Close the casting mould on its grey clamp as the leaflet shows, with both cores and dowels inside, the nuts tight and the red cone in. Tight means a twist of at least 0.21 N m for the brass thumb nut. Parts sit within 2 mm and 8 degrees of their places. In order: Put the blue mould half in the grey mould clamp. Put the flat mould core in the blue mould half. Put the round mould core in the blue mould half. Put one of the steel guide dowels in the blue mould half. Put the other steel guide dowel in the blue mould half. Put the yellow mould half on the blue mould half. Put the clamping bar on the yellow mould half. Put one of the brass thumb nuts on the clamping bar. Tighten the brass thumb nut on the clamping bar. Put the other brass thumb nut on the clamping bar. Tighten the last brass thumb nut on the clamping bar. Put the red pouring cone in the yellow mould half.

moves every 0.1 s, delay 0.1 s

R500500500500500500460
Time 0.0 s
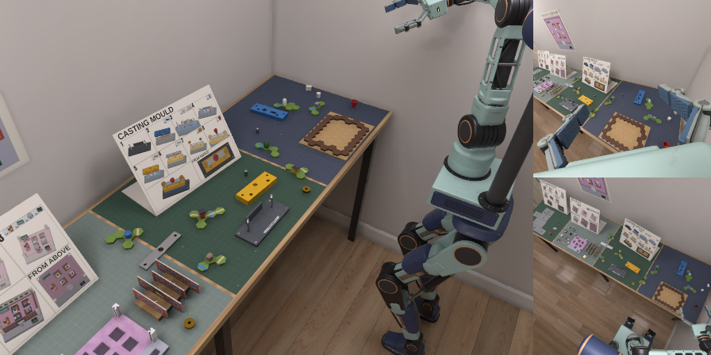C541 R611649636408540501496488599138e671609549

R497504502500500500460
R492511504500501499460
R485519506499503499460
R480526508499505498468
R476532510499506497500
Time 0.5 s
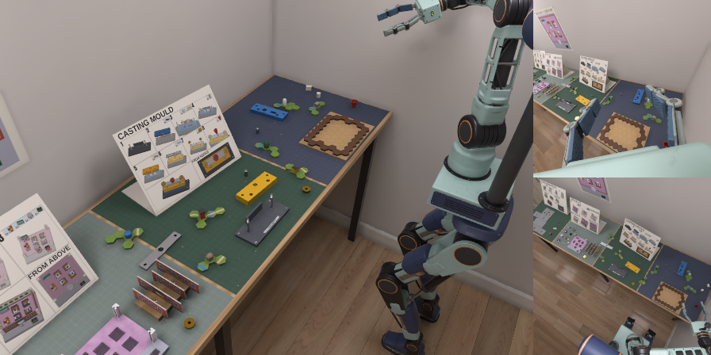C541 R608653638408540502497489599098e670609550

R474535511499508496500
R475536511499508496500
R477534510499507497500
R481529509499506498500
R485524507499505498500
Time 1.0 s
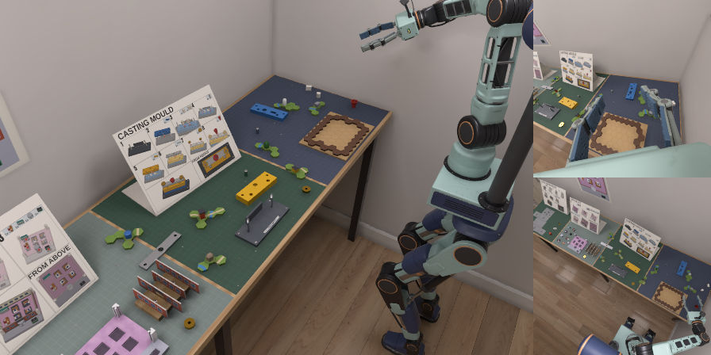C541 R593674644412546513510492599080e668610554

R489518505499504498500
R492514503
R495508502
hold
hold
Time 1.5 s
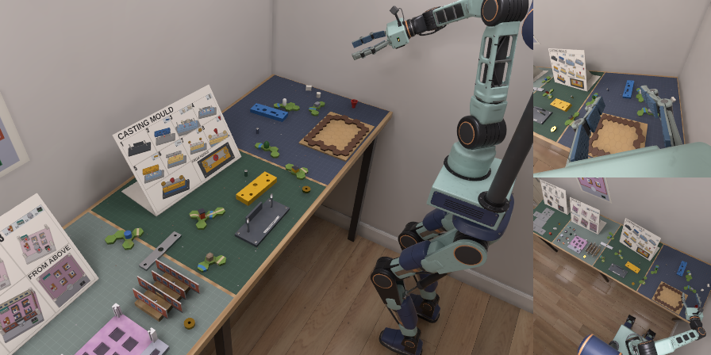C541 R588681646414548516514492599080e666611557

hold
B505502500
B517506500
B531510500
B540512500
B537512500
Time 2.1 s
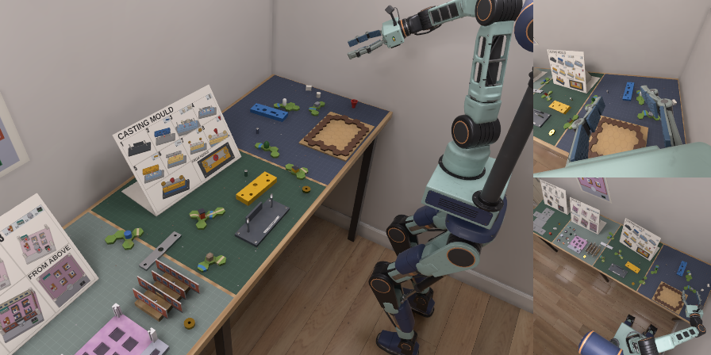C541 R585681647413547516514492599080e659611559

B524508500
hold
hold
hold
hold
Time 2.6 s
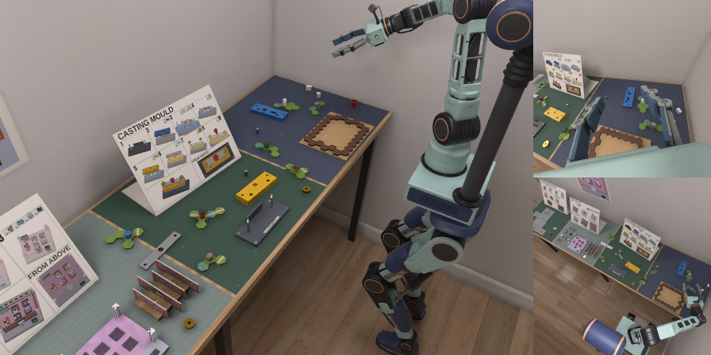C541 R571681651414548516514492599080e648611562

hold
hold
R494507501
R487515502500501500500
R480523503499502499500
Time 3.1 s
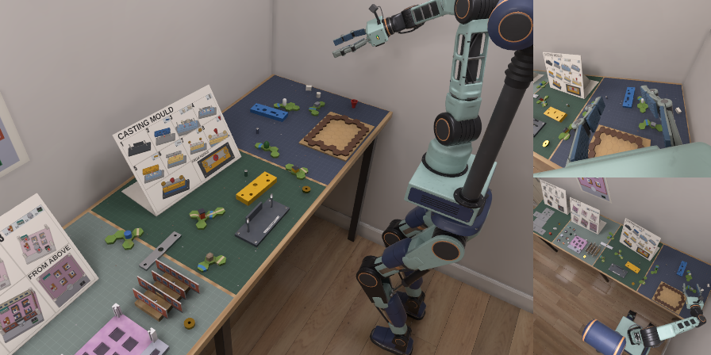C541 R570682651414548516514492599080e648611562

R477527503499504498500
R472534504498506497500
R469537504498507497500
R468540505498508497500
R468540505498508497500
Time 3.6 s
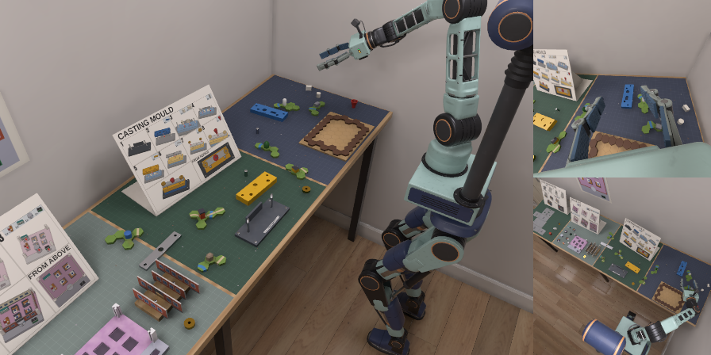C541 R556698653417551521521495598080e642614570

R468541505498508497500
R469540505498508497500
R469540505498508497500
R469541505498508497500
R470541505498508497500
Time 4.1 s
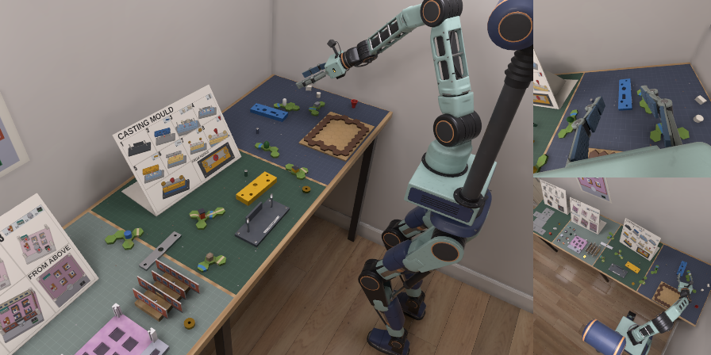C541 R539720656423557530534497594080e630621582

R472540504497508498500
R475539504498507498500
R480534505499506498500
R485529503499504499500
R490524502
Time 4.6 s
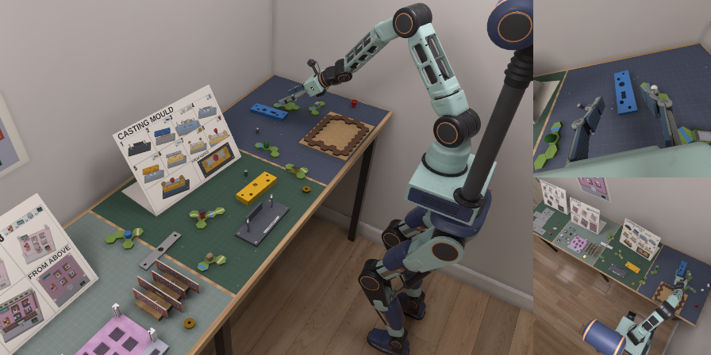C541 R525741658430561536546500589080e613633589

R495518502
R498512501
R500506501
hold
hold
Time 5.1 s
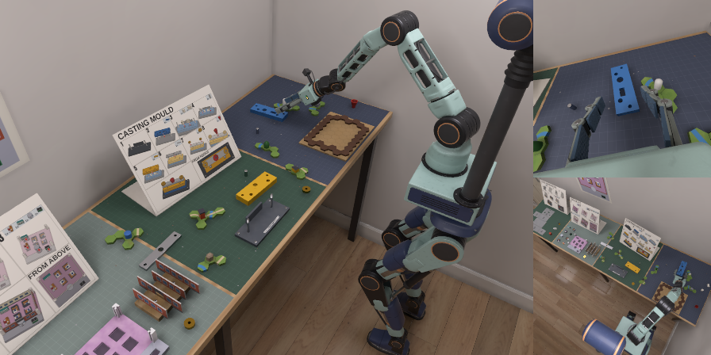C541 R522750659431562537547500588080e607639591

hold
R500500500
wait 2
R499508501500501500500
R499515502
R499521502
R500522501
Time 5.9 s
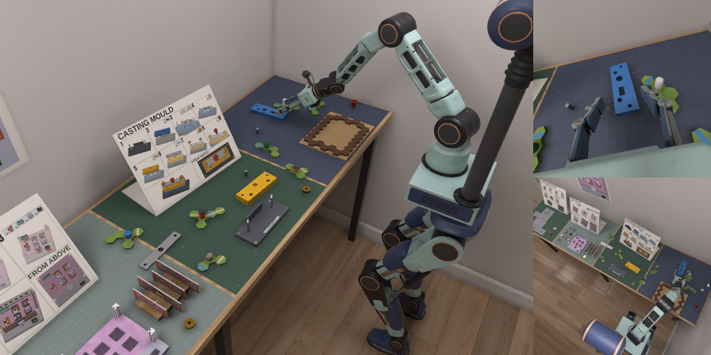C541 R521753659431562538548500588080e605641591

R500519500
R500513500
R500506500
hold
hold
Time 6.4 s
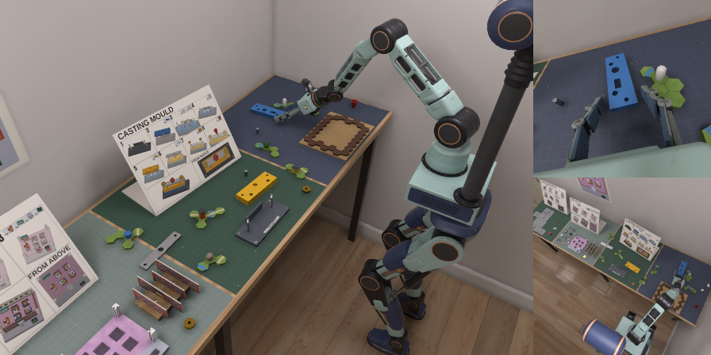C541 R521762660431561538548500588080e600646593

R500500500500501500464
hold
hold
hold
hold
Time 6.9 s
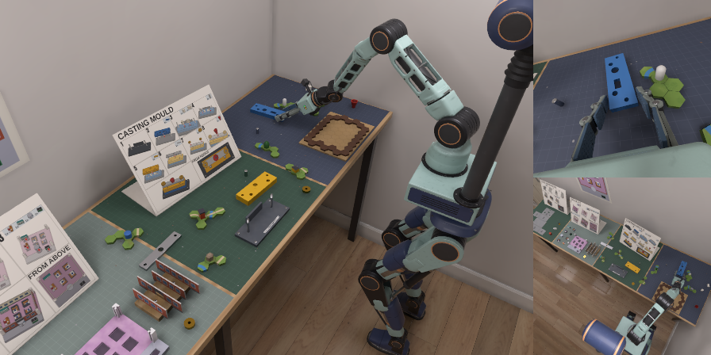C541 R521762660431561538549500587056e600646593

hold
R500499500
R500494500
R500487500
R499481500
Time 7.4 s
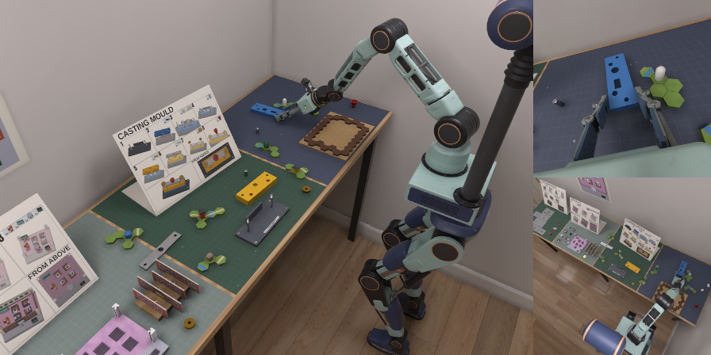C541 R521760660431562538549500587056e600646592

R499478500
R500480500
R501484501
R500491500501499501500
R500496500
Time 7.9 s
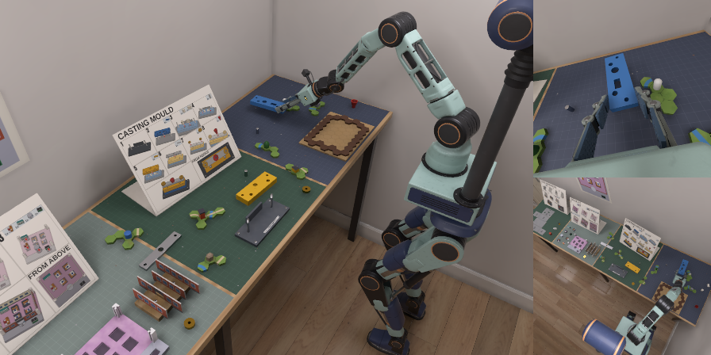C541 R521751660431562538549500587056e605640590

R500499500
hold
R500499498
R500498491
R499496482500499500500
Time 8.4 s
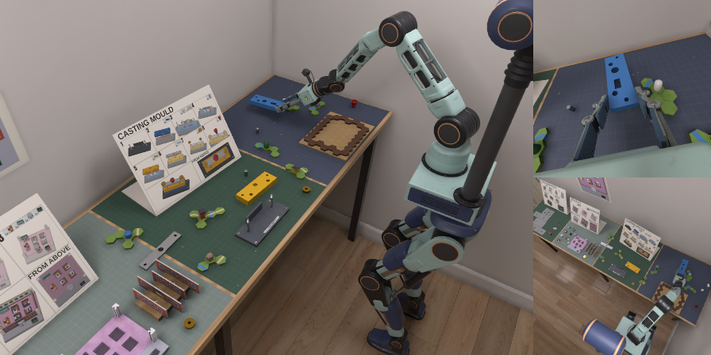C541 R521750659431561538548500588056e606639590

R498494471500496500500
R498493463500493500500
R498491455500489500500
R498490451500485500500
R498490447500482501500
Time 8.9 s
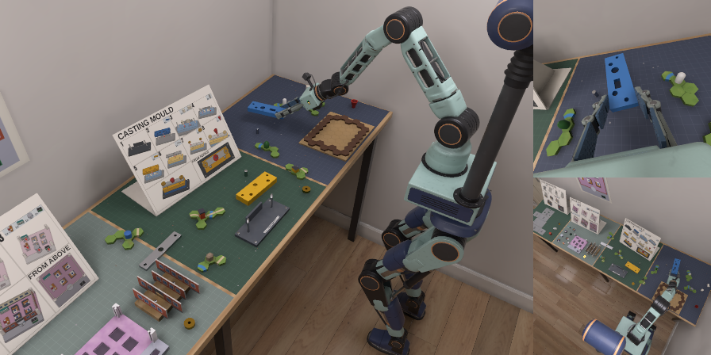C541 R520747640427562529536499593056e607633583

R498491447500481501500
R498491447500481500500e514490498
R499491446500481500500
R499492447499482500500
R499494446499481500500
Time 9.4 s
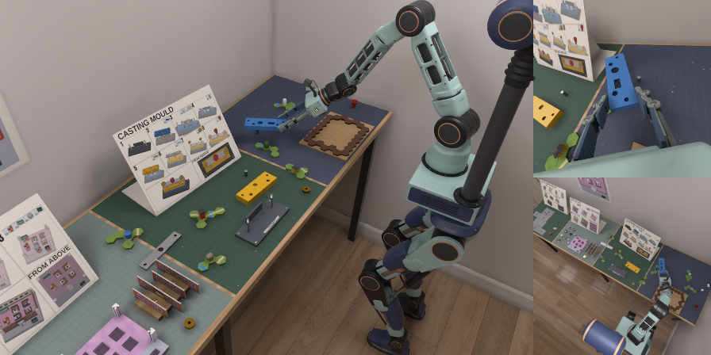C541 R519742611421561503503499600056e614627580

R500494447500481500500
R500493447499481501500
R499493447499482501500
R498494447499482500500
R496494447500482500500
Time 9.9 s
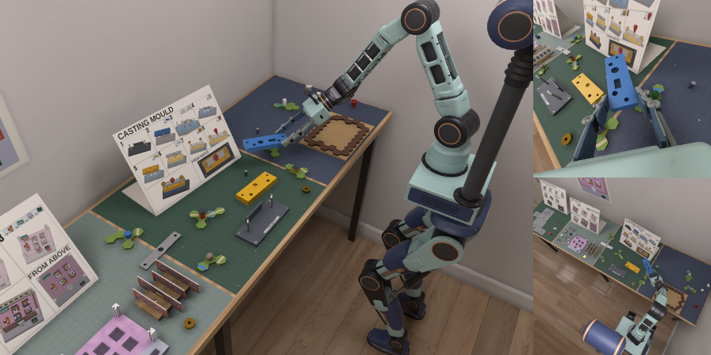C541 R519739582425561476469499595056e616624576

R495493448500482501500
R494493448500482501500
R493493447499481500500
R492494448499482500500
R491495447499482500500
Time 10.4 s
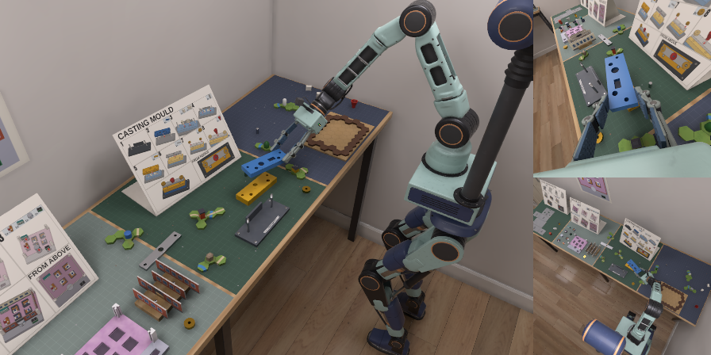C541 R516736557436562454442499581056e612623571

R491497448500483501500
R491499451500484501500
R492500454499487501500
R493503460499491500500
R494508469499495500500
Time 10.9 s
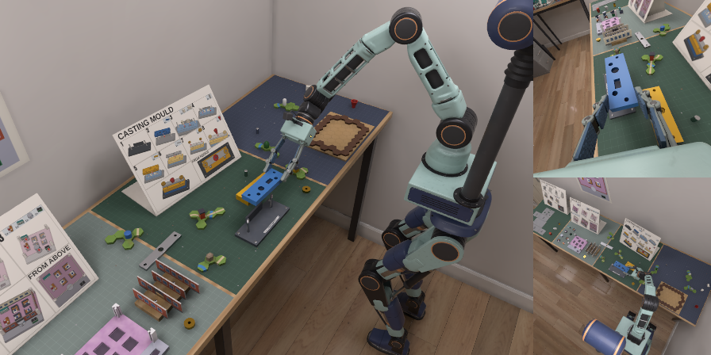C541 R511735527454562436419500558056e604627567

R495511478500497501500
R497512486
R499511495
R500506499
hold
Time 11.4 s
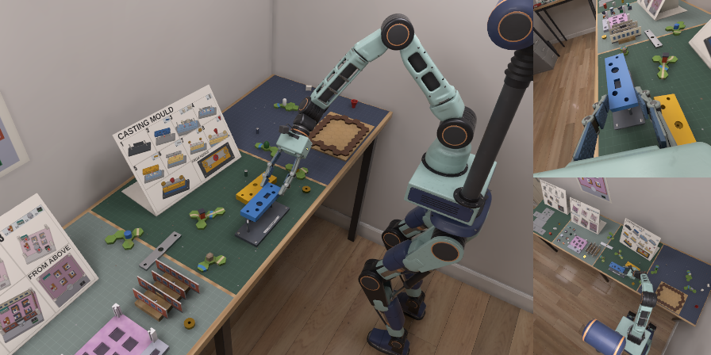C541 R509741518456562435416499555056e598631565

R500500500
R500500500499500500500
hold
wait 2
R501500500
R501503500499501500500
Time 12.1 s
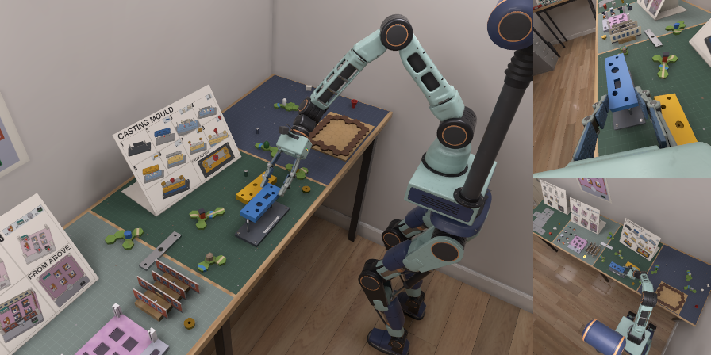C541 R509741518456561434417500555056e597632566

R501505500
R501506500
R500505500499500500500
R500504500
R500503500
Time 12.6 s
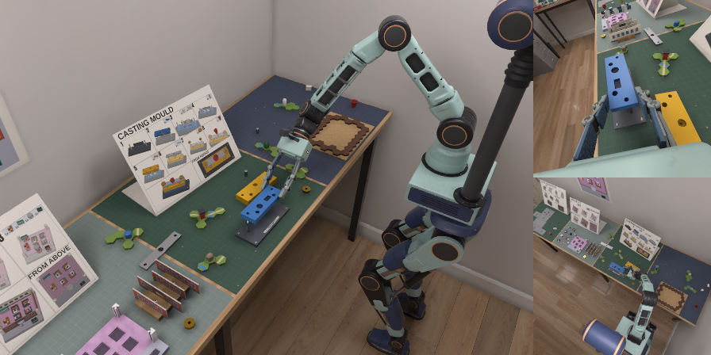C541 R509744518456561434417501556056e596633567

R500502500
R500503500
R500503500
R500504500
R501505500501500500500
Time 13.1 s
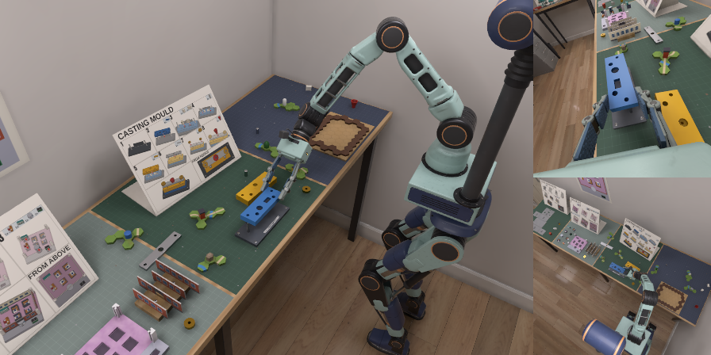C541 R509745518456561434417501556056e595634568

R500505500
R500505500
R500505500
R500505500
R500504500
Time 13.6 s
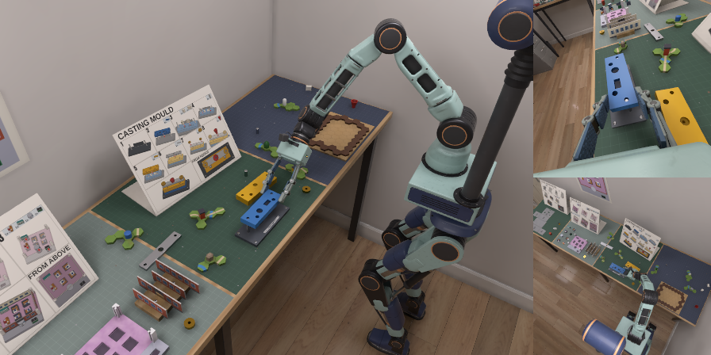C541 R509748518456561434417500556056e594636568

R500504501
R500505501
R500505500
R500505500
R501505500
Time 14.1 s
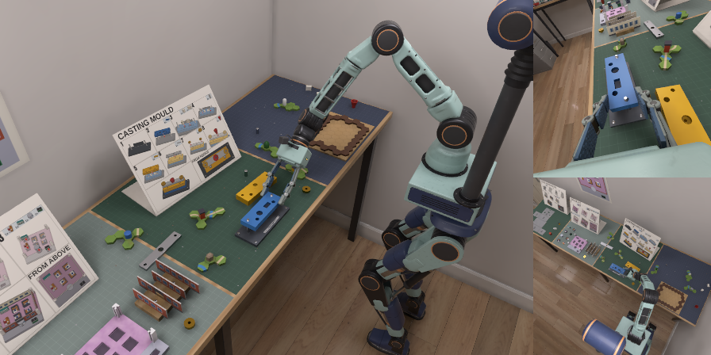C541 R509751518456561434417500556056e592638569

R500505500
R500505500
R500504500
R500504500
R500505500
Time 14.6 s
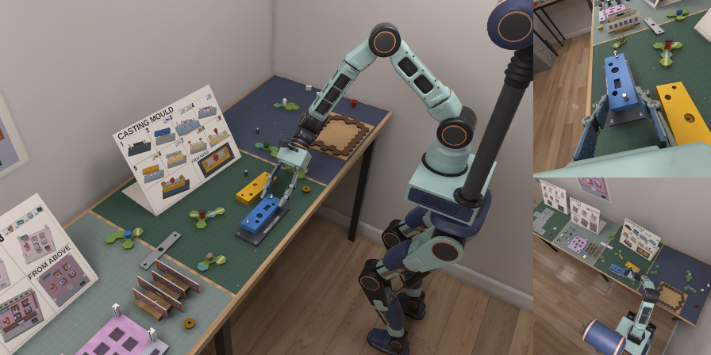C541 R509754518456561434417500556056e591639570

R500505500
R500505500
R500505500
R500505500
R500505500
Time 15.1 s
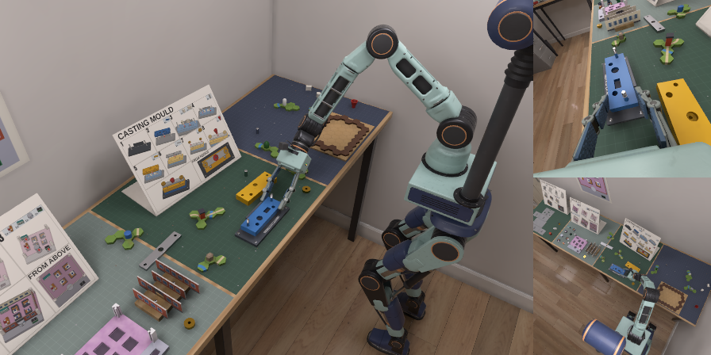C541 R509757518456561434417500556056e589641571

R500504500
R500503500
R500503500
hold
hold
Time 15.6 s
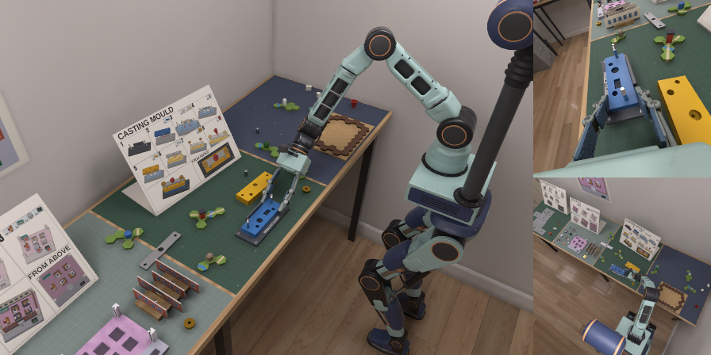C541 R509759518456561434417500556056e588643572

R500501500500500499510
R500501500500500499509
hold
hold
R501498501
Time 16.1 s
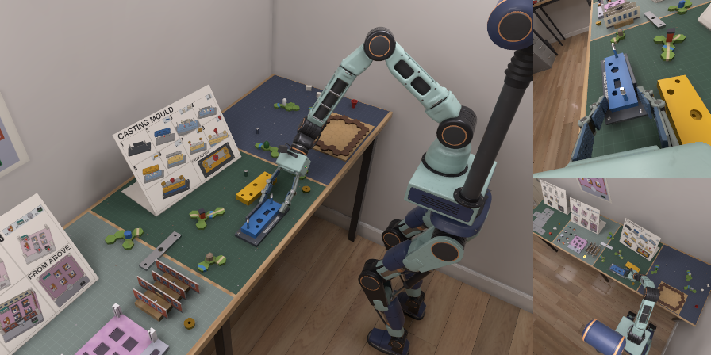C541 R509759518457562434417501556066e588643571

R501491502
R501483503500500501500
R502476503
R503474504
R503474504
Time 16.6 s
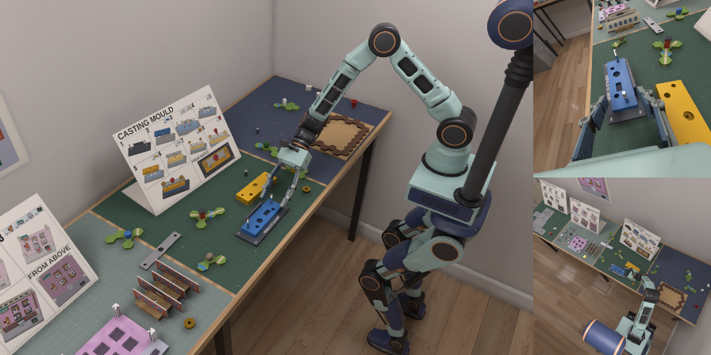C541 R509753519456561434417500556065e592639570

R503477504
R502486502500500500500
hold
hold
hold
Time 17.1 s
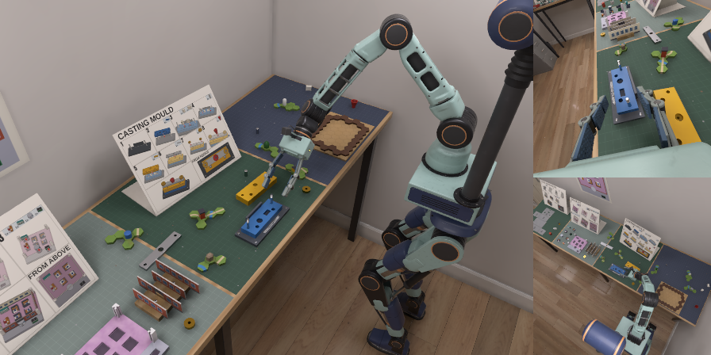C541 R511744521456561435417500556065e597632568

R500499501500500500485
R501495506
R502491513500501500500
R505492525500503500500
R507494536500505500500
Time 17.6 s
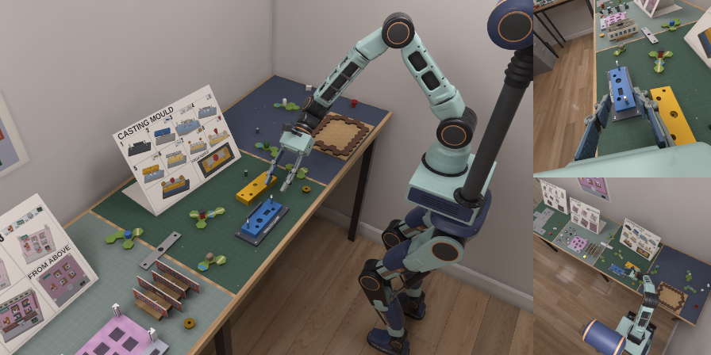C541 R511741525455561435418500557050e599631568

R509496546500510500500
R509497551500515500500
R510497553500519500500
R510497552500521500500
R510498553500522500500
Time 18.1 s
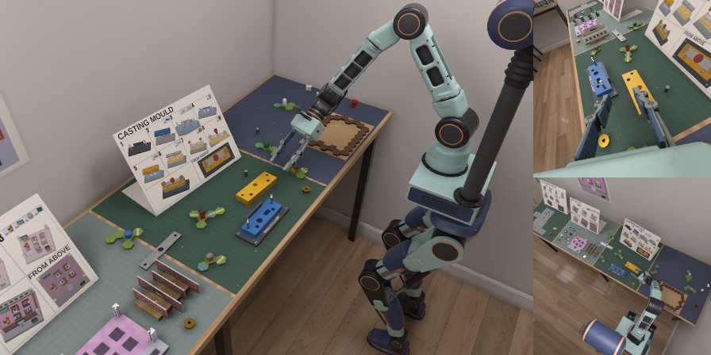C541 R516739548442561446432500574050e609626573

R510499553500523500500
R510499554501523500500
R510498553501523500500
R510499554500524500500
R511500554500524500500
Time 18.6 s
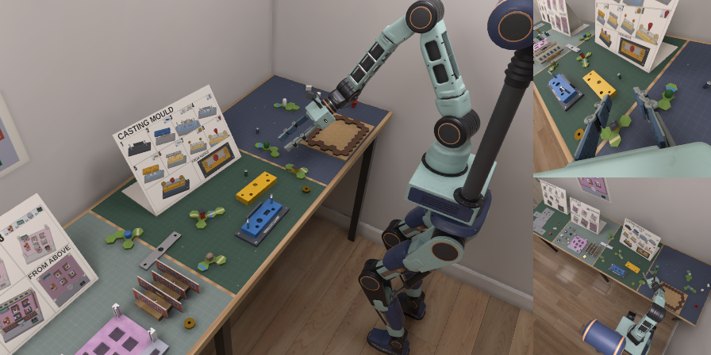C541 R522738577425561475469500595050e618622574

R511500555500524500500
R510499554501523500500
R511500555501523499500
R511500553500523500500
R510500553500523500500
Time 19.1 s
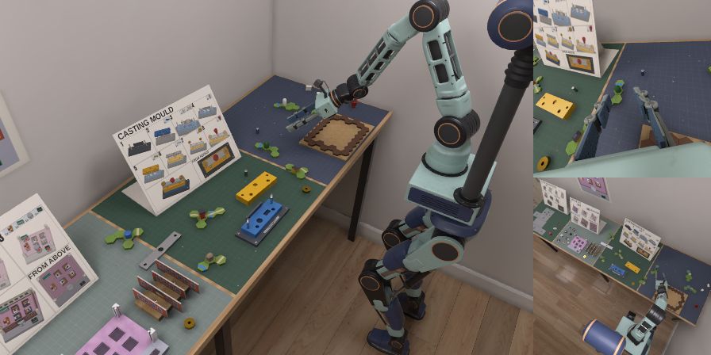C541 R528738609422561513516500599050e621620573

R510501553501523500500
R511501555501524500500
R511501553501524500500e478507488
R511502553500524500500e469510481
R510503554500524500500e458516473
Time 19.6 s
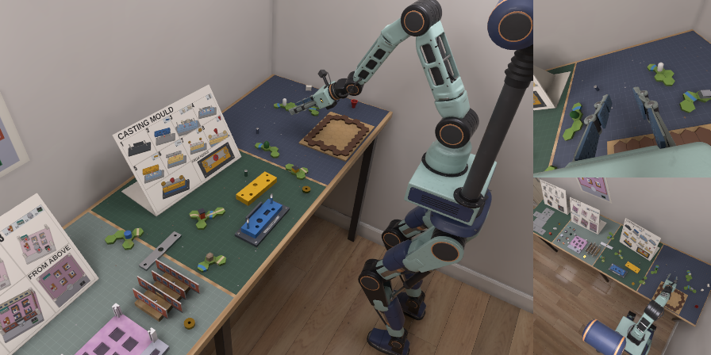C541 R535738638434561545556500583050e615622571

R511503554501524499500e451523469
R511501555502524499500e449529470
R511500554502524500500e452534477
R511500554502524500500e458536486
R510502553501524500500e465538496
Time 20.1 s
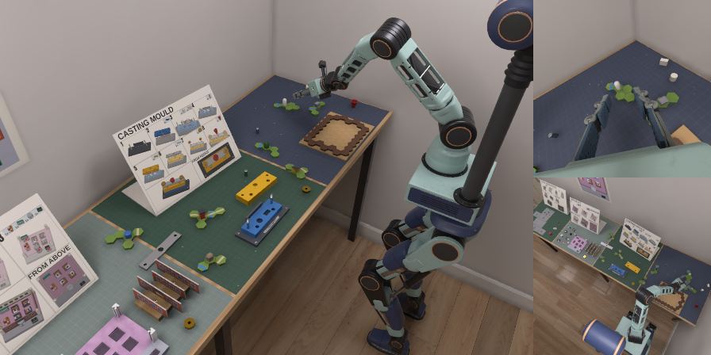C541 R542739667459561568586500552050e592634560

R510503553501524500500
R512504553501524500500
R511504553501524500500e485534527
R511506553501522499500e493533538
R510507551502519499500e502531545
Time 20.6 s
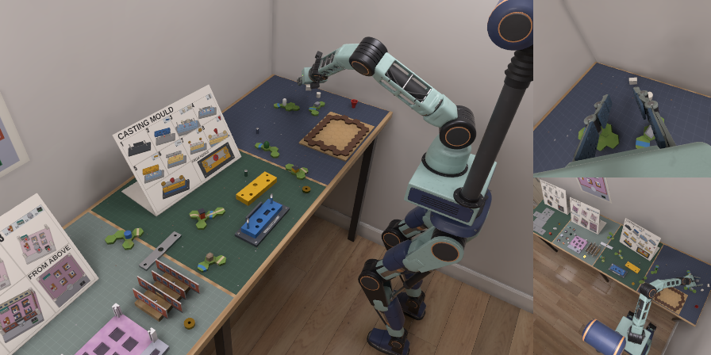C541 R548741696492561579600500510050e580652568

R510509546502514500500e508528546
R509510541501509501500e511526543
R507514533501505501500e510524535
R504517524501502500500e509521526
R501515513e505514515
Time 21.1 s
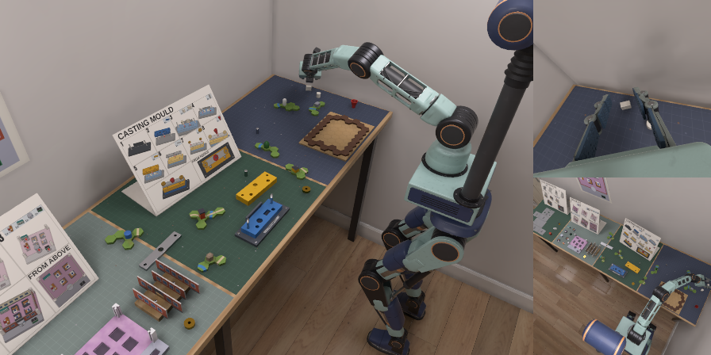C541 R553747717509560579599500489050e585667591

R500511505e502508507
R500506501e501503503
R500503500e502500502
R500501500
hold
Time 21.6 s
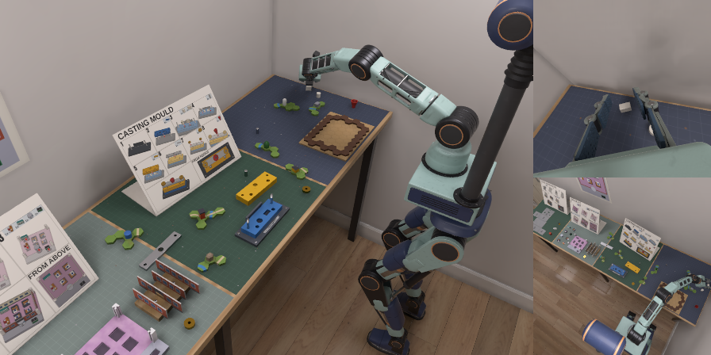C541 R553752720508560580599500490050e586671596

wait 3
R500505500
R499511500
R499515500
R499514500
R499512500500500501500
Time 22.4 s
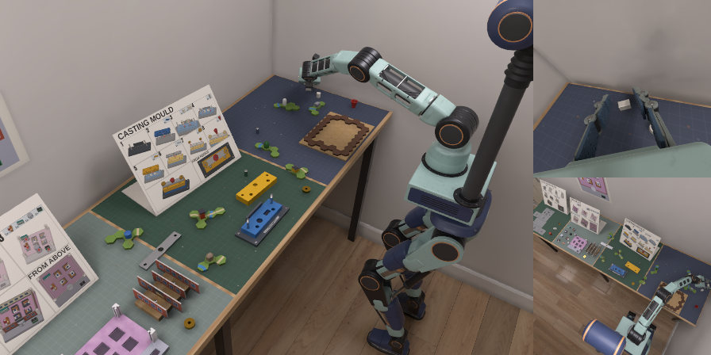C541 R553756720509560580599500490050e586674596

R499509500
hold
R500501499
hold
hold
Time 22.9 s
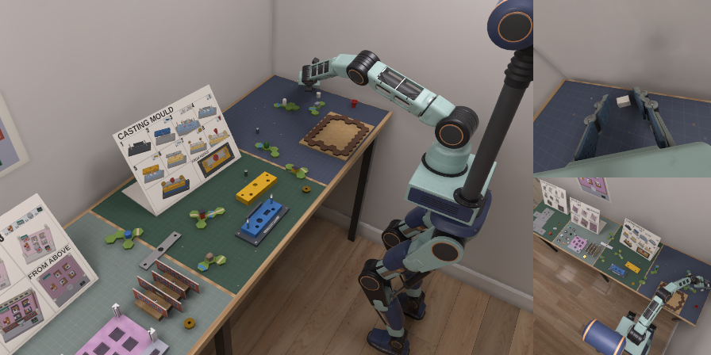C541 R553759720508560580599501490050e585676597

R500500500500500500464
hold
hold
hold
hold
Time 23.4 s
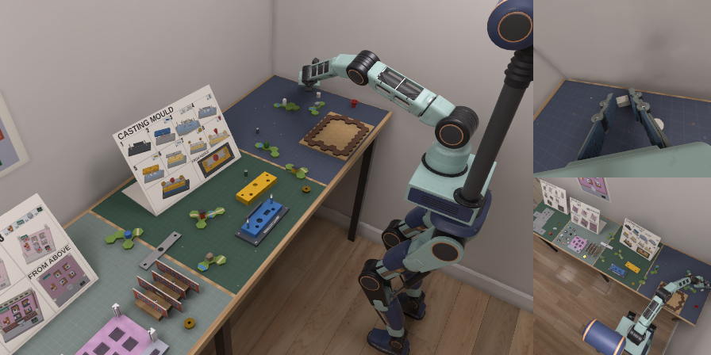C541 R553760720508560580599501490026e585676596

hold
R500498500
R500490500
R500480499
R499469494
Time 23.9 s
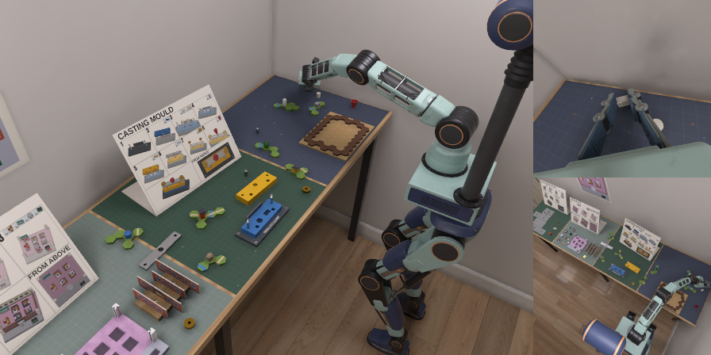C541 R553759720508560580599500490025e585675596

R497464487499499500500
R493465473500498500500
R491471459500496499500
R489480451500495499500e492466455
R489486447500494500500e492471453
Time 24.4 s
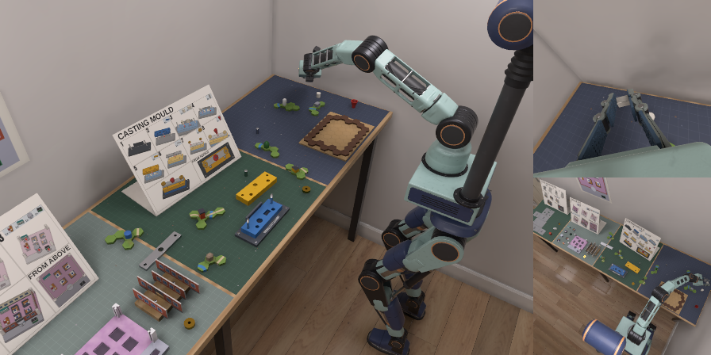C541 R550741709505560580600501494025e586657586

R489491446500493500500e494475452
R489493446499492499500e497479453
R488494445499491499500e498482452
R488495445500492499500e500485452
R488495445500492499500e501488452
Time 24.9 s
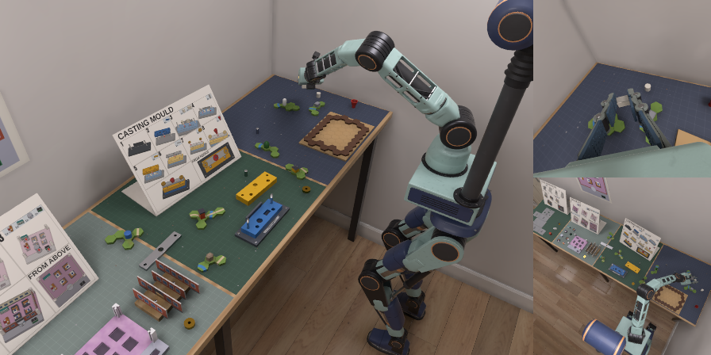C541 R545736683494560580600501507025e583644560

R488496446500492500500
R488497446500492500500
R488497447500492499500
R488497447500492499500
R488497445500491500500
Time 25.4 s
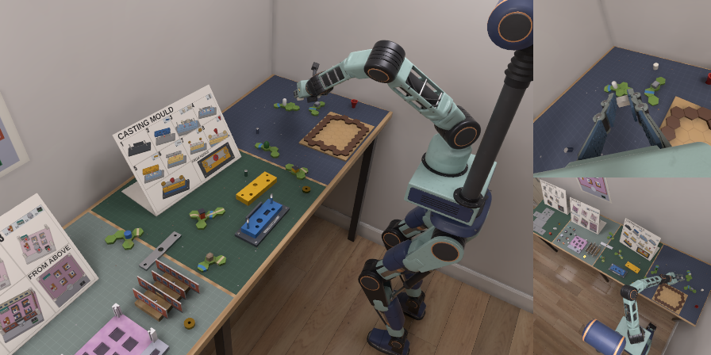C541 R537733650481560577597500524025e585640533

R488498445500491500500
R488499445500492500500
R488499447500492500500
R488499447500492500500
R487500447500492500500
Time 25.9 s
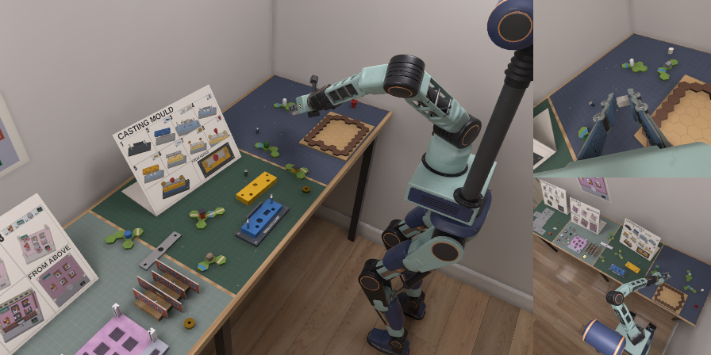C541 R531732621468560573592501540025e593639510

R487500447500491499500
R488500446499491499500
R488500445499491500500
R488501445500491500500
R488502447500492500500
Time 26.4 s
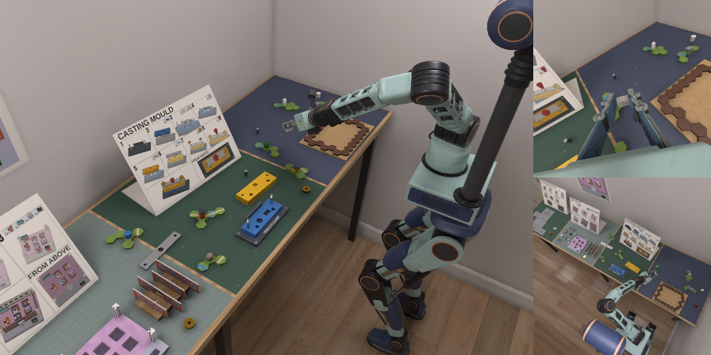C541 R524731594458561567585501553025e606636496

R487502446500491500500
R487502446500491500500
R488503446500491500500e517501487
R488503446499492500500e515502488
R488503446499491500500e513502489
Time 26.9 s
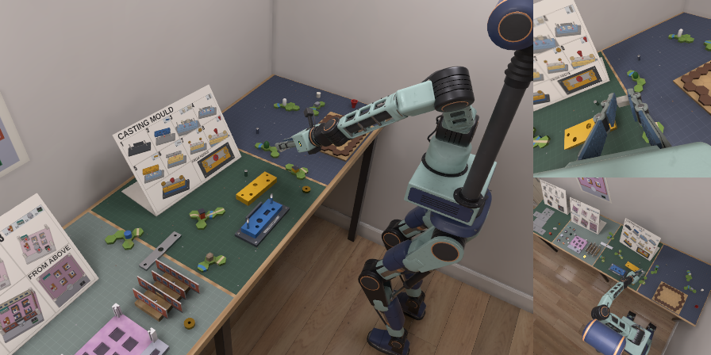C541 R517733561446560559574501567025e616636488

R488504446500491500500e510502491
R488505447500491500500
R487506445500491500500
R488508447500492500500
R488510447499493500500
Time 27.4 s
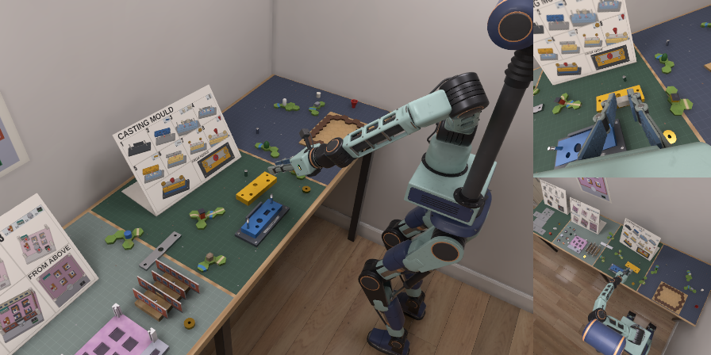C541 R511735532438560550563501578025e621637483

R489513453499494501500
R491516461
R494520470500498500500
R496521481
R497518490499499500500
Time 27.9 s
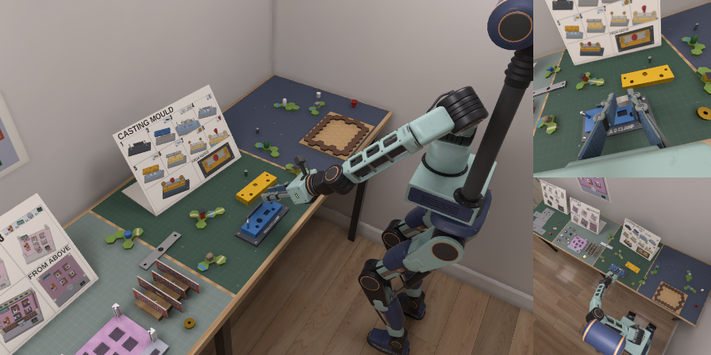C541 R505743508434560544556501583025e619644477

R499513496
R500508499
hold
hold
R500500500
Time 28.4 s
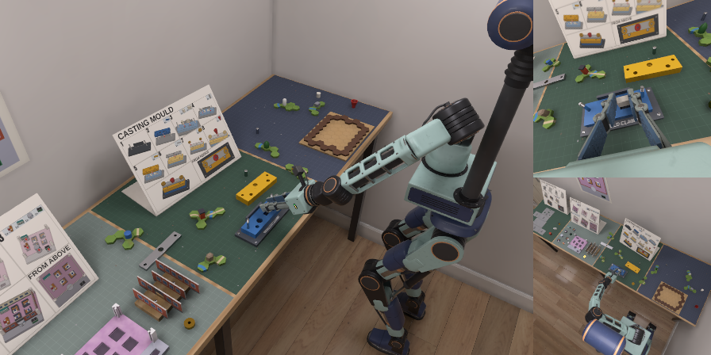C541 R505749506433561543555502583025e618649474

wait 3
R500501500
R500503500
R500505500
R500505500501499500500
R500504499
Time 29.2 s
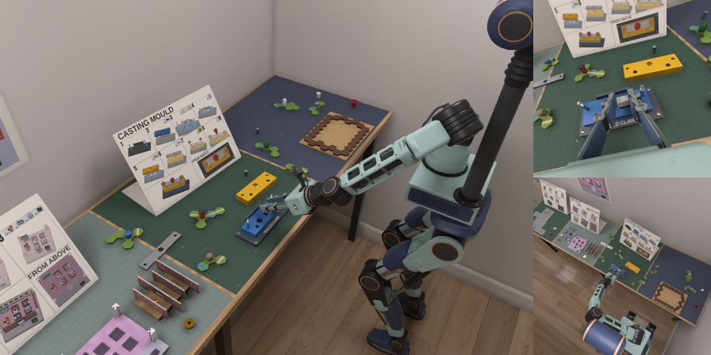C541 R505750506433561543555502583025e618650474

R500503500
R500503500
R500503500
R500504500
R500504500
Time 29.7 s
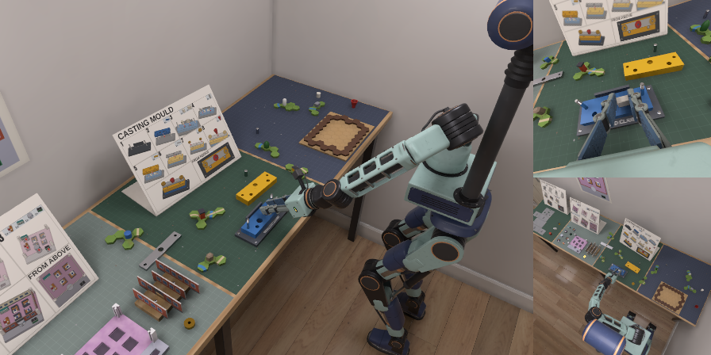C541 R505752506433560543555501584025e618652472

R500505501
R500504500
hold
R500501500
hold
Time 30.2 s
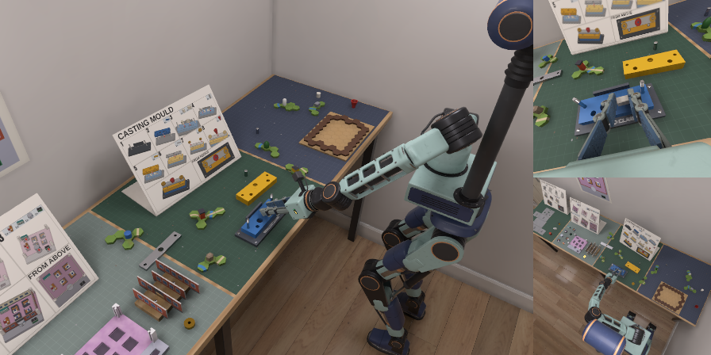C541 R505754506433560543555501584025e617654471

hold
R500501500500500500510
hold
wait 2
R500496501
R500487501e503491505
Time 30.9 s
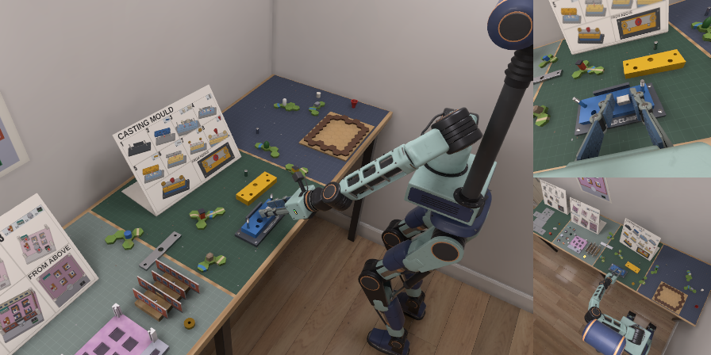C541 R505754505433560543555501584035e617654471

R500479500e504484509
R500475499e504480512
R499480500
R500490501
hold
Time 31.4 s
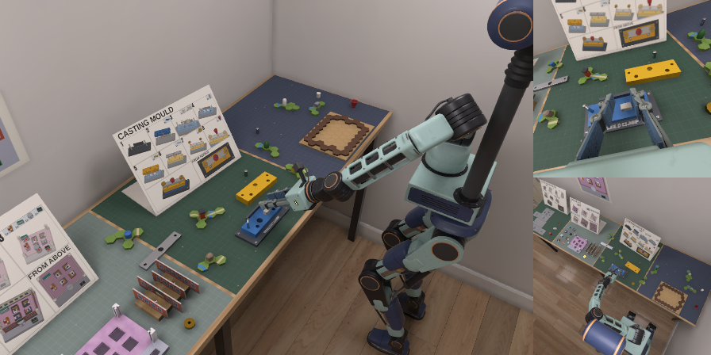C541 R505744506433560543555501584035e619646476

hold
hold
R500495506500500500509
R501490514
R502489528
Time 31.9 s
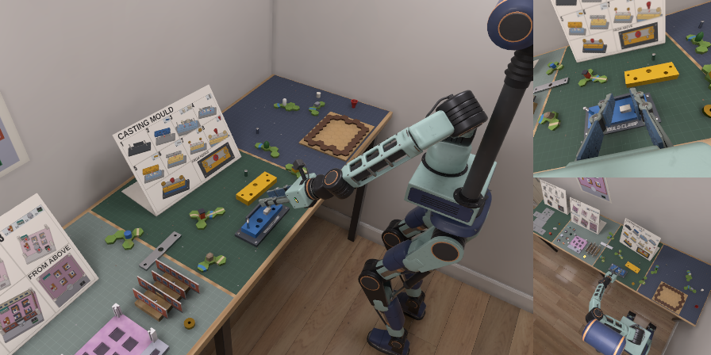C541 R505743507433560543555501584039e620645476

R502492539500501500500
R503495548500502500500
R504495554500504500500
R505496556500504500500
R506497555500504500500
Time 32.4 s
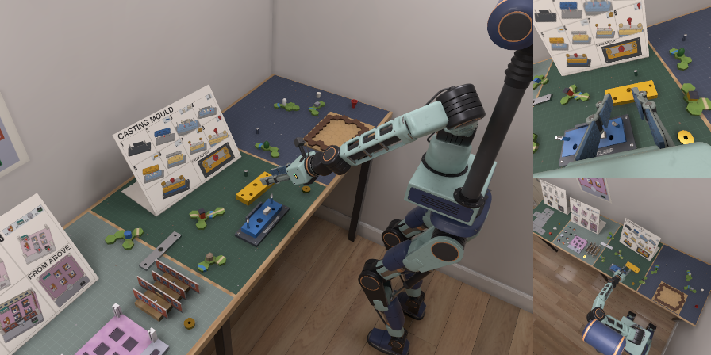C541 R506739531434560546558501582044e619642479

R508498556500505500500
R508498556500505500500
R509499554501505500500
R510500554501505500500e481515500
R511500555500505500500e478516504
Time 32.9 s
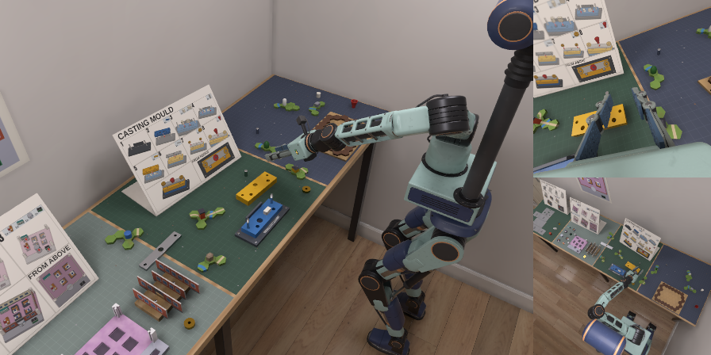C541 R511738561439560551564501577044e612648478

R512500555500504500500
R512500554501504500500
R513500555501505500500
R513501554500505500500
R514501553500505500500
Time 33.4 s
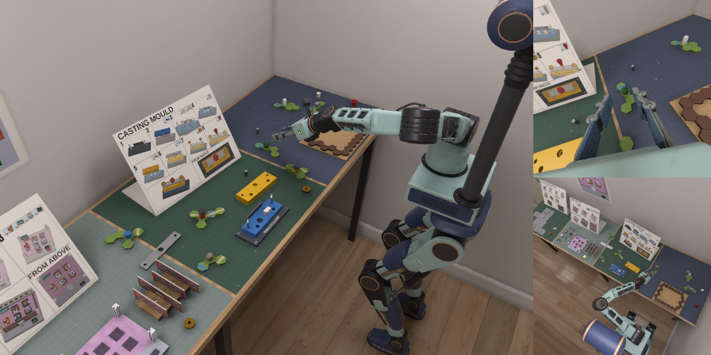C541 R517738591443560556570500571044e599657482

R515501553500504500500
R515500555500504500500
R515500553500505500500e472511530
R516500553500505500500
R516501552501504500500
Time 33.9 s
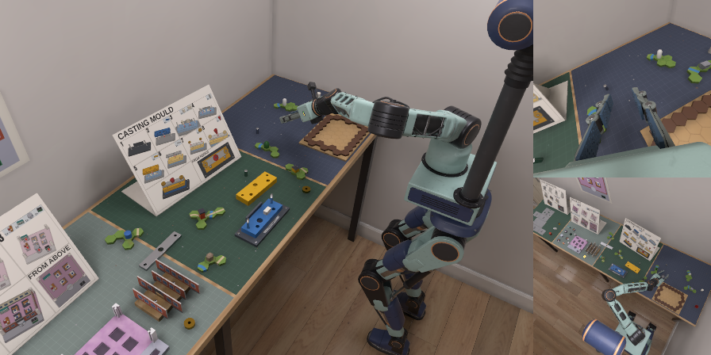C541 R525738620448561560576501565044e583663497

R518501554501504500500
R518501553500505500500e480509540
R519501552500505500500e483509541
R519501551500505500500e485509542
R520501551500504500500
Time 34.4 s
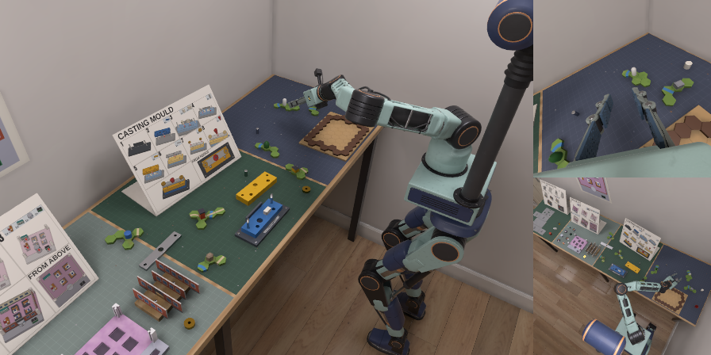C541 R534739646453561564580500559044e572667518

R522502551501504500500
R523503549501504500500e493510543
R524503548501505501500e495511542
R526503549500505501500e498510545
R527505548500504500500e500512545
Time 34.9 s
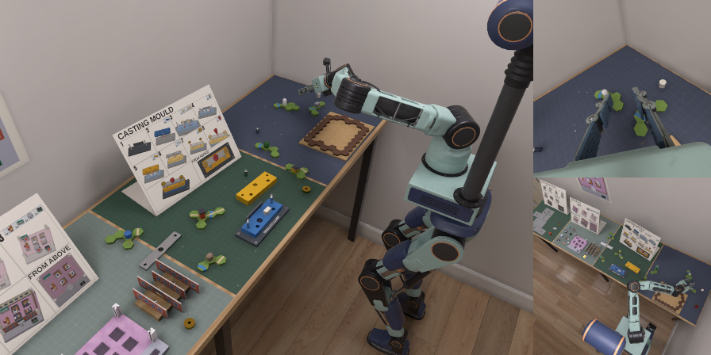C541 R547740676459560568585500552044e567671543

R527506547501504500500e503511545
R524509542501503500500e504512540
R522511538e505515537
R518514530500501500500e505516531
R513516521
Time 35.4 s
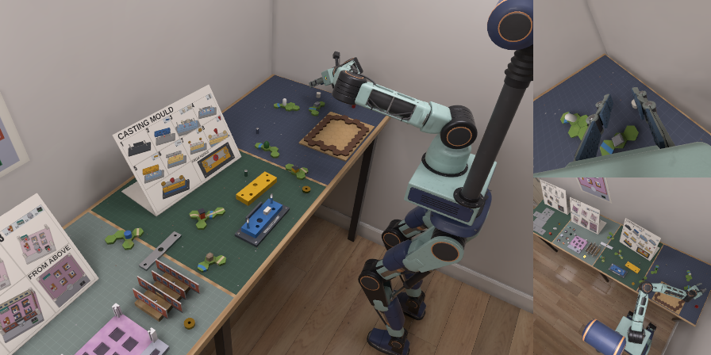C541 R561745699462561570588500548044e569678566

R506515511
R503513505
R500507501
R501503500
hold
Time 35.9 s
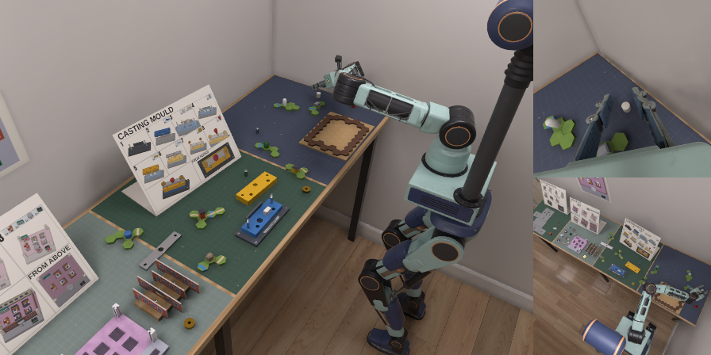C541 R563751704462561570588500547044e570683573

hold
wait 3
R500505500
R500511500
R500515500
R500514500e498514500
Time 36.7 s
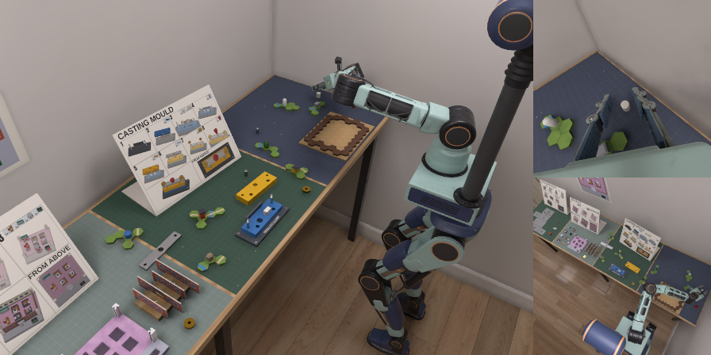C541 R563753703462561570588500547044e570684573

R500512500e498514500
R499509500e499508500
R500505500e500503501
R500502500
hold
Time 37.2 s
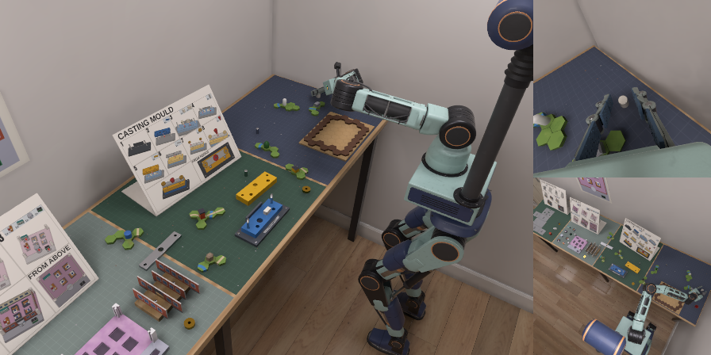C541 R563759704462561570588500547044e569689574

hold
R500500500500500500465
hold
hold
hold
hold
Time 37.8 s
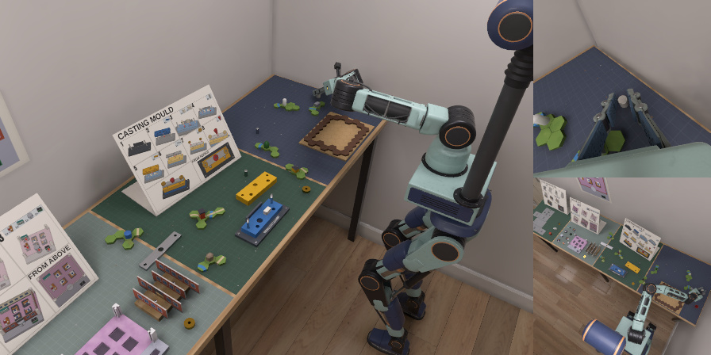C541 R563759704462561570588500547019e569689574

hold
R500494500
R500485500
R498474497
R495466493e500475488
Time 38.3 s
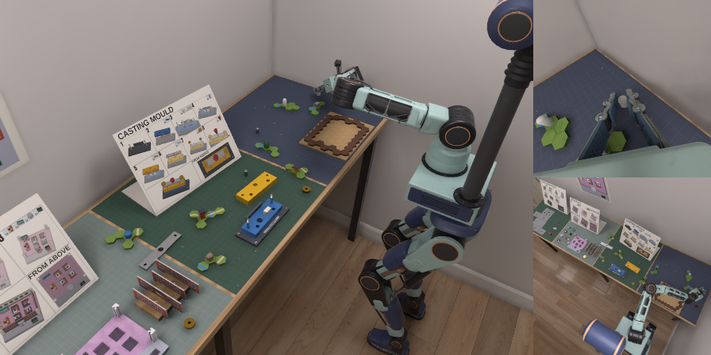C541 R563755703462561570588500547019e569687573

R490464484500498500500e499474481
R482467471500496500500e497474470
R476474461500494500500e496478463
R471482456500492500500e497482463
R471488455499490500500e498486465
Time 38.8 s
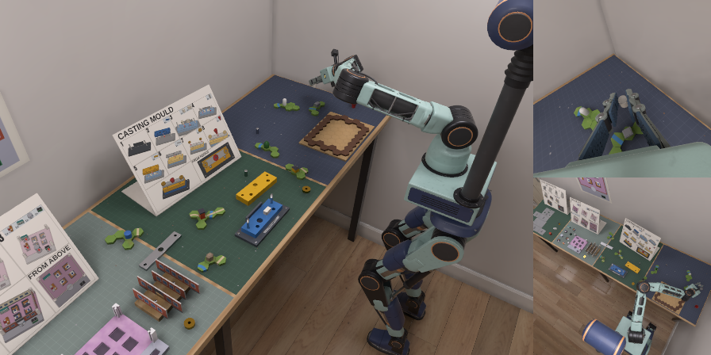C541 R555738689458560568585500553019e568674561

R471491453499488500500e500487467
R472493451500488500500e501489466
R473494450500488500500e502491465
R474495450499488500500e504490467
R475496450499488500500e505491467
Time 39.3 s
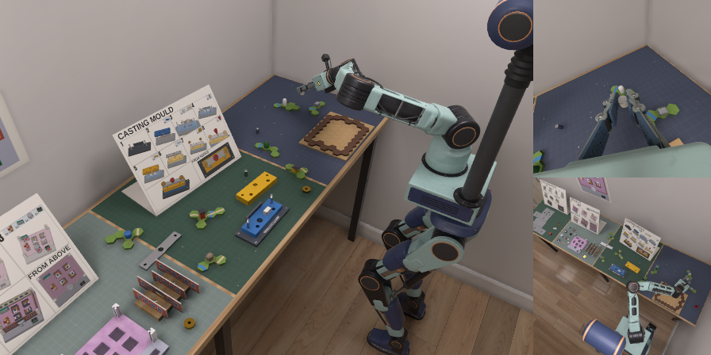C541 R540734663445560558572500569019e568667541

R476496449500488500500e507491467
R477497447500488500500e508493466
R479498447500488500500e509494467
R480499447499488500500e510493468
R481499448499488500500e511495469
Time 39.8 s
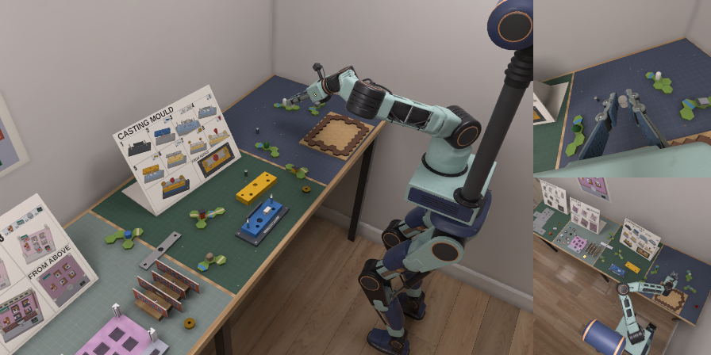C541 R529732638435560546557500582019e572663523

R481499447500488500500e513495470
R482499448500488500500e514494471
R482499446499488500500e516493470
R483499446499488500500e516495473
R484500447500489500500e517496473
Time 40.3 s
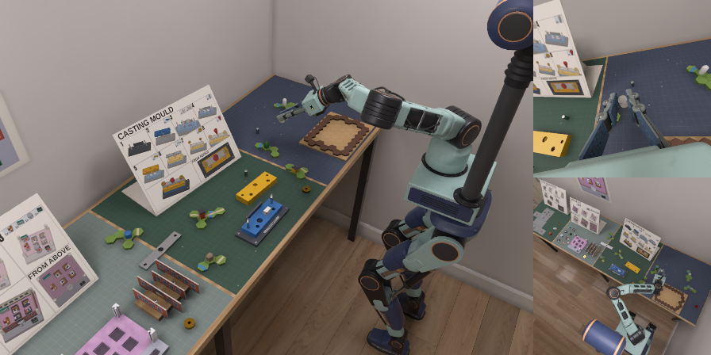C541 R518731607426560529537500593019e579660506

R484500446500489500500e518496474
R485499446499488500500e518497476
R486499446499488500500e518497478
R486499445500488500500e519497479
R487499445500488500500e520497479
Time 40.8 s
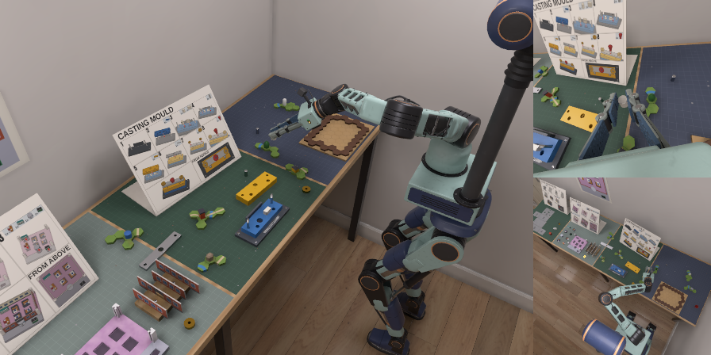C541 R510731577421560513516500599019e589659491

R488500446500488500500e519498481
R488500445499488500500e518499483
R489501444499488500500e518499483
R490502445500489500500e518500485
R491503445500489500500e518501485
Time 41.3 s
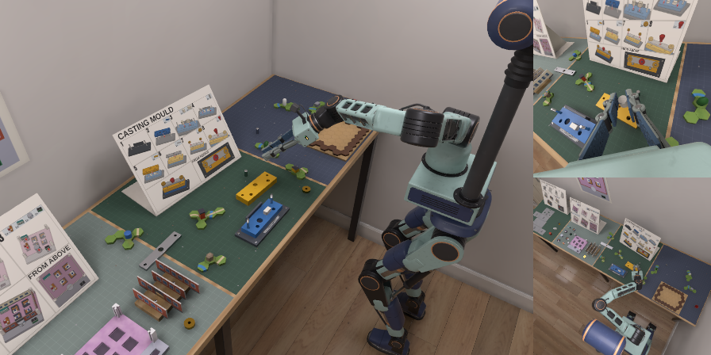C541 R503731547421561496495500600019e600658481

R493504445499488500500e516503486
R494506444499488500500e514504487
R495507445500489501500e514505488
R496509446500490501500e514506488
R497513449499491500500e513510486
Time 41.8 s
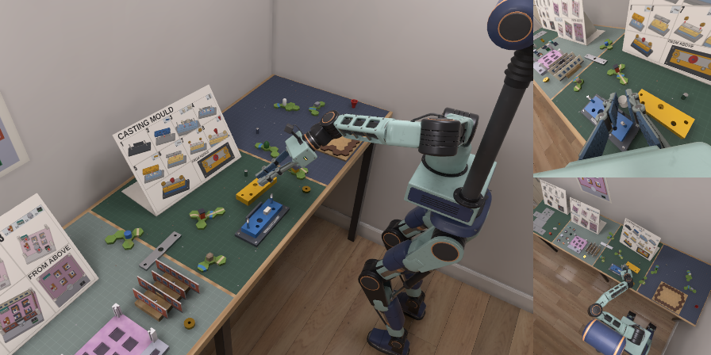C541 R500734517423560479474500597019e609659473

R498517457500494500500
R498521467
R499524477500498500500
R499521488
R500517495e498514495
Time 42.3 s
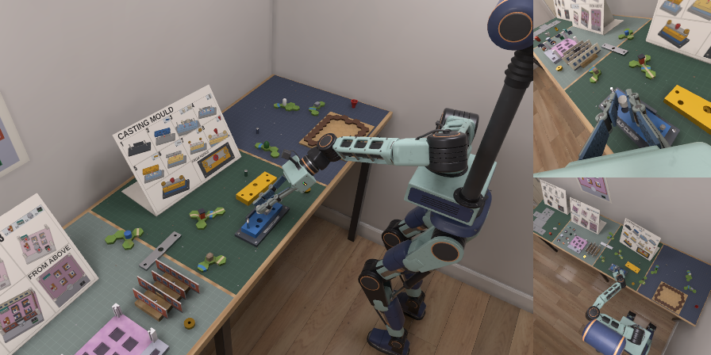C541 R499745498425560473466500594019e614666467

R501510499
R500505499
hold
hold
hold
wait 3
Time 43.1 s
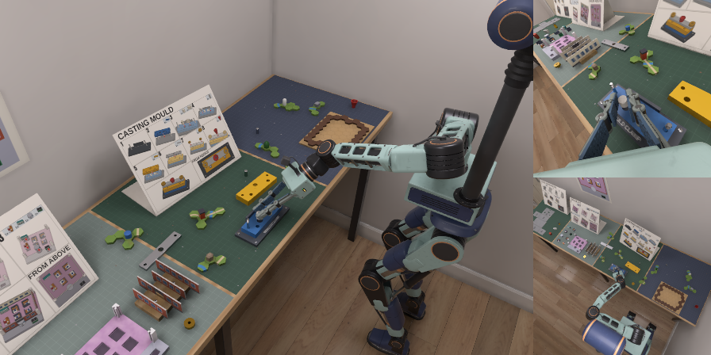C541 R499749498425560473466500594019e613670466

R501501501
R501503501
R500505501
R500506500
R500505500
R500504500
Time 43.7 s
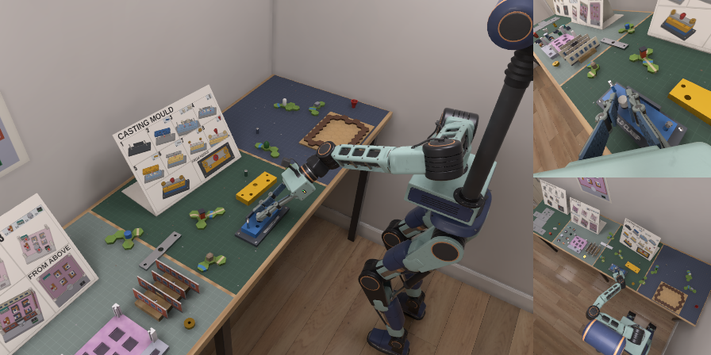C541 R499751498425560473466501594019e612671465

R500503500
R501503500
R501504500
R500505500
R500505500
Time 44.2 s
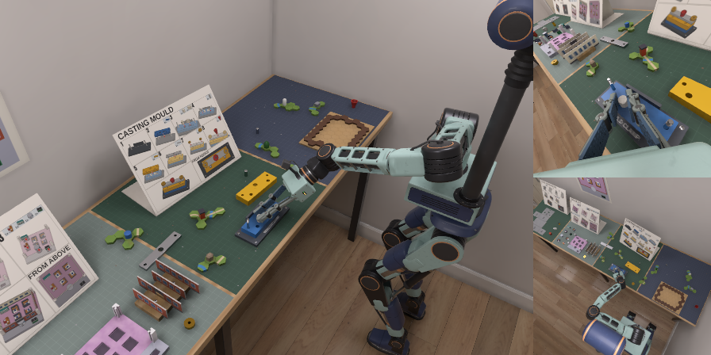C541 R499753498425560473466500594019e612673465

R500503500
R500502500
hold
hold
R500500500501500500510
hold
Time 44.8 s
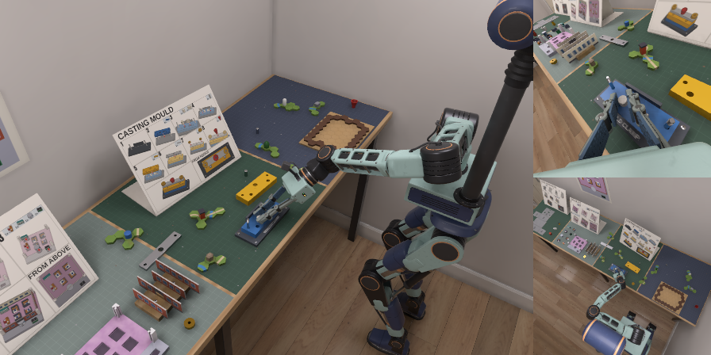C541 R499754498425560473466500594019e611674465

R500500500500500500500
hold
R500499500
R501492501e503496500
R503483501e506490501
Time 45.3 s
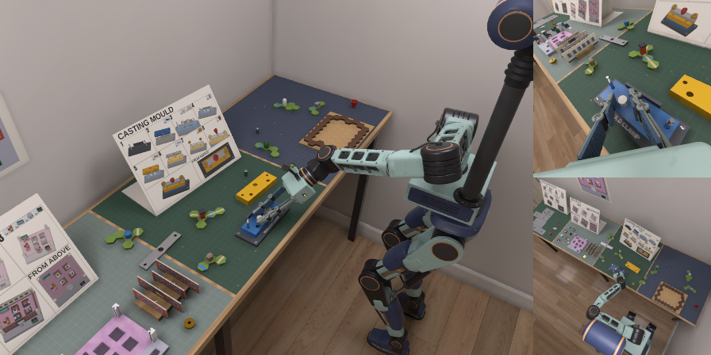C541 R499754498425560473466500594029e611674465

R504477501e508483502
R504477502e507482503
R503485501e505488502
hold
R500500500
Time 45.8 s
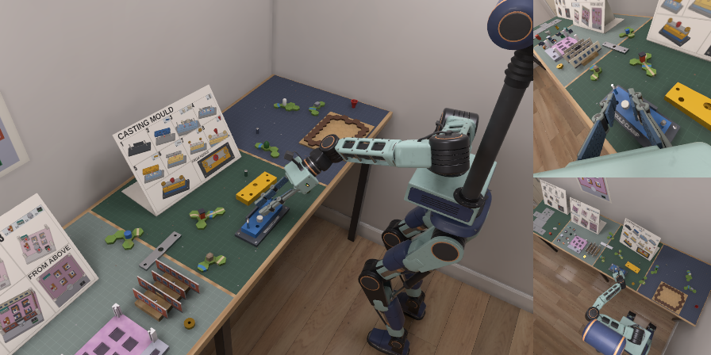C541 R501744499425560473466500594029e615667466

hold
R499499501499500500507
R498494506500500500500
R497489513501501499500
R494489526501503498500
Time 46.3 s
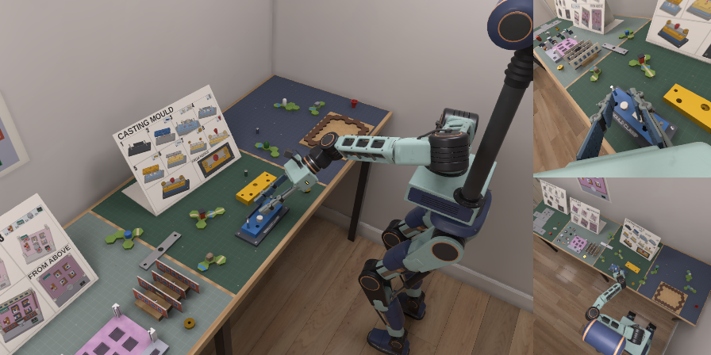C541 R500742500425560473467500594036e614666467

R490493538501506497500e482493514
R487496549501509495500e477496516
R487497552501510494500e475496519
R486499556502511494500e472497522
R486501556502511494500e472499523
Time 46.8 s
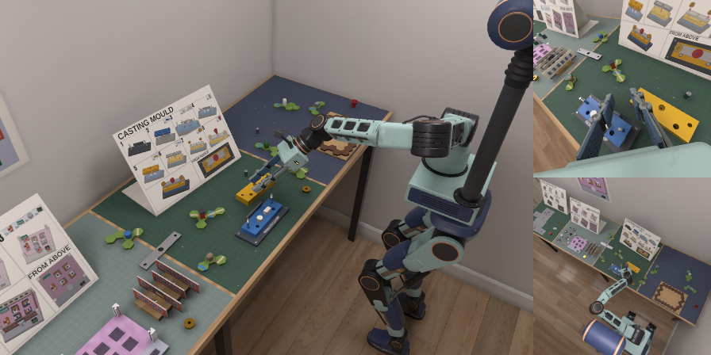C541 R495739521427566484478500598036e605662475

R486502555501511494500e472502524
R486504555501511494500e472505525
R487507551501510494500e473507525
R489510545501509495500e476510522
R492514534500506497500e480513517
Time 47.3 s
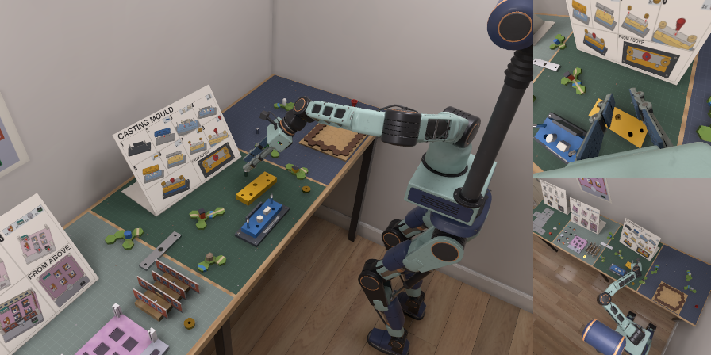C541 R488741550434575498497500600036e589663488

R495518521500503498500
R497518512
R499514504
R500507500
hold
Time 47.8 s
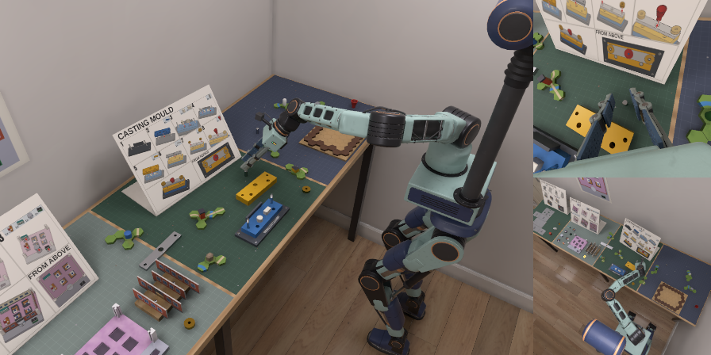C541 R485750561436577502503500600036e582669495

hold
R500500500
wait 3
R500505500
R500511500
R500515500500501501500
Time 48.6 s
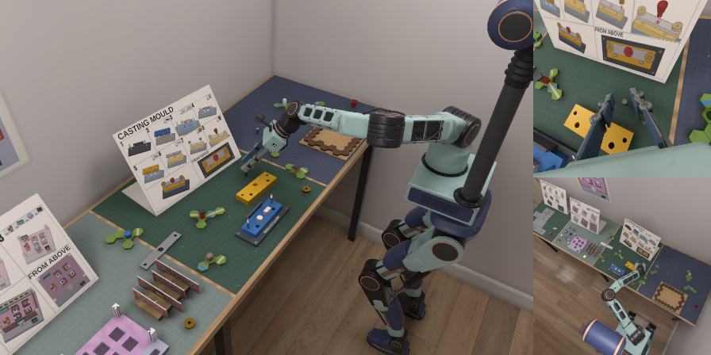C541 R485752561436577502503500600036e582669494

R500515500e497511498
R500512500500500500500e497511499
R500509501
hold
R500501500
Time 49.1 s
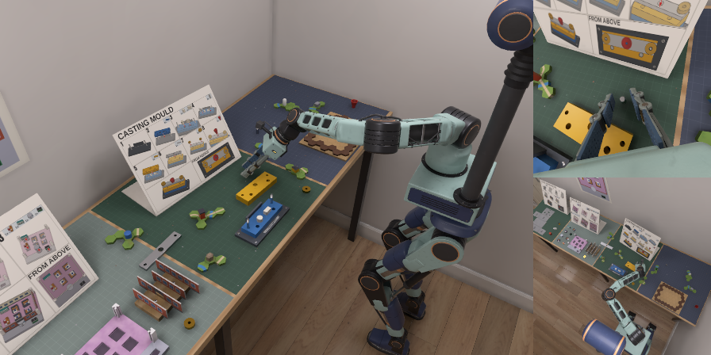C541 R485758561436577503504500600036e580674494

hold
hold
R500500500500500500464
hold
hold
hold
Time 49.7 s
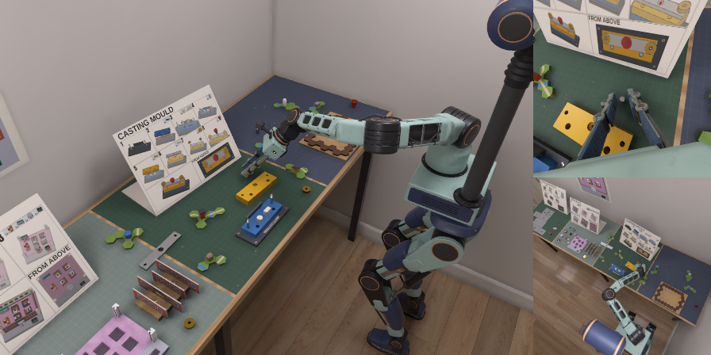C541 R485758561436577503504500600020e580674494

hold
hold
R500495500
R500486500
R500477497
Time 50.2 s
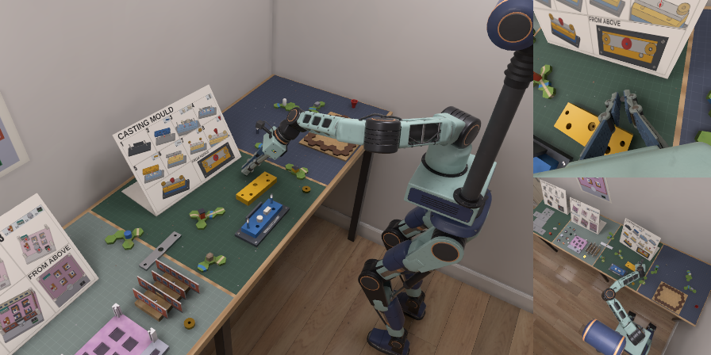C541 R485757561436577503504500600011e580674494

R501470493500498500500e509483496
R503470481500493500500e512483493
R506476466500486500500e514483492
R507483454500482500500e515484491
R508489449500480500500e514487491
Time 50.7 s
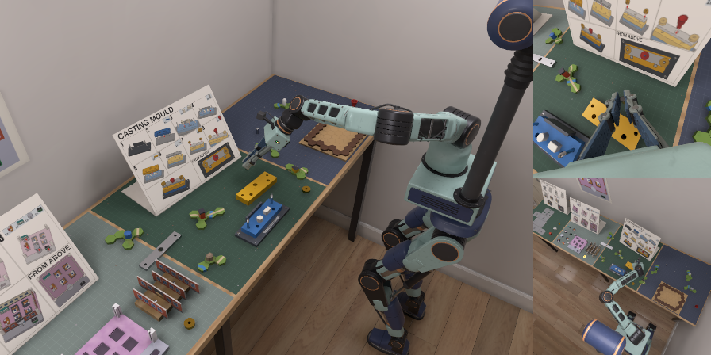C541 R487743550436577494490499599011e586665492

R509494450500480499500e511491492
R508496449499479500500e509493494
R508497449499479500500e508494495
R509498448499479500500e508496494
R509499449500479500500e507497495
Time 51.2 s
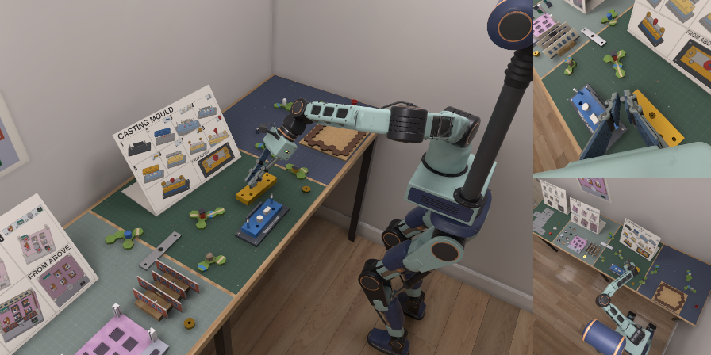C541 R492740523443577471454499589011e592660487

R509500450500480499500e505499496
R508502454499482499500e504501496
R507505458499484500500e502504495
R506508466499488500500
R505512474500493500500
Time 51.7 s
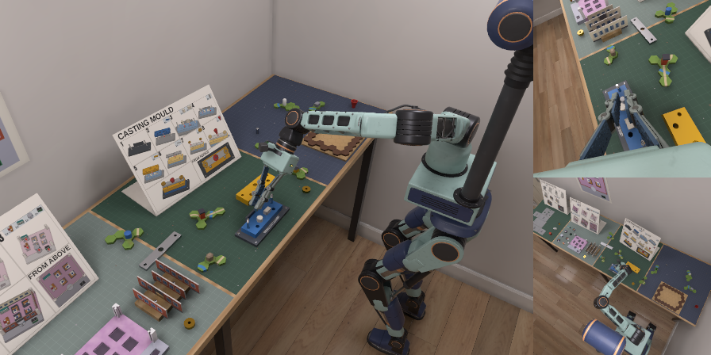C541 R496741500455577455429500570011e595660484

R503513485
R501512493
R500509498
R500505500
hold
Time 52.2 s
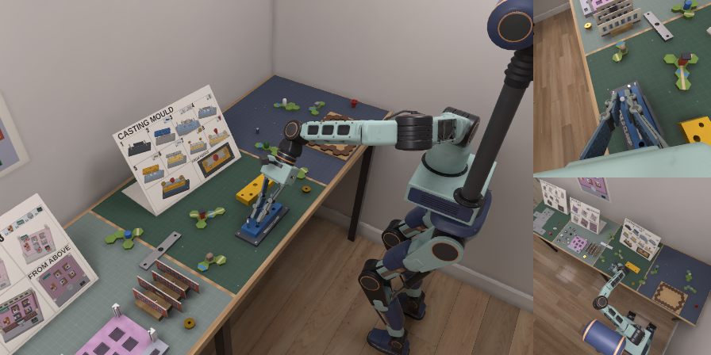C541 R497747492458577452424500565011e596662482

hold
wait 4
R500501500
R499504500
R499506501
R499506501
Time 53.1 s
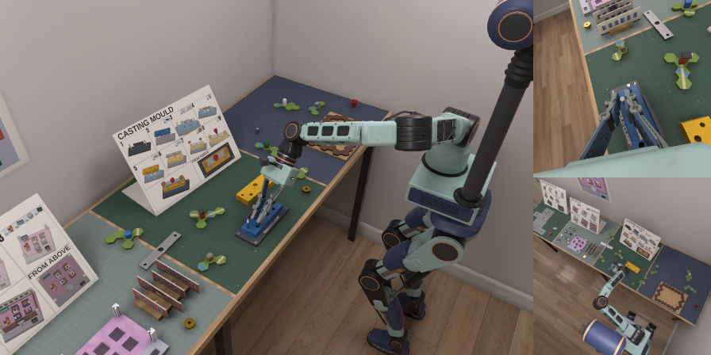C541 R497749492458577452424500565011e596663482

R500505500
R500504500
R500503500e500505497
R500502501
R500503500
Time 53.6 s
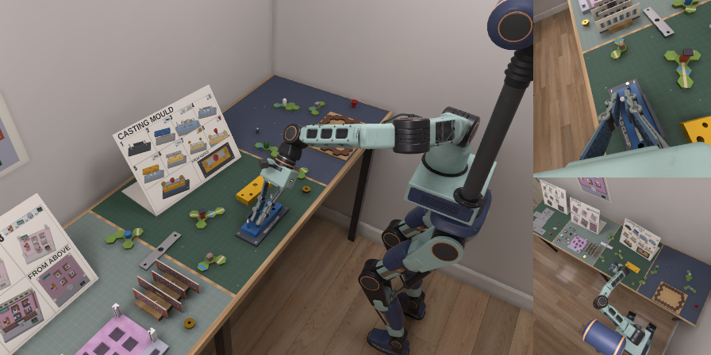C541 R497751492458577452424500566011e595664481

R500504500
R500505500
R500505500
R500505500
R500504500
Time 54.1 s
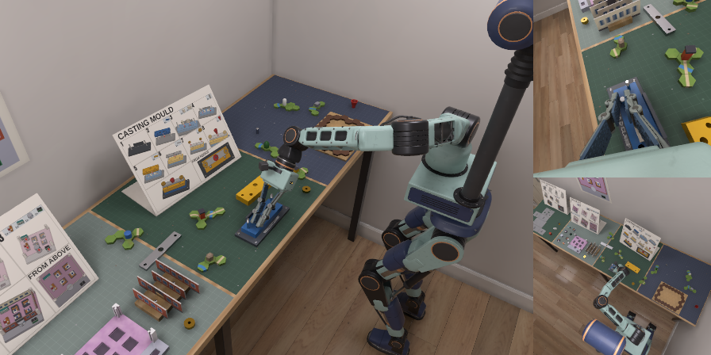C541 R497753492458577452424500565011e594666481

hold
R500501500
hold
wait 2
R500501500500500500510
R500501500500500500507
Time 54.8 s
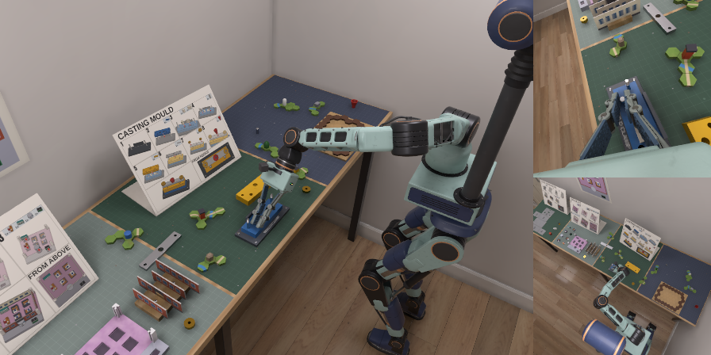C541 R497754492458577452424499566011e594666481

R500500500
hold
R500499500
R501492501
R501483502
R502476503e507489500
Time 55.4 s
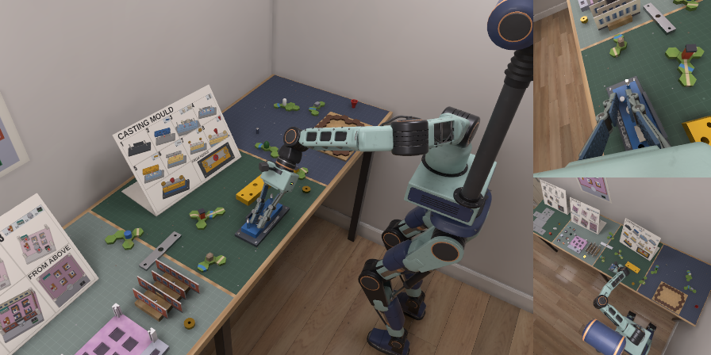C541 R497753492458577452424499566018e594665481

R503475503
R502483501
hold
hold
hold
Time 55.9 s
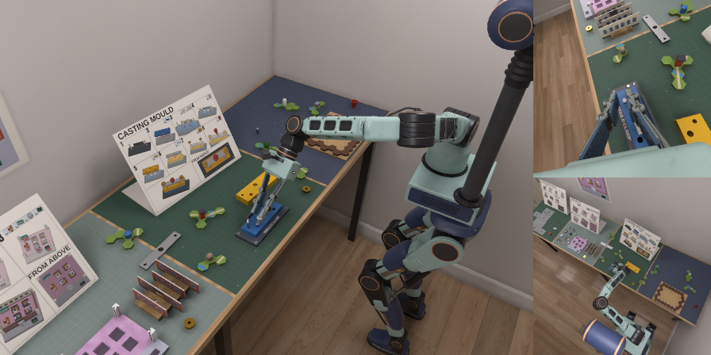C541 R498743493458577452425499566018e597660482

R498494506500500500518
R495488513500501500500
R490487526499504501500e491497511
R486491538499507501500e486500514
R484495547499511501500e485500516
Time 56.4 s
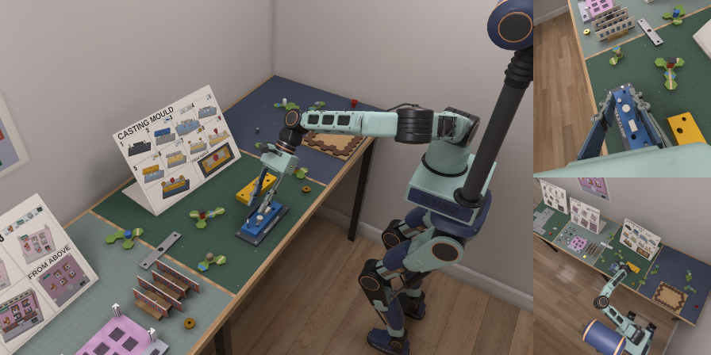C541 R496739499456577453426499568036e595659485

R483495552499516502500e487500515
R485496555499519502500e489501513
R487497556499519502500e489501513
R488498557499519503500e489502513
R490500556499519503500e490504511
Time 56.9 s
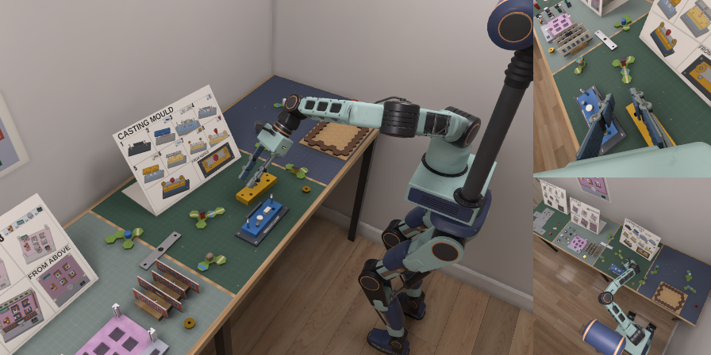C541 R487737527443574466448499586036e588659493

R493501556499519502500e489505512
R494501556500518502500e490504512
R496501558500519503500e490505511
R498501558500520503500e491506510
R501501556500519503500e492505511
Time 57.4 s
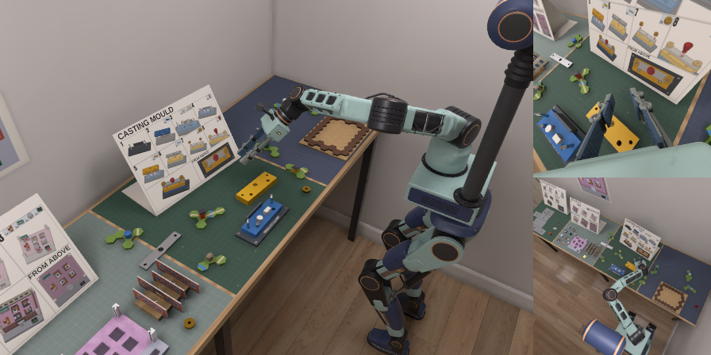C541 R483737558431571486480500598036e582662500

R503500557501519503500e491506512
R504500557501519503500e491507511
R505501556501519502500e490508513
R508503556501519502500e490509513
R509503557501519503500e491508513
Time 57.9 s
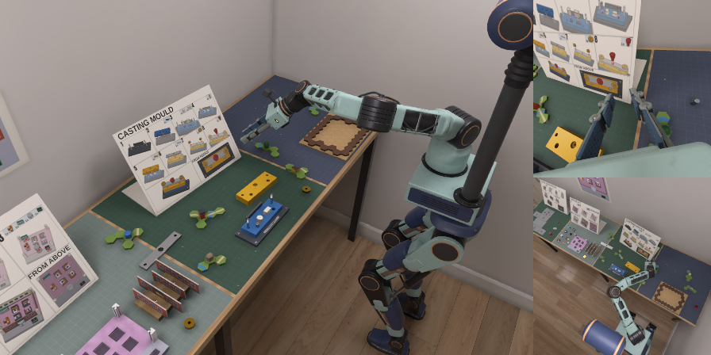C541 R485738588427567512515499599036e577665507

R512505556501519503500e491510513
R513507554501518502500e491511513
R513509549501516502500e490514514
R513512543501512502500e490515515
R510516532501507501500
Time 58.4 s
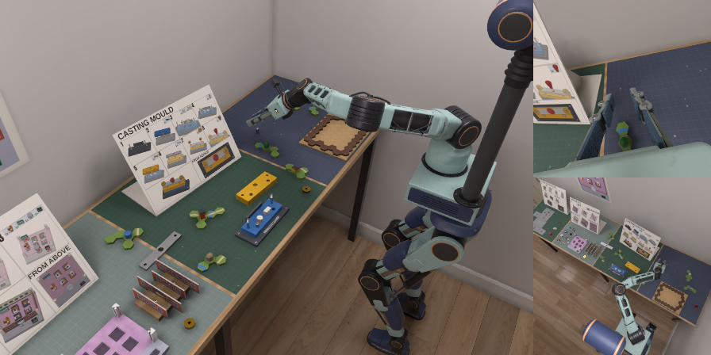C541 R491741618432564536547500588036e571670516

R507519522501504500500
R504518511
R502514504
R501507501
R500503500
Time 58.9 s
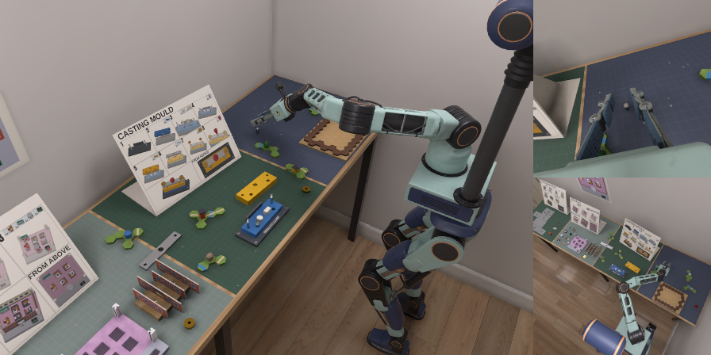C541 R495749629434563541553500585036e568677521

hold
hold
hold
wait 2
R500506500
R500511500e498510499
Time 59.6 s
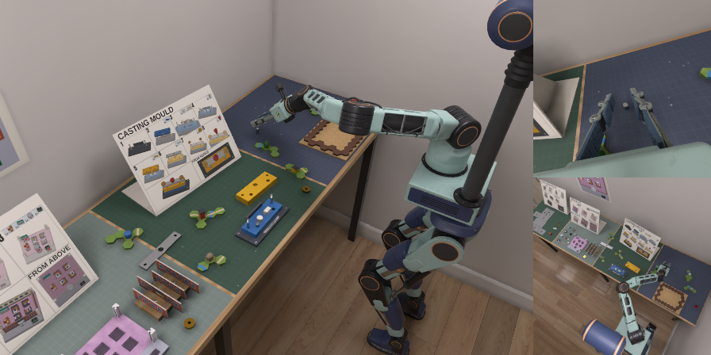C541 R494750629434563541553500585036e568677521

R500515500499500500500e497513501
R500515500
R501513501
R500509500
R500505499
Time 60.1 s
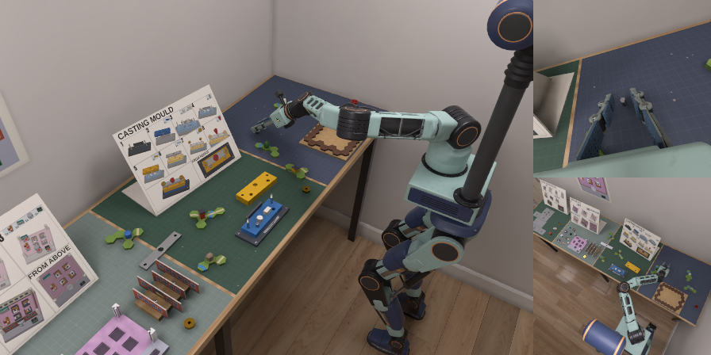C541 R495758629434563541553500585036e566683522

hold
hold
R500500500
R500500500500500500464
hold
hold
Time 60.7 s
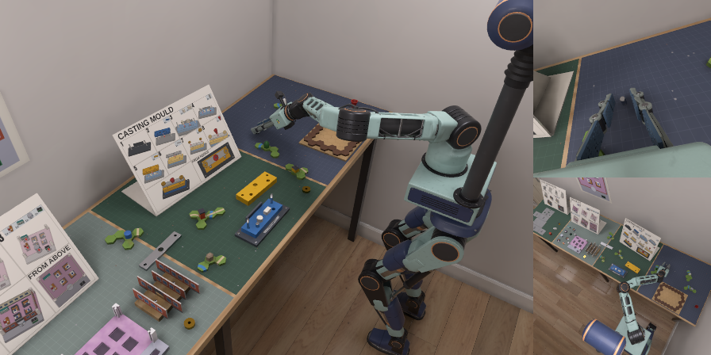C541 R495759629434563541553500585032e566684522

hold
hold
hold
R500498500
R500491500
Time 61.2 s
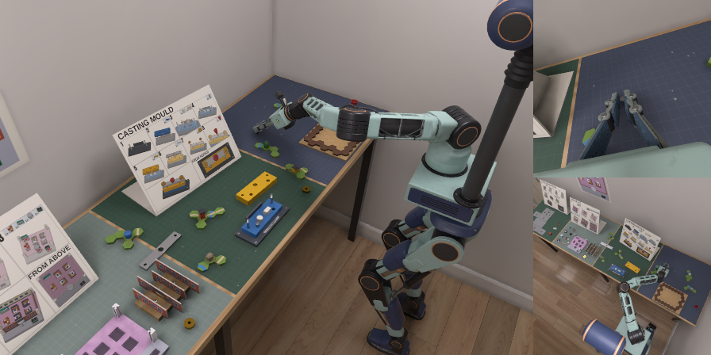C541 R495758629434563541553500585011e566684522

R500481499
R499472493500499500500e506481492
R497468485500498500500e509477487
R495473470500495500500e511480480
R493480457500492500500e513483474
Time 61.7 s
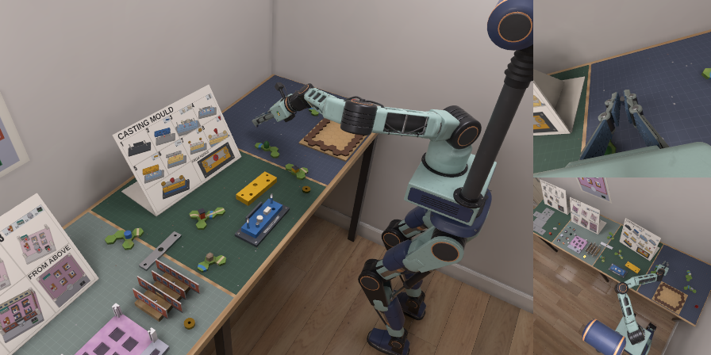C541 R494746624433563539551500586011e569676519

R493487450500490500500e514487472
R494492448500489500500e515489473
R496495446500488500500e515491474
R498495446500488500500e516492475
R500497446499487500500e516493476
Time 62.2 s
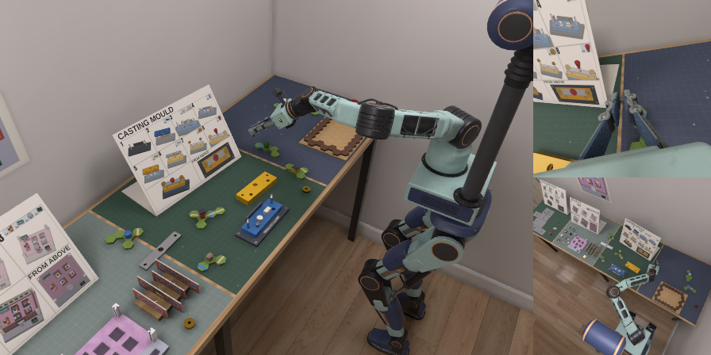C541 R491740596427563526533500594011e576669504

R501498446499487500500e516495477
R502498446500488500500
R504499446500488500500
R507499447499488500500e519494480
R508499448499488500500e520495480
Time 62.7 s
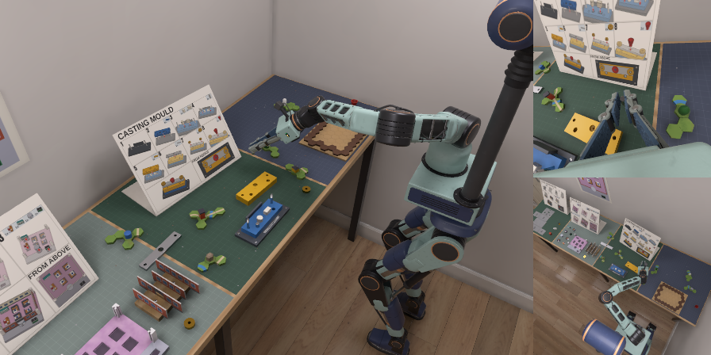C541 R493739567423563509511500599011e586665491

R510498449500488500500e521494481
R512498449500488500500e522493482
R514499449500487499500e522493483
R515501449500488499500e523494484
R517502449499488500500e524496484
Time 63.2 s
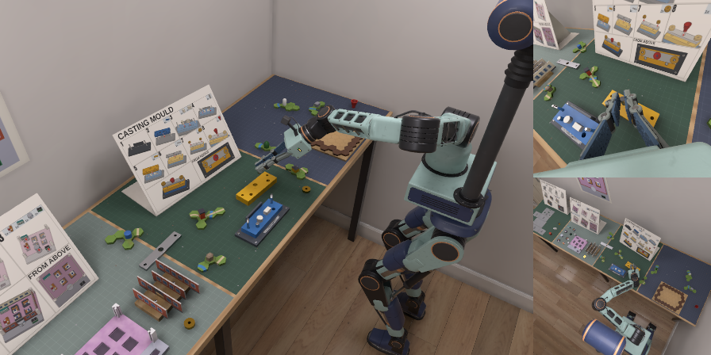C541 R499738539423563491489500599011e599662479

R519503450499488500500e524497484
R518506458500490500500e522499485
R517509462500492500500e521501486
R514513471e516505488
R510515480500498499500e511508490
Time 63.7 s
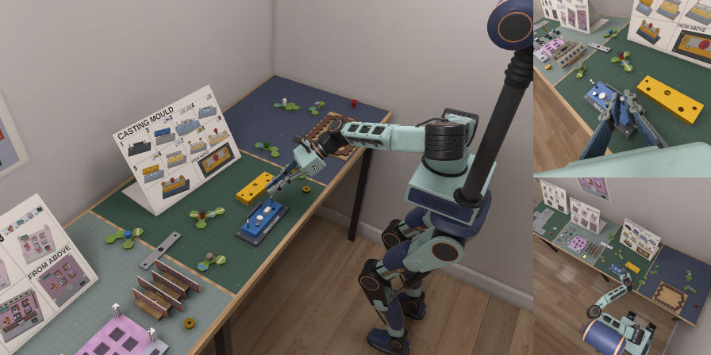C541 R508742515425562478472500596011e612661471

R506514489
R503512496
R501507499
hold
hold
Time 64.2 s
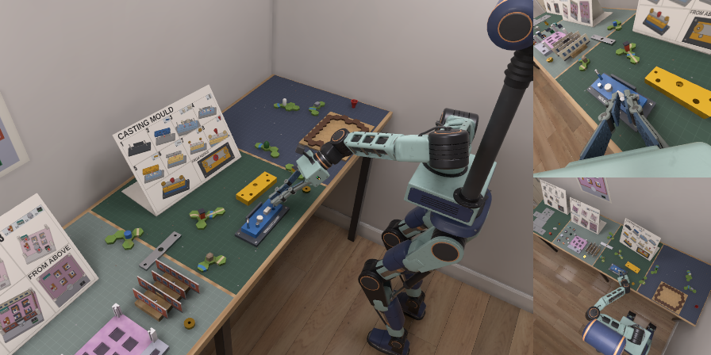C541 R511747511426563477471500596011e614664467

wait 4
R499501500
R499504500
R499506501
R499505501
R499505501
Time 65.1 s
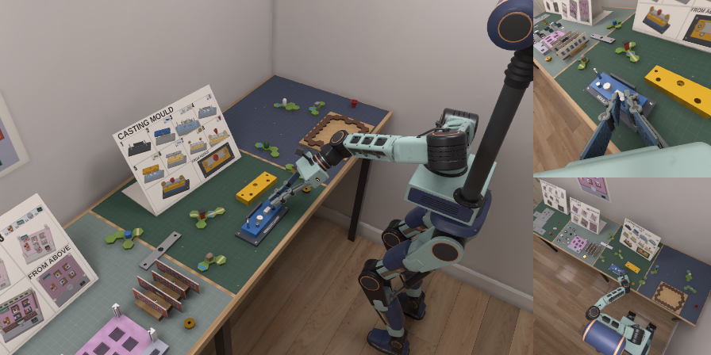C541 R510749511426563477471500596011e613666467

R500504500
R500503500
R501503500
R500503500
R500504500
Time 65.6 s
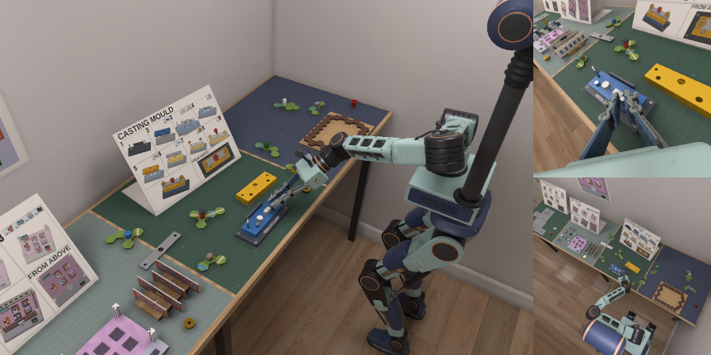C541 R510751511426563477471500596011e612667467

R500505500
R500505500
R500504500
R500504500e499506498
hold
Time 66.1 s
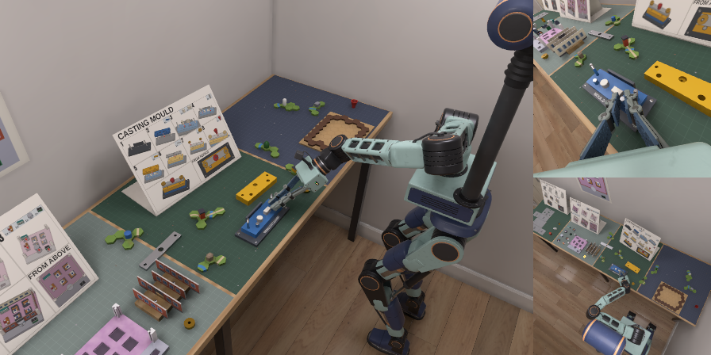C541 R510753511426563477471500596011e611669467

hold
hold
R500501500500500500510
R500501500500500500507
hold
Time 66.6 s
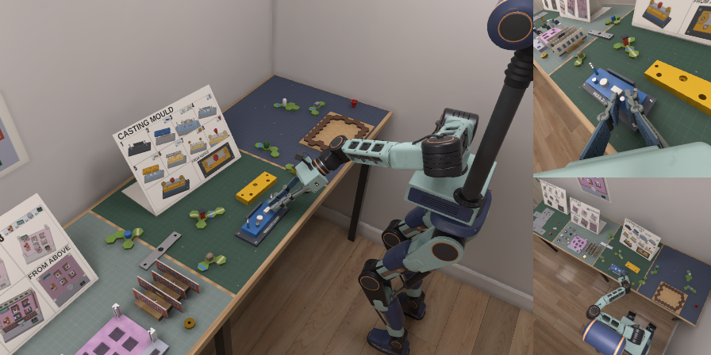C541 R510754511426563477471500596018e611670467

hold
R500499500
R501492500
R503483501
R504476502e510483502
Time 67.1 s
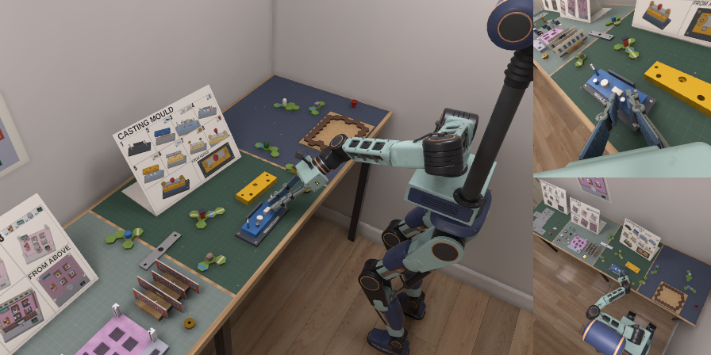C541 R511752511426563477471500596018e612669467

R504475502
R503483501
hold
R500500500
hold
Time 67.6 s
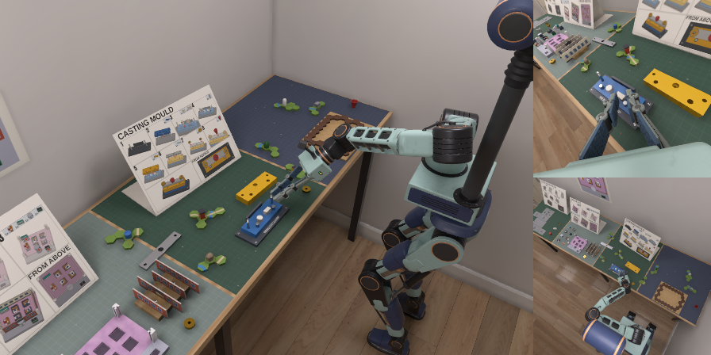C541 R512743512426563477471500596018e616661468

R500499501500500500540
R499495504500500500540
R498490510500498500540
R495490521500493500540
R492494532500488499537e456500528
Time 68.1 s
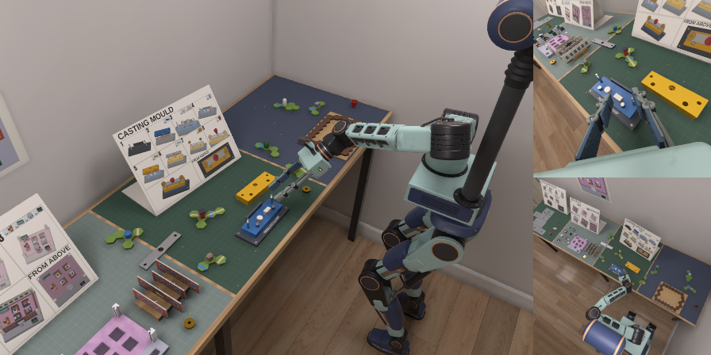C541 R512741515426563475468500595050e615660470

R491499543501483498500e441506541
R491501547501480498500e437508553
R490503550500478499500e438513562
R490505550500478499500e444518566
R492508546501480499500e456521561
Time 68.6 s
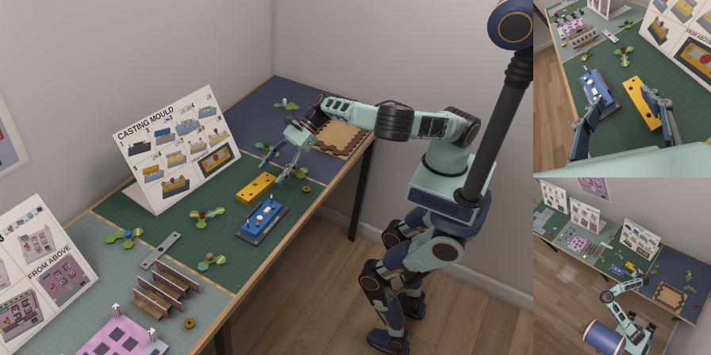C541 R507741539441566454438499579080e586663493

R494512538501483499500e467522553
R496518527501488499500
R497521516500493500500e487512527
R499519506e495502516
R500513502e499498507
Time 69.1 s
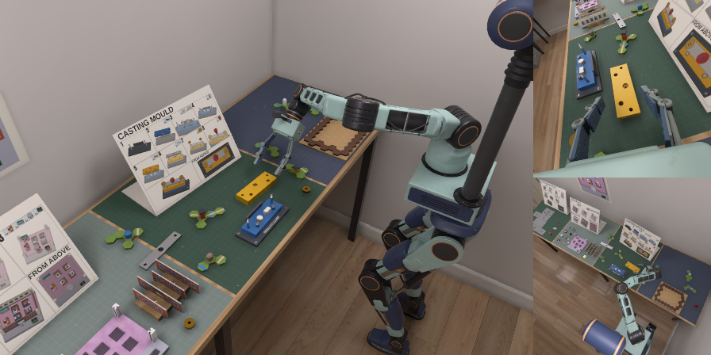C541 R504750554455567441421500561080e570673518

R500507500e500499501
hold
hold
hold
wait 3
R500506500
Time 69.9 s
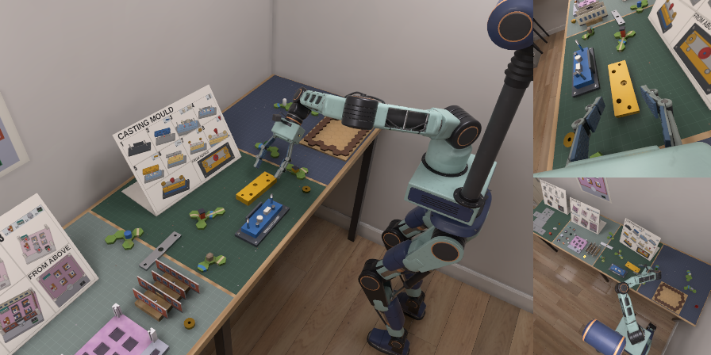C541 R504752554454567442421500562080e569672520

R500513500
R499517500
R500517500
R500514500
R500509500e498508499
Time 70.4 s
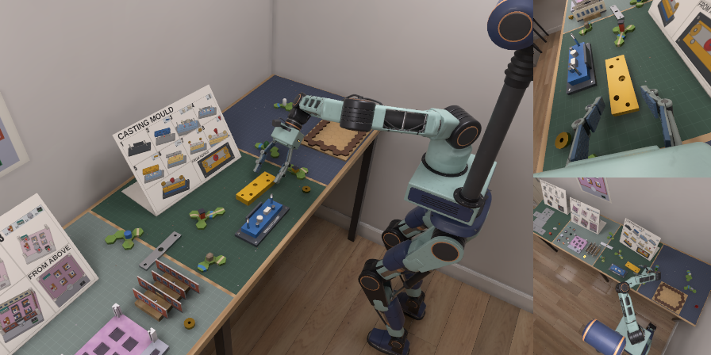C541 R504759554454567442421500562080e568675522

R500505500
hold
hold
hold
R500500500500500500464
hold
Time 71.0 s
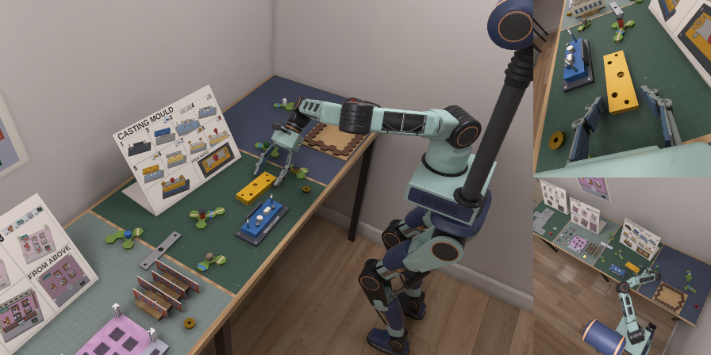C541 R504761554454567442422500562080e567678522

hold
hold
hold
hold
R500495500
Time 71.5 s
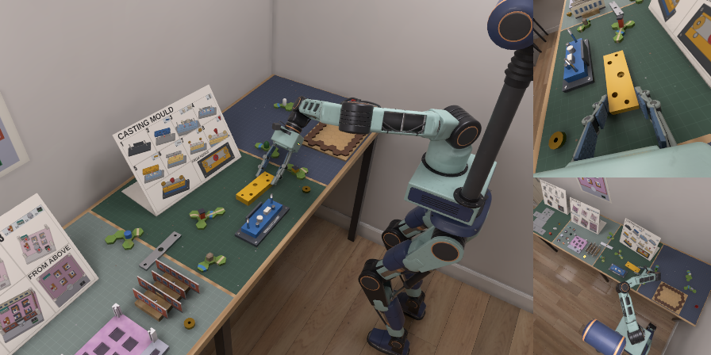C541 R504761554454567442421500562056e567678522

R500487500
R500477499
R500468499e506483496
R501463493499498500500e508482492
R502461483499497500500e512478487
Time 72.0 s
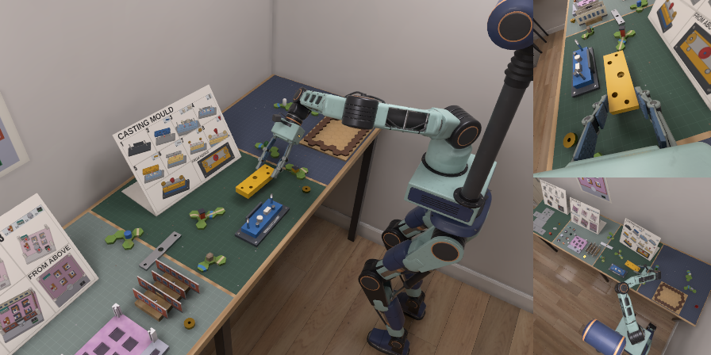C541 R504750554454568442421500562056e569672520

R503467471499497501500e516476479
R504476459499497501500e518481471
R504485453500497500500e519486468
R505489453500497500500e520488470
R505490455499496500500e519490473
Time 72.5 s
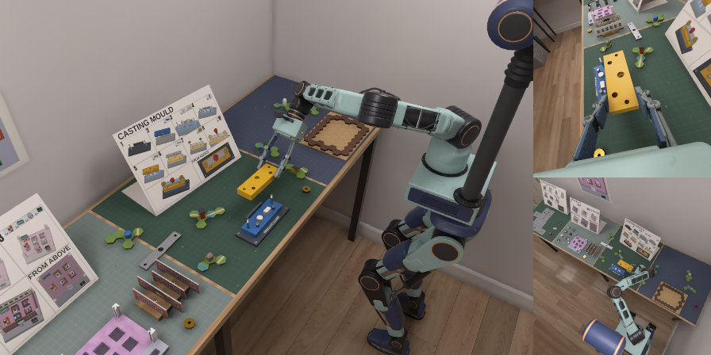C541 R506737535457568440418500558056e578662507

R504494461499497500500e517493478
R503501468499498500500e513497482
R503508477
R502512486499499500500
R501512494
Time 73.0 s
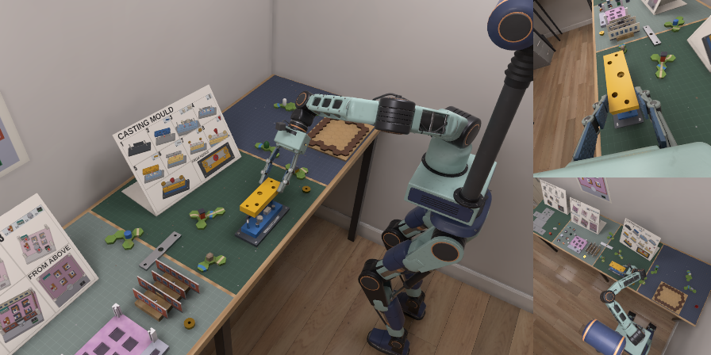C541 R508737517459567438416500555056e586659495

R500508499
R500504500
hold
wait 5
R500501500
R501503501499501501500
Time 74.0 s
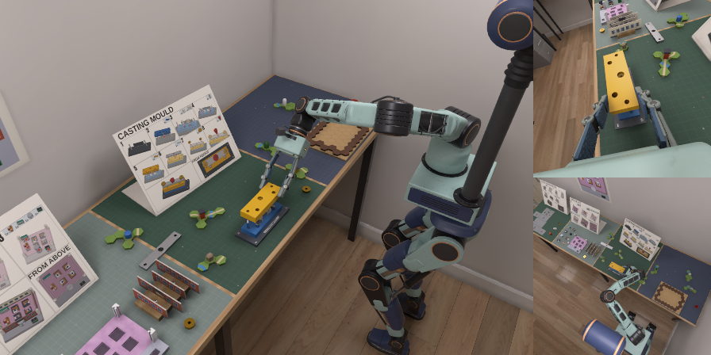C541 R508740516460567438416500554056e586660495

R501505501
R501505501
R500505500
R500504499
R500503499
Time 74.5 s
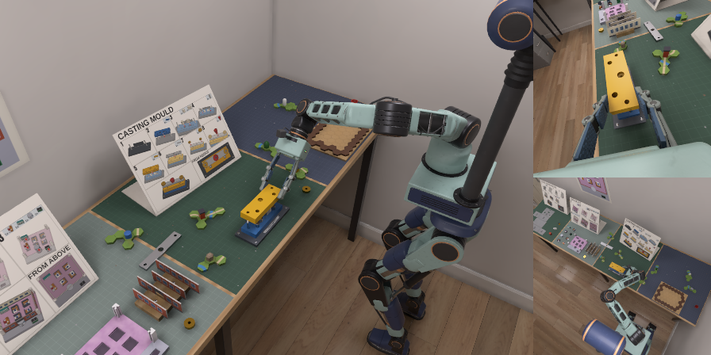C541 R508743516459566438417500555056e585661495

R500502500e499505498
R500503500
R500504500
R500504500
R500504500500500500500
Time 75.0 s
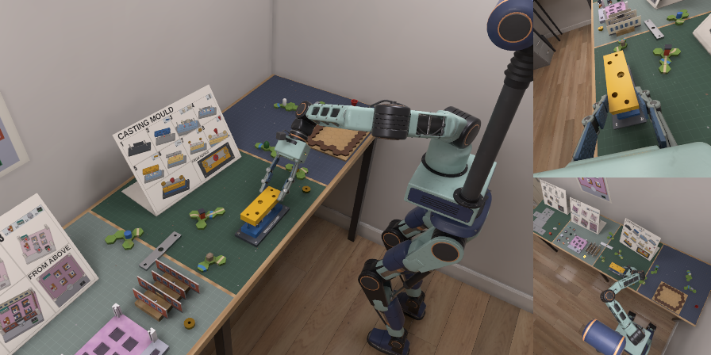C541 R508745516459566438416500555056e584663495

R500505500501500500500
R500505500
R501505500
R501505500
R500505500
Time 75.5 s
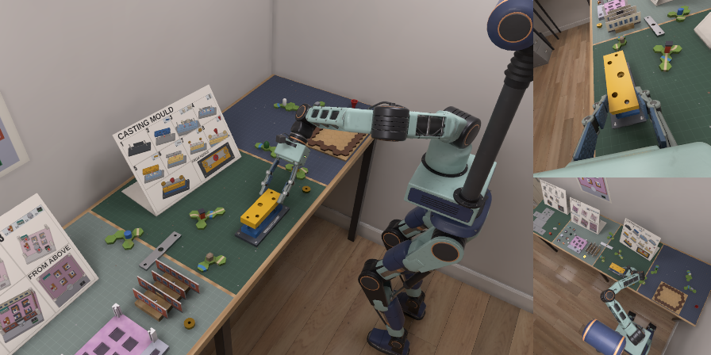C541 R508748516459567438416499555056e584664495

R500505500
R500505500
R500504501
R500504501
R500505500
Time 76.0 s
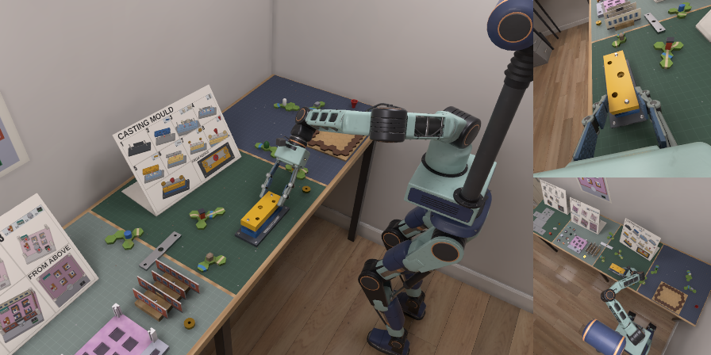C541 R508751516459567438416499555056e583666495

R500505500e498506499
R500505500
R500504500
R500503501
R500502501
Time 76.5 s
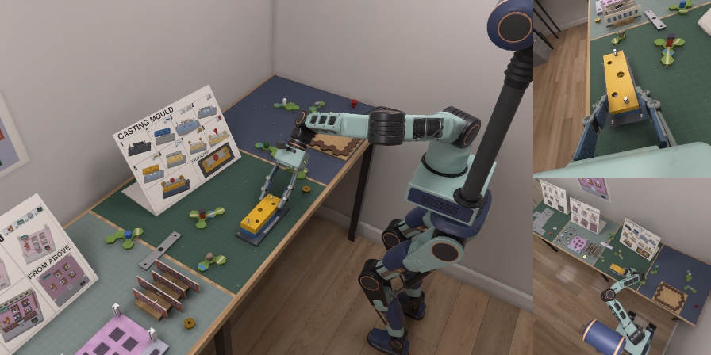C541 R508753516459567438416499555056e582668495

R500501500
R500501500500500500500
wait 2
R500501500500500500510
R500501500500500500509
hold
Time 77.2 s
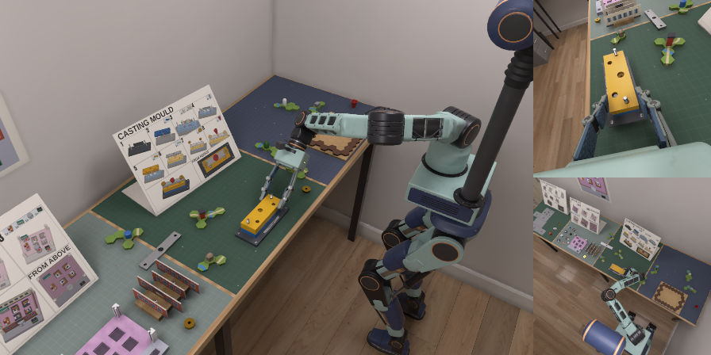C541 R508754516459567438416500555057e582668495

hold
R501495501
R502486502
R502478503e505488500
R502474504e506487500
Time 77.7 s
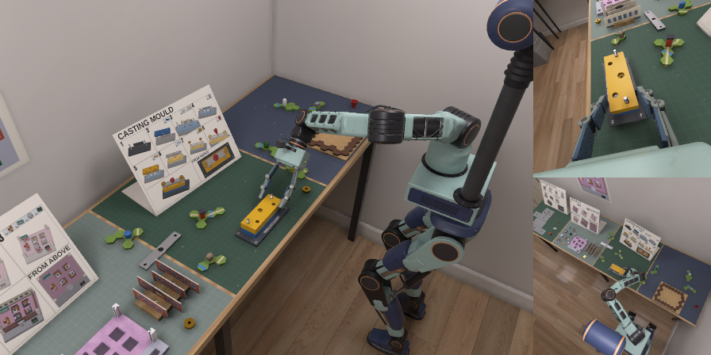C541 R508751517459567438416500555065e582666495

R502479503e505489500
R501490502
hold
hold
hold
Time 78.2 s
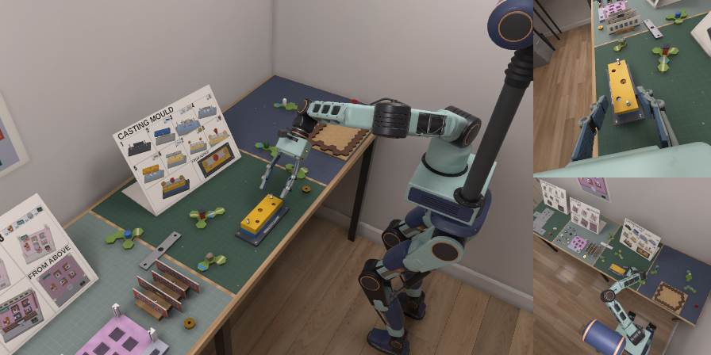C541 R509743518459567438416500555065e584662495

R498492501500500500489
R495486504
R486486511
R477491517500499500500e486506518
R469494522e480512525
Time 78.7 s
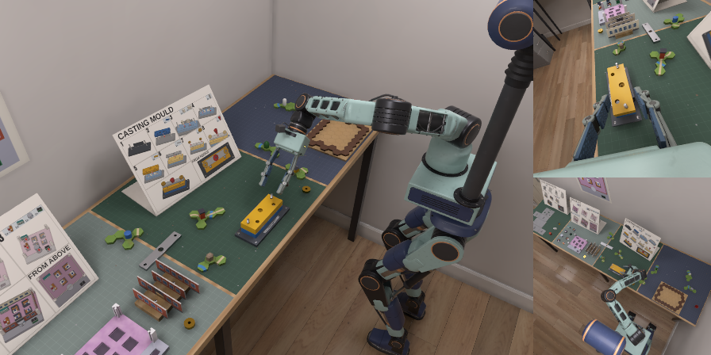C541 R507739520459567438416500555054e584660498

R467497524499499501500e479513529
R468498524e480513531
R471500522e483513528
R476501517e487511523
R480502514500500501500e490509520
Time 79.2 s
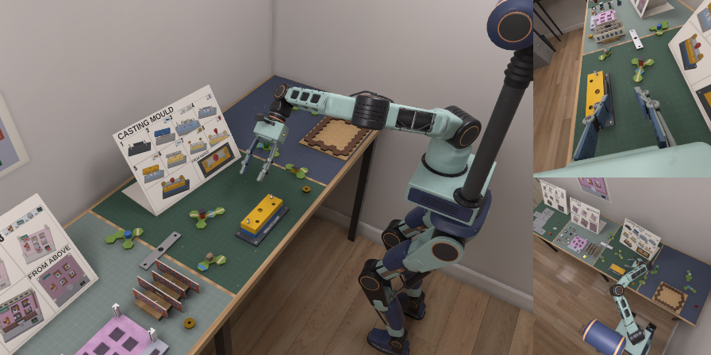C541 R490737532461567437415500553054e573667513

R486501511e493507514
R490501508
hold
R498500501
hold
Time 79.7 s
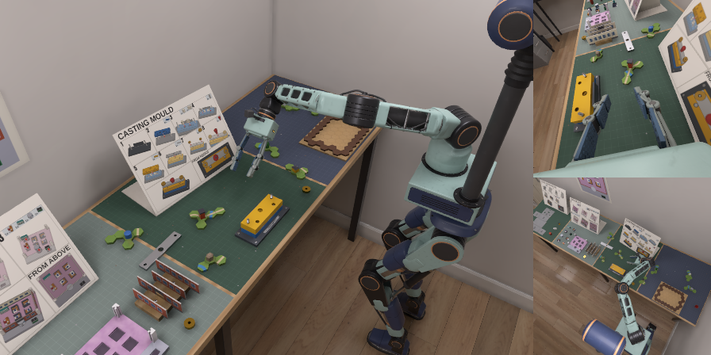C541 R483738537461566436415500553054e570671520

hold
hold
B500502500
B500505500
B500509500
B500512500
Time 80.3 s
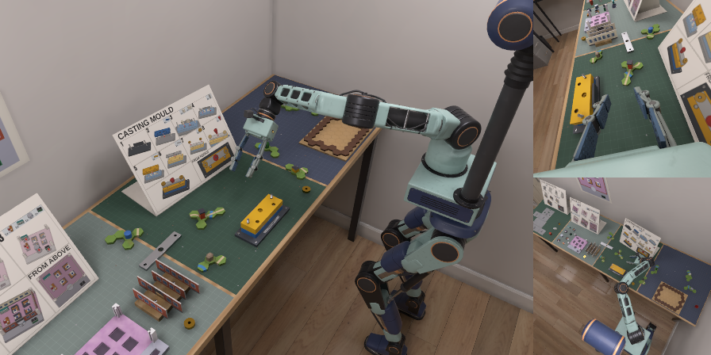C541 R482738536460566436415500553054e569671519

B500516500
B500519500
B501522500
B501525499
B501528499
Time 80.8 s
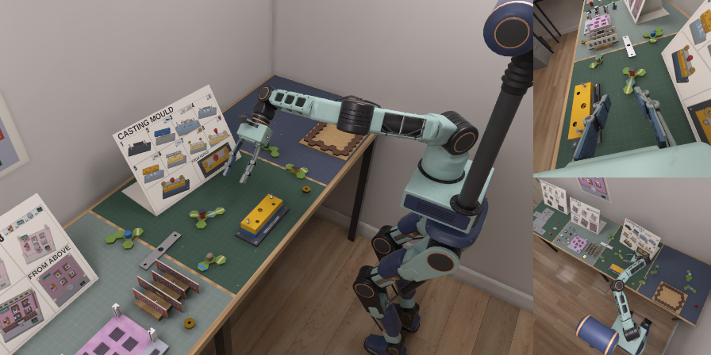C541 R477738528460566437415500553054e564671512

B500530500
B500532500
B501534500
B501536500
B501537500
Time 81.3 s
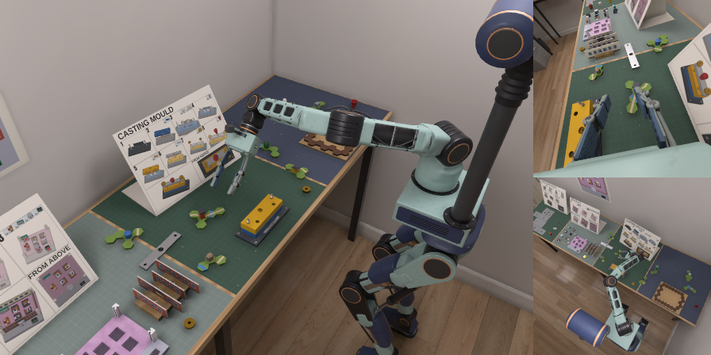C541 R467738514460566437415500553054e555671498

B501538499
B501539499
B501540499
B501539500
B501538500
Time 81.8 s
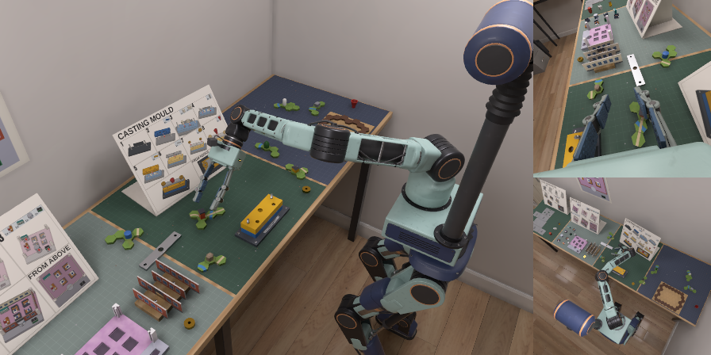C541 R456738496460566437415500553054e543671481

B501537500
B501536499
B500536499
B500534500
B501532500
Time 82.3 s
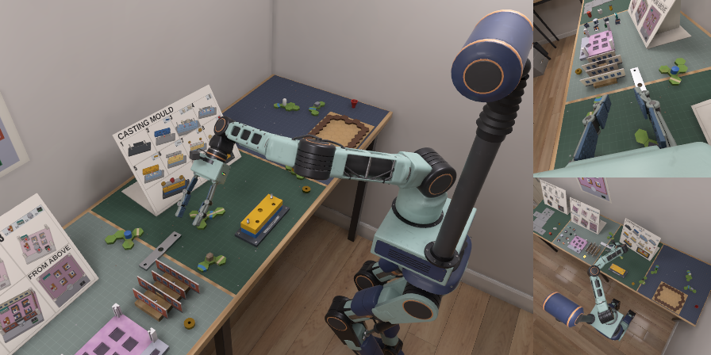C541 R445738480460566437415500553054e532671464

B501529500
B501527500
B500524500
B500521500
B500518499
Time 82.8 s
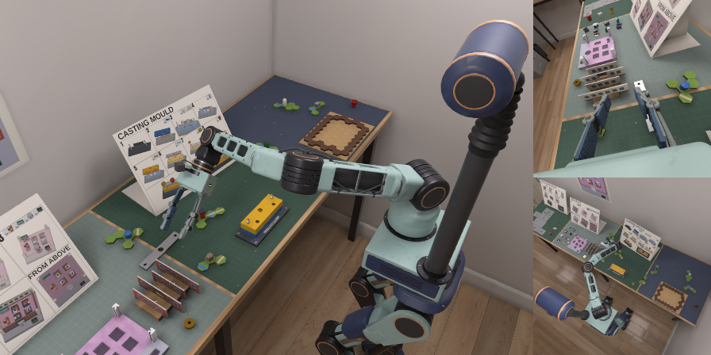C541 R436738468460566437415500553054e524671451

B501515500
B501511500
B500508500
hold
hold
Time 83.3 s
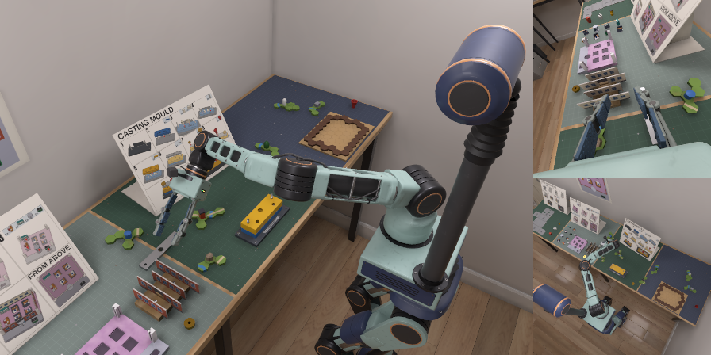C541 R433738463460566437415500553054e519671445

hold
hold
hold
R494506506
R488512512
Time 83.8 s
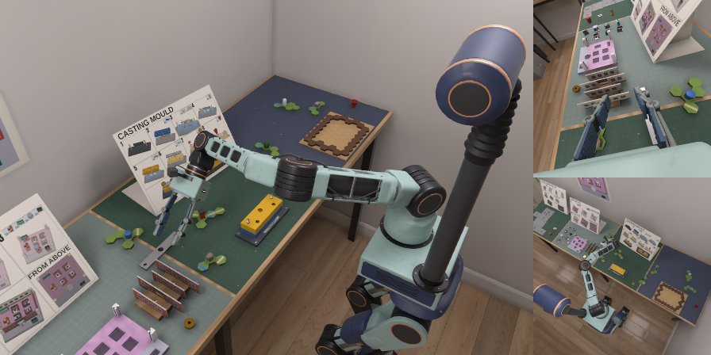C541 R433738463460566437415500553054e519671445

R482519518499499500500
R480523520
R483526518e491526526
R490524511500500501500e493524516
R495520504e497514507
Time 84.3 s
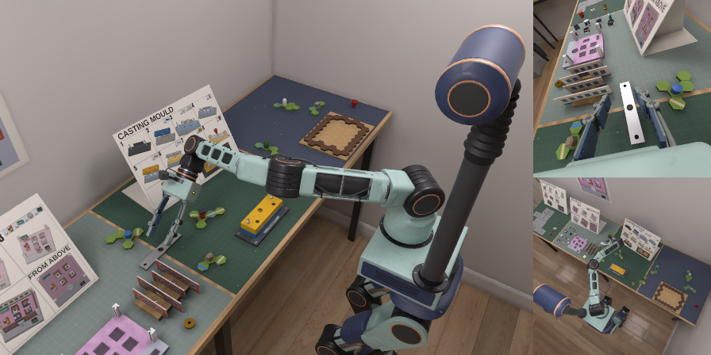C541 R424750472462566435414501552054e514681459

R498514502e498508503
R499507500
R500503500
R500501500
hold
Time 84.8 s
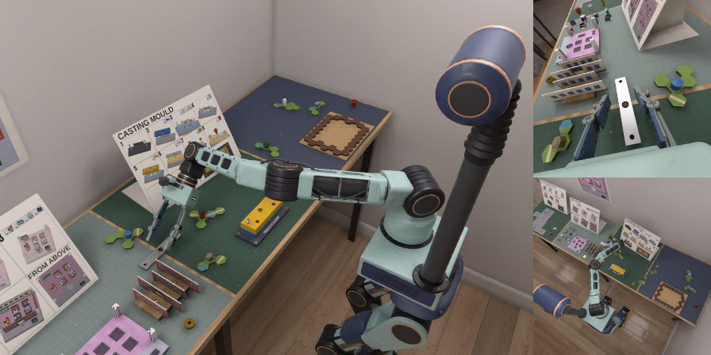C541 R423755472461566436415500552054e514686461

hold
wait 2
R500508500
R500515500
R500517500499500499500
R500513500
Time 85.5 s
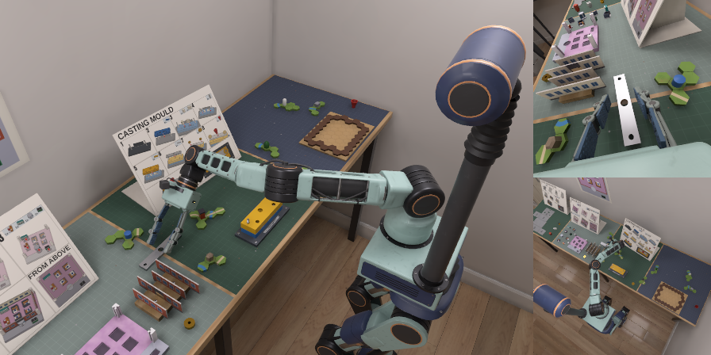C541 R423759472461566436415500552054e513688461

R500507501
hold
R500500500
hold
R500500499500500500464
hold
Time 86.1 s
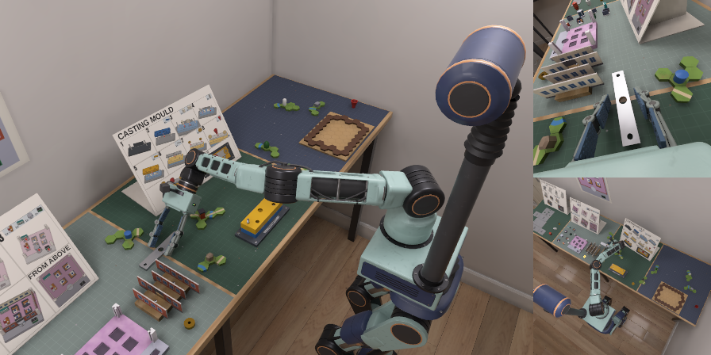C541 R423762472461566435415501552054e513690462

R500500500
hold
hold
hold
R500499500
R500490500
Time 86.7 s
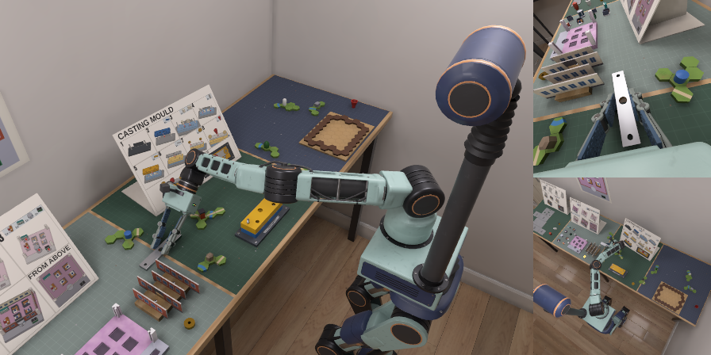C541 R423762472461565435415501552029e513689462

R500479501
R503468501e501485496
R508463503e503480493
R520462508e505474491
R532466514e507472490
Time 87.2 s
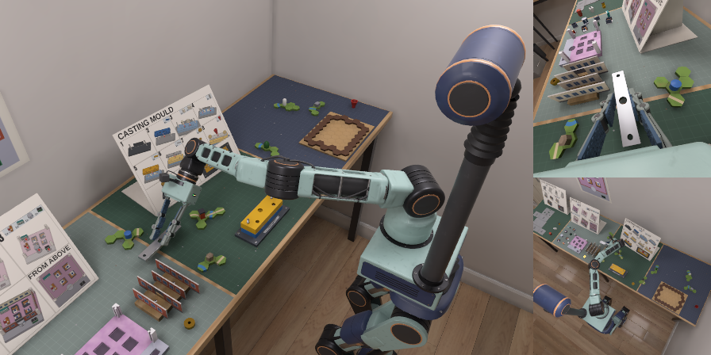C541 R424750473461566435415501552029e514683460

R542475519e507476490
R546485519499500499500e508474496
R548490521e511466506
R549491521e513463512
R549493521e515464514
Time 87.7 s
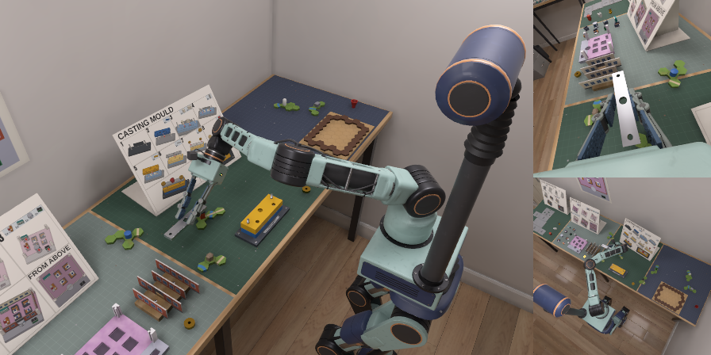C541 R446738483459565436416500554029e519666456

R549494521e514470515
R550495522500500499500e515472518
R550496522e513477517
R550498522e513479519
R549499523e513481522
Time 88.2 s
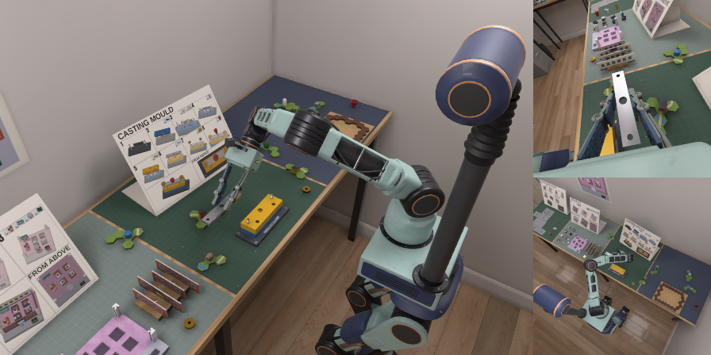C541 R472734494459565436416500555029e527650464

R545501521
R541504518500500499500
R531509514e504496517
R523512511e505496519
R513513506e502500514
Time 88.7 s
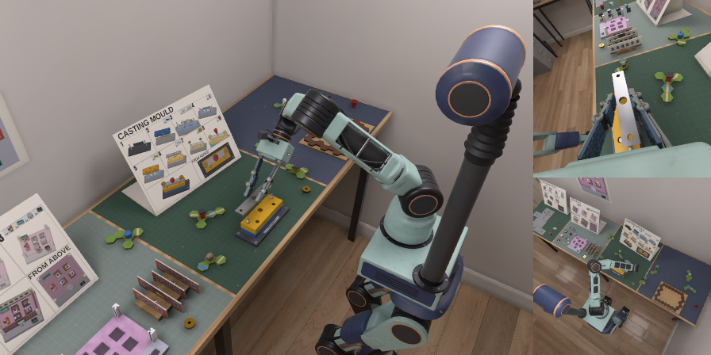C541 R495736504458565436417501555029e532644475

R506512503
R502508501
hold
R500500500
hold
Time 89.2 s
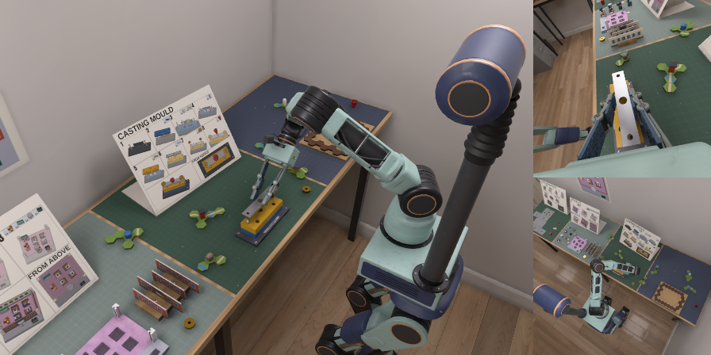C541 R499741506459565436416501555029e532644479

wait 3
R500501500
R500503500
R500505500
R500506500
R500505500
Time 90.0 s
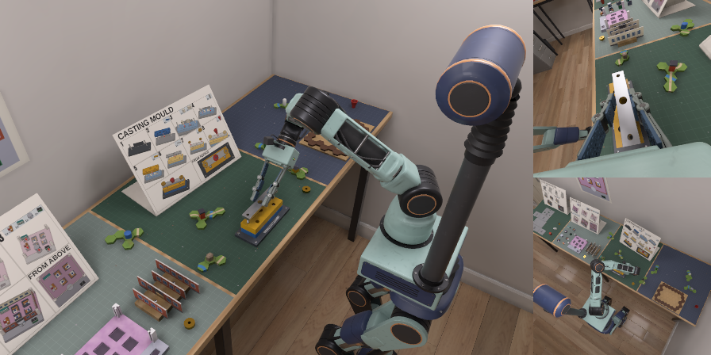C541 R499742506459565436416501555029e531645479

R500504500
R500503500
R501502500
R501503500
R500504500
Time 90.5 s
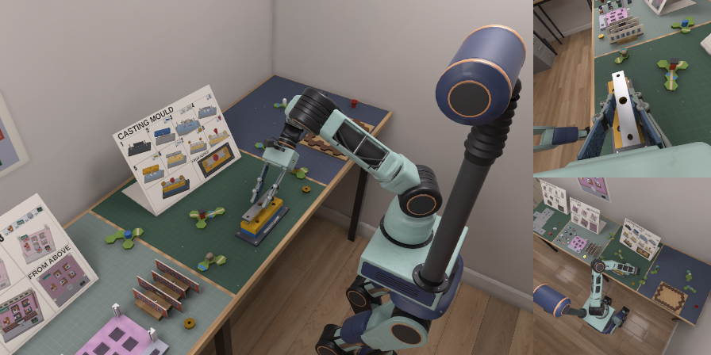C541 R499744506459565436416501555029e530646480

R500505500
R500505500
R500505500
R500505500
R500505500
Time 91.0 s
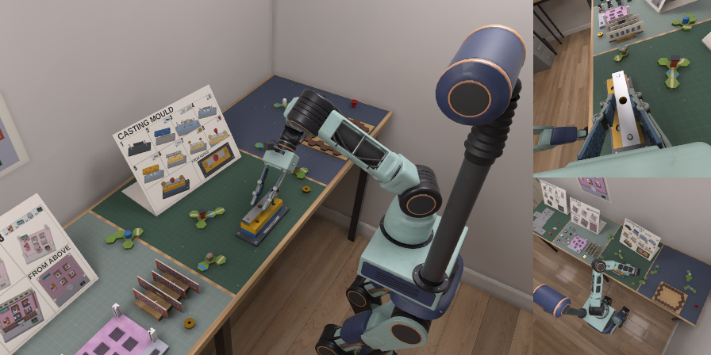C541 R499747506459565436416501555029e529648481

R500504500
R500503500
hold
hold
R500501500500500500510
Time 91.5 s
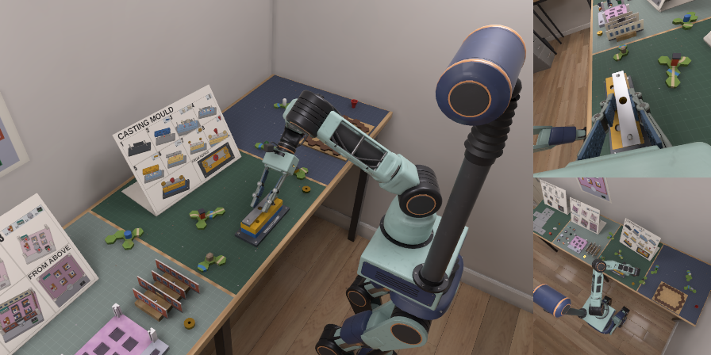C541 R499749506459565436416501555029e529649481

hold
hold
hold
R500498501
R501493501
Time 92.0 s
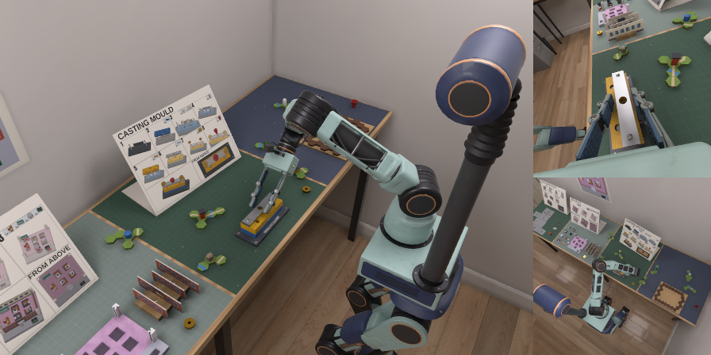C541 R499749506459565436416501555039e529649481

R501488501e503495497
R502486502e503494496
R501487502
R501492501
R500497500
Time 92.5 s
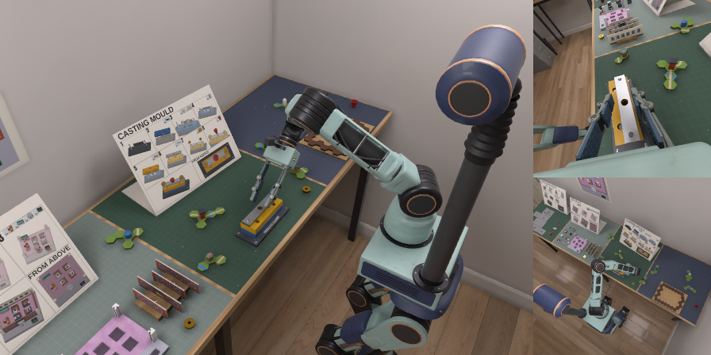C541 R499743507459565436416501555039e530646480

hold
hold
R501492500500499500515
R503482502501498499500
R510477508505494497500
R517478515509489495500e507490492
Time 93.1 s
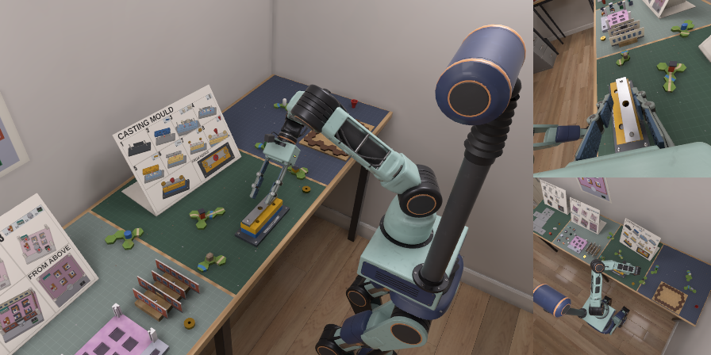C541 R500739507460566436416501554047e532643479

R523483521512484494500e504494493
R527490524514482494500e502496495
R530495526515481495500e502497494
R531499527517480496500e502497492
R530502527517481497500e502497490
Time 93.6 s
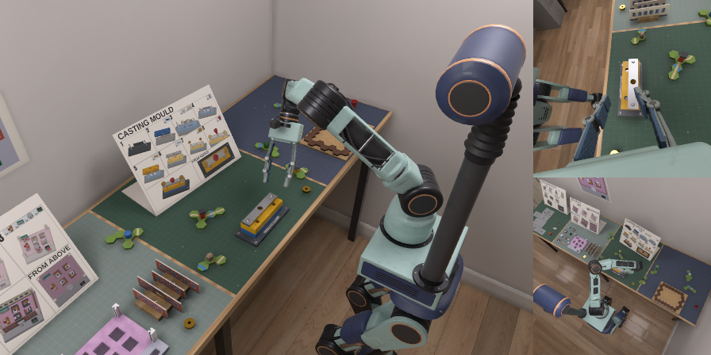C541 R513731518484583446404500528054e535639476

R530504527517480497500
R530508527517480499500
R530511527518480500500
R528515525518481501500e505494485
R525519522517481502500e504495486
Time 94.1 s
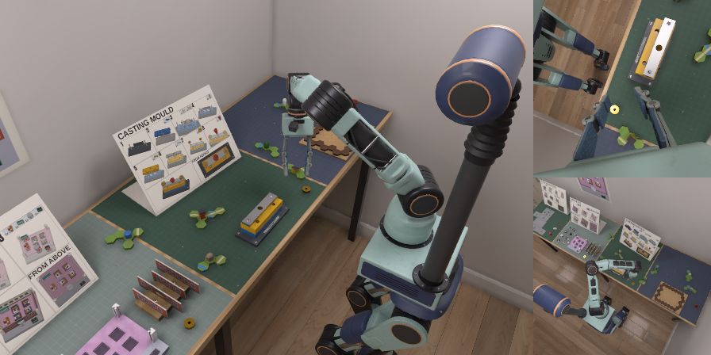C541 R529734533502596472400500493054e538636470

R519527518516482503500e505495488
R513532512515484504500e504496491
R507531506511488503500
R504527503506493501500
R502520501
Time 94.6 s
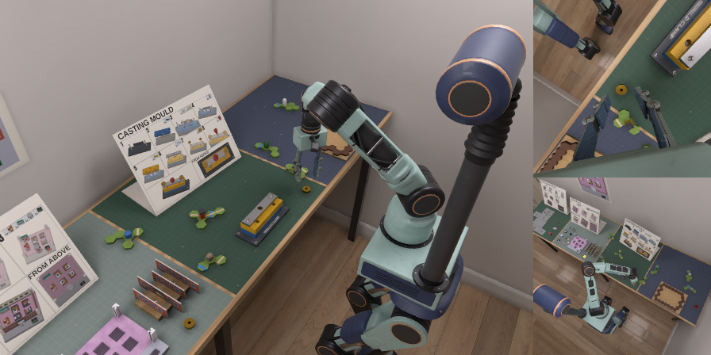C541 R538747541500600499407500463054e540634466

R500514500
R500507499
R500503500
hold
hold
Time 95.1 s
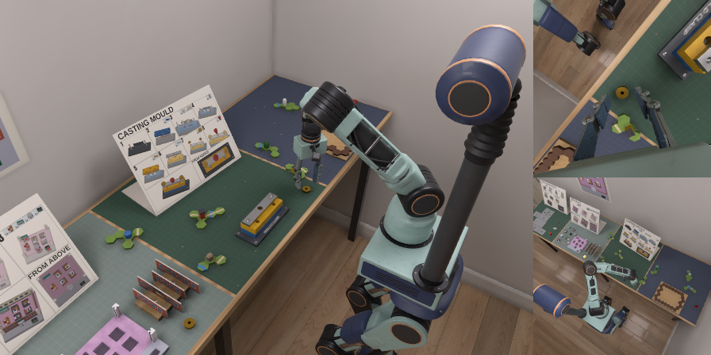C541 R538754541500600501408501461054e538636468

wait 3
R500505500501500501500
R500510500
R500513500
R500514500
R500512500e495507504
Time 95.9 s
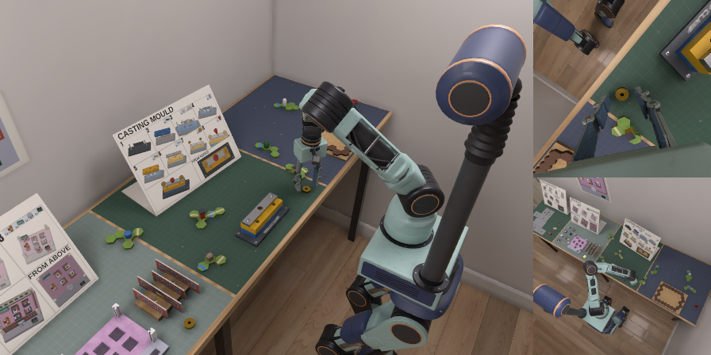C541 R538757541499600502408500461054e537637469

R500508500e496505502
Re498502501
R500501500
hold
hold
R500500500500500500464
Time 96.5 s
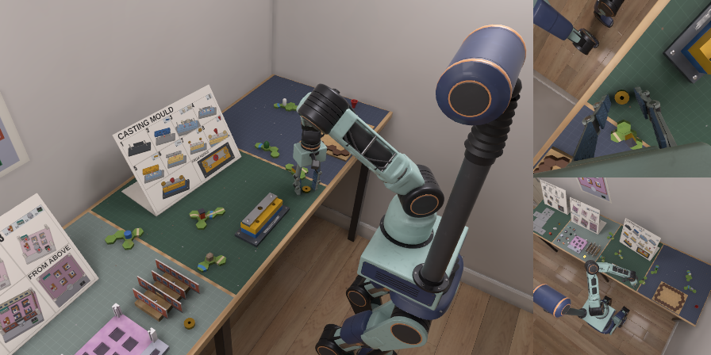C541 R538761541499600502408500461054e535639470

hold
hold
hold
hold
hold
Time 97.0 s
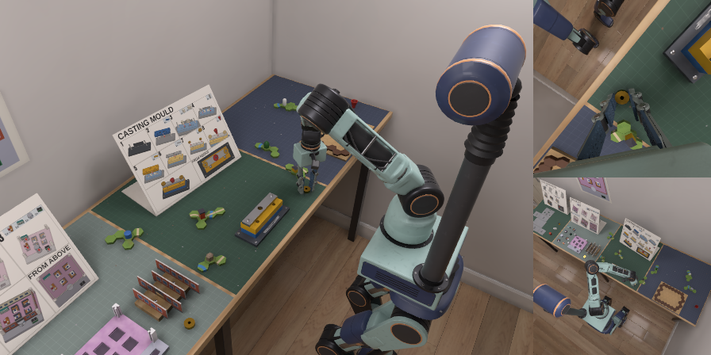C541 R538761541499600502408500461029e535639470

R500498500
R500490500
R500481500500499500500
R499472499500492500500
R498467498500483500500e517483489
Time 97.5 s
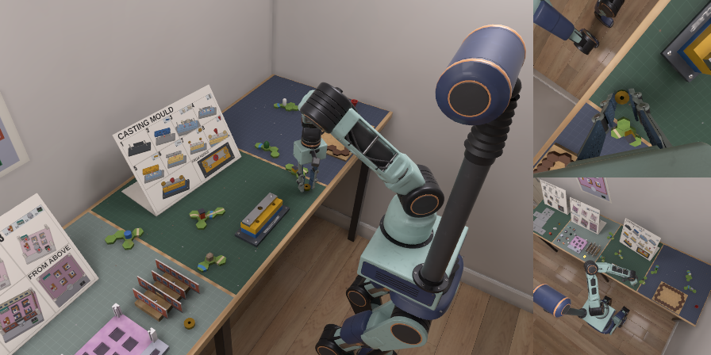C541 R538757541499600502408500461029e537636469

R495469497500474500500
R492475495500467499500
R489481493500464499500
R485485490500464499500e518487496
R482488487500463500500e515490496
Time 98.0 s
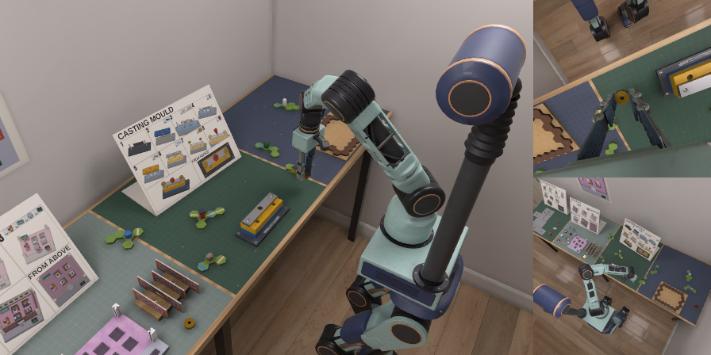C541 R535743539499600502438501421029e548626464

R481491485499462500500
R481494486500464500500
R480494486500464500500
R480494485500463500500e510494500
R480494485500463500500e508496500
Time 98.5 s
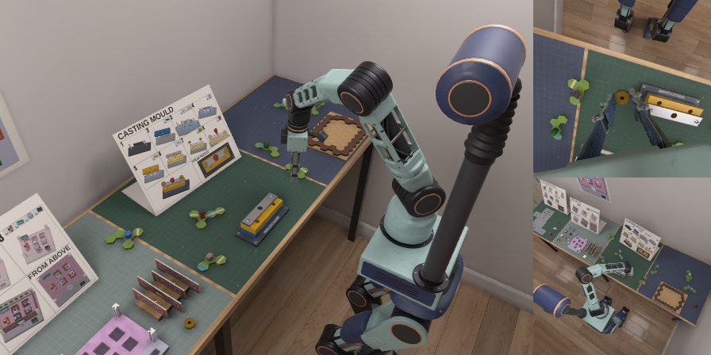C541 R525738532499600501502501400029e556621463

R480495485500464500500e507497501
R480496485499464500500e506497502
R480497485499464500500e504497503
R481498486500465501500e502498503
R481504486500472501500e498501501
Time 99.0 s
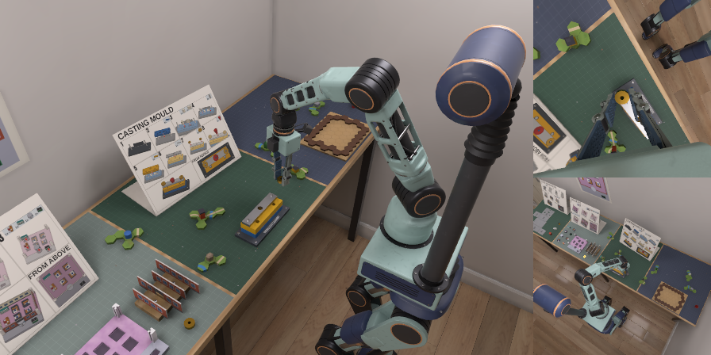C541 R514736524500600500566500425029e559619464

R483510487500480501500
R490513493500490500500
R496511497
R499507499
hold
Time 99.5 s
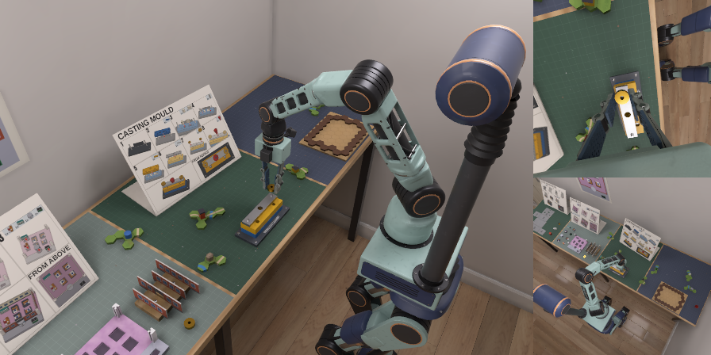C541 R507740519499600500586501449029e556621464

hold
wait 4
R500501500
R500504500
R501505500
R501506500
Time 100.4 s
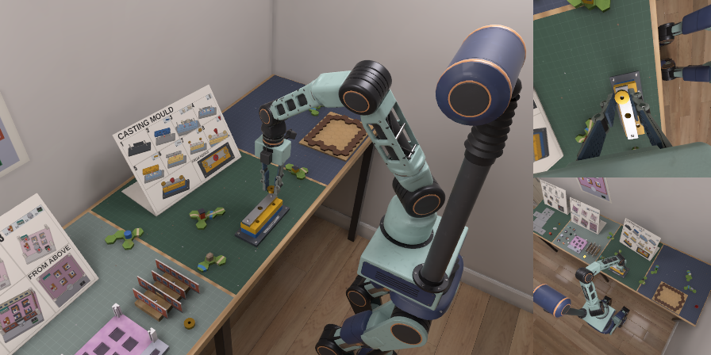C541 R507741519499600500586501449029e556621464

R500505500
R500504500
R500503499
R500503499
R500503500
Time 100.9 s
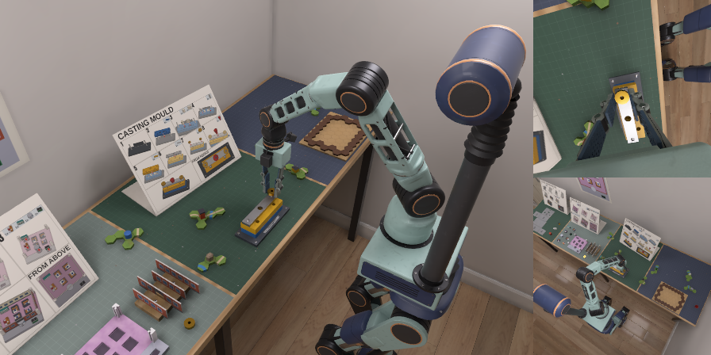C541 R507744519499600500586501449029e554622465

hold
R500501500
hold
hold
R500501500499521500500
R500501500499543500500e490507487
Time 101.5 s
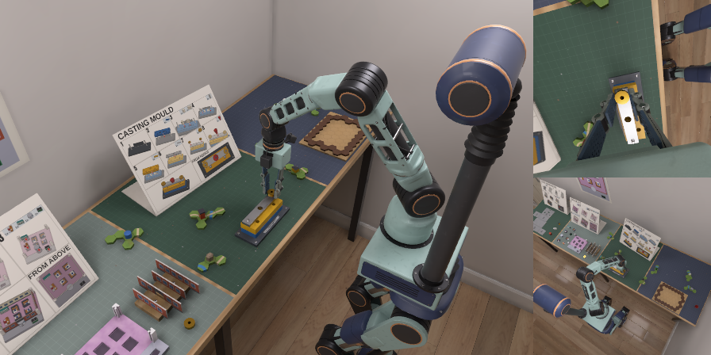C541 R507745518499600500586501449029e554622465

R500501500499551499500
R500501500500551499500
R500501500500552499500e488511483
R501501500499553499500
R501501499499552499500e486514482
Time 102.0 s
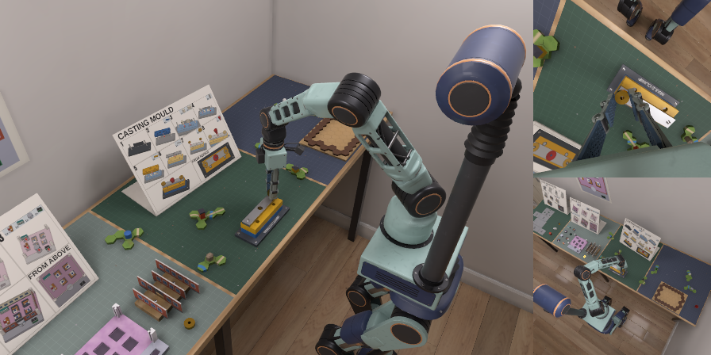C541 R507745519499600500515500401029e549626458

R500501499499552499500
R500500499500551499500e487515482
R500500499500552500500
R500500500500551500500e487517483
R500500500500552499500
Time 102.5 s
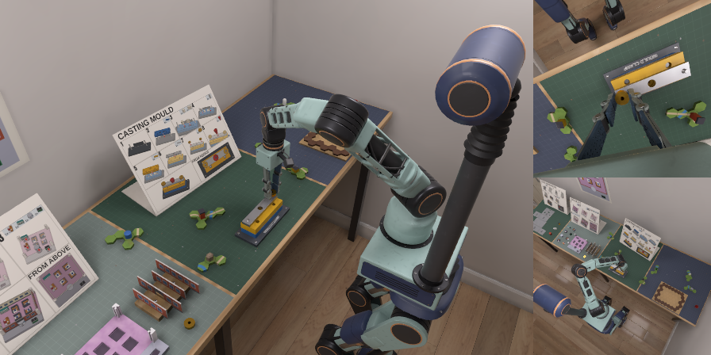C541 R507745518499600500428499431027e542634449

R500500500500551499500
R500500500500552499500e488519486
R500500500500551499500e487521486
R500500500500551499500
R500500500500551499500e489520489
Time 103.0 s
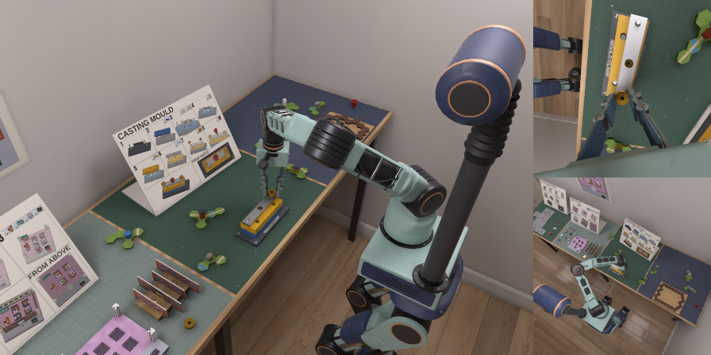C541 R507745518499600500402499521027e535644441

R500500500500552499500
R500500500499552499500e489521491
R500500500499552499500
R500500499500552499500e491520493
R500500499500551499500
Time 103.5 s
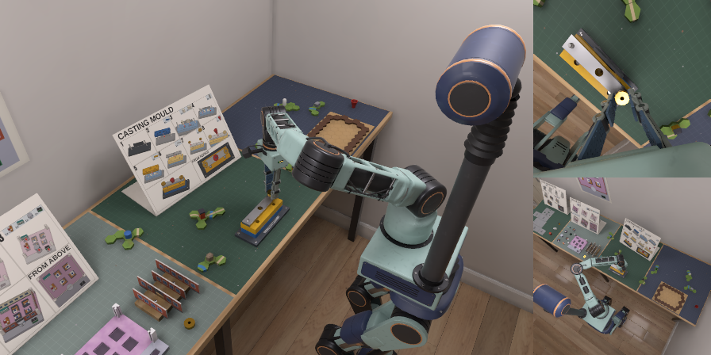C541 R507745518499600500452500588027e530654436

R500500499500552500500e492519495
R500500499500548500500
R500500499499537500500
R500500499499525500500e497509499
R500500499500518500500
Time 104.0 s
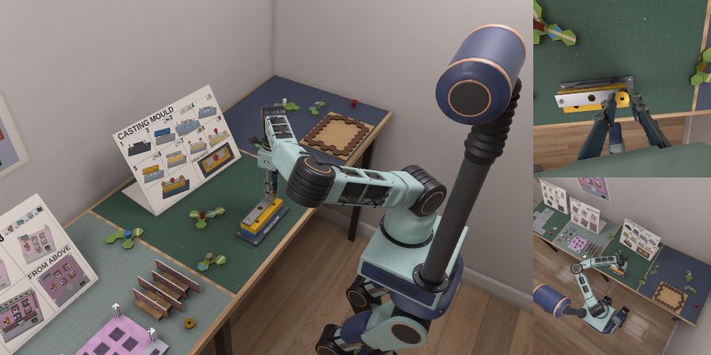C541 R507745518499600500546500589027e526663433

R500499499500517500500
R500500499499517500500
R500500499499516500500
R500499499499510500500
hold
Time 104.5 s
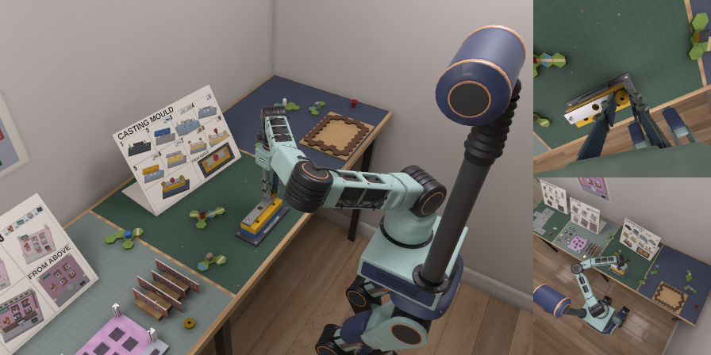C541 R507745518499600500572500570027e525666433

hold
R500500500500500499500
hold
hold
hold
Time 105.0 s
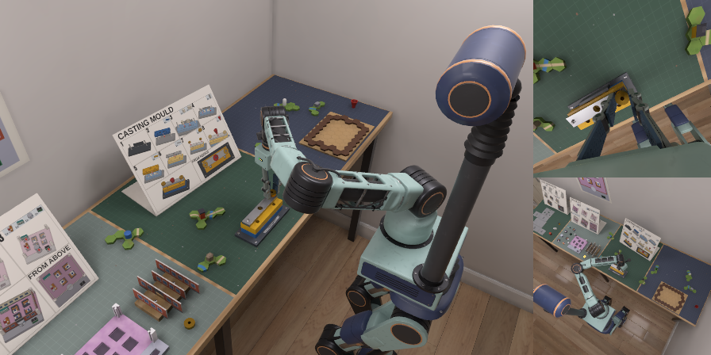C541 R507745518500600500574500567027e525666433

R500500500500500501511
hold
hold
hold
R500500500500498500500
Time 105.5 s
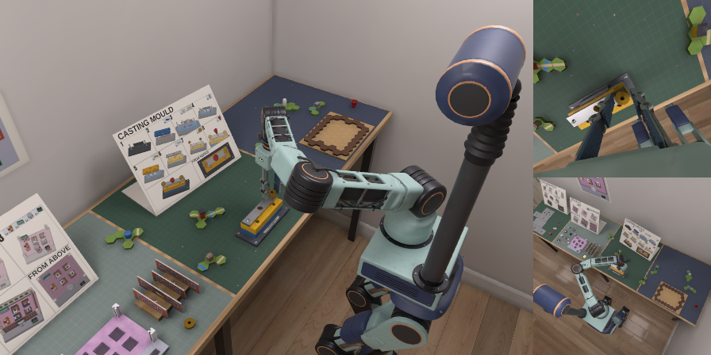C541 R507745518499600500574501567038e525666433

R500500500500482500500
R500500499500461500500e504488503
R500499499500450500500
R500499500501447500500e507483504
R500500500500447500500
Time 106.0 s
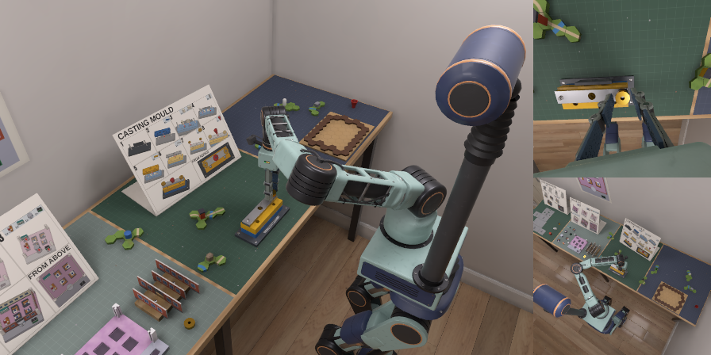C541 R507745518499600500525500597038e527661434

R500500500500448500500e507483506
R500500500500447501500
R500500500501449501500e509482506
R501500500501448500500
R500500499500448500500e510482509
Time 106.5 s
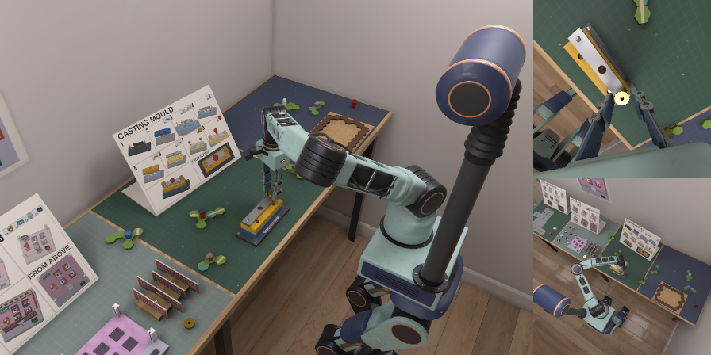C541 R507745518499600500434499575038e531651437

R500499500500447500500
R500499501500448500500e510481511
R500499500500448501500
R500500500500448501500e512482512
R501500500501448500500
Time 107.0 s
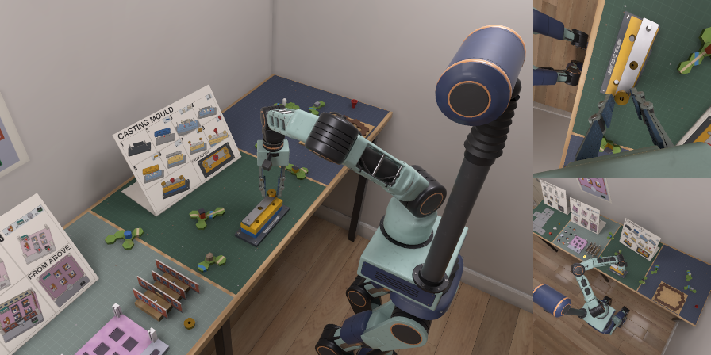C541 R507745518499600499401499487038e537640444

R500500500501447500500
R500500500500448500500e512483515
R500500500500448500500
R500500500500447501500e512486515
R500499500500448501500
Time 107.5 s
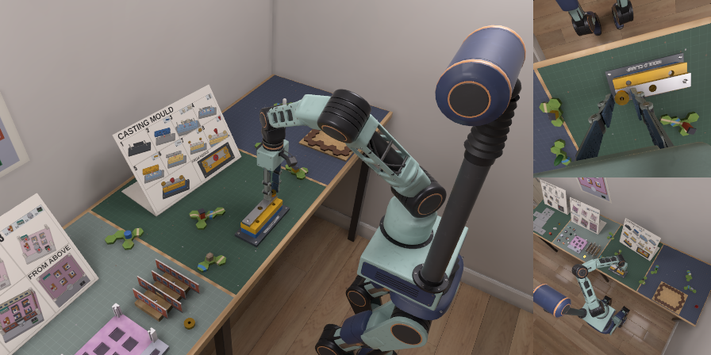C541 R507745518499600500457499410038e544631452

R500499500501449500500
R500500500501448500500e512489515
R500500500501448500500
R500500500500447501500
R500499500500448501500e510492515
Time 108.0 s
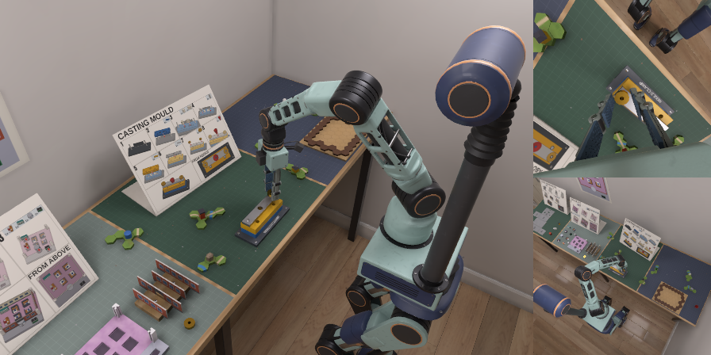C541 R507745518499600500550500413038e551625460

R500500500500447500500
R500500499501448500500
R500500500501450501500e509495512
R500500501500466500500
R500500500500486500500
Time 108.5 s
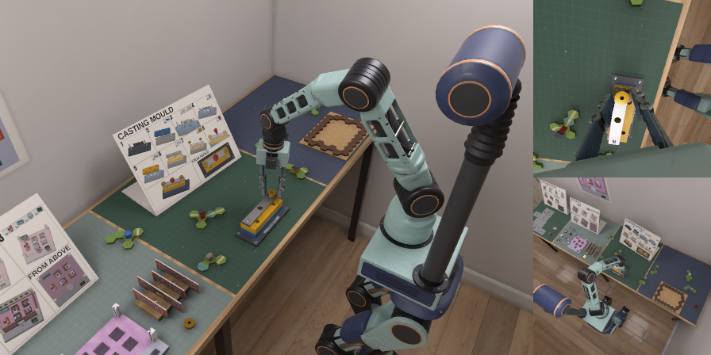C541 R507745518499600500599501490038e556621468

hold
hold
R500500500500501500484
R499500500
hold
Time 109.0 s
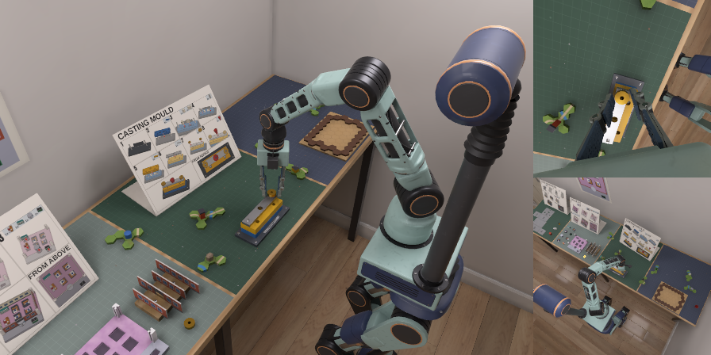C541 R507745519499600500600501496031e556621469

hold
R500500500500502500500
R500500500500519500500
R500500500500540500500
R500500500499552500500e490506486
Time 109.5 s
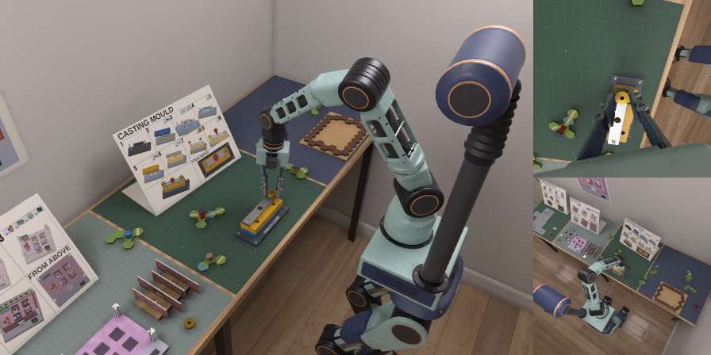C541 R507745519499600500597501476027e556621468

R500500500499555499500
R500500500499555499500
R500500500500556499500e488509483
R500500500500556499500
R500500500499556499500e487512481
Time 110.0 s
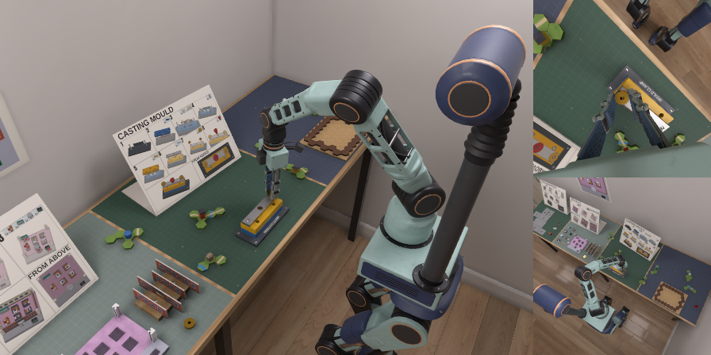C541 R507745519499600500529500404027e551625460

R500500500499555500500
R500500499499555499500e486515481
R500500499499555499500
R500500499500555499500e486516482
R500500499500555500500
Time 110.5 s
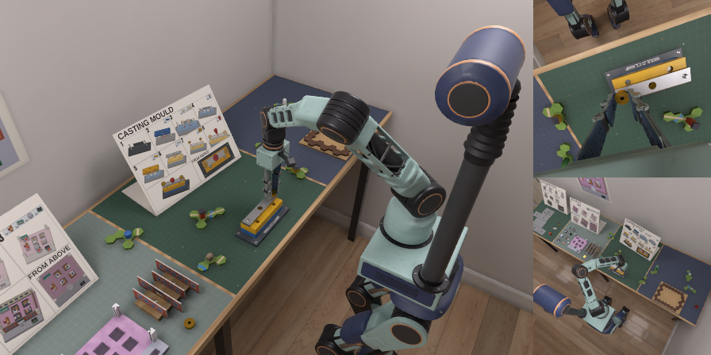C541 R507745519499600500433499425027e544632451

R500500499500555500500e486519483
R500500499499555499500
R500500499499555499500e486522485
R500500499499556500500
R500500499500555500500e488522487
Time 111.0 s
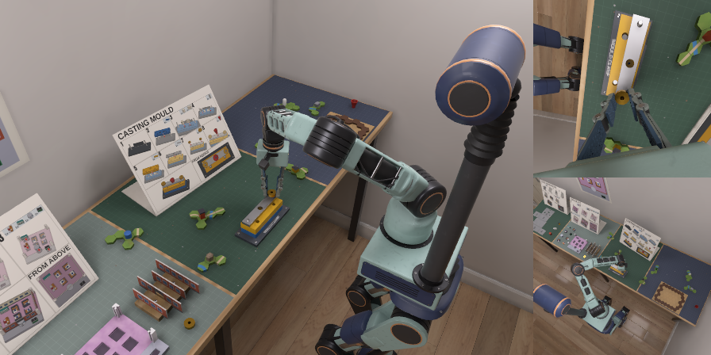C541 R507745518499600500402499520027e536642442

R500500499500555499500
R499500499499555499500
R499500499499556500500e490521492
R499500499499555500500
R499500499500555499500e491521493
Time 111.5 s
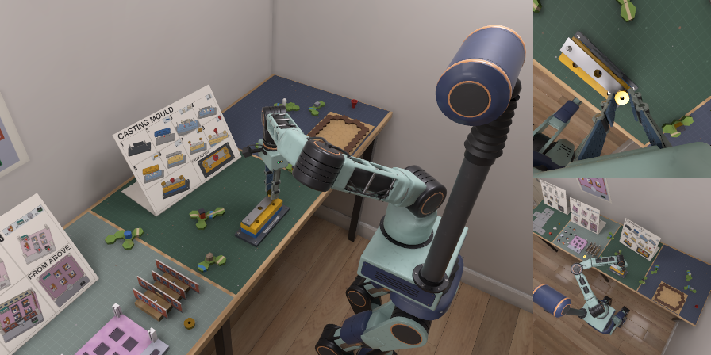C541 R507745518499600500467500594027e530653436

R499500500500555499500
R499500500499556500500e491521495
R499500500499554500500
R499500500500556500500
R499500500500554500500e495516497
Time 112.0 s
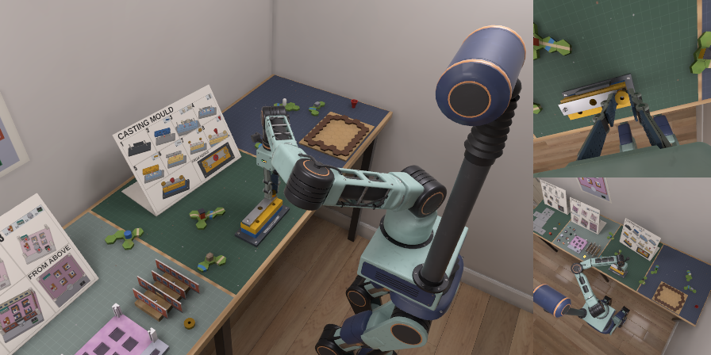C541 R507745518499600500564501577027e526664433

R499500500500536500500
R499500500500515500500
hold
hold
R500500500500500500500
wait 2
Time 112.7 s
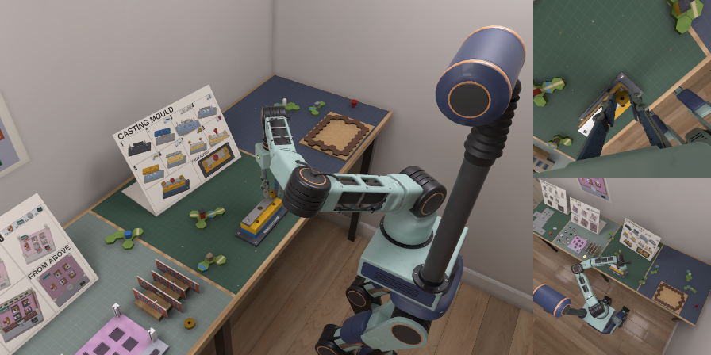C541 R507745518499600500591501542027e525669432

hold
R500500500500500500500
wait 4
R500500500500500500511
hold
hold
hold
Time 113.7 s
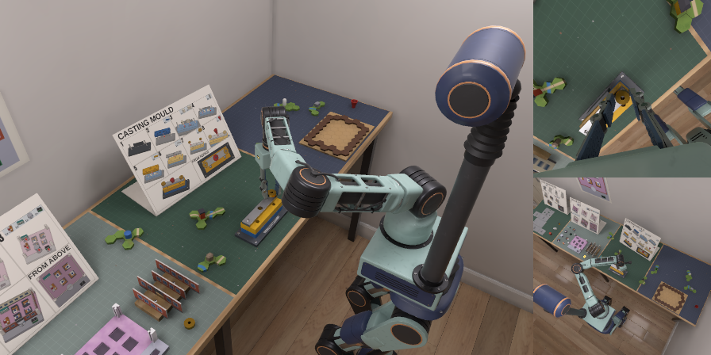C541 R507745518499600500591501542038e525669432

R501500500500489500500
R500500500500468500500e503490502
R500500500500453500500
R500500500500448500500e505485504
R500499500500447501500
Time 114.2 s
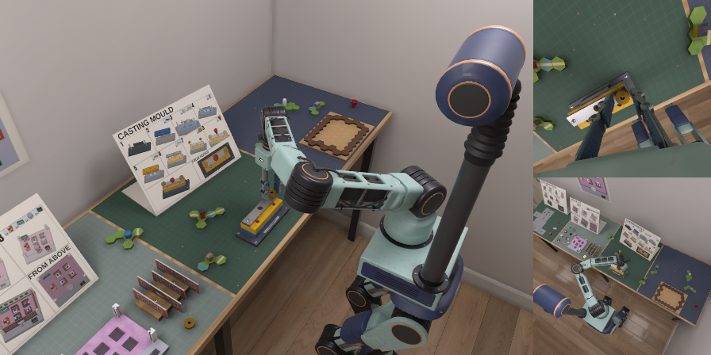C541 R507745518499600500567501574038e526665433

R500500500501447500500e507483504
R500500500501447500500
R500500500500446500500e508482504
R500499500500447501500
R500500500500447501500e509482507
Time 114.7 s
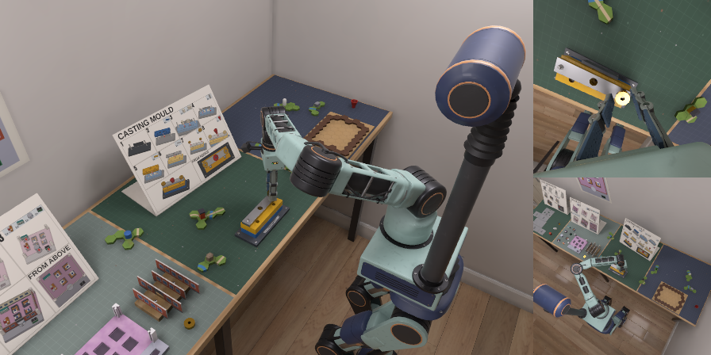C541 R507745518499600500475500597038e530655436

R501500500501448500500
R500500500501447500500
R500499500500448500500e510481511
R500499500500447500500
R500500500500448501500e510482512
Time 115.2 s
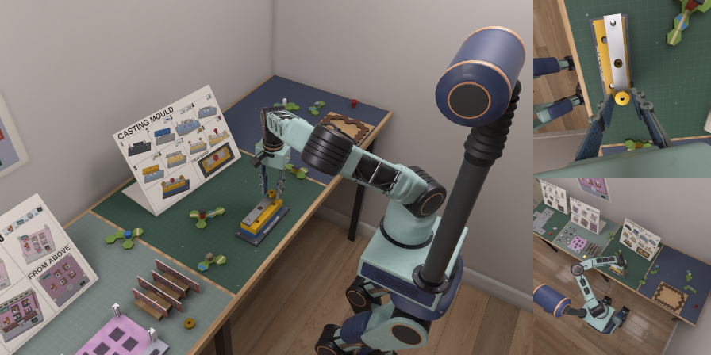C541 R507745518499600500406499533038e535645441

R500500500500448501500
R500500500501447500500
R500500500501447500500e512484514
R500500500500447500500
R500500500500448500500
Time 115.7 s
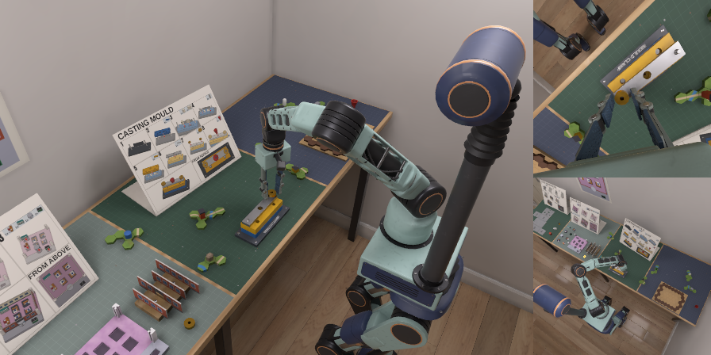C541 R507745518499600500420499440038e541635448

R500499500500448501500e513486515
R500499500501448501500
R500500500501447500500
R500500500500447500500e511489516
R500500500500447500500
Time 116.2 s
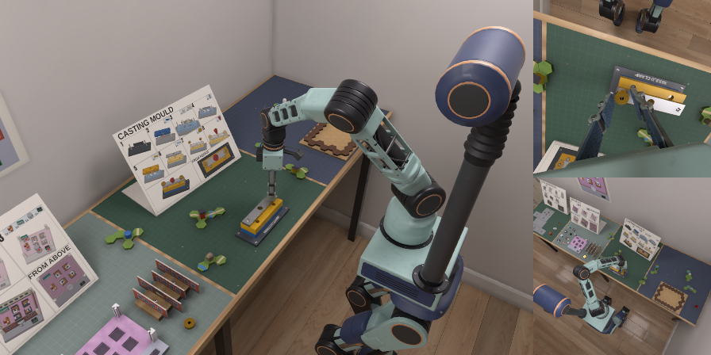C541 R507745518499600500505500400038e548627457

R500500500501448501500
R500500500501447501500e510492514
R500500500500448500500
R499500500500457500500
R500500500500478500500
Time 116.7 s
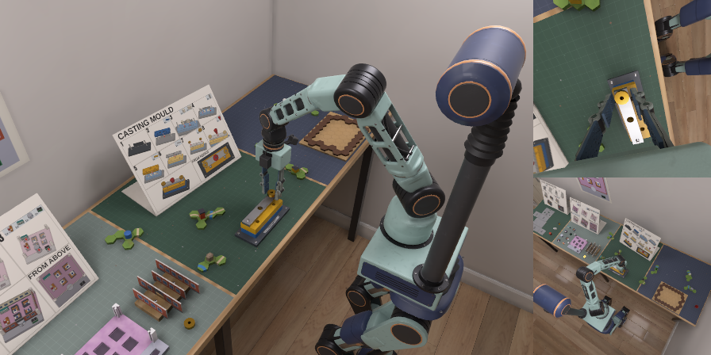C541 R507745518499600500581501441038e554623465

hold
R500500500
hold
R500500500500500500484
hold
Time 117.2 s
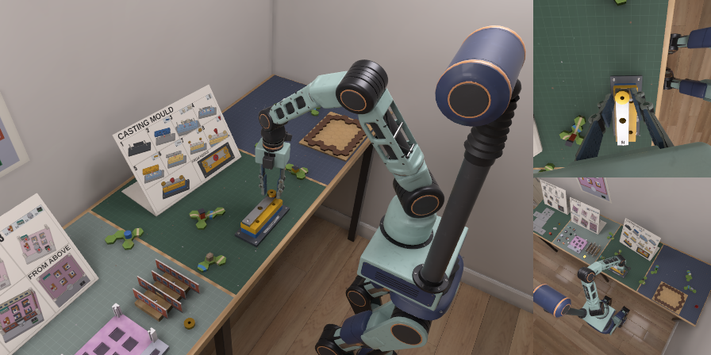C541 R507745519499600499594500467038e555622467

R500500500
hold
hold
hold
R500500500500510500500
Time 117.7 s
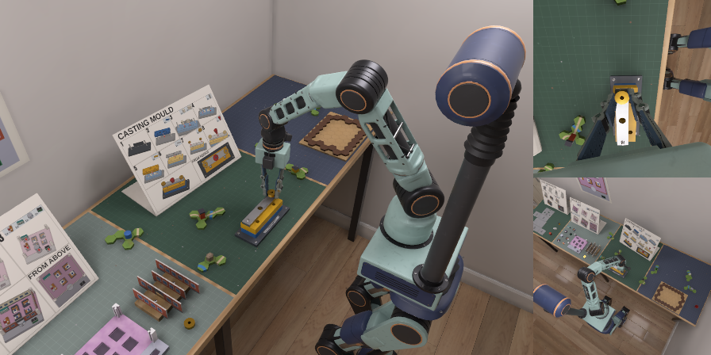C541 R507746518499600499594500467027e555622467

R500500500500531500500e495504490
R500500500500547500500
R500500500500552500500e490507484
R500500500500552500500
R501500500500553499500e488510483
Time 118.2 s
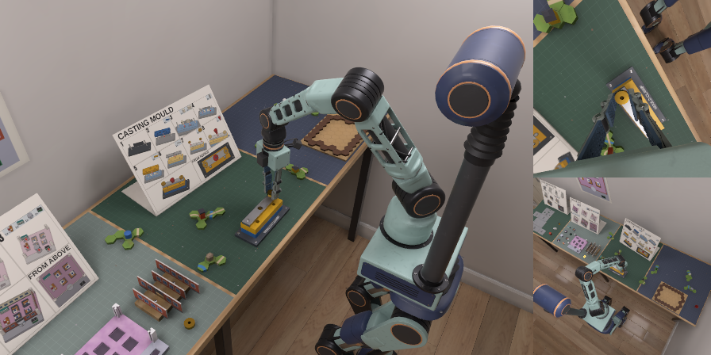C541 R507745518499600500551500414027e552624462

R501500500499552499500
R501500500499552499500e487512483
R501500500499553499500
R501500499500552499500e486515482
R501500499500552499500
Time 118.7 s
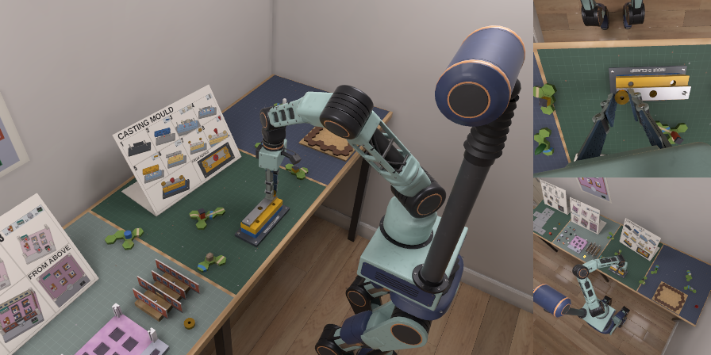C541 R507745519499600500457499410027e545630454

R500500499499552499500e487517483
R500500499499552499500
R500500499500553499500e487519484
R500500499500552500500
R500500499500552500500e488520485
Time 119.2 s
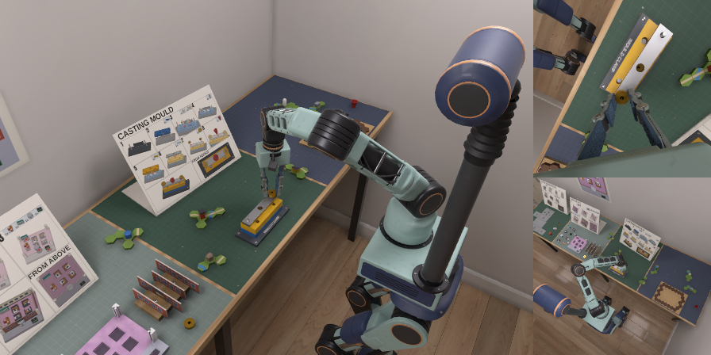C541 R507745519499600500401499485027e539639445

R500500499499553500500
R500500499499553499500e488521488
R499500499499552499500
R499500499500553499500e489521490
R499500499500553500500
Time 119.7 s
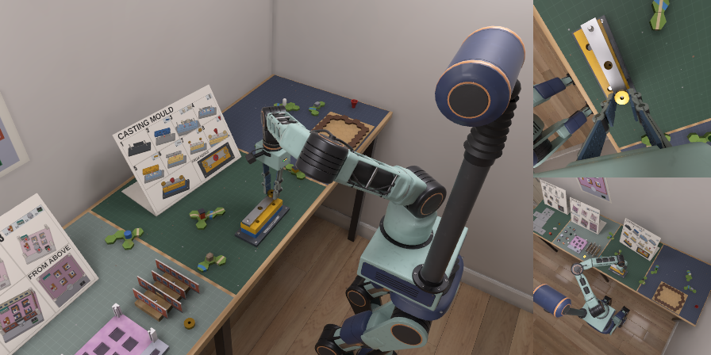C541 R507745518499600500425500567027e532649439

R499500499500552500500e491520492
R499500499500553500500
R499500499499553500500e492519494
R499500500499547500500
R499500500500532500500
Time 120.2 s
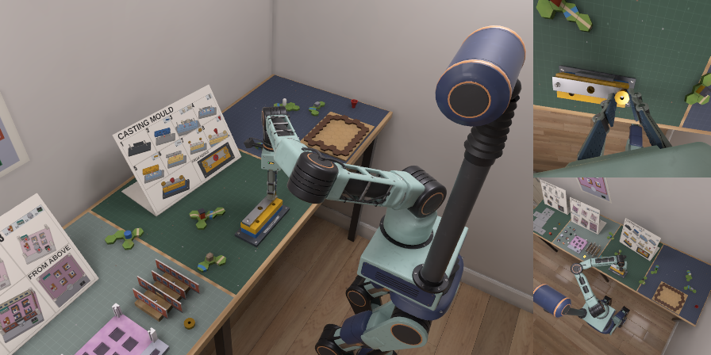C541 R507745518499600500522500598027e528660434

R499500500500522500500
R499500500500518500500
R499500500500517500500e497507499
R499500500500517500500
R499500500499524500500
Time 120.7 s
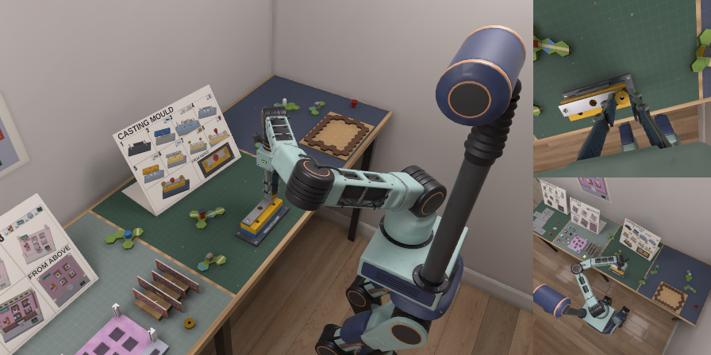C541 R507746518499600500559500581027e526664433

R499500500499537500500e496512499
R499500500500538500500
R499500500500522500500
hold
hold
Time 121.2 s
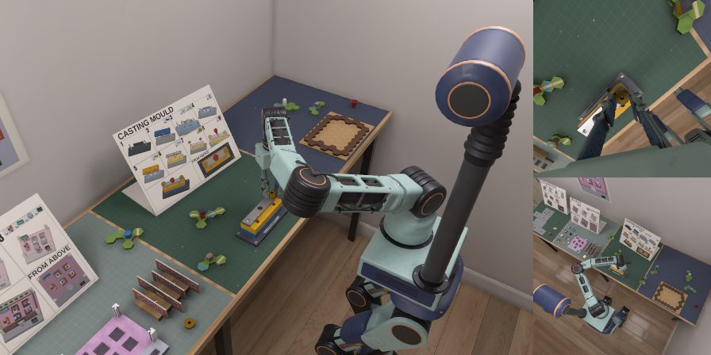C541 R507746518499600500590501543027e525669432

R499500500500499500511
hold
hold
hold
R501500501500498500500
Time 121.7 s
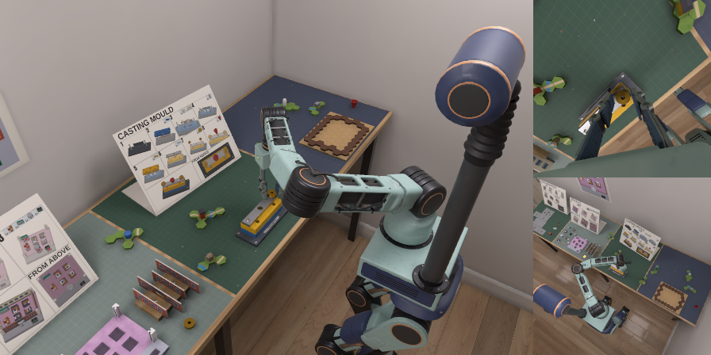C541 R506745518499600500590501543038e524669432

R501500500500481500500
R500500500500460500500e503489502
R500500500500449500500
R500500500501447500500e506484503
R500500500501447501500
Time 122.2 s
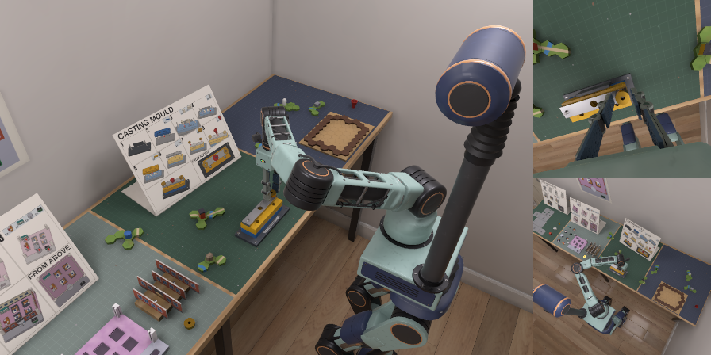C541 R507746518499600500551501586038e526664434

R500499500500448501500e507483504
R500499500500448500500
R500500500501448500500e508483504
R500500500501447500500
R501500500500448500500e508482508
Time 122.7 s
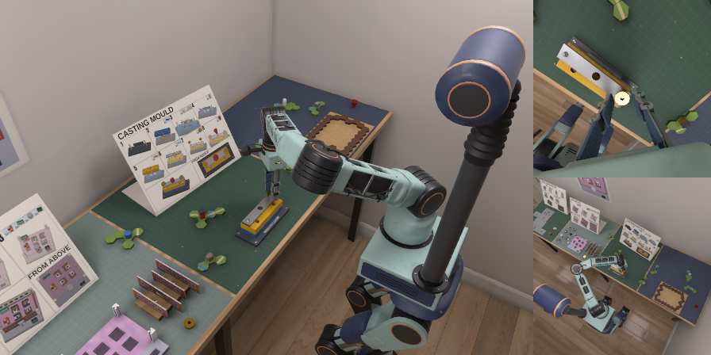C541 R507745518499600500466500594038e530655436

R500500500500447500500
R500500500500447501500e510481509
R500499500500448501500
R501500500500448500500
R500500500501448500500e511482512
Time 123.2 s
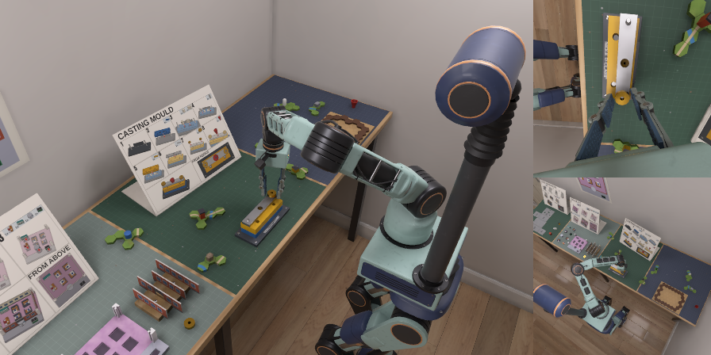C541 R507745518499600500401499514038e535644441

R500500500501447501500
R500499500500447500500e512483514
R500499500500447500500
R500500500500448500500e512485515
R500500500500448501500
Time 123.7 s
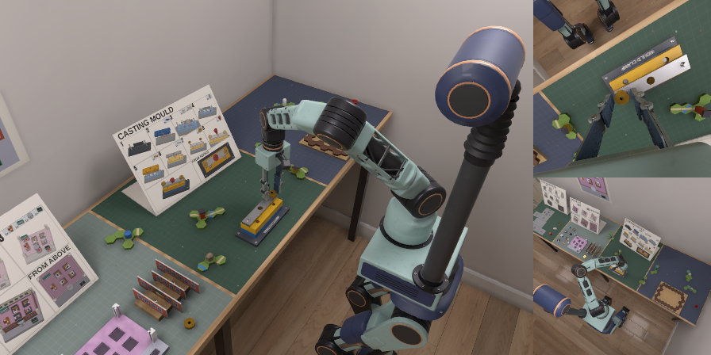C541 R507746518499600500433499426038e542635449

R500500500501447501500e512486515
R500499500501447500500
R500500500501447500500
R500500501500448500500e511490517
R500500500500448500500
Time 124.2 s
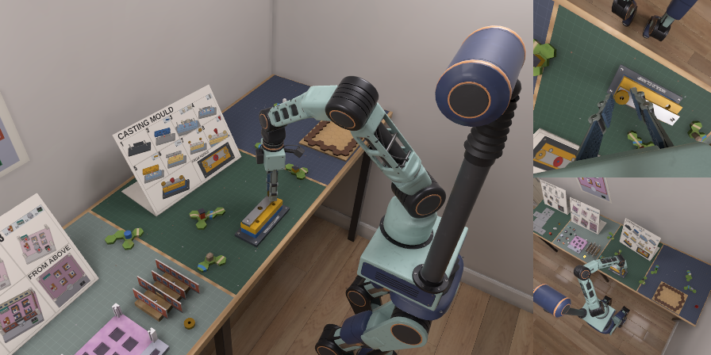C541 R507746519499600500525500403038e548627458

R499500500500447501500e510492514
R500500500500448501500
R501500500501450500500
R500499500501467500500
R500500500500488500500
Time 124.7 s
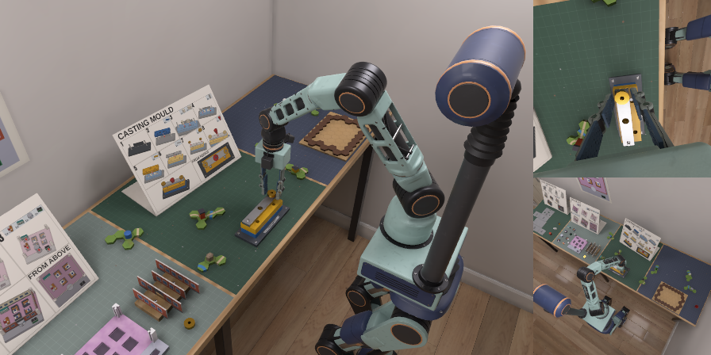C541 R507746519499600500593501463038e554623466

hold
R500500500500500500500
R500500500500500500484
R500500500
hold
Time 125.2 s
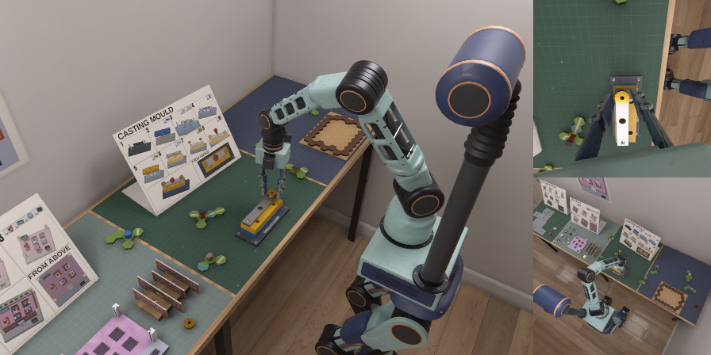C541 R507746518499600500594501467037e555622467

hold
hold
hold
R500500500500503500500
R500500500500520500500e496502493
R500500500500540500500
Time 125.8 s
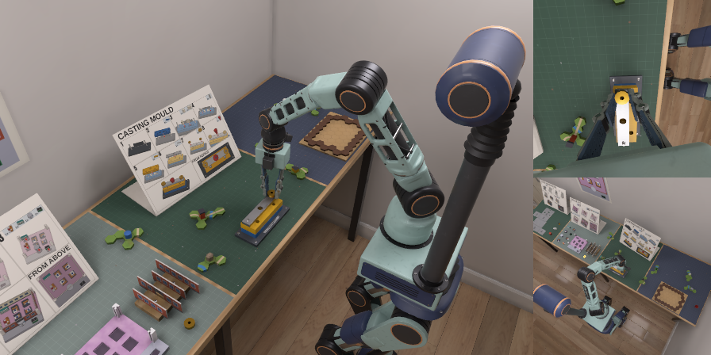C541 R507746518499600500594500466027e554623467

R500500500500550500500e490507485
R500500500500552500500
R500500500499552499500e488510483
R500500500499553499500
R500500500500552499500e488512483
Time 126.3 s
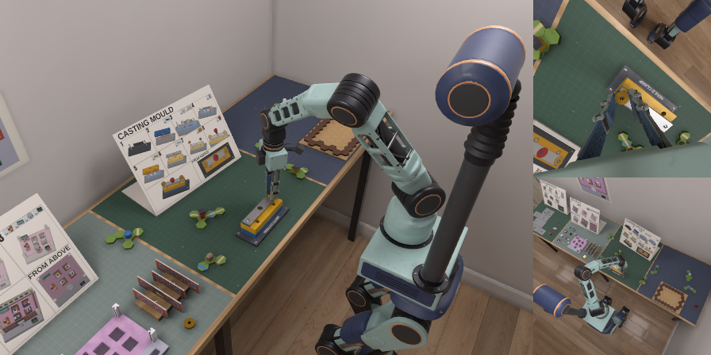C541 R507746519499600499525500403027e549626459

R500500500500553499500
R500500500500553500500e487514482
R500500500500553500500
R500500500499552499500e486517483
R500500500499553499500
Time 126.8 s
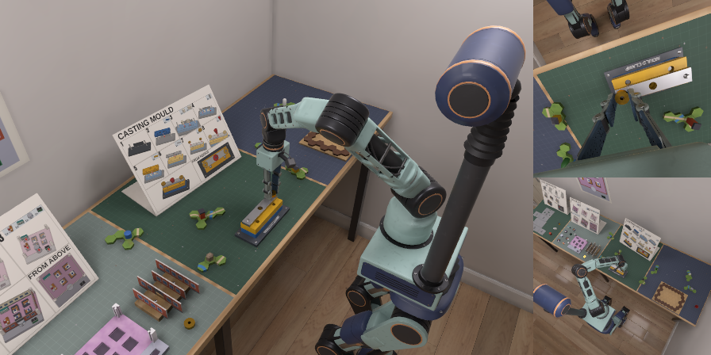C541 R507746519499600500434499425027e543633450

R500499499500553499500e487518484
R500499499500552500500
R500499499500552500500e488519485
R500499499500552499500
R500499499500552499500
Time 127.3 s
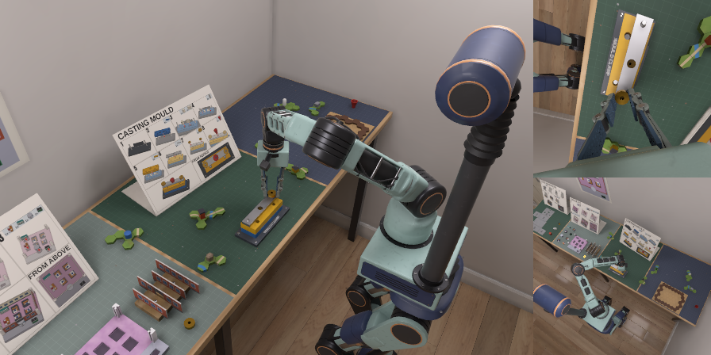C541 R507746518499600500401499515027e536643442

R500499499500552500500e490520489
R499499499499552500500
R499499499499553500500e490521492
R499499499499553499500
R499499499500553499500
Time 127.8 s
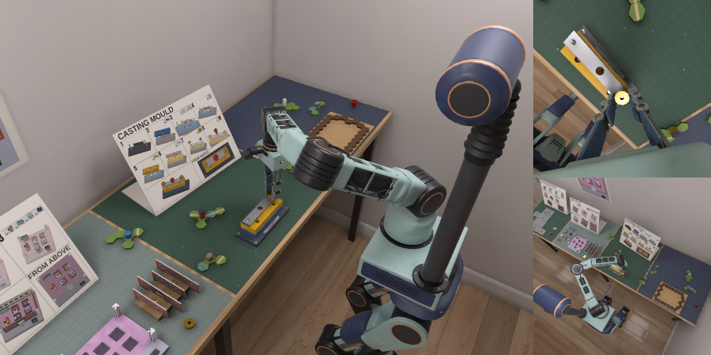C541 R507746518499600500457500590027e530653437

R499499500500552500500e492518494
R499499500500551500500
R499499500500540500500
R499499500500525500500e497509498
R499499500500519500500
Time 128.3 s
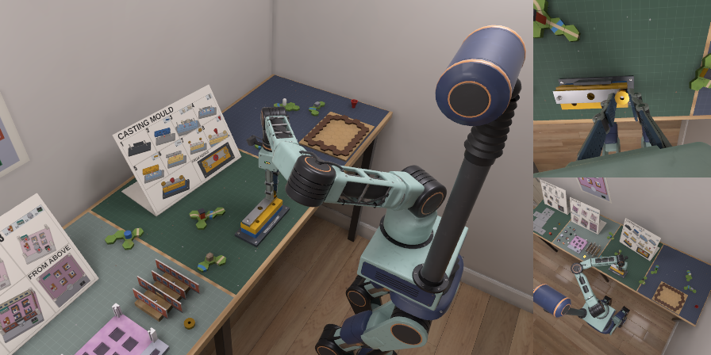C541 R507746518499600500539500592027e527662434

R499499500500517500500
R499499500500517500500
R499499500500519500500
R499499500500530500500e496511498
R499499500500541500500
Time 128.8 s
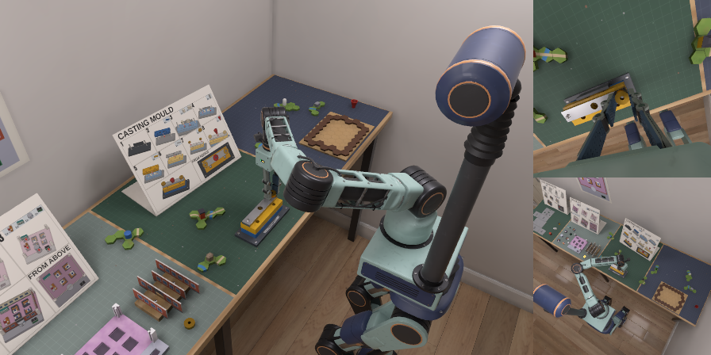C541 R507746518499600500565501576027e526665433

R499499500500531500500
R499499500500513500500
hold
hold
R500500500500500500500
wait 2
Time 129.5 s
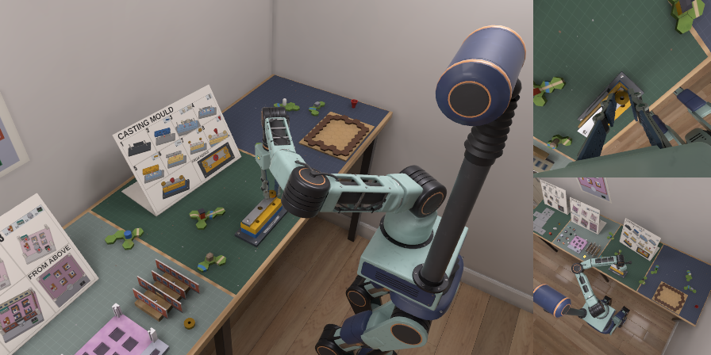C541 R507746518499600500590501543027e524669432

hold
R500500500500500500500
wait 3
R500500500500499500511
hold
hold
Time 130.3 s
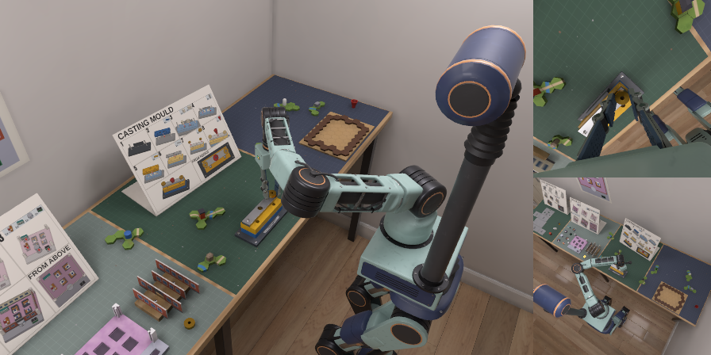C541 R507746518499600500590501543033e524669432

hold
R500500500500496500500
R500500500500478500500
R500500500500458500500e504488502
R500499500500449501500
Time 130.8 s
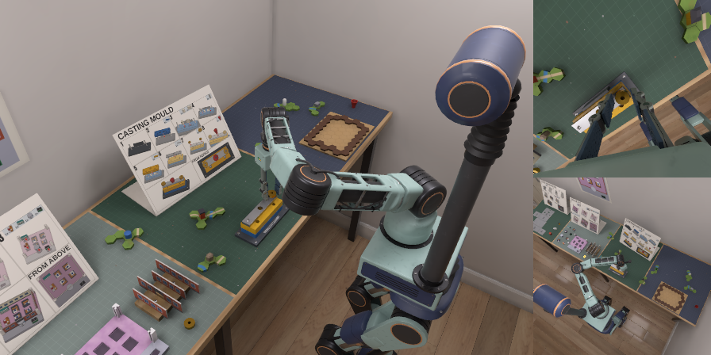C541 R507746518499600500579501562038e525667433

R500500500500448501500e506484503
R500500500500448500500
R500500500501448500500e506484504
R500499500501448501500
R501500500500447501500e507483506
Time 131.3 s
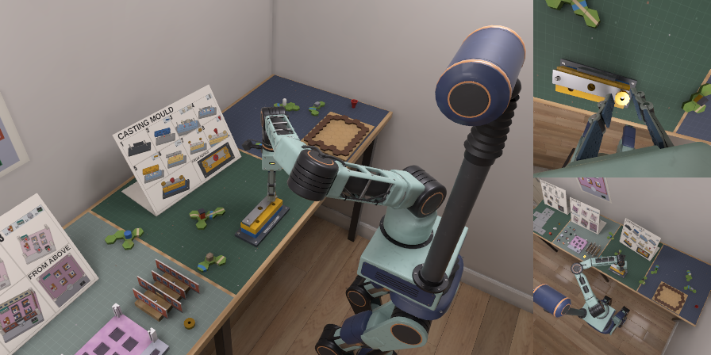C541 R507746518499600500493500600038e528659435

R500500500500447500500
R500500500501447500500
R500499500501448501500e510481508
R500499500500447500500
R500500500500447500500e510482511
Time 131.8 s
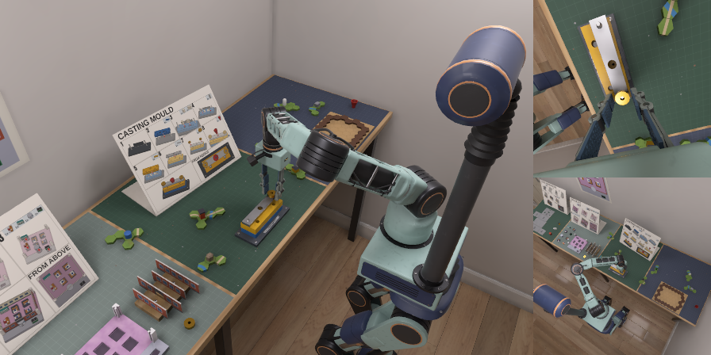C541 R507746518499600500413499550038e533649439

R500500500500447500500
R501500500500448501500e511482512
R500499500501447501500
R500499500501449500500
R500499500500448500500e511483515
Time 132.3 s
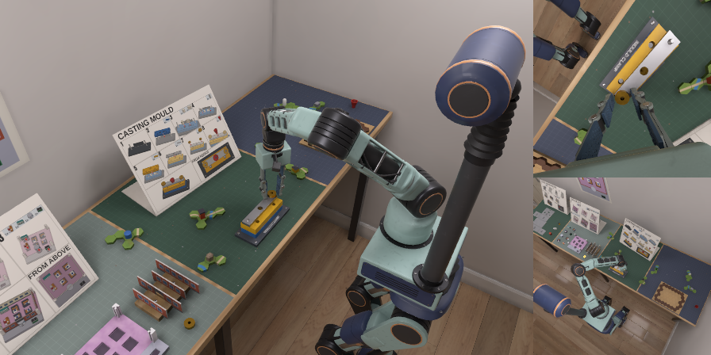C541 R507746518499600500407499464038e539639445

R500500501500447500500
R500500500500448501500
R500500500500447501500e513486516
R500500500501447500500
R499500500501447500500
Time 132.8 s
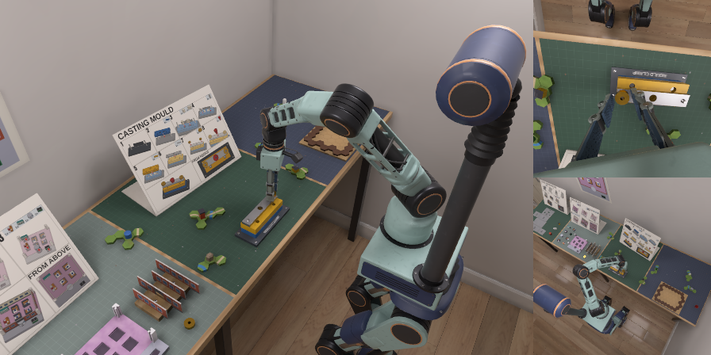C541 R507746519499600499488499401038e545630454

R500499500500452501500e511490515
R501500500500470500500
R500500500
hold
R500500500500500500500
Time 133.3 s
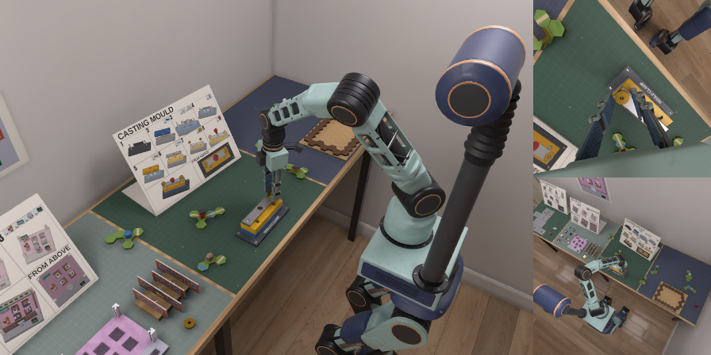C541 R507746519499600500543500410038e549626460

hold
hold
R500500500500500500479
hold
hold
hold
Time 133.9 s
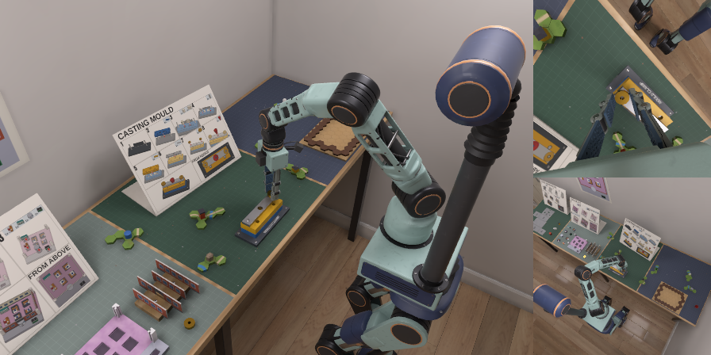C541 R507746519499600500544500410028e549626460

R500500500500504500500
R500500500500521500500
R500500500500540500500
R500500500500549500500e488511484
R500500500499550500500
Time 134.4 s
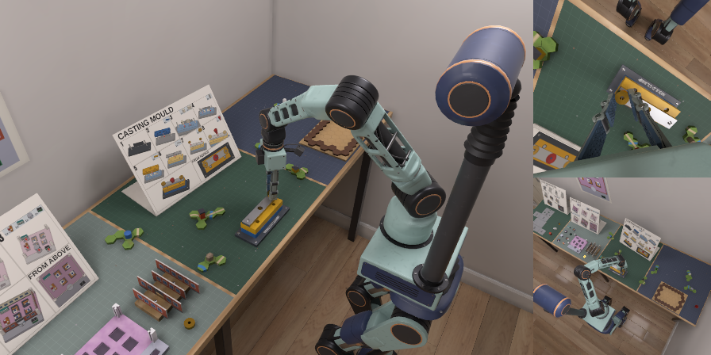C541 R507746519499600500515500401027e548627457

R500500500499550500500e487514484
R500500500499550499500
R500500500499550499500
R500500500500550499500e487516484
R500500499500549500500
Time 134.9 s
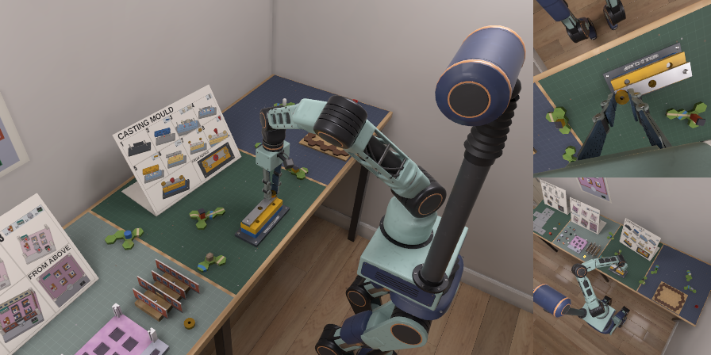C541 R507746519499600500428499430027e541635449

R500500499500550500500e488519485
R500500499500550499500
R500500499499549499500
R500500499499551500500e488520489
R500500499500550500500
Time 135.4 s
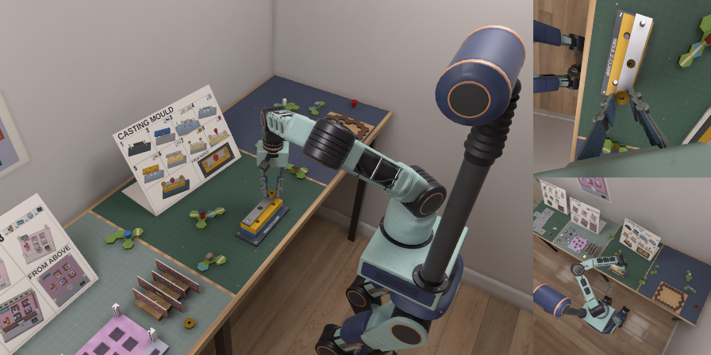C541 R507746518499600500401499515027e535644442

R500500499500550499500
R499500499500551499500e490520492
R499500499499551499500
R499500500499549500500e491519494
R499500500499550500500
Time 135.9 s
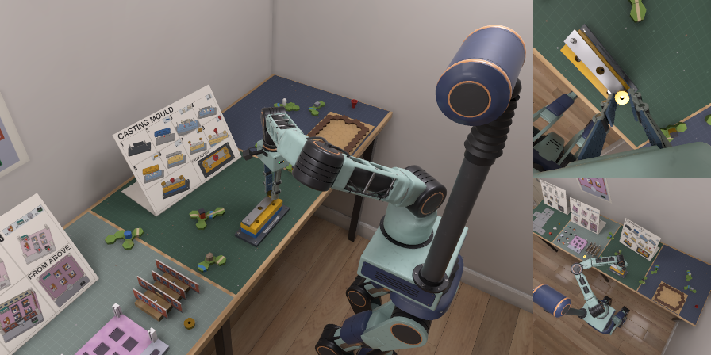C541 R507746518499600500454500589027e530654436

R499500500500550499500
R499500500500542499500e494515496
R499500500500533500500
R499500500500524500500
R499500500500518500500
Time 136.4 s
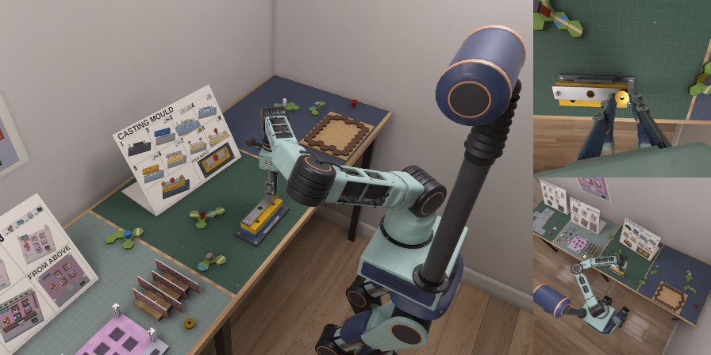C541 R507746518500600500532500595027e527662434

R500500500500512500500
R500500500500507500500
R500500500500504500500
R500500500500503500500
R500500500500504500500e499503500
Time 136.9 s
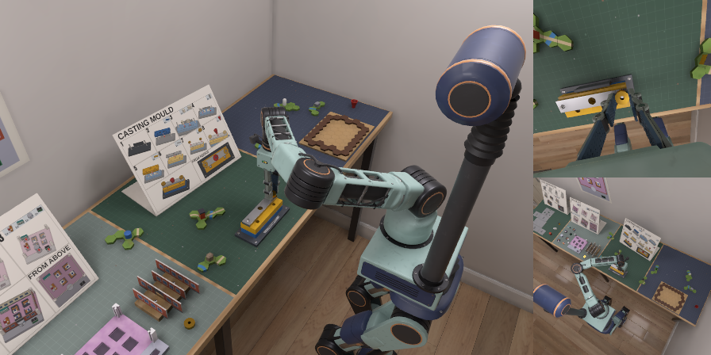C541 R507746518500600500550500587027e526664433

Re499503499
hold
R500500500500502501500
hold
hold
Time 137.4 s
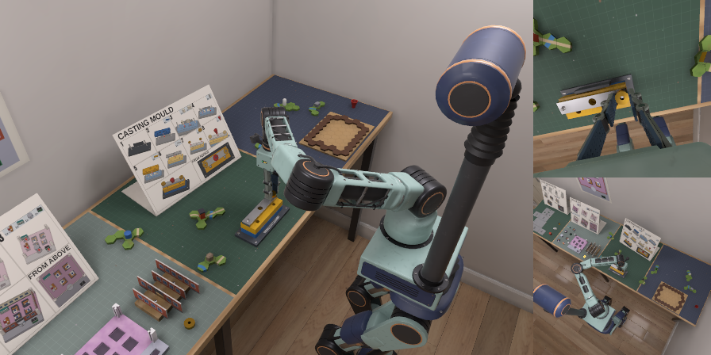C541 R507746518499600500552500585027e526664433

R500500500499501500512
hold
hold
hold
R500499500
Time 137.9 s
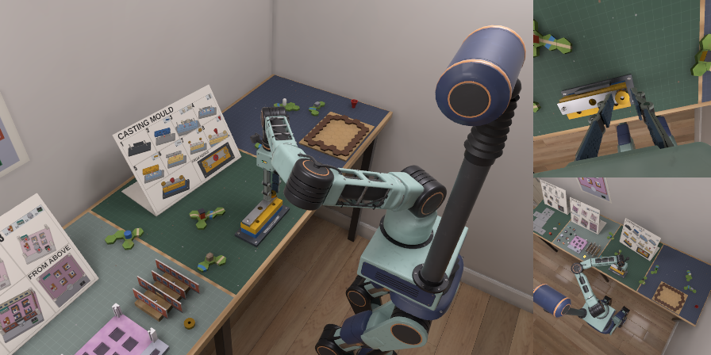C541 R507746518499600500553501585039e526664434

R500491500
R501483500501499500500
R501486500
hold
hold
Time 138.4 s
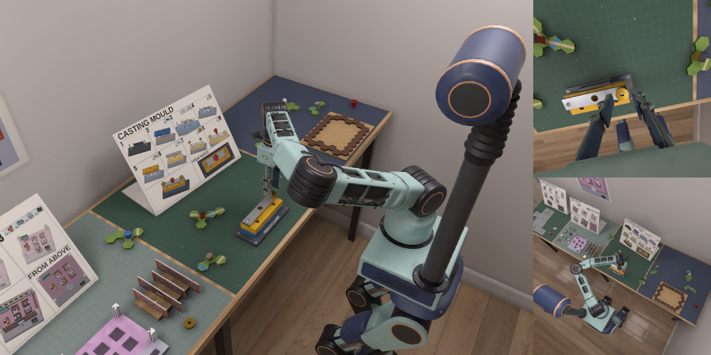C541 R507741518499600500552500585039e527662433

hold
R498495495500500500515
R494490488500499500500
R489490477500493500500e509499482
R484494468500487500500e512500476
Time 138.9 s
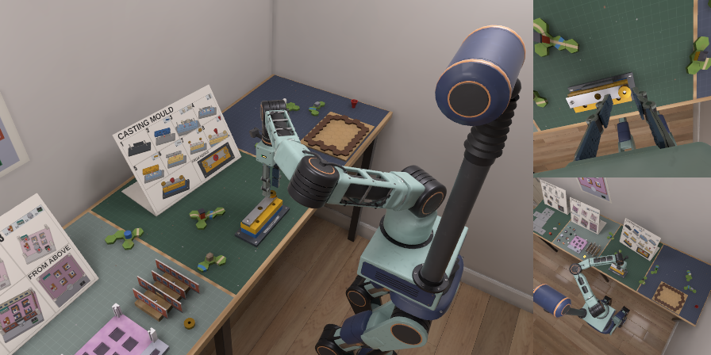C541 R506739516499600500552500585051e529661431

R480496460500477500500e517497473
R479497456500469500500e521493474
R481498455500465500500e522492476
R484498454500464500500e523491477
R487499453500464501500e524491478
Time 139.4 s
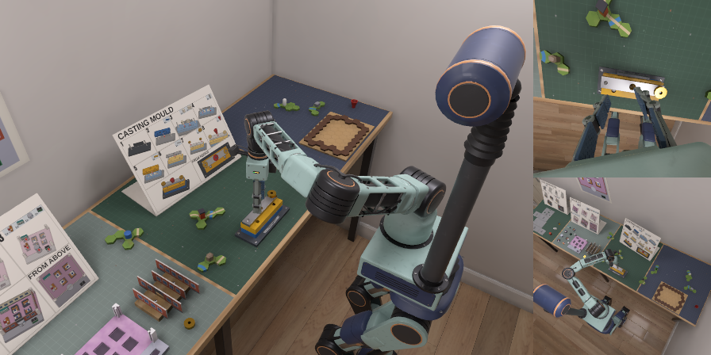C541 R497737497499600501515499599054e538659417

R489500453499463501500e524491480
R491500453499464500500
R493500451500463500500
R495501450500463500500
R496501451500463500500e525494486
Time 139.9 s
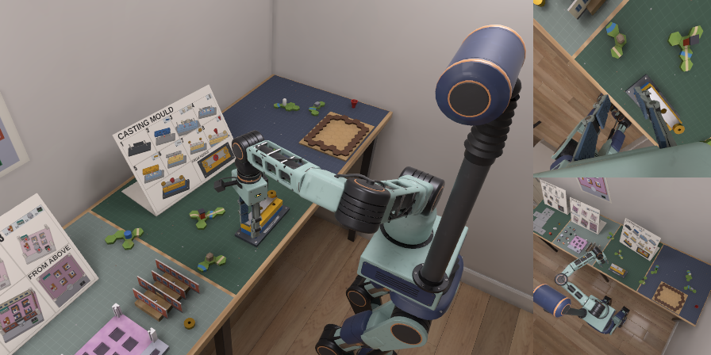C541 R490736469499600500443499582054e552654406

R495502451500463500500e522496487
R493502451500464500500e519496490
R490503452500464500500e514496494
R486504454500464500500e508498497
R481504455499463500500e501501499
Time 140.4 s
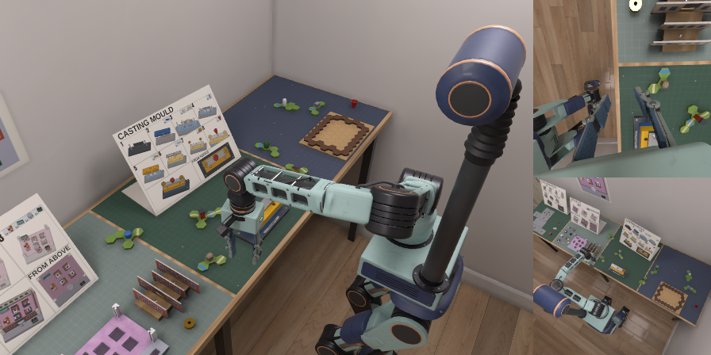C541 R487737445499600501406498533054e563652400

R476504459499464500500
R470505463500464500500
R465506466500463501500
R461508470499463501500e473515509
R459510475499465501500e469520511
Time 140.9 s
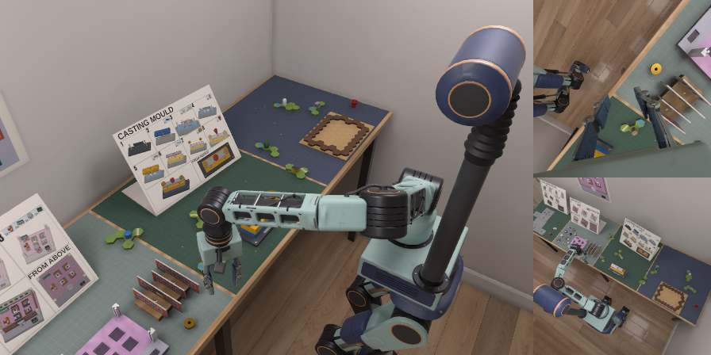C541 R473740420499600501409500459054e558654401

R461514479500471501500
R467518482500478501500
R475521487499487501500
R484522492499494501500
R492518497
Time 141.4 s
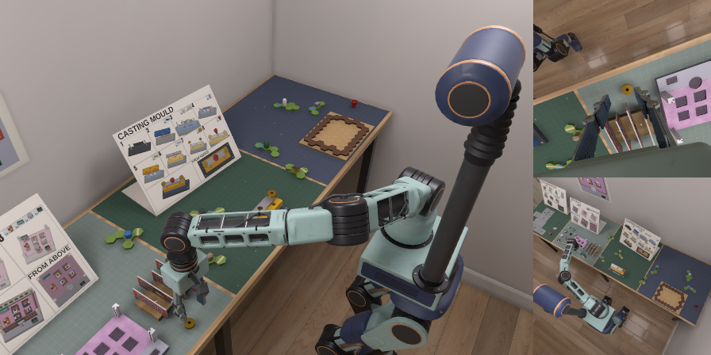C541 R454748409499600501439501421054e542666407

R497514499
R499507500
R500503501
hold
R500500500
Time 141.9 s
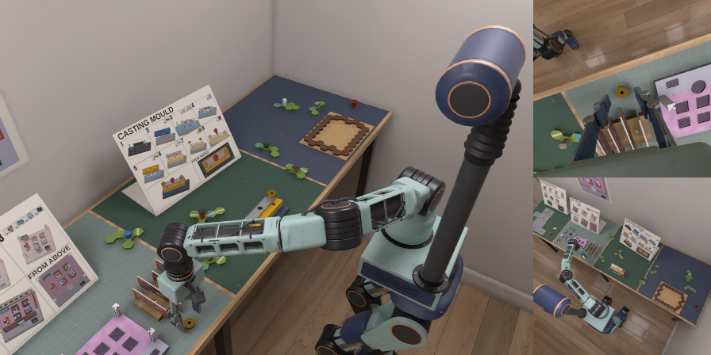C541 R452754408499600501440500420054e540670408

hold
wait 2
R500505500
R500511500500499500500
R500514500
R500514500e499509497
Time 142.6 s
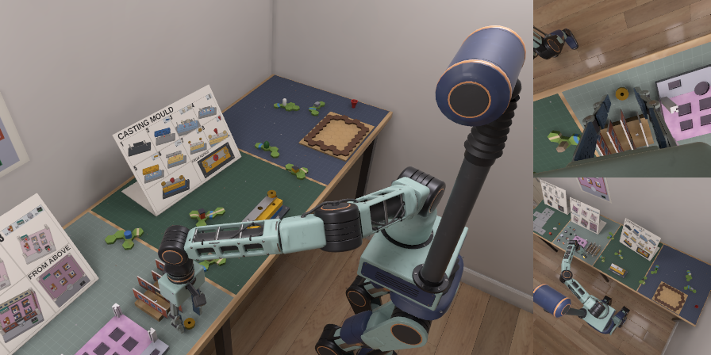C541 R452757408498600501441499419054e540671407

R500511500
R500508500
R500504500
hold
hold
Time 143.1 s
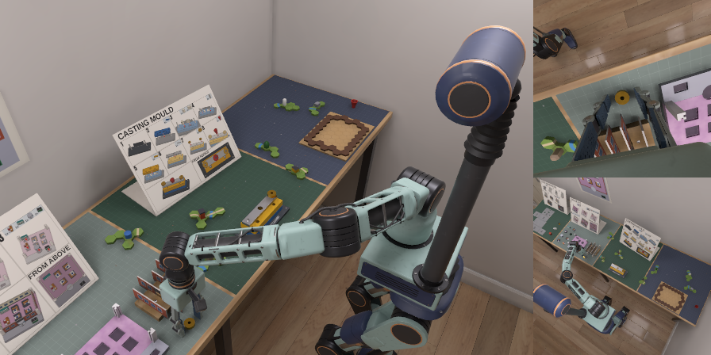C541 R452762408499600500441499419054e539674407

R500500500500500500464
hold
hold
hold
hold
hold
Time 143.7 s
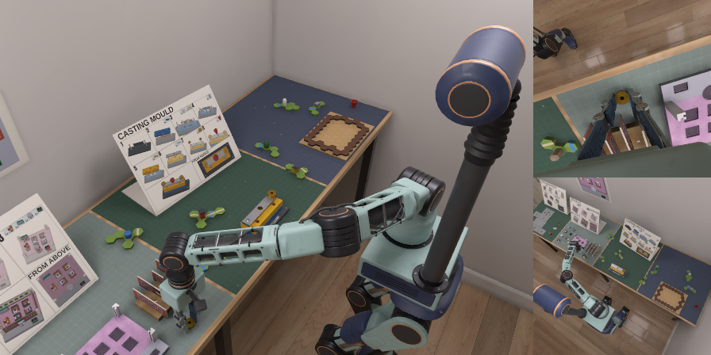C541 R452762408499600500441499419027e539674407

R500498500
R500490500
R500479501
R502468504500496500500
R505461509500490500500
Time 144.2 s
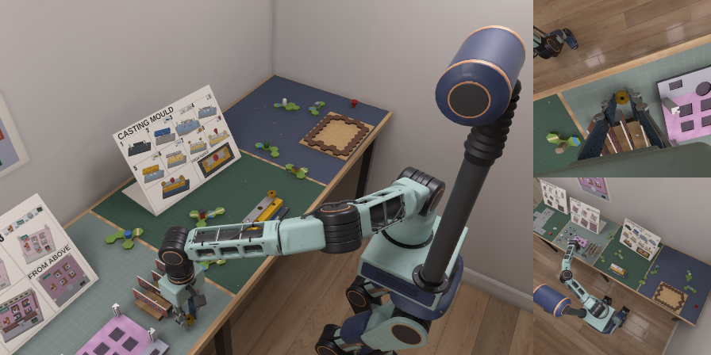C541 R452756408498600500441499419027e540671407

R509462521500479500500e509473505
R514469532500468499500
R518479539501462499500
R519486543501461499500
R519490543501462499500e509473514
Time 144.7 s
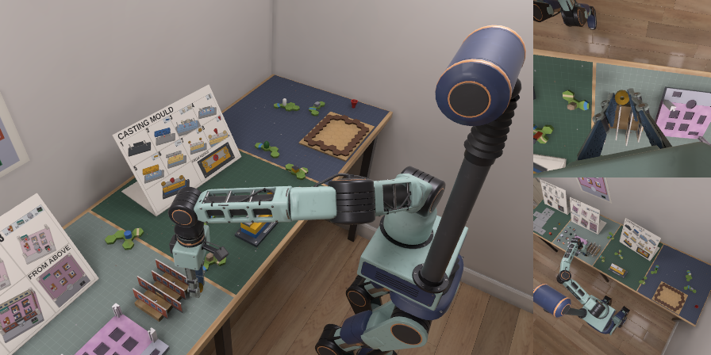C541 R459740423498600499488499401027e545656411

R519492544501462499500e508475516
R520493544501461500500e508474519
R519494544501461500500e507475522
R519494545501461500500e506476525
R519495544501462499500e505477526
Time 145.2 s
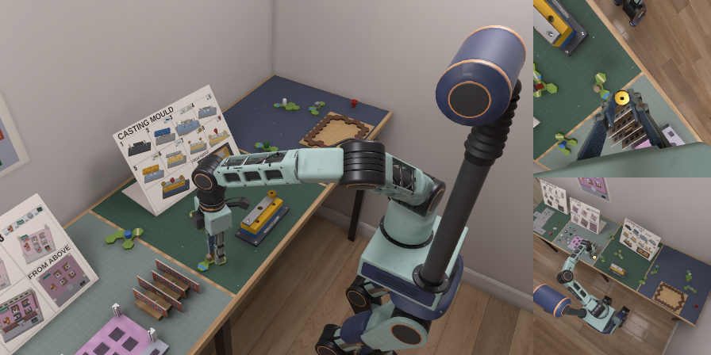C541 R469736447498600499557500418027e550641421

R519496544501461499500e505478528
R519497544500460500500e506480529
R519498544500461500500
R520499544500462500500
R519501542501465500500
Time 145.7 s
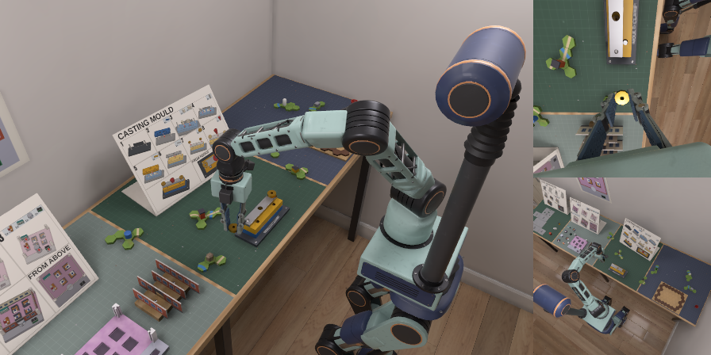C541 R480734471499600499597501476027e553629437

R518503541501468500500e503490524
R514507534500478500500e498496517
R511512526500489500500
R506513515
R503512506501499500500
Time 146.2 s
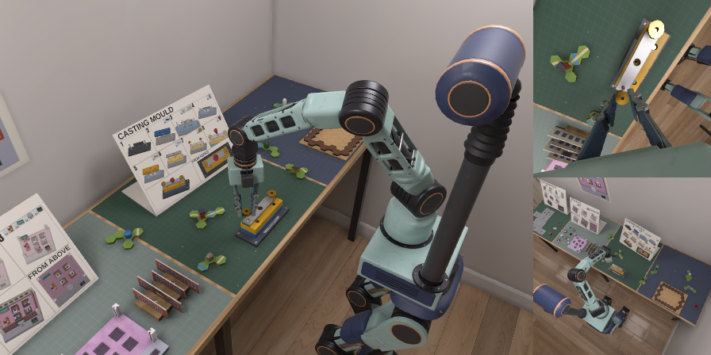C541 R488738489500600499599501516027e553625449

R501507501
hold
R500500500
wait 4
R500501500
R500503500
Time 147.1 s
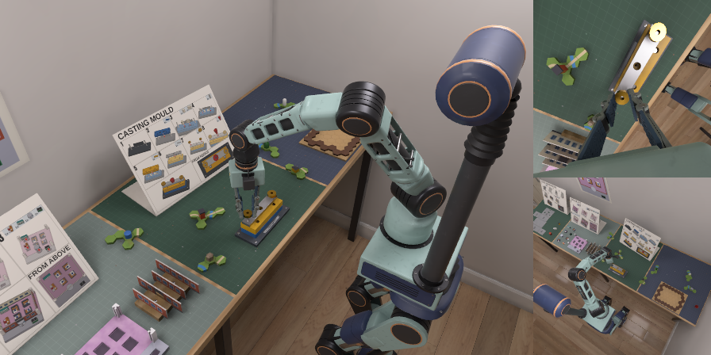C541 R488741490500600499599501516027e552626450

R501505500
R501506500
R500505500
R500504500
R500504500
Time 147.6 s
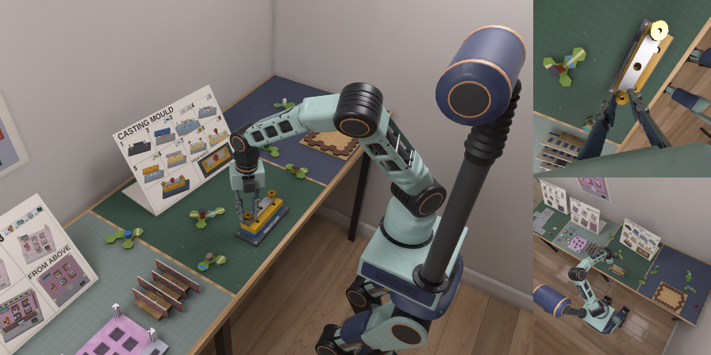C541 R488744490500600499599500516027e551626450

R500503500
R500502500
R500502500
hold
hold
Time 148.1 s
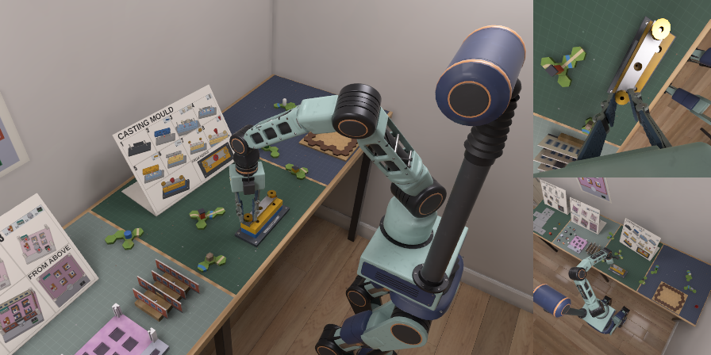C541 R488745490500600499599500516027e550627450

R500501501500522500500e497505491
R500501501500543500500
R500501500500552499500
R500501501500553499500e493512480
R500501500500552499500
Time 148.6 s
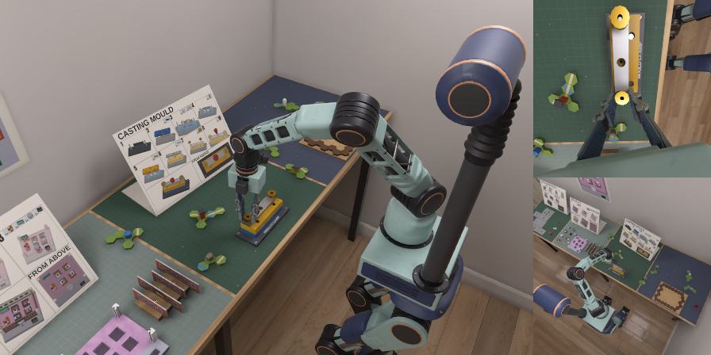C541 R488745490499600499594500466027e549629445

R500501500500553499500
R500501500500552499500e492515480
R500501500500551499500
R500501500500553499500e491517482
R500501500500552499500
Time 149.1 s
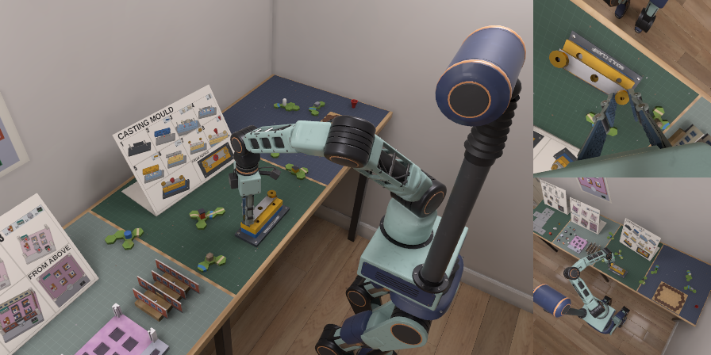C541 R488745490499600500516500401027e545636435

R500501500500553499500e491519483
R500501500500551499500
R500501500500553499500e492520485
R500501500500553499500
R500501500500553499500e493520487
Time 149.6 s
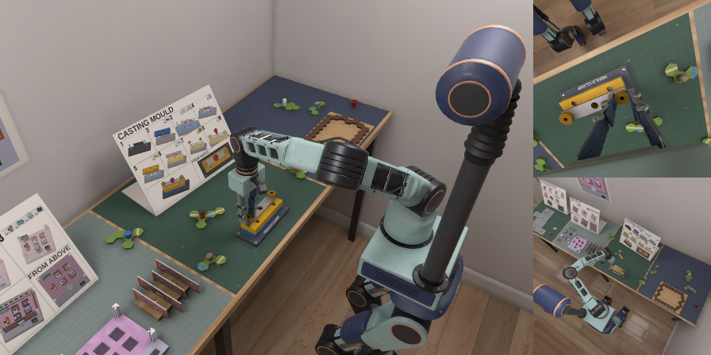C541 R488745490499600500427499432027e541645426

R500501500500551500500
R500501500500551500500e494519489
R500501500500551499500
R500501500500552499500e494519490
R500501500500552499500
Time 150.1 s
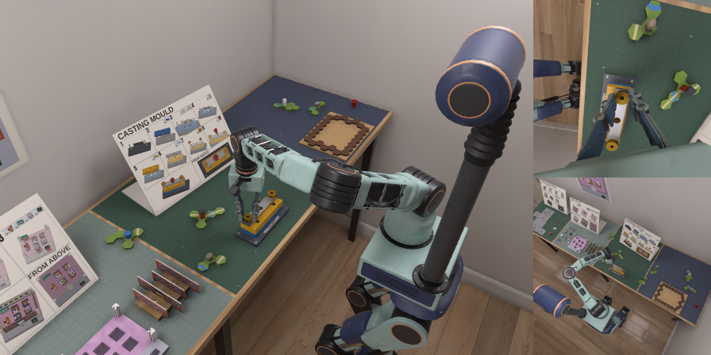C541 R488745490500600499403500522027e538655421

R500501500500552499500e494518492
R500501500500552499500
R500501500500551499500e495517494
R500501500500553499500
R500501500500552499500e496516496
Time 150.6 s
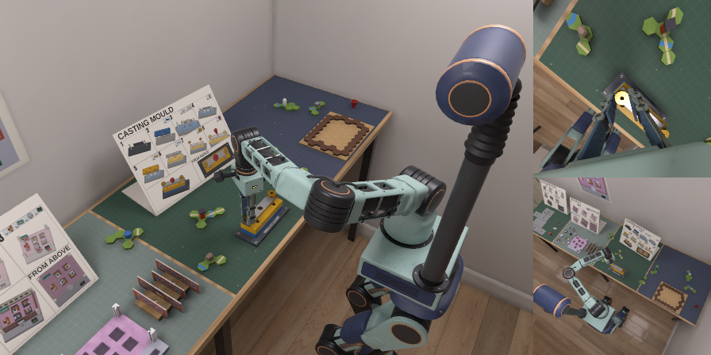C541 R488745490499600500464500593027e535664417

R500501500500552499500
R500501500500552499500e496515497
R500501500500549500500
R500501500500530500500
hold
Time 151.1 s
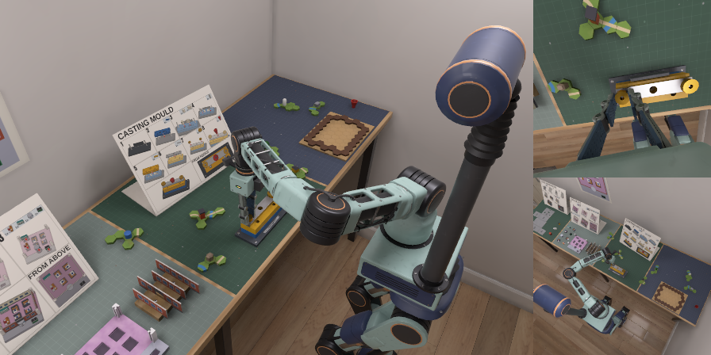C541 R488745489499600500551501586027e534671415

hold
hold
R500501501500500500511
hold
hold
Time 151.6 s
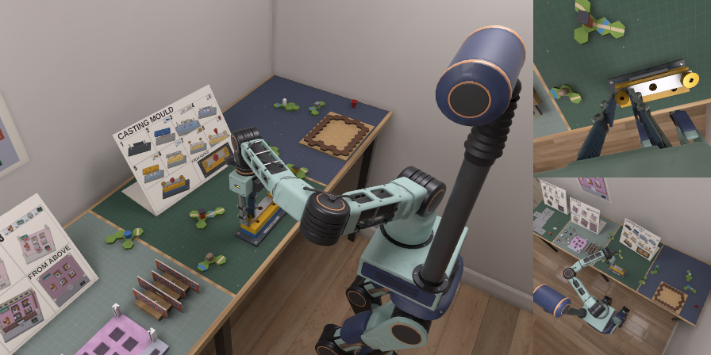C541 R488745490499600500555501584034e533672415

hold
R500500500500488500500e500500500
R500500500500468500500
R500500500500453500500e502489503
R500499500500448500500
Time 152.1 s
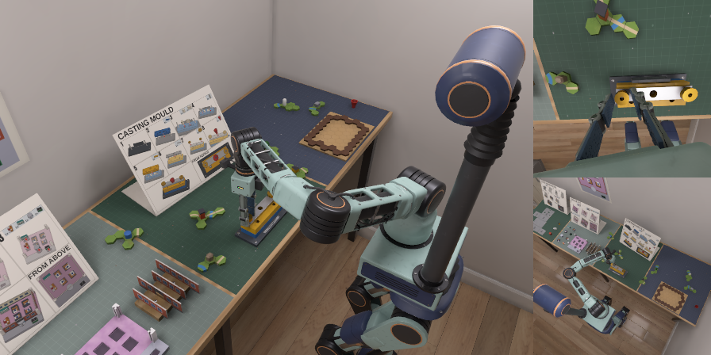C541 R488746490500600500526501597038e534671415

R500500499500448500500e504487503
R500499500500447501500
R500500500500448501500e504486504
R500499501500447500500
R500500500500447500500e504485506
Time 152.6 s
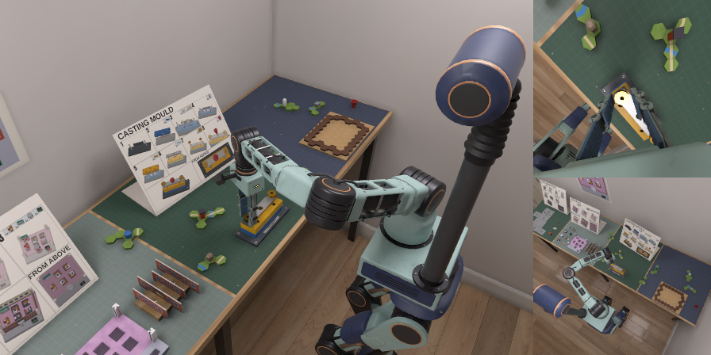C541 R488745490500600500435500576038e536663417

R500500500500447500500
R500500500500447501500e505483507
R499499500500447501500
R500500500500448500500e506483509
R500500499500448500500
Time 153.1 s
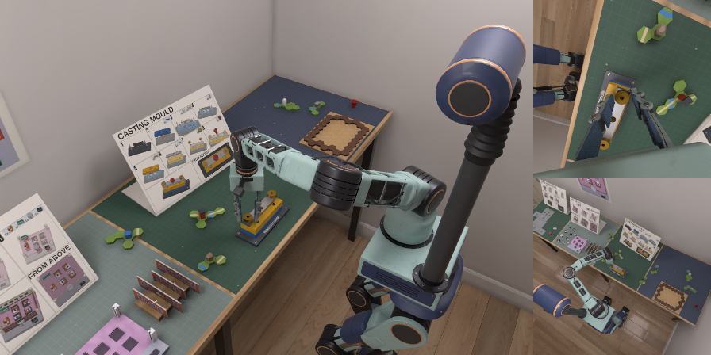C541 R488745490499600500400499497038e538654421

R500500500500447500500e506483510
R500499500500448501500
R500500500500448501500e506483512
R501499500500447500500
R500500500500448500500e506485514
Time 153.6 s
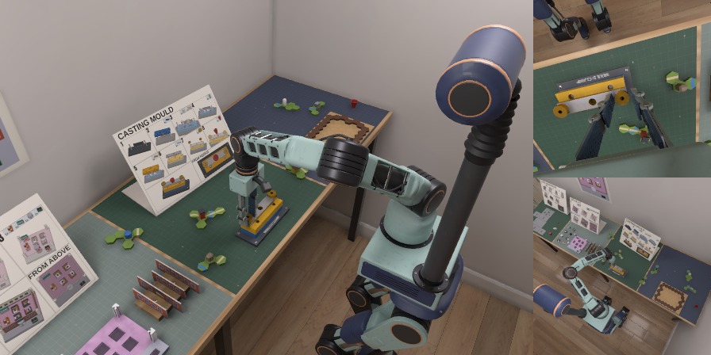C541 R488745490499600499456499410038e542644428

R500500500500448500500
R500500500500448501500e507485515
R500499500500448501500
R500500500500448500500
R500500500500449500500e506488517
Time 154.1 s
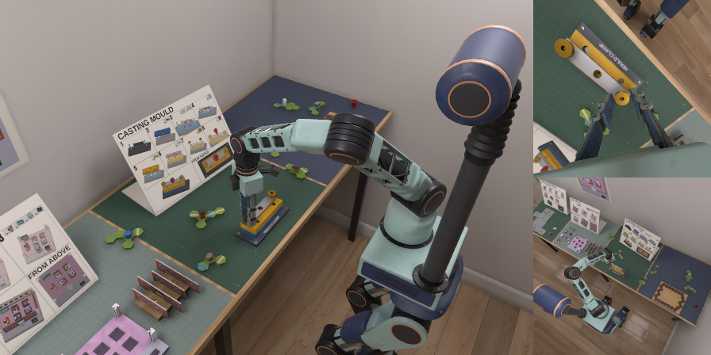C541 R488745490500600499549500413038e545636436

R500500500500447501500
R500499500500447501500e506489516
R500499501500448500500
R500500500500447500500
R500500500500459501500e505493513
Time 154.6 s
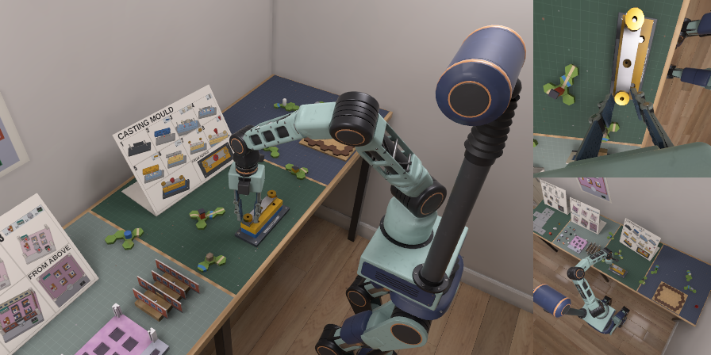C541 R488746490500600499600500493038e548629446

R500499500500481501500
R500500499
hold
hold
R500500500500500500485
hold
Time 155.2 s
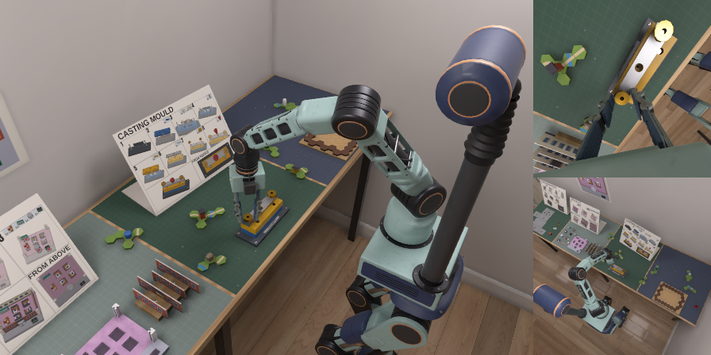C541 R488745490500600499598501520038e550627449

hold
hold
hold
hold
R500500500500512500495
R500500500500534500500
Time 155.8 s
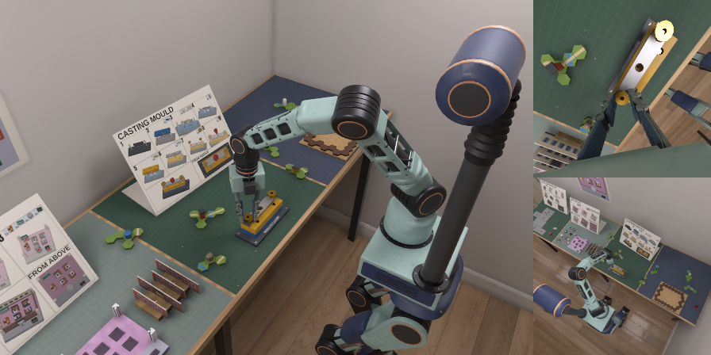C541 R488745490500600499598501519027e550627449

R500500500500550499500e494509483
R500500500500553499500
R500500500500554499500e493513480
R500500500500554499500
R500500500500554499500e493515480
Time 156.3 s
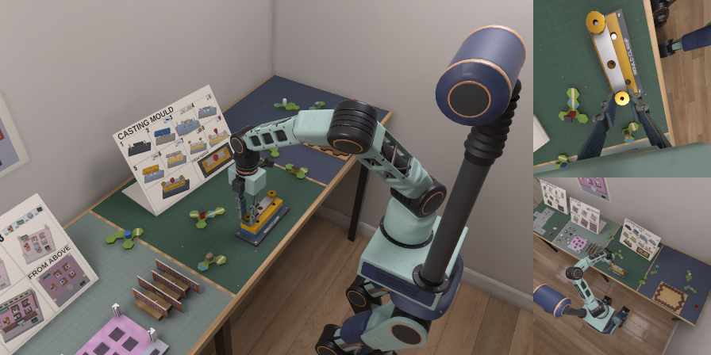C541 R488745490499600499575500434027e547632441

R500500500500554499500
R500500500500553499500e492516481
R500500500500555499500
R500500500501554499500e493518483
R500500500500554499500
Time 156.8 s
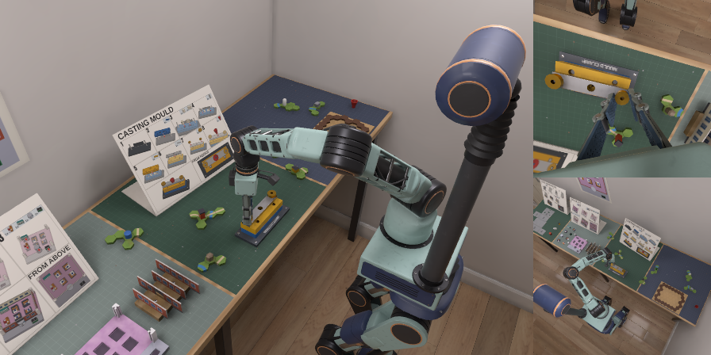C541 R488745490499600499483499401027e543640432

R500500500500554500500e493519484
R500500500500554500500
R500500500500555499500e493520486
R500500500500554499500
R500500500501555499500e494520488
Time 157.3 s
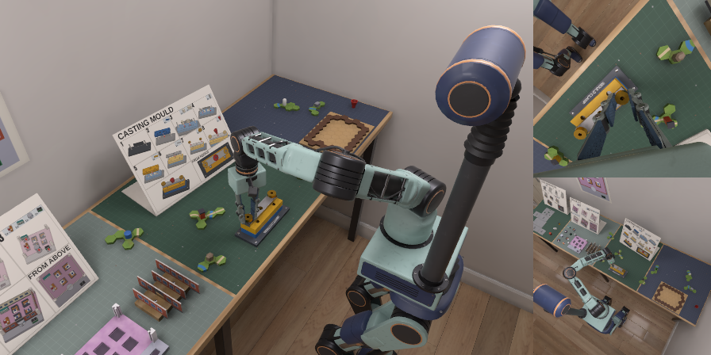C541 R488745490499600499408499462027e540649424

R500500500501554499500
R500500500500555499500e494520490
R500500500500554500500
R500500500500554499500e495518492
R500500500500553499500
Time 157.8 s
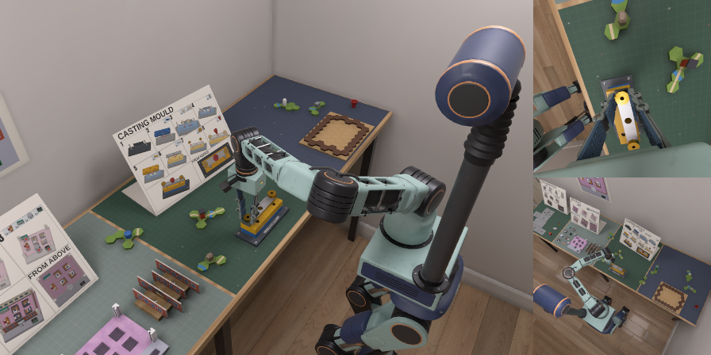C541 R488745490499600499419500559027e537659418

R500500500500554499500e495517494
R500500500500554500500
R500500500500554499500e496516495
R500500500500554499500
R500500500500554499500e496515497
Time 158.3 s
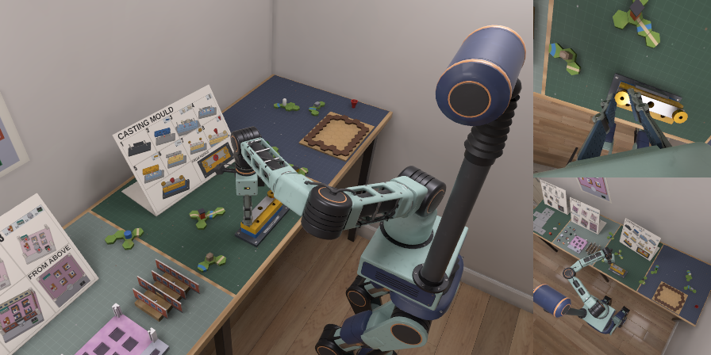C541 R488745490500600499506501600027e534668416

R500500500500554500500
R500500500501543500500e498512497
R500500500500520499500
R500500500500506499500
hold
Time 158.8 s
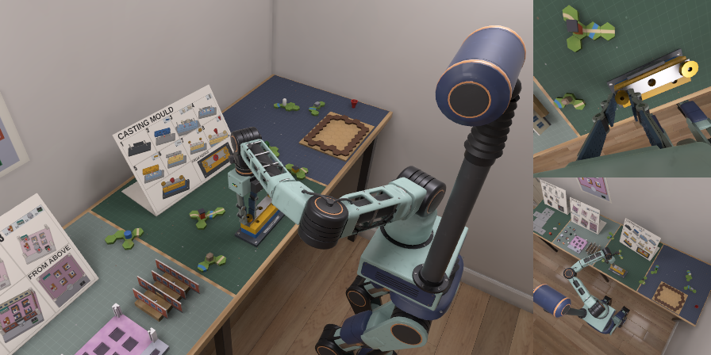C541 R488745489500600499568501574027e533674414

hold
R500500500500500500511
hold
hold
hold
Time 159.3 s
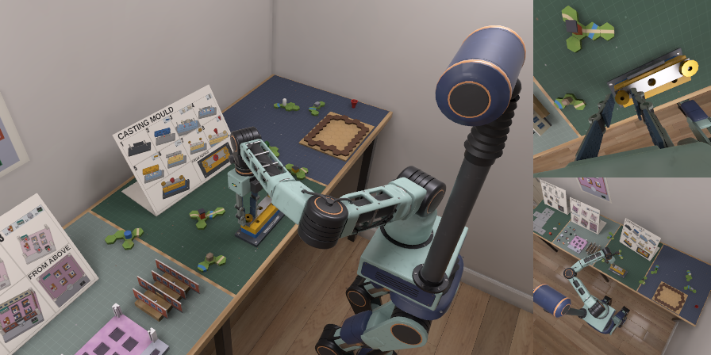C541 R488745489500600499569501573038e533674414

R500500500500488500500
R500500500500467500500e502493501
R500500500500452501500
R500500500500448501500e503487503
R501500500500447500500
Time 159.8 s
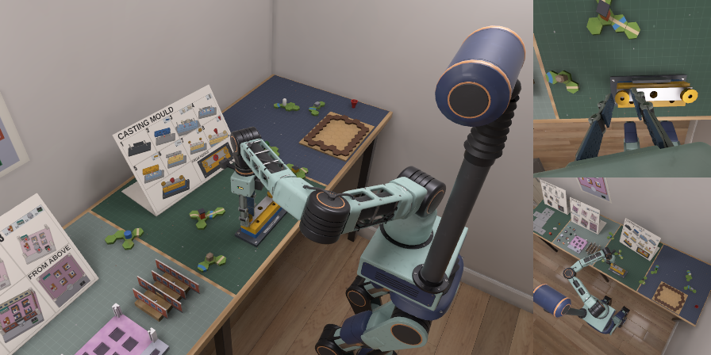C541 R488746489500600499534501594038e534671415

R500500500500447500500e503487503
R499500500500447501500
R500500500500447501500e504486504
R500500500500448501500
R500500500500447500500e505485505
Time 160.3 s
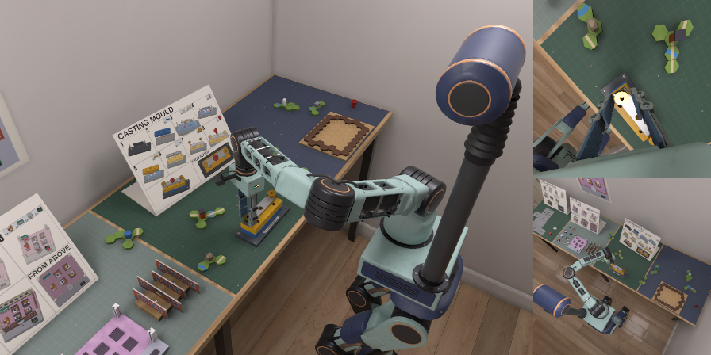C541 R488746490500600500432500573038e535663417

R500499500500448500500
R500499500500448500500e505484507
R500499500500447501500
R500500500500447501500e506483508
R500500500500447500500
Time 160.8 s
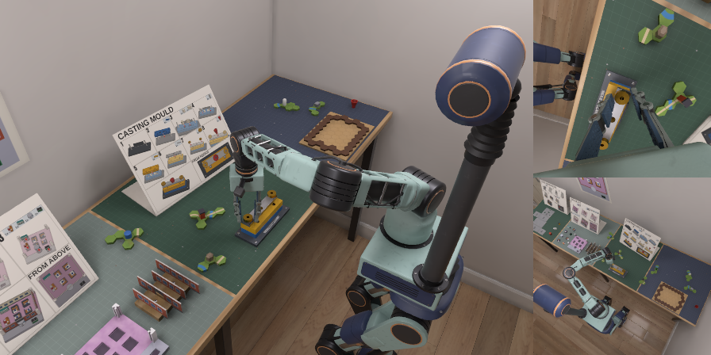C541 R488746490499600499401499485038e538654421

R501500500500448500500e505484510
R500500500500447501500
R500500500500447501500e507482513
R500500500500447500500
R500500500500448500500e506484514
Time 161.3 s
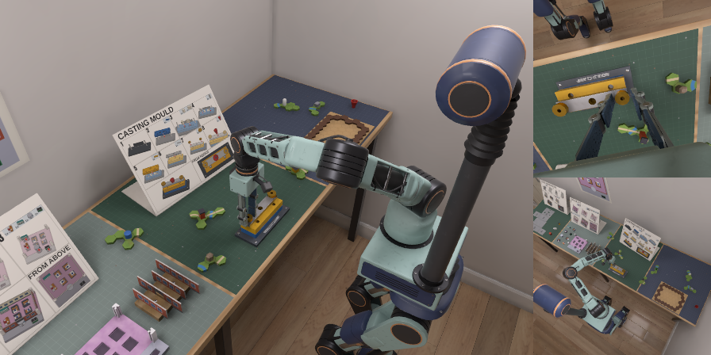C541 R488746490499600499458499409038e541645427

R500499500500448501500
R500499500500447501500e507485515
R500500500500448500500
R500500500500449500500
R500500500500448501500e507487516
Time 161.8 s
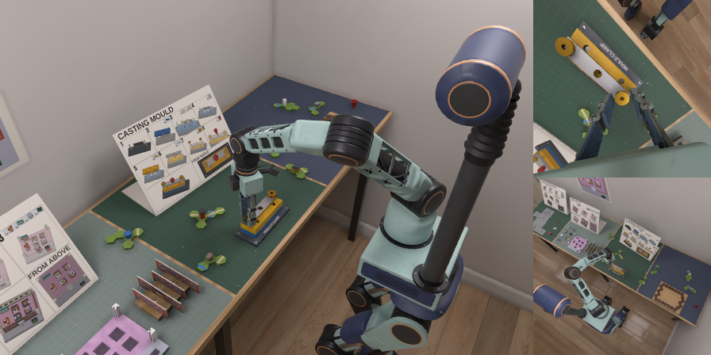C541 R488746490500600499552499414038e545636436

R500500500500447501500
R500500499501448500500
R500499501500448501500e506489516
R500500500500460501500
R500500500500481500500
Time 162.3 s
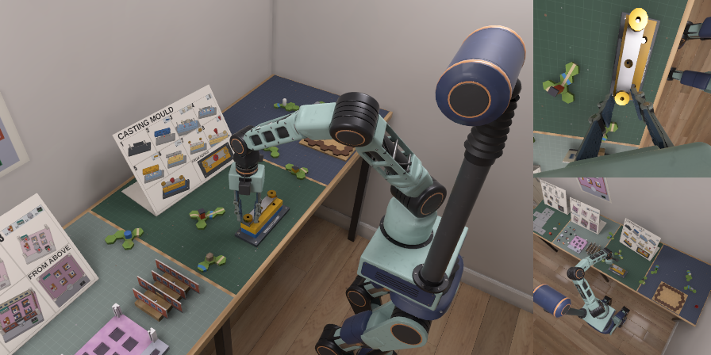C541 R488746490500600500599500487038e548630445

hold
hold
hold
R500500500500500500484
hold
hold
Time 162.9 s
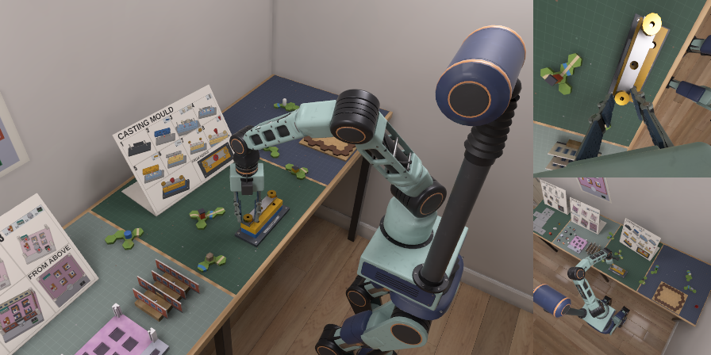C541 R488746490500600500600500504036e549629447

hold
hold
hold
R500500500500512500500
R500500500500533500500
R500500500500548500500e495510483
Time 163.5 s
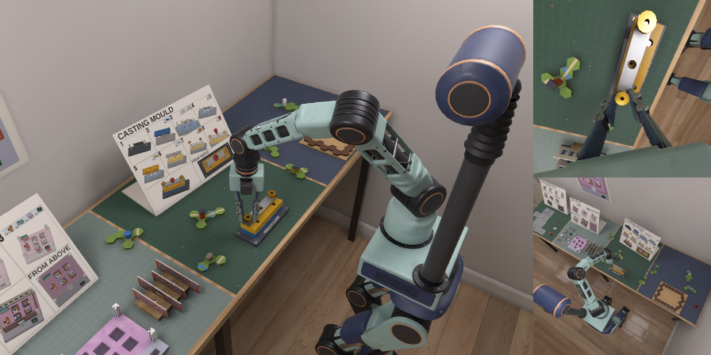C541 R488746490500600499600500497027e549629446

R500500500500551499500
R500500500500552499500e493513481
R500500500500552499500
R500500500500553499500e493515481
R500500500500552499500
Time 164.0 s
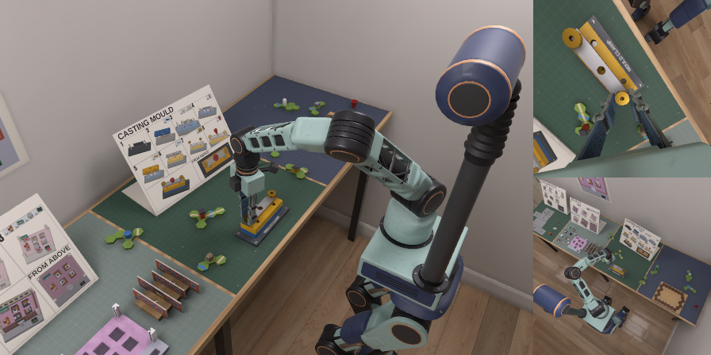C541 R488746490499600499549500413027e546635437

R500500500500553499500e493517482
R500500500500552499500
R500500500500552499500e493518484
R500500500500553500500
R500500500501553500500e493518485
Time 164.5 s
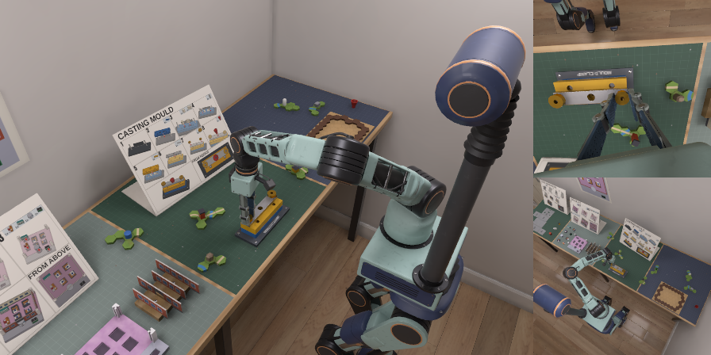C541 R488746490500600499454499411027e542644428

R500500500500553499500
R500500501500553499500e493520488
R500500501500552499500
R500500501501552499500e494519489
R500500501501553499500
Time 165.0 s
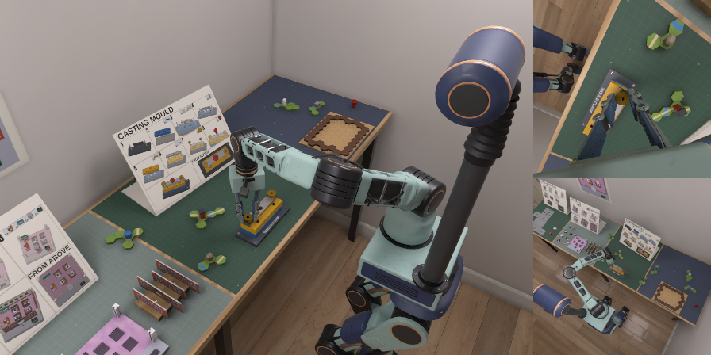C541 R488746490500600499401499489027e539653422

R500500501501552500500e495518491
R500500501501552500500
R500500501500551499500e495518493
R500500501500553499500
R500500501500553499500
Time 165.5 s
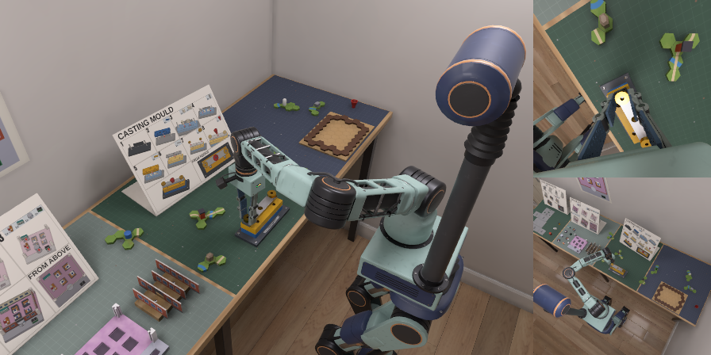C541 R488746489500600499435500576027e536662417

R500500501501553499500e496516495
R500500500501552499500
R501500500500553500500e496516496
R501500500500552500500
R500500500500553499500e497515496
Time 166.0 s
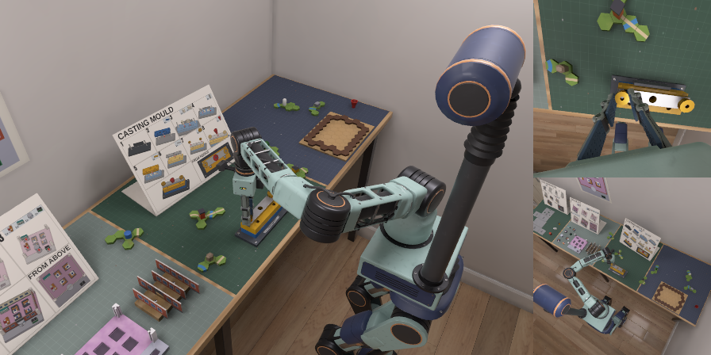C541 R488746490499600499527501596027e534670415

R500500500500541499500
R500500500500520500500
hold
hold
R500500500500500500511
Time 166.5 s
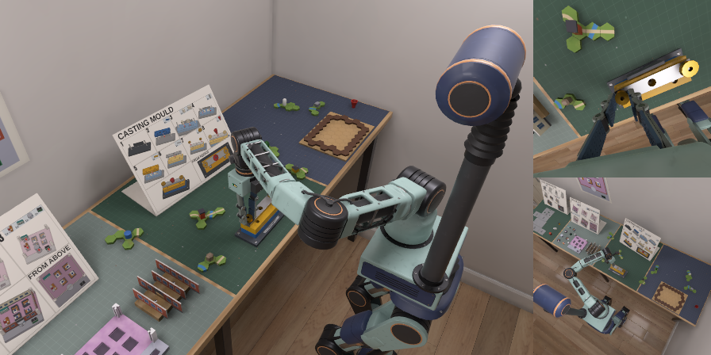C541 R488746490499600499568501573027e533674414

hold
hold
hold
R500500500500496500500
R500500500500478500500
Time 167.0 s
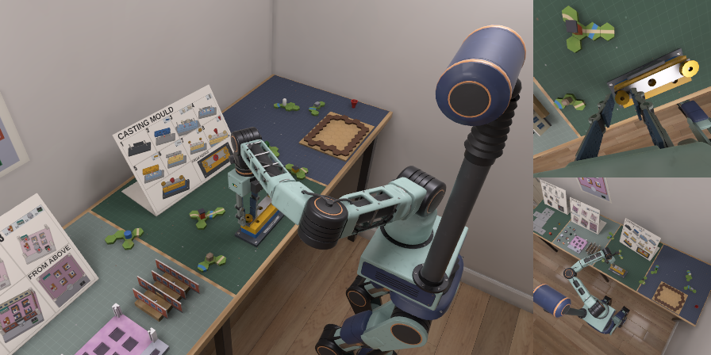C541 R488746490499600499568501573038e533674414

R500500500500458500500e502492501
R500500500500449500500
R500500500500448500500e504488501
R500500500500447501500
R500500500500447501500e504486503
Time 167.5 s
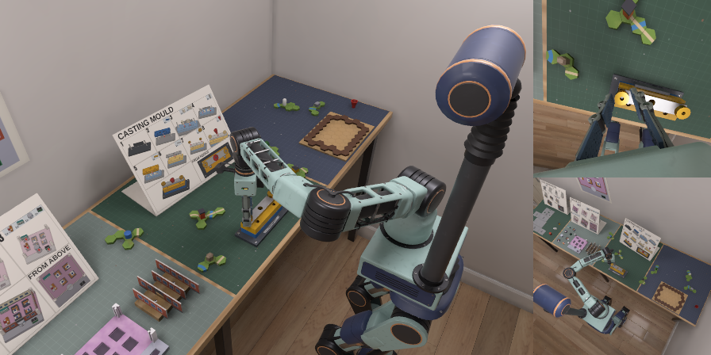C541 R488746490500600500495500600038e534670415

R500500500500447501500
R500500500500447500500e504486504
R500499500500447500500
R500500500500447500500e505485505
R501500500500448501500
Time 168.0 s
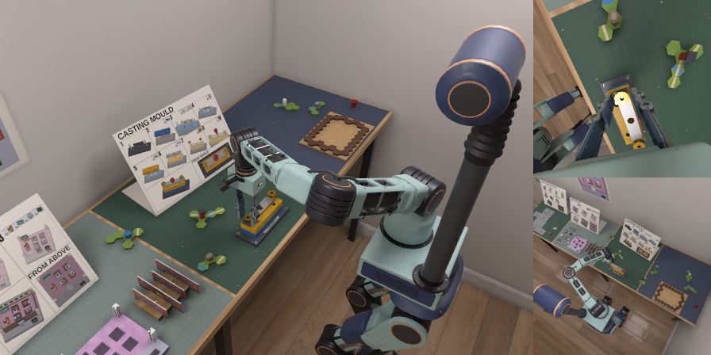C541 R488746490500600499414500551038e536661418

R500500500500447501500e505484507
R500499500500447500500
R500500500500447500500e505484509
R500500500500447501500
R500500500500449501500e506483510
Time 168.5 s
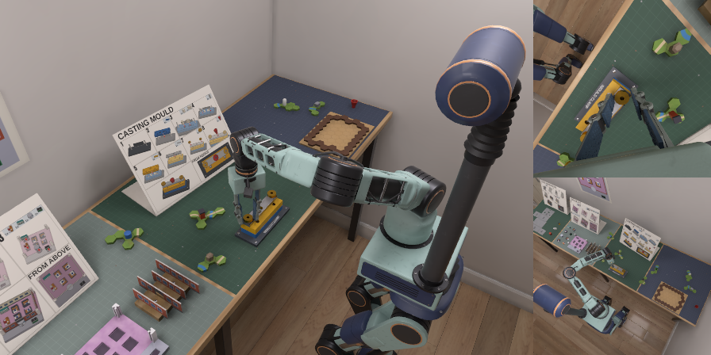C541 R488746490500600499410500456038e539652422

R500499500500448500500
R500500500500448500500e506484512
R500500500500448501500
R500500500500448501500e507484513
R500499500500448500500
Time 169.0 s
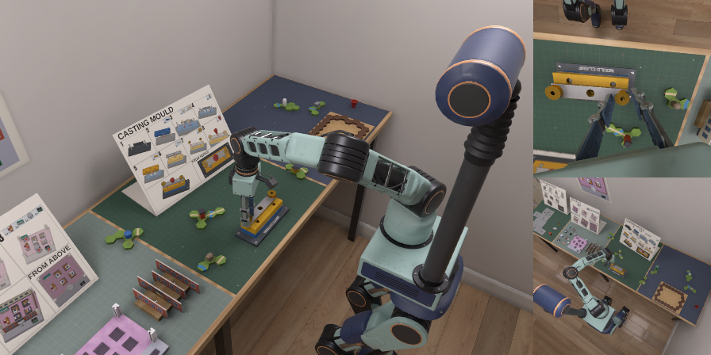C541 R488746490499600499487499401038e542643429

R500500500501449500500
R500500500500448501500e507485516
R500500500500448500500
R500500500500447500500e506487517
R500499500500447501500
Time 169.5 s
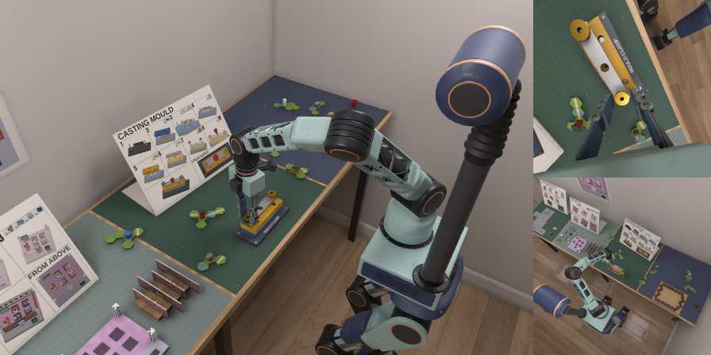C541 R488746490500600499567500426038e545635438

R500499500500448501500e507489516
R500500500500451500500
R500500500500470500500
R500500500500490500500
hold
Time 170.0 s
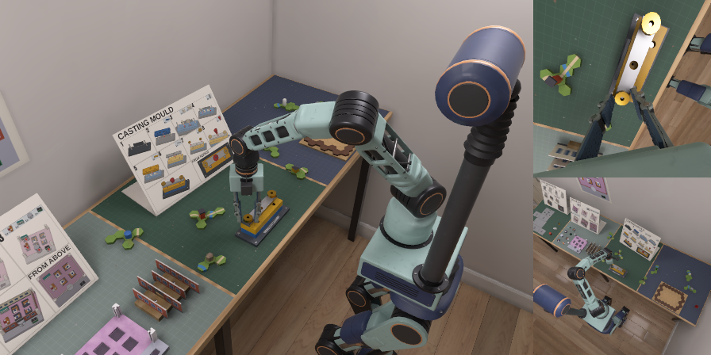C541 R488746490500600499600500503038e548629446

hold
R500500500500500501484
hold
R500499500500500500500
hold
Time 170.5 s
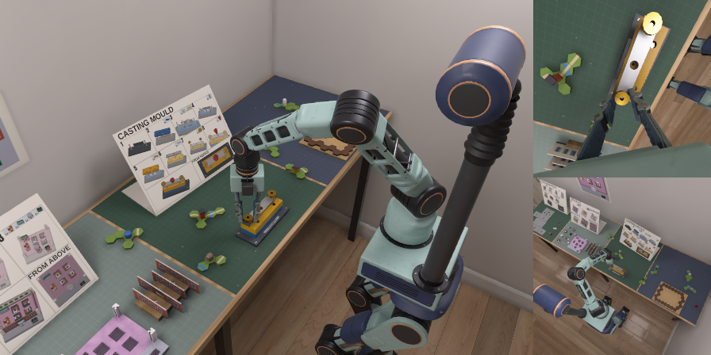C541 R488746490499600500600501504027e549629447

R500500500
hold
R500500500500504500500
R500500500500522500500e497505491
R500500500500542500500
R500500500500550499500e493511482
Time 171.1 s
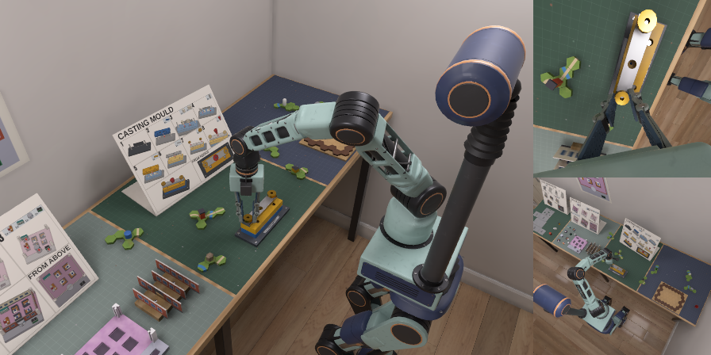C541 R488746490500600499599500490027e548630445

R500500500500552499500
R500500500500552499500e493514481
R500500500500552499500
R500500500500553499500e493516481
R500500500500552499500
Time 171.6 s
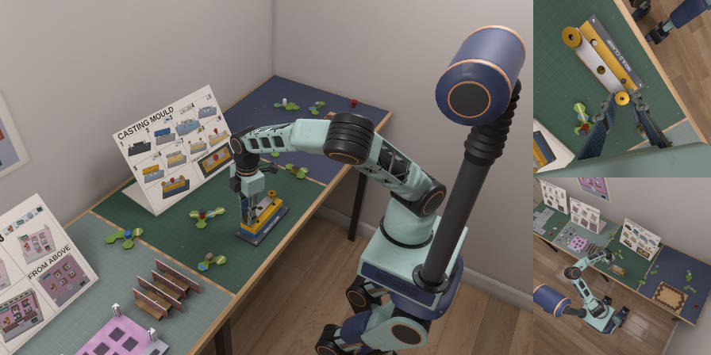C541 R488746490499600499548500412027e545636436

R500500500500552499500e493517483
R500500500500552499500
R500500500501553499500e493518484
R500500500501552499500
R500500500501553500500e494519486
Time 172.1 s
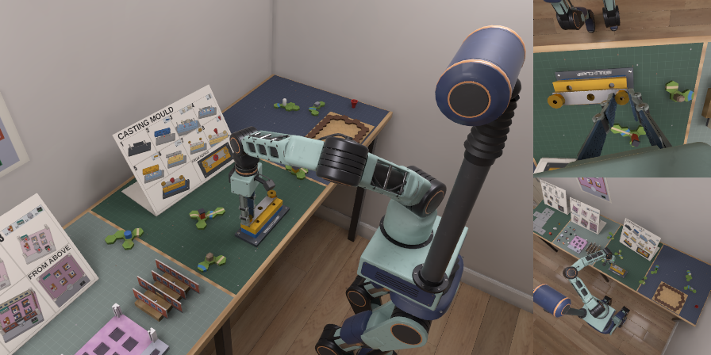C541 R488746490500600499454499411027e541645427

R500500500500553500500
R500500500500552500500e494520488
R500500500500553499500
R500500500500552499500e494519490
R500500500500553499500
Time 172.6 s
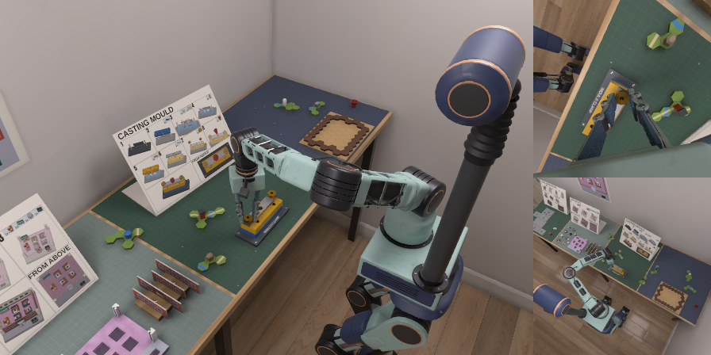C541 R488746490499600499402499479027e538655421

R500500500501553499500
R500500500501553499500e496518492
R500500500500553500500
R500500500500552500500e496517494
R500500500500552499500
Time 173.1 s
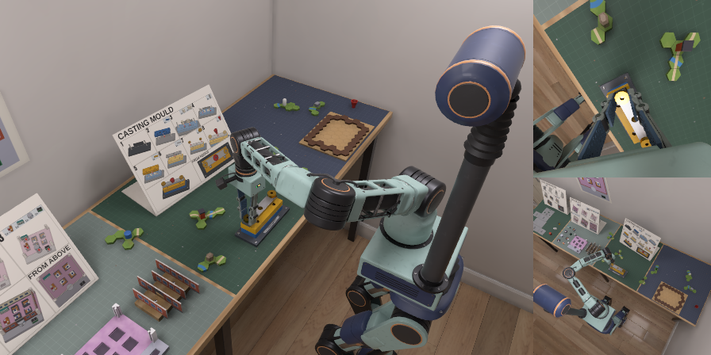C541 R488746490500600500428500570027e535664417

R500500500500552499500e496515496
R500500500500552500500
R500500500500552500500e497514496
R500500500500552499500
R500500500500549499500e497512498
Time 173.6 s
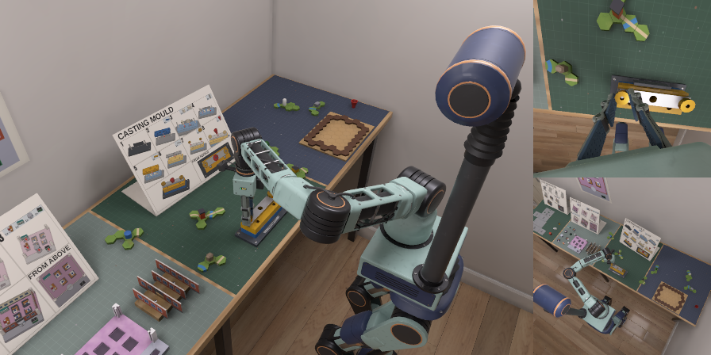C541 R488746489499600499528501596027e533672415

R500500500500531499500
R500500500501512500500
hold
R500500500500500500500
R500500500500499500511
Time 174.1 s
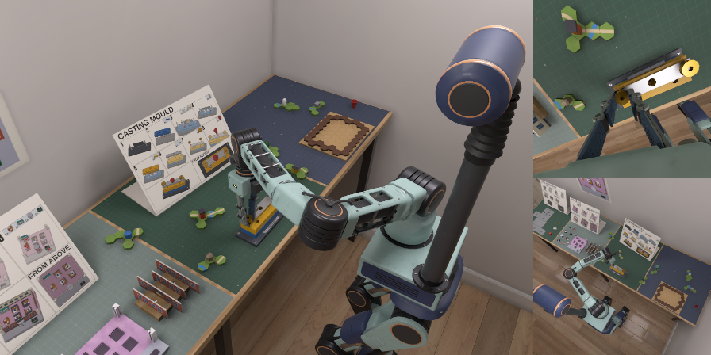C541 R488746489499600500569500573027e533675414

hold
R500500500500500500500
hold
R500500500500497500500
R500500500500478500500e500496502
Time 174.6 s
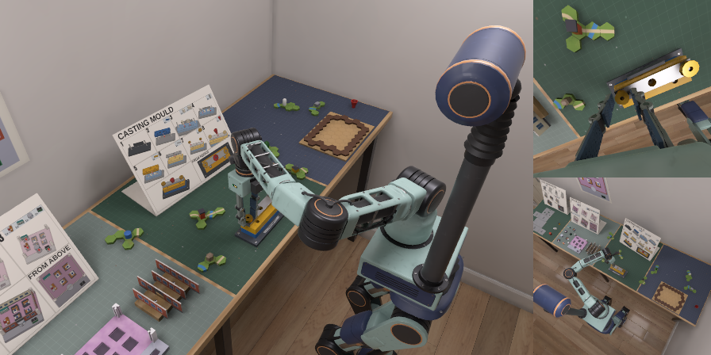C541 R488746489500600500568500573038e533675414

R500500500500458500500
R500500500500449500500e502488503
R500500500500448500500
R500500501500447500500e503487503
R500500500500448501500
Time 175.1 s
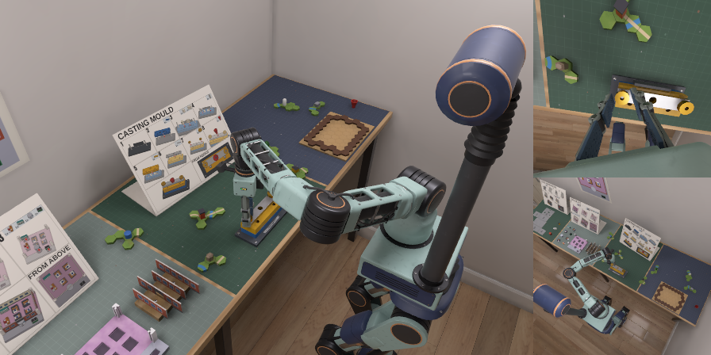C541 R488746489500600500514500599038e534670415

R500500500500447501500e504487503
R500500499500447500500
R500500500500448500500e504486505
R500500500500448500500
R500499500500448500500e504484507
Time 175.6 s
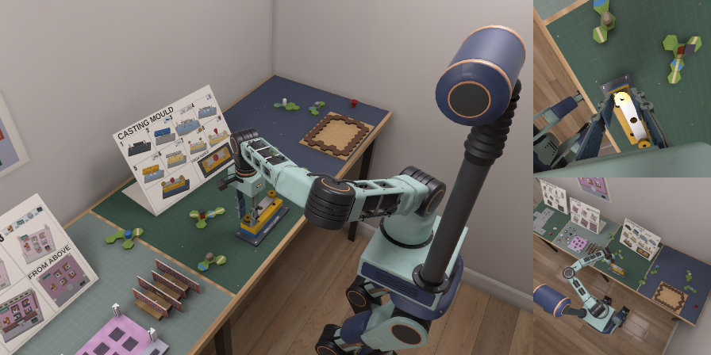C541 R488746490500600500419500559038e536662417

R500499500500447500500
R500500500500447501500e505484508
R500500500500448501500
R500500500500448500500e505484510
R500499500500447500500
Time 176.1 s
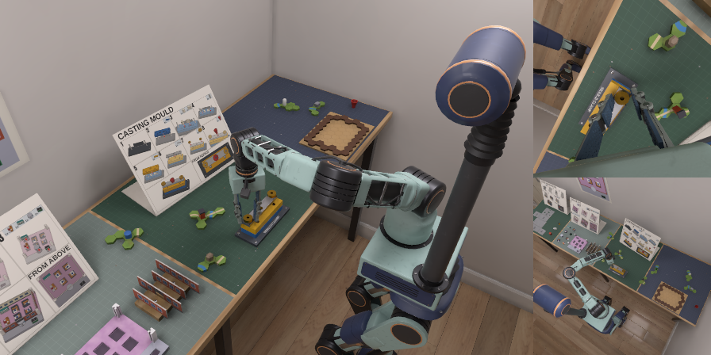C541 R488746490499600500406499466038e539653422

R500500500500448500500e505483511
R500500500500448500500
R500500500500447500500e506484513
R500500500500447501500
R500500500500447501500e507484515
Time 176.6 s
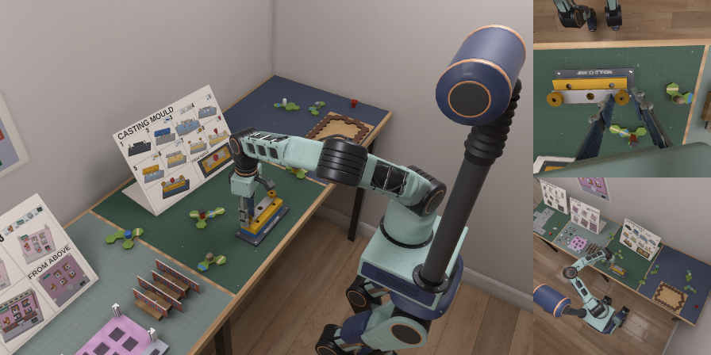C541 R488746490500600500466500406038e542644429

R500499500500448500500
R500500500500448500500e506486516
R500500500500451500500
R500500500500469500500
R500499500500488501500
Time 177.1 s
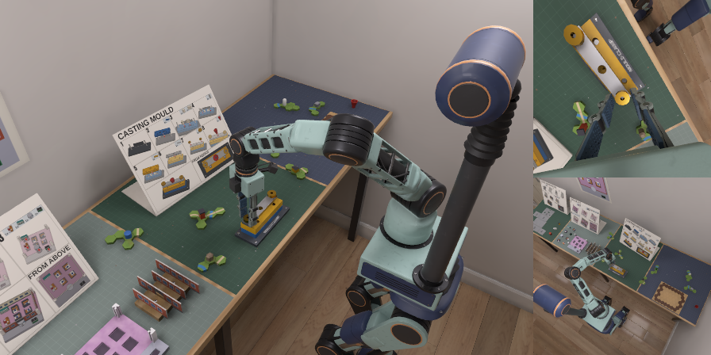C541 R488746490500600500566500425038e545635437

hold
R500500499500501500500
hold
R500500500
R500500500500500500479
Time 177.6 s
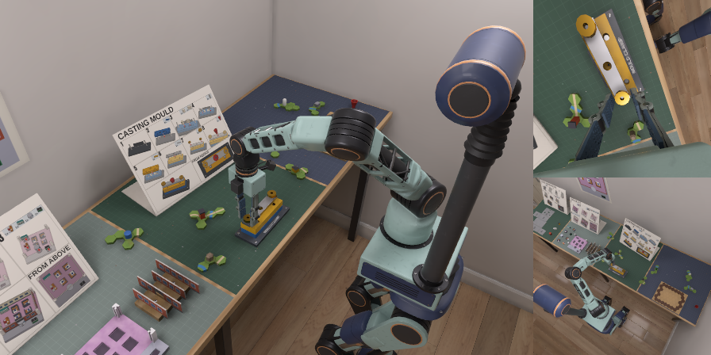C541 R488746490500600500573500432038e546634438

R500500500
hold
hold
R500500500500504500500
R500500500500522500500e496507490
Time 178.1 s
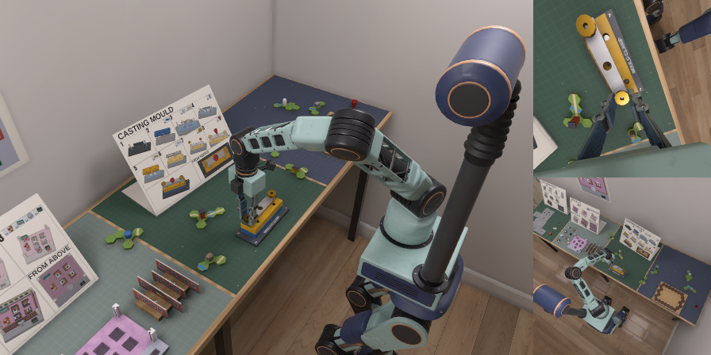C541 R488746490500600500573500432027e546634438

R500500500500541500500
R500500500500550499500e493515483
R500500500500552499500
R500500500500551499500e493518483
R500500500500552499500
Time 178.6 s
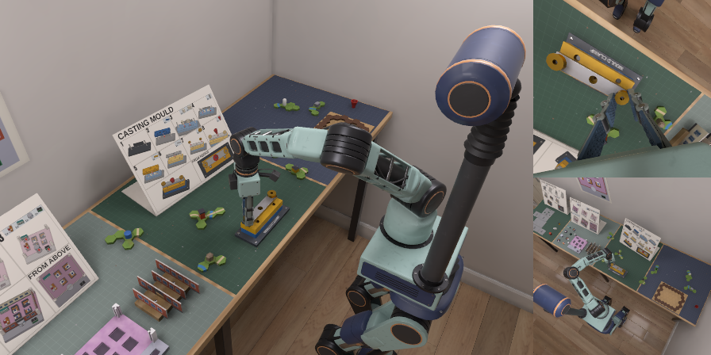C541 R488746490500600500512500401027e543640432

R500500500500551499500e493518485
R500500500500552500500
R500500500500553500500e494518487
R500500500500553499500
R500500500500553499500e494519489
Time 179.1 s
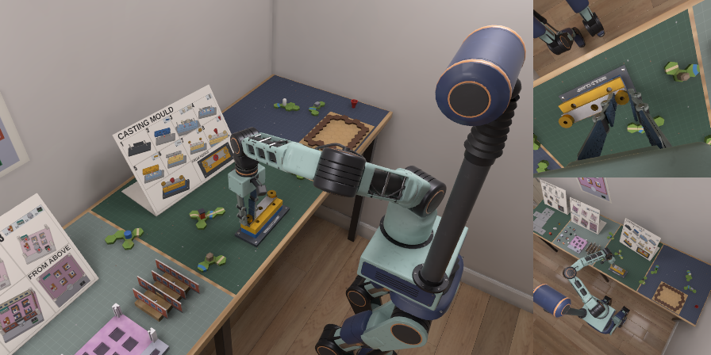C541 R488746490499600499425499434027e540649424

R500500500500552499500
R500500500500552499500e494519490
R500500500500552499500
R500500500501552499500e495518492
R500500500500551499500
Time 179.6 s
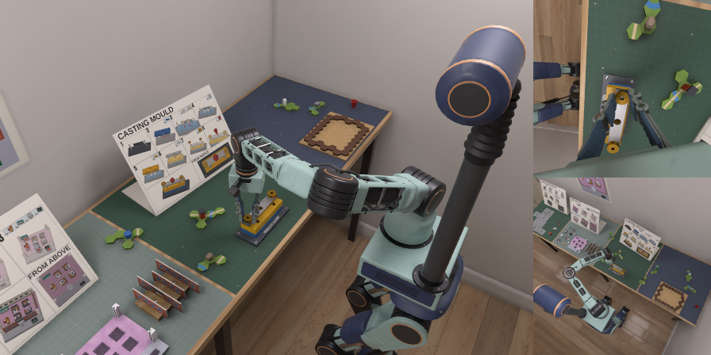C541 R488746490499600499403500524027e537659419

R500500500500542499500e496514495
R500500500500534499500
R499500500500525500500
R500500500500518500500
R499500500500514500500e498507498
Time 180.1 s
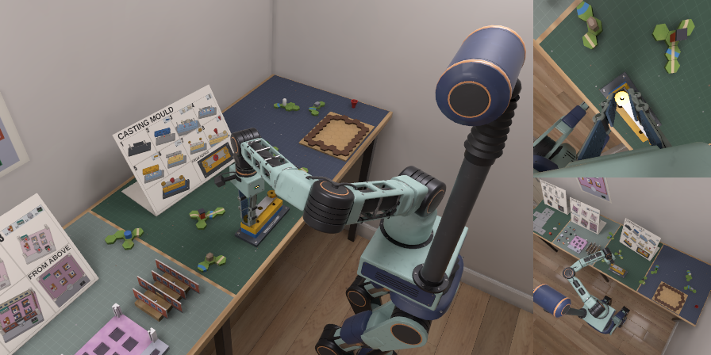C541 R488746490500600500443500582027e535665417

R500500500500510500500
R500500500500506500500
hold
hold
R500500500500501500512
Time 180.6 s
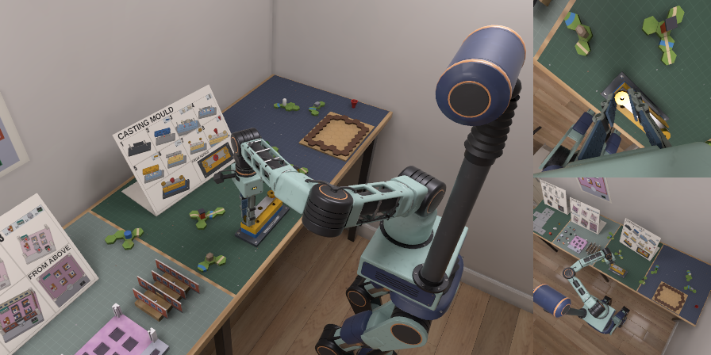C541 R488746490500600500455500590027e535667416

hold
hold
hold
R500498500
R500490500
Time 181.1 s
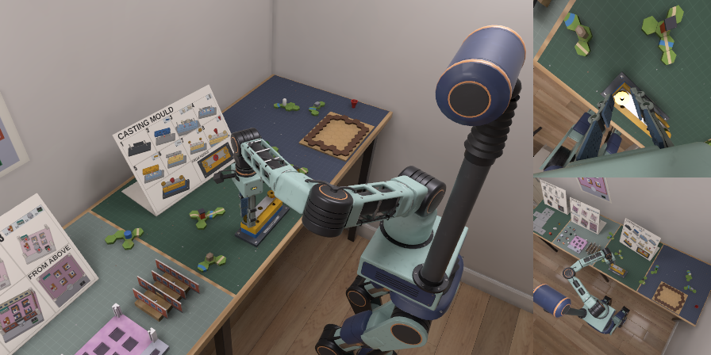C541 R488746490499600499456500590039e535667416

R500483500500499500500
R500487500
hold
hold
R501491502500500500516
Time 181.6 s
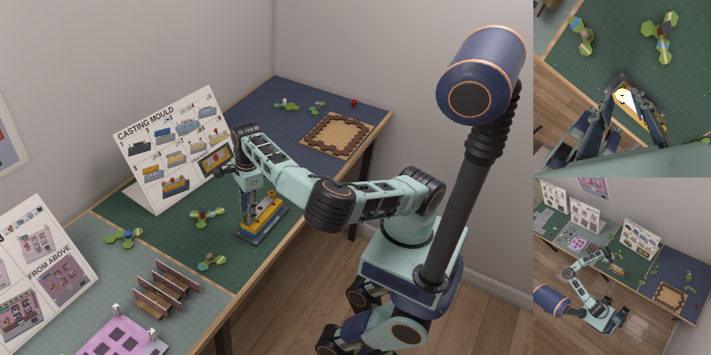C541 R488741490499600500455500590039e536664416

R504482507
R510480517500502501500e499490509
R517483528499504501500e495490515
R522487538498506502500e492488522
R525489544498509504500e491487527
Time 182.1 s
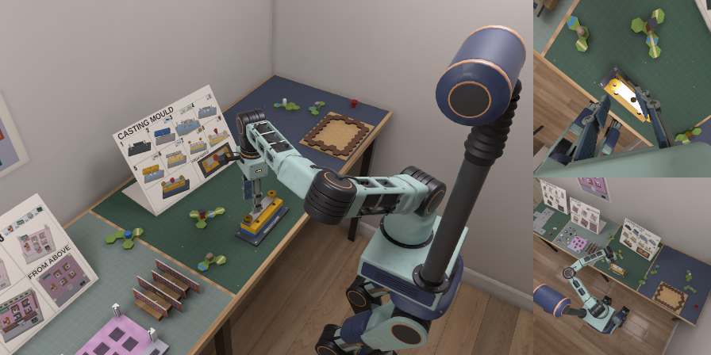C541 R492734497498600499458500591055e535660420

R528492547498513505500e490487531
R527494546498515506500e491488532
R526495546499516507500e492489534
R527495547499516507500e492490536
R527495547499516506500e493491538
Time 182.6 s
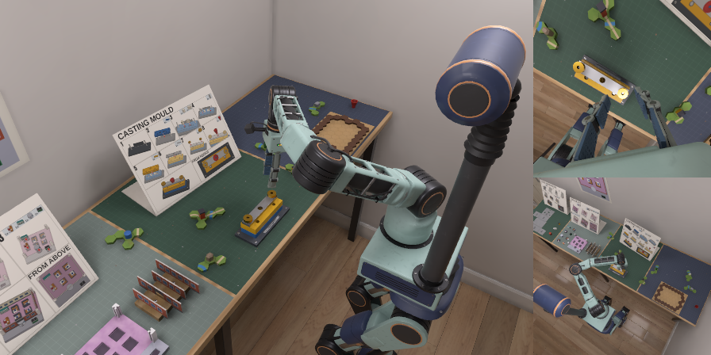C541 R507729521487599497481501598055e530653437

R526496547500516507500e495492539
R527497547501516507500e497494539
R528497548501517507500e498494540
R527498547501517506500e499495540
R526498547502516506500e501497540
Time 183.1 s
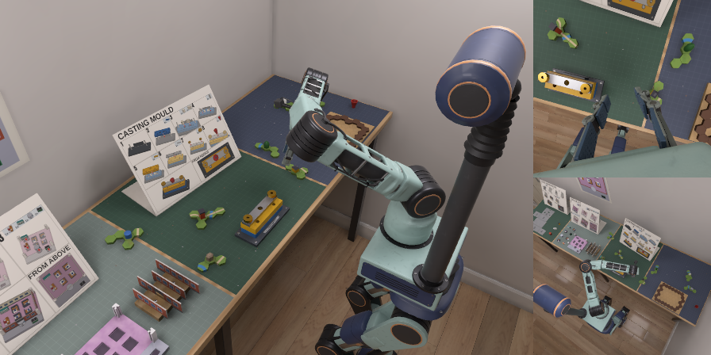C541 R522727547474597502511501599055e528648460

R527499547503516507500e503498539
R527499547503516507500e505499539
R528499548503517506500e506501539
R527500548503517506500e507502537
R527500547504516506500e508504536
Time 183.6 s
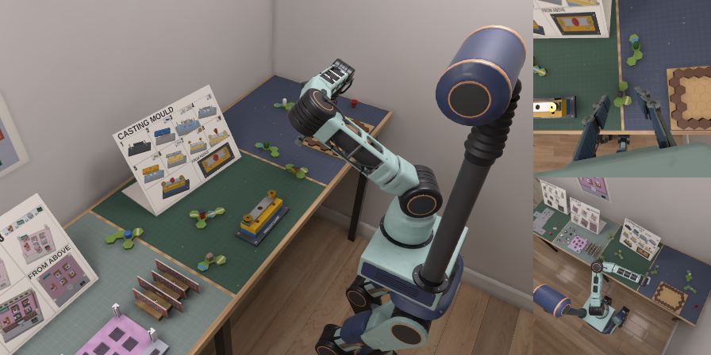C541 R536727573464592514540502592055e530647482

R527500547504516506500e508505534
R528500548505517505500e509506533
R528501548505517505500e509507531
R528501547506517505500e509509530
R528502549506517505500e509510528
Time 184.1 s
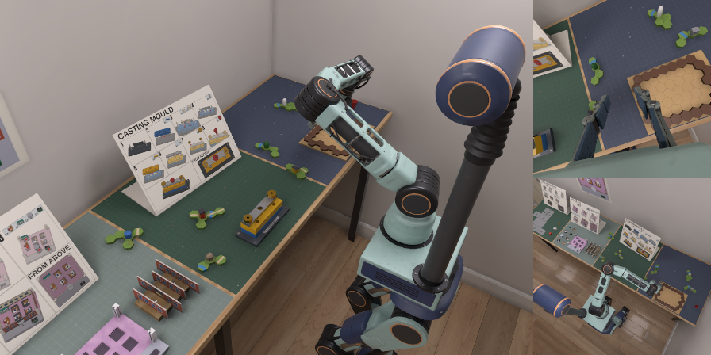C541 R551727598462587531565502576055e536650501

R527502548506517504500e510511527
R527503548507516504500e509513526
R527503547507516504500e509515525
R528503548507517503500e509516523
R528504548507517502500e508517521
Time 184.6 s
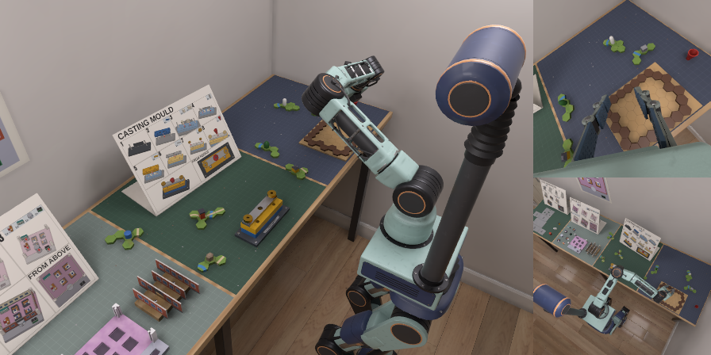C541 R567728624467580551585502553055e542657517

R528504547508517502500e508518521
R528505548508517502500e509520521
R527506547508517502500e509522520
R528506548508517501500e510524520
R527507547508516500500e511525520
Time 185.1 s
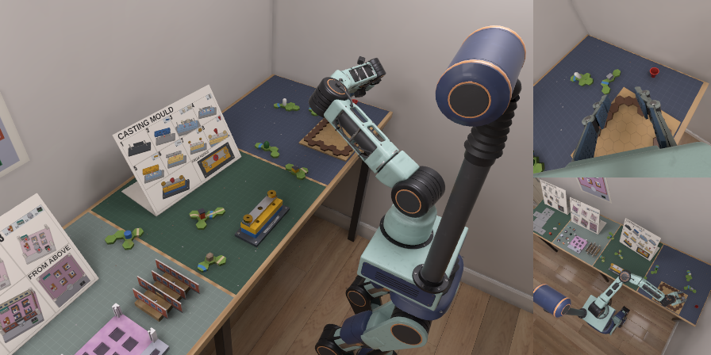C541 R582731650482571568597501524055e548667530

R526510546507515500500e514527521
R526513545507513500500e518529522
R523518540506510500500e520529521
R518521533504507500500e521527519
R511524523e517523513
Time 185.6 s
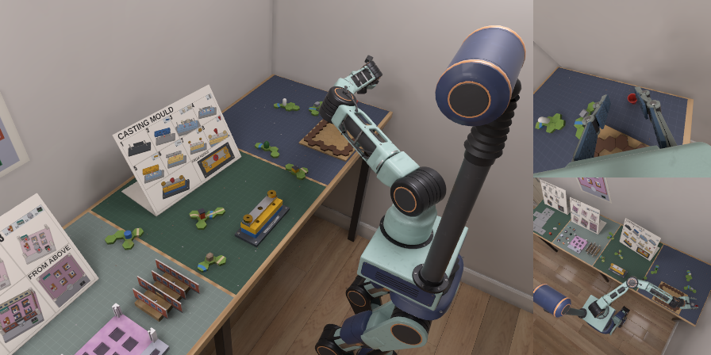C541 R597737674500563577600501500055e558681542

R506524513502501499500e510519508
R502520506e504514504
R499513502e501508502
R499508500e499506500
Re499501499
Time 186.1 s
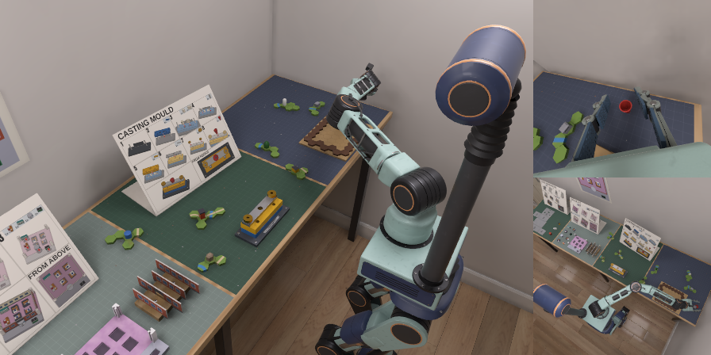C541 R601748681503562579600501496055e564690547

hold
hold
hold
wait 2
R500505500
R500511500
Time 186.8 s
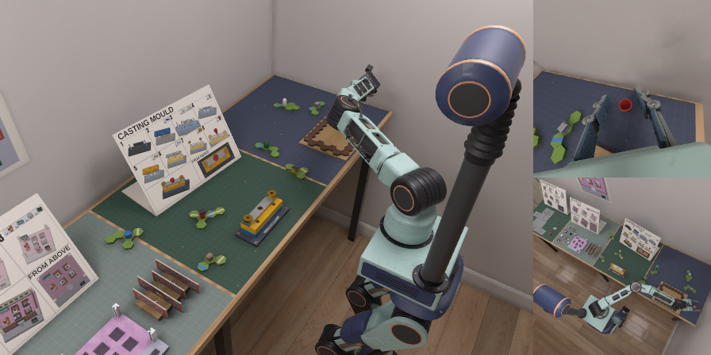C541 R600749681503561579600500496055e564690547

R501515500501500500500
R501514500
R500513500
R499508500e499508500
R500504500
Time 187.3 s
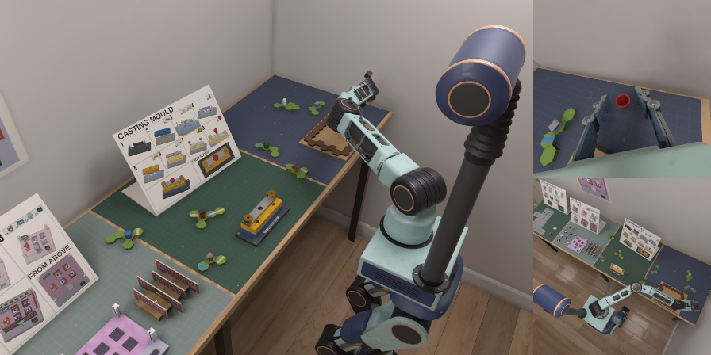C541 R601756681503561579600500497055e564693547

hold
hold
hold
R500500500500500500464
hold
hold
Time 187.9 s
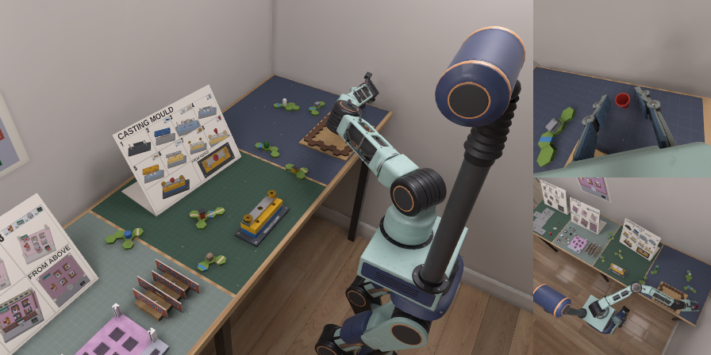C541 R601757681503561579600500497053e564695547

hold
hold
hold
hold
Re503491501
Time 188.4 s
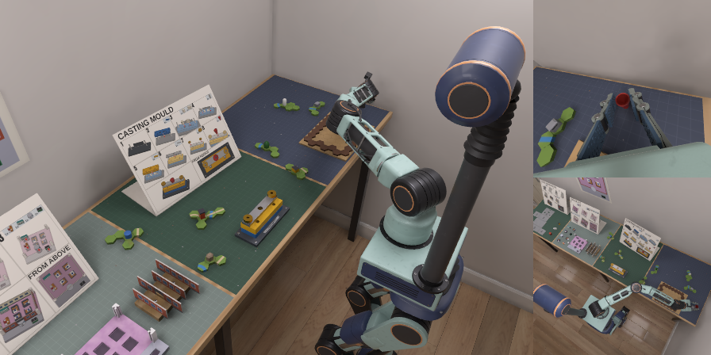C541 R601756681503561579600500496029e564695547

Re504486500
R500498500e505484500
R499490500e505482500
R499479500
R498469497
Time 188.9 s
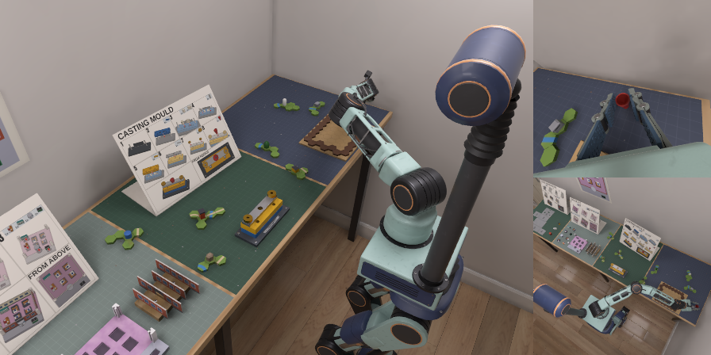C541 R600754681503560580600500496029e566688548

R493461493
R484460485499499500500e482472484
R475463477499498500500e474471477
R468472470500498500500e469471471
R464481465500498500500e468473467
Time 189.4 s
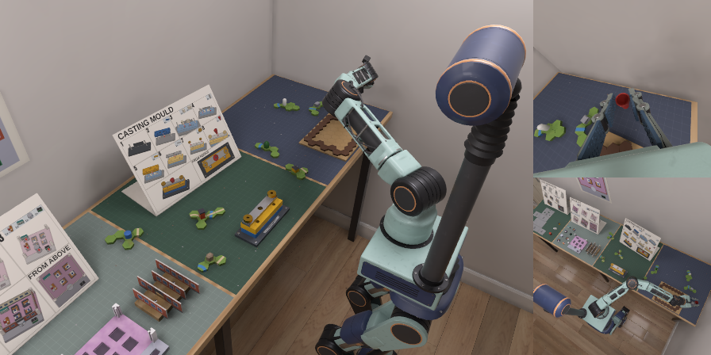C541 R593734673501561580600501498029e559674541

R462488463499497500500e469477465
R461491461499497499500e470480463
R461492461499497499500e473481462
R461493460499497500500e475482461
R463494459499497500500e478483460
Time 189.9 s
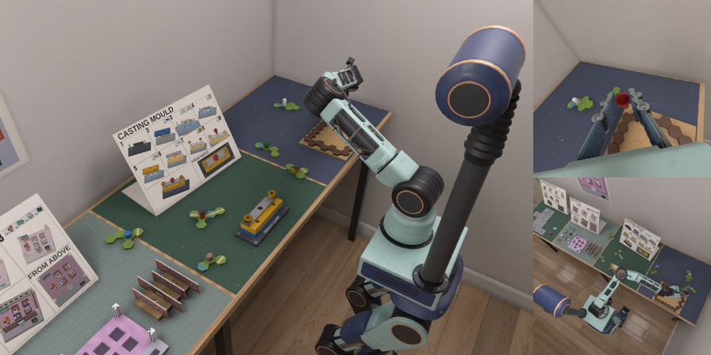C541 R572727653497561580600500504029e543661522

R465495458500497500500e481484458
R466495457500497500500e484484457
R466495457499497500500e486485456
R468496457499497499500e489486456
R468497455499497500500e491487454
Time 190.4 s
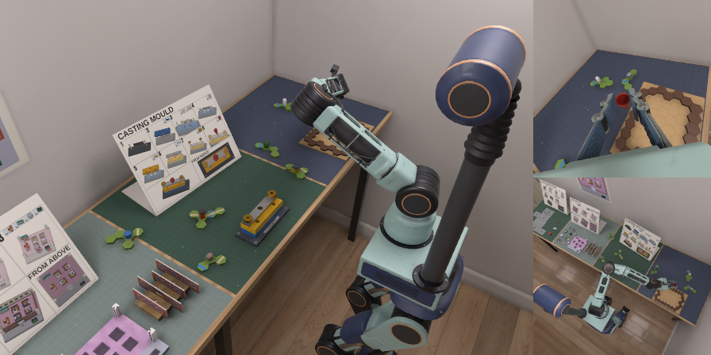C541 R554724630492561579600501509029e532653499

R469497454500497500500
R470497455500497500500
R471497454500497499500
R472498452499497499500e504489452
R473499453500497500500e506491453
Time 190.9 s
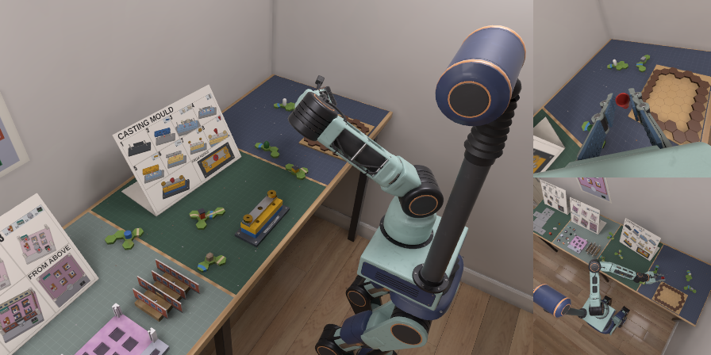C541 R537723605488561579599500515029e530646474

R473499452500497500500e511489454
R474498451500497500500e515487454
R475499451500497500500e520486458
R476500452500497500500e523486460
R477500451e526486464
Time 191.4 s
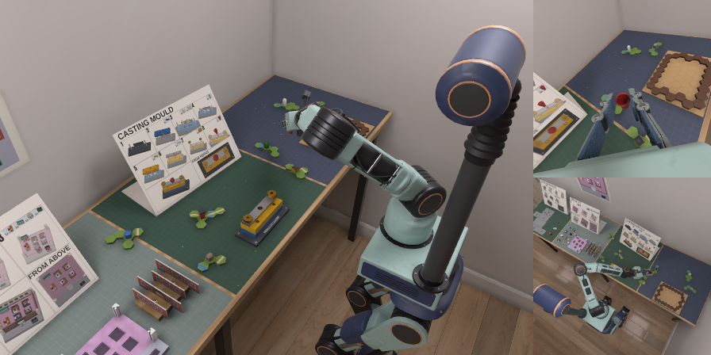C541 R523722579483560578598501520029e536640448

R478500450499497499500
R479501449500497499500
R481502450500497500500
R480502448500497500500
R482503449500497500500
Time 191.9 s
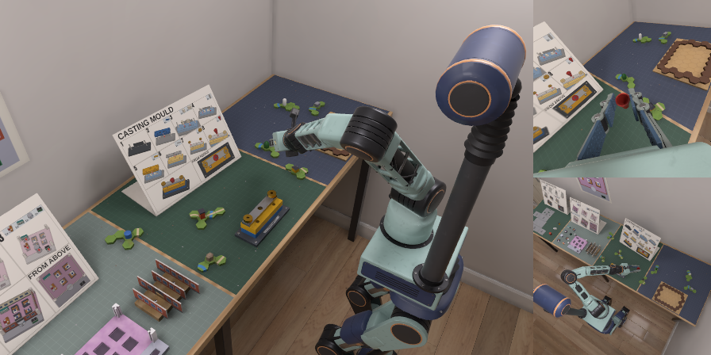C541 R512722552479560577597500525029e554630433

R483503448500497500500
R485504447500497500500
R486505446499497500500
R487507447499497500500
R487509449500498500500
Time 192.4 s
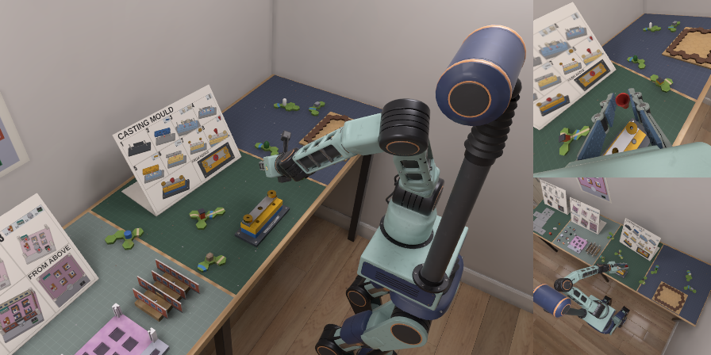C541 R504725523475561575595501531029e569623429

R488513455500498500500
R489517461
R493519473
R495521482
R497518492
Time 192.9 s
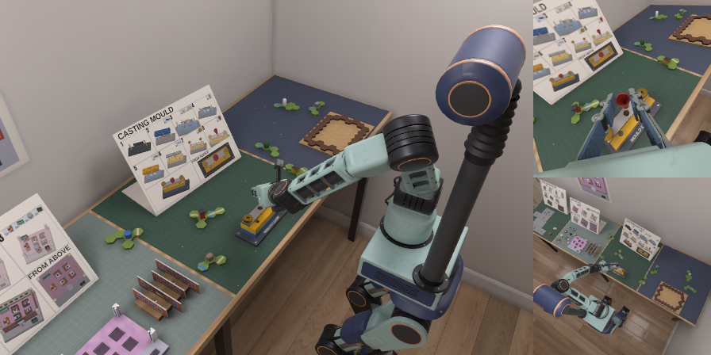C541 R499732504473560575594501533029e571627421

R499513497
R500507499
hold
hold
hold
hold
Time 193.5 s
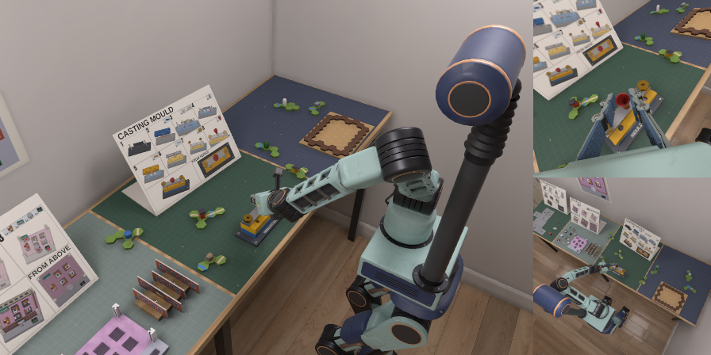C541 R498738501473561575594501533029e568631417

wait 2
R500501500
R500503501
R500504502
R500505502500500501500
R500505502
R500504501
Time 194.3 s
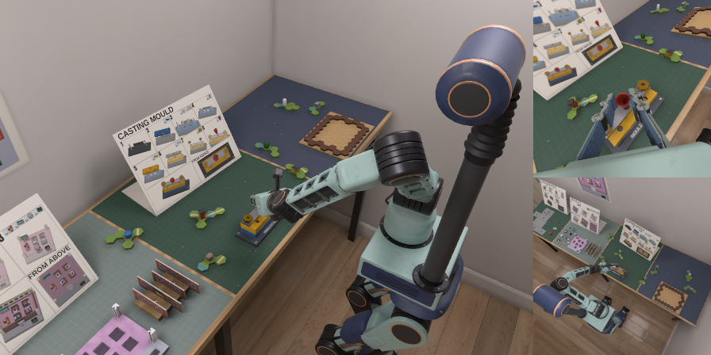C541 R498739502473561575594501533029e566633416

R500503500
R500503500
R500503500
R500503500
R500504500
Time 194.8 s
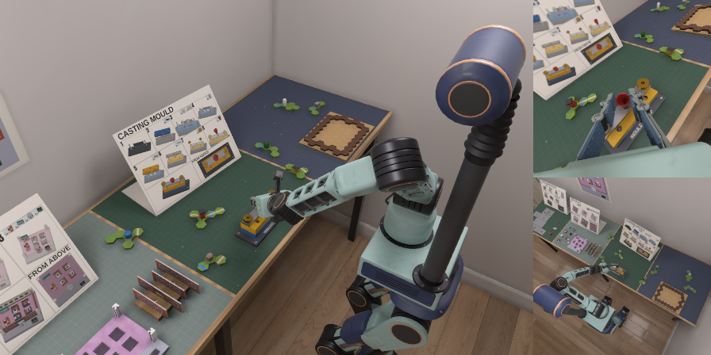C541 R498741502472561575594502533029e565635414

R500505500
R500505500
R500505500
R500505500
R500504500
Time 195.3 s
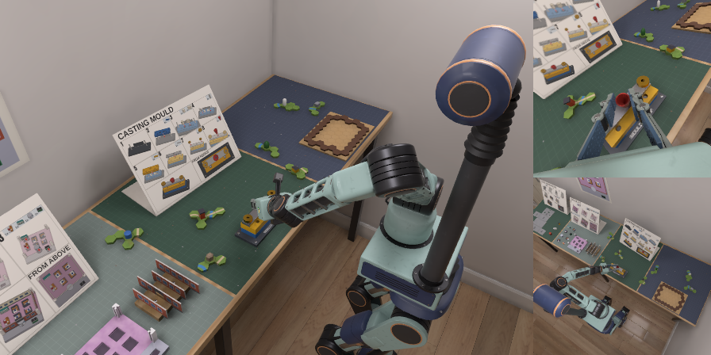C541 R498744502472561575594502533029e564637412

R500503500
hold
hold
R500501500499500500511
hold
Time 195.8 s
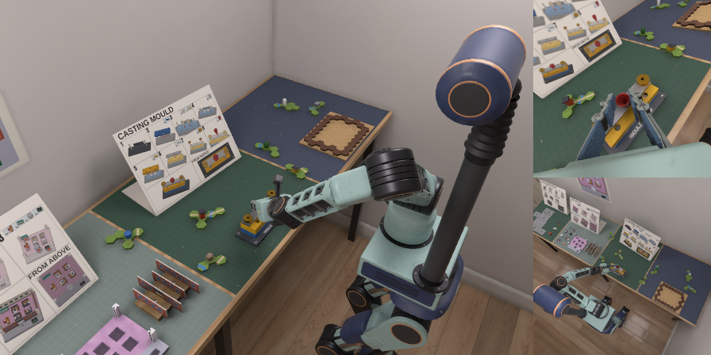C541 R498745502472560575594502533029e563638411

hold
hold
hold
Re499496505
Re497490514
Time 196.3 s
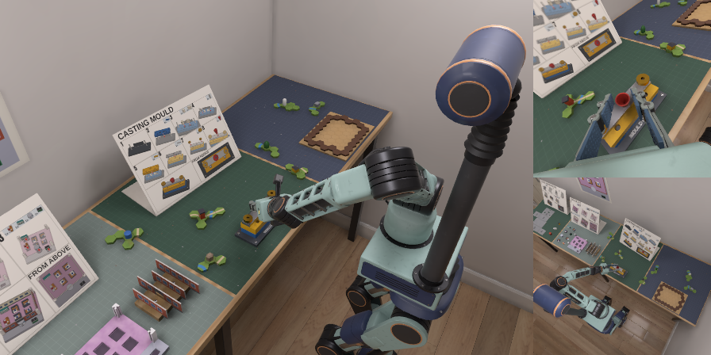C541 R498745502472561574594502533040e563638412

Re495486521
Re495485525
R499499500e495486526
Re494486528
Re494487528
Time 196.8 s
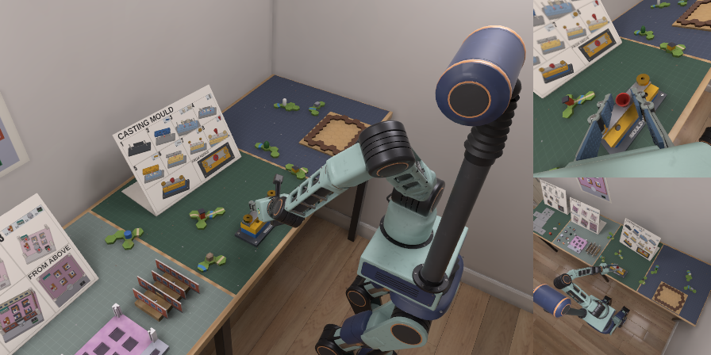C541 R498745502473561574594502533040e561631422

Re494489528
R500500500e494491528
Re495492528
R500497499e498492525
R500487498500499500500e508489518
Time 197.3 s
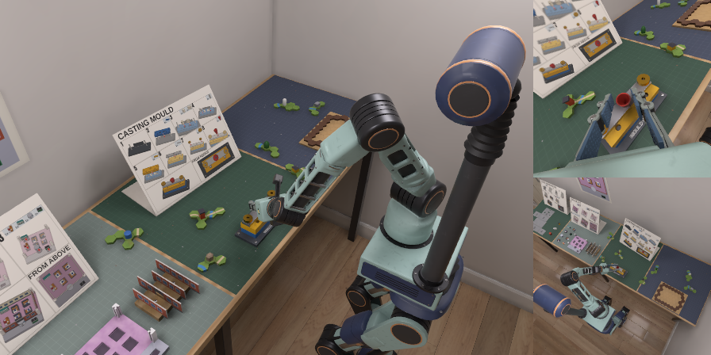C541 R498745502473561574594502533040e558626437

R501476497501499500500e518485515
R503467495
R504461493
R504457490
R504457489
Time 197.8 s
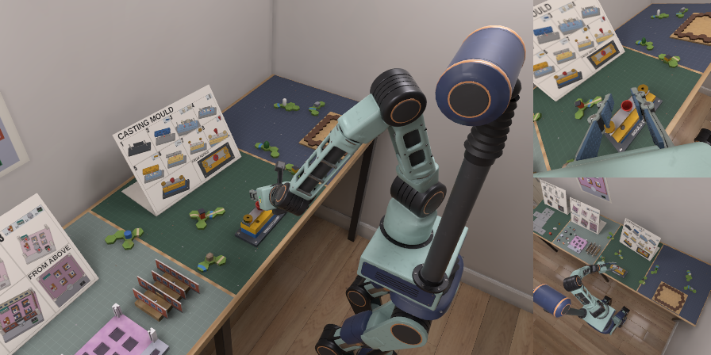C541 R499729499472561574594502534040e569617447

R504462491
R503469493
R502477494
R501483495
R500492498
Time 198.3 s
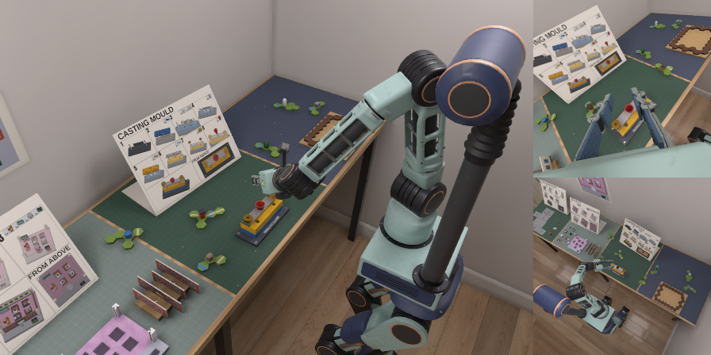C541 R501713495472561574594502534040e584611456

hold
R500500500
hold
hold
hold
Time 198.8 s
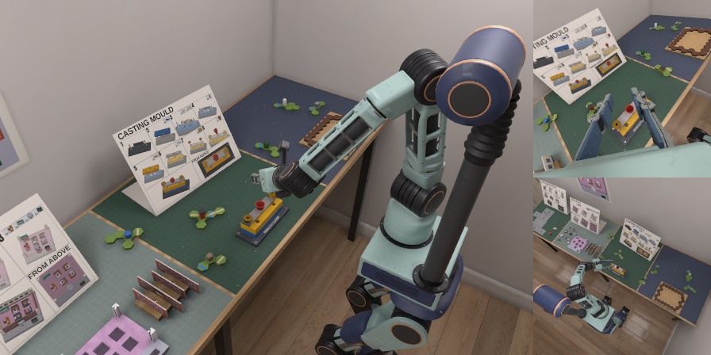C541 R501710495472561575594502534040e585610457

hold
hold
hold
hold
hold
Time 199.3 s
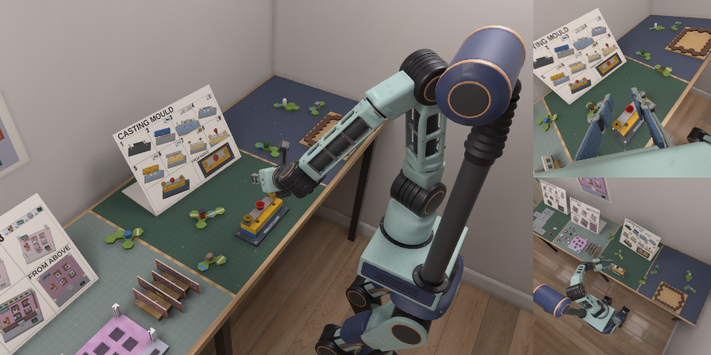C541 R501710495472561575594502534040e585610457

done
